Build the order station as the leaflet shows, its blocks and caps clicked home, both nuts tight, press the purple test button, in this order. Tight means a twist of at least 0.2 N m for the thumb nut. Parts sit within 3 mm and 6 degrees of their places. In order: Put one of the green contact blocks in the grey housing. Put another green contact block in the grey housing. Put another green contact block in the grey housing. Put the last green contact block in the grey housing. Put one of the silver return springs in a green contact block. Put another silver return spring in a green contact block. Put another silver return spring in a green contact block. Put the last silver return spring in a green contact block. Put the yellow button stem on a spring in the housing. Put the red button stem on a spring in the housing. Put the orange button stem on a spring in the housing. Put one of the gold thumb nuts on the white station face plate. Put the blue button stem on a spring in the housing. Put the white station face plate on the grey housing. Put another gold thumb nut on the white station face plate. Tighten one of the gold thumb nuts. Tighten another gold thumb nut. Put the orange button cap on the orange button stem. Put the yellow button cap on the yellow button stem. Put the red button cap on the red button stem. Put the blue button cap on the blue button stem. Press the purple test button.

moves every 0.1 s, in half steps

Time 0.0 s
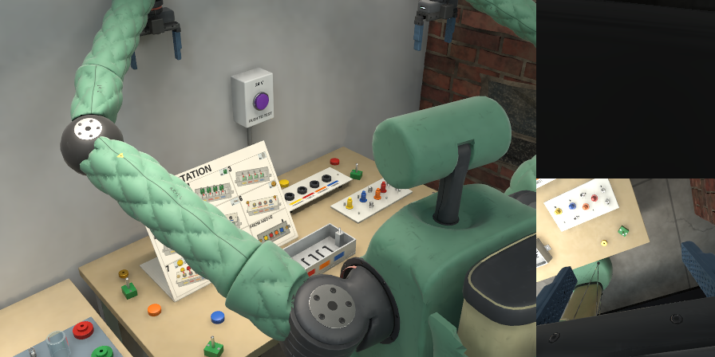C531 R617636656500600500586500552110e706636585 L426626609500600500586500552110e414625494

R499496496 L499498496
B496499506
B487497521
B477494536
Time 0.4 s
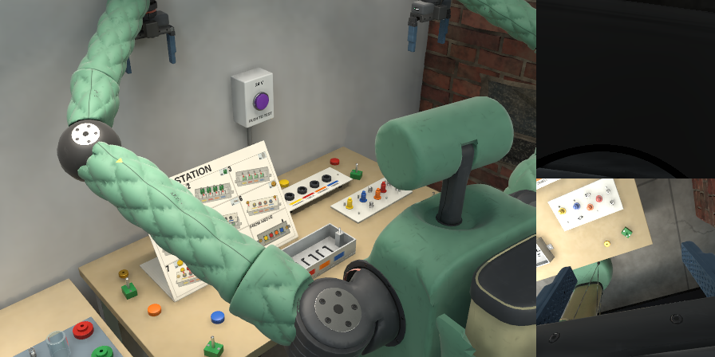C531 R612636656500600499584500554110e704636586 L423627604500600499584501554110e414625487

B472493544
B474493541
L501496496 B483496526
hold
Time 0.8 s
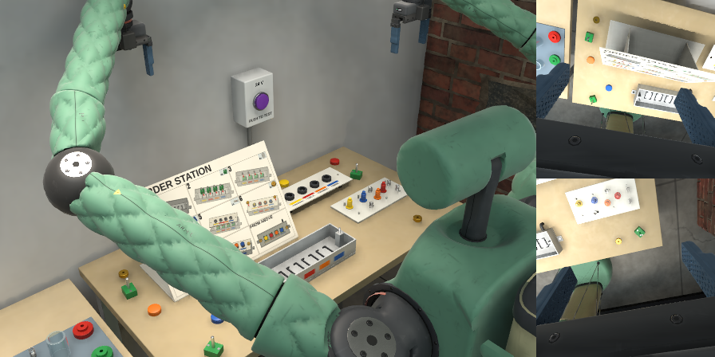C531 R597634648500600501578500563110e695636592 L415624575500600501578500563110e417624462

hold
hold
hold
hold
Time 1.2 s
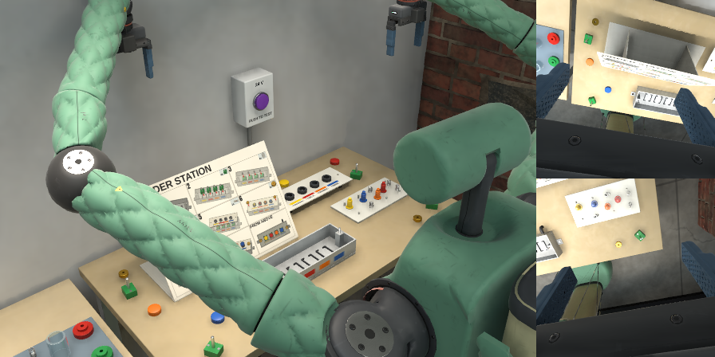C531 R595636651500600499578500563110e694636592 L413627578500600499578500563110e418625462

hold
hold
hold
hold
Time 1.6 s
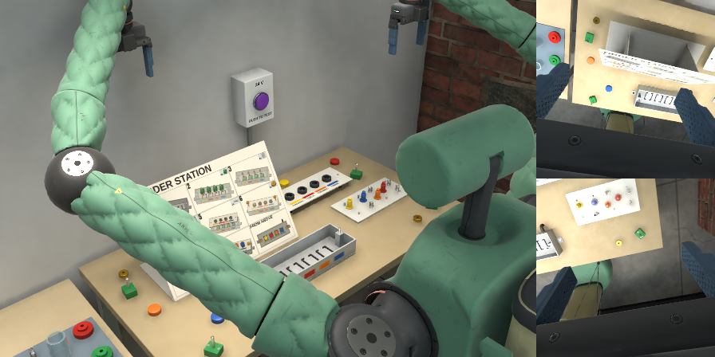C531 R596636650500600500578500563110e694636592 L414626577500600500578500563110e418625462

hold
R508516486500508500460 L500518480500500500460e496498489
R518538476502518500460 L503542463502502500460e486488460
R529564470502528500460 L505570450502504500460e480484439
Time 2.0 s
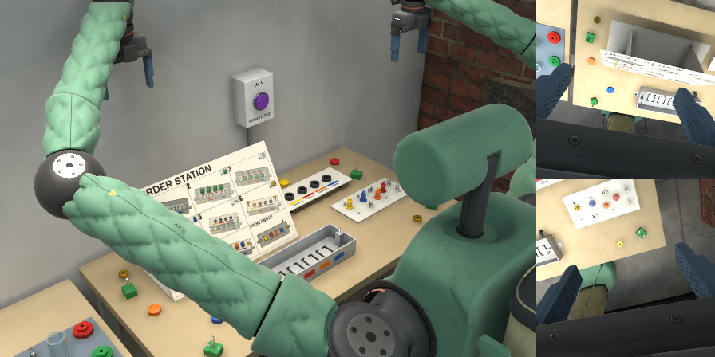C531 R598642648500600500583500556087e697639591 L414633573500600500578500562095e415623456

R534586467500536500460 L505592444500504500460e474504438
R539604468498542500474 L503608442500504500460e464536442
R539608468498542500500 L503614442500504498477e461556446
R538608466500544500500 L502618438500504498500e461562446
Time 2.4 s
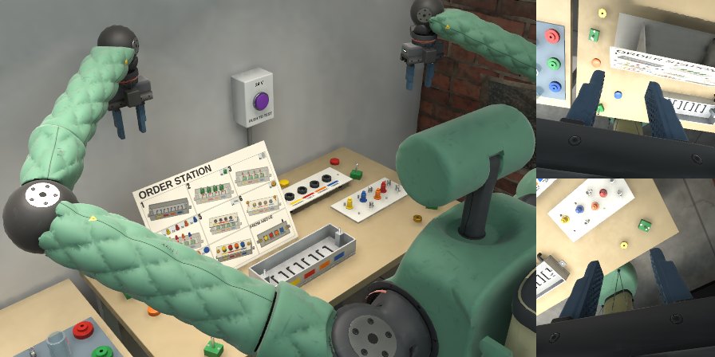C531 R607665641500600500596500527050e710653586 L415657561499600500580501560043e408627439

R539608462500544500500 L504616436500506498500e465562446
R541606461500544500500 L504612436e470562449
R542608463500544500500 L506614436500504498500e474560450
R535608469500544500500 L506612438500506498500e478556451
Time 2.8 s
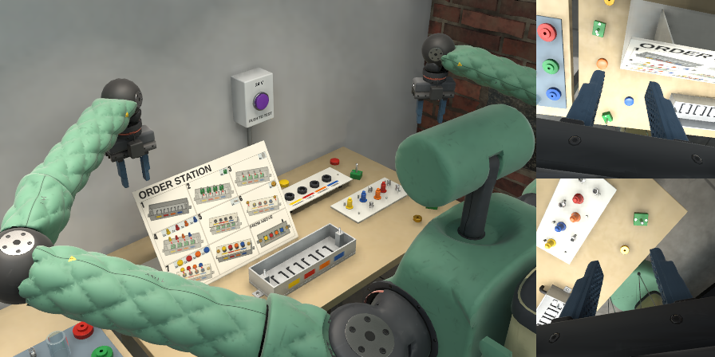C531 R616689634500600500600500494050e721668577 L417682548500600500582500557043e401640424

R532612474500542500500 L502612438500506500500e481556453
R528616476500536500500 L495614440500504500500e483558452
R522614479500526500500 L482604448500504498500e488550458
R517616482500514500500 L444584472
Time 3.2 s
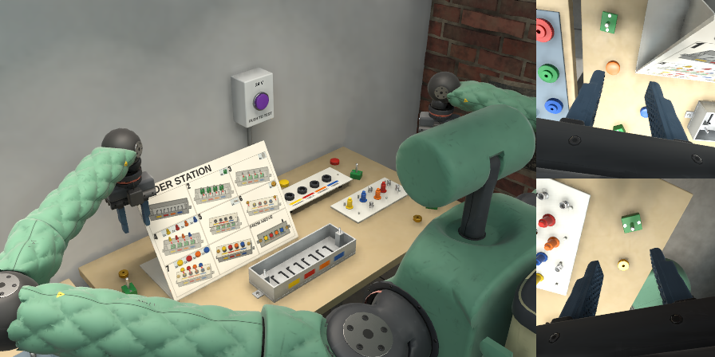C531 R621715629501600500596499470050e729679569 L414706537500600500584500554043e397651412

R511614486 L416566498
R507604493 L438582506
R505592495 L472612503
R501562496500500502500 L494614499
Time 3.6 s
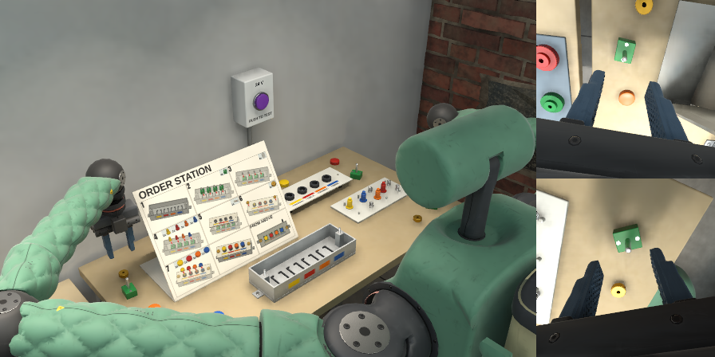C531 R623737628501600500595499470050e732682565 L403727538501600499584500554043e396660412

R501538496 L501600496
R501516496 L501572496
L502548498
L500520498
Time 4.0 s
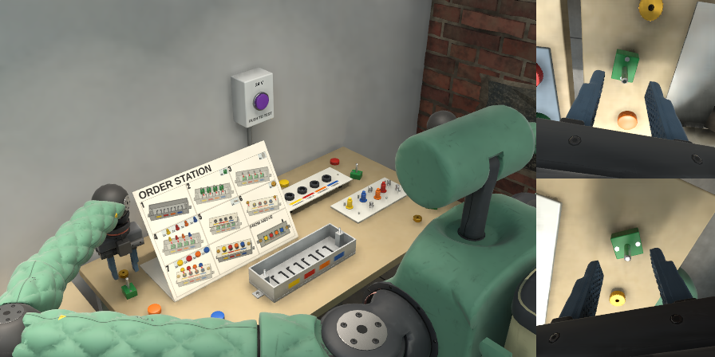C531 R623741628500600500595500470050e732682564 L403741538500600499584500554043e395668412

R500496498
hold
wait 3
R499494494 L501494496
L501494494
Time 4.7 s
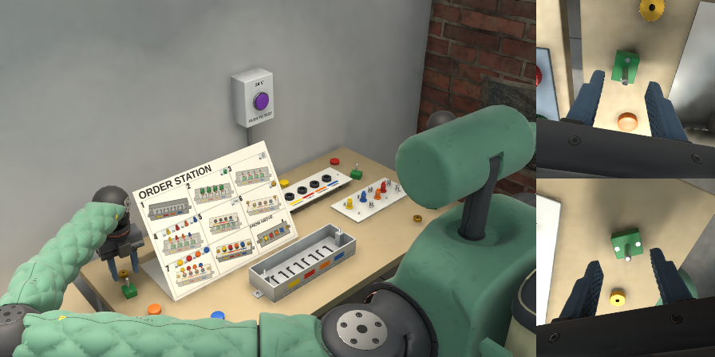C531 R623741628500600500595500470050e732682564 L403741538500600499584500554043e395668412

R499494496
hold
hold
R502508498 L500510498
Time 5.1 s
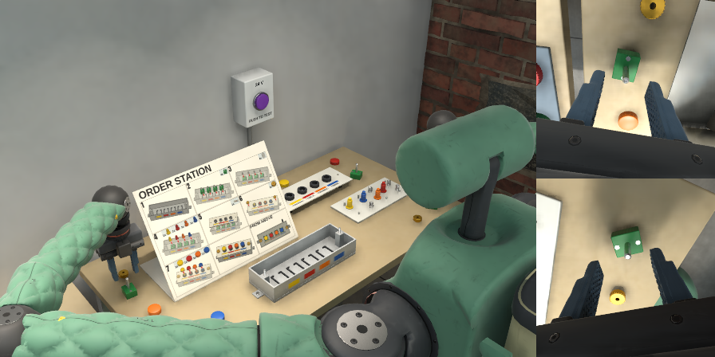C531 R623741628500600500595500470050e732682564 L403741537500600500584500554043e395668412

R504520497502498498500 L502522498502500502500
R504532497 L501534496
R502538498500498500500 L499538496
R502538498 L499538496
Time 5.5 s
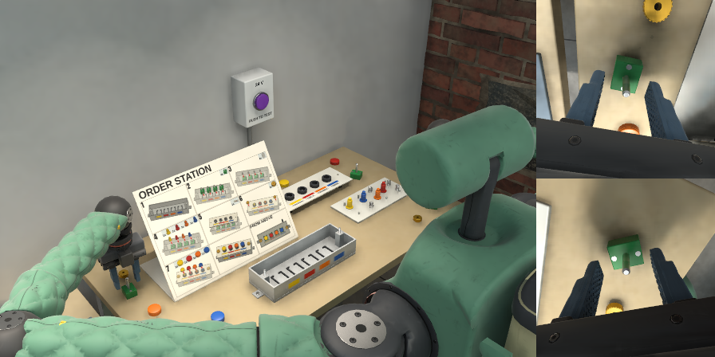C531 R623749628501600500596499471050e732682565 L403749537500600500584500554043e395671412

R500532498 L502532498
R499522496 L500522498
R501514496 L500514498
hold
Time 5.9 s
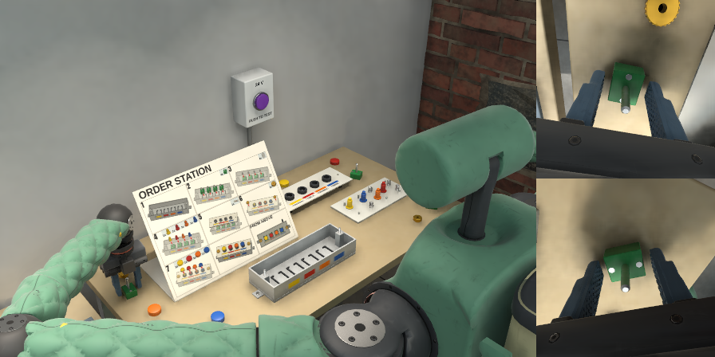C531 R623754628501600500596499471050e732682565 L403754537500600500584500554043e395674413

hold
R500496498500500500476 L500498498500500500477
hold
hold
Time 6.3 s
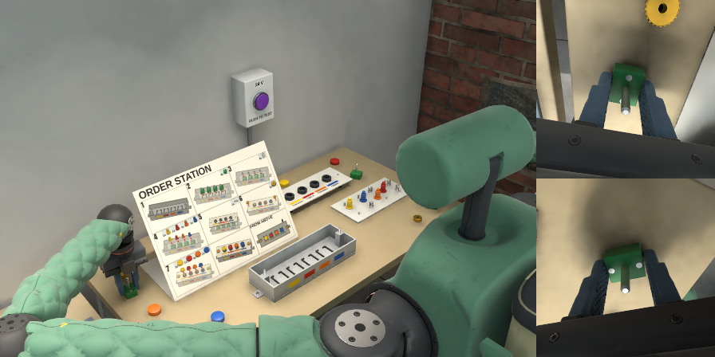C531 R623754628500600500596499471036e732682565 L403754537500600500584500554029e395674413

hold
hold
hold
R493470493
R481446487502502500500
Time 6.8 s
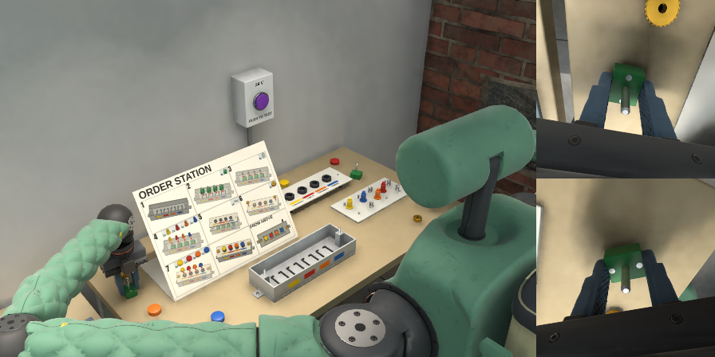C531 R622750627500600500596500471035e732682565 L403754537500600500584500554029e395674413

R449446467500510502500 L499498496
R416458445501516504500
R397470432499520504500
R388474428499522504500
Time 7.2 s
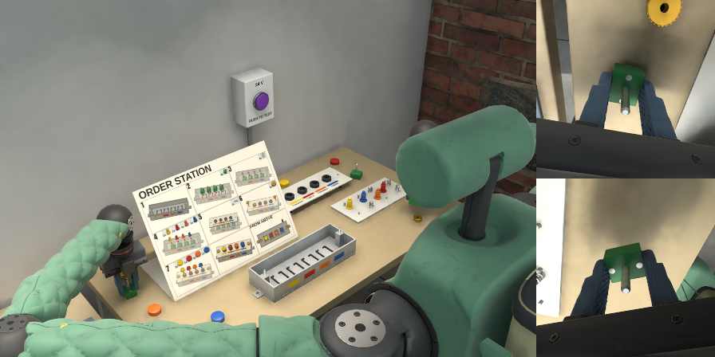C531 R604743616498600500591502459035e726677573 L403754537500600500584500554029e395674413

R386476426499522504500
R388474426499522504500 L502498498
R390474427499520504500e403440578
R386474426499520504500e395432579
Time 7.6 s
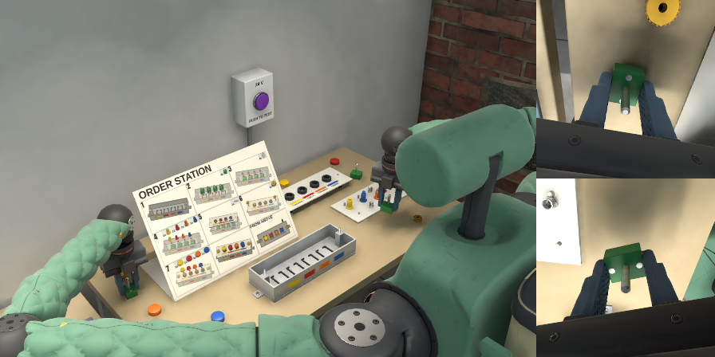C531 R579738600496600501584504445035e709668588 L403754537500600500584500554029e395674413

R386472428499522504500e386436575
R388476426497522505500e375444569
R386474426499522504500e370446566
R386476426499522504500e361450559
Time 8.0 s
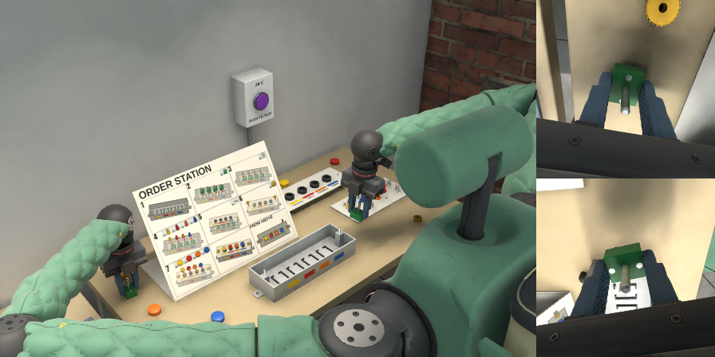C531 R558734587494600500575505434035e685655602 L403754537500600500584500554029e395674413

R386488426497524507500e357458552
R393506431497524507500e358474544
R418542447499516504500e377498536
R451570467e412522527
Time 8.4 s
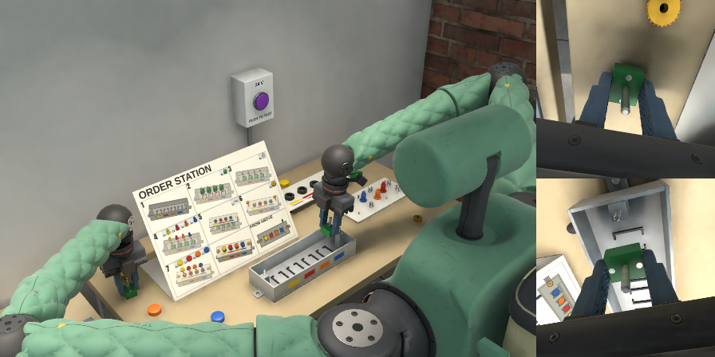C531 R535739572491600500563506423035e657649611 L403754537500600500584500554029e395673413

R479566484e450528518
R495546497
R502524500
hold
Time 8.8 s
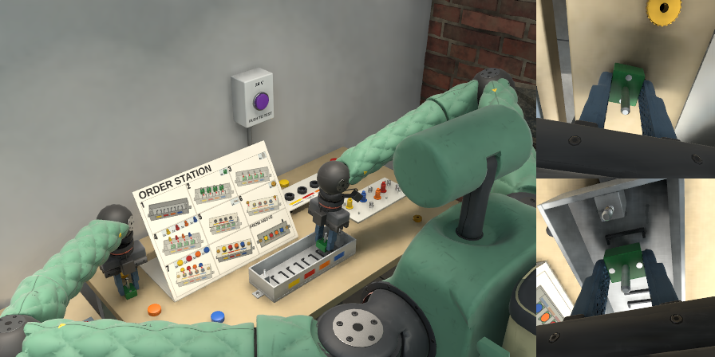C531 R533748571491600500563506423035e651653614 L403754537500600500584500554029e395674412

R502498500
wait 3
R502498500
R504498501
hold
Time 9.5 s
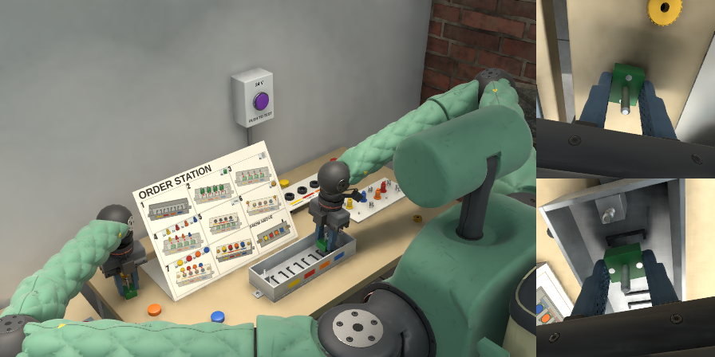C531 R533748571491600500563506423035e651653614 L403754537500600500584500554029e395674412

R502498500
hold
hold
R504508497498502500500
R506516497
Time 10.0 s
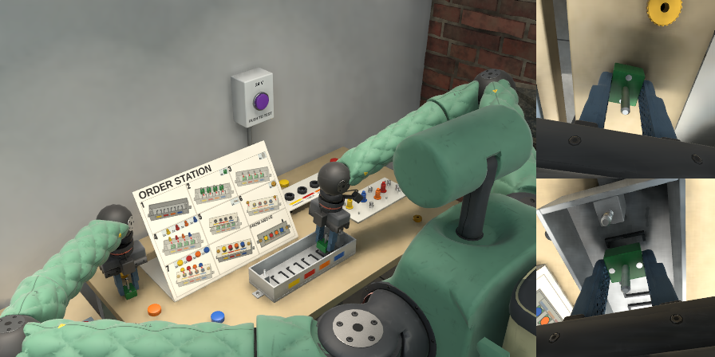C531 R534749571491600500562506422035e651654614 L403754537500600500584500554029e395674412

R506516499
R504510499
R504506499
hold
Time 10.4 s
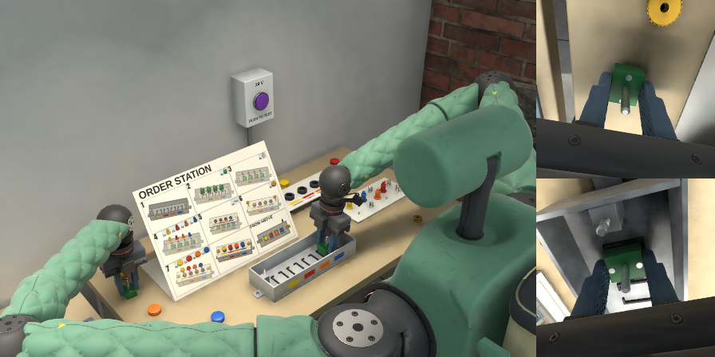C531 R534751571490600500562506422035e651655614 L403754537500600500584500554029e395674412

R506502499
R506502499499500496500
R506504497500500488500
R502502498501500482500
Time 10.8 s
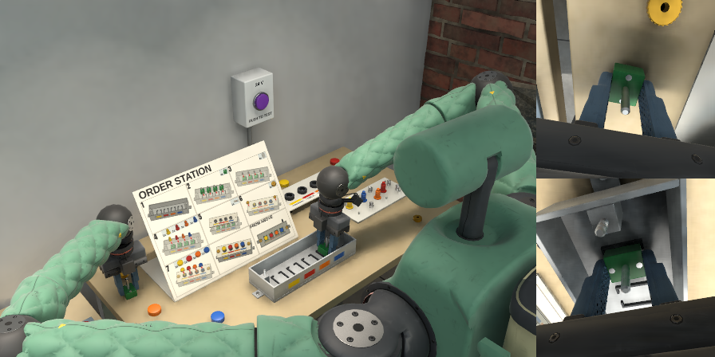C531 R535752571495600499563502422035e649655614 L403754537500600500584500554029e395674412

R502502500499500486500
R502504500
R502506500
R502510500
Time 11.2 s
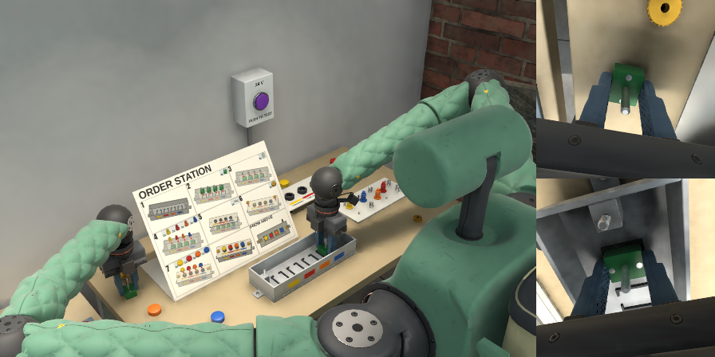C531 R534752571500600499563499422035e645654615 L403754537500600500584500554029e395673412

Re486502503
hold
hold
hold
R502510500500500500515
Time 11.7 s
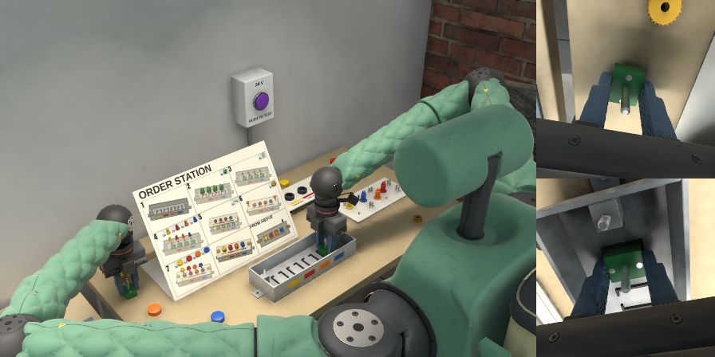C531 R534752571500600499563499422035e645653615 L403754537500600500584500554029e395673413

R502510500500500500511
hold
hold
R502480498 L502488489
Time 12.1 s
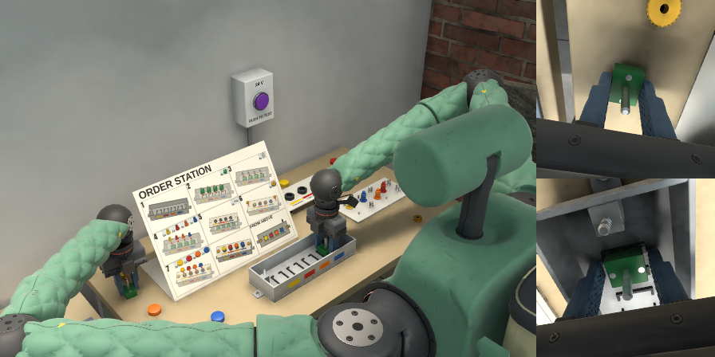C531 R534754571500600499563499422046e644654615 L403754537500600500584500554029e395673412

R502458498 L502472477
R505434505 L500468449
R510410518e528464488 L501478410
R519410545500496500504 L516486393
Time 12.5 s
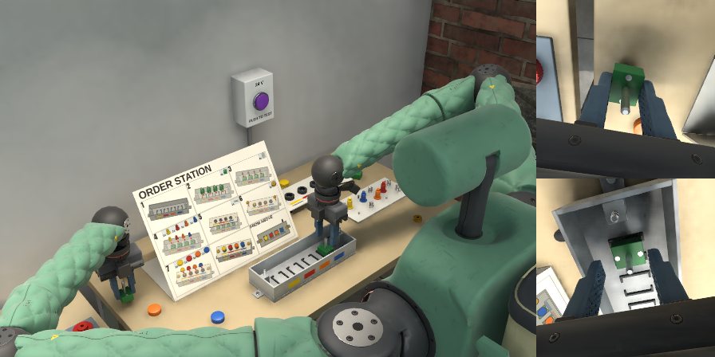C531 R535744572500600499563499422046e649649613 L403750529500600500584500554029e395672400

R527430578502490500500 L545484398
R536462603500486500500 L578478438502498498500
R540492614500484500500e553516488 L603470496502496498500e497488515
R544508622500484500500e545518489 L619466534502496498500e495482560
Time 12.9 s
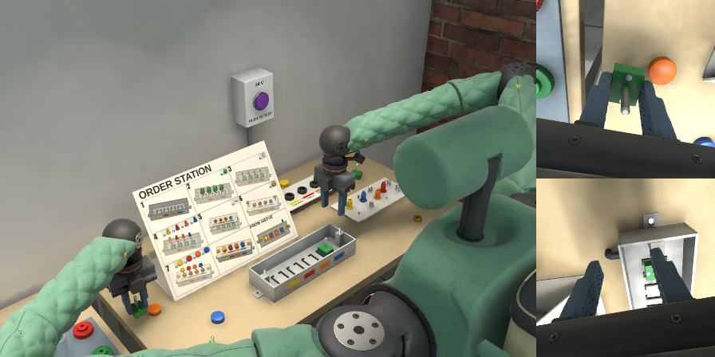C531 R541731590500600499569500427050e665649609 L414746512500600502584499555029e396671389

R544512620500486500500e537520491 L623466547502496500500e493484579
R543512616502486500500e531522494 L623466546502496500500e496488584
R542508612502486500500e524520495 L622464544504496497500e499488588
R540508612502486500500e514516497 L622464544504496497500e501486598
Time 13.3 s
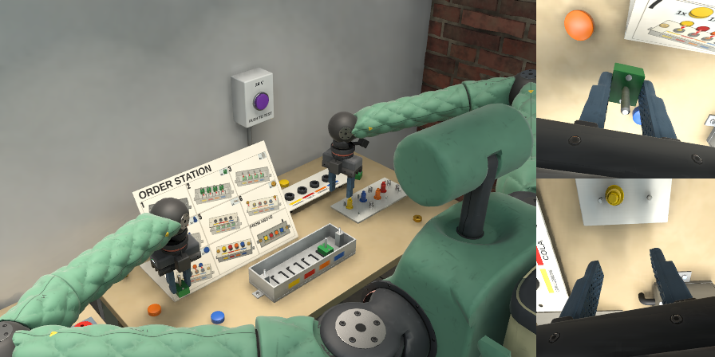C531 R551735619500600499577499437050e674653607 L444738523500600504582497558029e395667405

R540510610502486500500e504514501 L618468542504496497500e507488600
R540510614502486500500e498514502 L619466544504496497500e508486606
R541512616502486500500e493514505 L619466544504496499500e516486613
R538510613502484500500e485510507 L618468542504496499500e517486611
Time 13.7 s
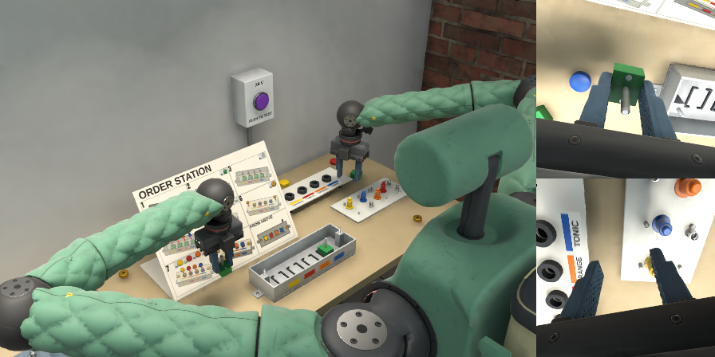C531 R560738645500600499584499445050e678656606 L469732533501600506580496560029e397663426

R538508613502484500500e480510510 L620470542504496497500e527486617
R535508605502486500500e476510511 L616488541504496497500e531498618
R532506594502488500500e472508514 L609520538504496497500e534516612
R524504573502492500500 L585554528e530536594
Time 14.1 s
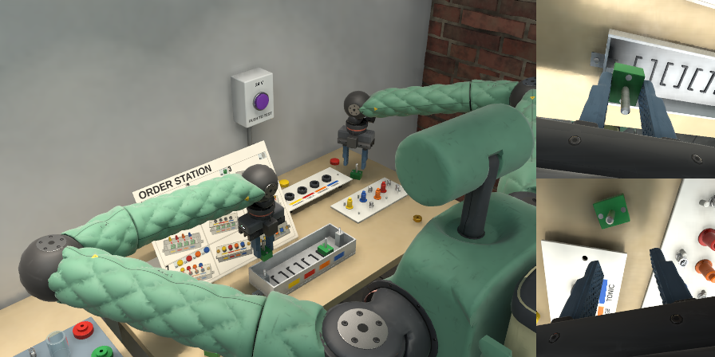C531 R567740666500600499589499454050e676658607 L492729542501600508578494562029e403661451

R516500550504494499500 L554580518e518552564
R507498525 L522578506e511550535
R502496508502498500500 L506558499502500500500
L501532496
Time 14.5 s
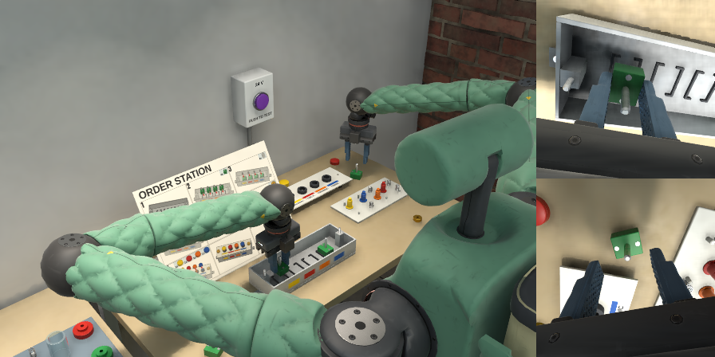C531 R570741676500600500590500457050e674658607 L502746545502600509578493563029e406670460

L499512496
hold
hold
R499496496
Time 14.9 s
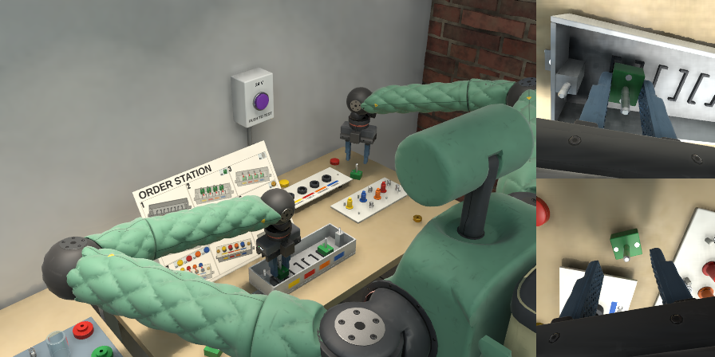C531 R570741676500600500590500457050e674658607 L502748545502600509578493563029e406671460

hold
hold
R497494494
R497494494
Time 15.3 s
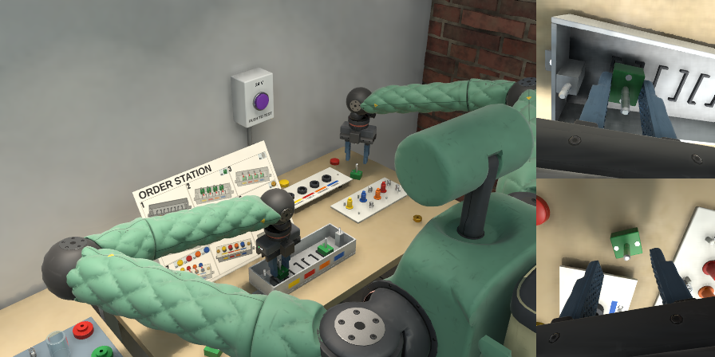C531 R570741676500600500590500457050e674658607 L502748545502600509578493563029e406671460

hold
R499496496
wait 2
R504506497 L502504500
R506520499 L504512499502500502500
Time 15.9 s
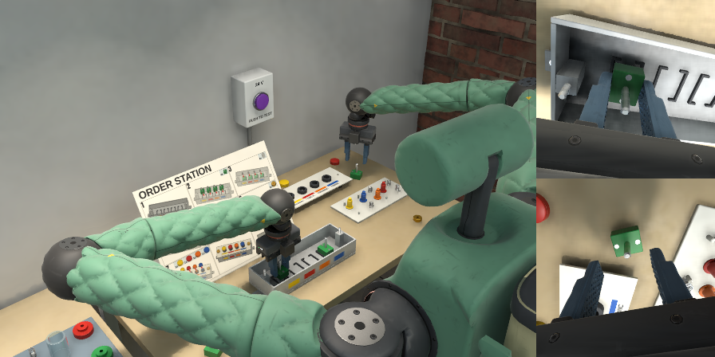C531 R570742675500600500590500457050e674658607 L502748545502600509578493563029e406671460

R504532499 L502512500
R502538498 L502510498
R500536498 L499504496
R499532496 L501500494
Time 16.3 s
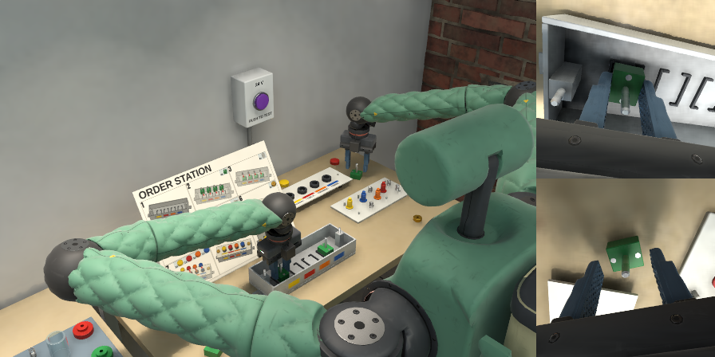C531 R570750676500600500590500457050e673661608 L502751546501599510578493563029e406673460

R499522496 L501502494
R499514496 L499502494496500501500
R502504498 L499502494488500502500
L500502498482500503500
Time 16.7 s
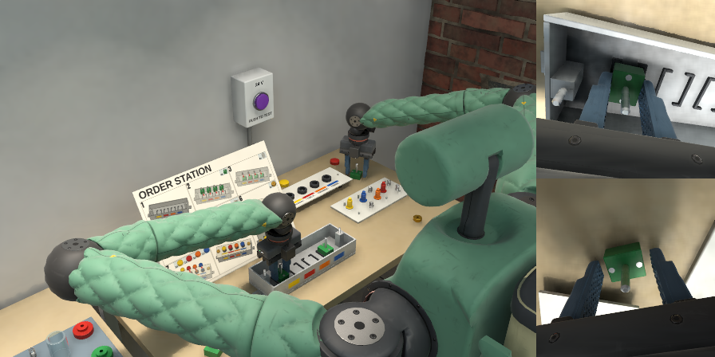C531 R571754675500600500590500457050e673663608 L502751545501600507578495563029e407673462

R500496498 L502502498486500503500
L500504498
L500506498
L500508498
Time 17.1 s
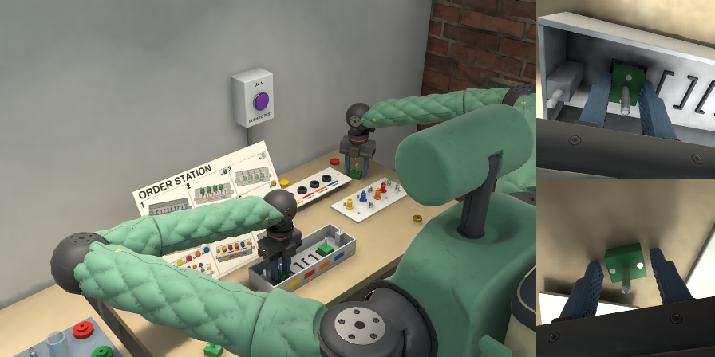C531 R570754676500600500590500457050e673663609 L502752545500600500578500563029e408672465

R500496498500500500476
hold
hold
hold
hold
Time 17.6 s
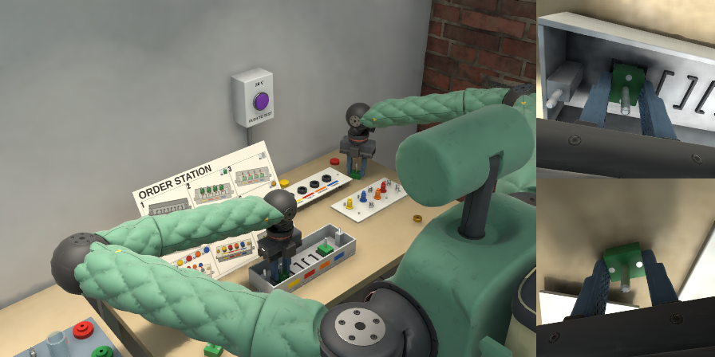C531 R570754676500600500590500457035e673663609 L502752545500600500578500563029e408672465

hold
hold
hold
R502498500
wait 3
L500508498500500500515
L500508498500500500511
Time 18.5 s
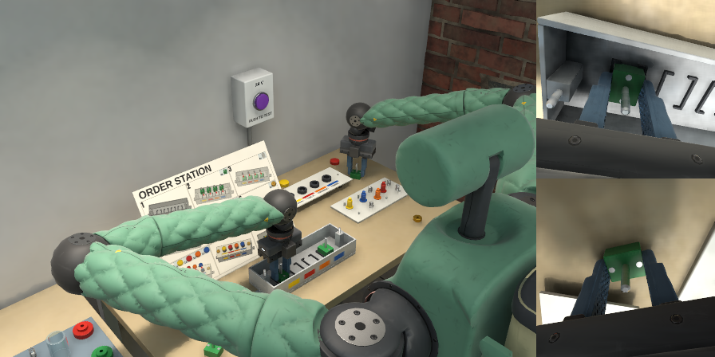C531 R570754676500600500590500457035e673663609 L502752545500600500577500563029e408672465

hold
hold
R501484496e487494505 L502482498
R501460494e490484502 L501456496
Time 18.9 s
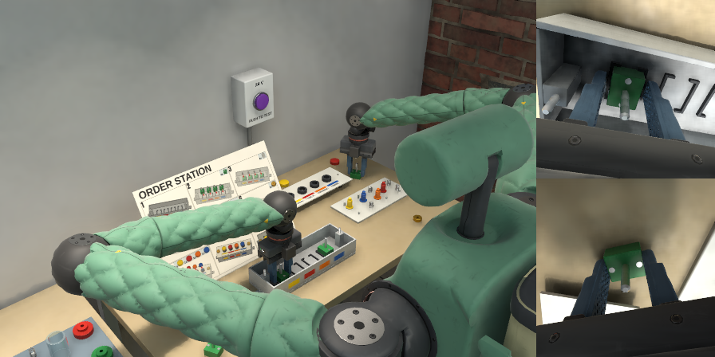C531 R571754676500600500590500457035e673662608 L502752546500600500577500563040e408672465

R493436477 L500426488
R480420451500504502500 L499404474
R469428423500510502500 L493416442500498500504e484458458
R458456398500512502500 L483456403500496500500e472478428
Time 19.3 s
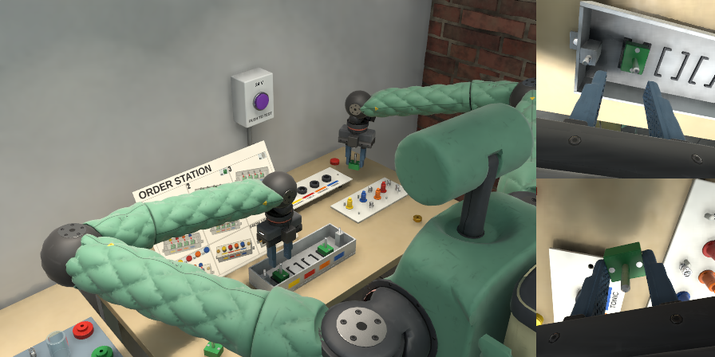C531 R568741669499600500589501455035e677657606 L502737542500600500577500563040e406663458

R451480385498512502500 L460492386500488500500e464500399
R449488382498514502500 L434504389500480498500e461510371
R448488380498514502500 L416508394498472498500e464516356
R450488377499514504500 L411508397498470500500e470518347
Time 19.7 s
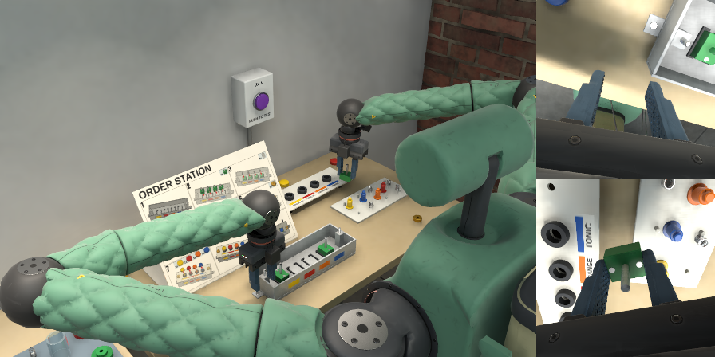C531 R556736641498600501584503446035e677655606 L489735516500600501568499574044e398663430

R452486379499514504500 L412508401500472500500e481516341
R452488379496514503500e462488513 L411508399498472500500e490518333
R451488381496512503500e454484515 L416506404498472500500e500520343
R449488384499512504500e448482516 L424506415498474500500e509516358
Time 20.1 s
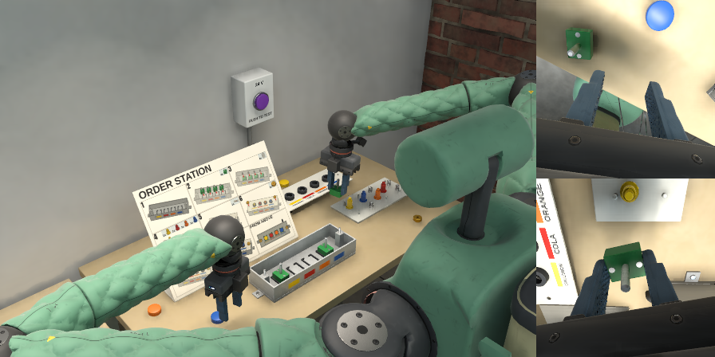C531 R546734615495600500578504437035e672652607 L470737495500600501551499586044e396666394

R451490381499514504500e444486517 L442512434498480500500
R451488383498514502500e434482519 L466518462500490500500
R451490383498514502500e424480519 L484518483500496502500
R451490383496512503500e420480518 L495510495
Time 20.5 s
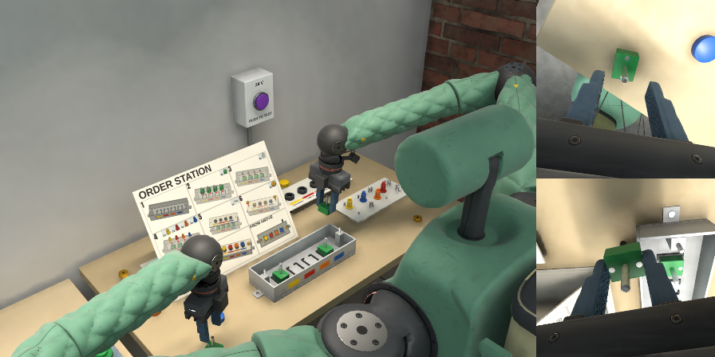C531 R535732590493600501571506430035e660648610 L461740485501600501542499591044e398669377

R453498381497514505500e411482515
R455514384499516504500e405490516
R463540405498512502500e410508517 L504496497
R476566439e430528518
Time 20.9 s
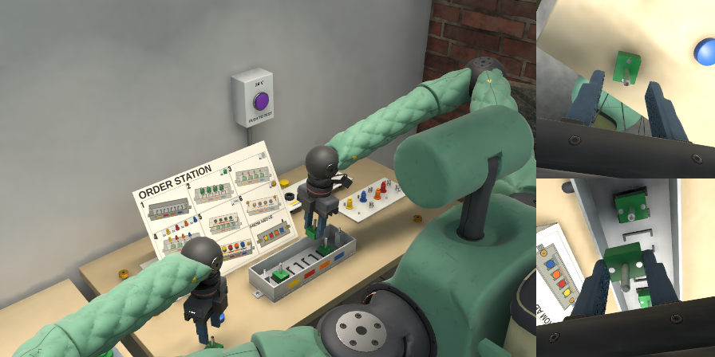C531 R525736566491600501563506423035e641645614 L461741485500600500542500591044e398670377

R490570469e452536513
R500558488e471532510
R502532498500500502500
hold
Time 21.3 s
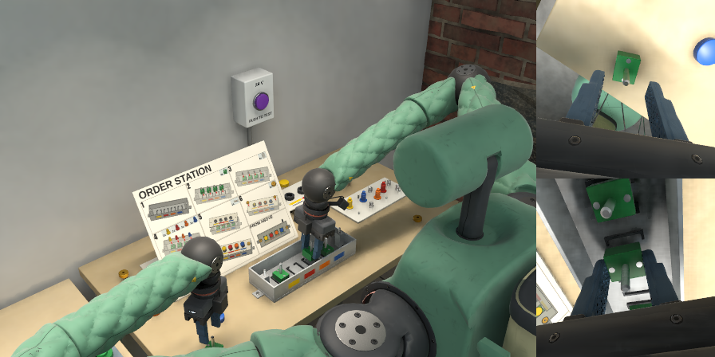C531 R523748562491600500563506422035e634651615 L461741485500600500542500591044e398669377

hold
hold
hold
hold
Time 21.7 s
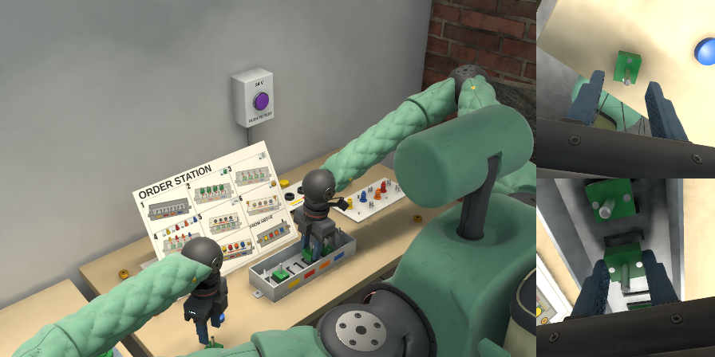C531 R523748562491600500563506422035e634651615 L461741485500600500542500591044e398669377

R504500501
R507500503 L505496503
hold
L504498501
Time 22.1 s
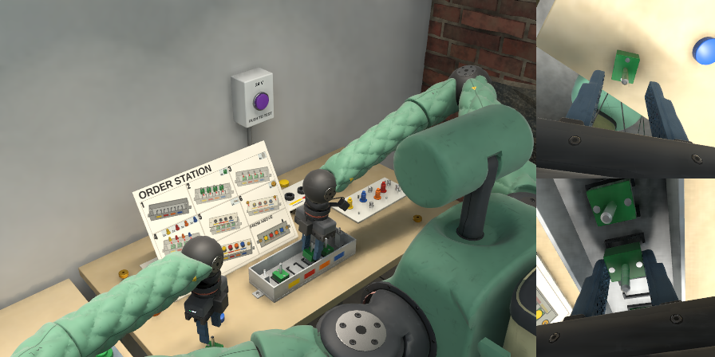C531 R523749563491600500563506422035e635651615 L461741485500600500542500591044e398669378

hold
hold
R502502500 L504508499
R502508498 L506520499498498498500
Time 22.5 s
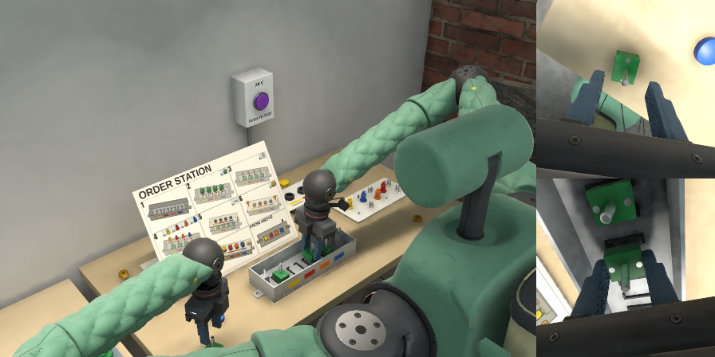C531 R523749563491600500563506422035e635651616 L462743485500600500542500591044e398670378

R502510498 L506532499
R502508500 L504538499500500500500
R504504499 L504536497
L504532497
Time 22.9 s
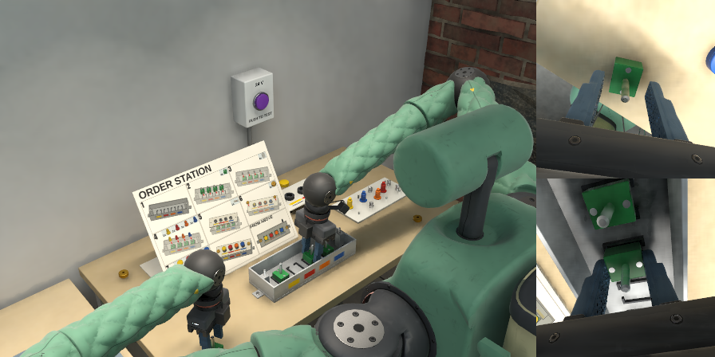C531 R523751562490600500563506422035e634653616 L462751485501600500541500591044e398673379

R506502499 L502524500
R506502499500500498500 L502514502
R506502499500500488500 L502506500
R502500500499500482500
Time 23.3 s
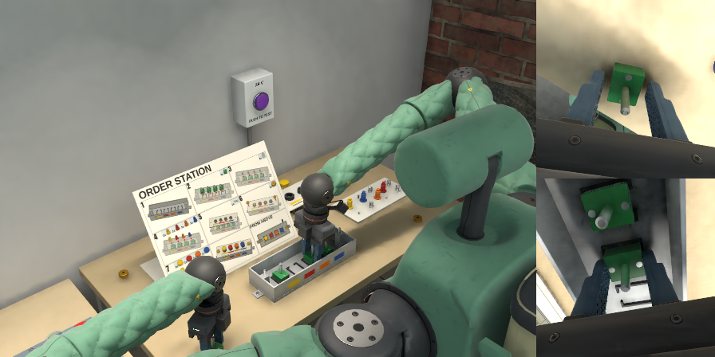C531 R524752562496600500563502422035e633652616 L462754485501600500541500591044e398675380

R500502500499500486500
R500504500 L504496499
R502506500
R502508500
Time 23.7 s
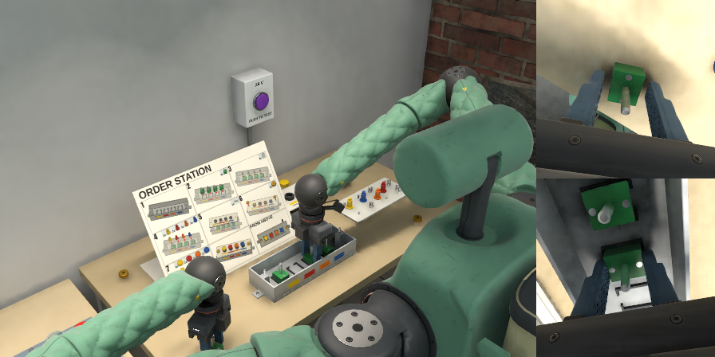C531 R524752562500600500563500422035e629652616 L462754485501600500541500591044e398675380

hold
L502498500500500500476
hold
hold
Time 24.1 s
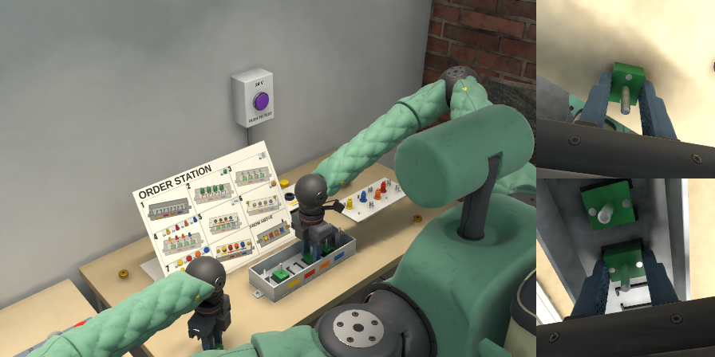C531 R524752562500600500563500422035e628652616 L462754485501600500541500591029e398675380

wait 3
R502508500500500502514
R502508500500500502511
hold
hold
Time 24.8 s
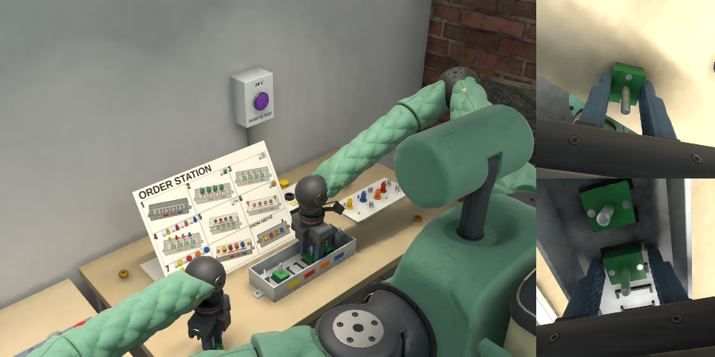C531 R523754563500600500563500422046e628652616 L462754485501600500541500591029e398675380

hold
hold
R502482500 L504484501
R502458500e506478497 L505460505e496480513
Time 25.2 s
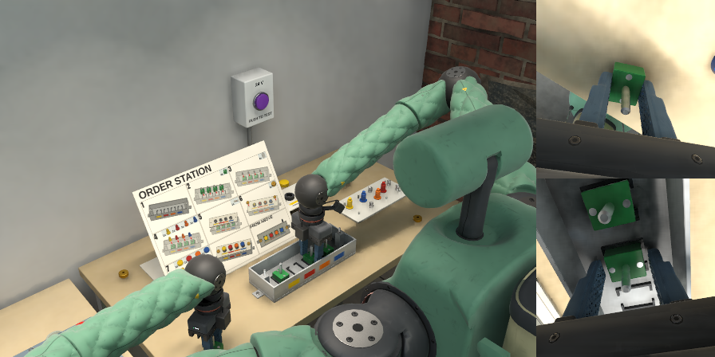C531 R523751562500600500563500422046e629652616 L462752485501600500541500591029e398675380

R510432510500496500500e523468493 L519440523500504500500
R526414530500490500500e553464490 L540434551502510500500
R547428556500476500474e583478488 L562446578502516502500
R567458583500458500500e603502486 L573464596504518501500
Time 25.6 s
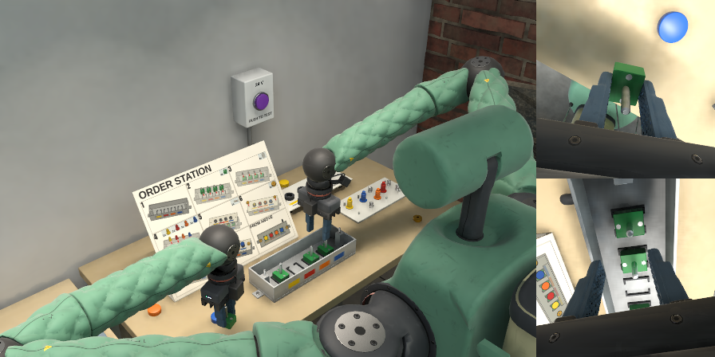C531 R529737569499600500570500429046e642645613 L470741495500600501548499588029e396668396

R576488599500450500500e609524485 L577476603504518499500
R579500603500450500500e606532481 L577478601506520499500
R581504603500450498500e600532479 L579478603506520499500
R578504599502452498500e587530477 L578478599506520499500
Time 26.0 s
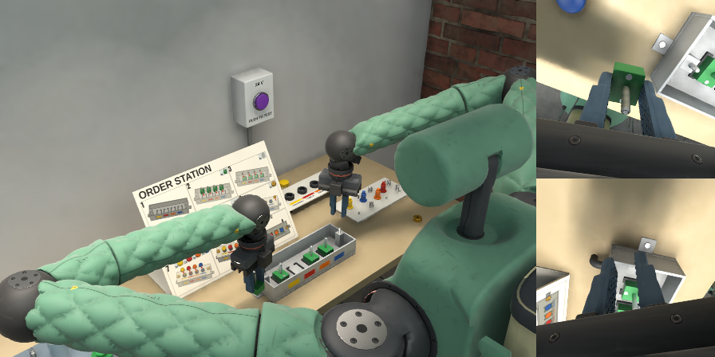C531 R547736594500600499593500464020e667650609 L489736521501600504561496579029e397664428

R576502599502452500500e579528475 L576478599506520499500
R578504599502450500500e574528473 L576478599506520501500
R579504601502450500500e566526473 L576486599506522501500
R577504601502450500500e554524475 L574502600506522501500
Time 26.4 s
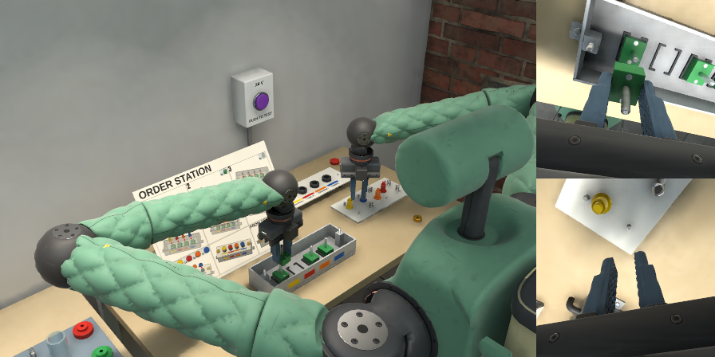C531 R565738617499600499600501500020e686656602 L505733543502600507573494568029e406662458

R577502603502450500500e547526479 L563528584506518501500
R577502601502450500500e541518480 L541560555504510499500
R578504599502450500500 L519572527
R576502597502450498500 L505558505
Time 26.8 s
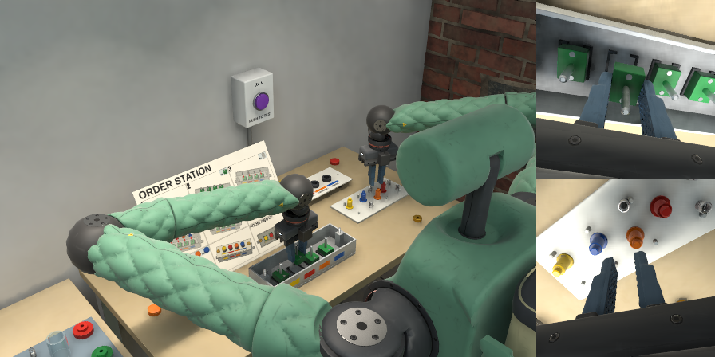C531 R580740637499600499594501533020e698662596 L514744554502600508577493563029e413668474

R571500594502454498500 L499530496
R568502589502456500500 L497514496
R551508565502466500500e496502503
R530516537502482500500
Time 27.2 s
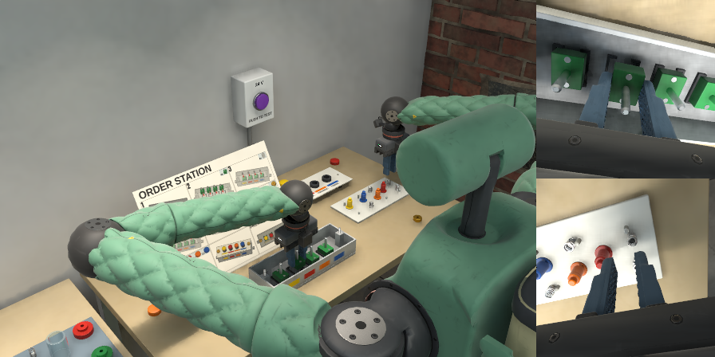C531 R595742656500600499579501561020e703664593 L514748555502600509577493563029e413671474

R511514514502492500500 L499498496
R503508504
hold
R499496496
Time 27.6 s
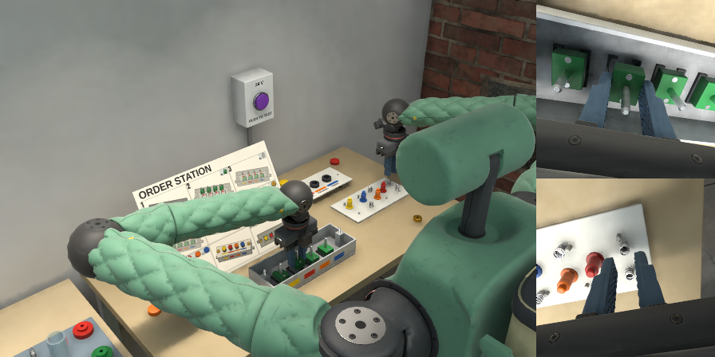C531 R595744658500600500578500563020e702665593 L514748555502600509577493563029e413671474

hold
hold
hold
R497494494 L497498494
R495494495
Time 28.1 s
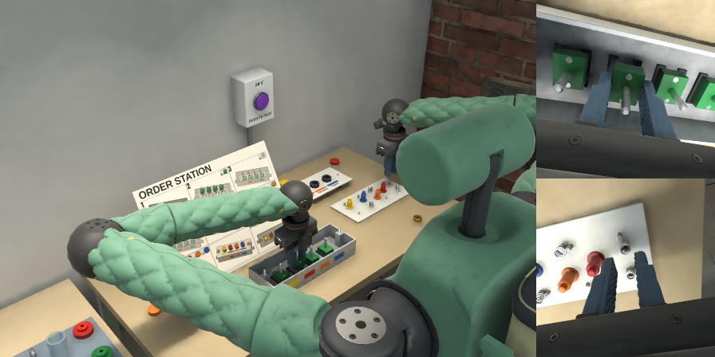C531 R595743658500600500578500563020e702665593 L513748554502600509577493563029e413671474

hold
R499496496
hold
hold
R504510497 L499502496502500502500
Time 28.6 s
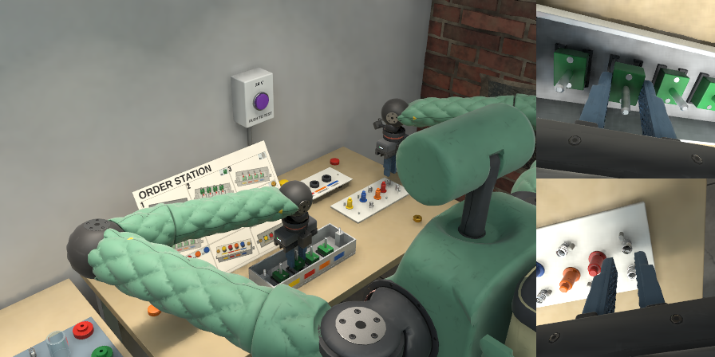C531 R595743657500600500578500563020e702665593 L513748554502600509577493563029e413671474

R506524497 L499508496
R504534497 L500510498
R500538498 L500510498
R500530498 L499504496
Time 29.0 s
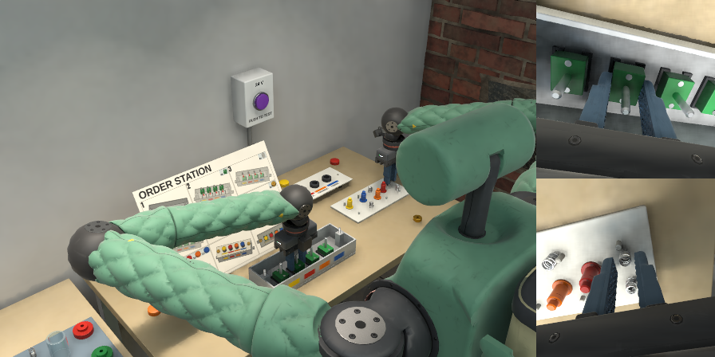C531 R595752657500600500578500563020e702666594 L513751554502600510577493563029e413672474

R502518498500498500488 L499500494
L501500494
R499498496 L501500494496500501500
R499496496 L499498496488500502500
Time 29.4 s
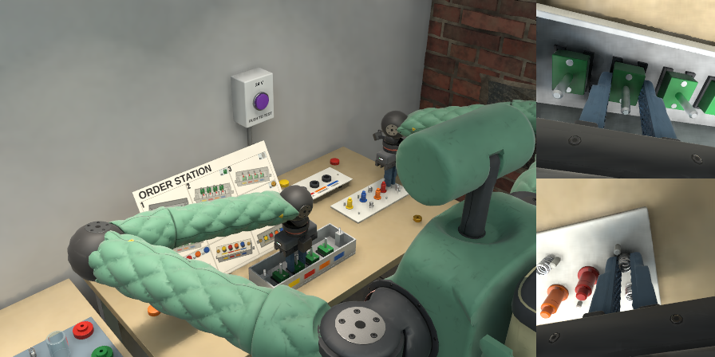C531 R595754657500600500577500564012e701667594 L513751553501600508577494563029e413673474

L500498498482500503500
L502502498
L502506498496500501500
L500506498
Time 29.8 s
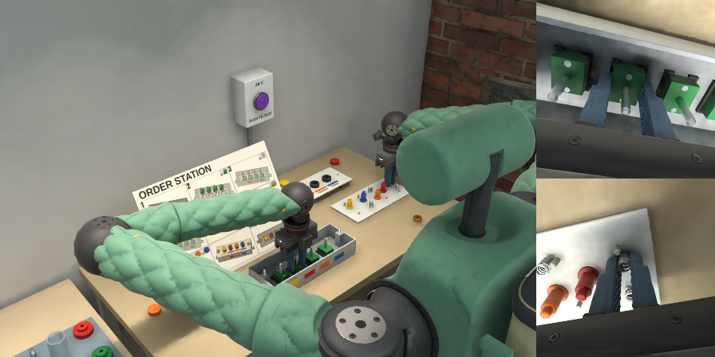C531 R596754657500600500577500564012e701667594 L513752554500600500577500563029e415672477

L500506498
hold
hold
hold
hold
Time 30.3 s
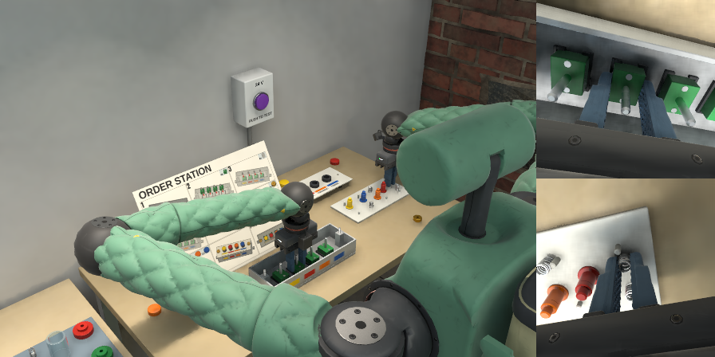C531 R596754657500600500577500564012e701667594 L513752554500600500577500563029e415672478

L500506498500500500515
L500506498500500500511
hold
hold
hold
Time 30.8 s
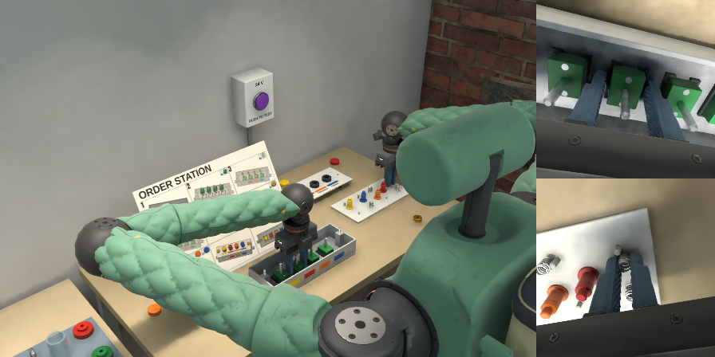C531 R596754657500600500577500564012e701667594 L513753554500600500577500563040e415673478

hold
R499492496 L501492496
R499470496 L501472496
R497446493e493482503 L499446496
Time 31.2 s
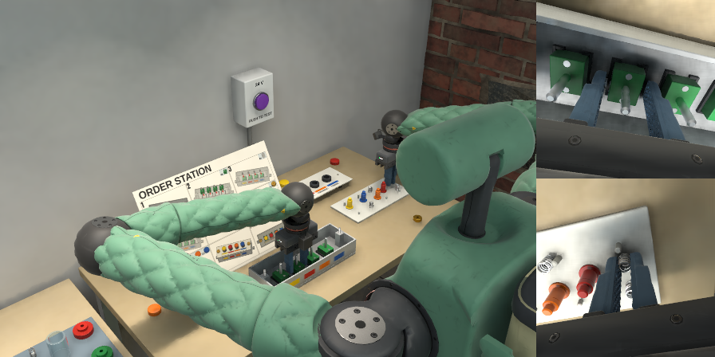C531 R595753657500600500577500564012e702667594 L513752554500600500577500563040e415672478

R481424475 L497414496
R462416452 L488396492500498500500e495444487
R441440426 L463410477500480500500
R425470407 L436436462500460500500
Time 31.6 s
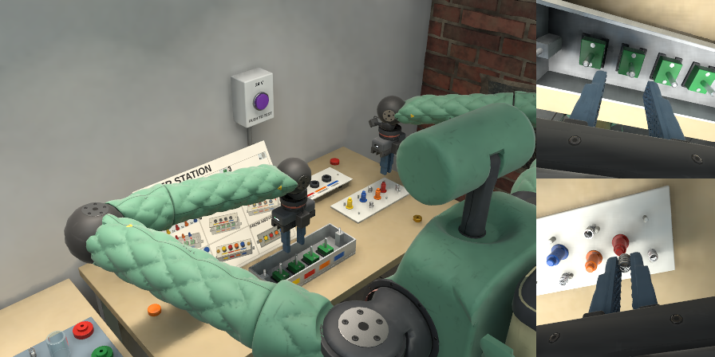C531 R588737648500600500577500564012e701662594 L510732552500600500574500568040e413661472

R417490398 L408470446500446500500
R415494398e445480531 L393494441500438500500e453500395
R417496398e437476534 L388506436500436500500e455504382
R421496399e433476533 L392504437500436500500e462508387
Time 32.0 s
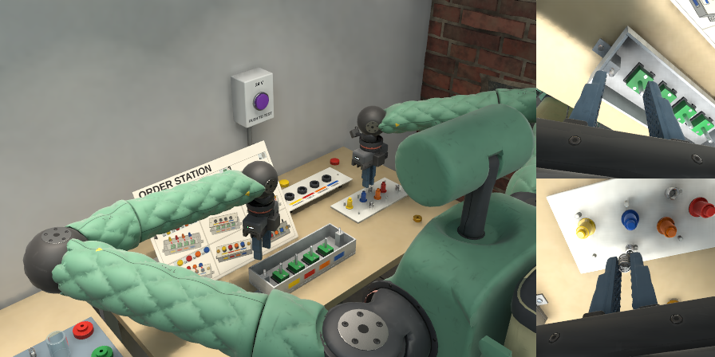C531 R570736627500600500577500564012e692659599 L488730540500600501538499593040e403659448

R421496397e424476537 L392504435500436500500e469514384
R417496398e414476539 L387506434500434500500e475516381
R418496400e406476539 L388506436500436500500e481516381
R420496401e401476535 L390504438500436500500e489514388
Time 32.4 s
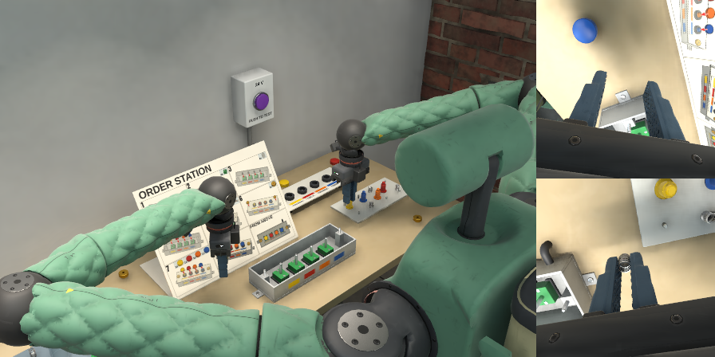C531 R553736605500600500577500563012e676653606 L464731527500600501490499599040e396661420

R417496398e392476533 L388506436498434500500e491514392
R419496397500502500500e384478531 L388506438498436500500e496516397
R419496399e381480527 L392506448500436500500e501516412
R419496399e376482522 L393506462500436502500e503512432
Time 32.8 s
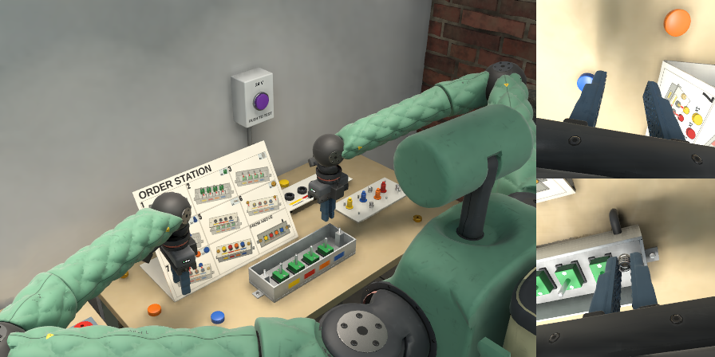C531 R535736583501600501578499563012e653647612 L440733514501600500444500583040e396664396

R419496399e369482517 L393506484500436502500e505510460
R420496401e367484509 L393506506500438500500e498508490
R420498401e369488505 L395506535500442500500e495506525
R422498401e365492498 L397506559500448502500e494504554
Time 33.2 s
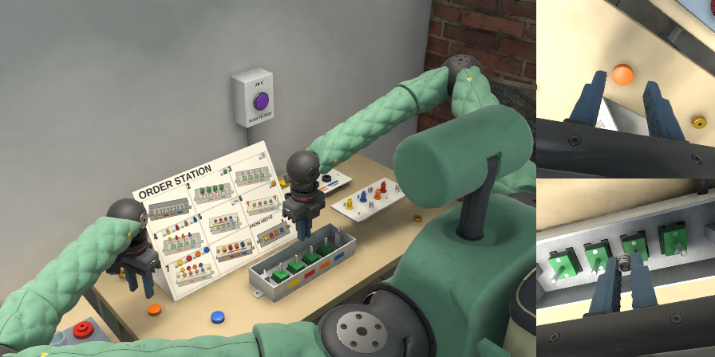C531 R516735561501600501578499563012e624643614 L416735515501600500412501548040e396665390

R430496412e378494491 L407504577500454502500e491502581
R441498426e396500490 L417504587500458502500e494504595
R464506450e429508493 L428504593500460502500e498506604
R484516472e459516498 L438508591500462502500e502508604
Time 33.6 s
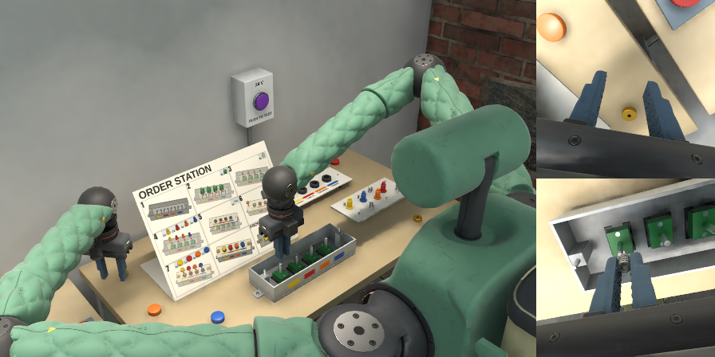C531 R503736545501600500578499563012e603641612 L396737532501600500401501516040e395665406

R496514489e480516502 L463516583500472502500
L491522569500484502500
L513526557
L526530548
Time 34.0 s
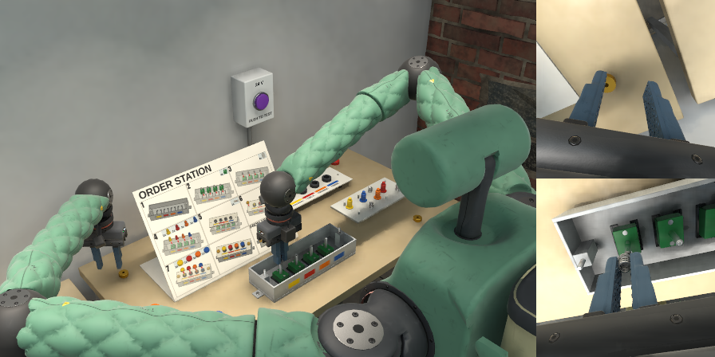C531 R502738544500600500578500563012e600642612 L391742548501600500400501501040e396667422

L528528537
L522520528
L513508516
hold
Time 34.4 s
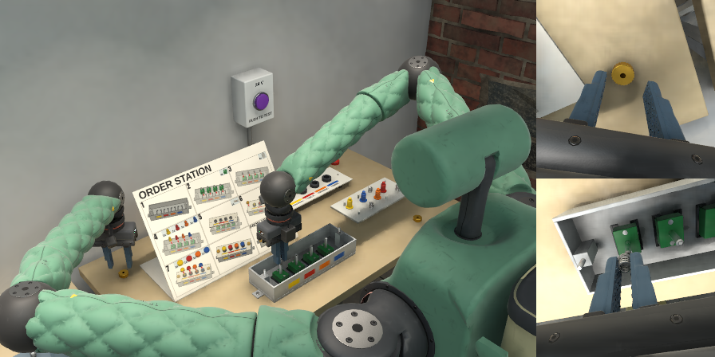C531 R502738544500600500578500563012e600642612 L395748554500600500400500502040e397670429

hold
hold
hold
R504498501
R507498503 L504496501
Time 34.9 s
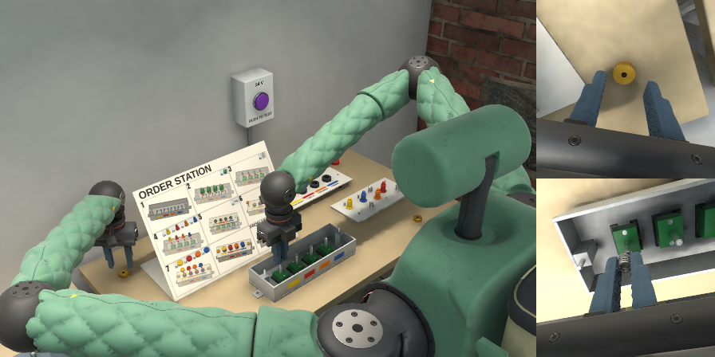C531 R502738544500600500578500563012e600642612 L395747554500600500400500502040e397670429

L506496501
hold
R504498499
hold
hold
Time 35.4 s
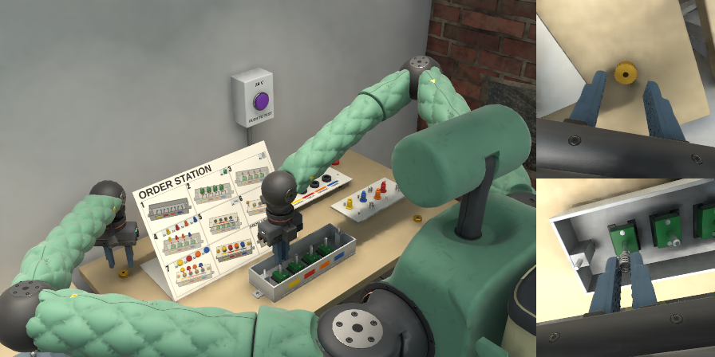C531 R503738544500600500578500563012e601642612 L396747554500600500400500502040e397670429

R502500500
R504506499
R504508499498500502500
R502506500
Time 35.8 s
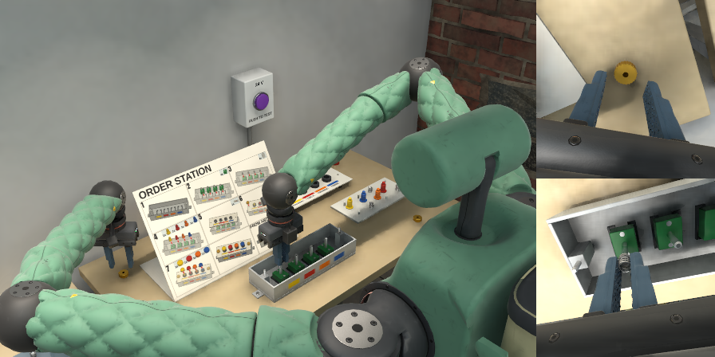C531 R503740544500600500578501563012e601643612 L396747554500600500400500502040e397670429

R502506498
R502506498
R504504499
R504500499
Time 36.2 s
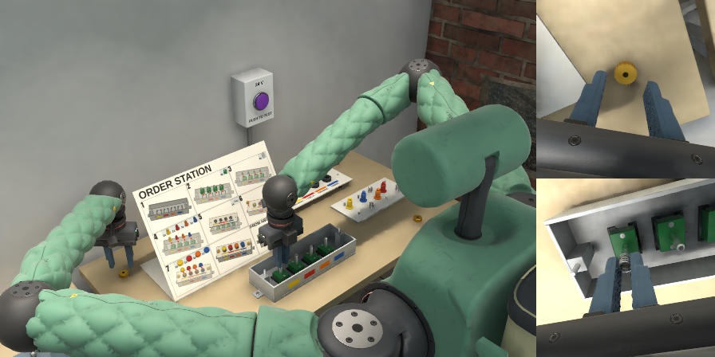C531 R503741544500600499578501563012e601644612 L396747554500600500400500502040e397670429

hold
hold
R502510500
R502524500
R502530500
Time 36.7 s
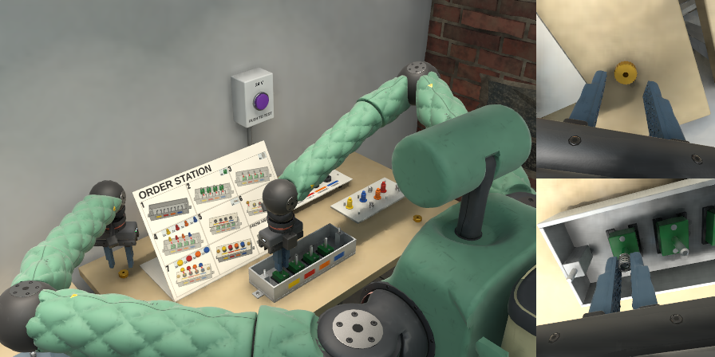C531 R503745544500600499578501563012e600646613 L396747554500600500400500502040e397670429

R502528500
R502520500e488512500
R504514499e487510498 L502496500
R504504499e492514500
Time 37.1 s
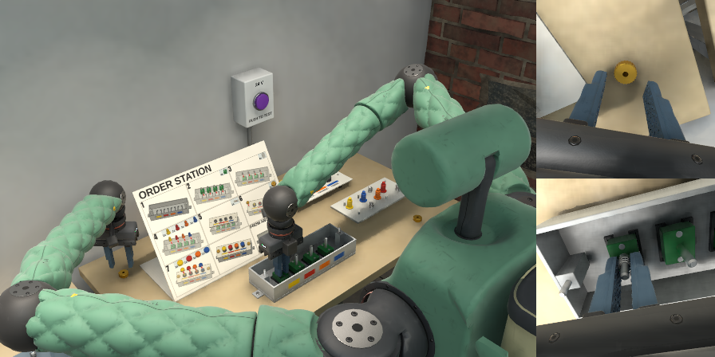C531 R503749544500600500578501563012e599648613 L396747554500600500400500502040e397670429

R504504499
hold
hold
R504504497500500500514
R504504497500500500510
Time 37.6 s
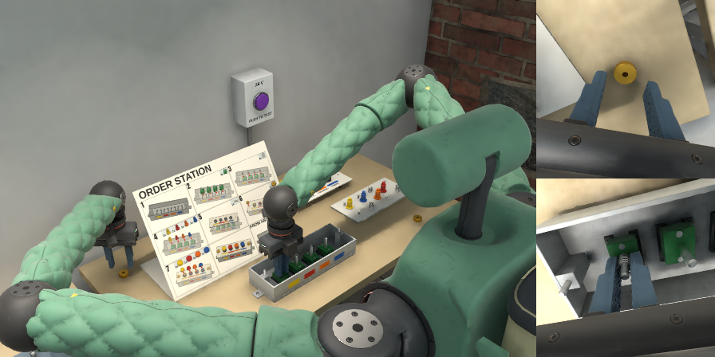C531 R503749544499600500578501563012e599648613 L396747554500600500400500502040e397670429

hold
hold
R502498500500500500500
hold
R502484500
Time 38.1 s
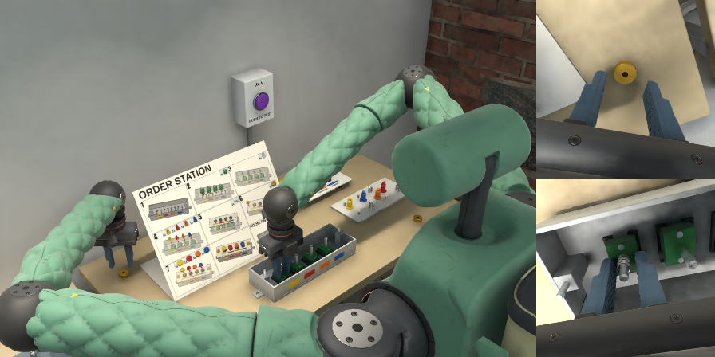C531 R503750544500600500578500563022e599649613 L396747554500600500400500502040e397670429

R502458500
R504426501
R510402508e531450494
R525394524500506500500
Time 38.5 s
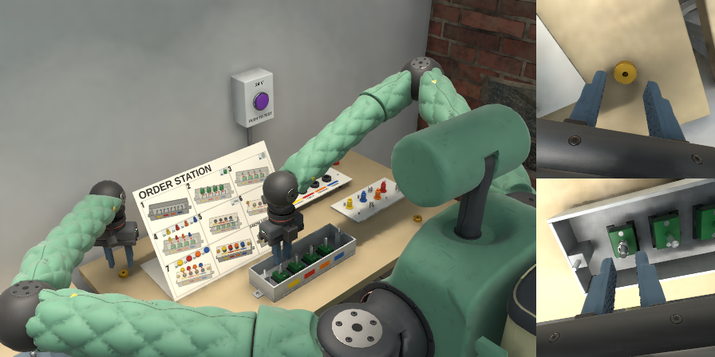C531 R504736545499600500578501563022e604641612 L396748555500600500400500502040e397670429

R544404547500518500500
R562434569500532500500
R578472587500548498500e613502505
R585504594500554498500e617518504
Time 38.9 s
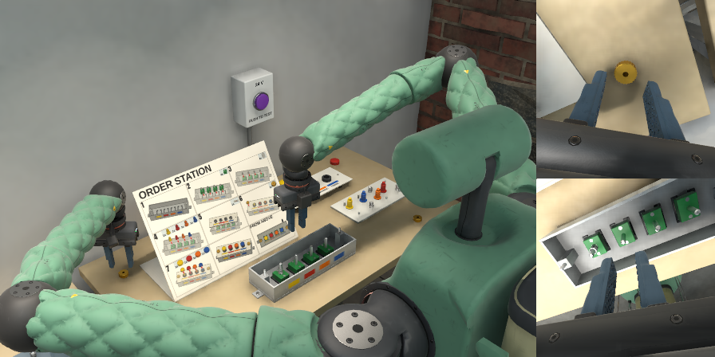C531 R516722559500600500590501544022e627635612 L396747554500600500400500502040e397670429

R588520597500552500500e616532500 L502498500
R585528594500546500500e611538497
R585530594500546500500e606542492
R583530592502546498500e598542489
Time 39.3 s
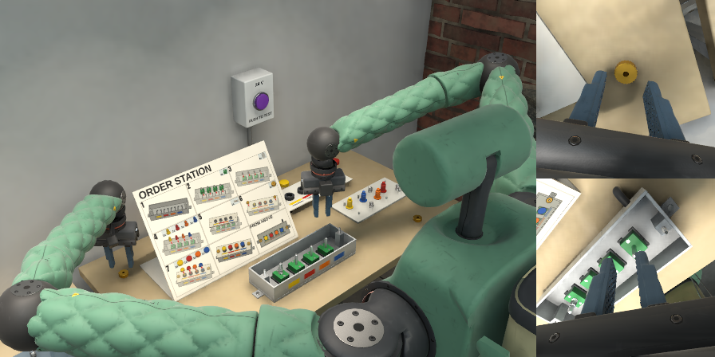C531 R534727580499600499600501508022e654642611 L396747555500600500400500502040e397670429

R586530595502546498500e593540484
R583530592502546500500e588540481
R583530594502546500500e581538478
R583530594502546500500e573536476
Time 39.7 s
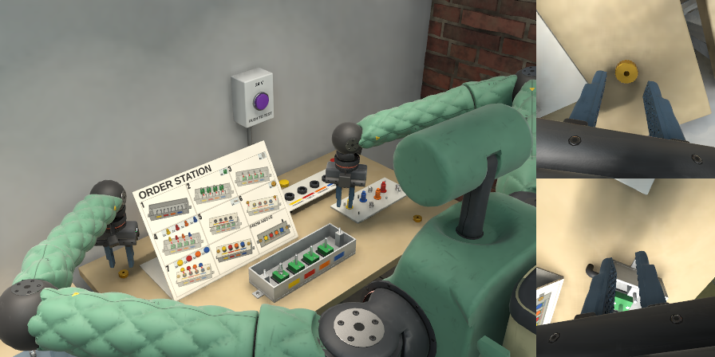C531 R553735601500600500596500473022e676651606 L396747555500600500400500502040e397670429

R581528592500546500500e563532476
R578528587500544498500
R570524578502538500500
R559520564502532500500
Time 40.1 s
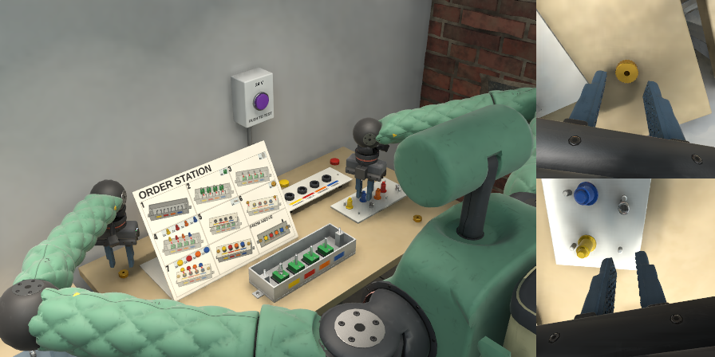C531 R569741620500600499582500443022e692659599 L396747555500600500400500502040e397670429

R539510541502522500500
R520504521502512498500
R508500509
hold
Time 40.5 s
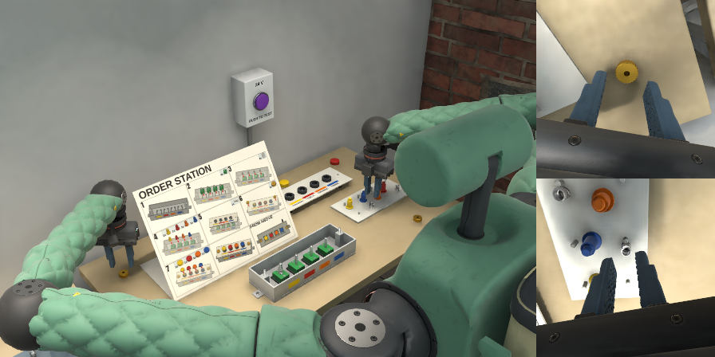C531 R575743627500600500576500435022e696661597 L396747555500600500400500502040e397670429

hold
hold
hold
R499496496
R497494494
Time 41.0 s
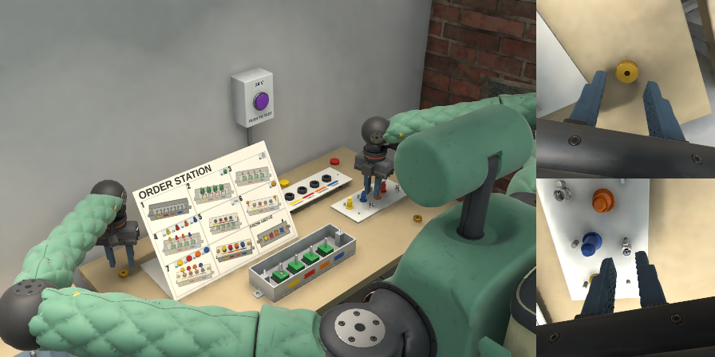C531 R575743627500600500576500435022e696661597 L396747555500600500400500502040e397670429

hold
hold
hold
R502512498
R504526497500502502500e483500509
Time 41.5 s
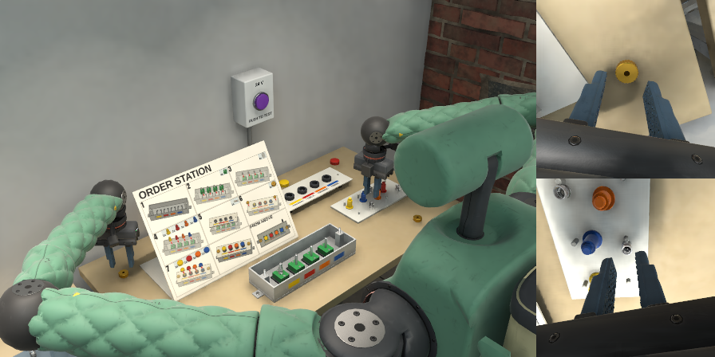C531 R575744627500600500576500435022e695661597 L396747555500600500400500502040e397670429

R504536497
R501538496
R499530496
R500518498
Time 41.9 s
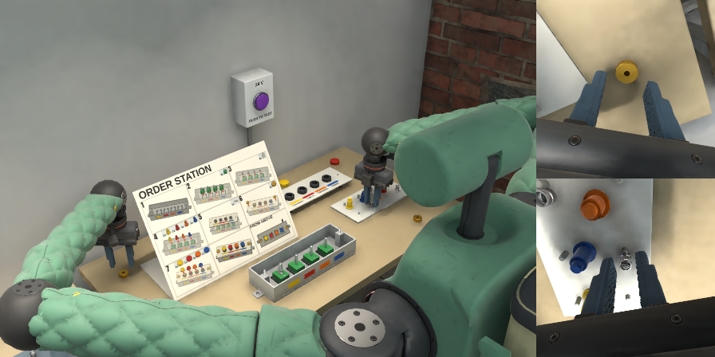C531 R575752626500600500575500434022e694663598 L396747555500600500400500502040e397670429

R500506498
Re485506509
hold
R501498496500500500487
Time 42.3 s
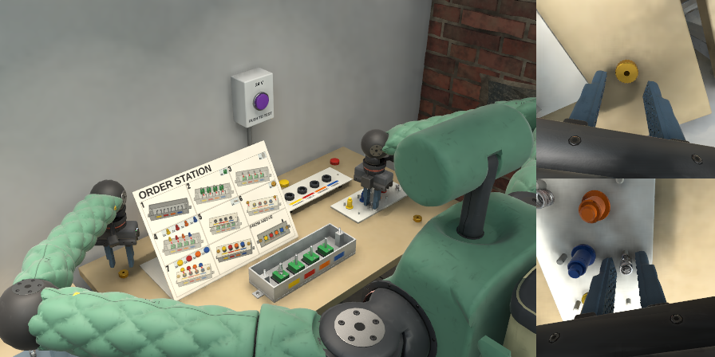C531 R575754626500600500575500434022e694664598 L396747555500600500400500502040e397670429

hold
R500496498
hold
hold
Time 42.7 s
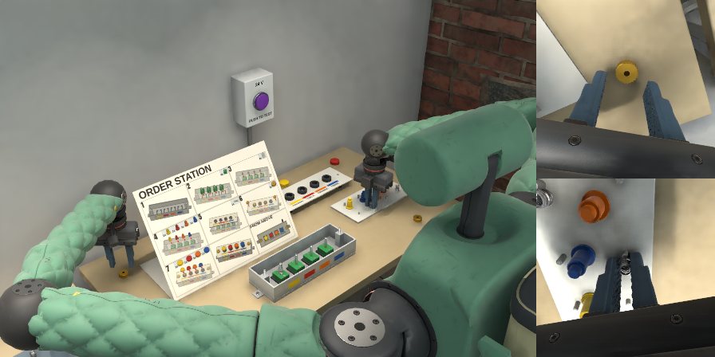C531 R575754626500600500575500434012e694664598 L396747555500600500400500502040e397670429

hold
R500496498500500500496
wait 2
R499474496
R496448491
R481432473
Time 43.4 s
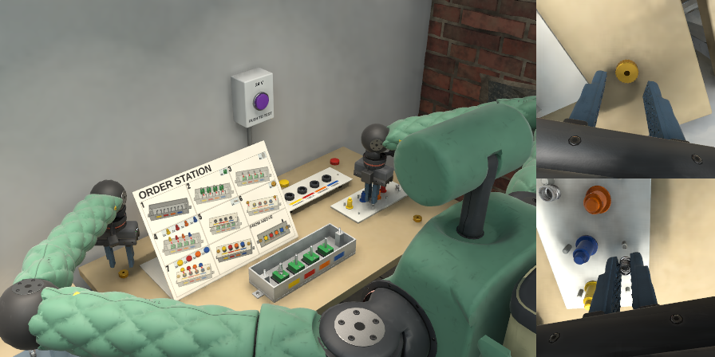C531 R574747625499600500575500434012e695663598 L396747555500600500400500502040e397670429

R462430452
R442450430e442466527
R424472413
R421484409
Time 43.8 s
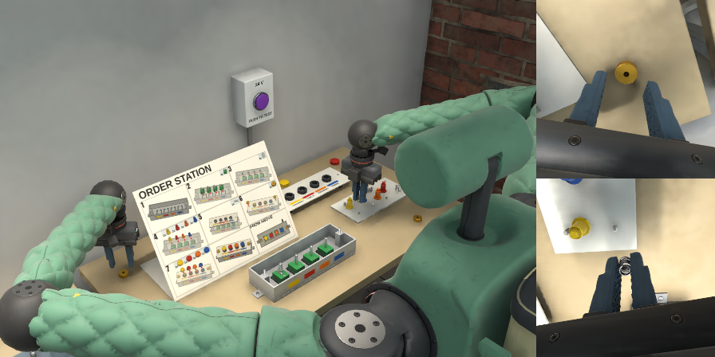C531 R561738610500600500575500434012e687657602 L396747555500600500400500502040e397670429

R423486405e408472538
R425486409500500500500e403472537
R423486407e393470535
R421488405e384474533
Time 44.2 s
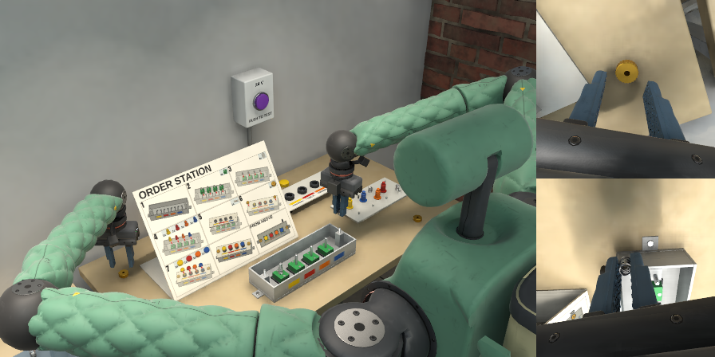C531 R544736590500600500575500434012e668651609 L396747555500600500400500502040e397670429

R421486405e385476528
R423486407e382476523
R425488409e379478517
R423486407e372482512
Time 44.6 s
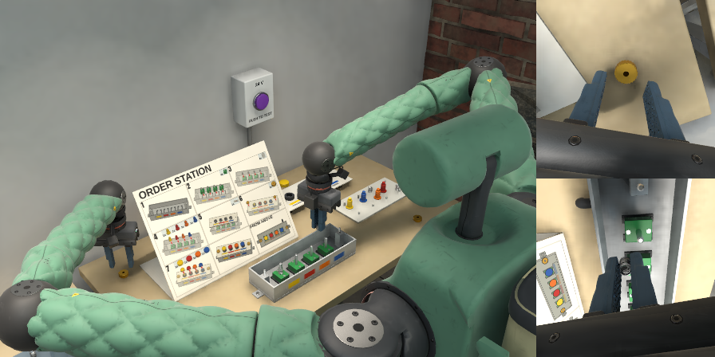C531 R527734570500600500575500434012e644644613 L396747555500600500400500502040e397670429

R423488407e369486507
R434498421e389492503
R449510438e406502500
R473520465
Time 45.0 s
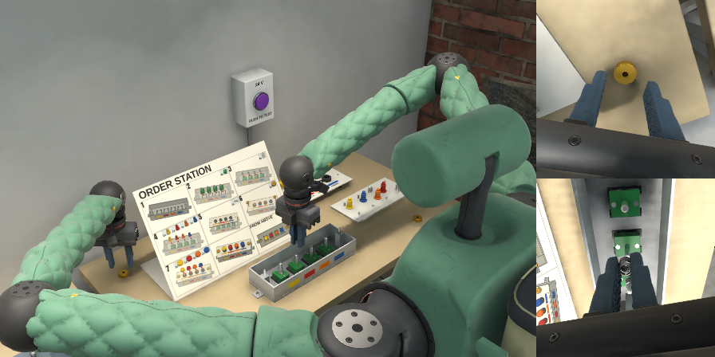C531 R514734555501600500575500434012e619641613 L396748555500600500400500502040e397670429

R491526485
R502516498
R504504499
hold
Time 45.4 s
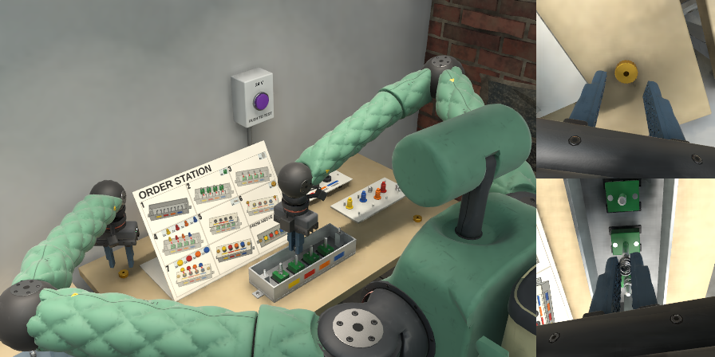C531 R513738554500600500575500434012e616643614 L396747555500600500400500502040e397670429

hold
hold
R502498500
R504500501
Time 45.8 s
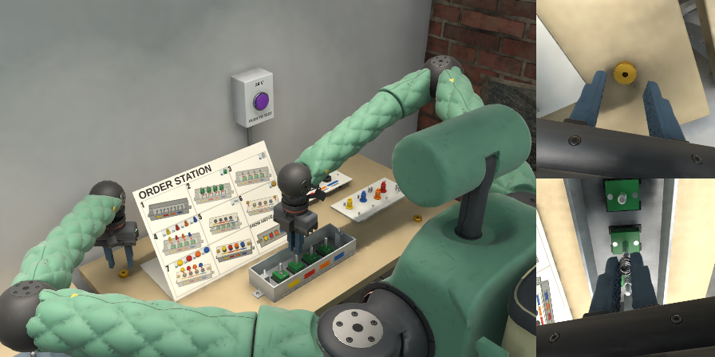C531 R512738554500600500575500434012e616643614 L396748554500600500400500502040e397670429

R505500503
hold
hold
hold
R504502497
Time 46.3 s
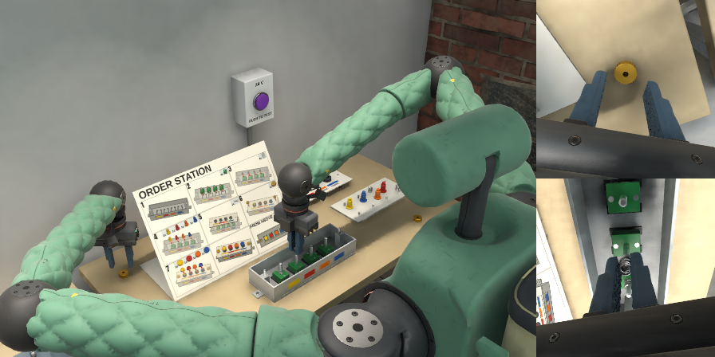C531 R513738554500600500575500434012e616643614 L396748555500600500400500502040e397670429

R504506497
R502508498
R502506500
R502506500
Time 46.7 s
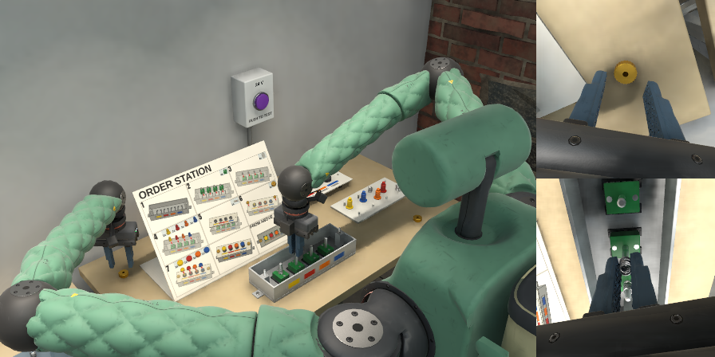C531 R513740554500600500575500434012e616644614 L396748555500600500400500502040e397670429

R502506500
hold
hold
hold
R504510499
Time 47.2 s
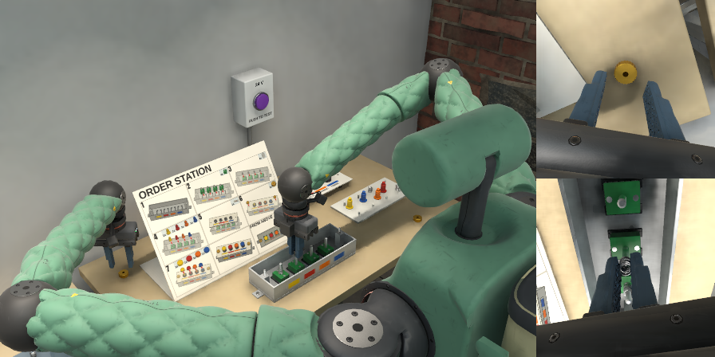C531 R513742554500600500575500434012e615645614 L396747554500600500400500502040e397670429

R502524500
R502530500
R502528500e486520503
R502520500e486516501
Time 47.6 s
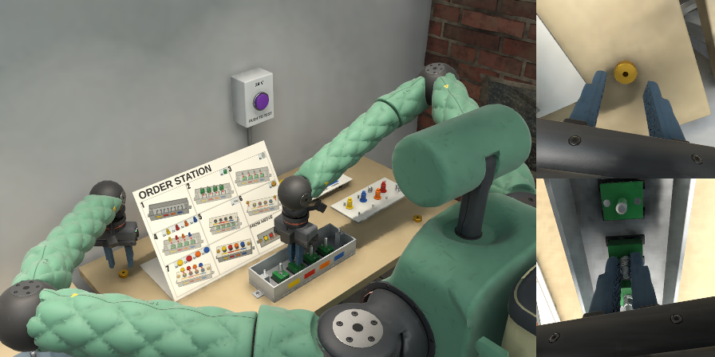C531 R513748554500600500575500434012e614648615 L396748555500600500400500502040e397670429

R504514499e492510502
Re494510501
hold
hold
hold
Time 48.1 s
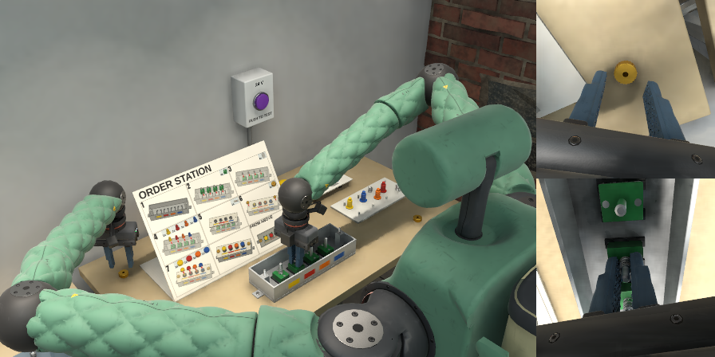C531 R513749554500600500575500434012e613649615 L396748554500600500400500502040e397670429

R502502500500500500515
R502502500500500500510
hold
hold
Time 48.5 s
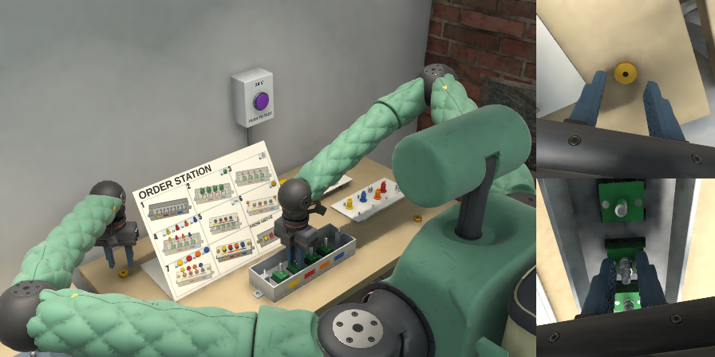C531 R513750554500600500575500434022e613649615 L396748555500600500400500502040e397670429

R504484499
R504460499
R507434507
R518414521e542464494
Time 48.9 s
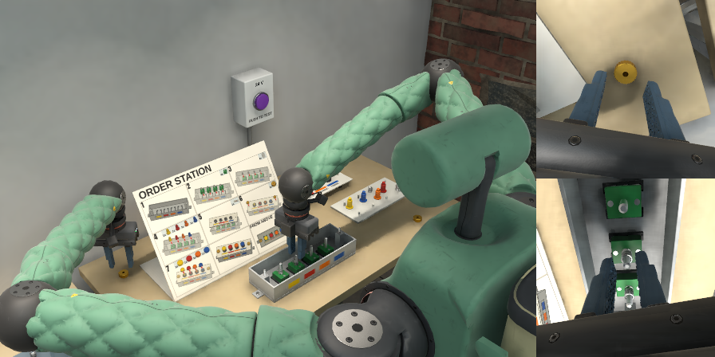C531 R514740555500600500575500434022e616645614 L396748555500600500400500502040e397670429

R536424548e568472495
R556460579500502500500e596500500
R570492599e608522500
R575508604500504500500e607528496
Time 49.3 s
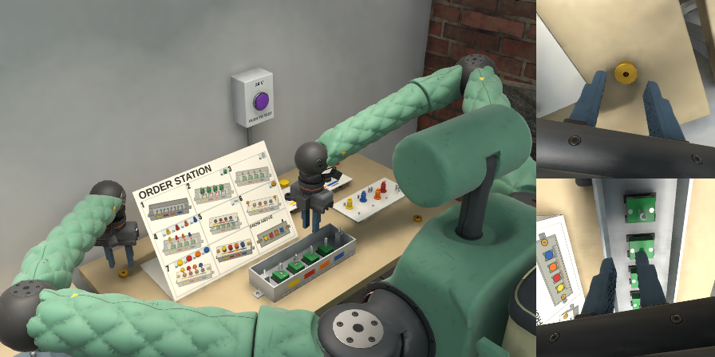C531 R526733572500600500575500433022e638643613 L396747555500600500400500502040e397670429

R573512602
R573512604
R571512602500502498500e587532487
R571512602502504498500e577526485
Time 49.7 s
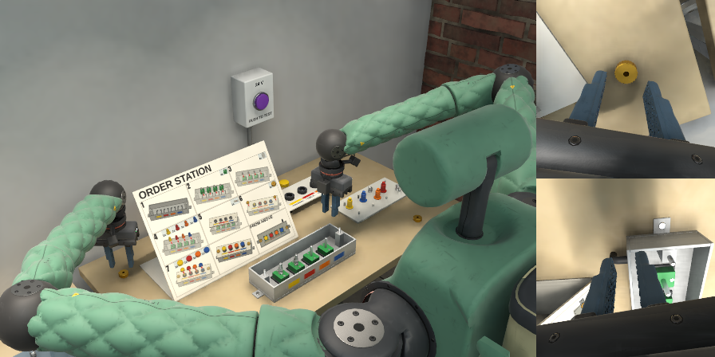C531 R541736595500600499573500432022e661649611 L396747555500600500400500502040e397670429

R571512602502504500500e570526482
R570512599e562526482
R571512602500504500500e556528483
R570510600e546520483
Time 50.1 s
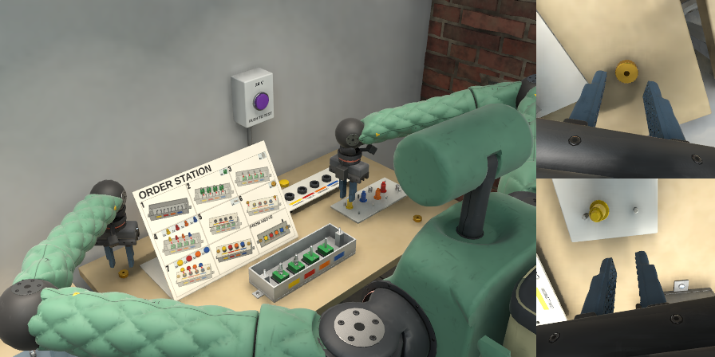C531 R556739618500600499571500430022e678655605 L396747555500600500400500502040e397670429

R573512602502502500500
R571510602502502500500
R565508593502504500500
R557508583e509508496
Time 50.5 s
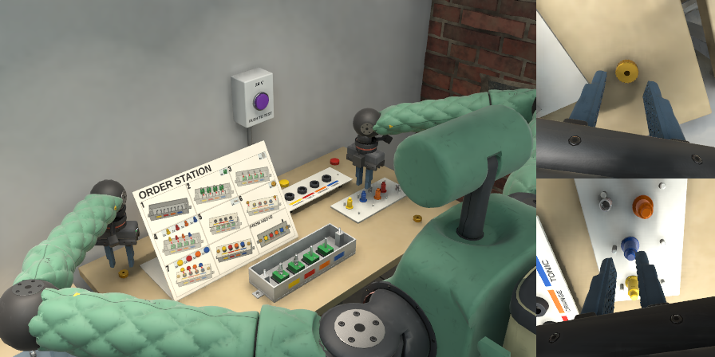C531 R572742640500600499570500429022e689660601 L396747555500600500400500502040e397670429

R545506565
R531502545
R519502525
hold
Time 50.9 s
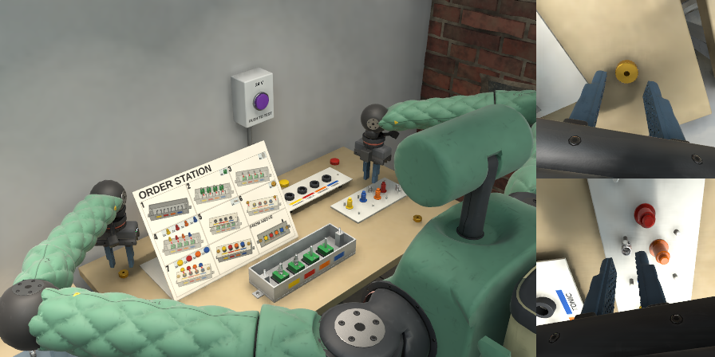C531 R578744649500600500570500429022e692661599 L396747555500600500400500502040e397670429

hold
hold
R500494498500502500500
R500498498
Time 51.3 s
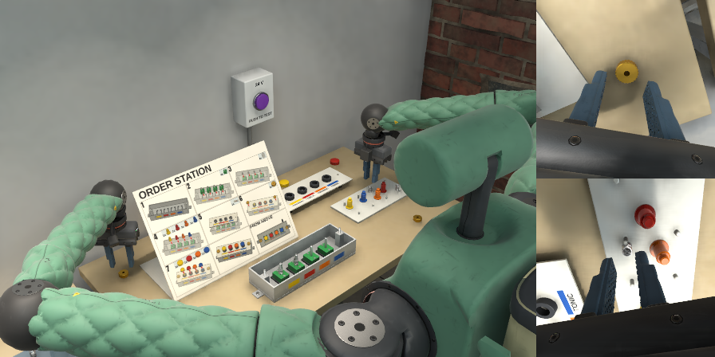C531 R578743649500600500570500428022e692661599 L396747555500600500400500502040e397670429

R501510496500500498500
R501524494
R501534496
R502538498
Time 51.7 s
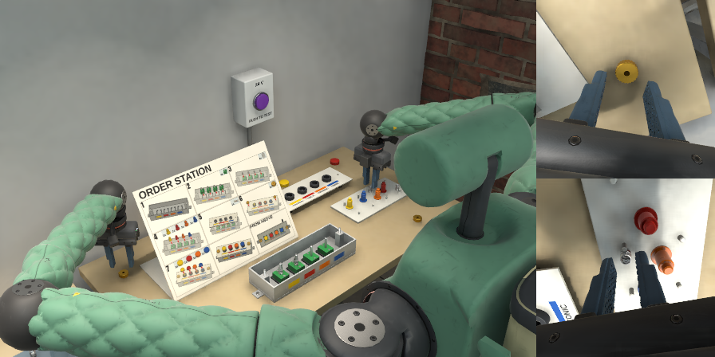C531 R578749649501600499570499428022e691663600 L396747555500600500400500502040e397670429

R500530498
R499516496e478500512
R501506496e482496510
hold
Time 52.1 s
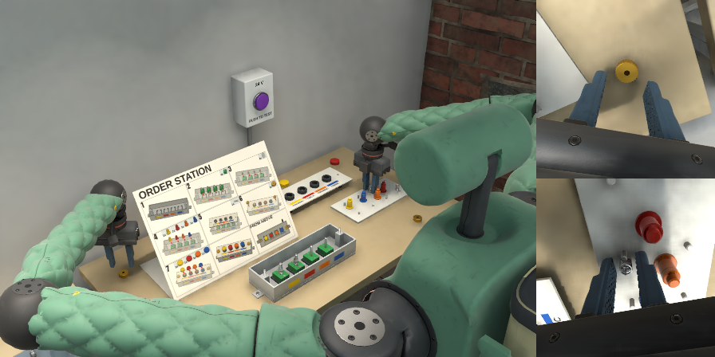C531 R578754649501600500570499428022e690663601 L396747555500600500400500502040e397670429

hold
R500496498500500500487
R500496498
R500496498
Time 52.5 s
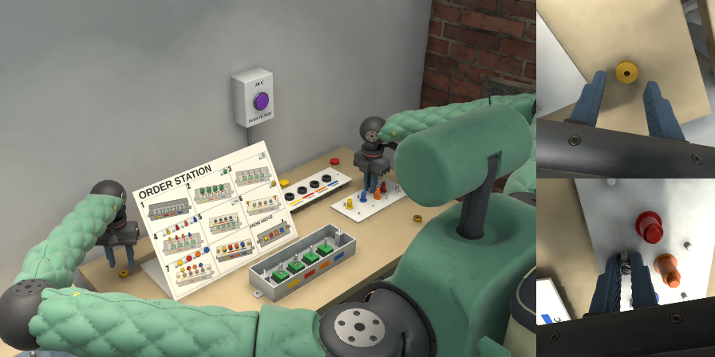C531 R578754649501600499570499428012e690663601 L396747555500600500400500502040e397670429

hold
hold
R500496498502500500496
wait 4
R499494496
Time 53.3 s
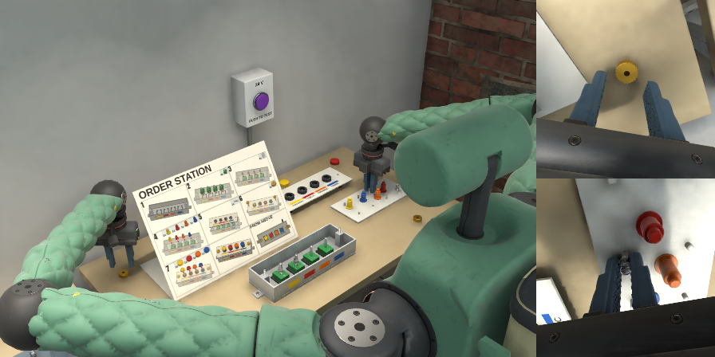C531 R578754649501600500570500428012e690663601 L396747555500600500400500502040e397670429

R499494494
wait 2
R500496498
hold
R499484496
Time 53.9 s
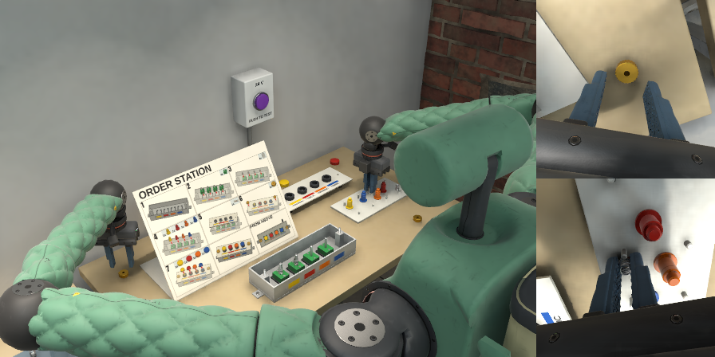C531 R578753648501600500570500428012e690663601 L396747555500600500400500502040e397670429

R499460494
R490438480
R473430456
R456442429e470476514
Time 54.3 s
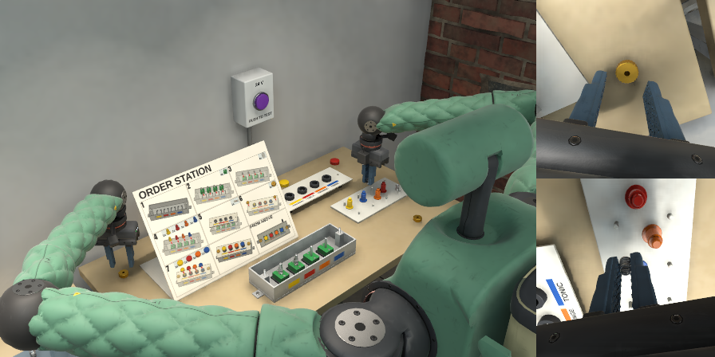C531 R575743644501600500570500428012e691661600 L396747555500600500400500502040e397670429

R441464407e461474518
R438484398e453478521
R435492394498500500500e444484525
R435492394e438482528
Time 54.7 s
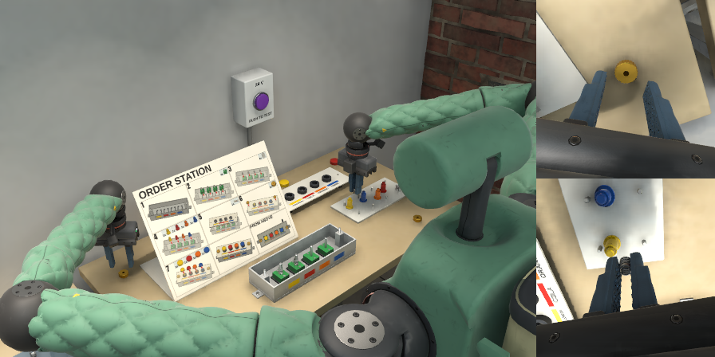C531 R560738621501600500570500428012e684656603 L396747555500600500400500502040e397670429

R434492391e428482530
R434490392e422480529
R432492389e416480530
R434492392e408480528
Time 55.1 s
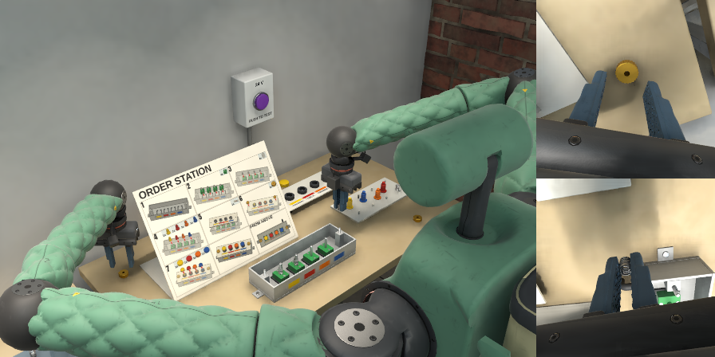C531 R545737597501600500569500428012e670652608 L396747555500600500400500502040e397670429

R435492394e403482527
R435490394e397480524
R435490394e390482521
R439492398e387482516
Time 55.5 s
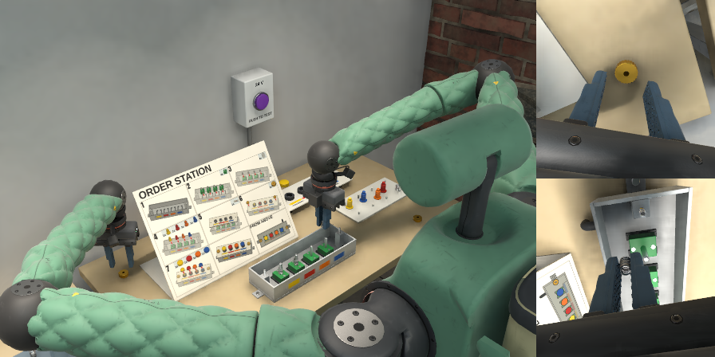C531 R531736575501600500570500428012e649646613 L396747555500600500400500502040e397670429

R446494413e400486511
R461500434e420494507
R478512459
R493516483
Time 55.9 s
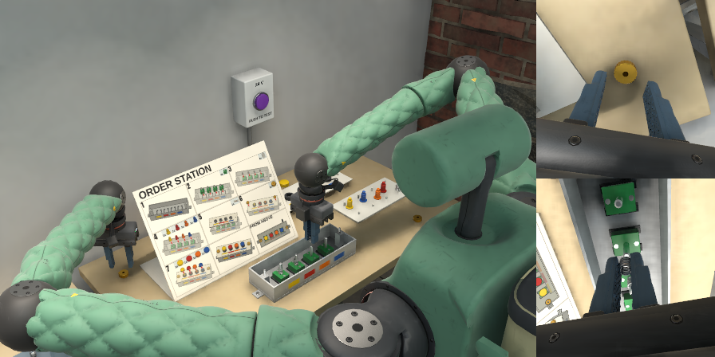C531 R523737562501600500570499428012e633644614 L396748555500600500400500502040e397670429

hold
R502498500
hold
hold
R502498500
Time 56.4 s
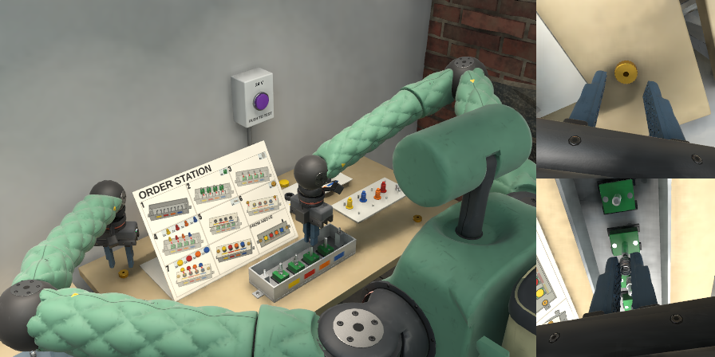C531 R523738562501600500570499428012e632645614 L396747555500600500400500502040e397670429

hold
R504500501
hold
hold
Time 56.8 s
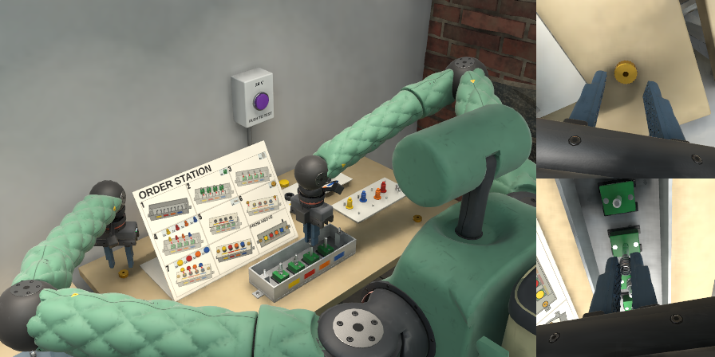C531 R524738563501600500570499428012e632645614 L396748555500600500400500502040e397670429

hold
R502502498
R502504498500500502500
R500506500
R502506500
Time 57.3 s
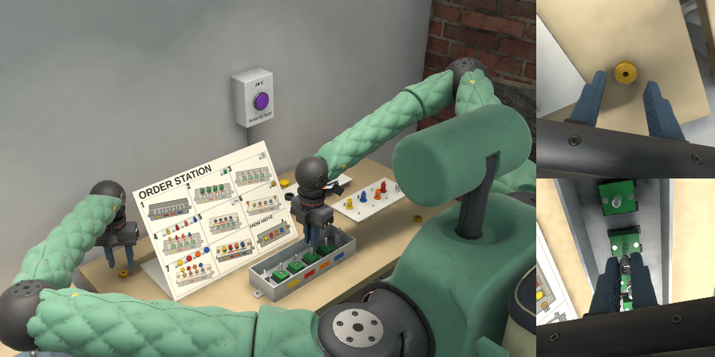C531 R524739562500600500570500428012e632646615 L396748555500600500400500502040e397670429

R502506498
R502504498
R502502500
hold
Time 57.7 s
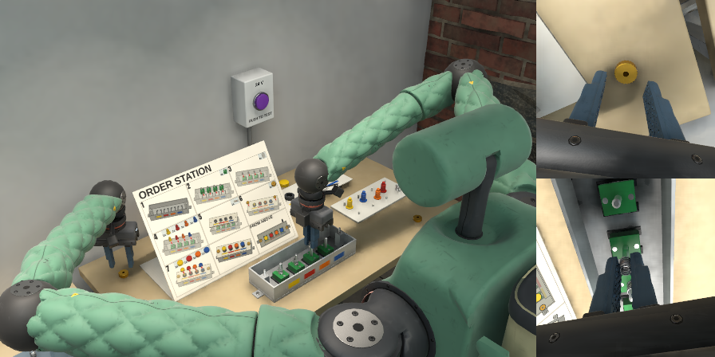C531 R523741562500600500570500428012e632646615 L396747555500600500400500502040e397670429

hold
R502514500
R502526500
R502530498
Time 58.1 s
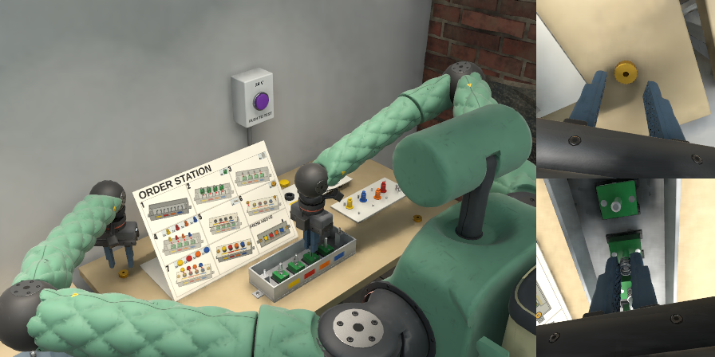C531 R523745563500600500570500428012e631648615 L396748555500600500400500502040e397670429

R502526498
R502520498e486510503
R502514500
hold
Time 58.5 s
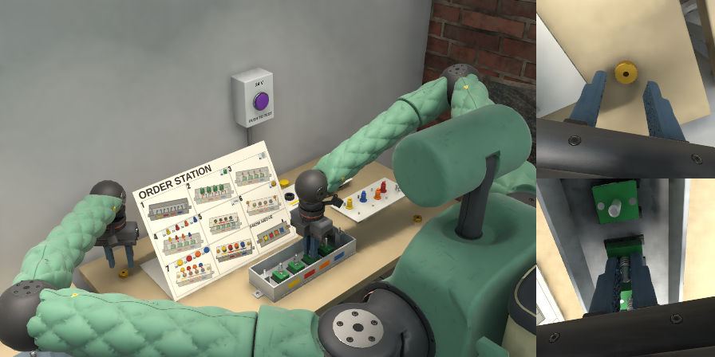C531 R523749562500600500570500428012e629650616 L396747555500600500400500502040e397670429

hold
hold
R502502500502500500514
R502502500502500500510
R502502500500500500500
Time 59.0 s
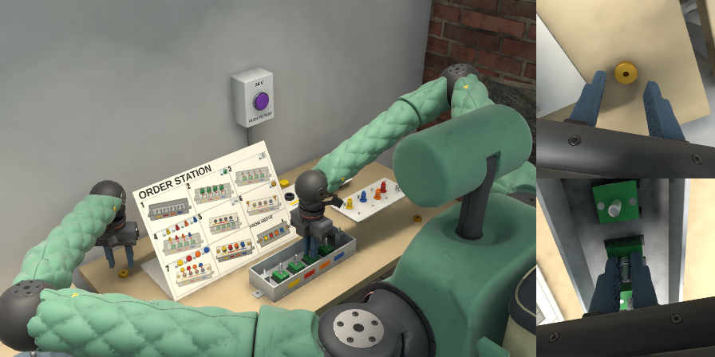C531 R523749563500600501570501428022e629650616 L396747555500600500400500502040e397670429

hold
R504496497
R504496497
R502492498
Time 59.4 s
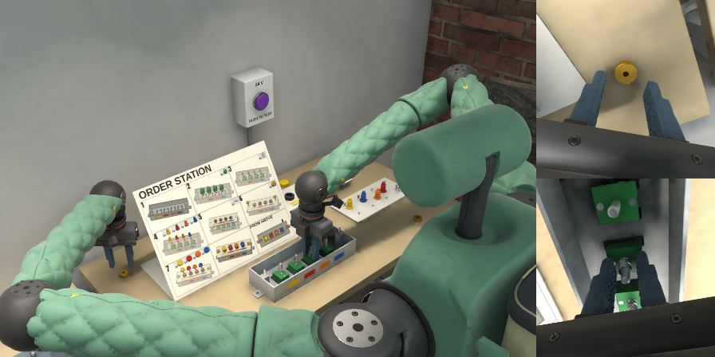C531 R524749562500600500570500428022e629650616 L396747555500600500400500502040e397670429

R502472500
R504446501
R515424513500496500500
R531412533500488500500e559468489
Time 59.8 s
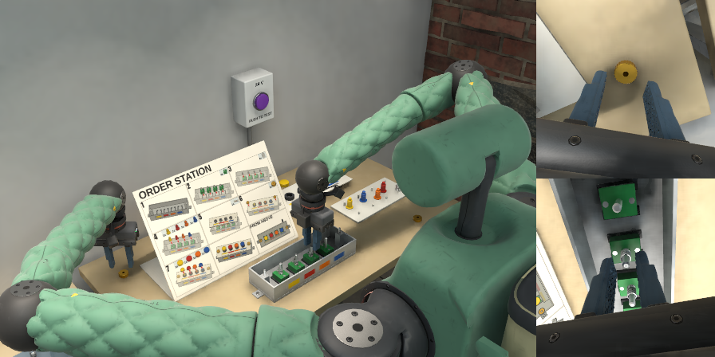C531 R525739564500600500570500429022e634646614 L396748555500600500400500502040e397670429

R555440561500474500500e587488487
R575478583500462500500e610518487
R586504595500458500500e615536484
R586512597500460498500e608538481
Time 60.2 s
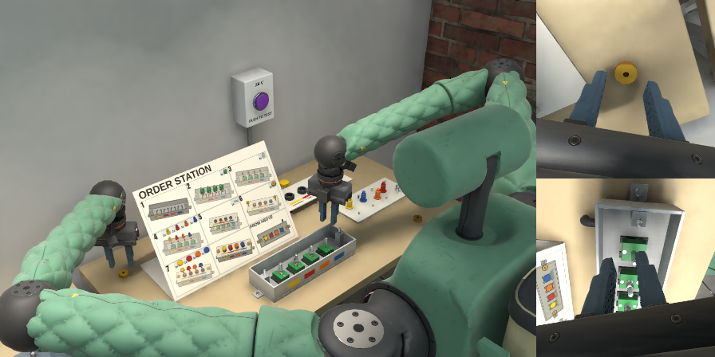C531 R536732577499600500584501445022e658647611 L396747554500600500400500502040e397670429

R586514597500458498500e601538476
R584512596502458500500e595538474
R583510592502460500500e582534472
R585512594502458500500e576530469
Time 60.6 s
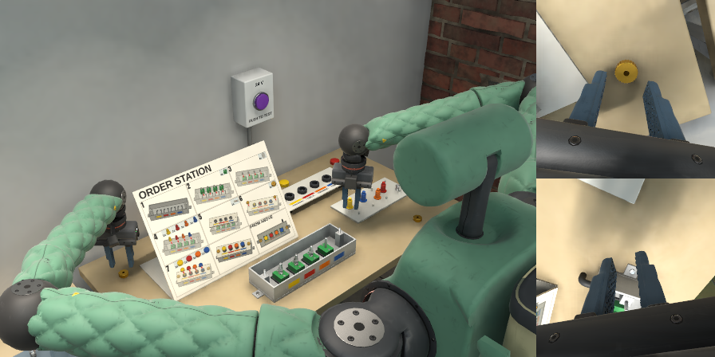C531 R557736601500600500597500477022e682655604 L396747555500600500400500502040e397670429

R581512592502460500500
R582512596502458498500
R581512592500458498500
R583512594500458500500e540520476
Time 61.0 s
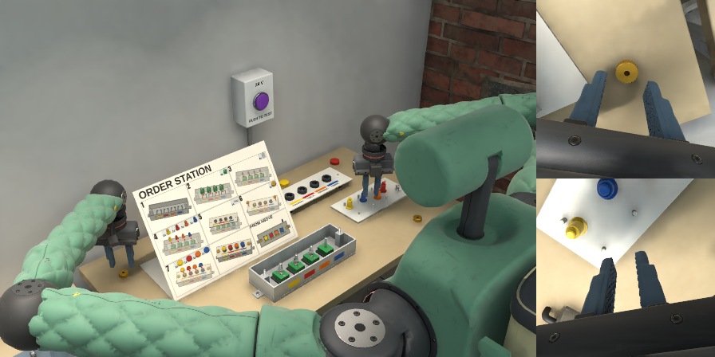C531 R575739622500600499600500508022e698662596 L396747555500600500400500502040e397670429

R583510594502458500500e533516479
R581508590502460500500e527516483
R573510582502464500500e516512489
R563508573502468498500e509506494
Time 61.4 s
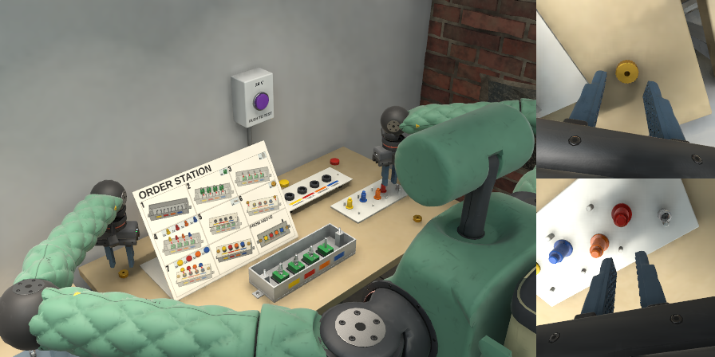C531 R593742642499600499593501537022e707666590 L396747555500600500400500502040e397670429

R547502554502476498500
R528502531502486500500
R515500513502492500500
R505496503
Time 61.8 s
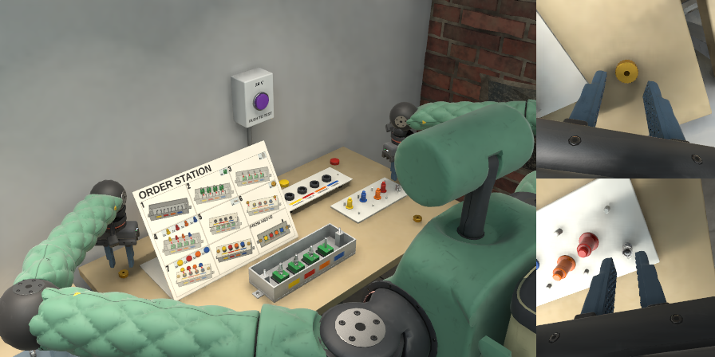C531 R600744651500600500587500549022e709668588 L396747555500600500400500502040e397670429

hold
hold
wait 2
R497494496
R497494494
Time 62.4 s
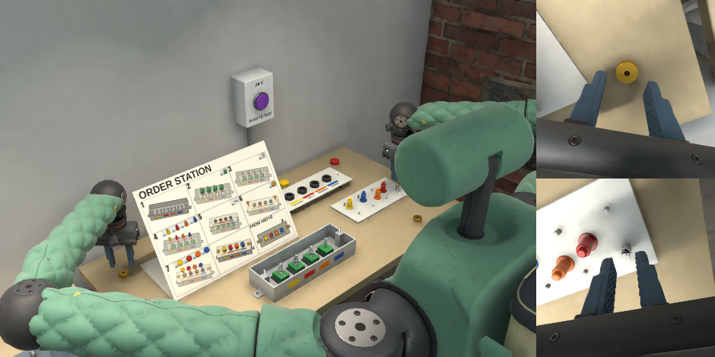C531 R600743651500600500587500549022e709668588 L396747555500600500400500502040e397670429

R497494494
hold
hold
hold
R504510497
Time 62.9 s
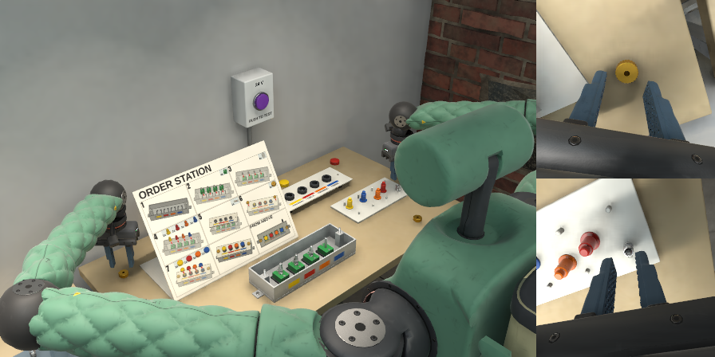C531 R600743651500600500587500549022e709668588 L396747555500600500400500502040e397670429

R506526499
R506536497
R502540498
R500532498
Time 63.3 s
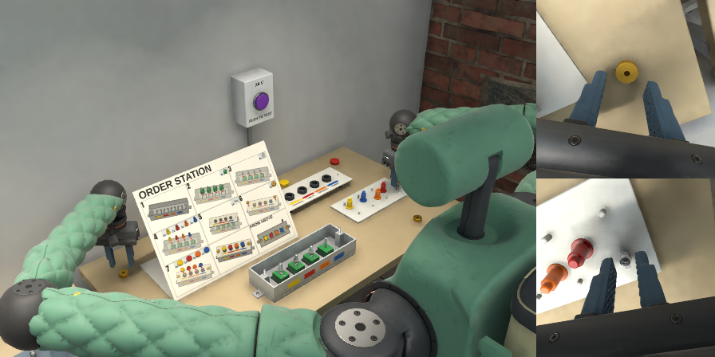C531 R600751651500600500587500549022e708669589 L396747555500600500400500502040e397670429

R500518498
R501506496
hold
hold
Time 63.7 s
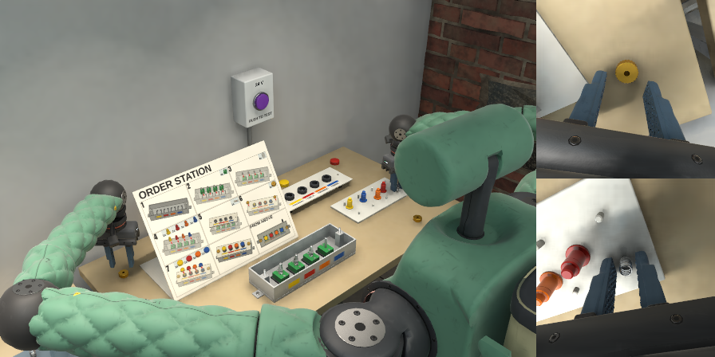C531 R600754651500600500587500549022e708669589 L396747555500600500400500502040e397670429

R500496498500500500487
hold
hold
hold
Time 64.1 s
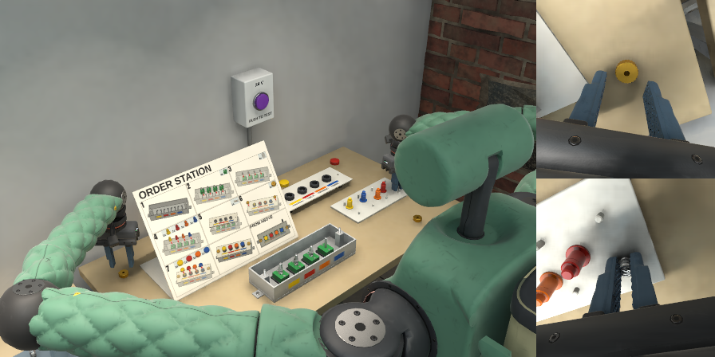C531 R600754651500600500587500549012e708669589 L396747555500600500400500502040e397670429

hold
hold
R500496498500500500496
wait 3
R499470494
R494446489
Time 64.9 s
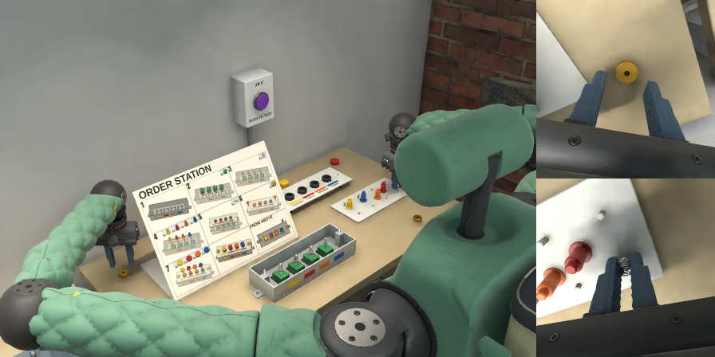C531 R600750650500600500587500549012e708669589 L396747555500600500400500502040e397670429

R470442463e484482511
R446452433e473478519
R428464414e466476525
R423476405e455478531
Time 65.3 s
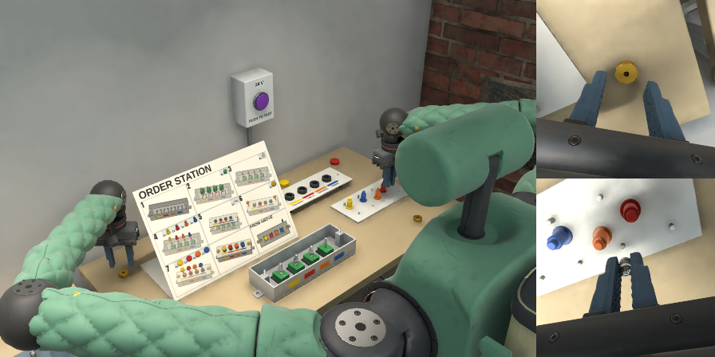C531 R588742636500600500587500549012e706666590 L396747555500600500400500502040e397670429

R420482403e450476534
R422484401e440478538
R419482399e433476542
R420482401e425472543
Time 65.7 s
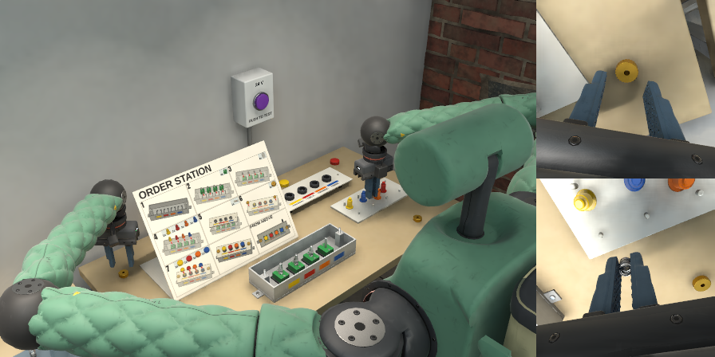C531 R571739615500600500587500549012e696661597 L396747555500600500400500502040e397670429

R419482399e417468543
R420482401e410468542
R420482403e404468541
R420482403e393466539
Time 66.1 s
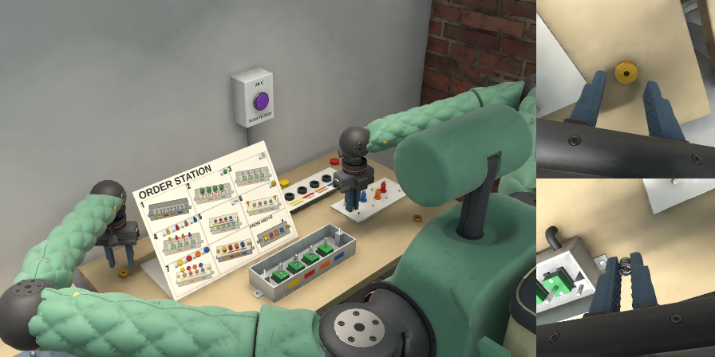C531 R553735594501600500587499549012e679654605 L396747555500600500400500502040e397670429

R420482401e385466536
R420484403e380472533
R430492412e387480528
R443504427e402490521
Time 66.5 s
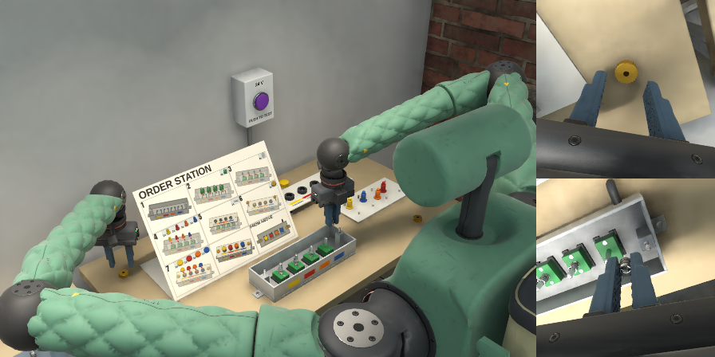C531 R537734575501600500587499549012e656647611 L396748555500600500400500502040e397670429

R467518455
R488526482
R499518496
hold
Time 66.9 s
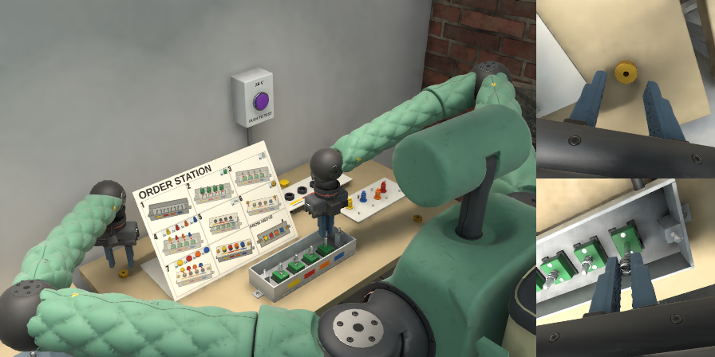C531 R534738571500600500587500549012e648648613 L396747555500600500400500502040e397670429

hold
hold
hold
hold
R504498499
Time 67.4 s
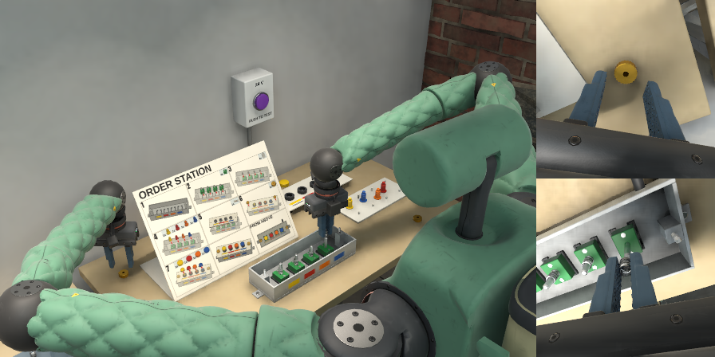C531 R534738571500600500587500549012e648648613 L396747555500600500400500502040e397670429

R504500501
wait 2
R502496498
hold
R502500498
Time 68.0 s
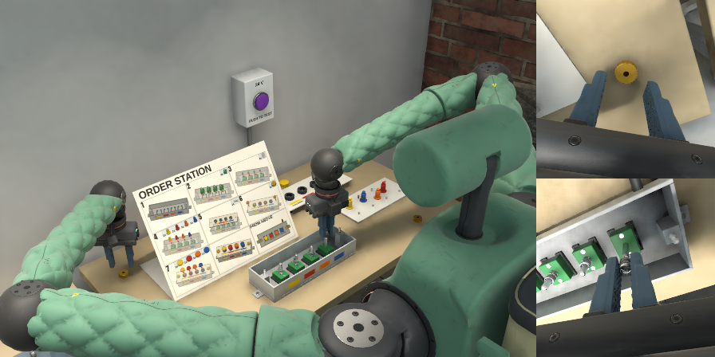C531 R534738571500600500587500549012e648648613 L396747555500600500400500502040e397670429

R502504498
R502508498
R502508500
R502506500
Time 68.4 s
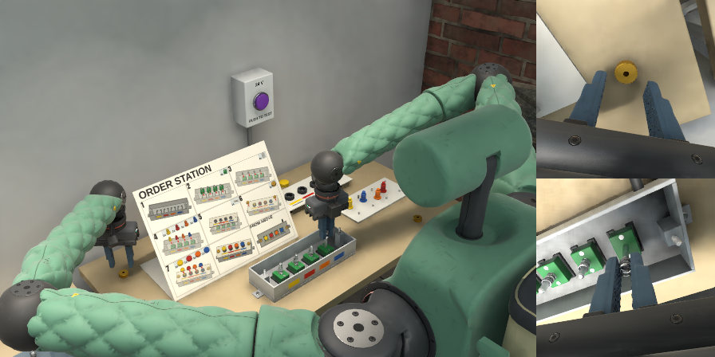C531 R534740571500600500587500549012e648649613 L396747555500600500400500502040e397670429

R502506498
R502504498
hold
hold
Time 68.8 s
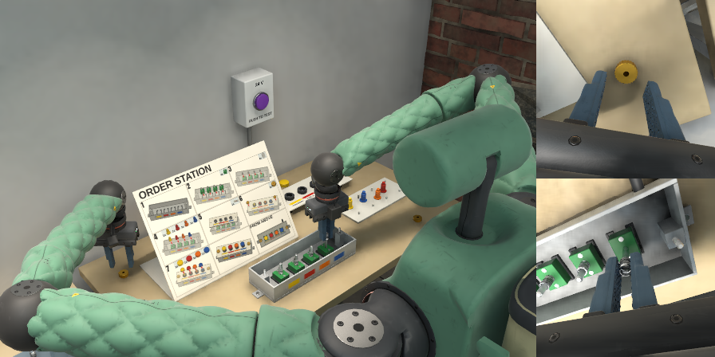C531 R534741571500600500587500549012e648650614 L396747555500600500400500502040e397670429

R502512500
R502526500
R502530498e483510505
R500526498e483510505
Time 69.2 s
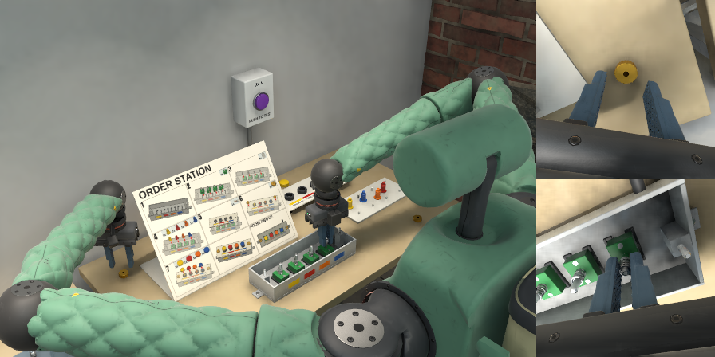C531 R534747571500600500587500549012e647652614 L396747555500600500400500502040e397670429

R500520498
R502514498
R502506500
hold
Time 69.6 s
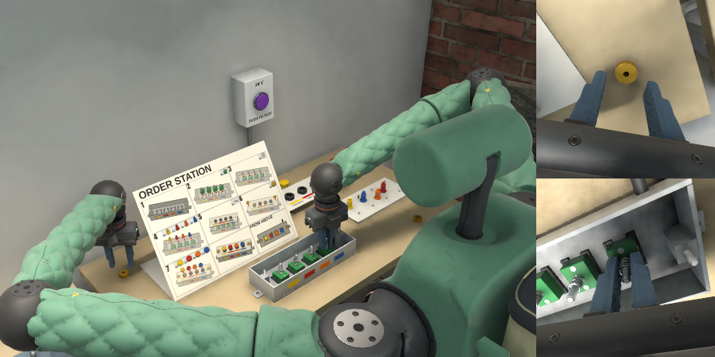C531 R534749571500600500587500549012e646653615 L396747555500600500400500502040e397670429

hold
hold
R502502500502500500514
R502502500502500500510
hold
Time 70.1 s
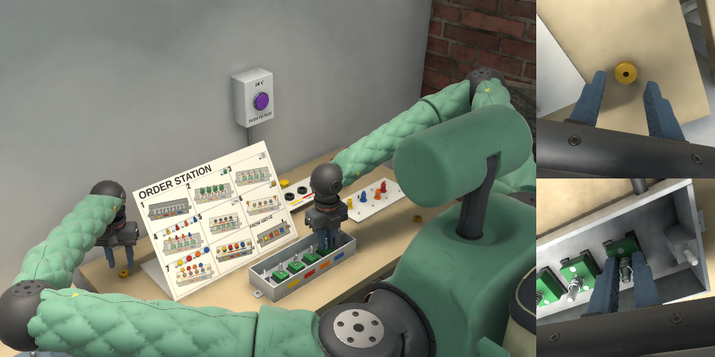C531 R534749571500600500587500549022e645653615 L396748555500600500400500502040e397670429

hold
hold
hold
R502484498
R502460498
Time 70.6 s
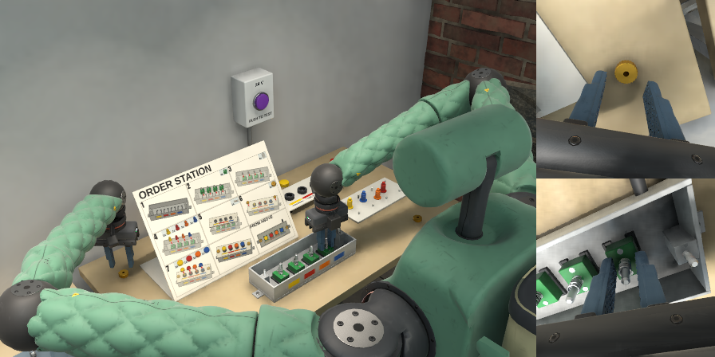C531 R534749571500600500587499549022e646653614 L396747555500600500400500502040e397670429

R502432502
R505406507e516462489
R513400526e532464486
R525406554500496500500e554476483
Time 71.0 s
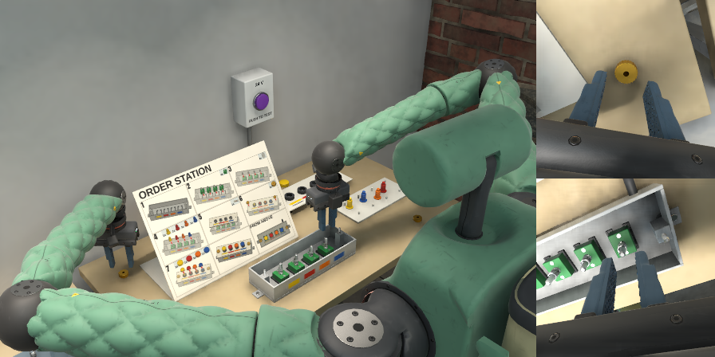C531 R535731574500600501587500549022e652645612 L396747555500600500400500502040e397670429

R536442583498492500506e564498484
R544484601500490500500e560518486
R548520609500490500500e555534489
R548538611500490500500e545538491
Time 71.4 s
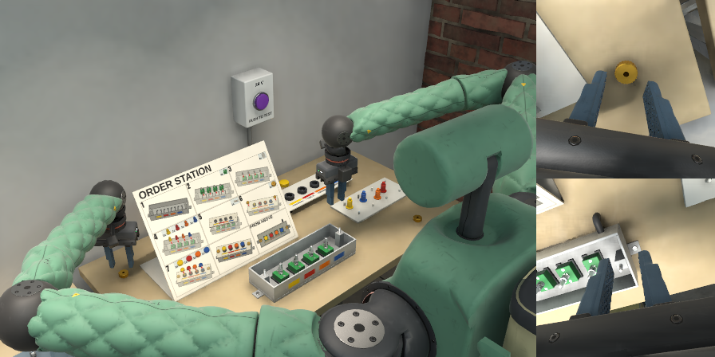C531 R544726594500600500584500555028e668648608 L396747555500600500400500502040e397670429

R547546607500490500500e540540494
R547546605502490500500e532536496
R543542598502490500500e518526497
R539540588502492500500
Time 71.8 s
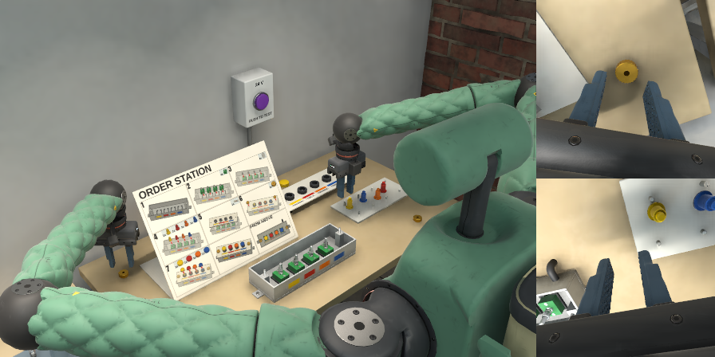C531 R553735615500600499580501560028e678655606 L396747555500600500400500502040e397670429

R527532564502494500500
R515530536
R506522511
hold
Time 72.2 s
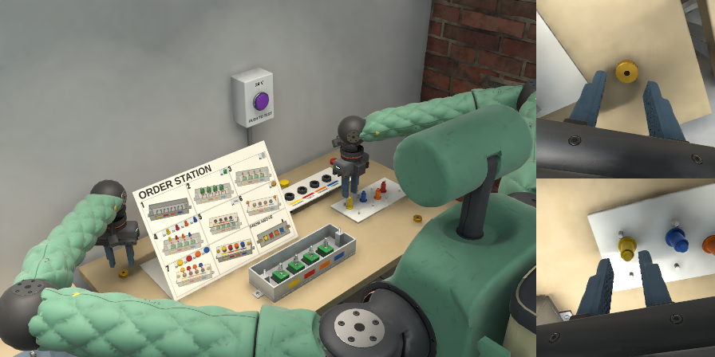C531 R558743627500600499578500563028e680659605 L396747555500600500400500502040e397670429

R500498498
hold
hold
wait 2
R497496496
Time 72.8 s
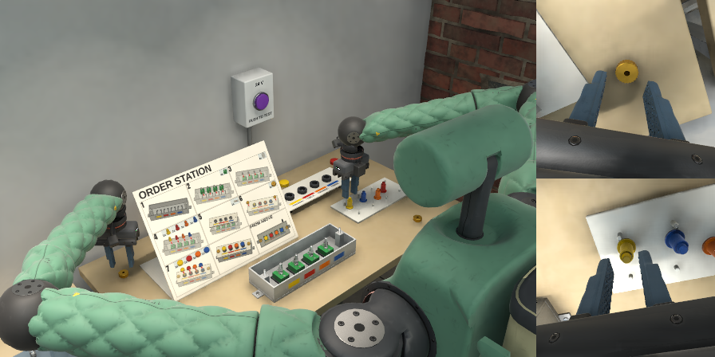C531 R558743627500600500578500563028e680659605 L396747555500600500400500502040e397670429

hold
R499496496
hold
hold
R504506497
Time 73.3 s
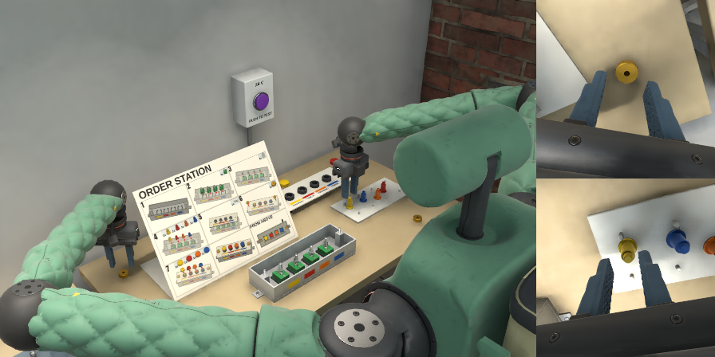C531 R558744627500600500578500563028e680659605 L396747555500600500400500502040e397670429

R506518497
R504526497
R502528498
R499522496e478504510
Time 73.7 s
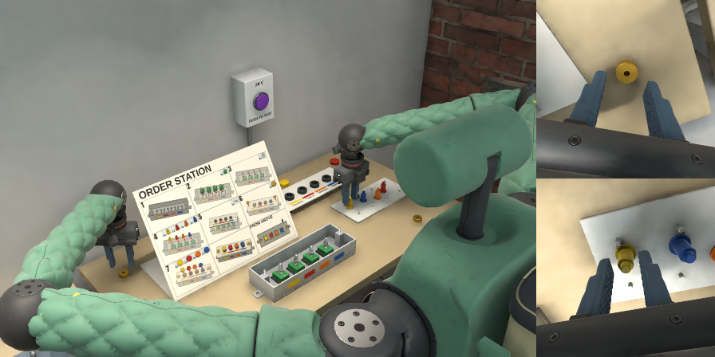C531 R558750627500600500578500563028e679661606 L396747555500600500400500502040e397670429

R499512496e477496508
R500504498e481498508
hold
hold
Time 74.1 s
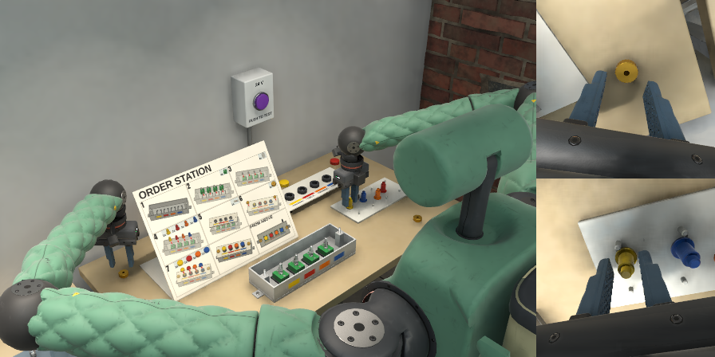C531 R558751627500600500578500563028e679660606 L396747555500600500400500502040e397670429

R501498496502498500482
hold
R500496498500500500500
hold
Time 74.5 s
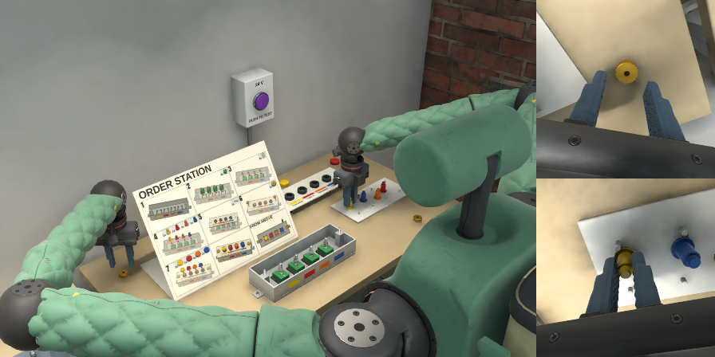C531 R558751627500600500577500563015e679660606 L396747555500600500400500502040e397670429

hold
hold
R499496496500500500494
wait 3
R499472496
R497448493
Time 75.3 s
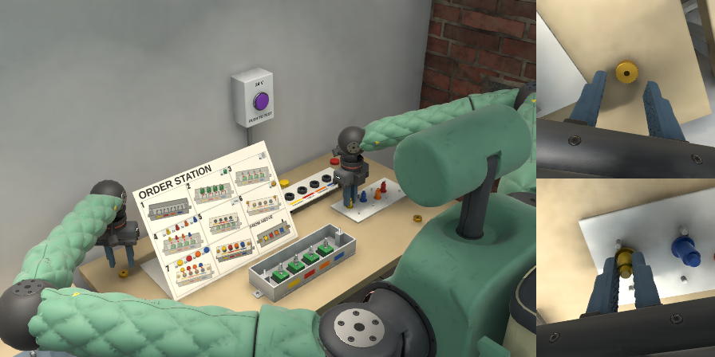C531 R558749627500600500577500563015e679660606 L396747555500600500400500502040e397670429

R482434471
R465434446
R446452421e443470519
R437478406e427472524
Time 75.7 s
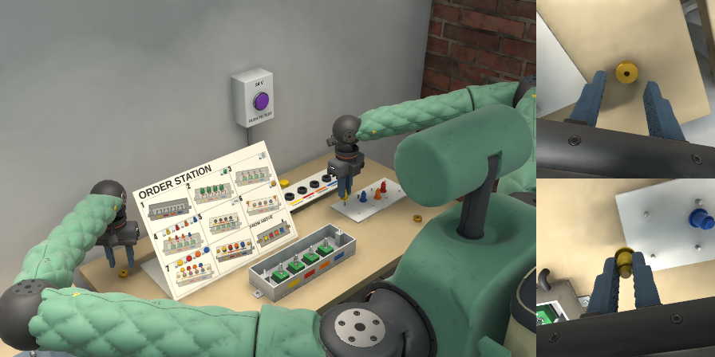C531 R551737616500600500577500563015e675655607 L396747555500600500400500502040e397670429

R432490399e415480527
R431490395e409482526
R433490397e403482523
R433490397e400482521
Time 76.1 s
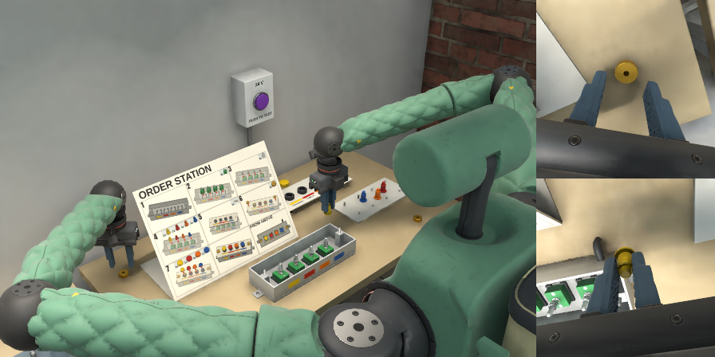C531 R538736598500600501577499563015e658650611 L396748555500600500400500502040e397670429

R431490395e392482519
R431492397e389482515
R432492399e382490511
R432492401e383488506
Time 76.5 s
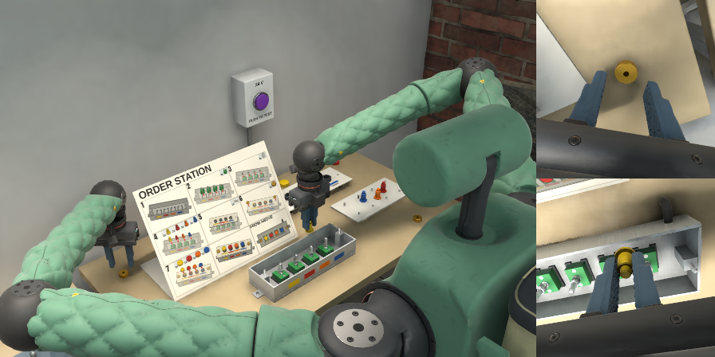C531 R521734573500600501577499563015e635645614 L396747555500600500400500502040e397670429

R434492399e378488499
R436490400e381490494
R439490408e386494491
R450494422e404498490
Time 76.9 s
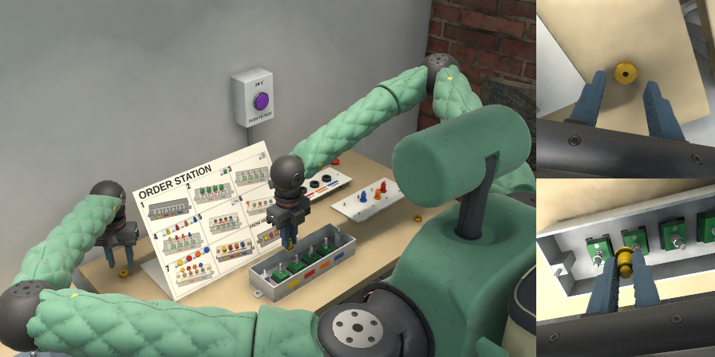C531 R507733552501600501577499563015e611641613 L396747555500600500400500502040e397670429

R470506449
R487516476
R497512493
hold
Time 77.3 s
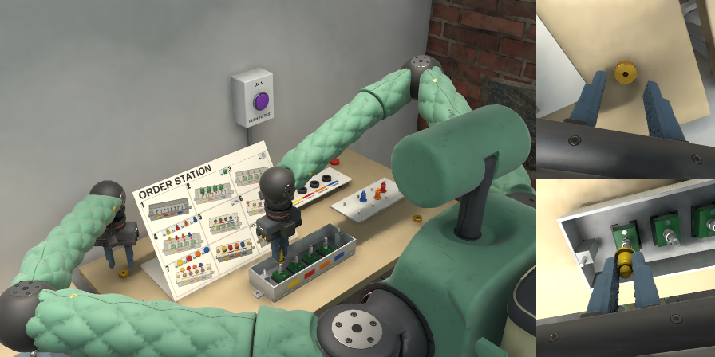C531 R502735545500600500577500563015e602642612 L396748555500600500400500502040e397670429

hold
hold
R502498498
hold
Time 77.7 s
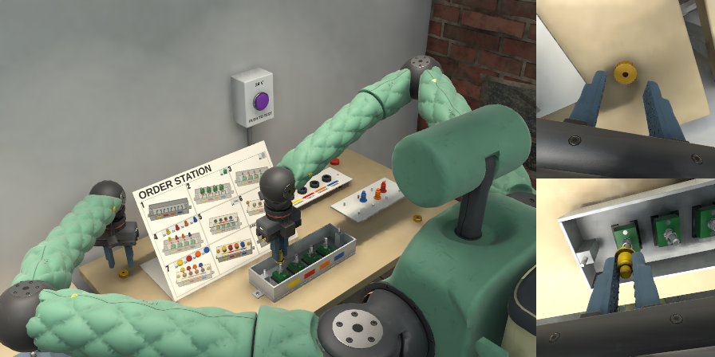C531 R502735545500600500577500563015e601642612 L396747554500600500400500502040e397670429

R504498501
R507500503
hold
R504498499
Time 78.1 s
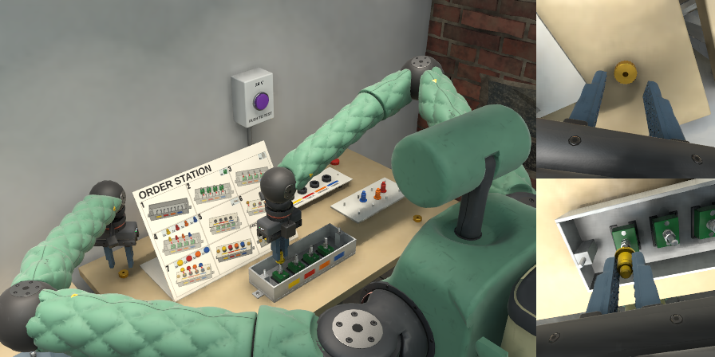C531 R502736545500600500577500563015e602642612 L396748555500600500400500502040e397670429

hold
hold
R504502499
R504506499
R504506499
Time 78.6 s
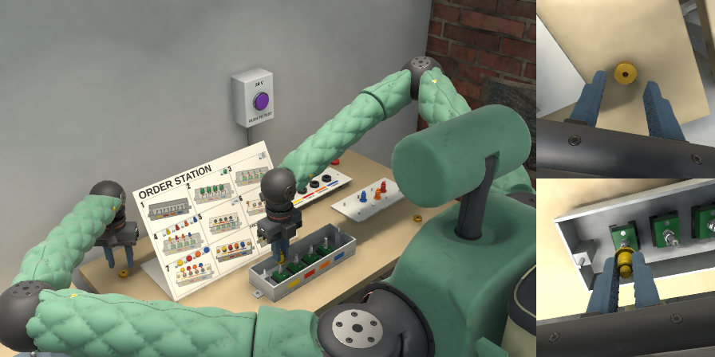C531 R502737545500600500577500563015e602643612 L396748554500600500400500502040e397670429

R502506500
R502506498
R502506498
hold
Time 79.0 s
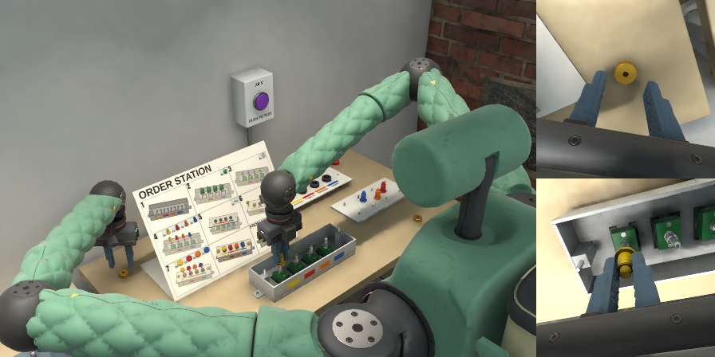C531 R502738545500600500577500563015e601643612 L396747555500600500400500502040e397670429

hold
R504494499
R504484499
hold
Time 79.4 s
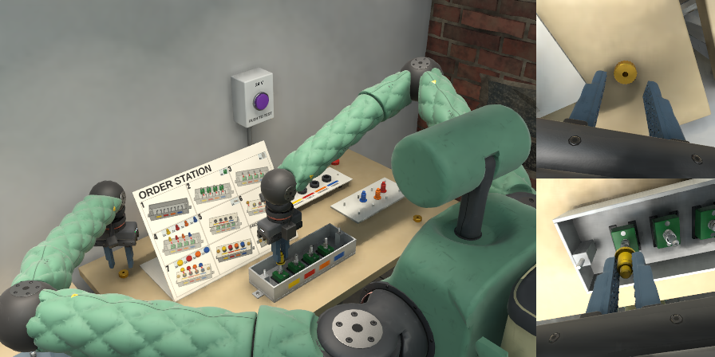C531 R502737545500600500577500563015e602643612 L396748555500600500400500502040e397670429

R502492500
hold
hold
R502502500
R502508500502500502500
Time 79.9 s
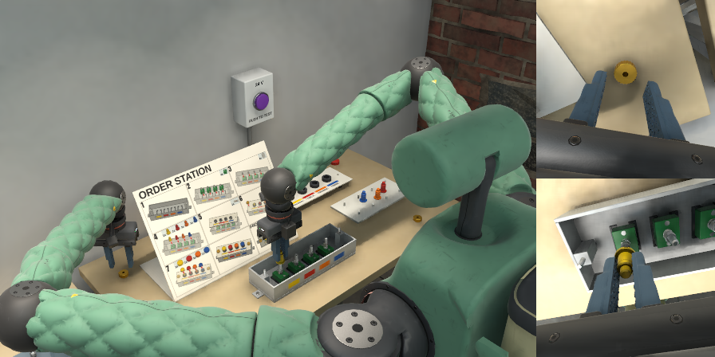C531 R502737545500600500577500563015e602643612 L396747554500600500400500502040e397670429

R504510499
R504508499
hold
hold
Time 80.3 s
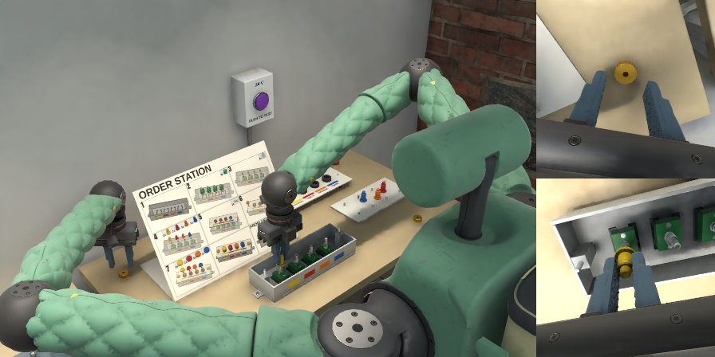C531 R502739545500600501577500563015e601644612 L396747555500600500400500502040e397670429

hold
hold
R502508500
R502518500e490514502
R504518499
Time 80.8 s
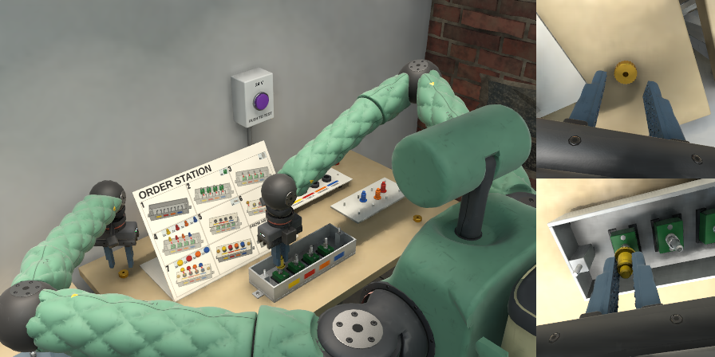C531 R502741545500600501577500563015e601645612 L396747555500600500400500502040e397670429

R504512499
hold
hold
hold
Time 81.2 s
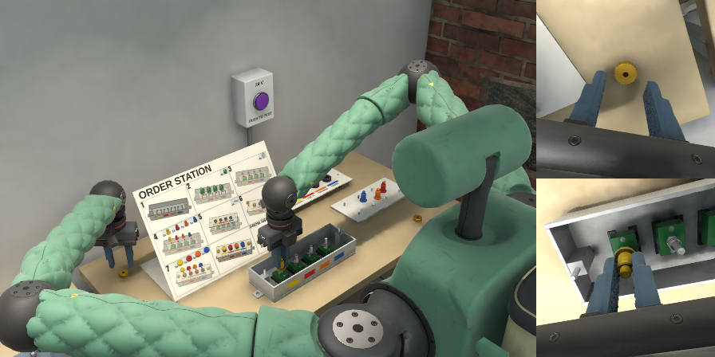C531 R502742545499600501577500563015e600645612 L396747554500600500400500502040e397670429

R502506500498500500514
R502506500498500500510
hold
hold
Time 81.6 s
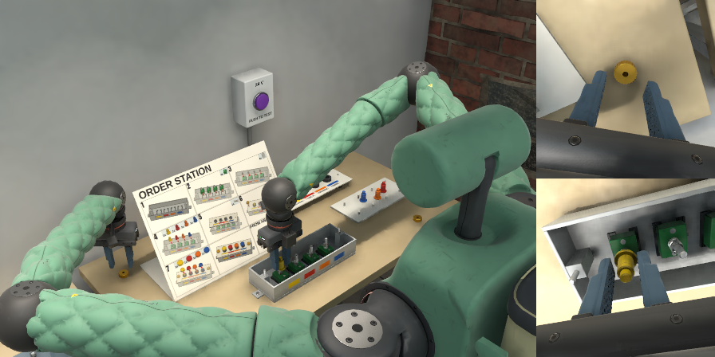C531 R502743545499600501577500563025e600646613 L396748555500600500400500502040e397670429

R504490497
R504468497
R507446505
R523430526e545470500
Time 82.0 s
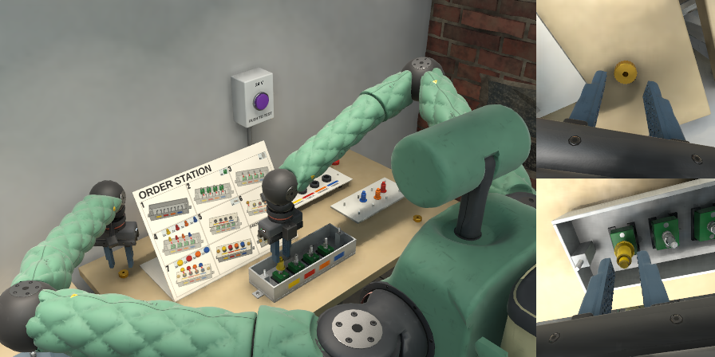C531 R503737545499600501577500563025e603643612 L396747555500600500400500502040e397670429

R544432551500502500503
R565458575
R579492591e616520510
R585510602e619528506
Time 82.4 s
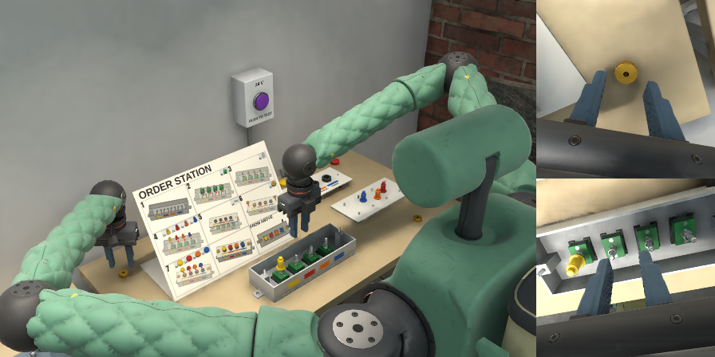C531 R517729563499600500578501563028e626641614 L396747555500600500400500502040e397670429

R584512600e618528500
R584512598
R584508598
R584510598e597532483
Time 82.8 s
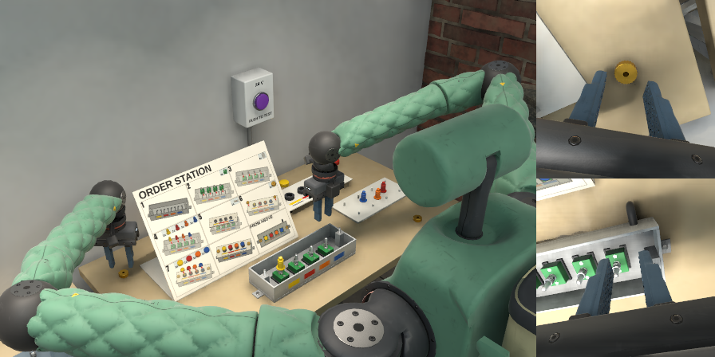C531 R535732585499600500578501563028e653647612 L396747555500600500400500502040e397670429

R585510602502500498500e598530481
R582510598e588530479
R582512596e577530477
R582510598e573530476
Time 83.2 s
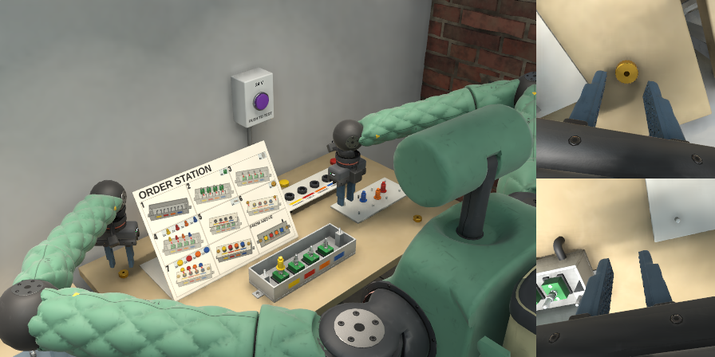C531 R554735607500600500578500563028e676654606 L396747555500600500400500502040e397670429

R580510597e563524476
R582510600e558522474
R582510598e547528479
R582508596e541522480
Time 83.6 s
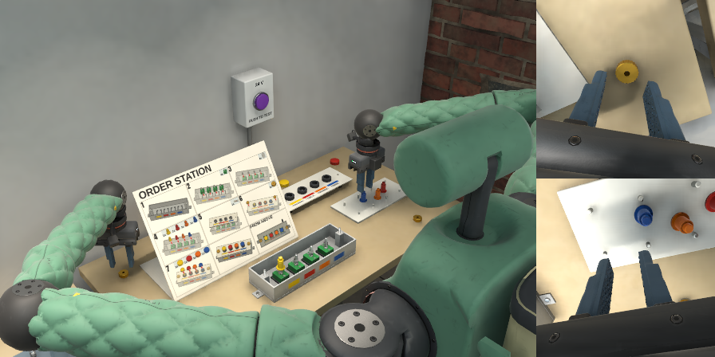C531 R569737626500600500578500563028e692660599 L396747555500600500400500502040e397670429

R582508596500500500500e530518484
R574508588e522514488
R561506574
R542516551
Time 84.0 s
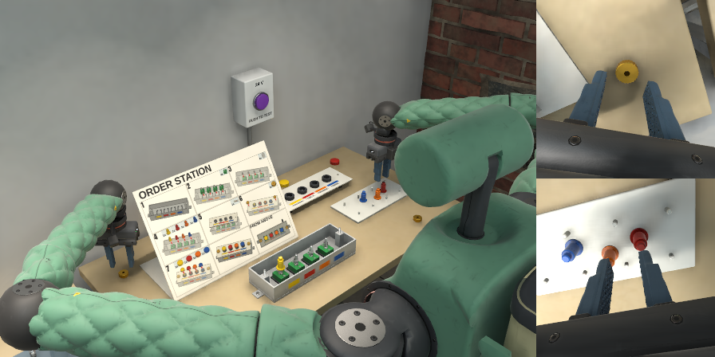C531 R587741647499600499578501563028e700664594 L396747555500600500400500502040e397670429

R519518525
R505512507502500498500
hold
hold
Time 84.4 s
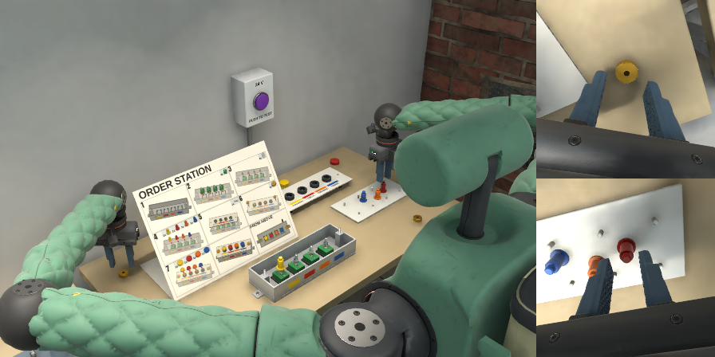C531 R588743649500600500578500563028e701665594 L396747555500600500400500502040e397670429

hold
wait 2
R497494496
hold
hold
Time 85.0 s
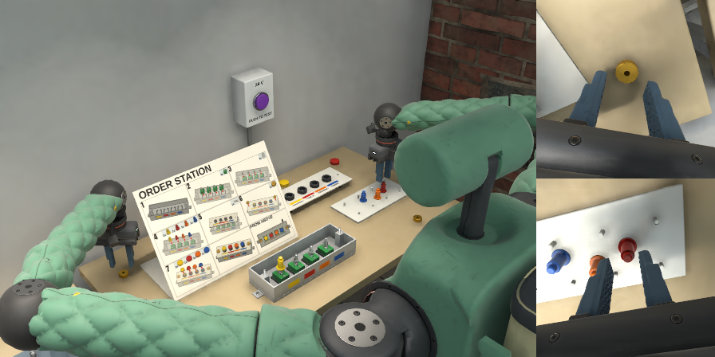C531 R588743649500600500578500563028e700664594 L396747555500600500400500502040e397670429

hold
R502508498
R504520497
R504526497
R502526498
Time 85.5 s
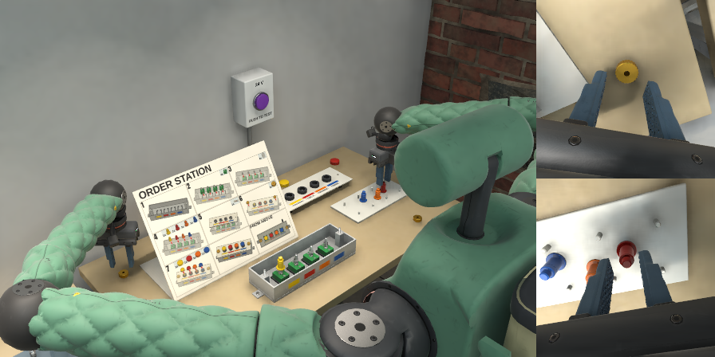C531 R588747649500600500578500563028e700666595 L396747555500600500400500502040e397670429

R500522498
R500514498
hold
hold
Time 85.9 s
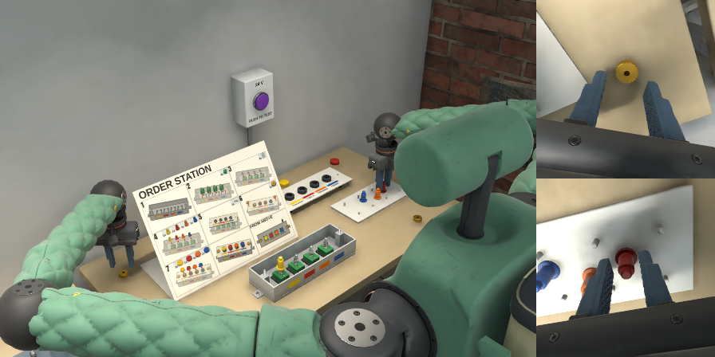C531 R588751649500600500578500563028e700666595 L396747555500600500400500502040e397670429

R499496496500500502481
hold
hold
hold
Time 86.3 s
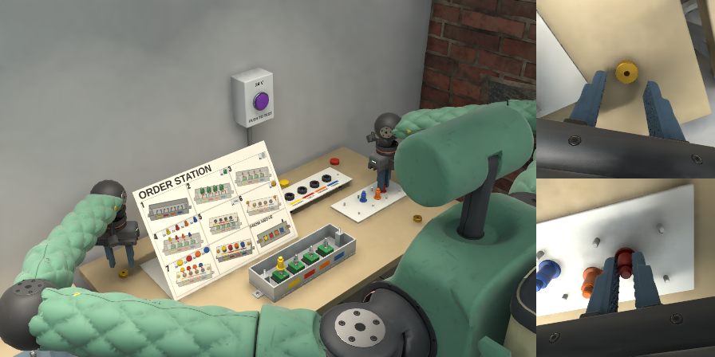C531 R588751649499600500578500563015e700666595 L396747555500600500400500502040e397670429

hold
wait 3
R499470496
R497442493e493484503
R480422471e487474507
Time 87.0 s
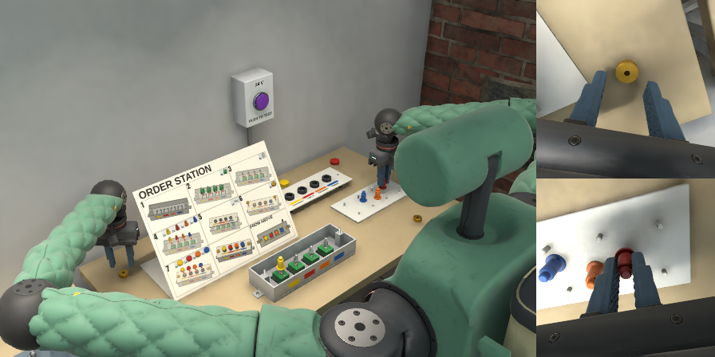C531 R588746649499600500578500563015e701665594 L396747555500600500400500502040e397670429

R461416446
R440440422
R427474406
R417490396e437474534
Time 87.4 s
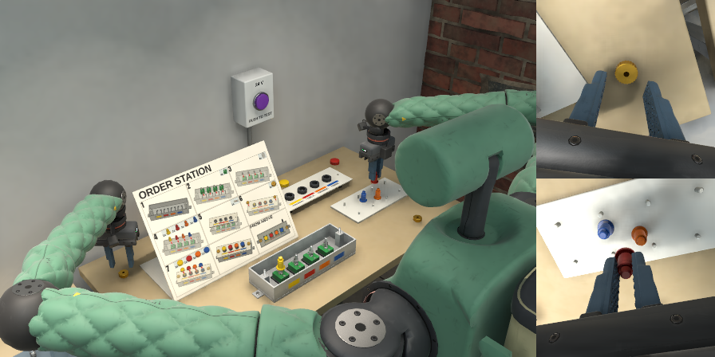C531 R576734634500600501578500563015e697661596 L396747555500600500400500502040e397670429

R416494394
R418494394
R418496394e414472539
R419496396
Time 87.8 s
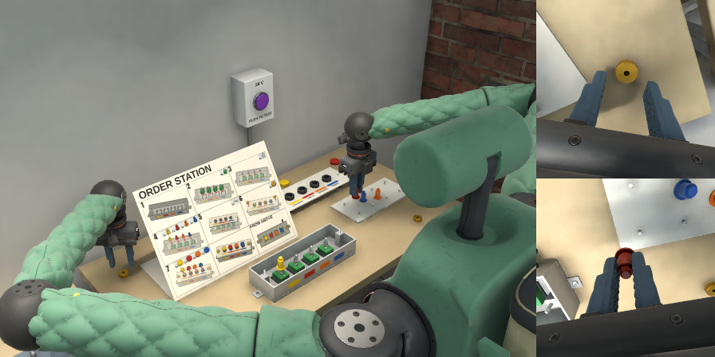C531 R558733611500600500578500563015e683655603 L396747555500600500400500502040e397670429

R418494394
R421496395e391476535
R419496396e382472533
R419496396e373476529
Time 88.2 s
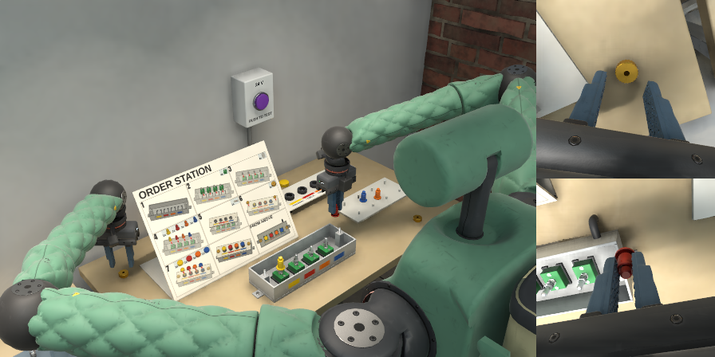C531 R543733592500600501578500563015e662649610 L396747555500600500400500502040e397670429

R421496397e372478523
R421494395
R421494397
R427496406e373486506
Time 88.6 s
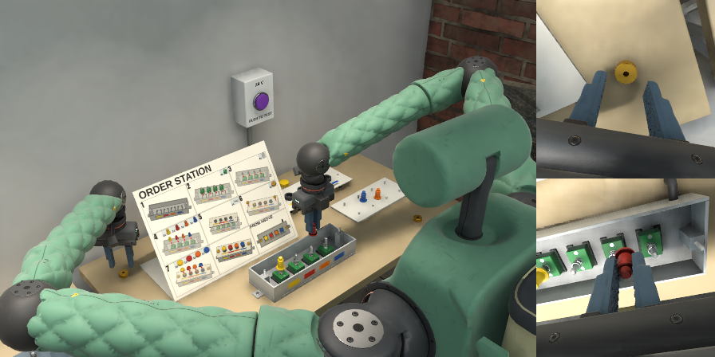C531 R523732567500600501578500563015e635644614 L396748555500600500400500502040e397670429

R437500418
R459508445500500500500
R480516471
R496512491
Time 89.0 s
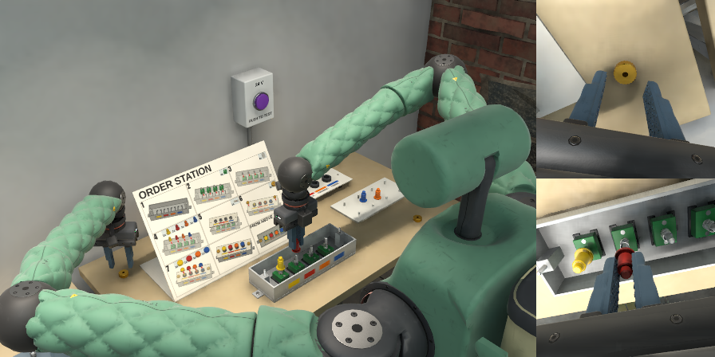C531 R513735554501600501578499563015e617642614 L396748554500600500400500502040e397670429

hold
hold
hold
hold
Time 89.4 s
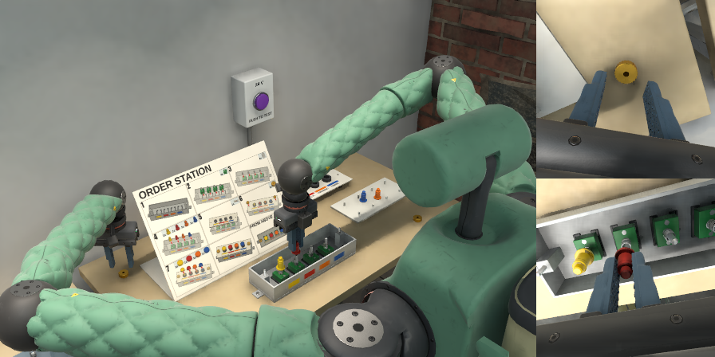C531 R513735554500600500578500563015e617643614 L396747555500600500400500502040e397670429

hold
hold
R504500501
hold
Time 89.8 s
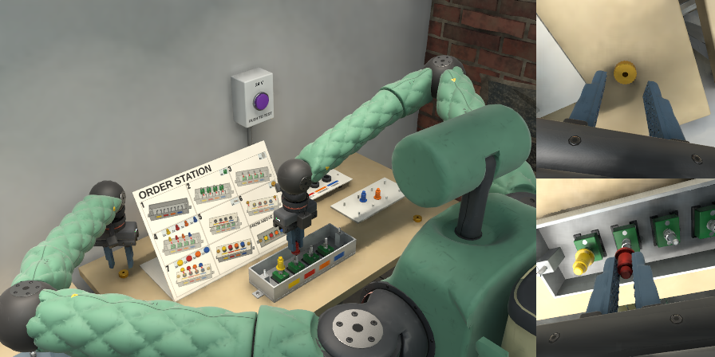C531 R513736554500600500578500563015e617643614 L396748554500600500400500502040e397670429

R504498501
hold
hold
R502502500
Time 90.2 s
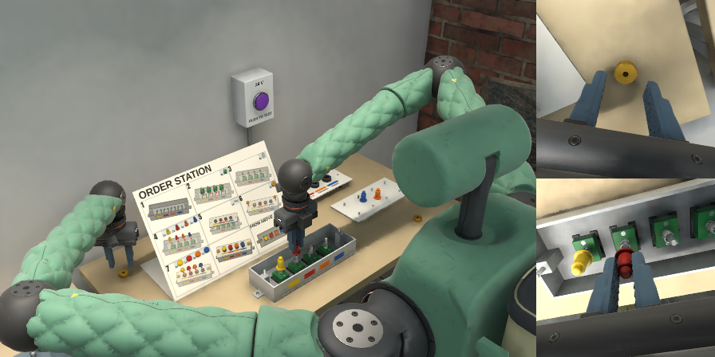C531 R513736554500600500578500563015e617643614 L396747555500600500400500502040e397670429

R502506500
R502508500
R504506499
R504506499
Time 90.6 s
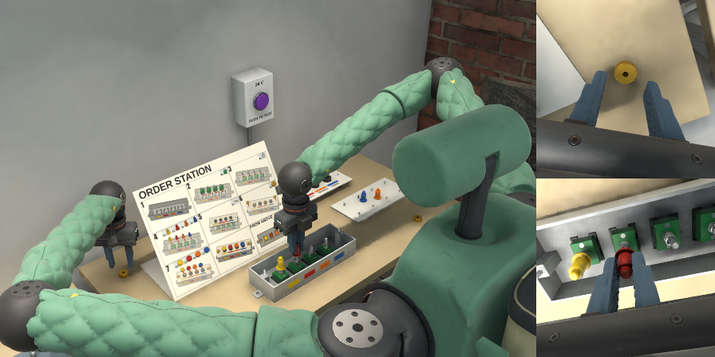C531 R513738554500600500578500563015e617644614 L396748555500600500400500502040e397670429

R502504500
R502502498
hold
hold
R502496500
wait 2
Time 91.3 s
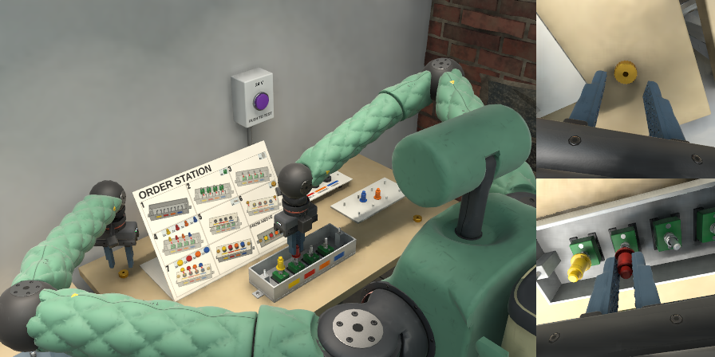C531 R513739554500600500578500563015e617645614 L396748555500600500400500502040e397670429

R502508500
R502518500
R502518500
R502512500
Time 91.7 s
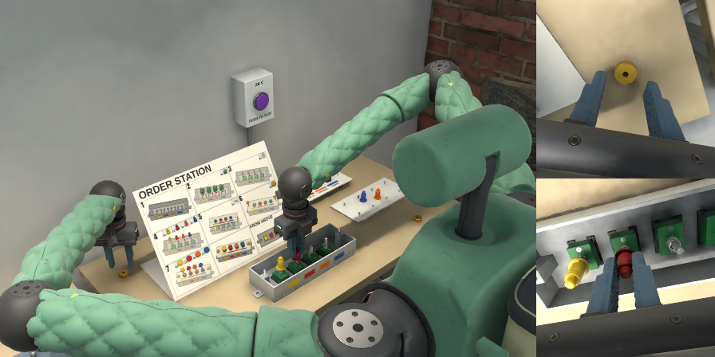C531 R513742554500600500578499563015e616647615 L396748555500600500400500502040e397670429

hold
R504504499
hold
hold
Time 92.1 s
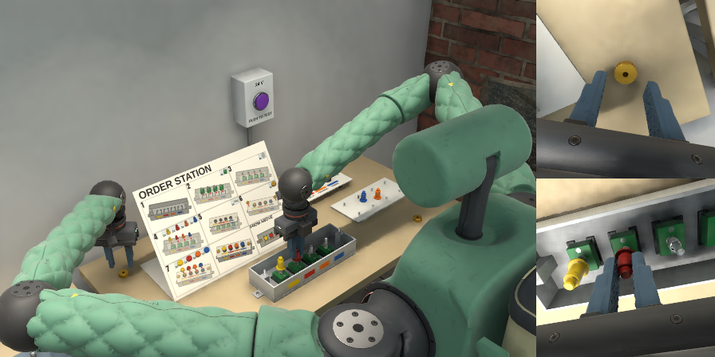C531 R513742554500600501578500563015e616647615 L396748554500600500400500502040e397670429

R502504500500500500514
R502504500500500500510
hold
hold
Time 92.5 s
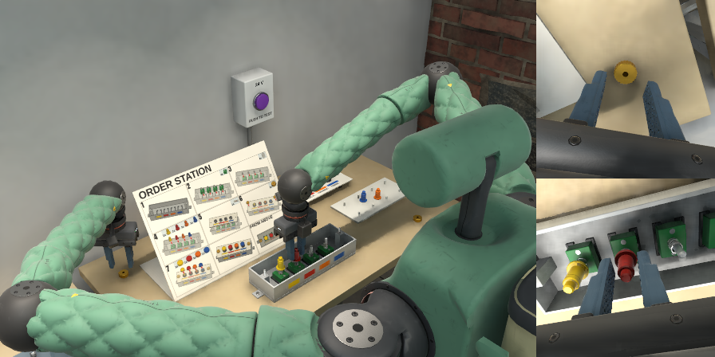C531 R513743554500600500578500563025e616647615 L396748555500600500400500502040e397670429

R504494497e494498499
R504472497e500486498
R506448501e509478496
R517426515e536470495
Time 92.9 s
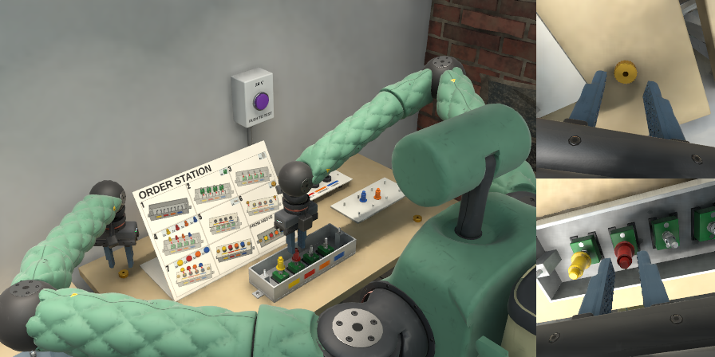C531 R513735554500600501578499563025e617643614 L396747555500600500400500502040e397670429

R529418535500500500503
R551442563
R569478582e606518500
R579504593e611528497
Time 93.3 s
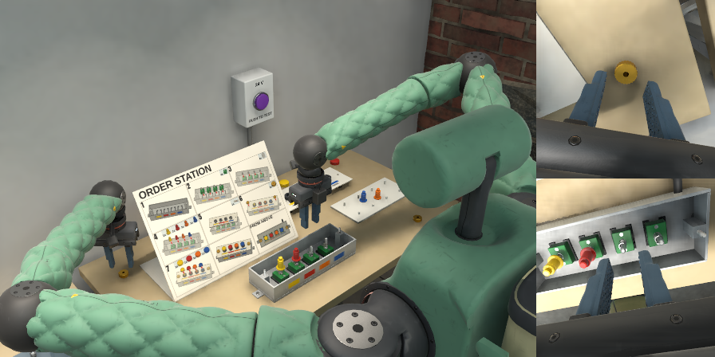C531 R525726569500600500578500563028e637641613 L396747555500600500400500502040e397670429

R580514597e609534493
R577518593e602536490
R577518593e595536486
R577516591e588538483
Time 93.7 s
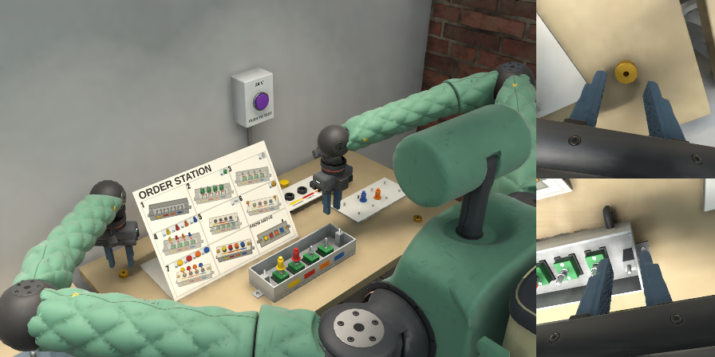C531 R542730590500600500578500563028e661648610 L396747555500600500400500502040e397670429

R577516593e584534480
R579518595e575532477
R577518595e565528477
R577516593e559526476
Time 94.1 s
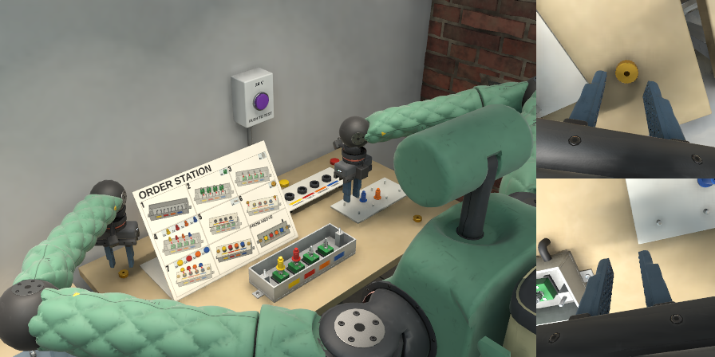C531 R559735611500600500578500563028e681655604 L396747555500600500400500502040e397670429

R577516593e555526477
R575514591e547524479
R575514591e535524483
R569514582e526520487
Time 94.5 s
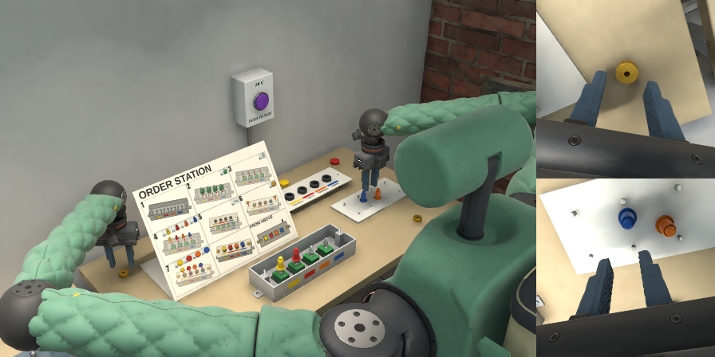C531 R575739631500600500578500563028e695661598 L396747555500600500400500502040e397670429

R556514567500500500500e513512493
R537518544
R516520519
R505512505
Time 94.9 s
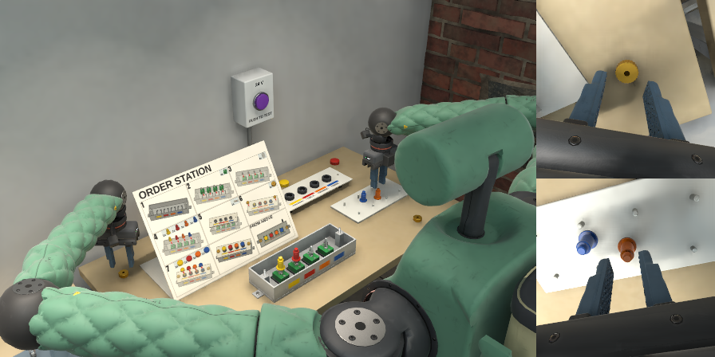C531 R582743640500600499578501563028e699664595 L396747555500600500400500502040e397670429

hold
hold
R499496496
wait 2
R497496496
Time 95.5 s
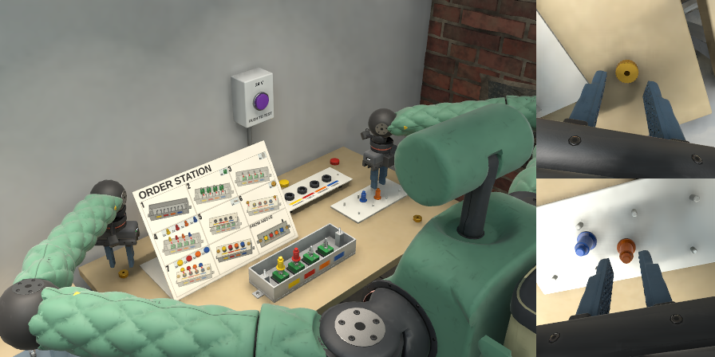C531 R582743640500600500578500563028e699664595 L396747555500600500400500502040e397670429

R497494494
hold
R499496496
hold
hold
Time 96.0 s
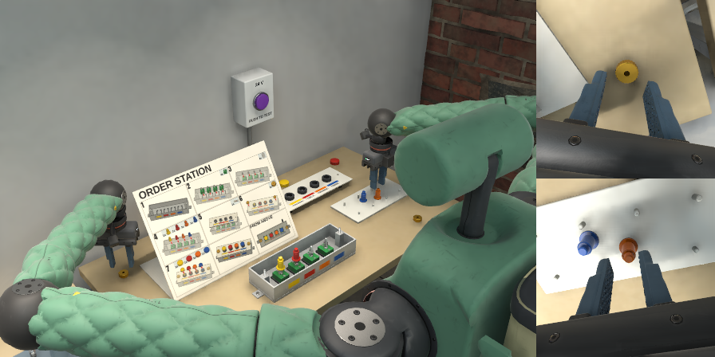C531 R581743639500600500578500563028e699664596 L396747555500600500400500502040e397670429

R504508497
R506520497
R506526497
R502526498
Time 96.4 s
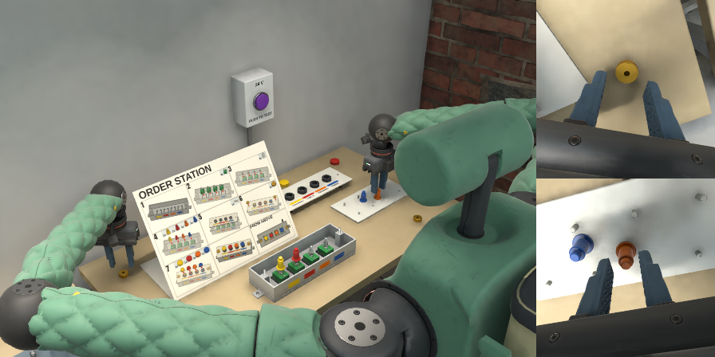C531 R582747639500600500578500563028e699665595 L396747555500600500400500502040e397670429

R500520498
R500514498
hold
R500498498502500500500
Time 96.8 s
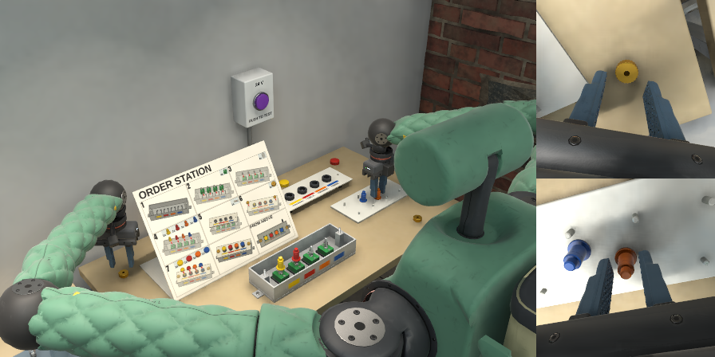C531 R582751639500600500578500563028e698666596 L396747555500600500400500502040e397670429

R499496496502500500481
hold
hold
hold
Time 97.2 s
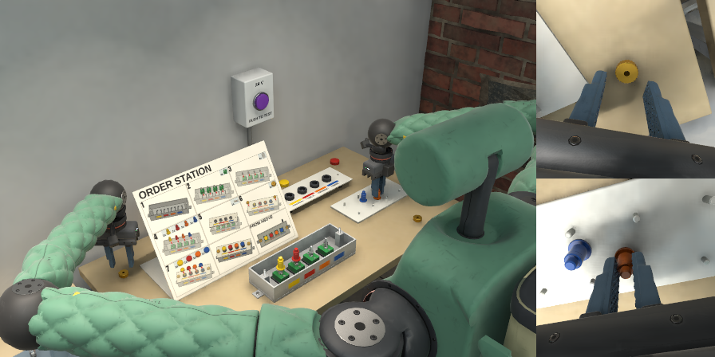C531 R582751639500600500578500563015e698666596 L396747555500600500400500502040e397670429

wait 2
R500472498
R497448493500500500504e491482504
R482432471
R462430448
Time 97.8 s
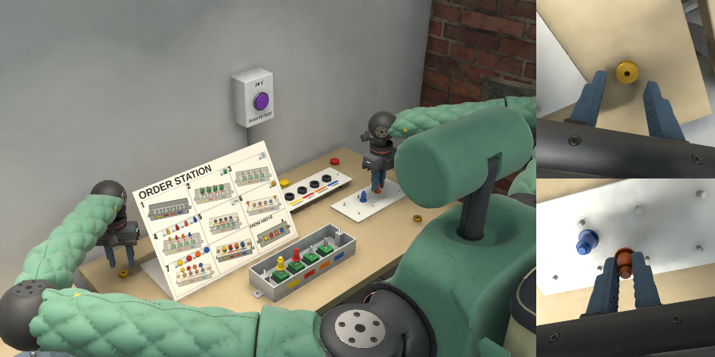C531 R582745638500600500578500563015e699664595 L396748555500600500400500502040e397671429

R443448425
R432472409
R428486402e435476535
R426486400e430472536
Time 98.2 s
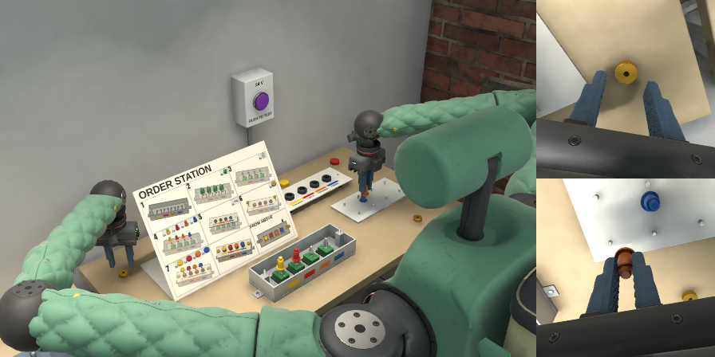C531 R567735619501600501578499563015e690659600 L396747555500600500400500502040e397670429

R427488404e419468536
R426488400
R426484400
R425486398e399470534
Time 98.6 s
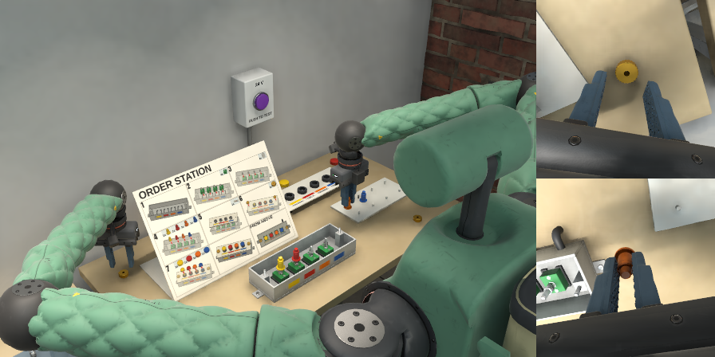C531 R551733598500600501578499563015e675653606 L396747555500600500400500502040e397670429

R426488400
R426486402
R426486400e383476525
R428488404e381472519
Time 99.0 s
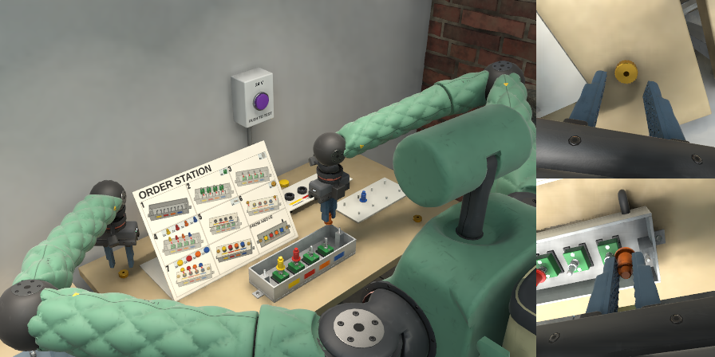C531 R537731580501600501578499563015e652646612 L396747555500600500400500502040e397670429

R437496414e387486514
R450508430e409498512
R472520461e440508507
R491526483
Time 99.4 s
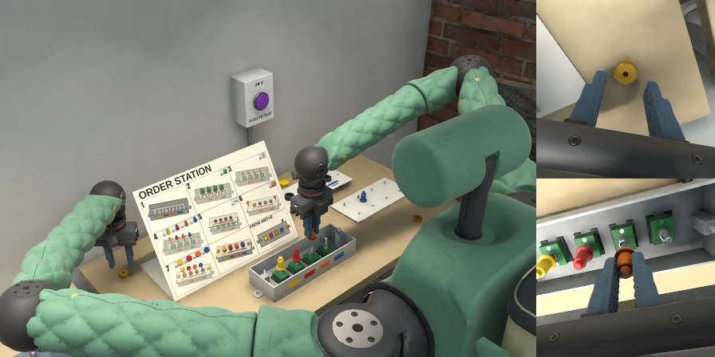C531 R523733563501600501578499563015e633644614 L396748555500600500400500502040e397670429

R502518498
hold
R502498500
hold
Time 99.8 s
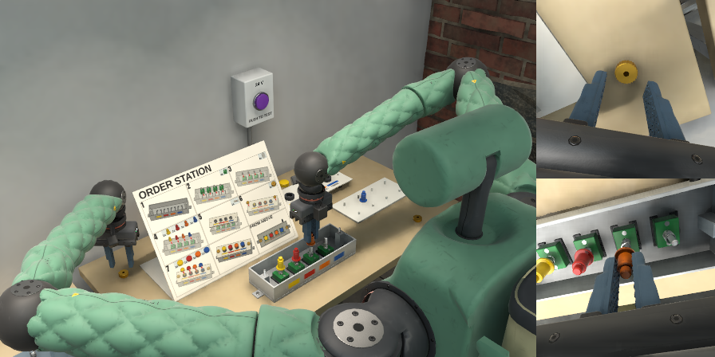C531 R523736562500600500578500563015e632645614 L396747555500600500400500502040e397670429

hold
hold
R504498501
R506498501
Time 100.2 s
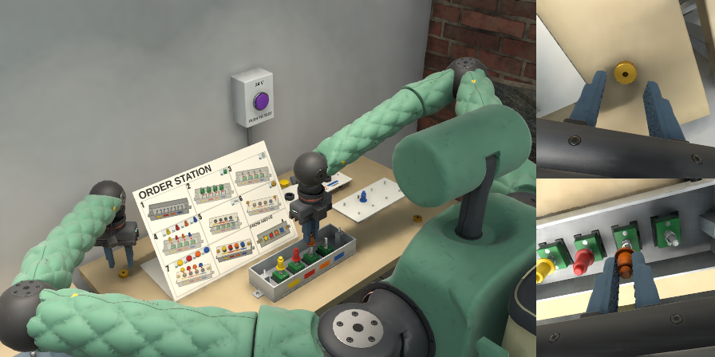C531 R523736562500600500578500563015e633645614 L396748555500600500400500502040e397670429

hold
hold
hold
R502502500
R502506500
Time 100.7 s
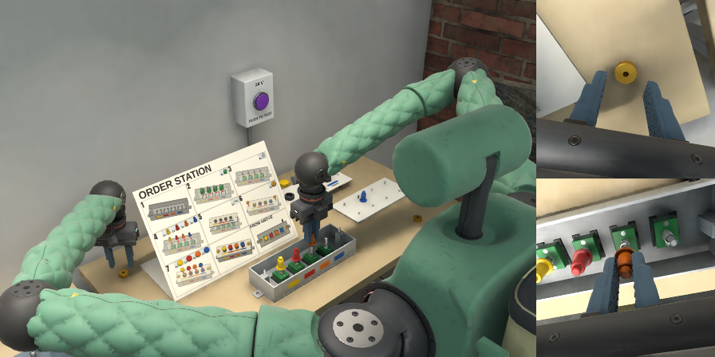C531 R524736563500600500578500563015e633645614 L396747555500600500400500502040e397670429

R502508500
R502508500
R502508500
R502506498
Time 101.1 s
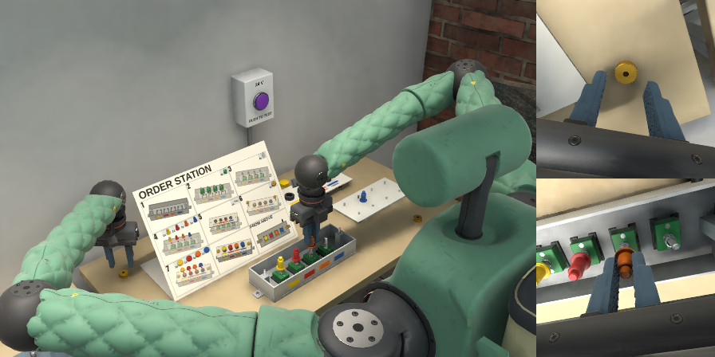C531 R524738563500600500578500563015e633647615 L396747555500600500400500502040e397670429

hold
R502502500
hold
hold
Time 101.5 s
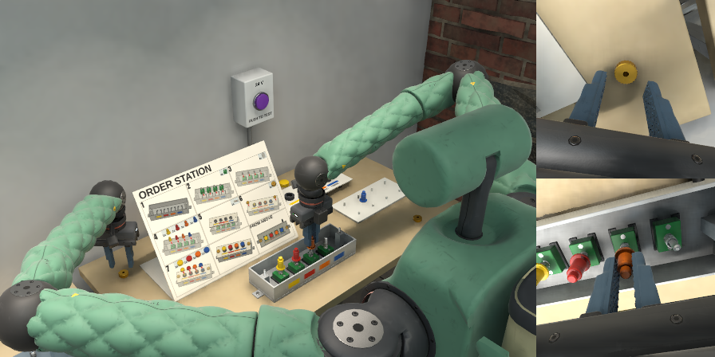C531 R524739563500600500578500563015e632647615 L396748555500600500400500502040e397670429

R502508500
R502516500
R502518498
R502512500
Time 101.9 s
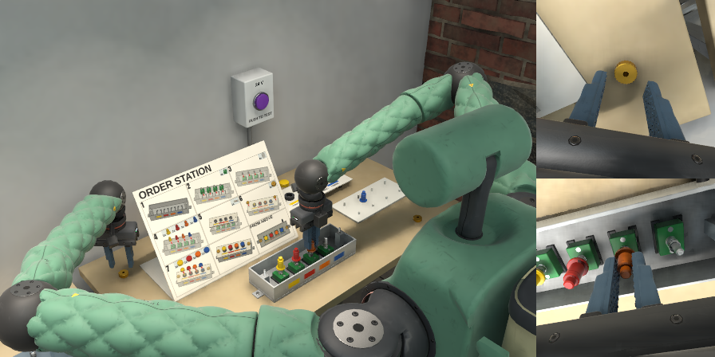C531 R524742563500600500578500563015e632649615 L396747555500600500400500502040e397670429

hold
hold
hold
R502504500500500500515
R502504500500500500510
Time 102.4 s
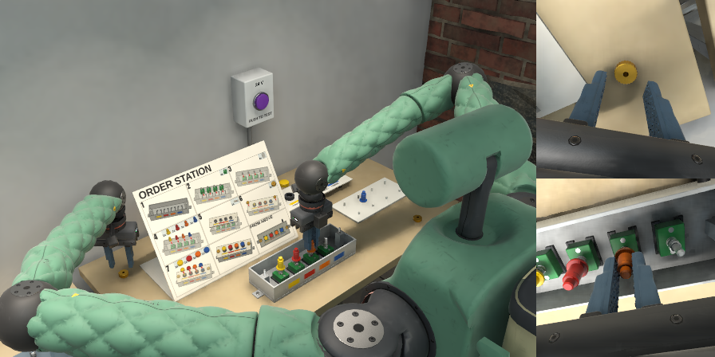C531 R524742563500600500578500563015e632649615 L396747555500600500400500502040e397670429

hold
hold
hold
hold
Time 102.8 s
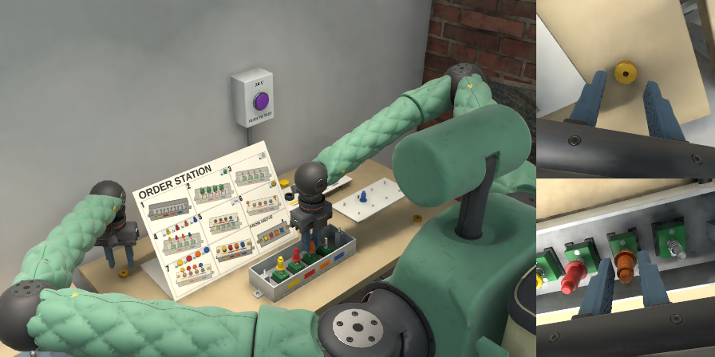C531 R524743563500600500578500563025e632649615 L396748555500600500400500502040e397670429

R504492497 L502498498
R502472498e498488498 L502508498
R505448503e507476495 L502520498500498502500
R514426520e531474492 L504526497
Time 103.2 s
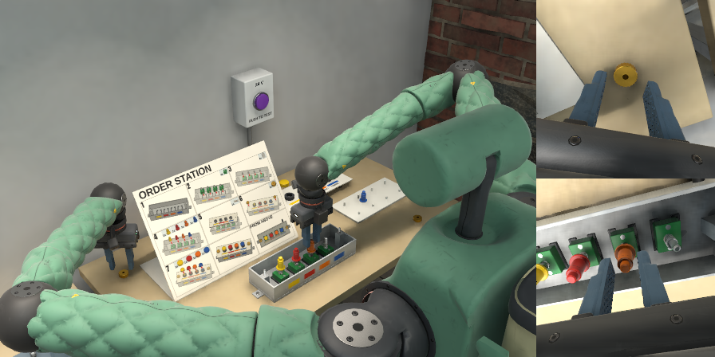C531 R524739563500600500578500563025e633646615 L396749554500600500400500502040e397671429

R528418541500500500503e557476489 L504526497
R549446572e583496488 L502520500
R563486596e596522490 L502512500500500500476
R570512607e596538490
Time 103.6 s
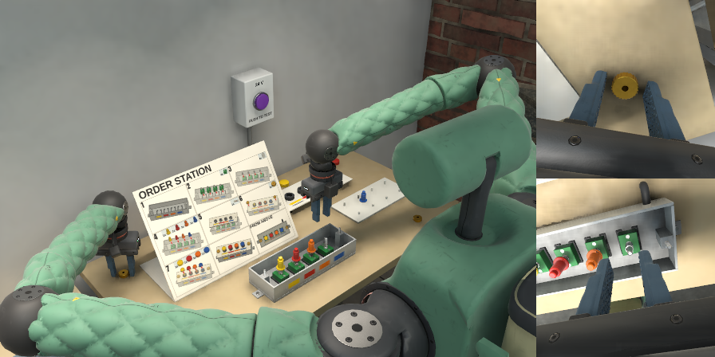C531 R533727577500600500578500563028e652644612 L396755554500600500400500501040e397673430

R570520607e583536486 L502498502
R569524605e579538485
R567522603e566532483
R569524605e560530482
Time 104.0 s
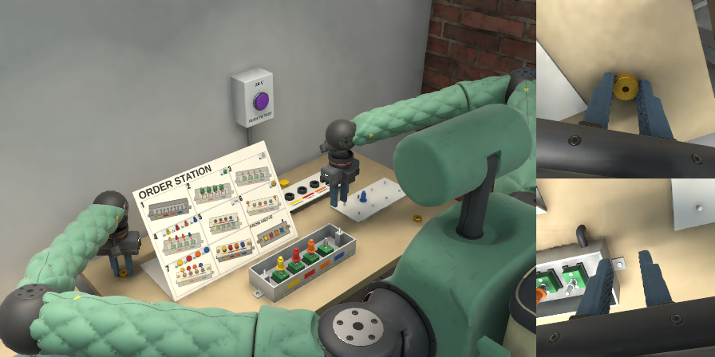C531 R548732601500600500578500563028e672652607 L396755555500600500400500501024e397673430

R566522601e550530484
R567522603e544530485
R564522600e534522487
R559520593e523520492
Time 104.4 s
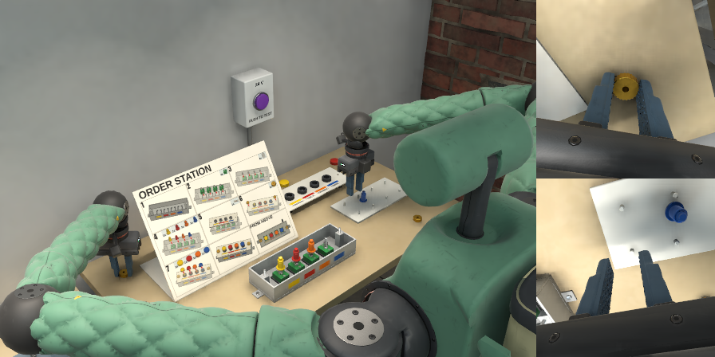C531 R562738624500600499578500563028e685658603 L396755555500600500400500501024e397673430

R550516578e511516496
R532518551e502508500
R517522525
R505512507
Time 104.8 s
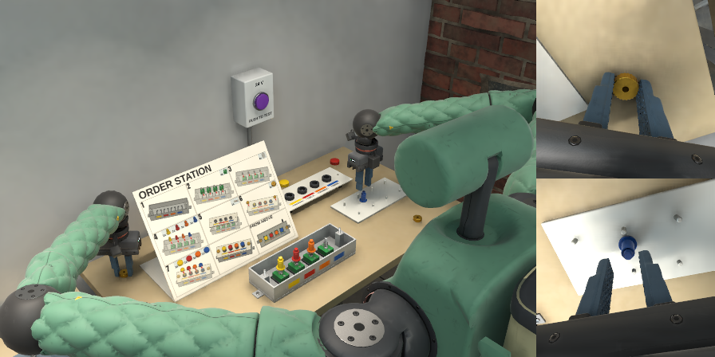C531 R570743636500600500578500563028e689661601 L396755555500600500400500501024e397674430

R500502498
hold
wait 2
R500496498
R497494496 L499500496
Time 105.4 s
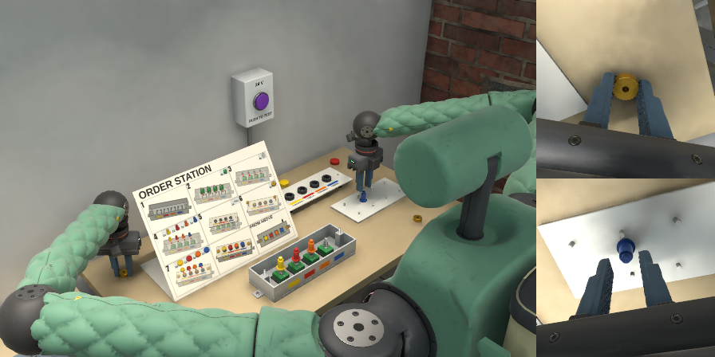C531 R570743636500600500578500563028e689661601 L396755555500600500400500501024e397673430

L497500494
hold
hold
hold
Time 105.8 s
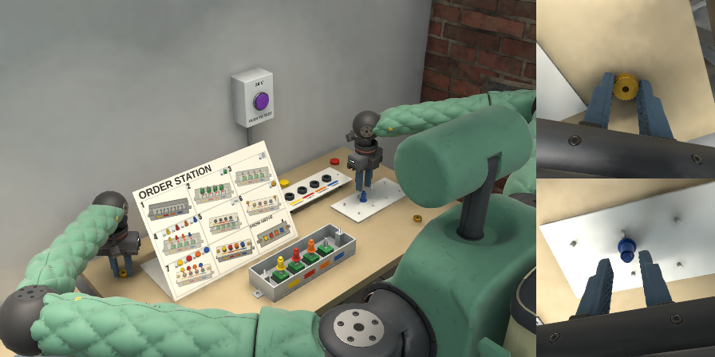C531 R570743636500600500578500563028e689661601 L396755554500600500400500501024e397673429

R501508496
R503520495
R503528495
R502528498
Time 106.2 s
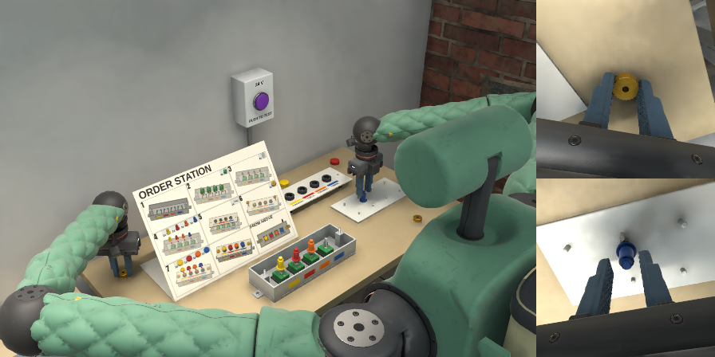C531 R570748636500600500578500563028e689662601 L396755554500600500400500501024e397673429

R500520498
R500512498
R500504498
hold
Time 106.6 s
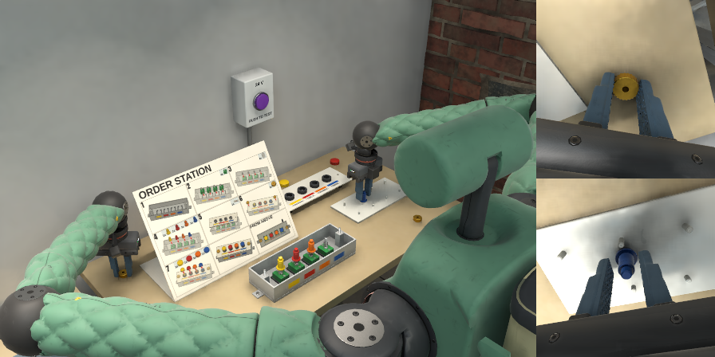C531 R570751636500600500578500563028e688663602 L396755554500600500400500501024e397673429

hold
R499496496500500500481
hold
hold
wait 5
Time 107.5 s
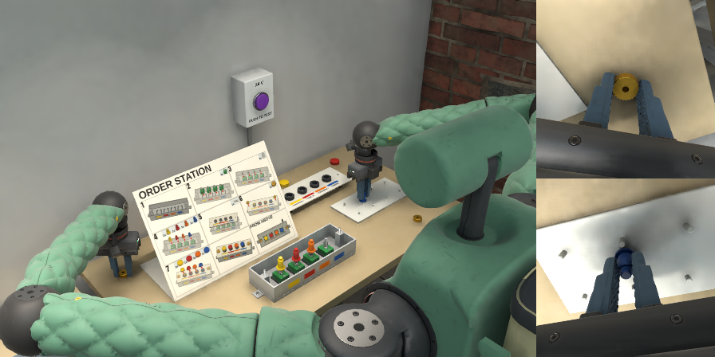C531 R570751636500600500578500563015e688663602 L396755554500600500400500501024e397673429

R499472496
R496450489
R480440461e481480508
R462448430e468476514
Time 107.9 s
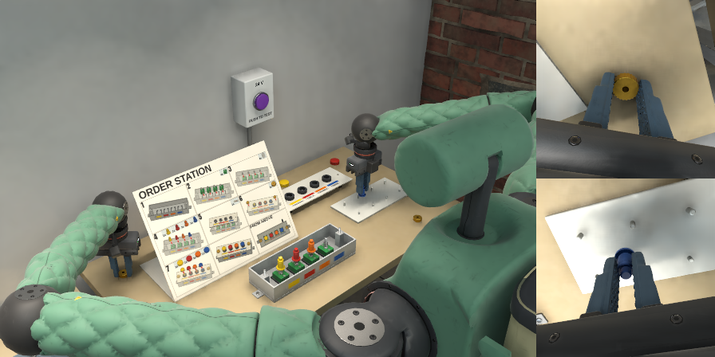C531 R569744633500600500578500563015e689661601 L396755554500600500400500501024e397673429

R447458406e457472519
R443474397
R440476389
R440478391
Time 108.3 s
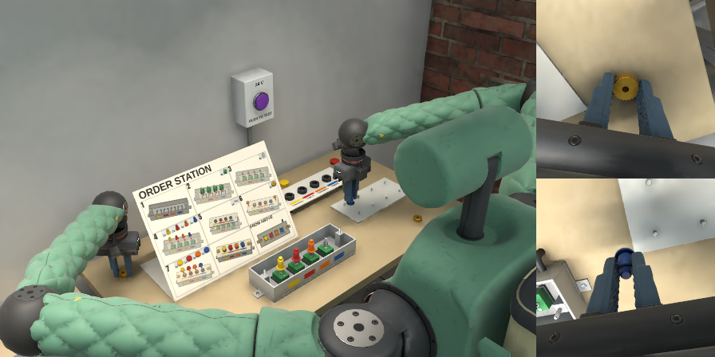C531 R555736608500600501578499563015e680656605 L396755554500600500400500501024e397673429

R440478391e424472527
R443476393e419468526
R440476391e411470525
R440480391e403476525
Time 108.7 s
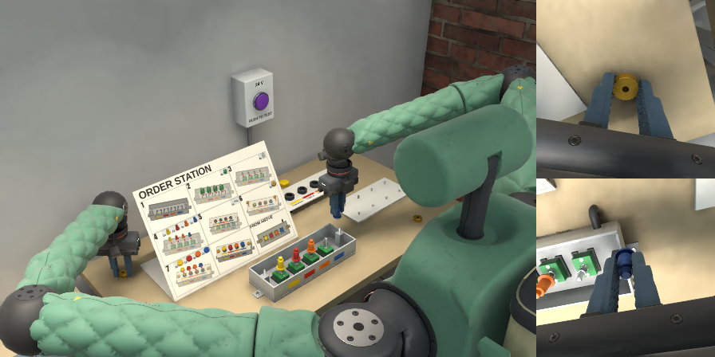C531 R544732588500600501578499563015e665650609 L396755554500600500400500501024e397673430

R447488402e408480522
R459500422e422490517
R476516452e445502513
R490524480
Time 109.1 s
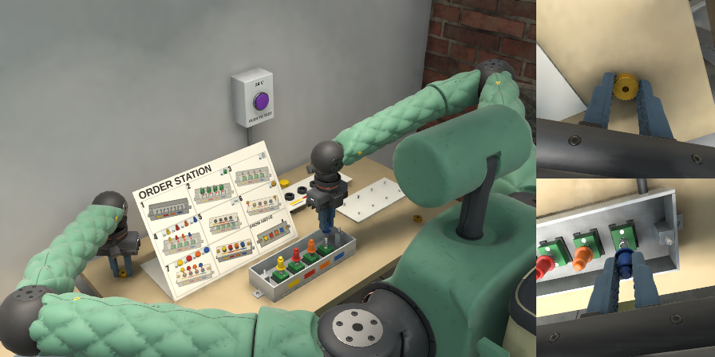C531 R534734571500600500578499563015e650646613 L396755554500600500400500501024e397673430

R499518494
hold
L502500498
hold
hold
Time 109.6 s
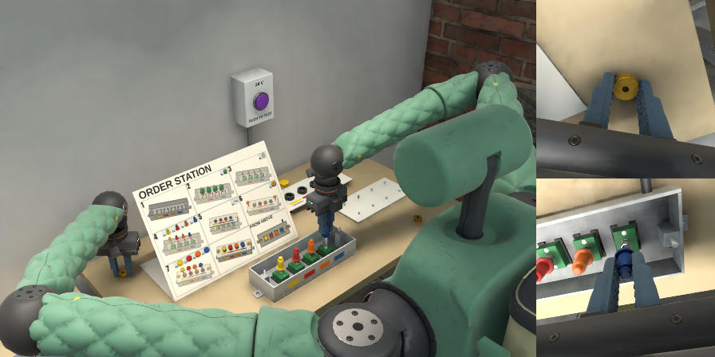C531 R534735571500600500578500563015e649648613 L396755554500600500400500501024e397673429

hold
R502498500
hold
R504498499
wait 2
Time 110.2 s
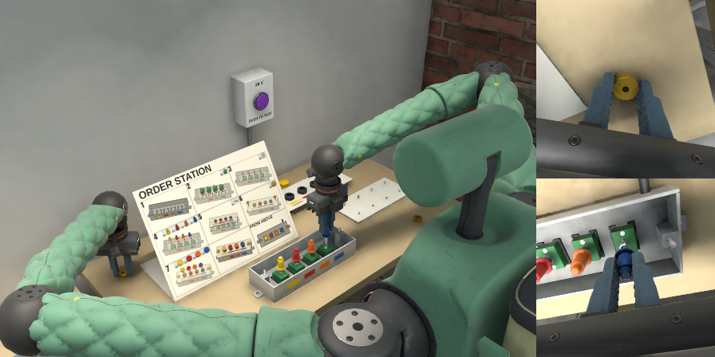C531 R535736571500600500578500563015e649648613 L396755554500600500400500501024e397673429

R500498498
R500500498
R500504498502500500500
R500506498
R502506498
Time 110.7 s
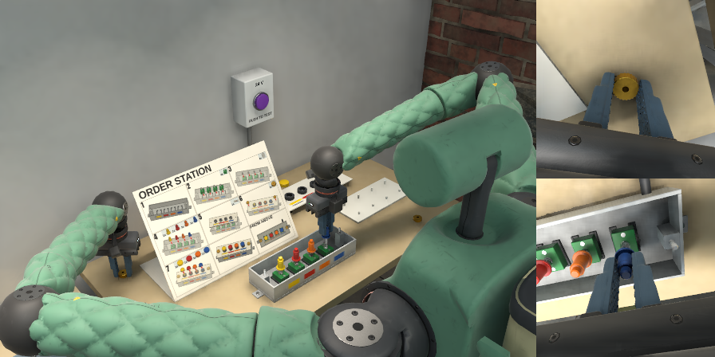C531 R534737571500600501578499563015e648648613 L396755554500600500400500501024e397673429

R502506498
R502508498
hold
hold
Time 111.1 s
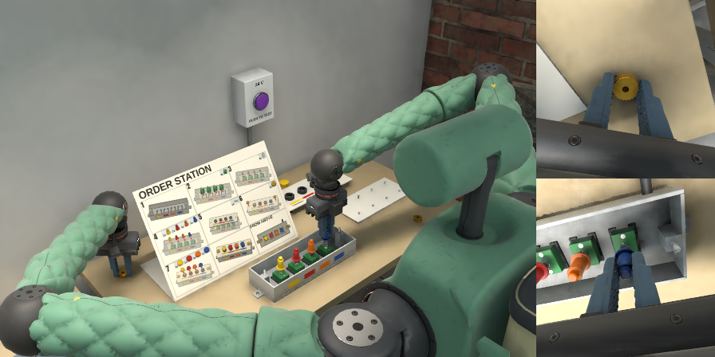C531 R534739571500600501578499563015e648649613 L396755554500600500400500501024e397673429

hold
R502508500
R502518500
R500518498
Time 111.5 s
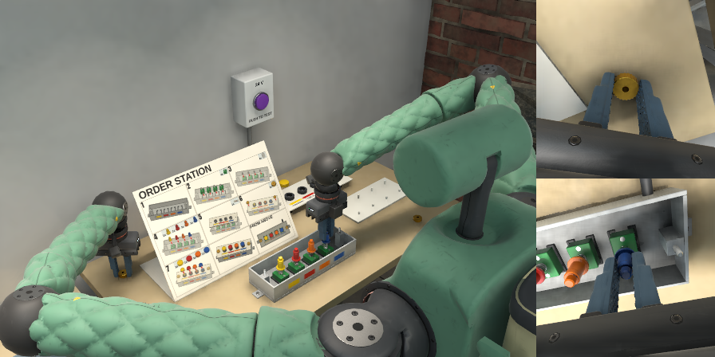C531 R534741571500600501578499563015e648650614 L396755554500600500400500501024e397673429

R500512498
R502506498
hold
hold
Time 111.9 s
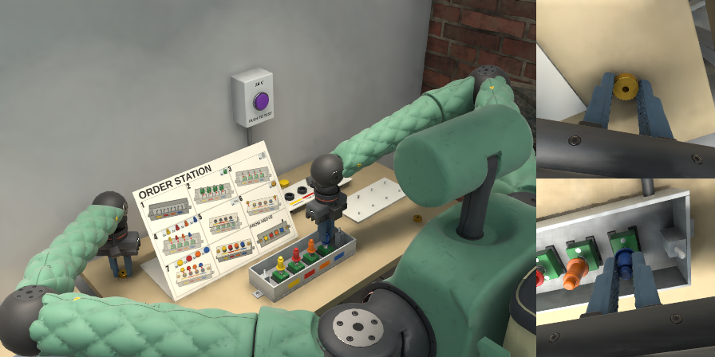C531 R534742571500600501578499563015e647651614 L396755554500600500400500501024e397673430

R502504500500500498515
R502504500500500498510
hold
hold
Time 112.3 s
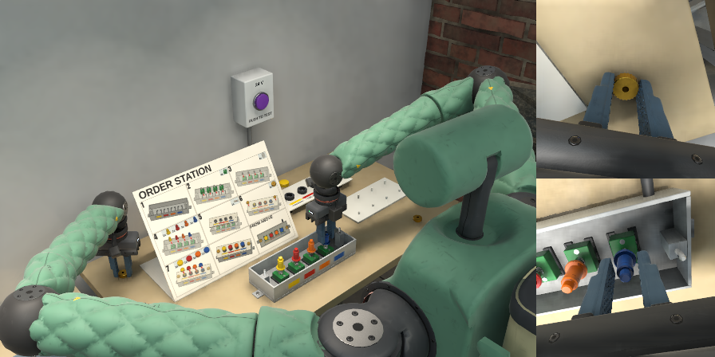C531 R534743571501600501578499563025e647651614 L396755554500600500400500501024e397673430

hold
hold
R500482498
R500458498e500484498
R501434514e509470492
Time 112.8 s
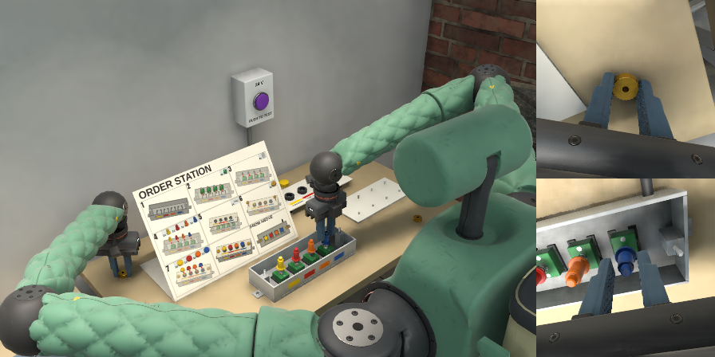C531 R534739571501600501578499563025e647649614 L396755554500600500400500501024e397673429

R498418541e518470490
R494432574500500500540e525486493
R491478603500500500540e516508499
R491514622500500500540e505520503
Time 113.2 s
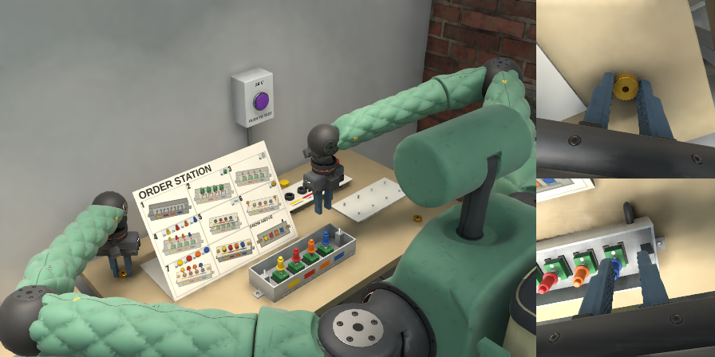C531 R533727586501600501578499563031e653646612 L396755554500600500400500501024e397673429

R491526630500500500540e497526507
R488530629500500500540e487526509
R487530625500500502531e482526510
R488530627e471522510
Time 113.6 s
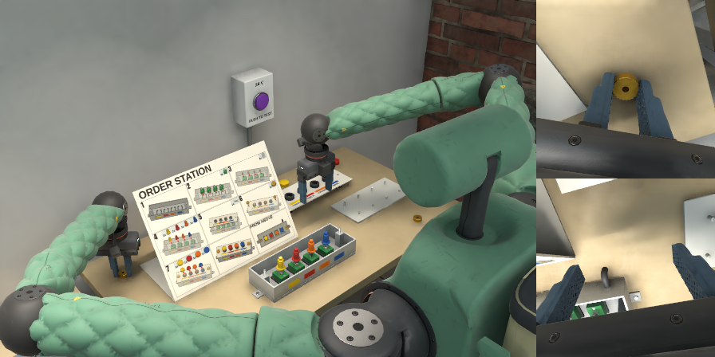C531 R531733611501600500578500563093e654650612 L396755554500600500400500501024e397673429

R490528628
R491528620
R490526608
R492520587
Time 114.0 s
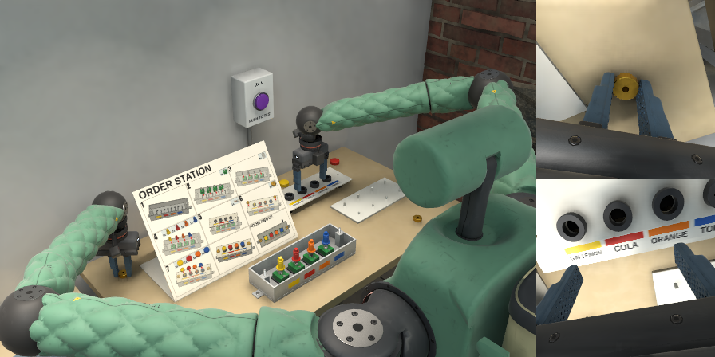C531 R528740641500600499578500563096e649655614 L396755554500600500400500501024e397673429

R493514560e461514510
R496506533e469504506
R498500513
R500498500
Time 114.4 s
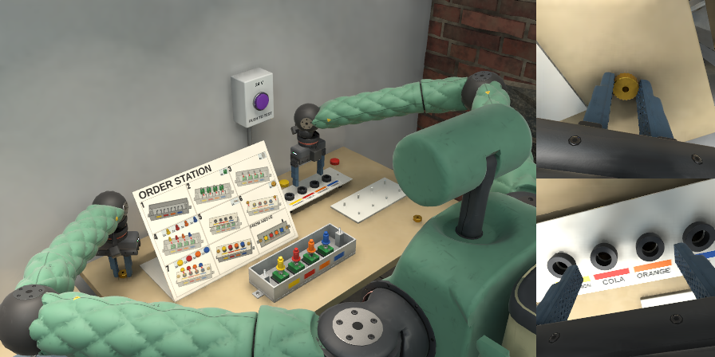C531 R527742650500600500578500563096e646655615 L396755554500600500400500501024e397673429

hold
hold
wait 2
R499498496
hold
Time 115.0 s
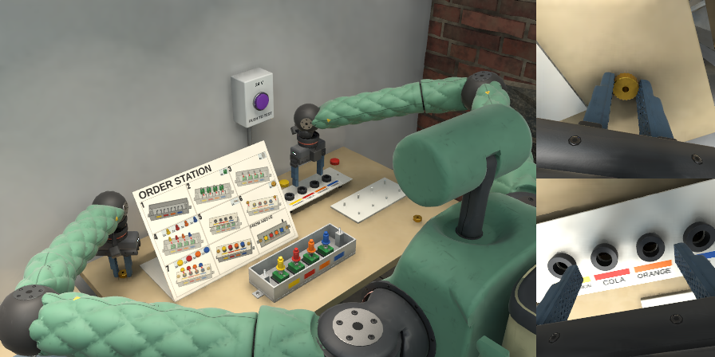C531 R527742650500600500578500563096e646655615 L396755554500600500400500501024e397673429

hold
hold
R504508497
R506520499
R506526499
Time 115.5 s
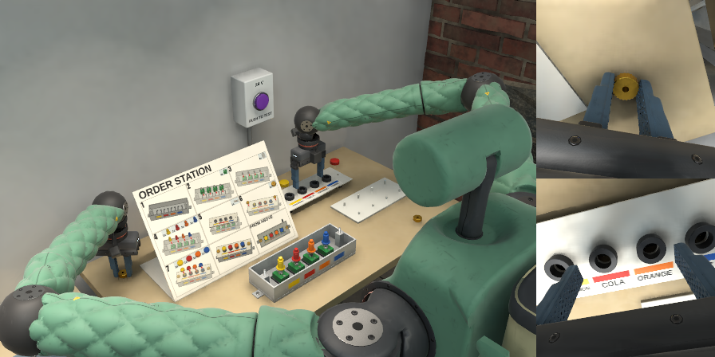C531 R528745650500600500578500563096e646657615 L396755554500600500400500501024e397673429

R502524498
R500520498
R500514498
R502506498
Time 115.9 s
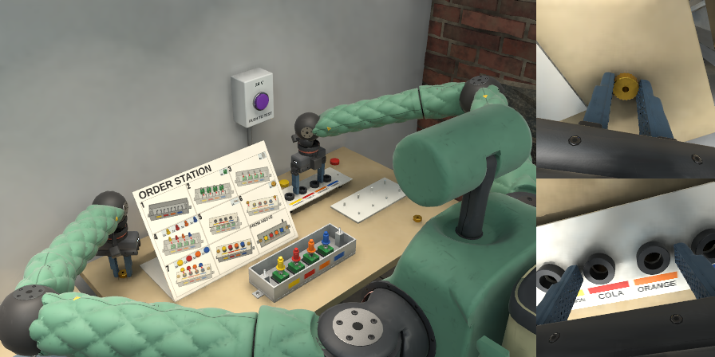C531 R528749650500600500578500563096e645659615 L396755554500600500400500501024e397673429

hold
R502496498500500500481
hold
hold
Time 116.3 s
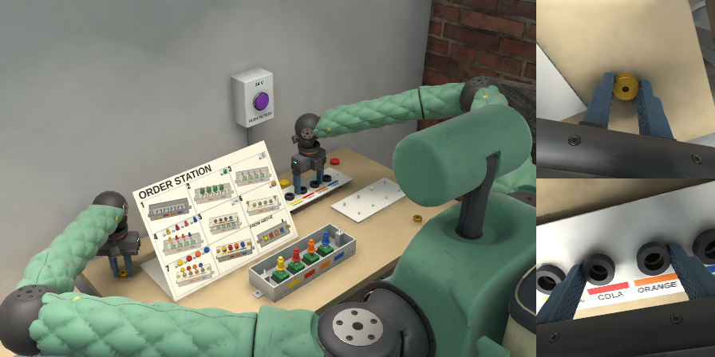C531 R528750650500600500578500563087e646659615 L396755554500600500400500501024e397673429

hold
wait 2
R500472498
R501444496
R507414484e503470495
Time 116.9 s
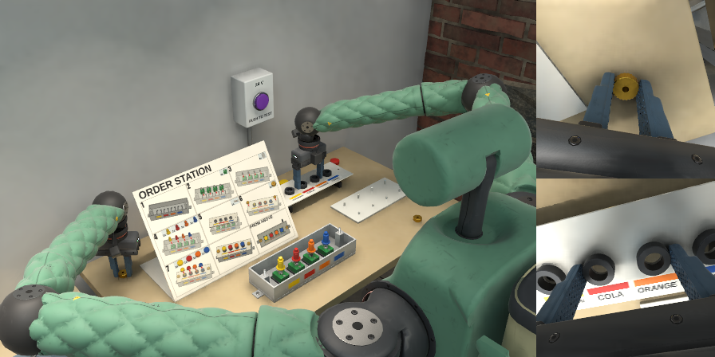C531 R528743649500600500578500563087e647657615 L396755554500600500400500501024e397673429

R519400470e515462491
R534402446
R550424423
R561450407
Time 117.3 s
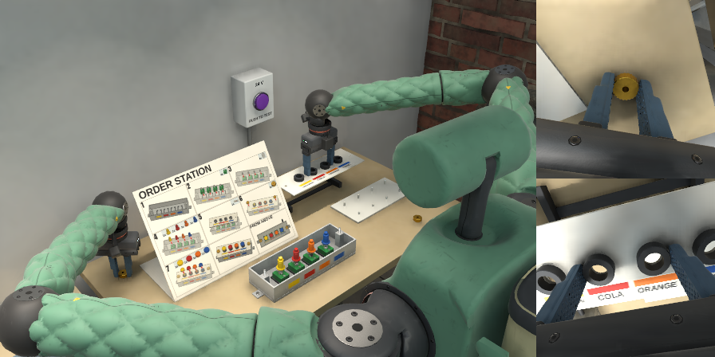C531 R536725637500600501578500563087e658650611 L396755554500600500400500501024e397673429

R568474397e564498482
R571490395e563502480
R569496393e561510480
R569498391e561518480
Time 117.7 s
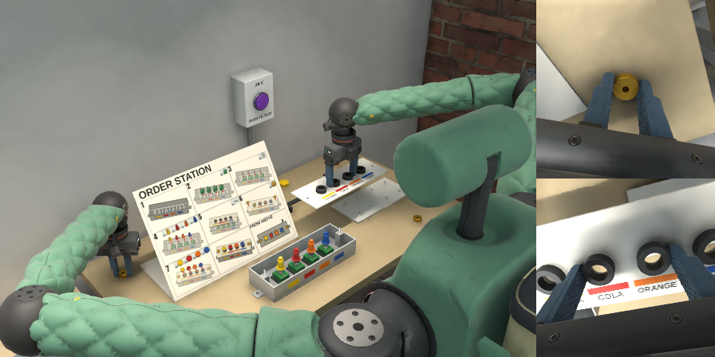C531 R551724614500600501578500563087e675651606 L396755554500600500400500501024e397673429

R565498392e553516480
R544500388e528508488
R514502381e494502503
R470506388e441484524
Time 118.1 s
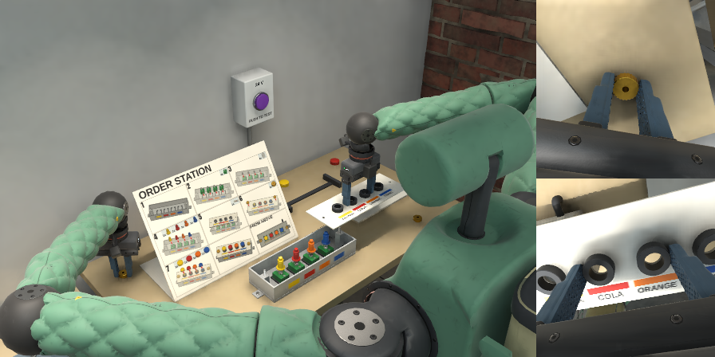C531 R558724590500600501578500563087e684653602 L396755554500600500400500501024e397673429

R430510401e391470539
R406510412e362466545
R400510424e357474540
R398510424e350480533
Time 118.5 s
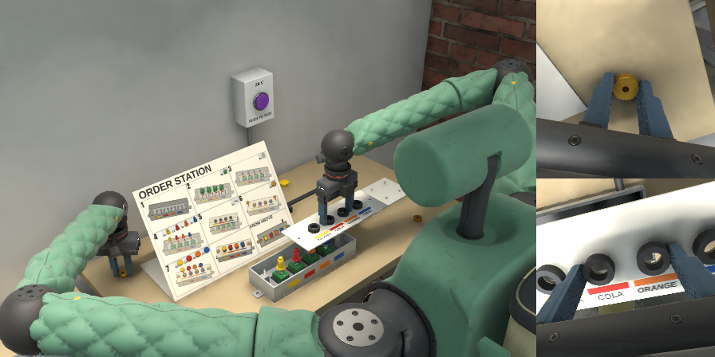C531 R538727572501600500578499563087e659646610 L396755554500600500400500501024e397673430

R400510426e350482525
R410508434e365488516
R424510441e384496510
R448516461e416506506
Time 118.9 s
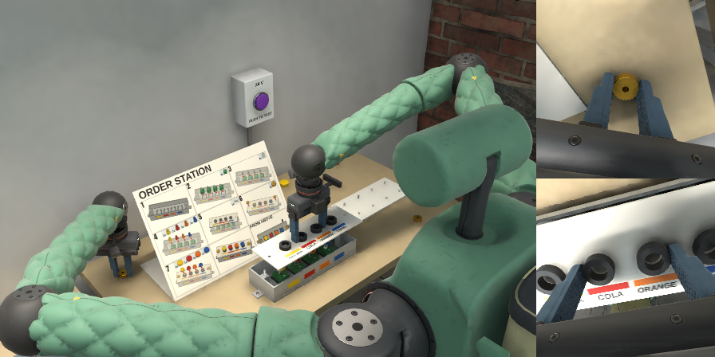C531 R520730559501600500578499563087e631642614 L396755554500600500400500501024e397673430

R476520480
R493514493
hold
hold
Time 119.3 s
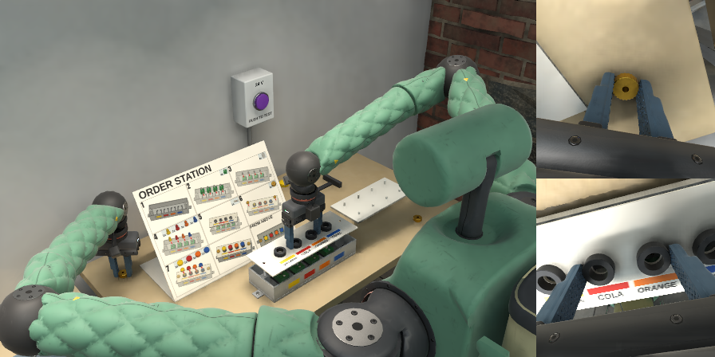C531 R518733558500600500578500563087e626643614 L396755554500600500400500501024e397673429

R502496498
hold
R502504500
R502510500
R502512500
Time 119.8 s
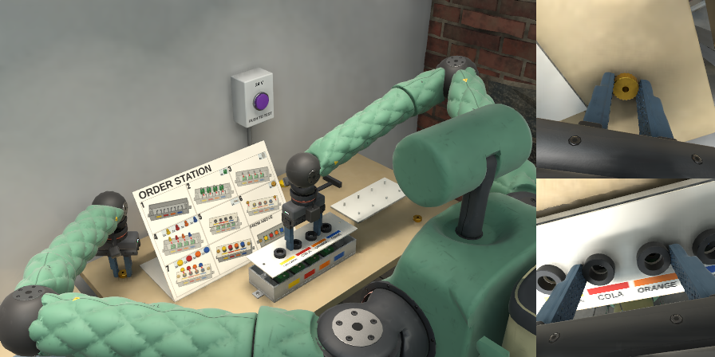C531 R518734558500600500578500563087e625644614 L396755554500600500400500501024e397673429

R502510500
R504510497
R504510497
R502508500
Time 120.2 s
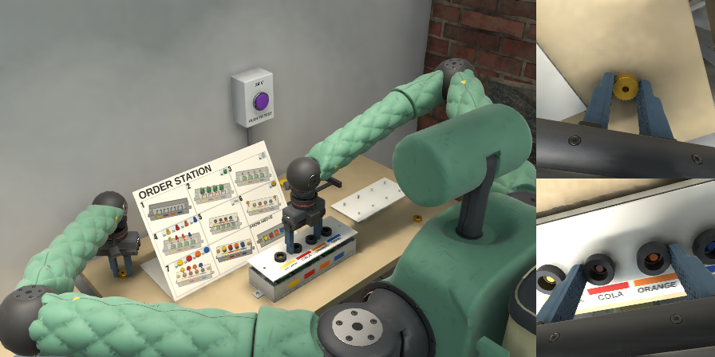C531 R518737558500600500578500563087e625646615 L396755554500600500400500501024e397673429

R500508500
hold
hold
hold
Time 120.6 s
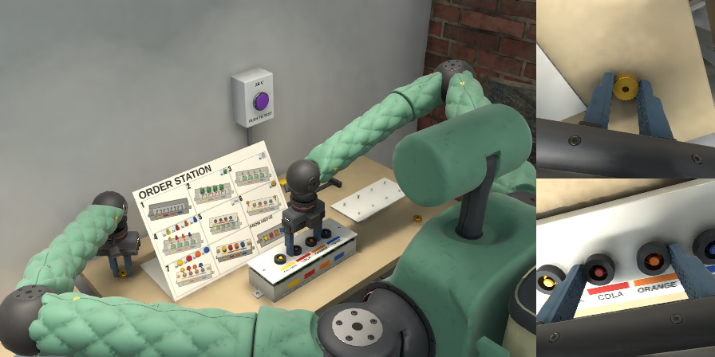C531 R518739558500600500578500563087e624647615 L396755554500600500400500501024e397673429

hold
hold
R504496499
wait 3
R502506500
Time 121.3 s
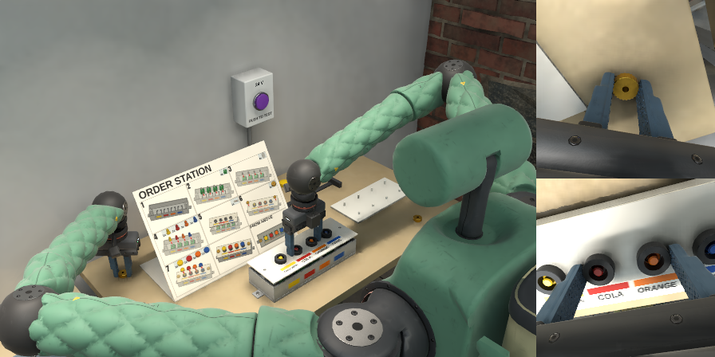C531 R518739558500600500578500563087e625647615 L396755554500600500400500501024e397673429

R502516500
R502516500e490508502
R502510498e488506500
R502504498
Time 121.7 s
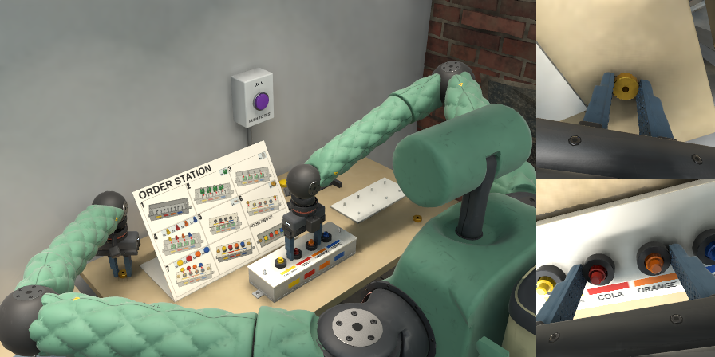C531 R518742558500600500578500563087e624648615 L396755554500600500400500501024e397673429

hold
R502498500
hold
R502500500500500500514
R502498500500500500510
hold
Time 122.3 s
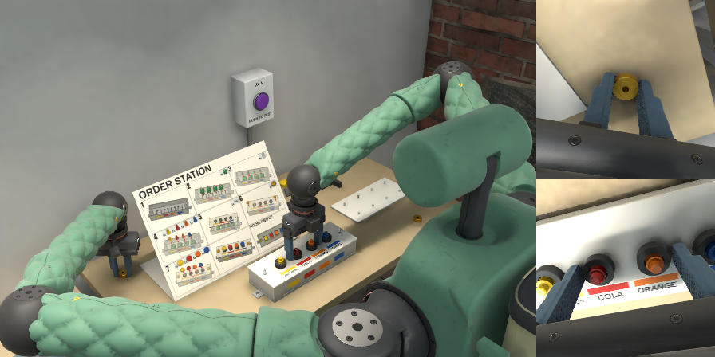C531 R518742558500600500578500563097e624648615 L396755554500600500400500501024e397673429

hold
R502494500 L502496498
R502472498 L499478494
R504442499 L493456487
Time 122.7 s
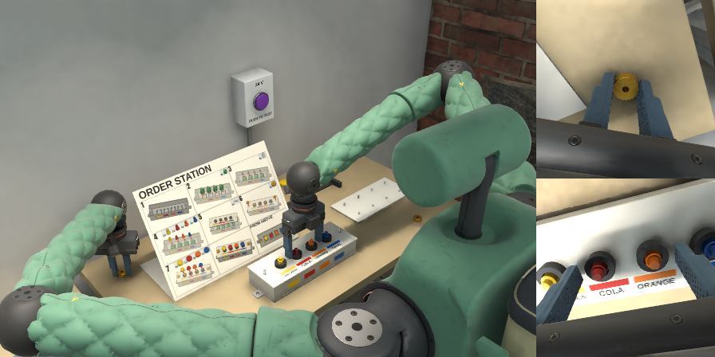C531 R518739558500600500578500563097e624647615 L395753553500600500400500501024e397673429

R517412505e531464492 L482448469
R536400516e557460489 L472454450
R568424536e593482488 L480460439500496500500
R596464555500500500460e624514488 L499466433500490500500
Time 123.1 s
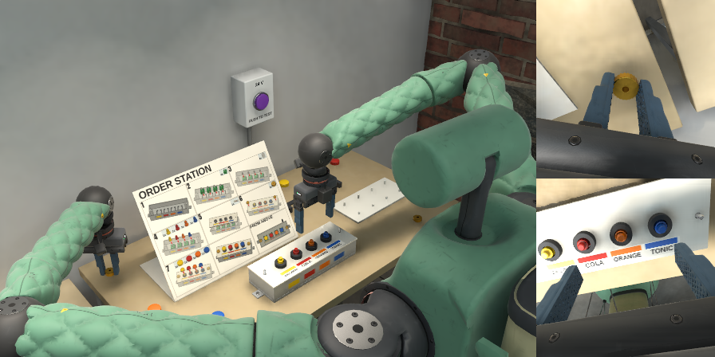C531 R528722564500600500578500563097e638639612 L391744543500600501400500499024e396669419

R613504566500500500460e638538486 L532466425498482500500
R614528565500500500460e635550480 L561464417498474500500
R612538562500500498460e628558475 L577466414500470498500
R612538562500500498468e626556466 L581464413500470498500
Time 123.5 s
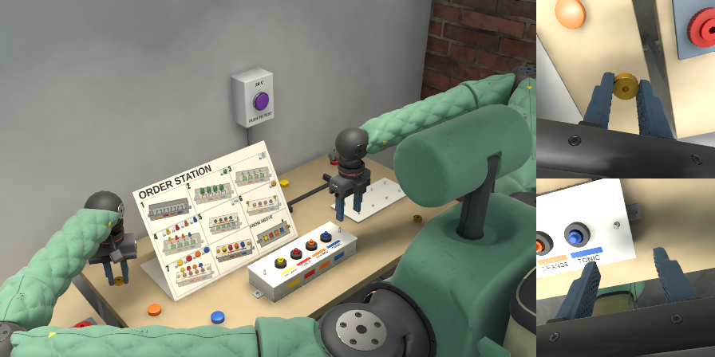C531 R553728578500600500577501563057e670649607 L404737525499600501402499480024e395666400

R610540562e624556458 L588466418498468498500
R610538562e614554449 L596466428498464498500
R612540564 L602468450500458498500
R612538564 L608474471500450498500e501484506
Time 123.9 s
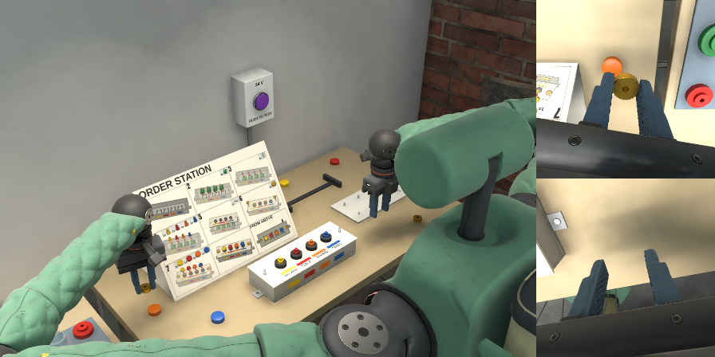C531 R577736592500600499577501563039e699662595 L424730511499600501412500452024e397664388

R610538562 L607478494498444498500e497482537
R610538562 L604480512498438500500e496484562
R600534556 L606484531500436500500e496482584
R589530550 L610488542500434498500e497484602
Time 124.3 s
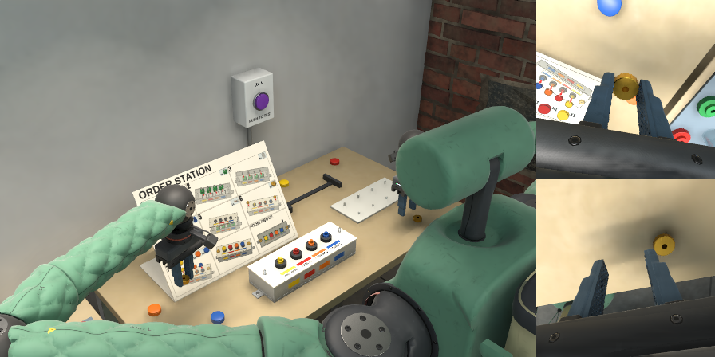C531 R599744605500600499577501563039e720674578 L447727515499600500443499418024e396660398

R564518535 L609488548500436498500e502482614
R543512522 L611490550502434500500e507482619
R520504510 L609488550502434500500e513480620
L609488550502434500500
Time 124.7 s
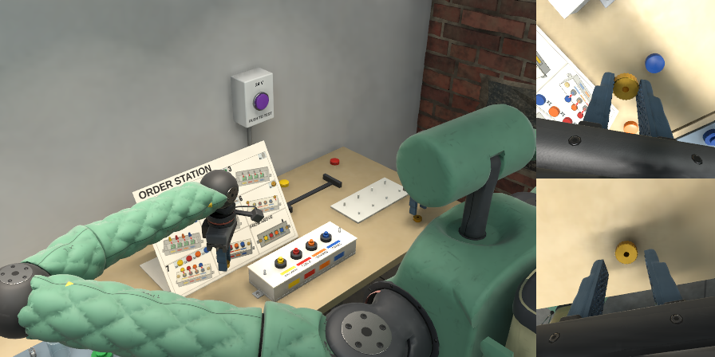C531 R607747609500600499577500563039e727678571 L471725527499600500489500401024e397655422

L607492549500434500500
L598502544500440498500
L574526533502456498500e523508589
L551546521502472500500e517520568
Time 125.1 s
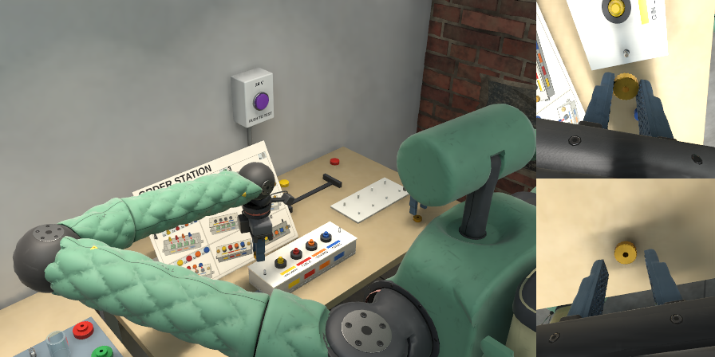C531 R607747609500600500577500563039e727678571 L490729536500600500527500404024e403653445

L526548507502486500500e510524541
L508538498
L499518496
L499504496
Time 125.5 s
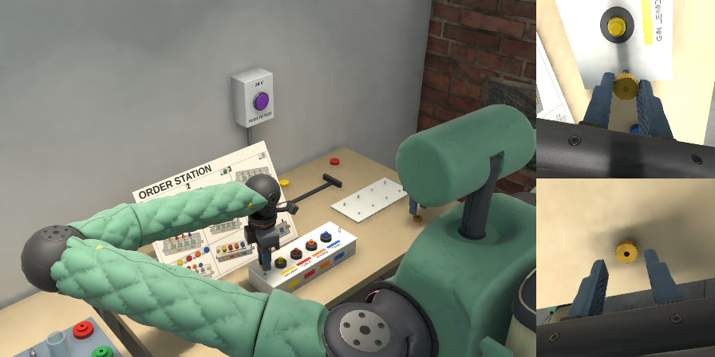C531 R607747609500600500577500563039e727678571 L492735537500600500530500405024e403657450

hold
hold
hold
hold
R497496496
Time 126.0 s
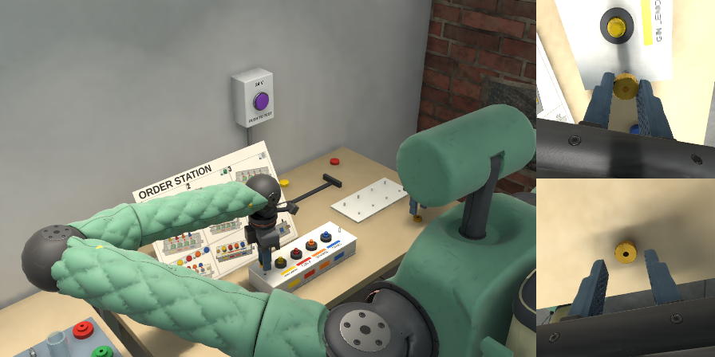C531 R607747609500600500577500563039e727678571 L492736537500600500530500405024e403657450

hold
R497496496
hold
hold
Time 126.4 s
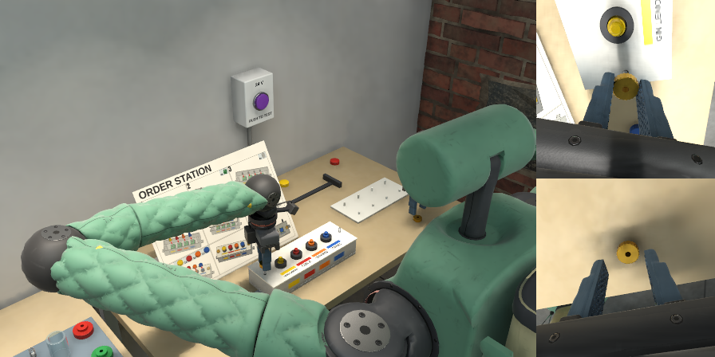C531 R607747609500600500577500563039e727678572 L492736537500600500530500405024e403657450

hold
R504508497 L500504498
R506520497502502500500 L500510498
R504528497 L500510498
R502530498 L500508498
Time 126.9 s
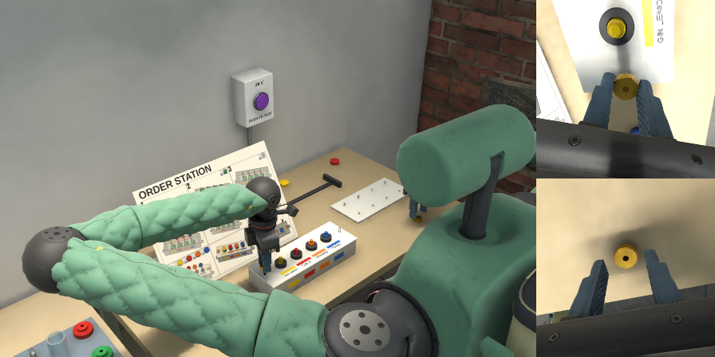C531 R607751609500600500578500563039e727678572 L492737537500600500530500405024e403658450

R502524498 L500510498
R500514498 L500510498
L500508498
L499506496
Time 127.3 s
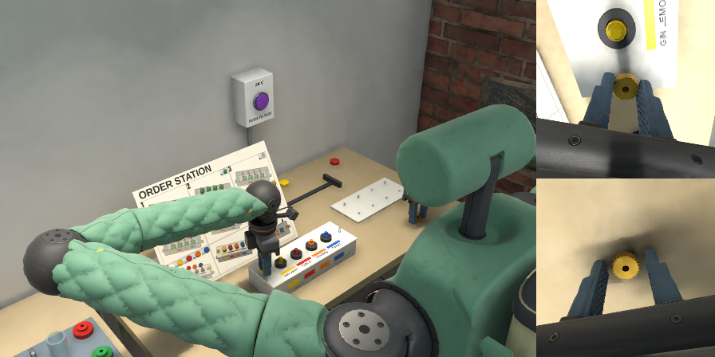C531 R607756609500600500578500563039e726678572 L492740537500600500530500405024e403660451

L500502498
R500498498500500500476
hold
hold
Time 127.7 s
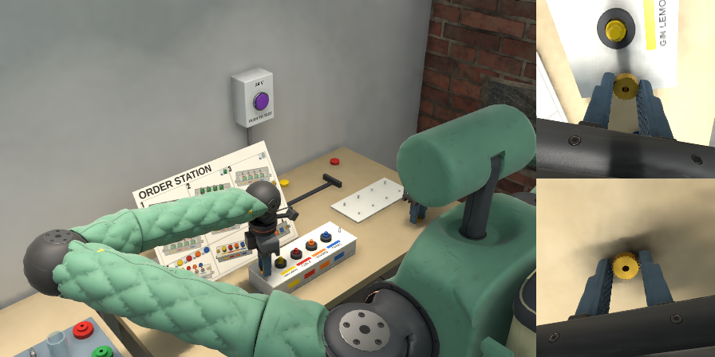C531 R607756609500600500578500563025e726678572 L492740537500600500530500405024e403660451

hold
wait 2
R482484489500492500500
R461472479500484500500
R432466466500474500500
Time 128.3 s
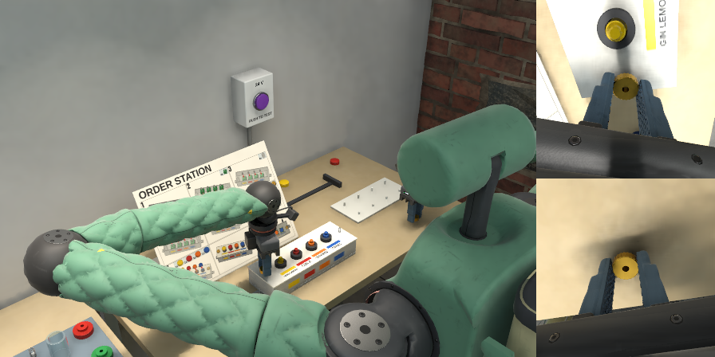C531 R603753607500600500574500567025e723676575 L492740537500600500530500405024e403660451

R410464456500466500500
R394460449500460500500e404448584
R390458446500458500500e396442583
R390458446500458502500e387444577 L500502498500500500500
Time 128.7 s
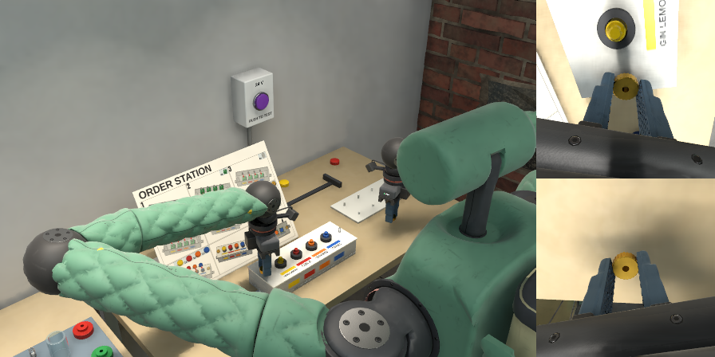C531 R582745597501600501552499585025e705666591 L492740537500600500530500405024e403660451

R392460448498458502500e385450569
R390458448498456500500e372448565
R390458446500458500500e369450560
R401464450500462500500e381462547
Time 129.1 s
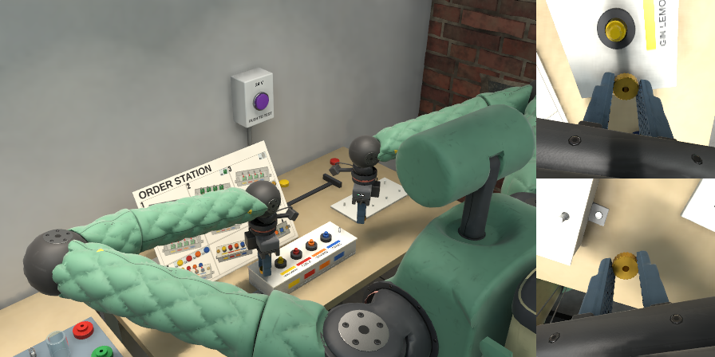C531 R558737586501600500523500597025e679655605 L492740537500600500530500405024e403660451

R416470457500466502500e395468535
R446490472498478502500
R470504483498488500500
R488508492500496500500
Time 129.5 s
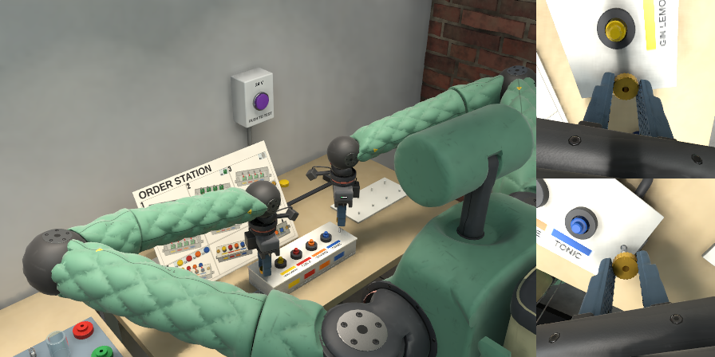C531 R545735580500600499505501600025e664651610 L492740537500600500530500405024e404660451

hold
hold
hold
hold
R500502498
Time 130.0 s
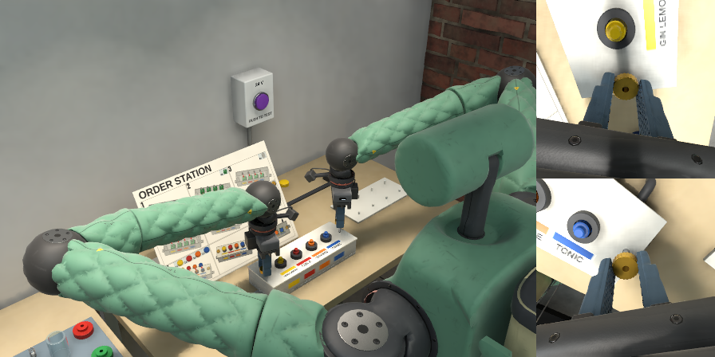C531 R544736580500600500504500600025e663651610 L492740537500600500530500405024e404660451

R500508498
R500510498
R500508498
R500506498
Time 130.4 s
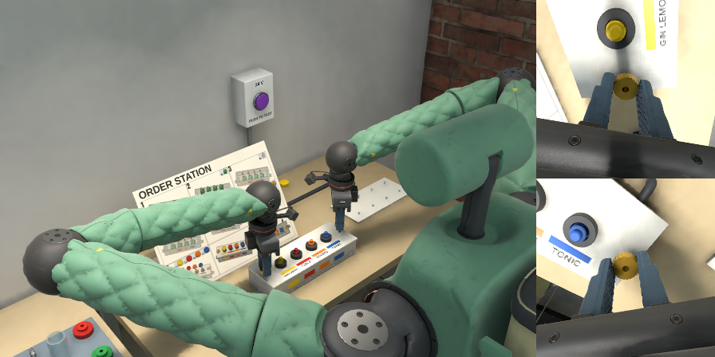C531 R544738580500600500504500600025e663652610 L492740537500600500530500405024e404660451

R500506498
R500506498
R500506498
R500506498
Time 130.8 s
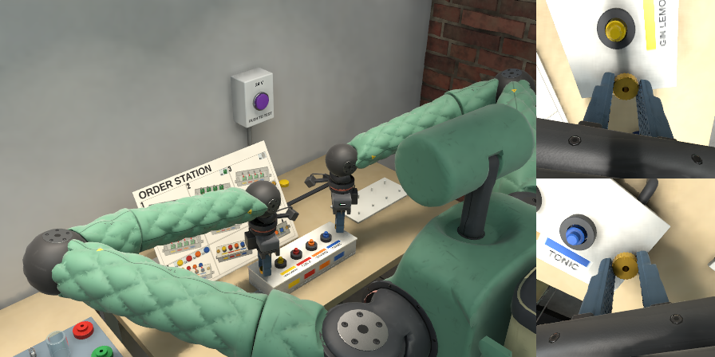C531 R545740580500600500504500600025e662653611 L492740537500600500530500405024e404660451

R500506498
hold
R500502498
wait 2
R500502498500544500500e490498502 L500502498500546500500
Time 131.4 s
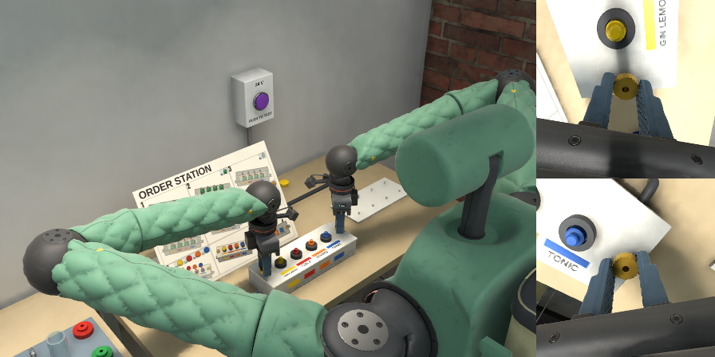C531 R545741580500600500504500600025e662653611 L492740537500600500530500405024e404660451

R500500498500590500500 L500502498500590500500e501506504
R500500498500608500500 L500502498500608500500
R500500498500610500500 L500502498500612500500e501506504
R500500498500610500500e490500502 L500502498500612500500
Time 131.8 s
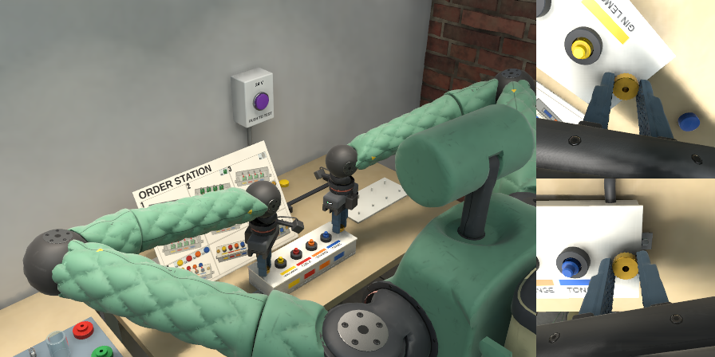C531 R545741580500600500570500572025e662653611 L492740537499600500459499409024e404660451

R500500498500610500500 L500502498500610500500
R500500498500608500500 L500502498500608498500e498506500
R499500496500608500500 L500502500500610498500
R499500496500608500500e493504503 L500502500502610500500
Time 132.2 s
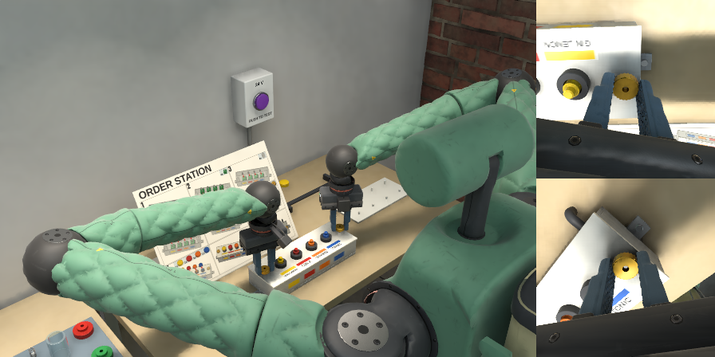C531 R545741580500600500600500498025e662653611 L492740537500600499405500469024e404660451

R499500496500608500500 L500502500502608500500
R497500496500610500500e488500502 L500502500502610500500e501504504
R497500496500610500500 L502500500502610500500
R497500496500608500500e493500503 L502500500500610500500
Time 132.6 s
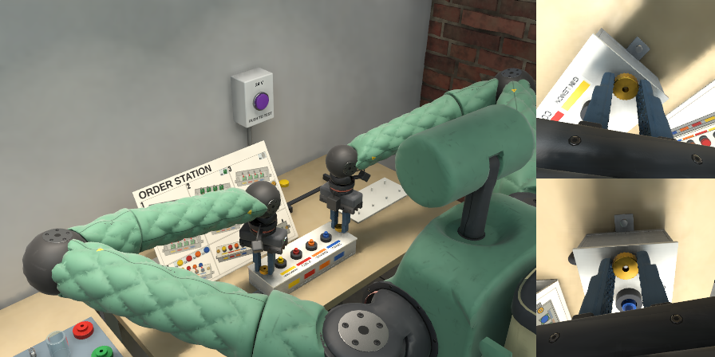C531 R545741580500600500575500434025e662653611 L492740537500600500407500538024e404660451

R497500496500608500500 L502500500500610500500
R498498498500610500500e491500504 L502500500502612498500e500506500
R498498498500612502500 L502500500502612498500
R498498498502612502500e490498502 L502500498500612498500
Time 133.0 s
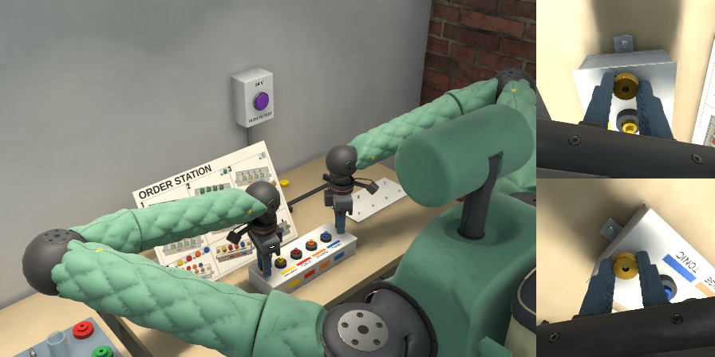C531 R545741580500600499493500400025e662653611 L492740537500600500474500597024e403660451

R498498498500610500500 L502500500500610500500
R498498498500610500500 L502500498500612500500e498504502
R498498498502610500500 L502500498500612498500
R498498498502610500500e490500502 L502500498500612498500e499504506
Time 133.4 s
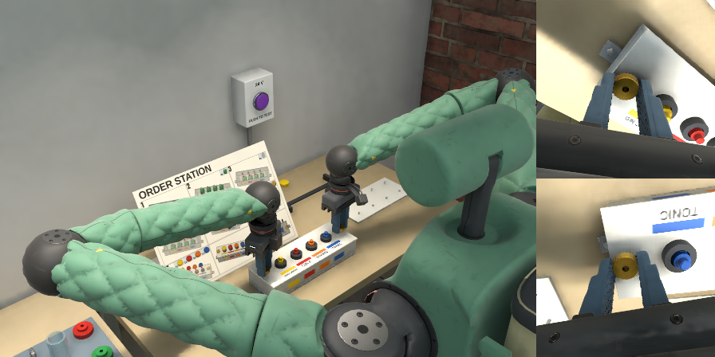C531 R545741580500600499422500437024e662653611 L492740537500600500554500584024e403660451

R498498498502608500500 L502500498500608500500
R498498498502610500500e491502504 L502498498500610500500
R498498498500610500500e488498502 L502498498500610500500
R498498498500608500500 L502498498500608500500
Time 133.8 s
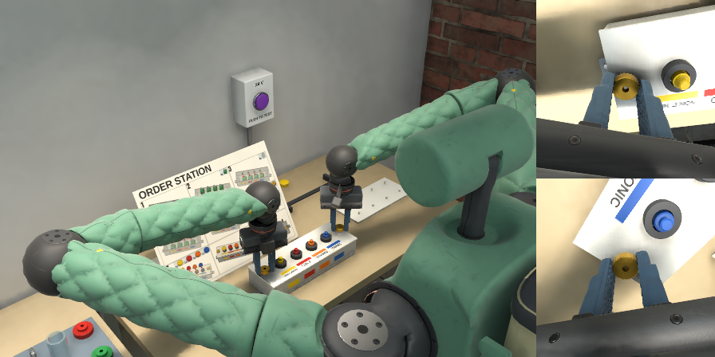C531 R545741580500600499401500513024e662652611 L492740537500600500598500519024e403660451

R498498498502610500500e490500502 L502498498500610498500e499504506
R500498498502606500514 L502498498500608498515
R500498498500578500509 L502498498500578500508
R500496498500534500500 L502498498500532500500
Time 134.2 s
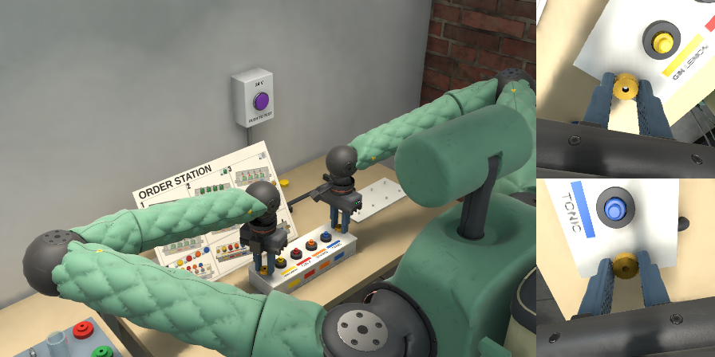C531 R545741580500600500434500575037e662653611 L492740537500600500586500449030e404660451

R500496498
hold
R499498496500466500500e493496503 L499498496502468500500
R499498496500422500500 L499498496500422500500e498502500
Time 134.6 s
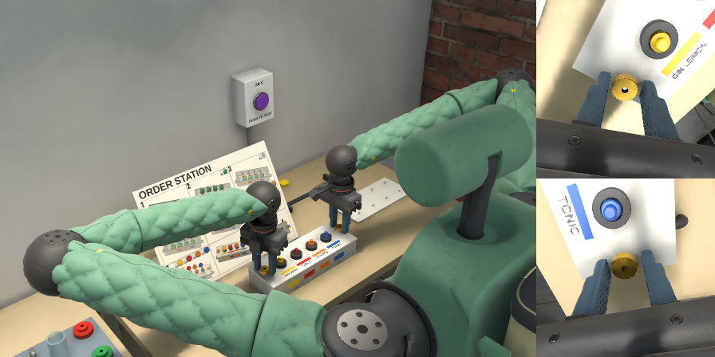C531 R544741580500600500429500571033e662652611 L492741537500600500589500454032e403660451

R500498498500398500500 L500498498500398500500
R500498498500392500500e493504503 L500498498500390500500e500504502
R502498498500392500500 L500498498500392500500
R500496498500390500500e493504503 L500496498500390500500
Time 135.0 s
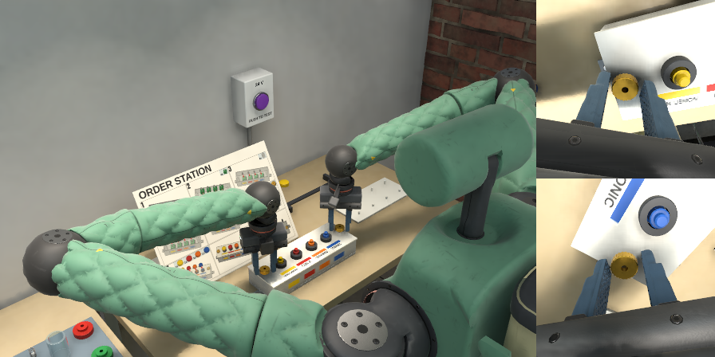C531 R545741580500600500400500499033e662652611 L492741537500600500595500532032e404660451

R499496496500390502500 L500496498500392500500
R499496496500390502500e492500502 L499498496500390500500e501502504
R502498498502392500500 L501498496500392500500
R500496498502390500500e493500503 L502498498502390500500
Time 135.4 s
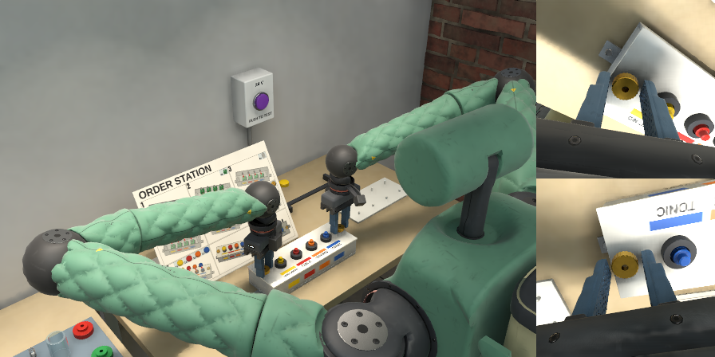C531 R544741580500600500432500426033e662652611 L492740537500600499542500591032e403660451

R499498496500390500500 L500498498502390500500
R500496498500390500500e491502504 L500498498500388500500e502502502
R502498498500392500500 L500498498500390500500
R502496498500390500500e490500502 L502496498500390500500
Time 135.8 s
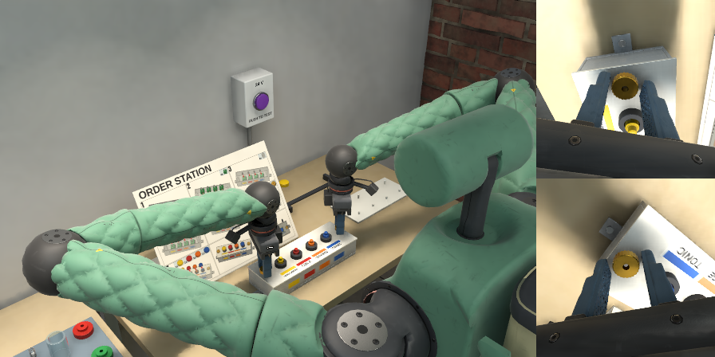C531 R545741580500600500508500400033e662653611 L492741537500600500460500592032e403660451

R499498496500392500500 L501498496500392500500
R497496496500390500500e491502504 L499498496500392500500e501502504
R500498498500392500500 L500498498500392500500
R502496498500392500500e490502502 L500496498500392500500
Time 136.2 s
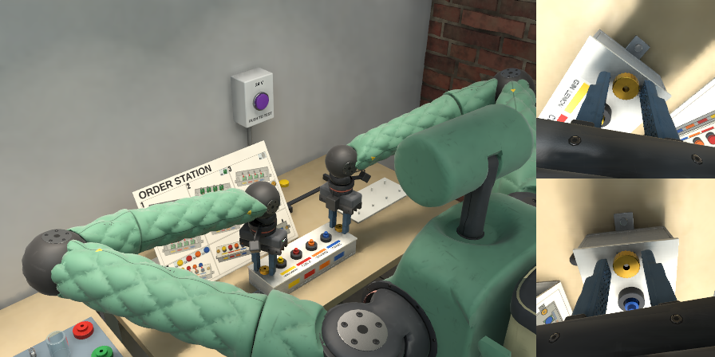C531 R544741580500600500578500438033e662653611 L492741537500600500406500534032e403660451

R502498498500390500500 L500498498500390500500
R500496498500390500500e491500504 L500498498500392502500e503500506
R500498498500390500500 L500498498500390502500
R500496498500394500500e491502504 L500496498500392500500e500502502
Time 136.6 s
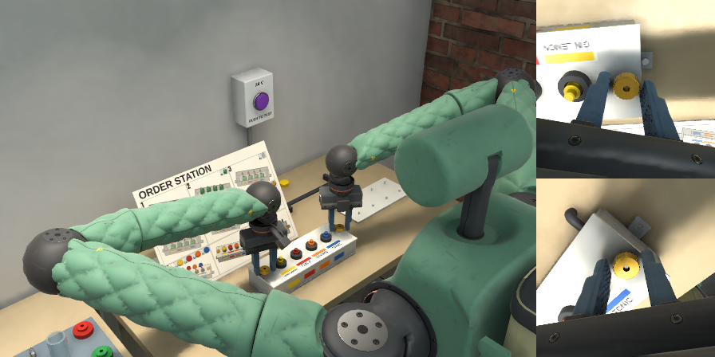C531 R545741580500600500599500516033e662653611 L492741537499600500411500454032e404660451

R499498496500392500500 L499498496500392500500
R499496496500390500500e493500503 L499498496500390500500
R500498498500390500500 L502498498500390500500
R500496498502392500500e491502504 L502496498500392500500e501502504
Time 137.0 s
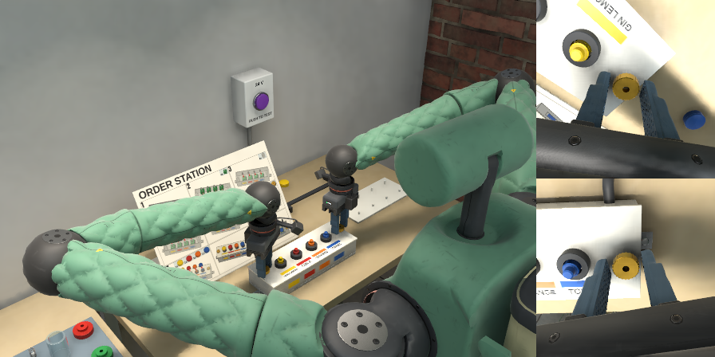C531 R544741580500600500556500583033e662653611 L492741537500600500473500404032e404660451

R502498498502390500500 L500498498500390500500
R499496496500412500500e493502503 L500498498500412500500
R499498496500454500500 L499498496500454500500
hold
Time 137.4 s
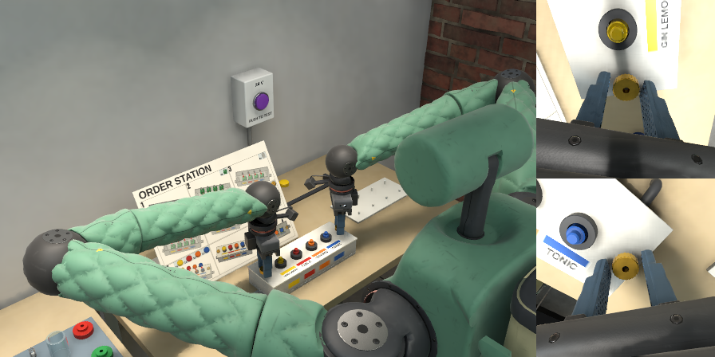C531 R544741580500600500498500600033e662653611 L492741537500600500533500406032e404660451

hold
R500496498500500500500
hold
hold
R500498498500500500482 L502498498500500500482
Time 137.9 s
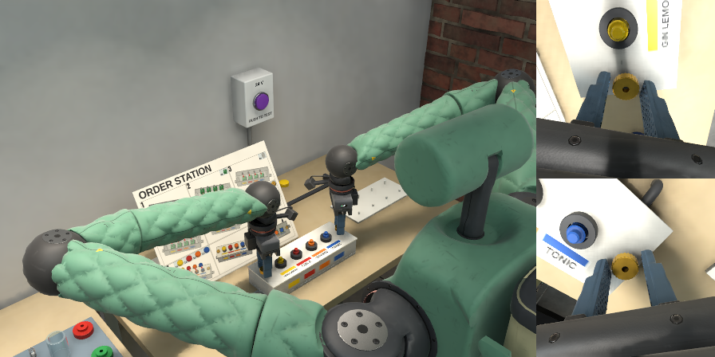C531 R544741580500600500497500600033e662653611 L492741537500600500533500406032e403660451

hold
hold
R501496496
hold
hold
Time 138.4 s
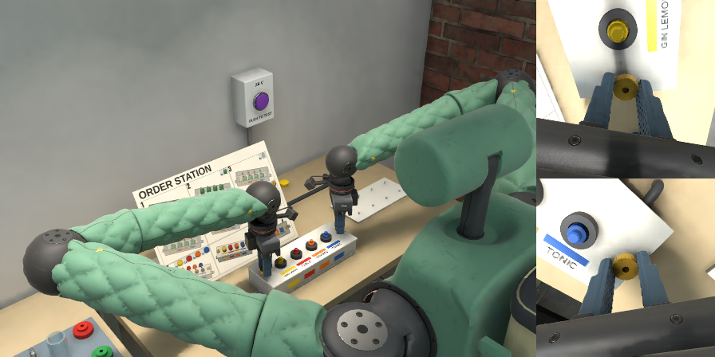C531 R544741580500600500497500600025e662653611 L492741537500600499533499406024e404660451

R500496498500522500500 L500498498500520500500
R500496498500564500500e490498502 L500498498500564500500e501500504
R500496498500598500500 L500498498502598500500
R500496498500608500500e488500502 L500498498502606500500
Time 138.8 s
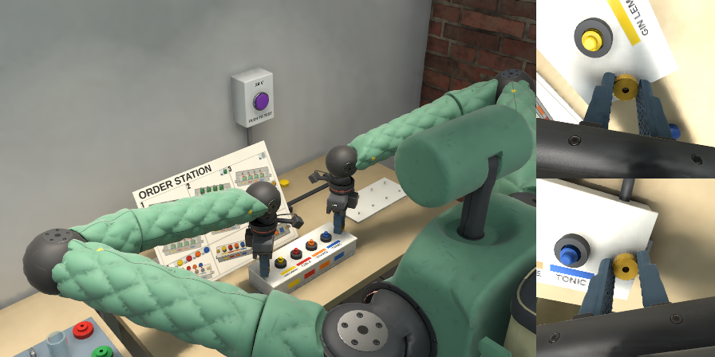C531 R544741580500600500547500588025e662653611 L492741537500600500482500402024e404660451

R500496498500608500500 L500498498500608500500
R500496498500610500500e491500504 L500498498500610500500e503504504
R499496496500608500500 L500498500502608500500
R499496496500612500500e490500502 L500498500502612500500e501504504
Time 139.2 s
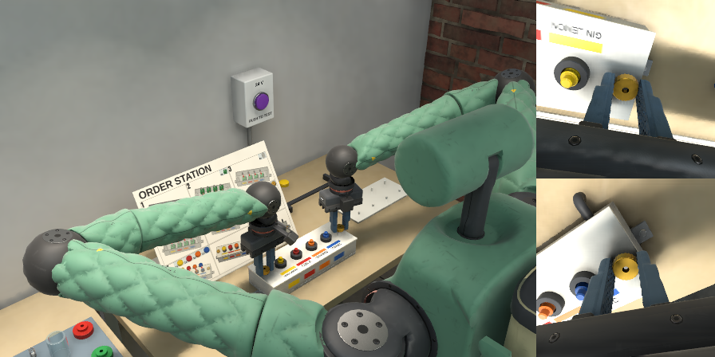C531 R545741580500600500594500535025e662653611 L492741537500600500422499437024e404660451

R499496496500610500500 L500498500500610500500
R499496496500610500500e488502502 L500498500500610500500
R499496496500610500500 L500498500502610498500
R497496496500608500500e489500504 L500498500502608498500e502504502
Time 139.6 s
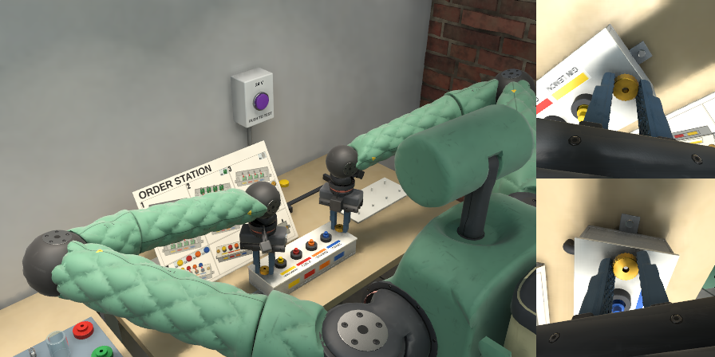C531 R545741580500600500584500446025e662653611 L492741536500600500403500525024e403660451

R497496496500608500500 L502498500502608500500
R497496496500608500500e491502504 L502498500502610500500
R497496496500608500500 L502498500500610498500
R497496496500612500500e490498502 L502498500500610498500e499506506
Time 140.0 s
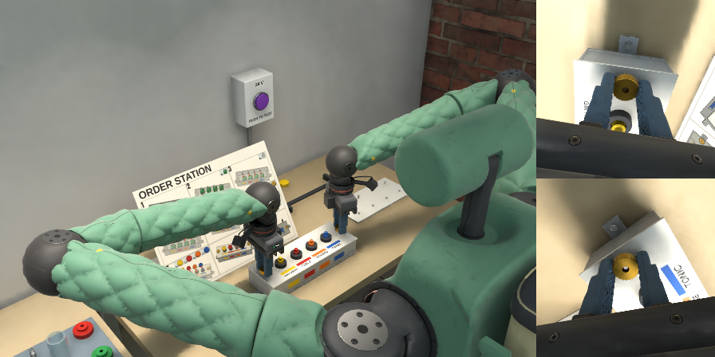C531 R545741580501600500518500402025e662653611 L492741537500600500453500588024e403660451

R497496496500612502500 L502498500502610498500
R498496498500608502500e490500502 L502498500502608498500e503506504
R496496499500610500500 L504498499500610500500
R498496498500610500500e488500502 L504498497500610500500
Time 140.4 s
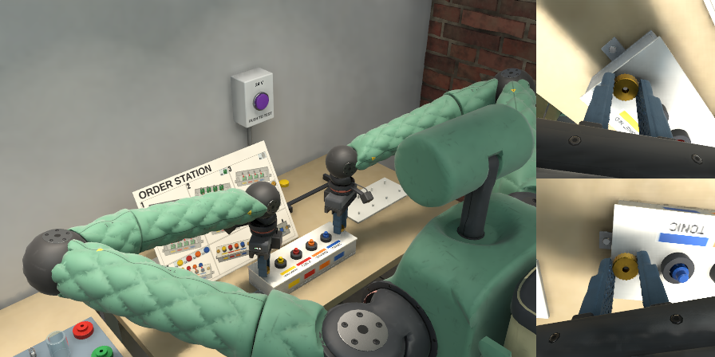C531 R545741580501600499440500420025e662653611 L492741537499600500532500595024e404660451

R498496498502608502500 L504498497500608498500
R498498498502610502500e491502504 L504498497500610498500e503506504
R498498498500608500500 L502498498500608498500
R498498500500608500500e489500504 L502498498500610498500e502506502
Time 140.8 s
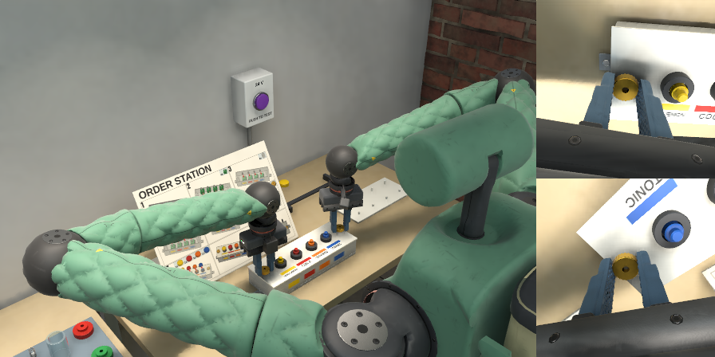C531 R545741579500600499401500490025e662653611 L492741537500600500591500541024e403660451

R498498500502608500500 L502498498500610500500
R498498500502610500500e491502504 L501498496500610500500
R498498500502610500500 L501498496500610500500
R500498500502600500515e490500502 L501498496500600500515e499504504
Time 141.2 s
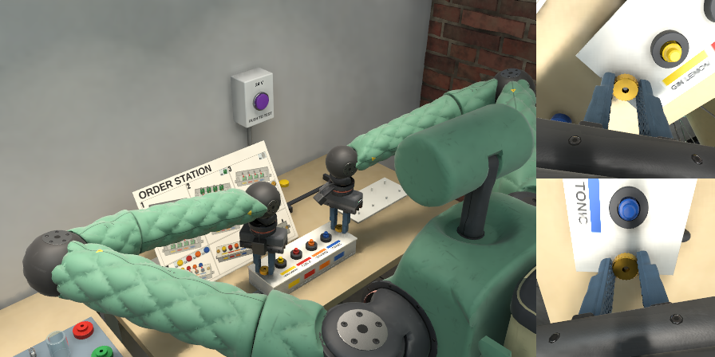C531 R545741580500600500424500565025e662653611 L492741537500600500593500462024e403660451

R500498500500562500509 L501498496500560500509
R500496498500522500500 L499498496500520500500
R499496496
L500496498500500500500
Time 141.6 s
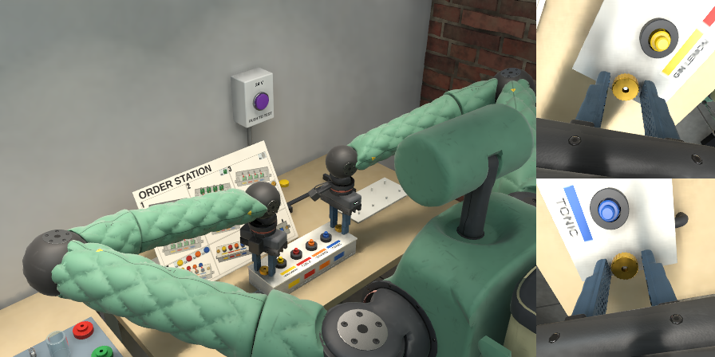C531 R544741580500600500437500578034e662652611 L492741537500600500585500447033e403660451

hold
R500498498500490500500 L502498498500490500500
R500498498500450500500 L500498498500450500500
R500496498500410500500e492500502 L500498498500410500500e499504504
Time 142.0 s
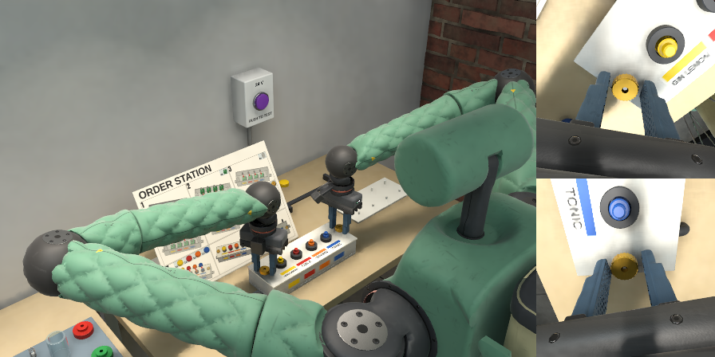C531 R544741580500600500425500566034e662653611 L492741537500600500592500461033e403660451

R502496498500394500500 L499498496500394500500
R499496496502390500500e494500503 L501498496500390500500e499504504
R499498496500392500500 L500498498500392500500
R500498498500388500500e491500504 L500496498500388500500e503504504
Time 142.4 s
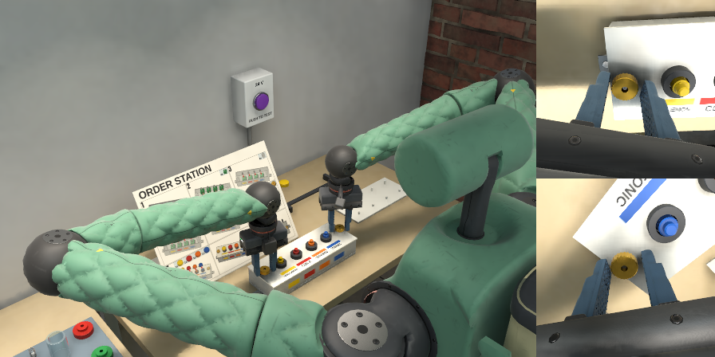C531 R544741580500600500400500491034e662653611 L492741537500600500592500540033e404660451

R502498498500392500500 L500498498500390500500
R500496498500390502500e492502502 L502496498502390500500e500504502
R499496496500392500500 L501498496502392500500
R499496496500390500500e491502504 L499496496500390500500e500504502
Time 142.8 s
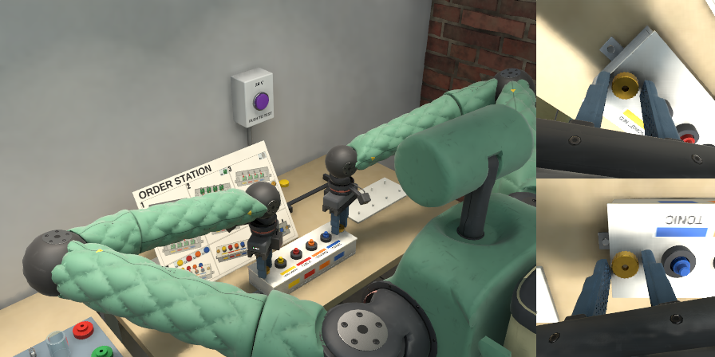C531 R544741580500600500447500415034e662653611 L492741537500600500523500597033e403660451

R500498498500392500500 L500498498500392500500
R500498498500390500500e493502503 L500498498500390500500e501504506
R502498498500392500500 L500498498500392500500
R500496498500390502500e492500502 L500496498500390500500
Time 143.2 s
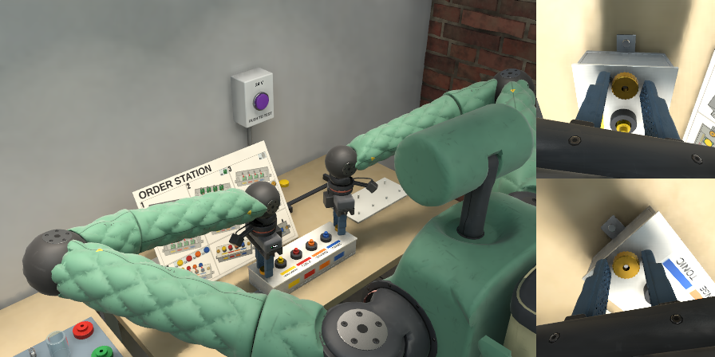C531 R544741580500600500517500401034e662653611 L492741537500600500453500588033e403660451

R499496496500392500500 L501498496500392500500
R499496496500390500500e490502502 L500498498500390500500e499502504
R502498498500392500500 L500498498500392502500
R502496498500390500500e490504502 L500496498500390502500
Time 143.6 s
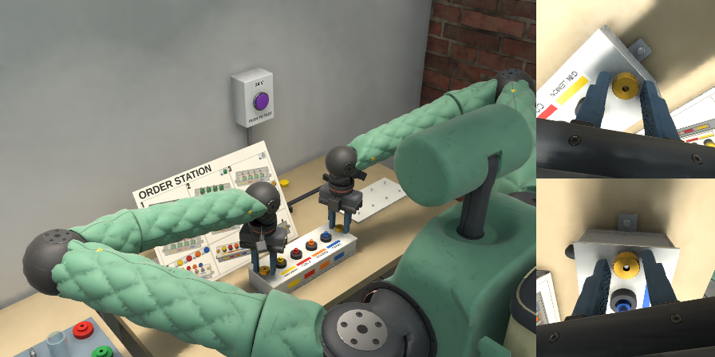C531 R545741580500600500589500454034e662653611 L492741537500600500401500516033e404660451

R500496498500390500500 L502498498500390500500
R500496498500390500500e490500502 L499498496502390500500e500504502
R500498498500390500500 L499498496500390500500
R499496496500388500500e491500504 L500496498500390500500e503502506
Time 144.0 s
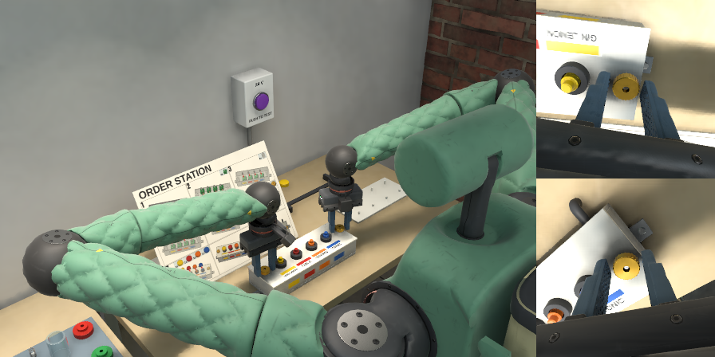C531 R545741580500600500594500533034e662653611 L492741537500600500421500438033e403660451

R499498496500392500500 L500498498500392500500
R500498498500390500500e493500503 L500498498500390502500
R502498498500390500500 L501498496500390500500
R500496498500392500500e492502502 L502496498500392500500e499502506
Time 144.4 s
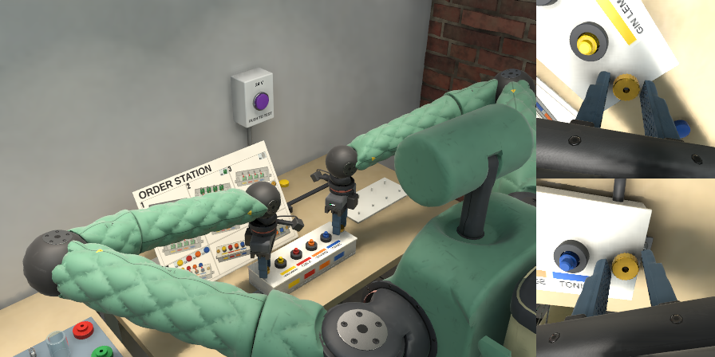C531 R545741580500600500539500592034e662653611 L492741537500600500492500400033e403660451

R499496496500394500500 L499498496500392500500
R499496496502428500500 L500498498500428500500
R500498498502472500500 L500498498500472500500
hold
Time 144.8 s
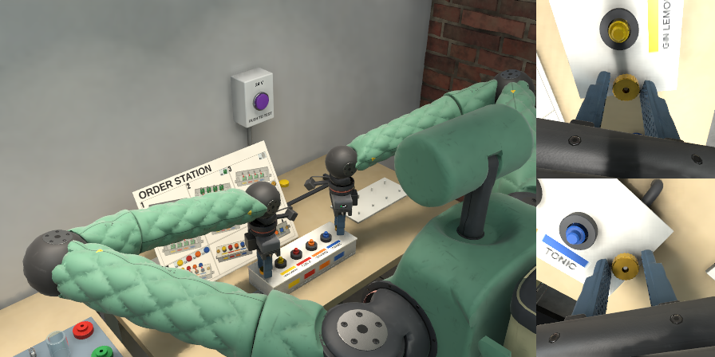C531 R544741580500600500497500600034e662653611 L492741537500600500534500406033e403660451

hold
R501496496500500500481 L499498496500502500482
hold
hold
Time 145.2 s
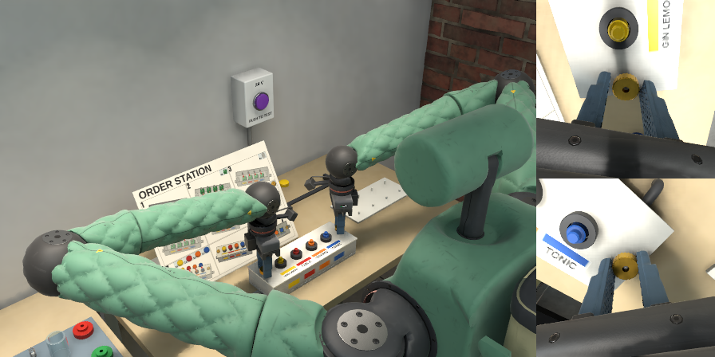C531 R545741580500600500497500600024e662654611 L492741537500600499534500406025e403660451

R500498498 L502496498
R500498498500504500500 L502496498500502500500
R500498498500538500500e490496502 L502496498500536500500e501500506
R500498498500580500500 L502496498500580500500
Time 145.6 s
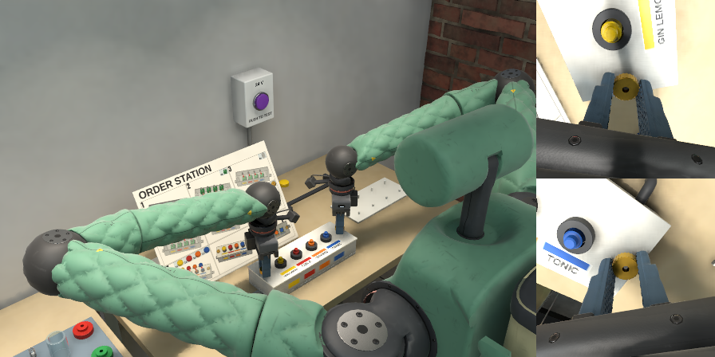C531 R545741580500600500508500600024e662653611 L492741537500600499524500403024e404660451

R500498498500604500500e490500502 L502496498500606500500e499504504
R500498498500608500500 L502496498500610500500
R500498498500612500500e491502504 L502496498500612500500e500502502
R500498498500610500500 L502496498500612500500
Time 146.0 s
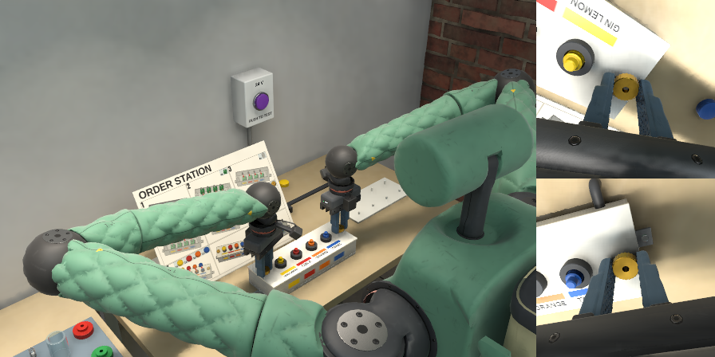C531 R545741580500600500584500555024e662653611 L492741537499600500438499421024e404660451

R500498498500608500500e491500504 L502496498500610500500e500504500
R500498498502610500500 L502496498500610498500
R499498496502608500500e489502504 L502498498500608498500e503504504
R499498496500608500500 L502498498500610500500
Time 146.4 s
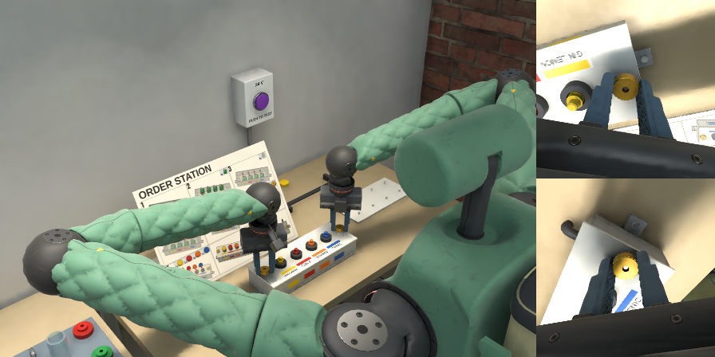C531 R545741580500600500597500476024e662653611 L492741537500600500400500492024e404660451

R499498496500608500500e493500503 L502498498500610500500
R499498496500610500500 L502498498500610498500
R497498496500608500500e491502504 L502498498500608498500e501506504
R497498496500610500500 L502498498500610498500
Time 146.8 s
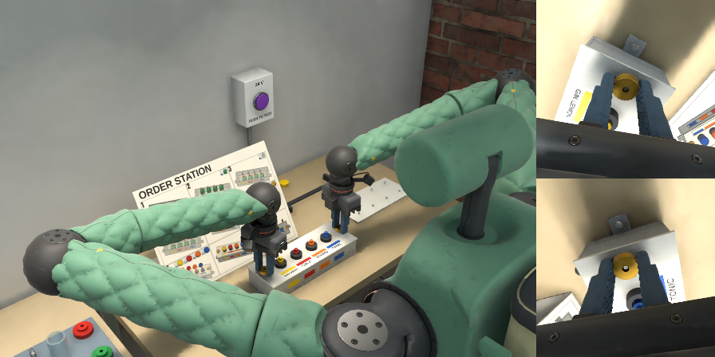C531 R545741580500600500548500412024e662653611 L492741537499600500427500568024e404660451

R498498498500608500500e491500504 L502498498500610498500e500506502
R498498498500608500500 L502498498500610498500
R498498498500610500500e491502504 L502498498500610498500e503506504
R498498498502610500500 L502498498500610498500
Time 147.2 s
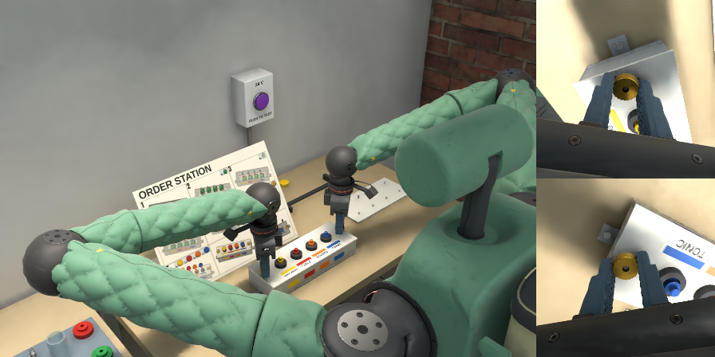C531 R545741580501600499468500405024e662653611 L492741537500600500501500600024e403660451

R498498498502610502500e491500504 L502498498500610500500e503504504
R498498498502608502500 L502498498500608500500
R498498498500610500500e493502503 L502498498500610498500
R498498498500612500500 L502498498500612498500
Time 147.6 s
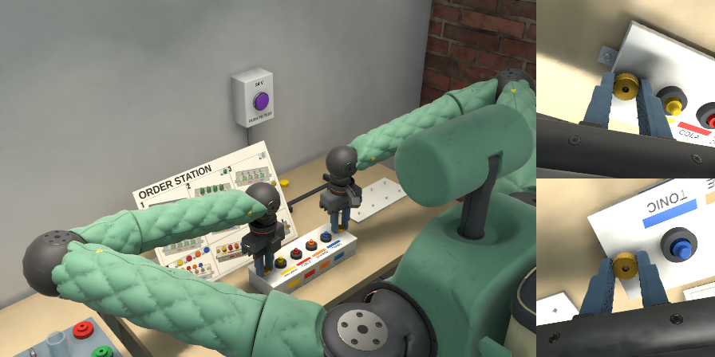C531 R545741580500600499409500459024e662653611 L492741537500600500574500568024e403660451

R498498498502610500500e490500502 L502498498500610500500e500502508
R498498498502608500500 L502498498500610500500
R498498498500608500500e493500503 L502498498500608500500
R498498498500610500500 L502498498500610500500
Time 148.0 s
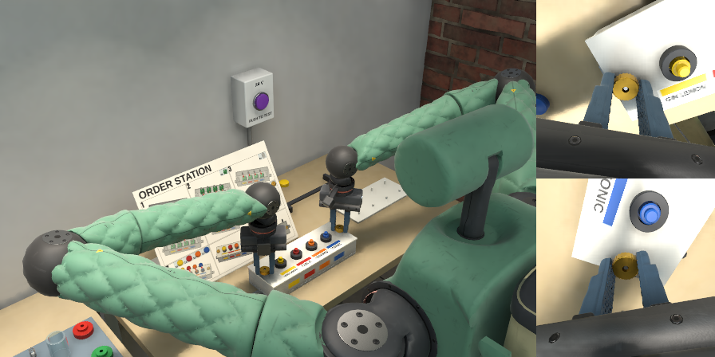C531 R545741580500600500404500529024e662653611 L492741537500600500600500502024e403660451

R498498498500610500500e491500504 L502498498500610500500e503502506
R500498498500586500515 L502498498500586500515
R500498498500542500509 L502498498500542500509
L502498498500510500500
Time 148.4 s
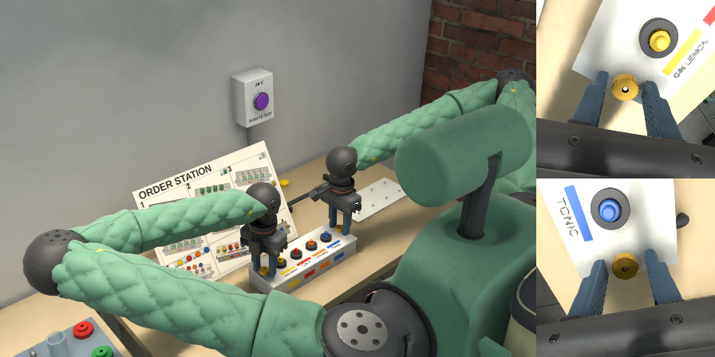C531 R545742580500600500437500577038e662653611 L492741537500600500584500446038e404660451

hold
R500496498502500500500
hold
R499496496500476500500 L500496498500476500500
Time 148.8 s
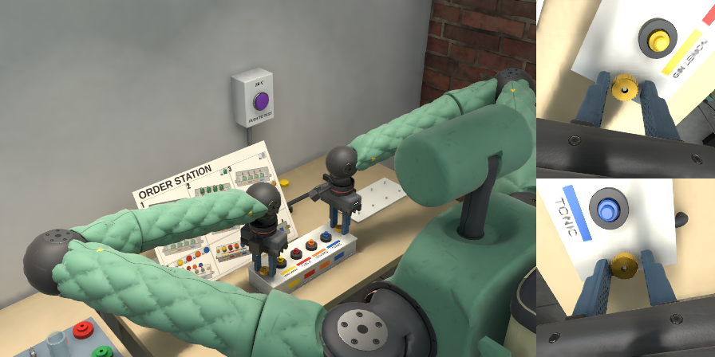C531 R545741580500600500435500576033e662652611 L492741537500600500585500447033e404660451

R499498496500432500500e493502503 L500498498500432500500
R500498498500400500500 L500498498500400500500
R500498498500392500500e491502504 L500498498500392500500e500504502
R500498498500390500500 L500498498502390500500
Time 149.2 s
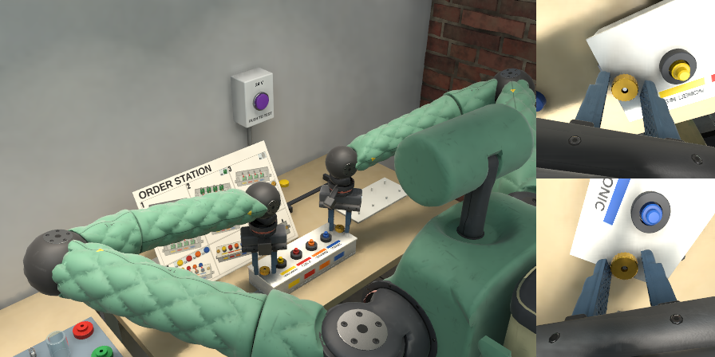C531 R544742580500600500403500524033e662653611 L492741537500600499600500507033e404660451

R499496496500390500500e492500502 L499496496502390500500e498502502
R501496496500392500500 L499498496500392500500
R500496498500390500500e494502503 L500496498500390500500
R500498498500390500500 L502498498500390500500e501504504
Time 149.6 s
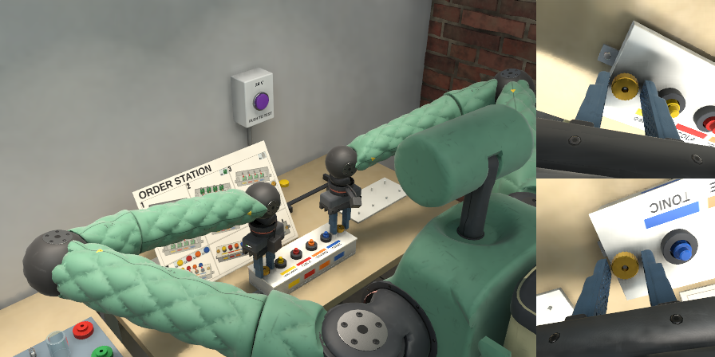C531 R544742580500600499423500436033e662653611 L492741537500600500554500584033e403660451

R500496498500392500500e493500503 L500498498500392500500
R500496498500392502500 L500498498500392500500
R500498498500390502500e490502502 L502498498502390500500
R501498496500392500500 L501498496502392500500
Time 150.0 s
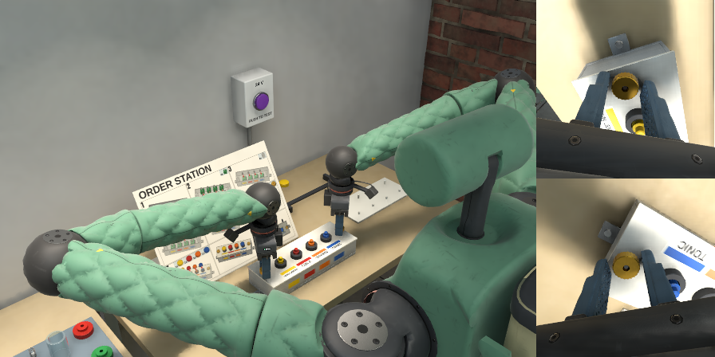C531 R544742580500600500493500400033e662653611 L492741537500600500476500597033e404660451

R499496496500392500500e491502504 L499496496500392500500e500504502
R499498496500390500500 L500498498500390500500
R500496498502390500500e491502504 L500498498500390500500e501502504
R502498498500392500500 L500498498500392500500
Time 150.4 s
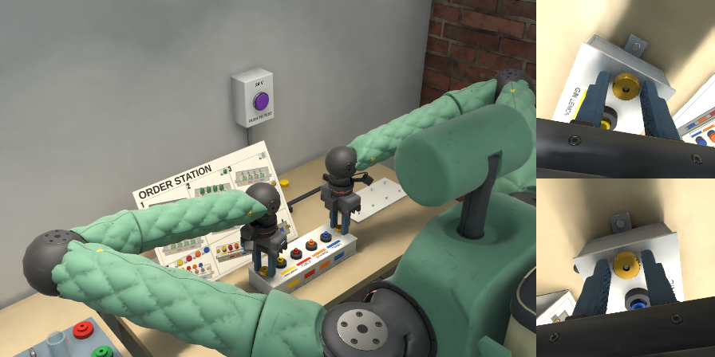C531 R544742580500600500560500420033e662653611 L492741537500600500418500557033e403660451

R502496498500390500500e492500502 L500496498500388500500
R500498498500392500500 L500498498500392500500
R499496496500392500500e491500504 L499496496500392500500e503502504
R499496496500392500500 L499498496500392502500
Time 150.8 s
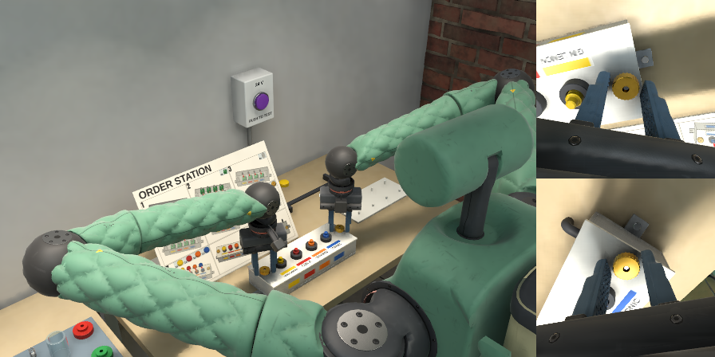C531 R545741580500600500600500501033e662653611 L492741537500600500405500468033e403660451

R500496498500390500500e493502503 L502498498500390502500
R502498498500390500500 L502498498500390500500
R500498498500392500500e490500502 L500496498500392500500e498504502
R500498498500392500500 L499498496500392500500
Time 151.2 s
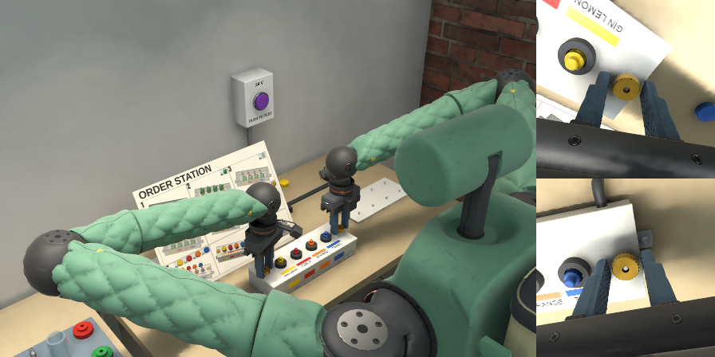C531 R545742580500600500567500574033e662653611 L492741537500600500459500409033e404660451

R500496498500388500500e490500502 L499498496500390500500e501502504
R499496496500392500500 L500498498500392500500
R499496496502406500500 L500496498500406500500
R500498498502444500500e491502504 L502498498500444500500
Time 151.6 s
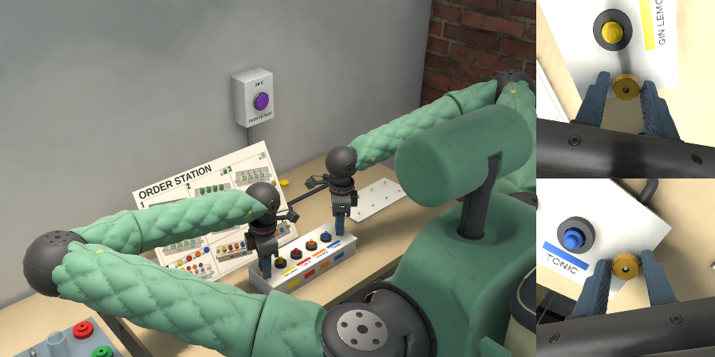C531 R545742580500600500501500600033e662653611 L492741537500600500530500405033e403661451

R500498498500482500500
L500498498500498500500
hold
R502496498500500500482 L499496496500500500482
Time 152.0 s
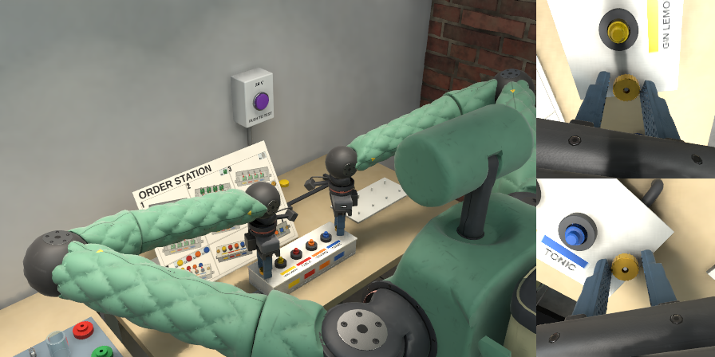C531 R544742580500600500498500600033e662653611 L492741537500600499533499406033e403661451

hold
R499496496
hold
hold
hold
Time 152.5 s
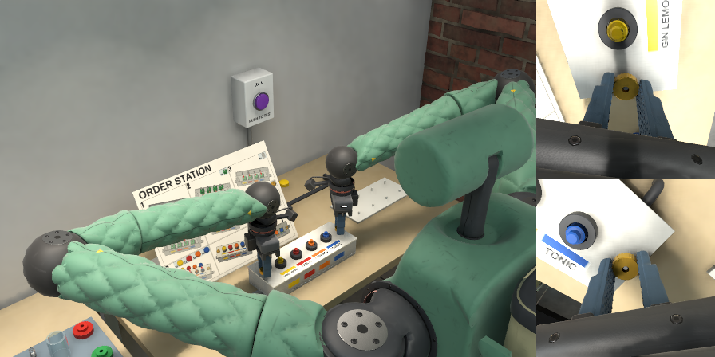C531 R545742580500600500498500600025e662653611 L492741537500600499533499406024e403661451

R500496498500514500500 L502498498500514500500
R500496498502556500500e490500502 L502498498500554500500e499502506
R500496498502592500500 L502498498502592500500
R500496498500608500500e490500502 L500498498502608500500e501504504
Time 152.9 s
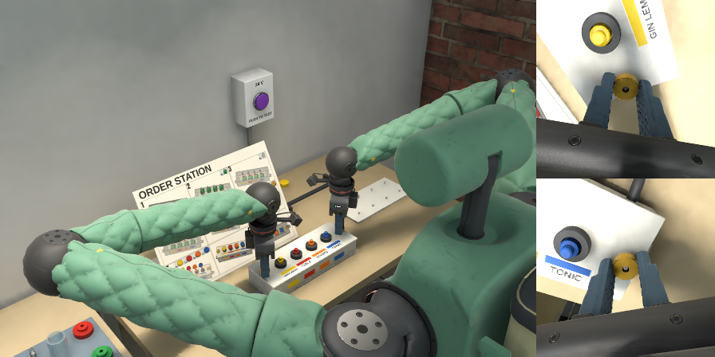C531 R545742580500600500534500594025e662653611 L492741537500600500497500400024e403661451

R500496498500610500500 L500498498500612500500
R500496498500608500500e490502502 L500498498500610500500e501504504
R500496498500608500500 L502498498500608500500
R500496498500610500500e491500504 L502498498500608500500e503506504
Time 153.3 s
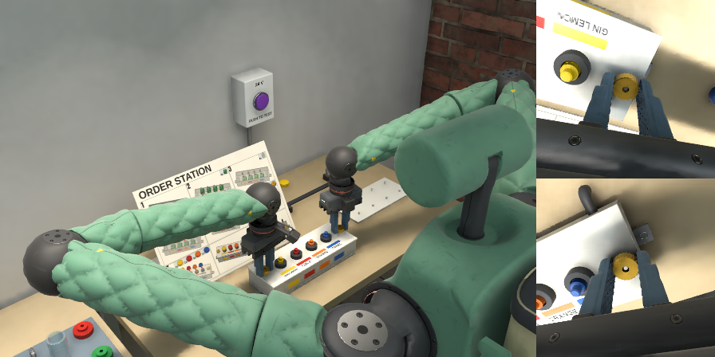C531 R545742580500600500592500538025e662653611 L492741537500600500424500436024e404660451

R500496498500608500500 L502498498500608500500
R500498498500608500500e489500504 L502498498500608500500e502504502
R500498498500610500500 L502498498500610500500
R498498498500612500500e489502504 L502498498500612500500e503504504
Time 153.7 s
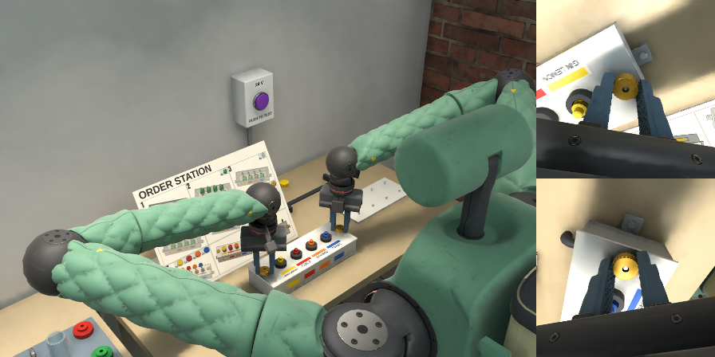C531 R545742580500600500595500468025e662653611 L492741537499600500400499501024e403660451

R498498498500608500500 L502498498500608500500
R498498498500608500500e489500504 L502500498500608498500e503506504
R498498498500610500500 L502500498500610498500
R498498498500610500500e486500503 L502500498500610500500
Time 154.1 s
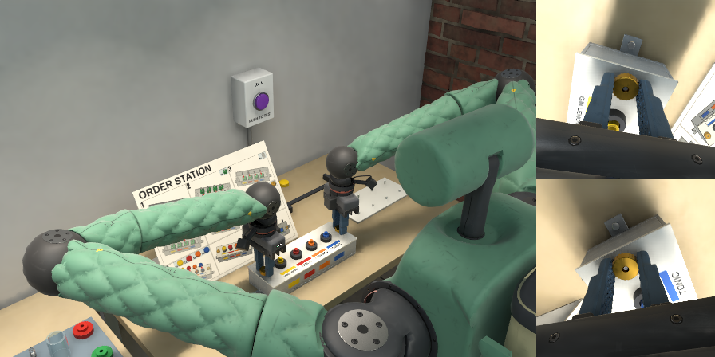C531 R545742580500600500532500405025e662653611 L492741537500600500440500580024e403660451

R498498498500612500500 L502500498500612500500
R498498498500610500500e489502504 L502500498500610498500e502504502
R498498498500610500500 L502500498500610498500
R498498498500610500500e493502503 L502500498500608500500
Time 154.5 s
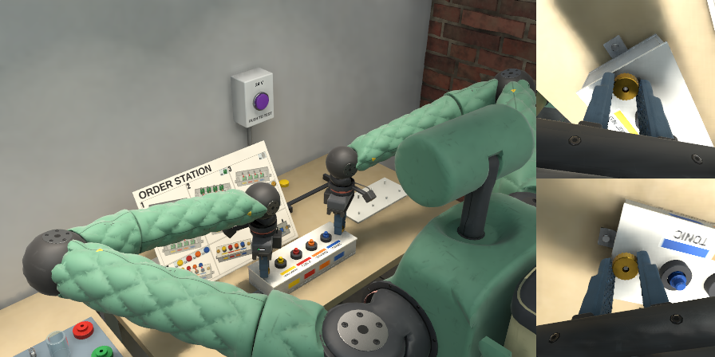C531 R545742580500600500452500412025e662653611 L492741537500600500518500598024e403660451

R498498498500612500500 L502500498500610500500
R498498498500610500500e490500502 L502500498500610500500e502504508
R498498498500610500500 L502500498500610500500
R498498498502608500500e491500504 L502500498500608500500
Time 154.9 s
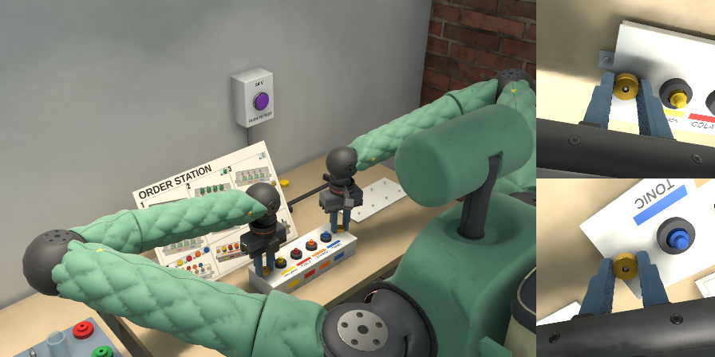C531 R545742580500600499406500467025e662653611 L492741537500600500579500561024e403660451

R498498498502608500500 L502500498500608500500
R498498498500608500500e489500504 L502500498500608500500e503504506
R498498498500610500500 L502500498498610500500
R500498498500606500515e488500502 L502500498498606500515
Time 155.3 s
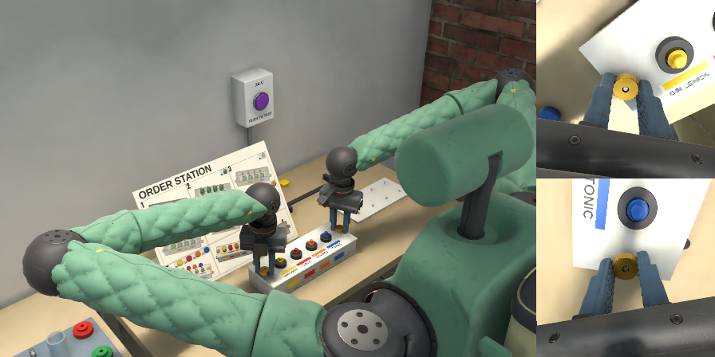C531 R545742580500600500417500555025e662653611 L492741537500600500597500474024e404660451

R500498498500566500508 L502500498500568500508
R500498498500524500500
L500498498500504500500
R500496498500494500500 L500496498500496500500
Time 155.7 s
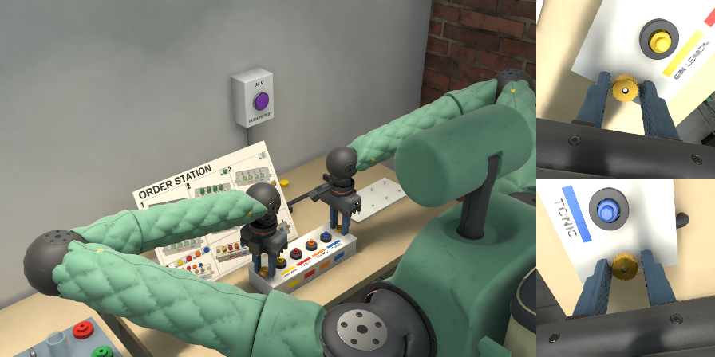C531 R545742580500600500437500578033e662653611 L492742537500600500584500446032e404661452

R499496496500458500500 L500496498500460500500e501504504
R499496496500418500500 L501498496502418500500
R499496496502396500500e491502504 L499498496502396500500e500504500
R500498498502390500500 L500498498500390500500
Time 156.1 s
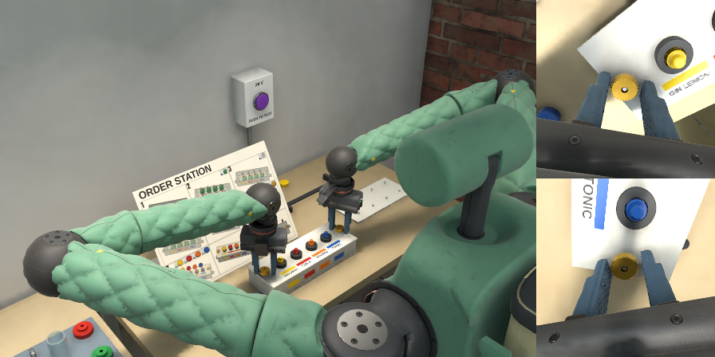C531 R544742580500600500407500537033e662653611 L492742537500600500600500494032e403660451

R500498498500392500500e490500502 L500498498500392500500e501502506
R502498498500394500500 L502498498500394500500
R501496496500394500500e494500503 L500496498500394500500
R499496496500392500500 L499498496500394500500
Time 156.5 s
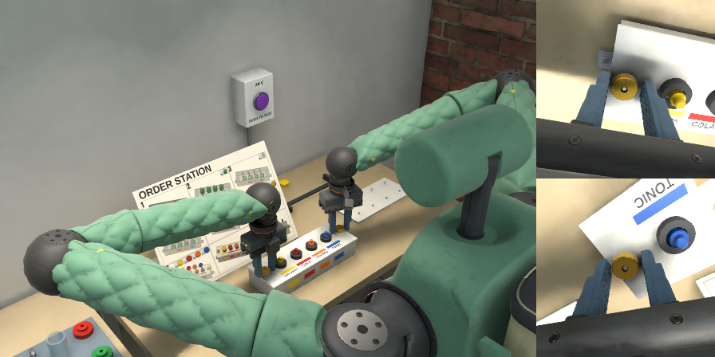C531 R545742580500600500406500467033e662653611 L492742537500600500580500560032e404660451

R500496498500390500500e491502504 L499498496502392500500e502504502
R500498498500390500500 L500498498502390500500
R500498498500394500500e493502503 L500496498500394500500
R500498498500394500500 L502498498500394500500
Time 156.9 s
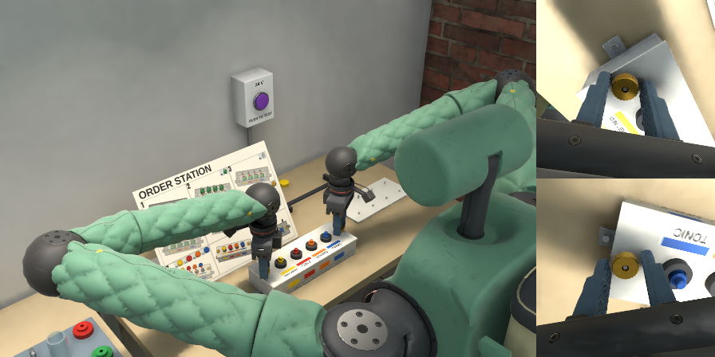C531 R545742580500600500469500405033e662653611 L492742537500600500501500600032e403661451

R500496498500392500500e492500502 L502498498500394500500e499502506
R501496496500390500500 L500498498500392500500
R499496496500392500500e493498503 L500496498500392500500
R500498498500394500500 L499498496502394500500
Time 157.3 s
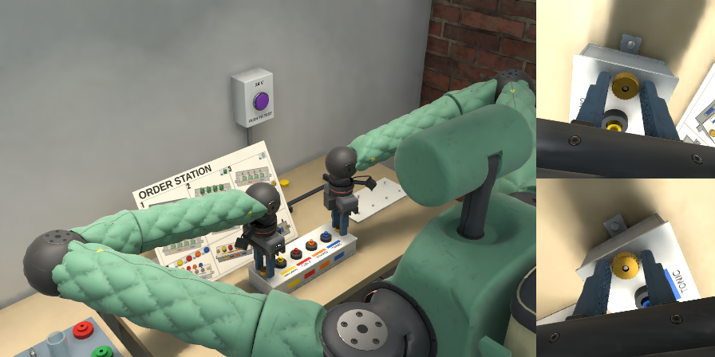C531 R545742580500600500548500412033e662653611 L492742537500600500429500570032e404661451

R500498498500392500500e493502503 L499498496502392500500e503504504
R499498496500392500500 L500498498500392500500
R500496498500394500500e493504503 L502496498500394500500
R502498498500392500500e490500502 L502498498500394500500
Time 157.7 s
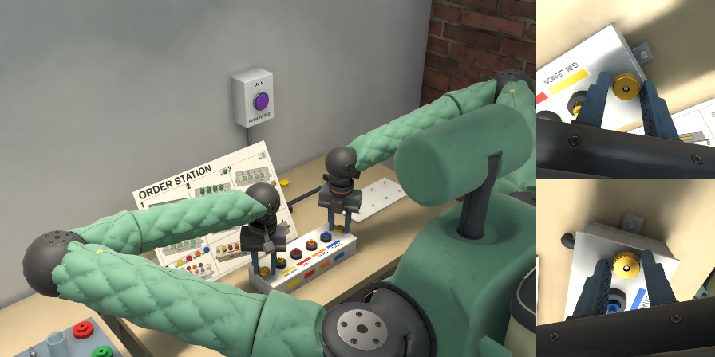C531 R544742580500600500594500465033e662653611 L492742537500600500400500506032e403661451

R500496498500392500500 L500498498500392500500
R499496496500392500500e493502503 L499498496500392500500e503502506
R499498496500394500500 L499498496500394500500
R500498498500394500500e493502503 L500496498500394500500
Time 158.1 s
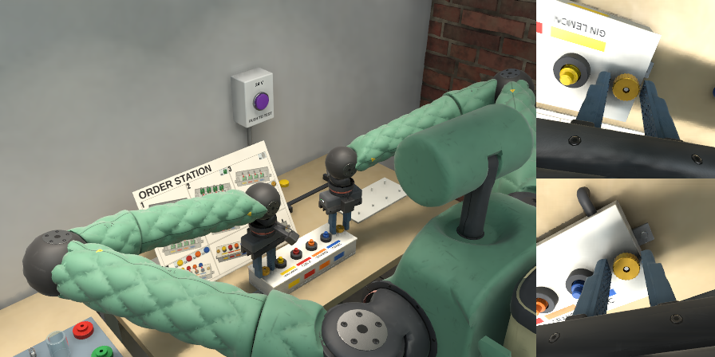C531 R544742580500600500585500553033e662653611 L492742537500600500434500425032e403661451

R500498498500392500500 L500498498500394500500
R500496498500394500500e492500502 L500498498500394500500e502504508
R502496498500416500500 L499498496500416500500
R500496498500458500500 L501496496500458500500
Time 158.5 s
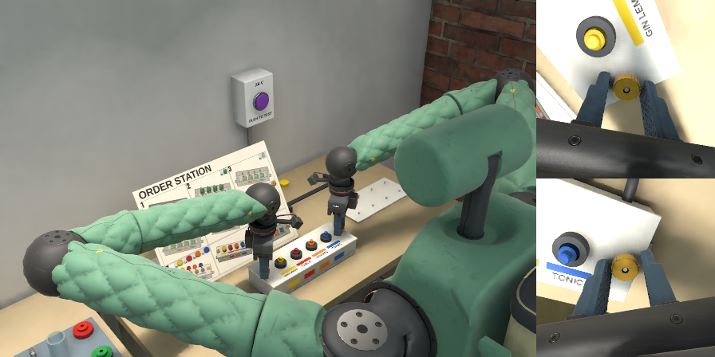C531 R545742580500600500527500596033e662653611 L492742537500600500501500400032e403661451

hold
L500498498
hold
hold
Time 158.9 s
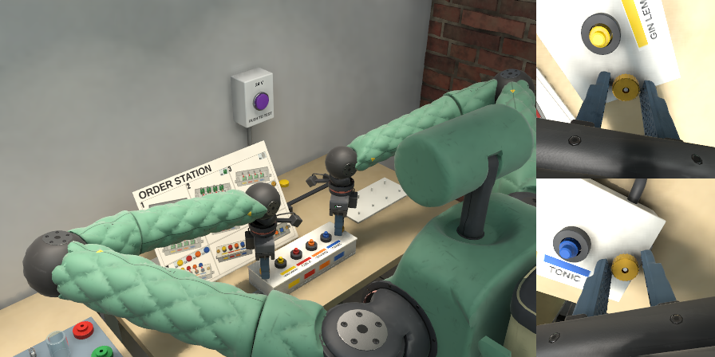C531 R544742580500600500523500597033e662653611 L492742537500600500506500400032e403661451

R501496496502500500482 L500498498500500500482
hold
hold
R500498498
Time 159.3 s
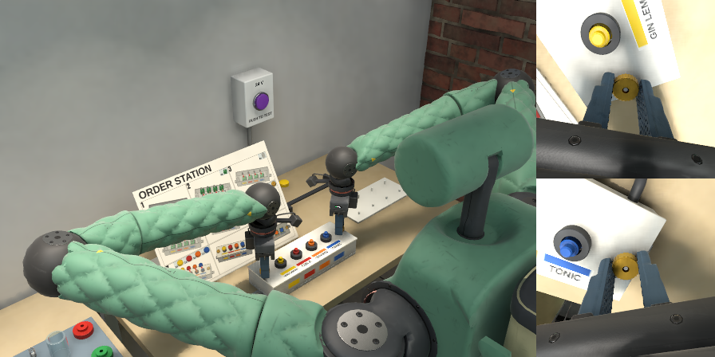C531 R545742580500600500523500597025e662653611 L492742537500600500506500400025e403661451

hold
hold
R500498498500508500500 L500496498500508500500
R500498498500546500500 L500496498500546500500
R500498498500588500500e492500502 L500496498500588500500e499502504
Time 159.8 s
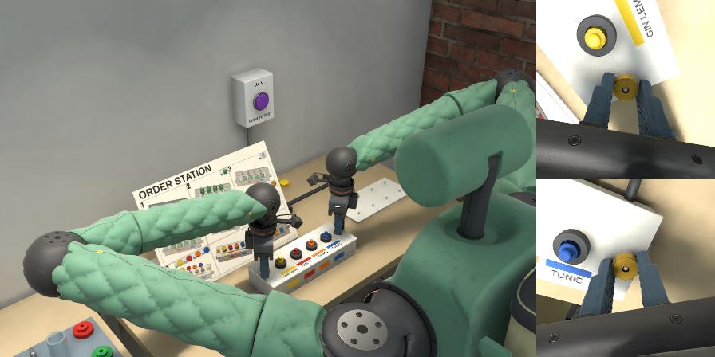C531 R545742580500600500537500593025e662653611 L492742537500600500492500400024e403661451

R500498498500606500500 L500496498500606500500
R500498498500610500500e491502504 L500496498500610500500e503502504
R500498498500608500500 L500496498500608500500
R500498498500612500500e491500504 L500498498500610500500e503502504
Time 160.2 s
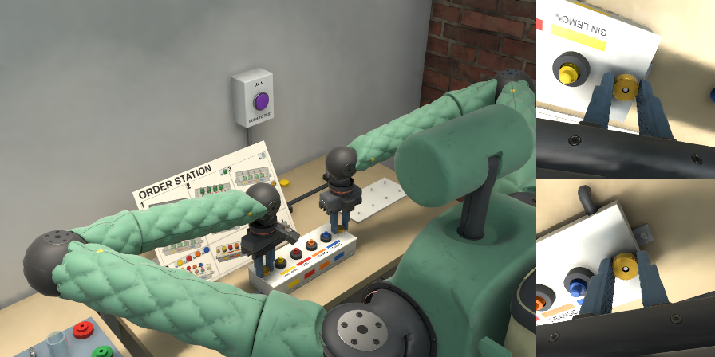C531 R545742580500600500593500538025e662653611 L492742537500600500422500437024e403661451

R500498498500610500500 L502498498500610500500
R500498498500610500500e488502502 L502498498500610500500
R499498496500610500500 L502498498500608500500
R497498496500610500500e491502504 L502498498500608500500e501502504
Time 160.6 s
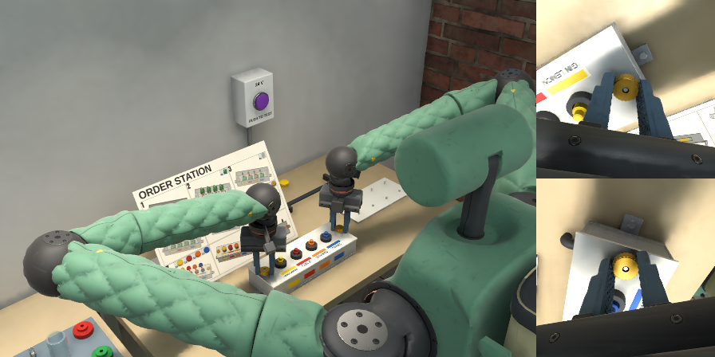C531 R545742580500600500594500466025e662653611 L492742537500600500400500505024e403661451

R497498496500608500500 L502498498500608500500
R498498498500612500500e489500504 L502498500500612498500e502504502
R498498498500610500500 L502498500500610498500
R498498498502612500500e491502504 L502498500500610498500e501504504
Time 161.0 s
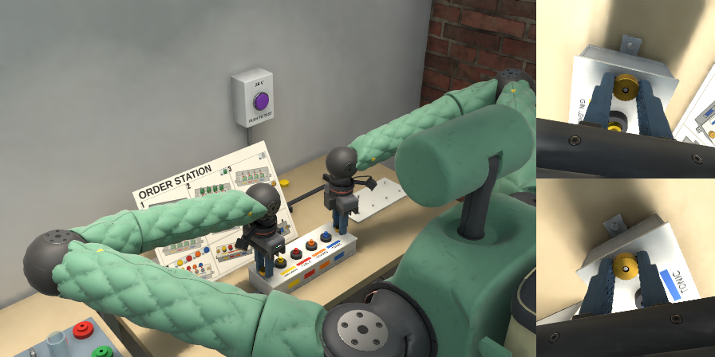C531 R545742580500600499529499404025e662653611 L492742537500600500444500583024e404660451

R498498498502610500500 L502498498500608498500
R498498498500612500500e493500503 L502498498500612498500
R498498498500610502500 L502498498500612500500
R498498498502610500500e491500504 L500498498502610500500e500502502
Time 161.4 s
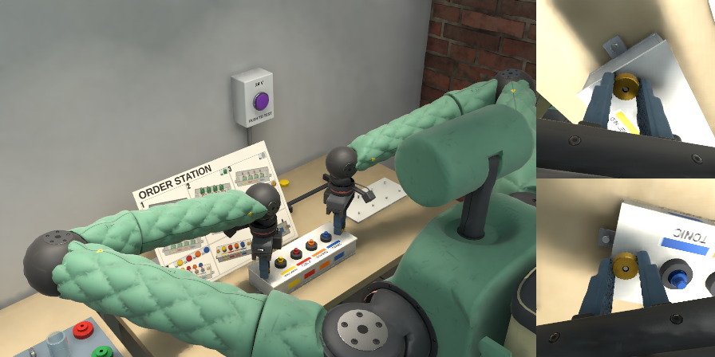C531 R545742580500600499459499409025e662653611 L492742537500600500512500599025e403661451

R500498498500612500500 L500498498500610500500
R499498496500602500500e493504503 L500498498500602500500
R501498496500568500500 L502498498500568500500
R499498496500526500500
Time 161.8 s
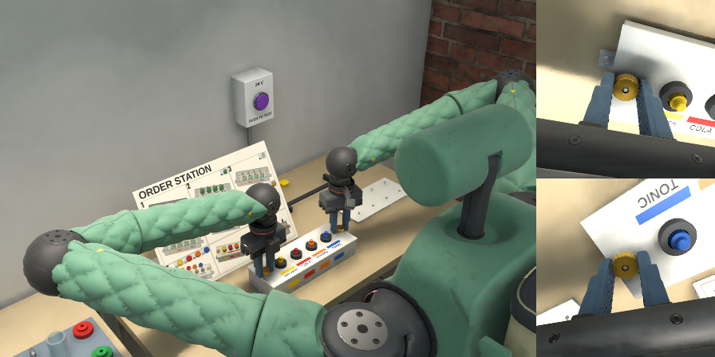C531 R545742580500600500406500465025e662653611 L492742537500600500578500562024e403660451

hold
hold
R499498496500524500500 L502498498500526500500
R499498496500550500500e488498502 L502498498500550500500
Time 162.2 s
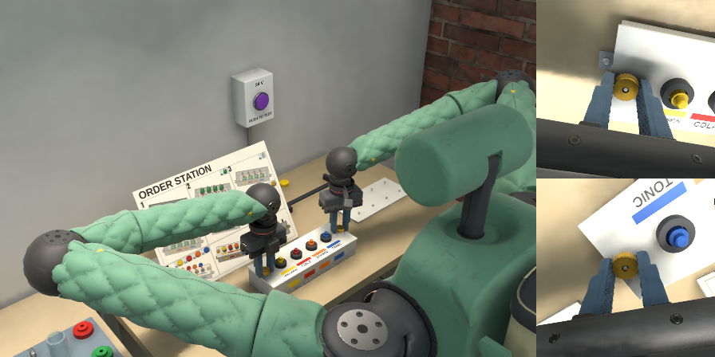C531 R545742580500600500404500474025e662654611 L492742537500600499583501555024e404661451

R499498496500558500500 L500498500502558498500e503500504
R499498496500558500500 L500498500502560498500
R498498498500560500500 L502496498500560500500
R498496498500556500500 L502496498500554500500
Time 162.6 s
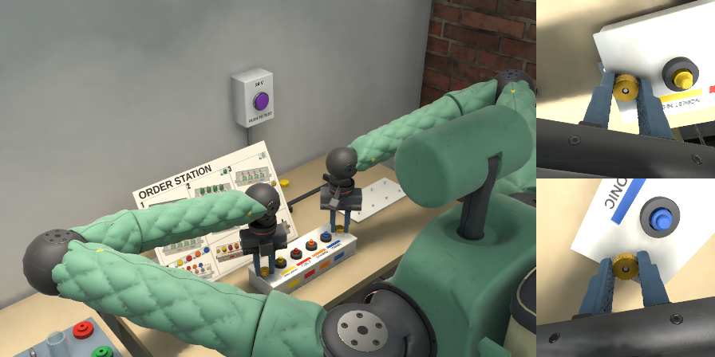C531 R545742580500600500401500516025e662653611 L492742537500600500599500516024e404660451

R500496498500536500500 L502496498500536500500
hold
hold
hold
R497496496500500500515 L502496498502500500515
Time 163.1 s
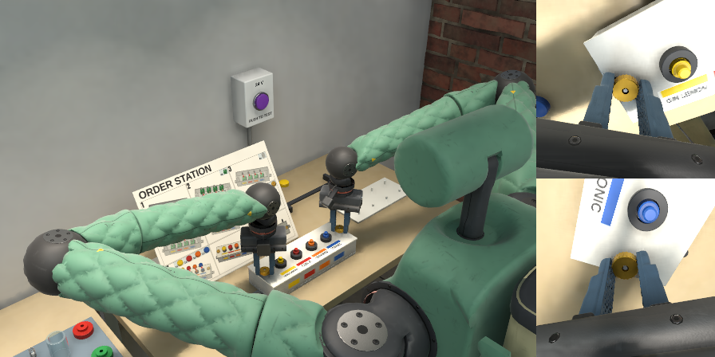C531 R545742580500600500405500531024e662654611 L492742537500600499600500500024e404660451

R497496496500500500512e489498504 L502496498502500500512
Re491496504
hold
L499500496
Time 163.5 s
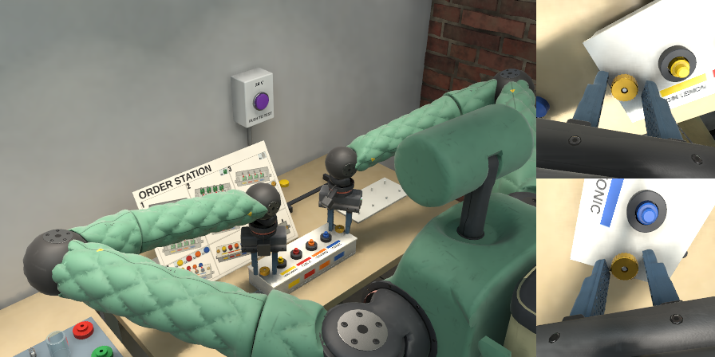C531 R544742580500600499405500531036e662653611 L492742537500600500600500500036e404660451

hold
R500484498 L500486498
R500458498 L500462498
R494450513500488502500 L480456492
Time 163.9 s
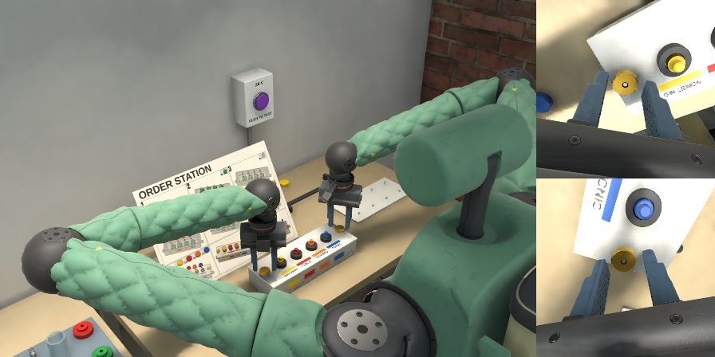C531 R544737580500600499405500530036e663652610 L492737537500600500600500500036e404659451

R484464536501466504500e496490499 L448468484500498500500
R473486558499448504512 L416490476500498500512
R465500572499438504500 L395508473500496500500e475512413
R466510576499434504500 L389522473e480516416
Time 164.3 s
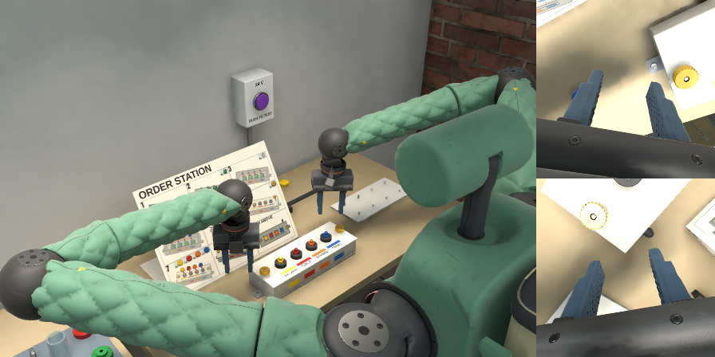C531 R539734592497600498400497497048e662651610 L476736533500600500600500502046e399658435

R467512580499432506500 L387522473500496500500e484520419
R468510579500432508500 L390522470500496500500e487522421
R468510577502432508500 L390522470500496500500e490524427
R466510578503432507500 L388522471500496502500e493520434
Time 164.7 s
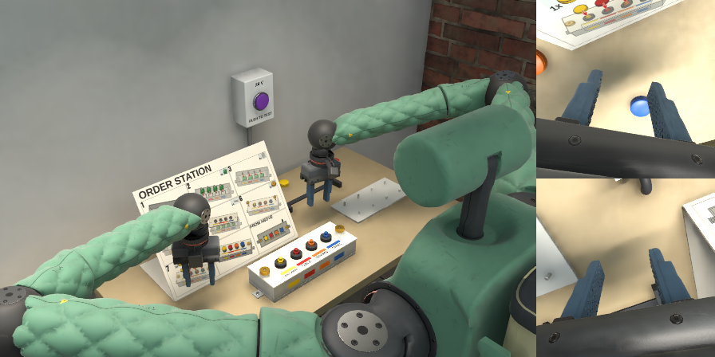C531 R531738611494600495418492443048e659654612 L449742527501600500600499505048e396662416

R464510578503432507500 L386524469500496502500
R466510578502432510500 L395522471500496500500
R466510578502434510500e458518512 L410518477500496500500
R468512579504432509500e449516512 L429512481
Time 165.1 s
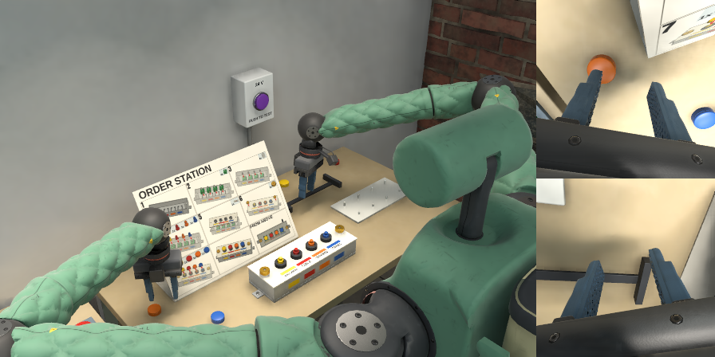C531 R523741629491599492457489411048e652658614 L427747521501600500600499508048e395666402

R467510580506432511500 L453506487500498502500
R468512579506434511500 L474504493
R467508580506432511500
R468510579506432511500
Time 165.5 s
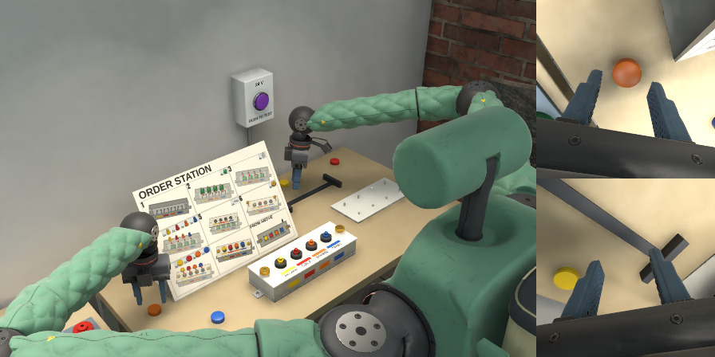C531 R516744647488599490507491401048e643663616 L422748520500600500600500508048e395667398

R467510580507432513500e435532511
R469512573507438513500e436528508
R472508565506444511500
R478506553506454509500 L502498498
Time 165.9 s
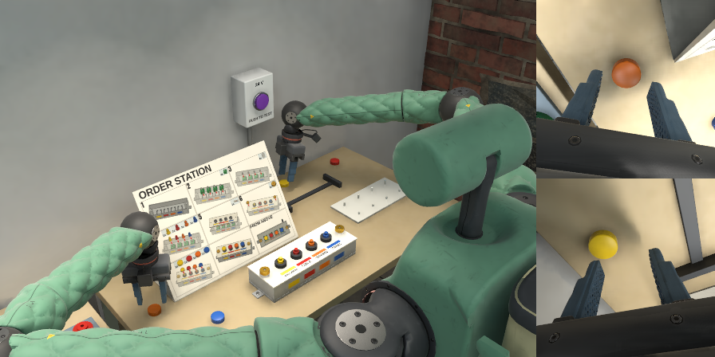C531 R510746661485598487546496411048e633668617 L422748520500600500600500508048e395666398

R485502538505468507500
R494500520505482505500
R497498505502492502500 L502496498
R500496500
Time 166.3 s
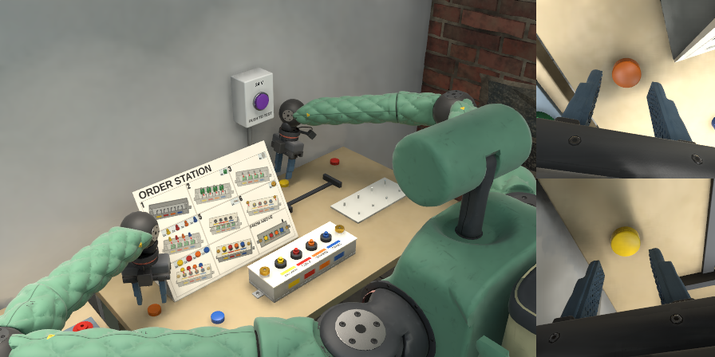C531 R507747666484598487560500420048e629670618 L422748520500600500600500508048e395666398

hold
hold
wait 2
R506498499 L504496499
hold
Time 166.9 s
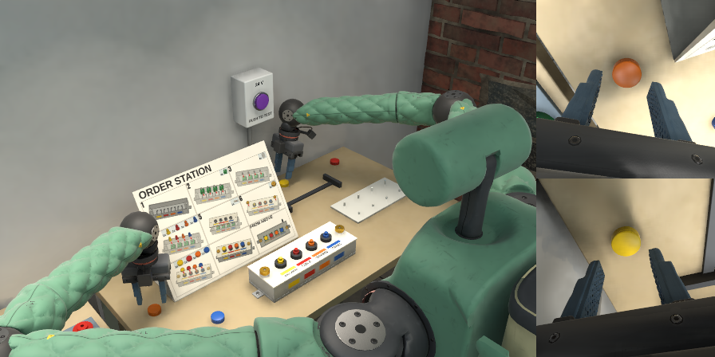C531 R507747667484598487560500420048e629670618 L422748520500600500600500508048e395666398

L502496500
hold
hold
R504508497 L502510500
R504520497500500502500 L504522497500498500500
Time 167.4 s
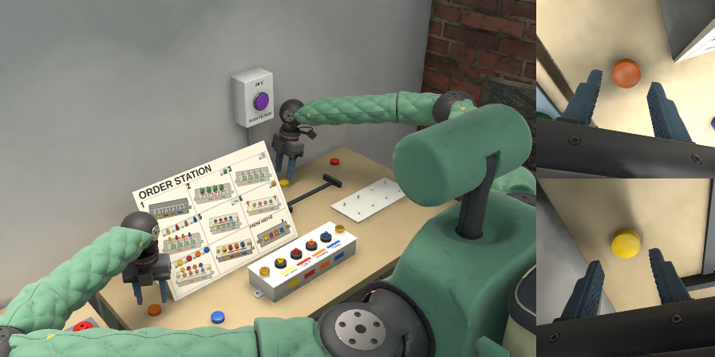C531 R508747667484598487560500420048e630670618 L422748520500600500600500508048e395667399

R504528499 L502528498
R502528500 L502526500
R502522498 L502520500
R502514498 L502514498
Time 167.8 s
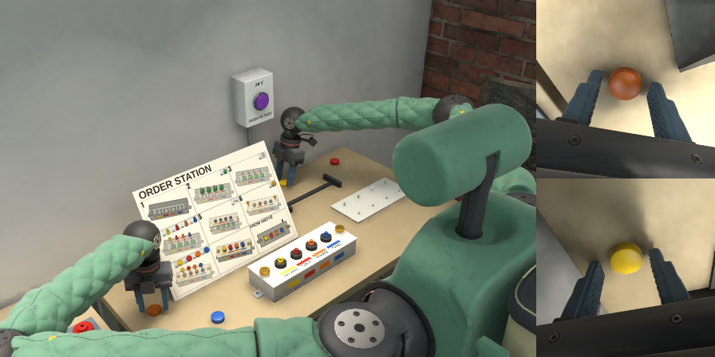C531 R508754666483598487560500420048e630674618 L422755520500600500600500509048e395669400

R502504500
L502500498
hold
R502498498500500500475 L502498498500500500475
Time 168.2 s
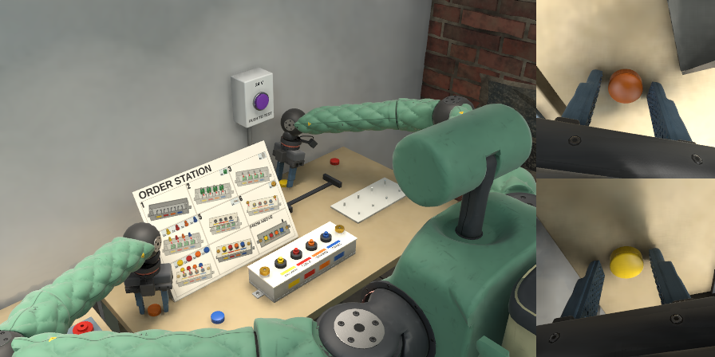C531 R508755667483598487560500420048e629674618 L422756520500600500600500509048e395670400

hold
hold
hold
hold
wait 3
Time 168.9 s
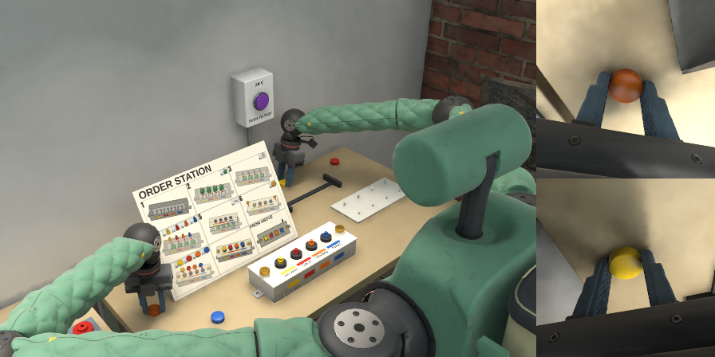C531 R508756666483598487560500420033e629674618 L422756520500600500600500509032e395670400

R503470493
R508446480e498480500
R518438444e526468497
R529446407
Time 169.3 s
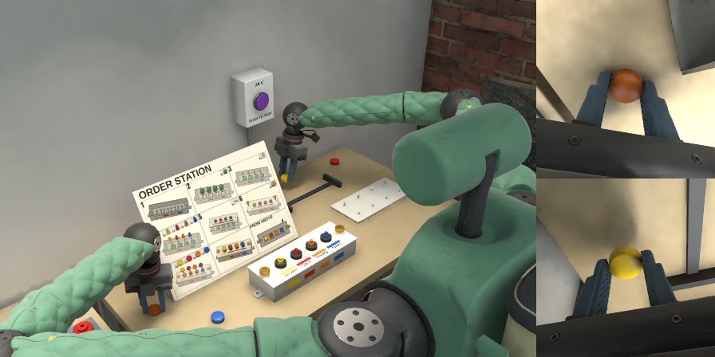C531 R511746658483598488560501420033e634669617 L422756520500600500600500509032e395670400

R537456387
R538460381
R539464376
R539464374e547486491 L500498500
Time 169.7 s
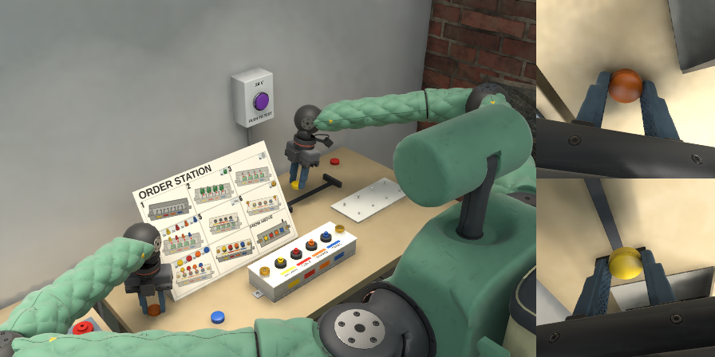C531 R518738633483598488560501420033e650665615 L422756520500600500600500509032e395670400

R537464373e537484491
R532464370e529486492
R519472366e509490496
R501474367e482486501
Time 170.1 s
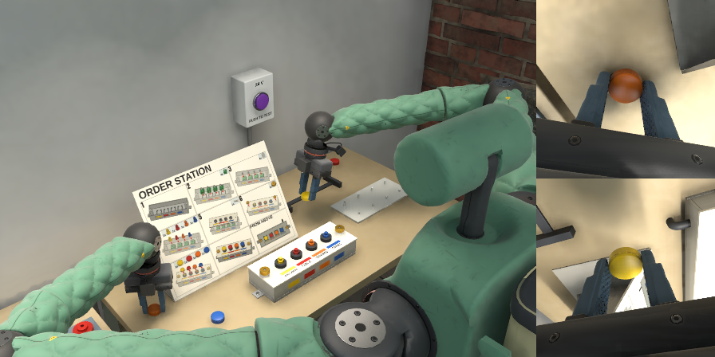C531 R523731605483598488560501420033e659660613 L422756520500600500600500509032e395670400

R481486369e457490508 Le501500514
R465490370e433492513
R455496370e413490515
R451498373e407486514
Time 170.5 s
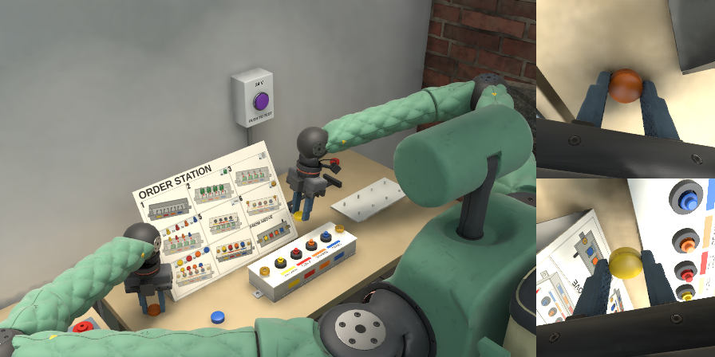C531 R516730578483598488560500420033e648657615 L422756520500600500600500509032e395669400

R451498373
R451496375
R456498388
R463500403e402492499
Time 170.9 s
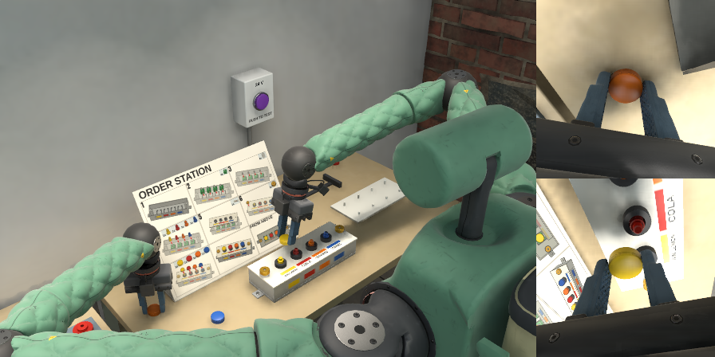C531 R505730552483598488560500420033e627654616 L422756520500600500600500509032e395669400

R475508434
R489516465500500500500
R499514486
hold
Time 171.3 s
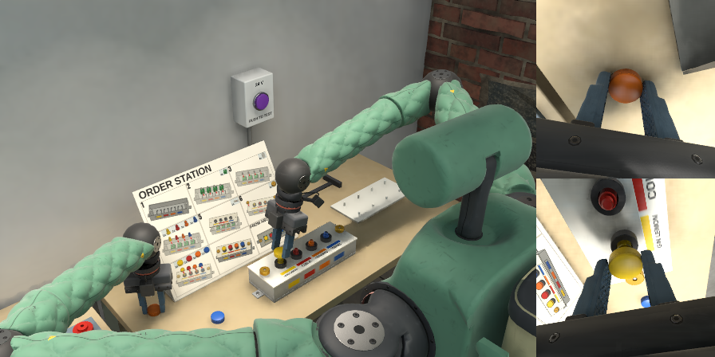C531 R502733545484598488560500420033e617654616 L422756520500600500600500509032e395669400

hold
hold
R502504500
R502510500
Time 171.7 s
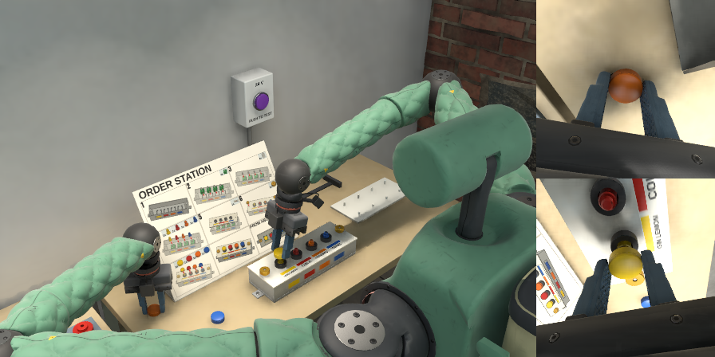C531 R502734545484598488560500420033e617654616 L422756520500600500600500509032e395669400

R502512502
R504510501
R504508499
R504508499
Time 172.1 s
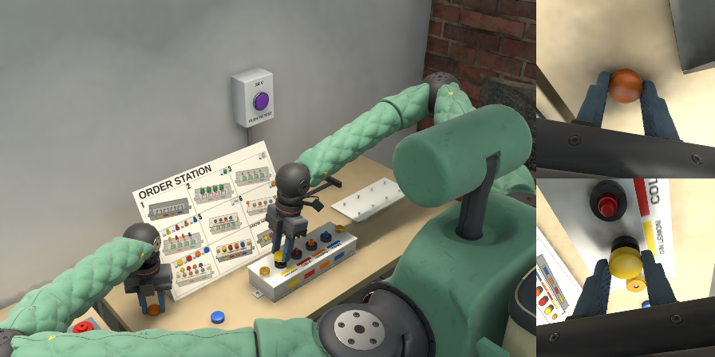C531 R502736545484598488560500420033e617656616 L422756520500600500600500509032e395669400

R502510500
R502510500
R502512500
R502514500
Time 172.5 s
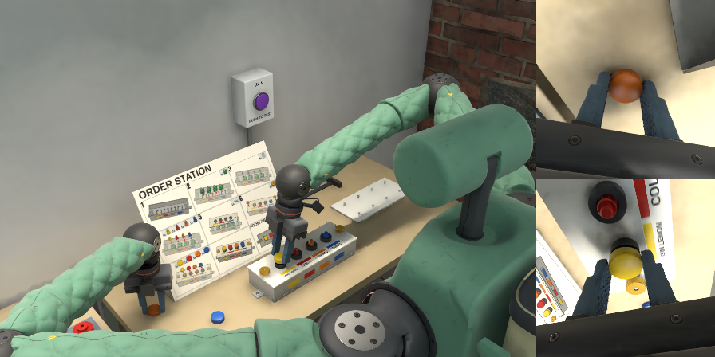C531 R502737545483598488560500420033e616657616 L422756520500600500600500509032e395669400

R502514500500500500500
hold
hold
hold
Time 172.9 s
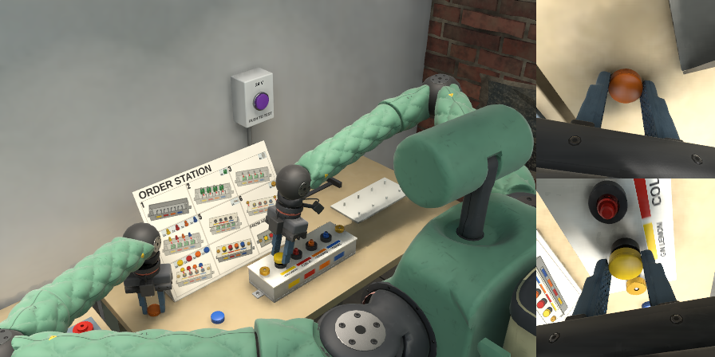C531 R502737545483598487560500420033e617657617 L422756520500600500600500509032e395669400

R504512499500500500514
R504512499500500500510
hold
hold
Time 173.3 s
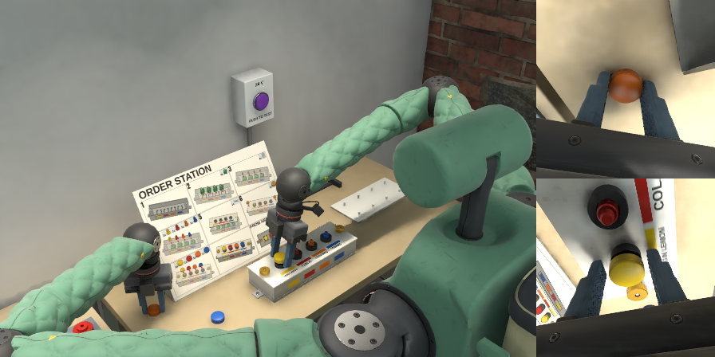C531 R502740545483598487560500420044e616658617 L422756520500600500600500509032e395669400

R502482500 L506484499
R504458501 L511462502
R513448524502500500500e522476498 L531448512
R524456563502500498500e549482499 L564448524
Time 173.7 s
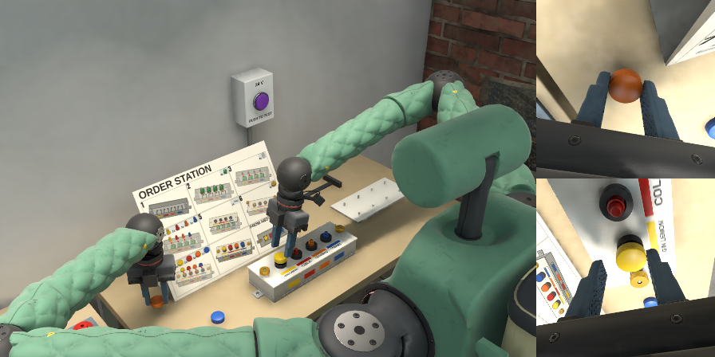C531 R504732549484598488560500420043e619655616 L426749522500600500600500509032e395667401

R535476595501500496505e569498501 L593458537
R543496616501500496500e575512500 L607466547
R544508620503500495500e569518499 L609470546
R542510622e562520496 L612470544
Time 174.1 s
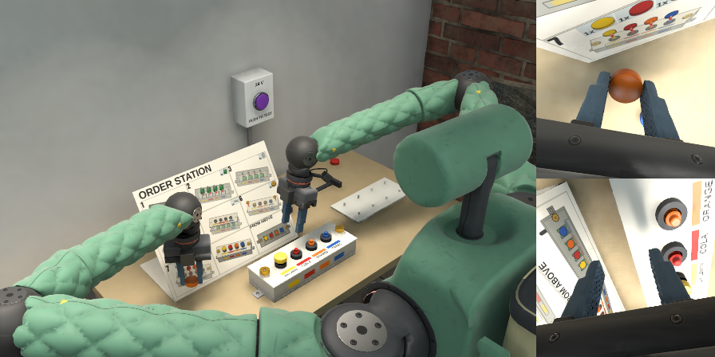C531 R512732574487598489560499420048e637655616 L449742531500600500600500509032e396663417

R541510616504500497500e556518495 L610472542
R541510618506500497500e548516495 L612470544
R542510620505500495500e542518496 L613470545
R542510622503502495500e534516496 L613470545
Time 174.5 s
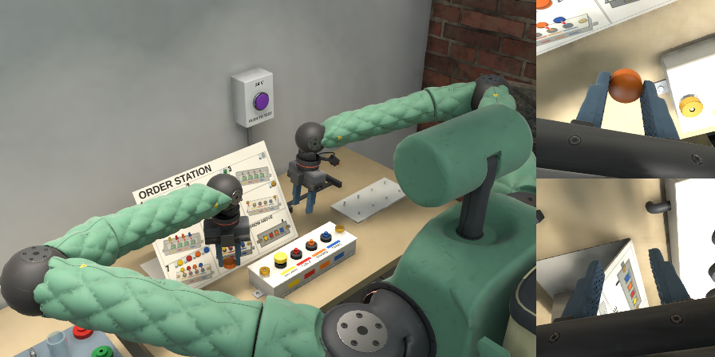C531 R521734600489599491560500420048e650658614 L473736541500600500600500509032e400658438

R542512620503502495500e528516497 L613472545
R541510618505500495500e522516498 L610470544
R539508619e510510498 L608470542
R540508621506500497500 L610470544e549488605
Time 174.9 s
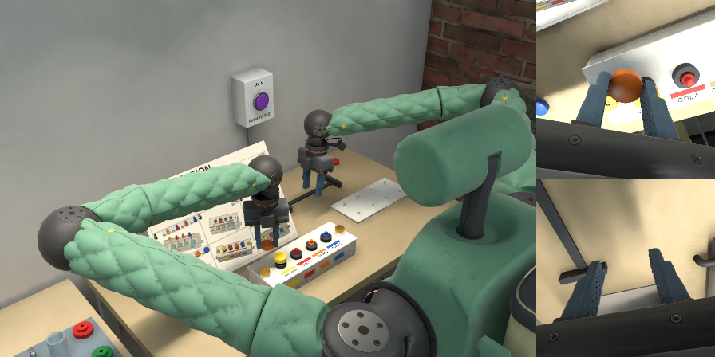C531 R530737627492599493560499420048e658660613 L497730552500600500600500509032e408654461

R539508617505500495500 L608470542e557486605
R539508617505500495500 L610470542500502500500e561486602
R539510619 L601488538e559502595
R539508617504500497500 L579514530e547518574
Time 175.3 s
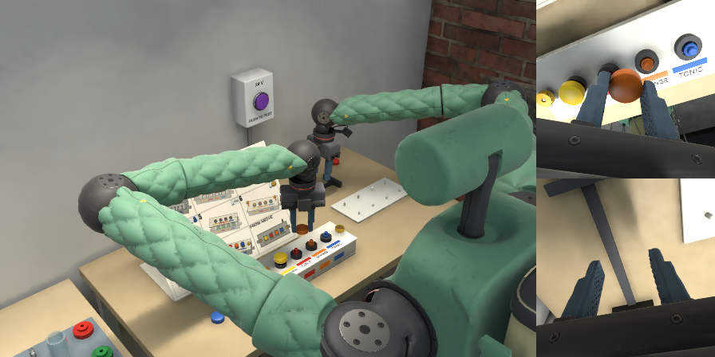C531 R539740653494600495560499420048e659661613 L519727561499600499600501509032e421650482

R539506617505500495500 L550532519e533528553
R537506619505500495500 L522536508e516530530
R536508615506500497500 L504524499
R539508617506500497500
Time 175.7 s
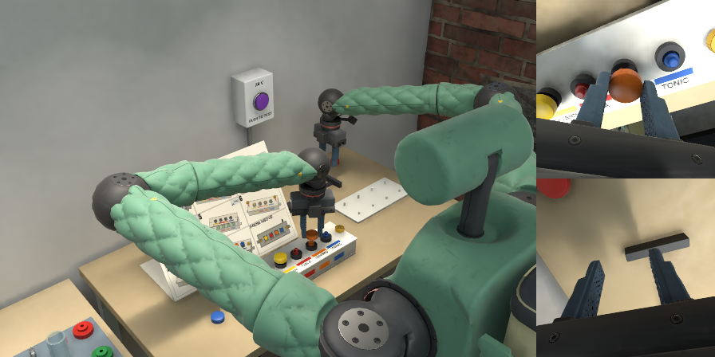C531 R547743680497600497560499420048e656663614 L524733563500600499600500509032e425654489

R538508611505500495500
R534506601
R525510575504500497500
R512516542 L499498496
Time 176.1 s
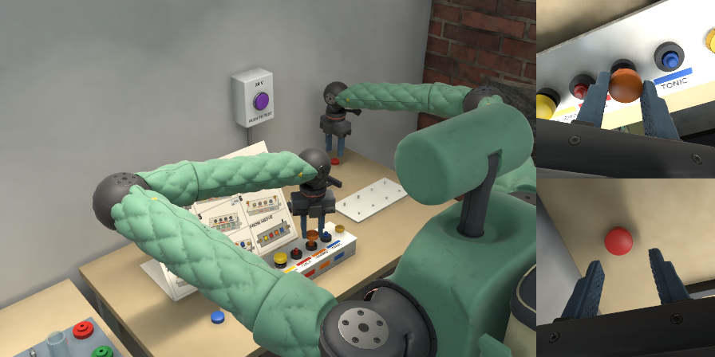C531 R554746700500600499560499420048e648666616 L524733563500600499600500508032e425654489

R505518517
hold
hold
R497494496502500500500
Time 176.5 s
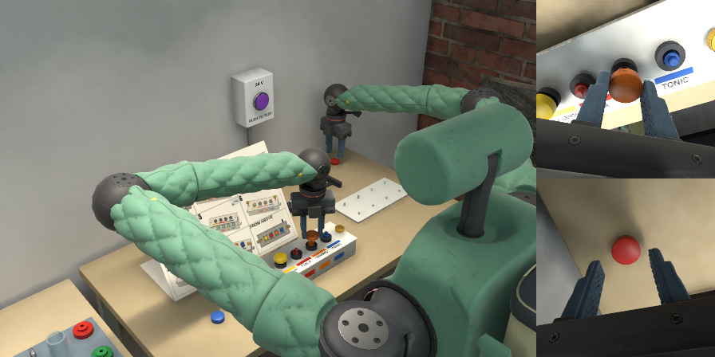C531 R555748701500600499560499420048e647668616 L524733563500600499600500508032e425654489

hold
hold
hold
R497494496 L499498496
hold
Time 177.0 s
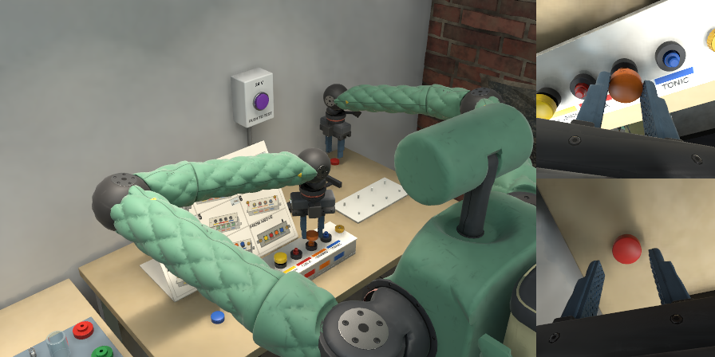C531 R554748701500600500560500420048e647668616 L524733563500600499600500508032e425654489

hold
hold
R503508495 L498502498
R505520495 L497508496502500500500
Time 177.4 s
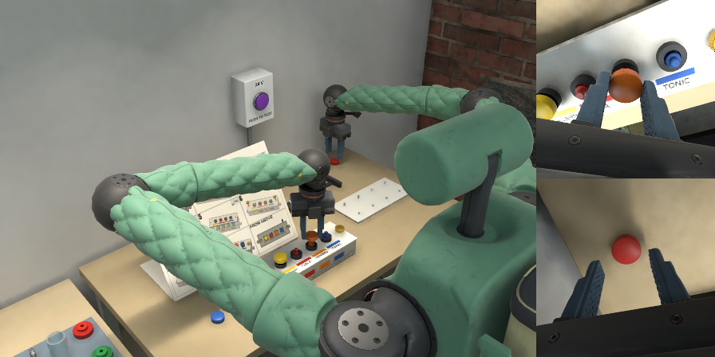C531 R554749701500600500560500420048e647668616 L524734563500600500600500508032e425654489

R506528497 L497510496
R502528498 L500508498
R499522496 L500508498
R499512496 L499508496
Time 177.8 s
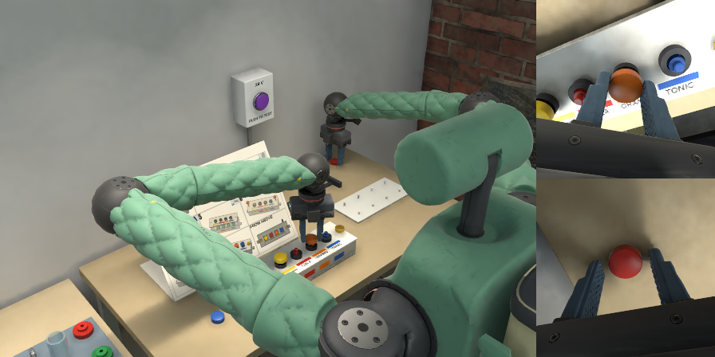C531 R555755701500600500560500420048e646671616 L524736563500600500600500508032e425656488

L499508496
R502498498 L500506498
L500510498
L500514498
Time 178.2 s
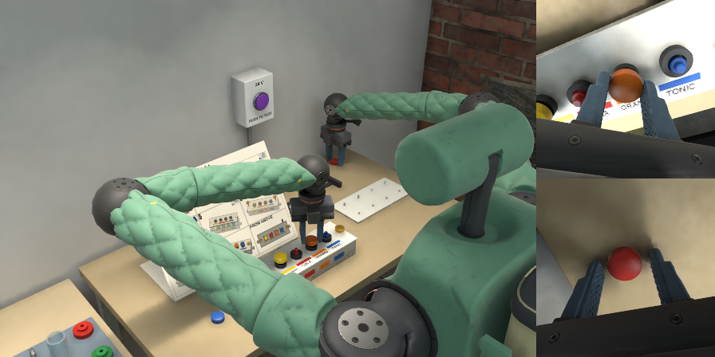C531 R555756701500600500560500420048e646671616 L524738563500600500600500508032e424657489

hold
R500498498500500500475
hold
hold
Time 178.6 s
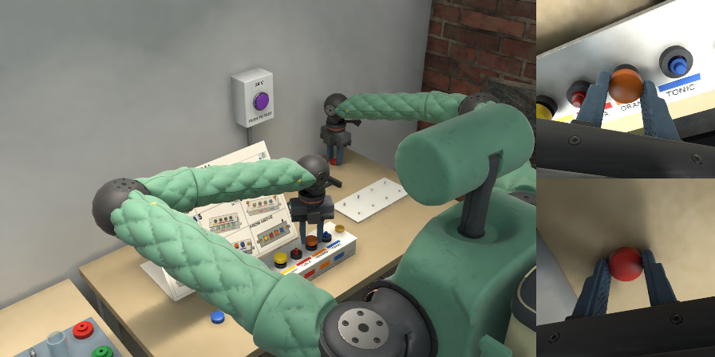C531 R555756701500600500560500420033e646671616 L524738563500600500600500509032e424657489

hold
L499512496
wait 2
L499512496500500500514
L499512496500500500510
hold
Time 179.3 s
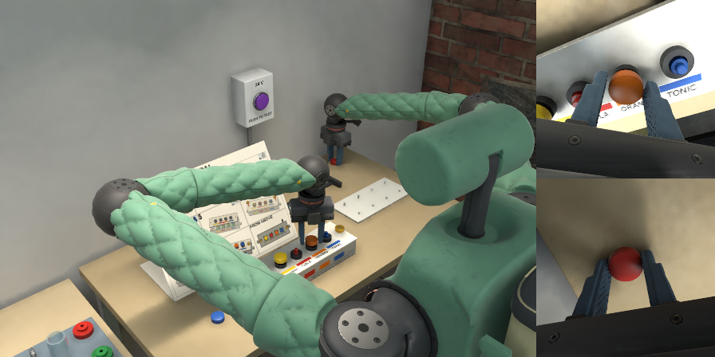C531 R555756701500600500560500420033e646671616 L524738563500600500600500509038e424657489

hold
R498480492 L502482498
R497456486e486484501 L501458496
R490446461e500478498 L484448483
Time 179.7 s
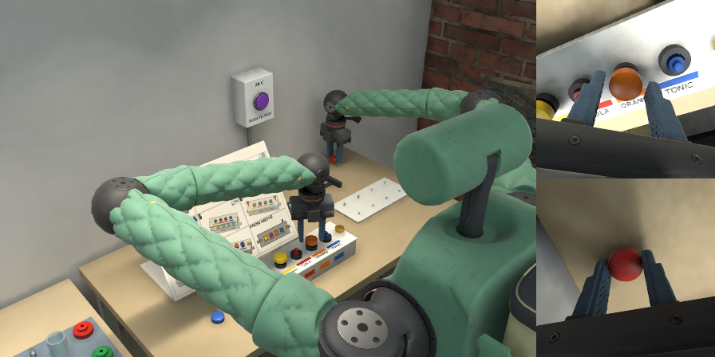C531 R554751699500600500560500420033e647669616 L523735563500600500600500508042e424656488

R479450421 L456452460
R469464390 L427468439500500498505
R464474377 L412490425e441504405
R461478373 L406502422e444506399
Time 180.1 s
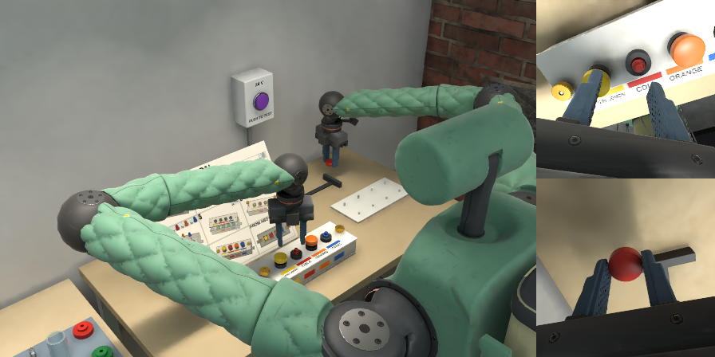C531 R548745679500600501560501420033e656664614 L510730551501600500600499508047e414653471

R466482374 L408506424e447512396
R465482372 L408508422498500502500e451516391
R465480372e492488502 L407508420e456516386
R463478371 L405506421e461518381
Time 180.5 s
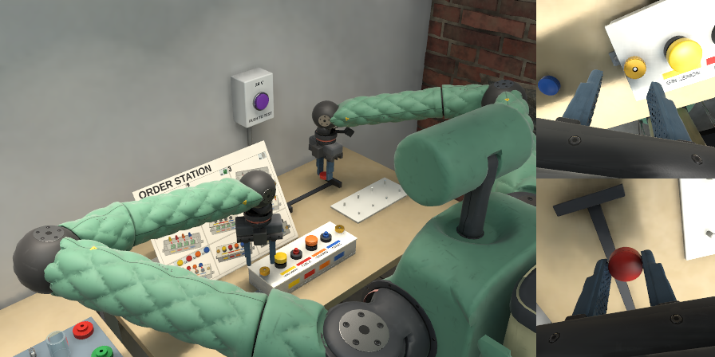C531 R540741649500600501560500420033e660661613 L487732533500600500600500508047e403654446

R463478373 L408506422e467520380
R463482373 L410512424e473520379
R464482375 L410518426e482522383
R463480371 L422534436e487530403
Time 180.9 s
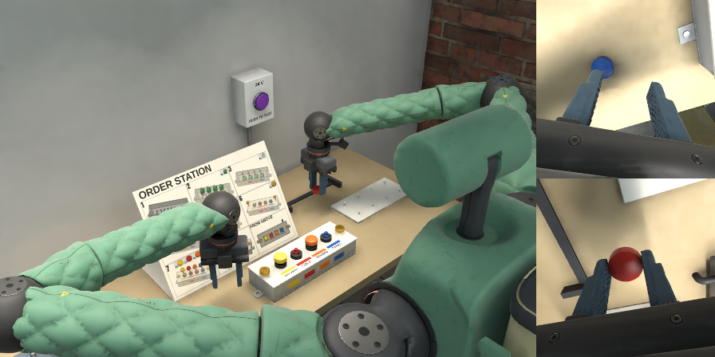C531 R532737622500600500560500420033e657658613 L467736516500600500600500509047e397658417

R465478372 L449554455e493536442
R466480374 L473560477e496534478
R464482375 L490550490
R463480373 L498528498
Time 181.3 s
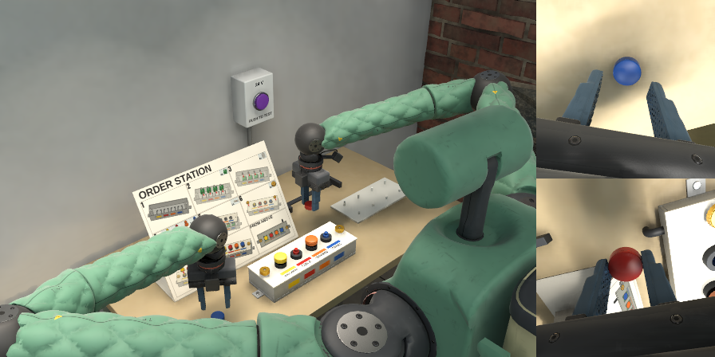C531 R524733595500600500560500420033e649655614 L462747512500600500600500508047e395664408

R465480372e424484509 L502512498
R465480372e416480506
R465478372e409480503
R466484378e409482501
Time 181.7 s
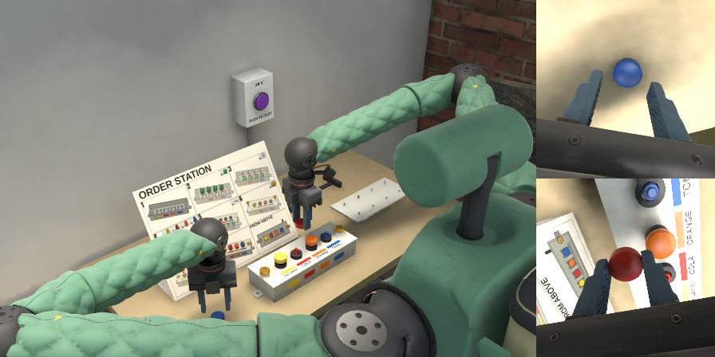C531 R517729568500600500560500420033e633650615 L462748512500600500600500508047e395665408

R471492392
R479508421
R490526461
R500526488
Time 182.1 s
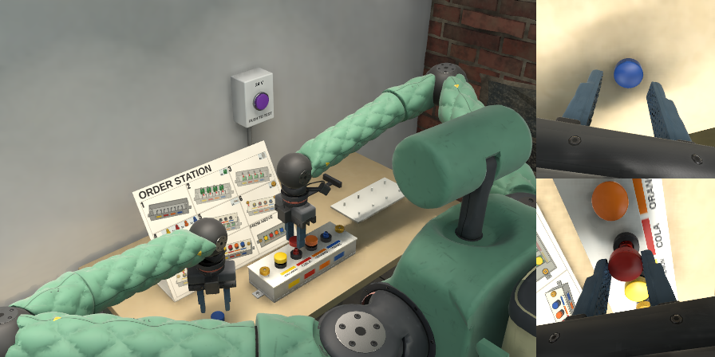C531 R512732554500600500560500420033e619649615 L462748512500600500600500508047e395665409

R504512499
R504500499
hold
hold
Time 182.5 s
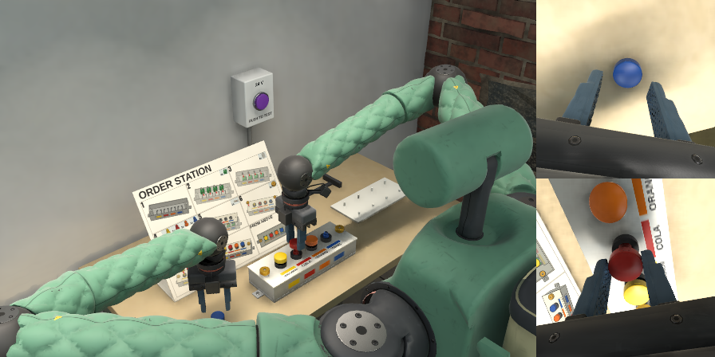C531 R513733554500600500560500420033e619650615 L462748512500600500600500508047e395665409

hold
hold
R505500503 L505496503
R507500503
hold
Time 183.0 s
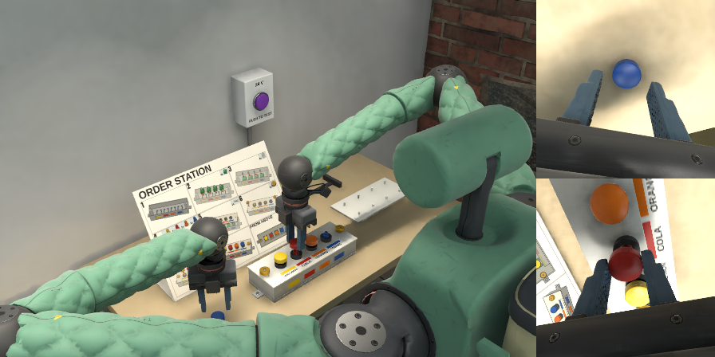C531 R513733554500600500560500420033e619650616 L462748512500600500600500508047e395665409

hold
hold
R502504500 L504510497
R502510500 L506522497
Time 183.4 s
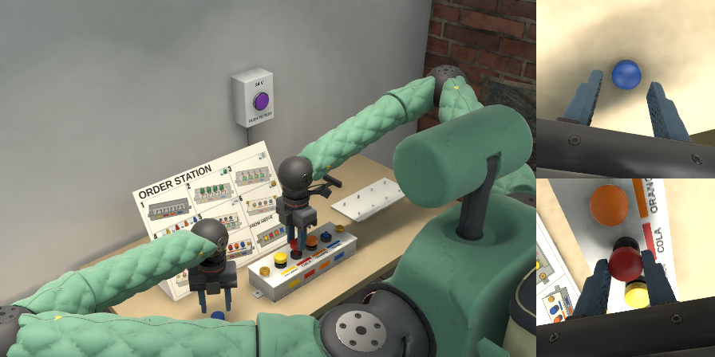C531 R513734554500600500560500420033e619651616 L462750512500600500600500508047e395665409

R502512500 L506528497
R502508500 L504526497
R502508498 L502520500
R502508498 L502512500
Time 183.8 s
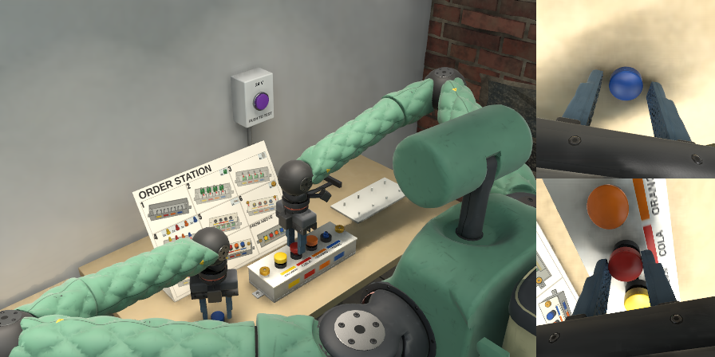C531 R513737554500600500560500420033e619652616 L462755512500600500600500508047e395669410

R502508500
R502508500
R504512499
R504516499 L502498500500498500475
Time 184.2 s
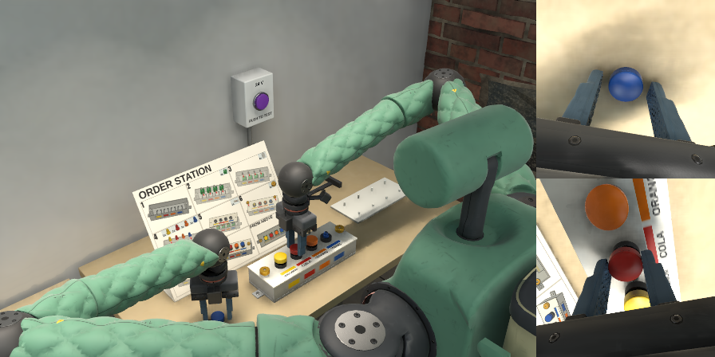C531 R513738554500600500560500420033e618653616 L463756512500600500600500508047e395669410

hold
L502498502500500500500
hold
hold
L502498500
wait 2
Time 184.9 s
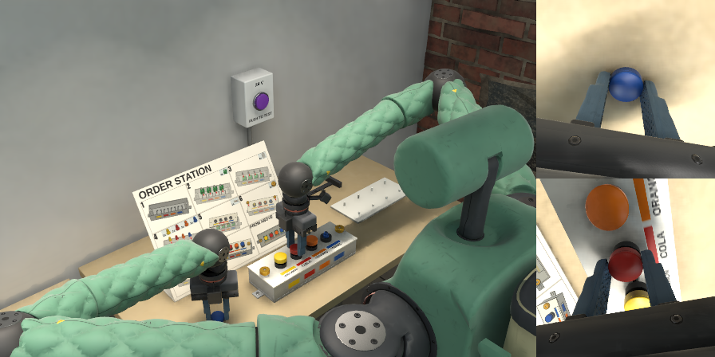C531 R513738554500600500560500420033e618653616 L463756512500600500600500509033e395669410

R504514499500500500514
R504514499500500500510
R502510500
hold
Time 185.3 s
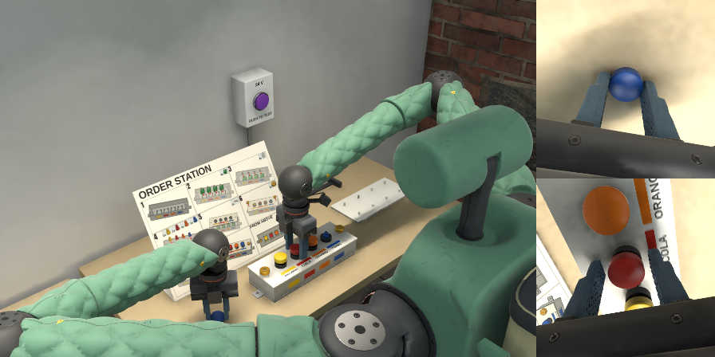C531 R513740554500600500560500420043e618655616 L462756512500600500600500509033e395669410

R504482499e495490497 L504484497
R504460499 L504462499
R506448519500492500500 L509434504e502466508
R509450555500476500500 L519410513
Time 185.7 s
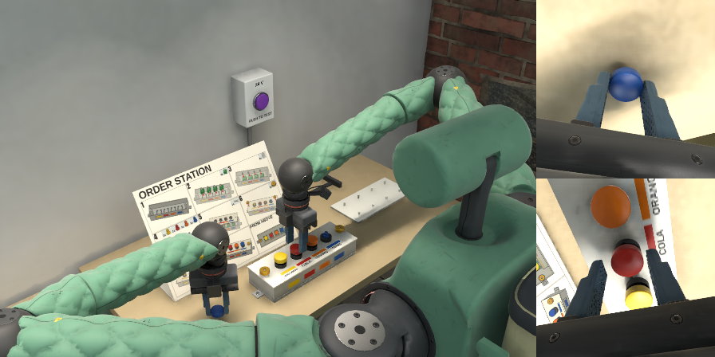C531 R513735554500600500561500420043e620650616 L463751512500600500600500509033e395665410

R513464589500460500460 L538402529
R515486609500452500460 L560416549
R515498619500448500460 L578440564e517464611
R515502621500446500469e545518500 L587468571e525474628
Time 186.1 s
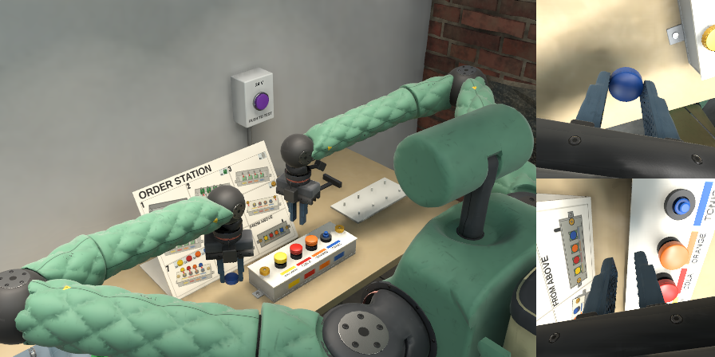C531 R516729578500600500585500447009e634652616 L475731522500600500600500509033e398656425

R516500623500444500500e538514499 L594484576e530486635
R513496622502444500500 L598494577e537494638
R515498619502444500500 L598498575e547500638
R515498617502444500500 L596498575e549504629
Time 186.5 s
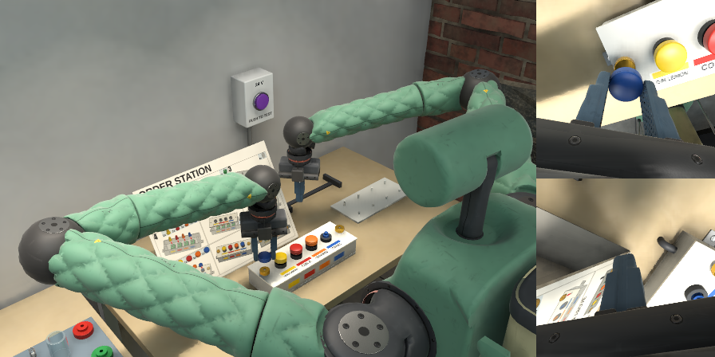C531 R518730605500600499599499486000e643654615 L495730539500600499600500509033e406652453

R513498622502444502500 L596498577e554506624
R511498618502446502500 L594498576e562508618
R513498618502446500500 L594498574e567512613
R513498618502446500500 L592498574e570512607
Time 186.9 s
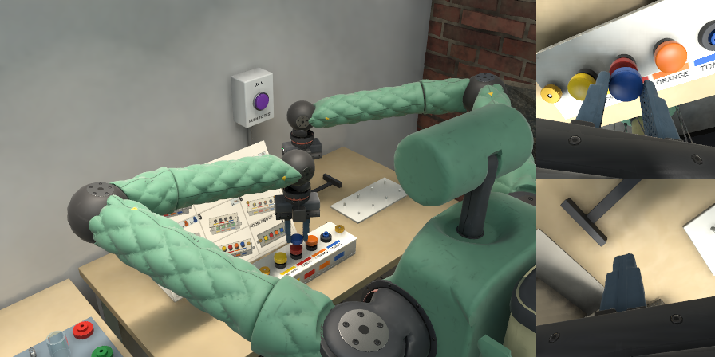C531 R522730632500600499596500527000e646657615 L516730556500600499600500509033e419652480

R511498610502448500500 L587498569e570512597
R509496598502452500500 L579498562e567512585
R506496574502464500500 L557504544
R504494552502474500500 L533514524
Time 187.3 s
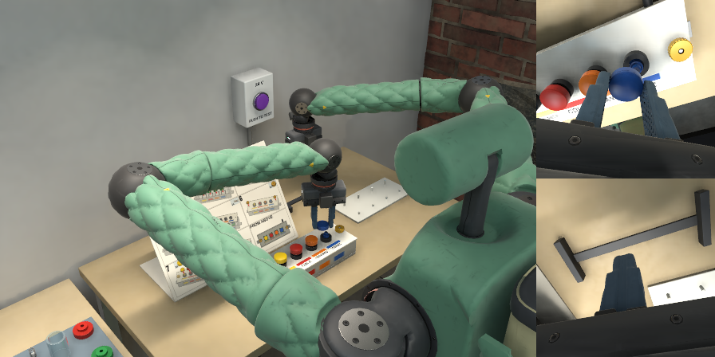C531 R524731654500600499582500558000e644659616 L533731570500600499600500509033e433652497

R499496527502486500500 L514516508
R497496507502494502500
hold
hold
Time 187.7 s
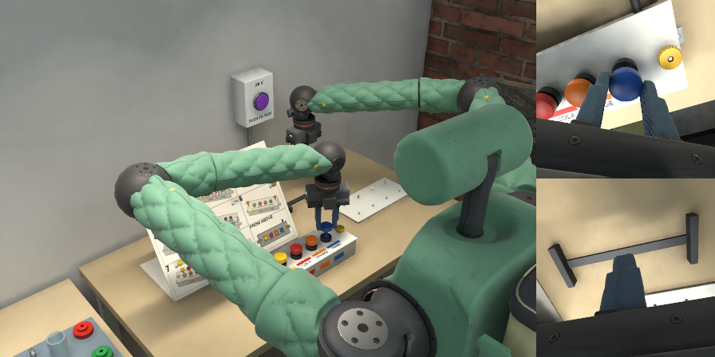C531 R524731658500600500578500563000e644659616 L535733571500600500600500509033e434654499

hold
hold
hold
R497496494 L497498496
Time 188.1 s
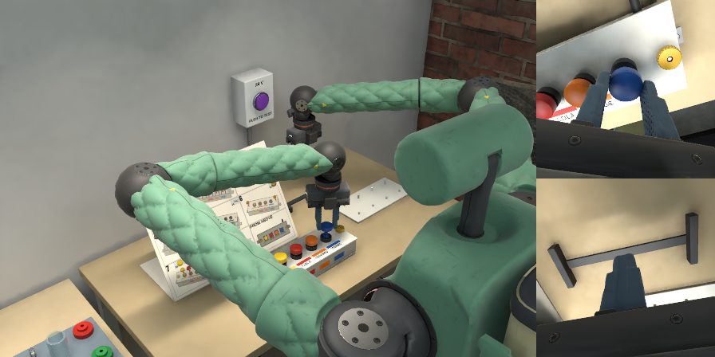C531 R524731658500600500578500563000e644659616 L535733572500600500600500509033e434654499

R497494494
R497494496 L497496496
L499496496
hold
hold
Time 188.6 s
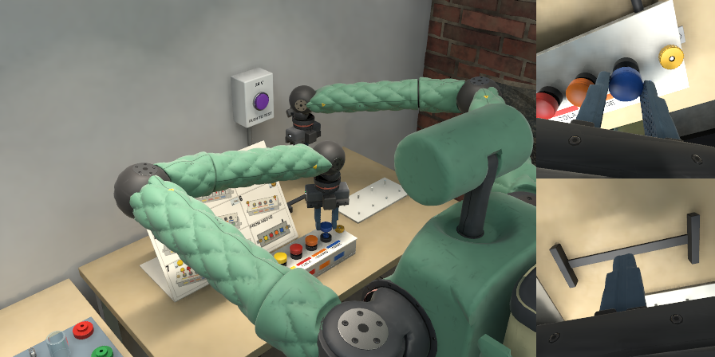C531 R524731658500600500578500563000e643659616 L534733571500600500600500509033e434654499

L501502496
L501508496
L501510496
L501510496
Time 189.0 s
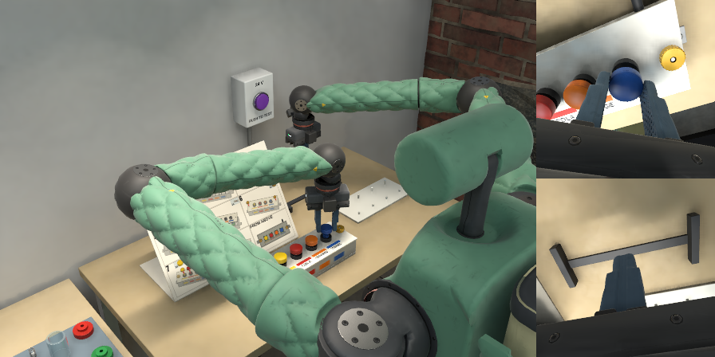C531 R524731658500600500578500563000e643659616 L534735571500600500600500509033e434655499

L499508496
L500508498
L500508498
L500508498
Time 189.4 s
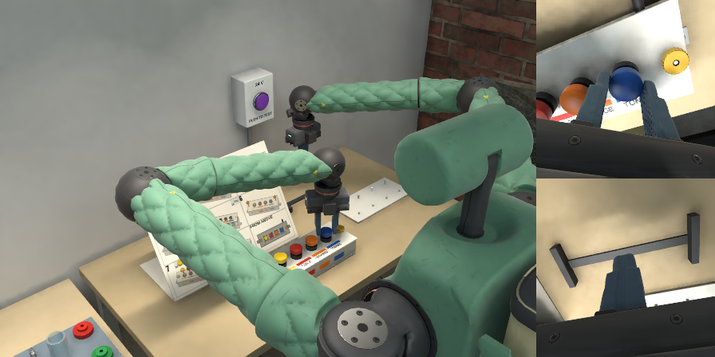C531 R524731657500600500578500563000e643659616 L534737571500600500600500509033e434657499

L499510496
L499514496
L500514498
hold
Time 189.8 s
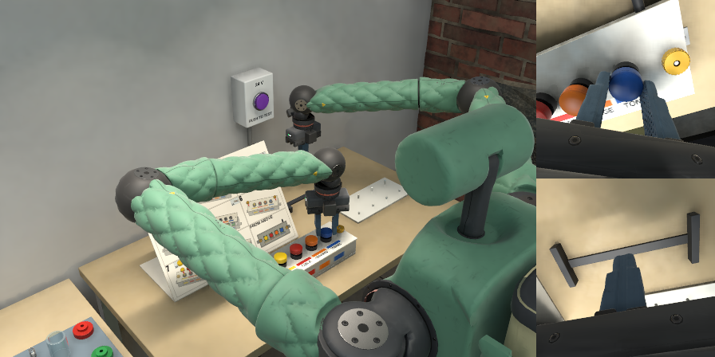C531 R524730657500600500578500563000e643659616 L534737571500600500600500509033e434657499

R500498498
hold
L499514496500500500514
L499514496500500500510
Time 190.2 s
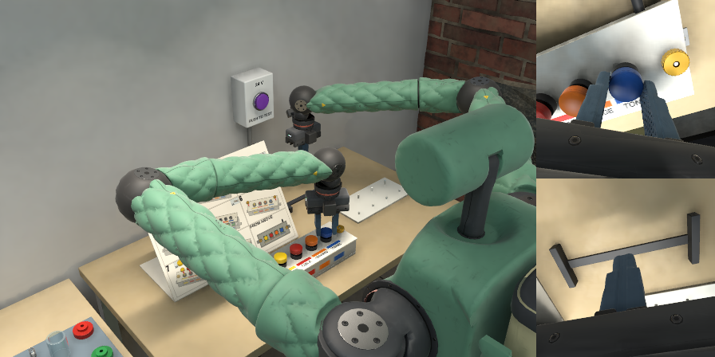C531 R524731657500600500578500563000e643660616 L534738571500600500600500509033e434657499

hold
hold
R501492496 L501492496
R501474494 L501474494
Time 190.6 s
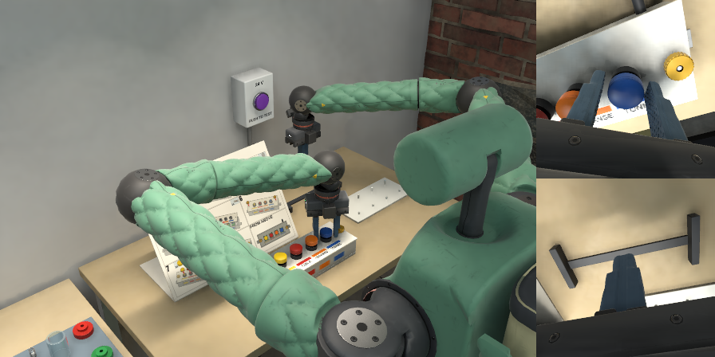C531 R524731658500600500578500563000e643659616 L534740571500600500600500509043e434658500

R499452494 L497452493
R490428492505500503500 L473446477
R479412488514500510500 L444454454500500500527e457480447
R466404482528500521500 L420472434e438486422
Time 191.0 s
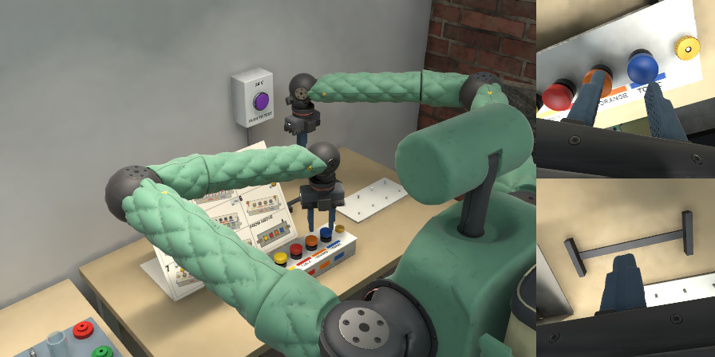C531 R522717656496600505578500563000e645655615 L528730566500600500600500509048e428652492

R455408478541500533500 L410490424
R450412475548500540500e533484492 L403500419
R446410474549500542500e527486493 L401502421
R446410472549500542500e515490495 L403502421
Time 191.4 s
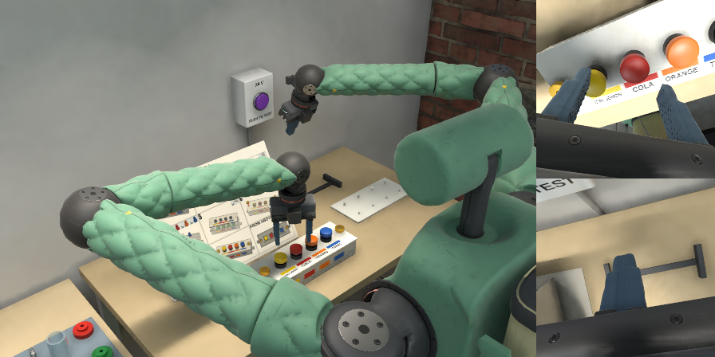C531 R513700652474591533578499563000e653649613 L511729552500600501600500509070e413652470

R446412472549500542500e504494497 L403502421
R452418473546500536500e496500501 L404502423
R459426475539498531500 L406502422
R470444481529498525500 L415500429
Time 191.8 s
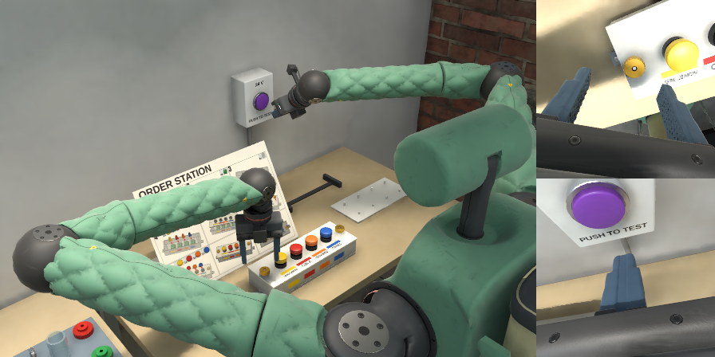C531 R501681646450561562578500563000e655648612 L487730533500600500600500509070e402654443

R481462487521500516500 L423500438e474508399
R491480494510500508500 L444500454
R497490496 L461498469
L480498483
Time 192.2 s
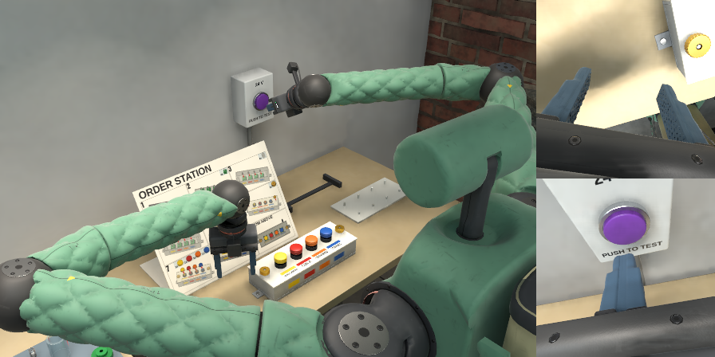C531 R498675645445550567578500563000e655649612 L474731523500600500600500509070e398655425

hold
hold
L502498498
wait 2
L502498498
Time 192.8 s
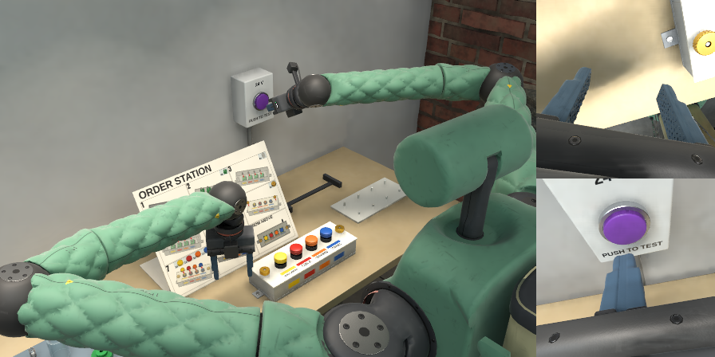C531 R498676645445551567577500563000e655649612 L473731522500600500600500509070e397655423

R501496496
hold
R502496498 L502496498
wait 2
R492500512502500502500
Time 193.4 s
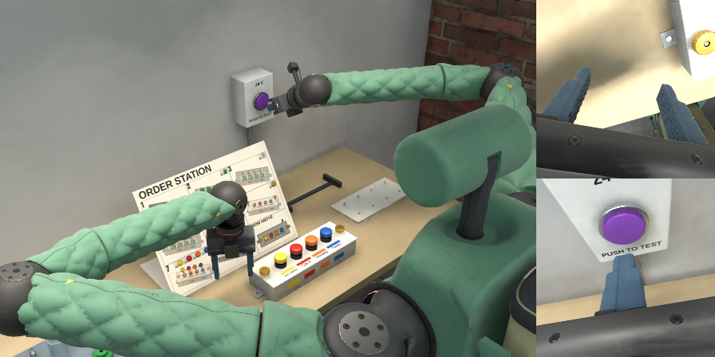C531 R498675645445551567577500563000e655649612 L473731522500600500600500509070e397655423

R485502525
R484502523
R489500514
R492498510
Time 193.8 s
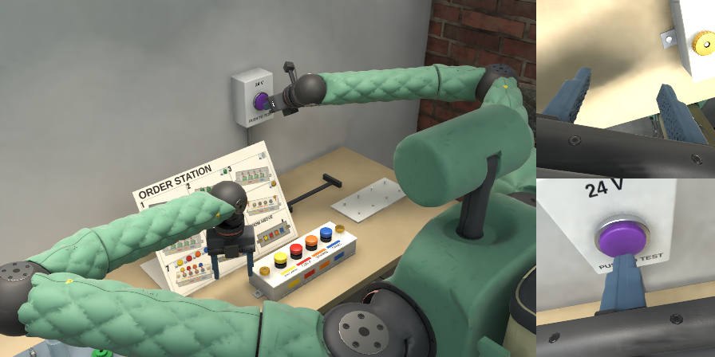C531 R495677650445550567577500563000e652650613 L473731522500600500600500509070e397655423

R492496510
R491494508 L502498498
R491496508
hold
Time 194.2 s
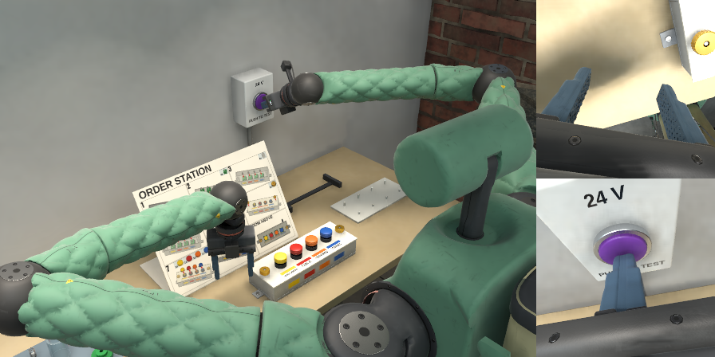C531 R493677652445550567577500563000e650650613 L474731522500600500600500509070e397655424

R496496503502500500500
R498496500
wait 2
R496496503
R493496505
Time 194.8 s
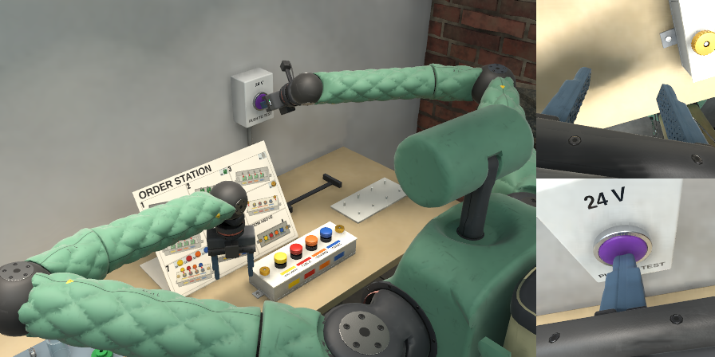C531 R493677652445550567578500563000e650650613 L474731522500600500600500509070e398655424

hold
hold
R510496488e500498500
R526496466500500500540e516500497
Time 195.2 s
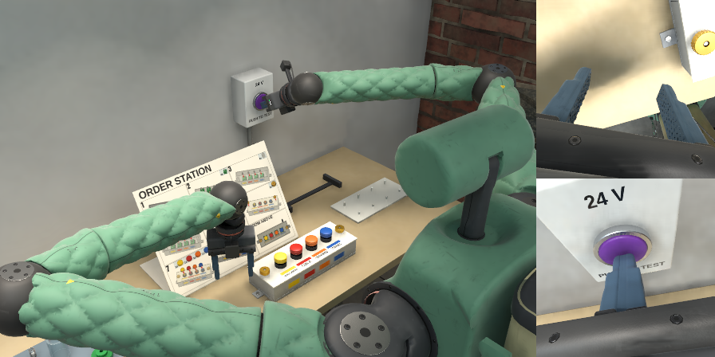C531 R494677651445550567577500563000e651649613 L473731522500600500600500509070e398655424

R547496440500500500540e535504493
R564496420500500502540e547506489
R564494418502500502540
R557496426500500500540
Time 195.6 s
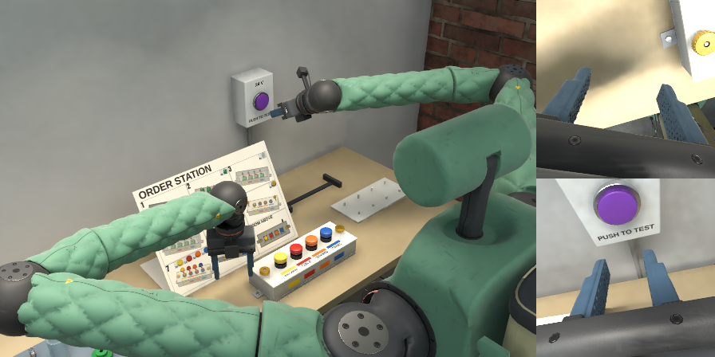C531 R506676637445549568578500563044e662650610 L474731522500600500600500509070e397655423

R541498447500500498526
R526498464
R511498482
hold
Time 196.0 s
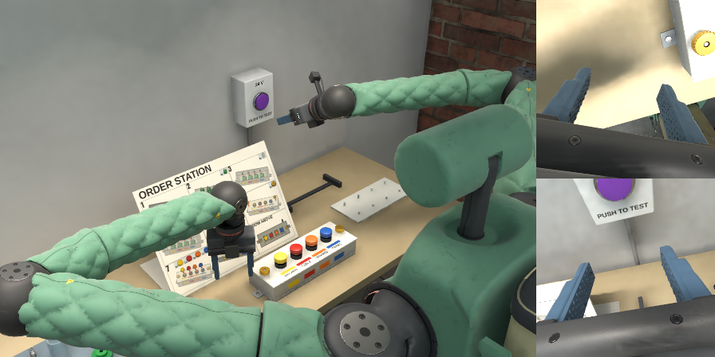C531 R512676629445549568578500563070e667651609 L473731522500600500600500509070e397656424

R501496496
hold
hold
hold
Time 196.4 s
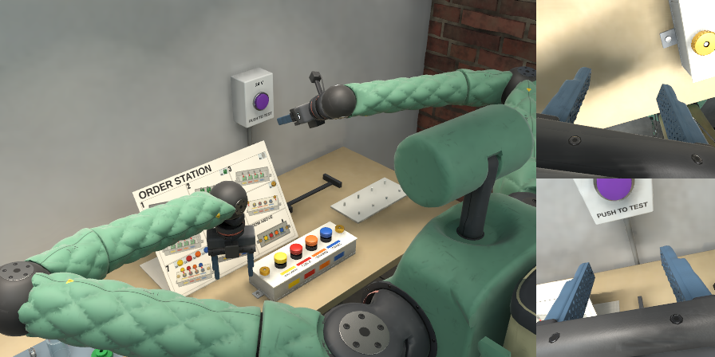C531 R512676629445550568578499563070e667651609 L474731522500600500600500509070e397655424

hold
hold
hold
hold
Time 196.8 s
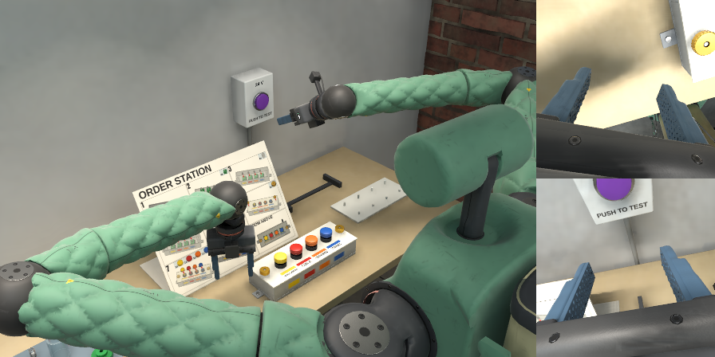C531 R512676629445550568578499563070e667651609 L474731522500600500600500509070e397655424

hold
hold
hold
hold
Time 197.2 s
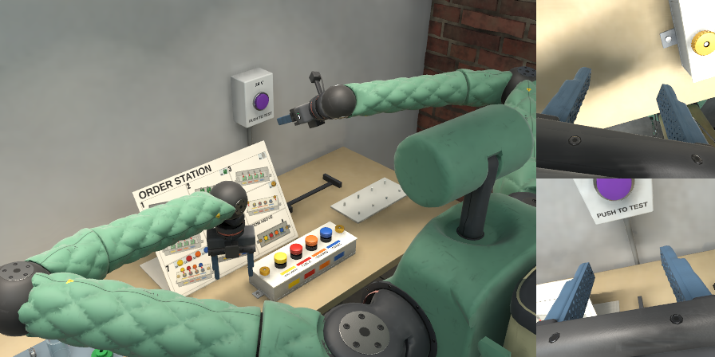C531 R512676629445550568578499563070e667651609 L474731522500600500600500509070e397655424

done
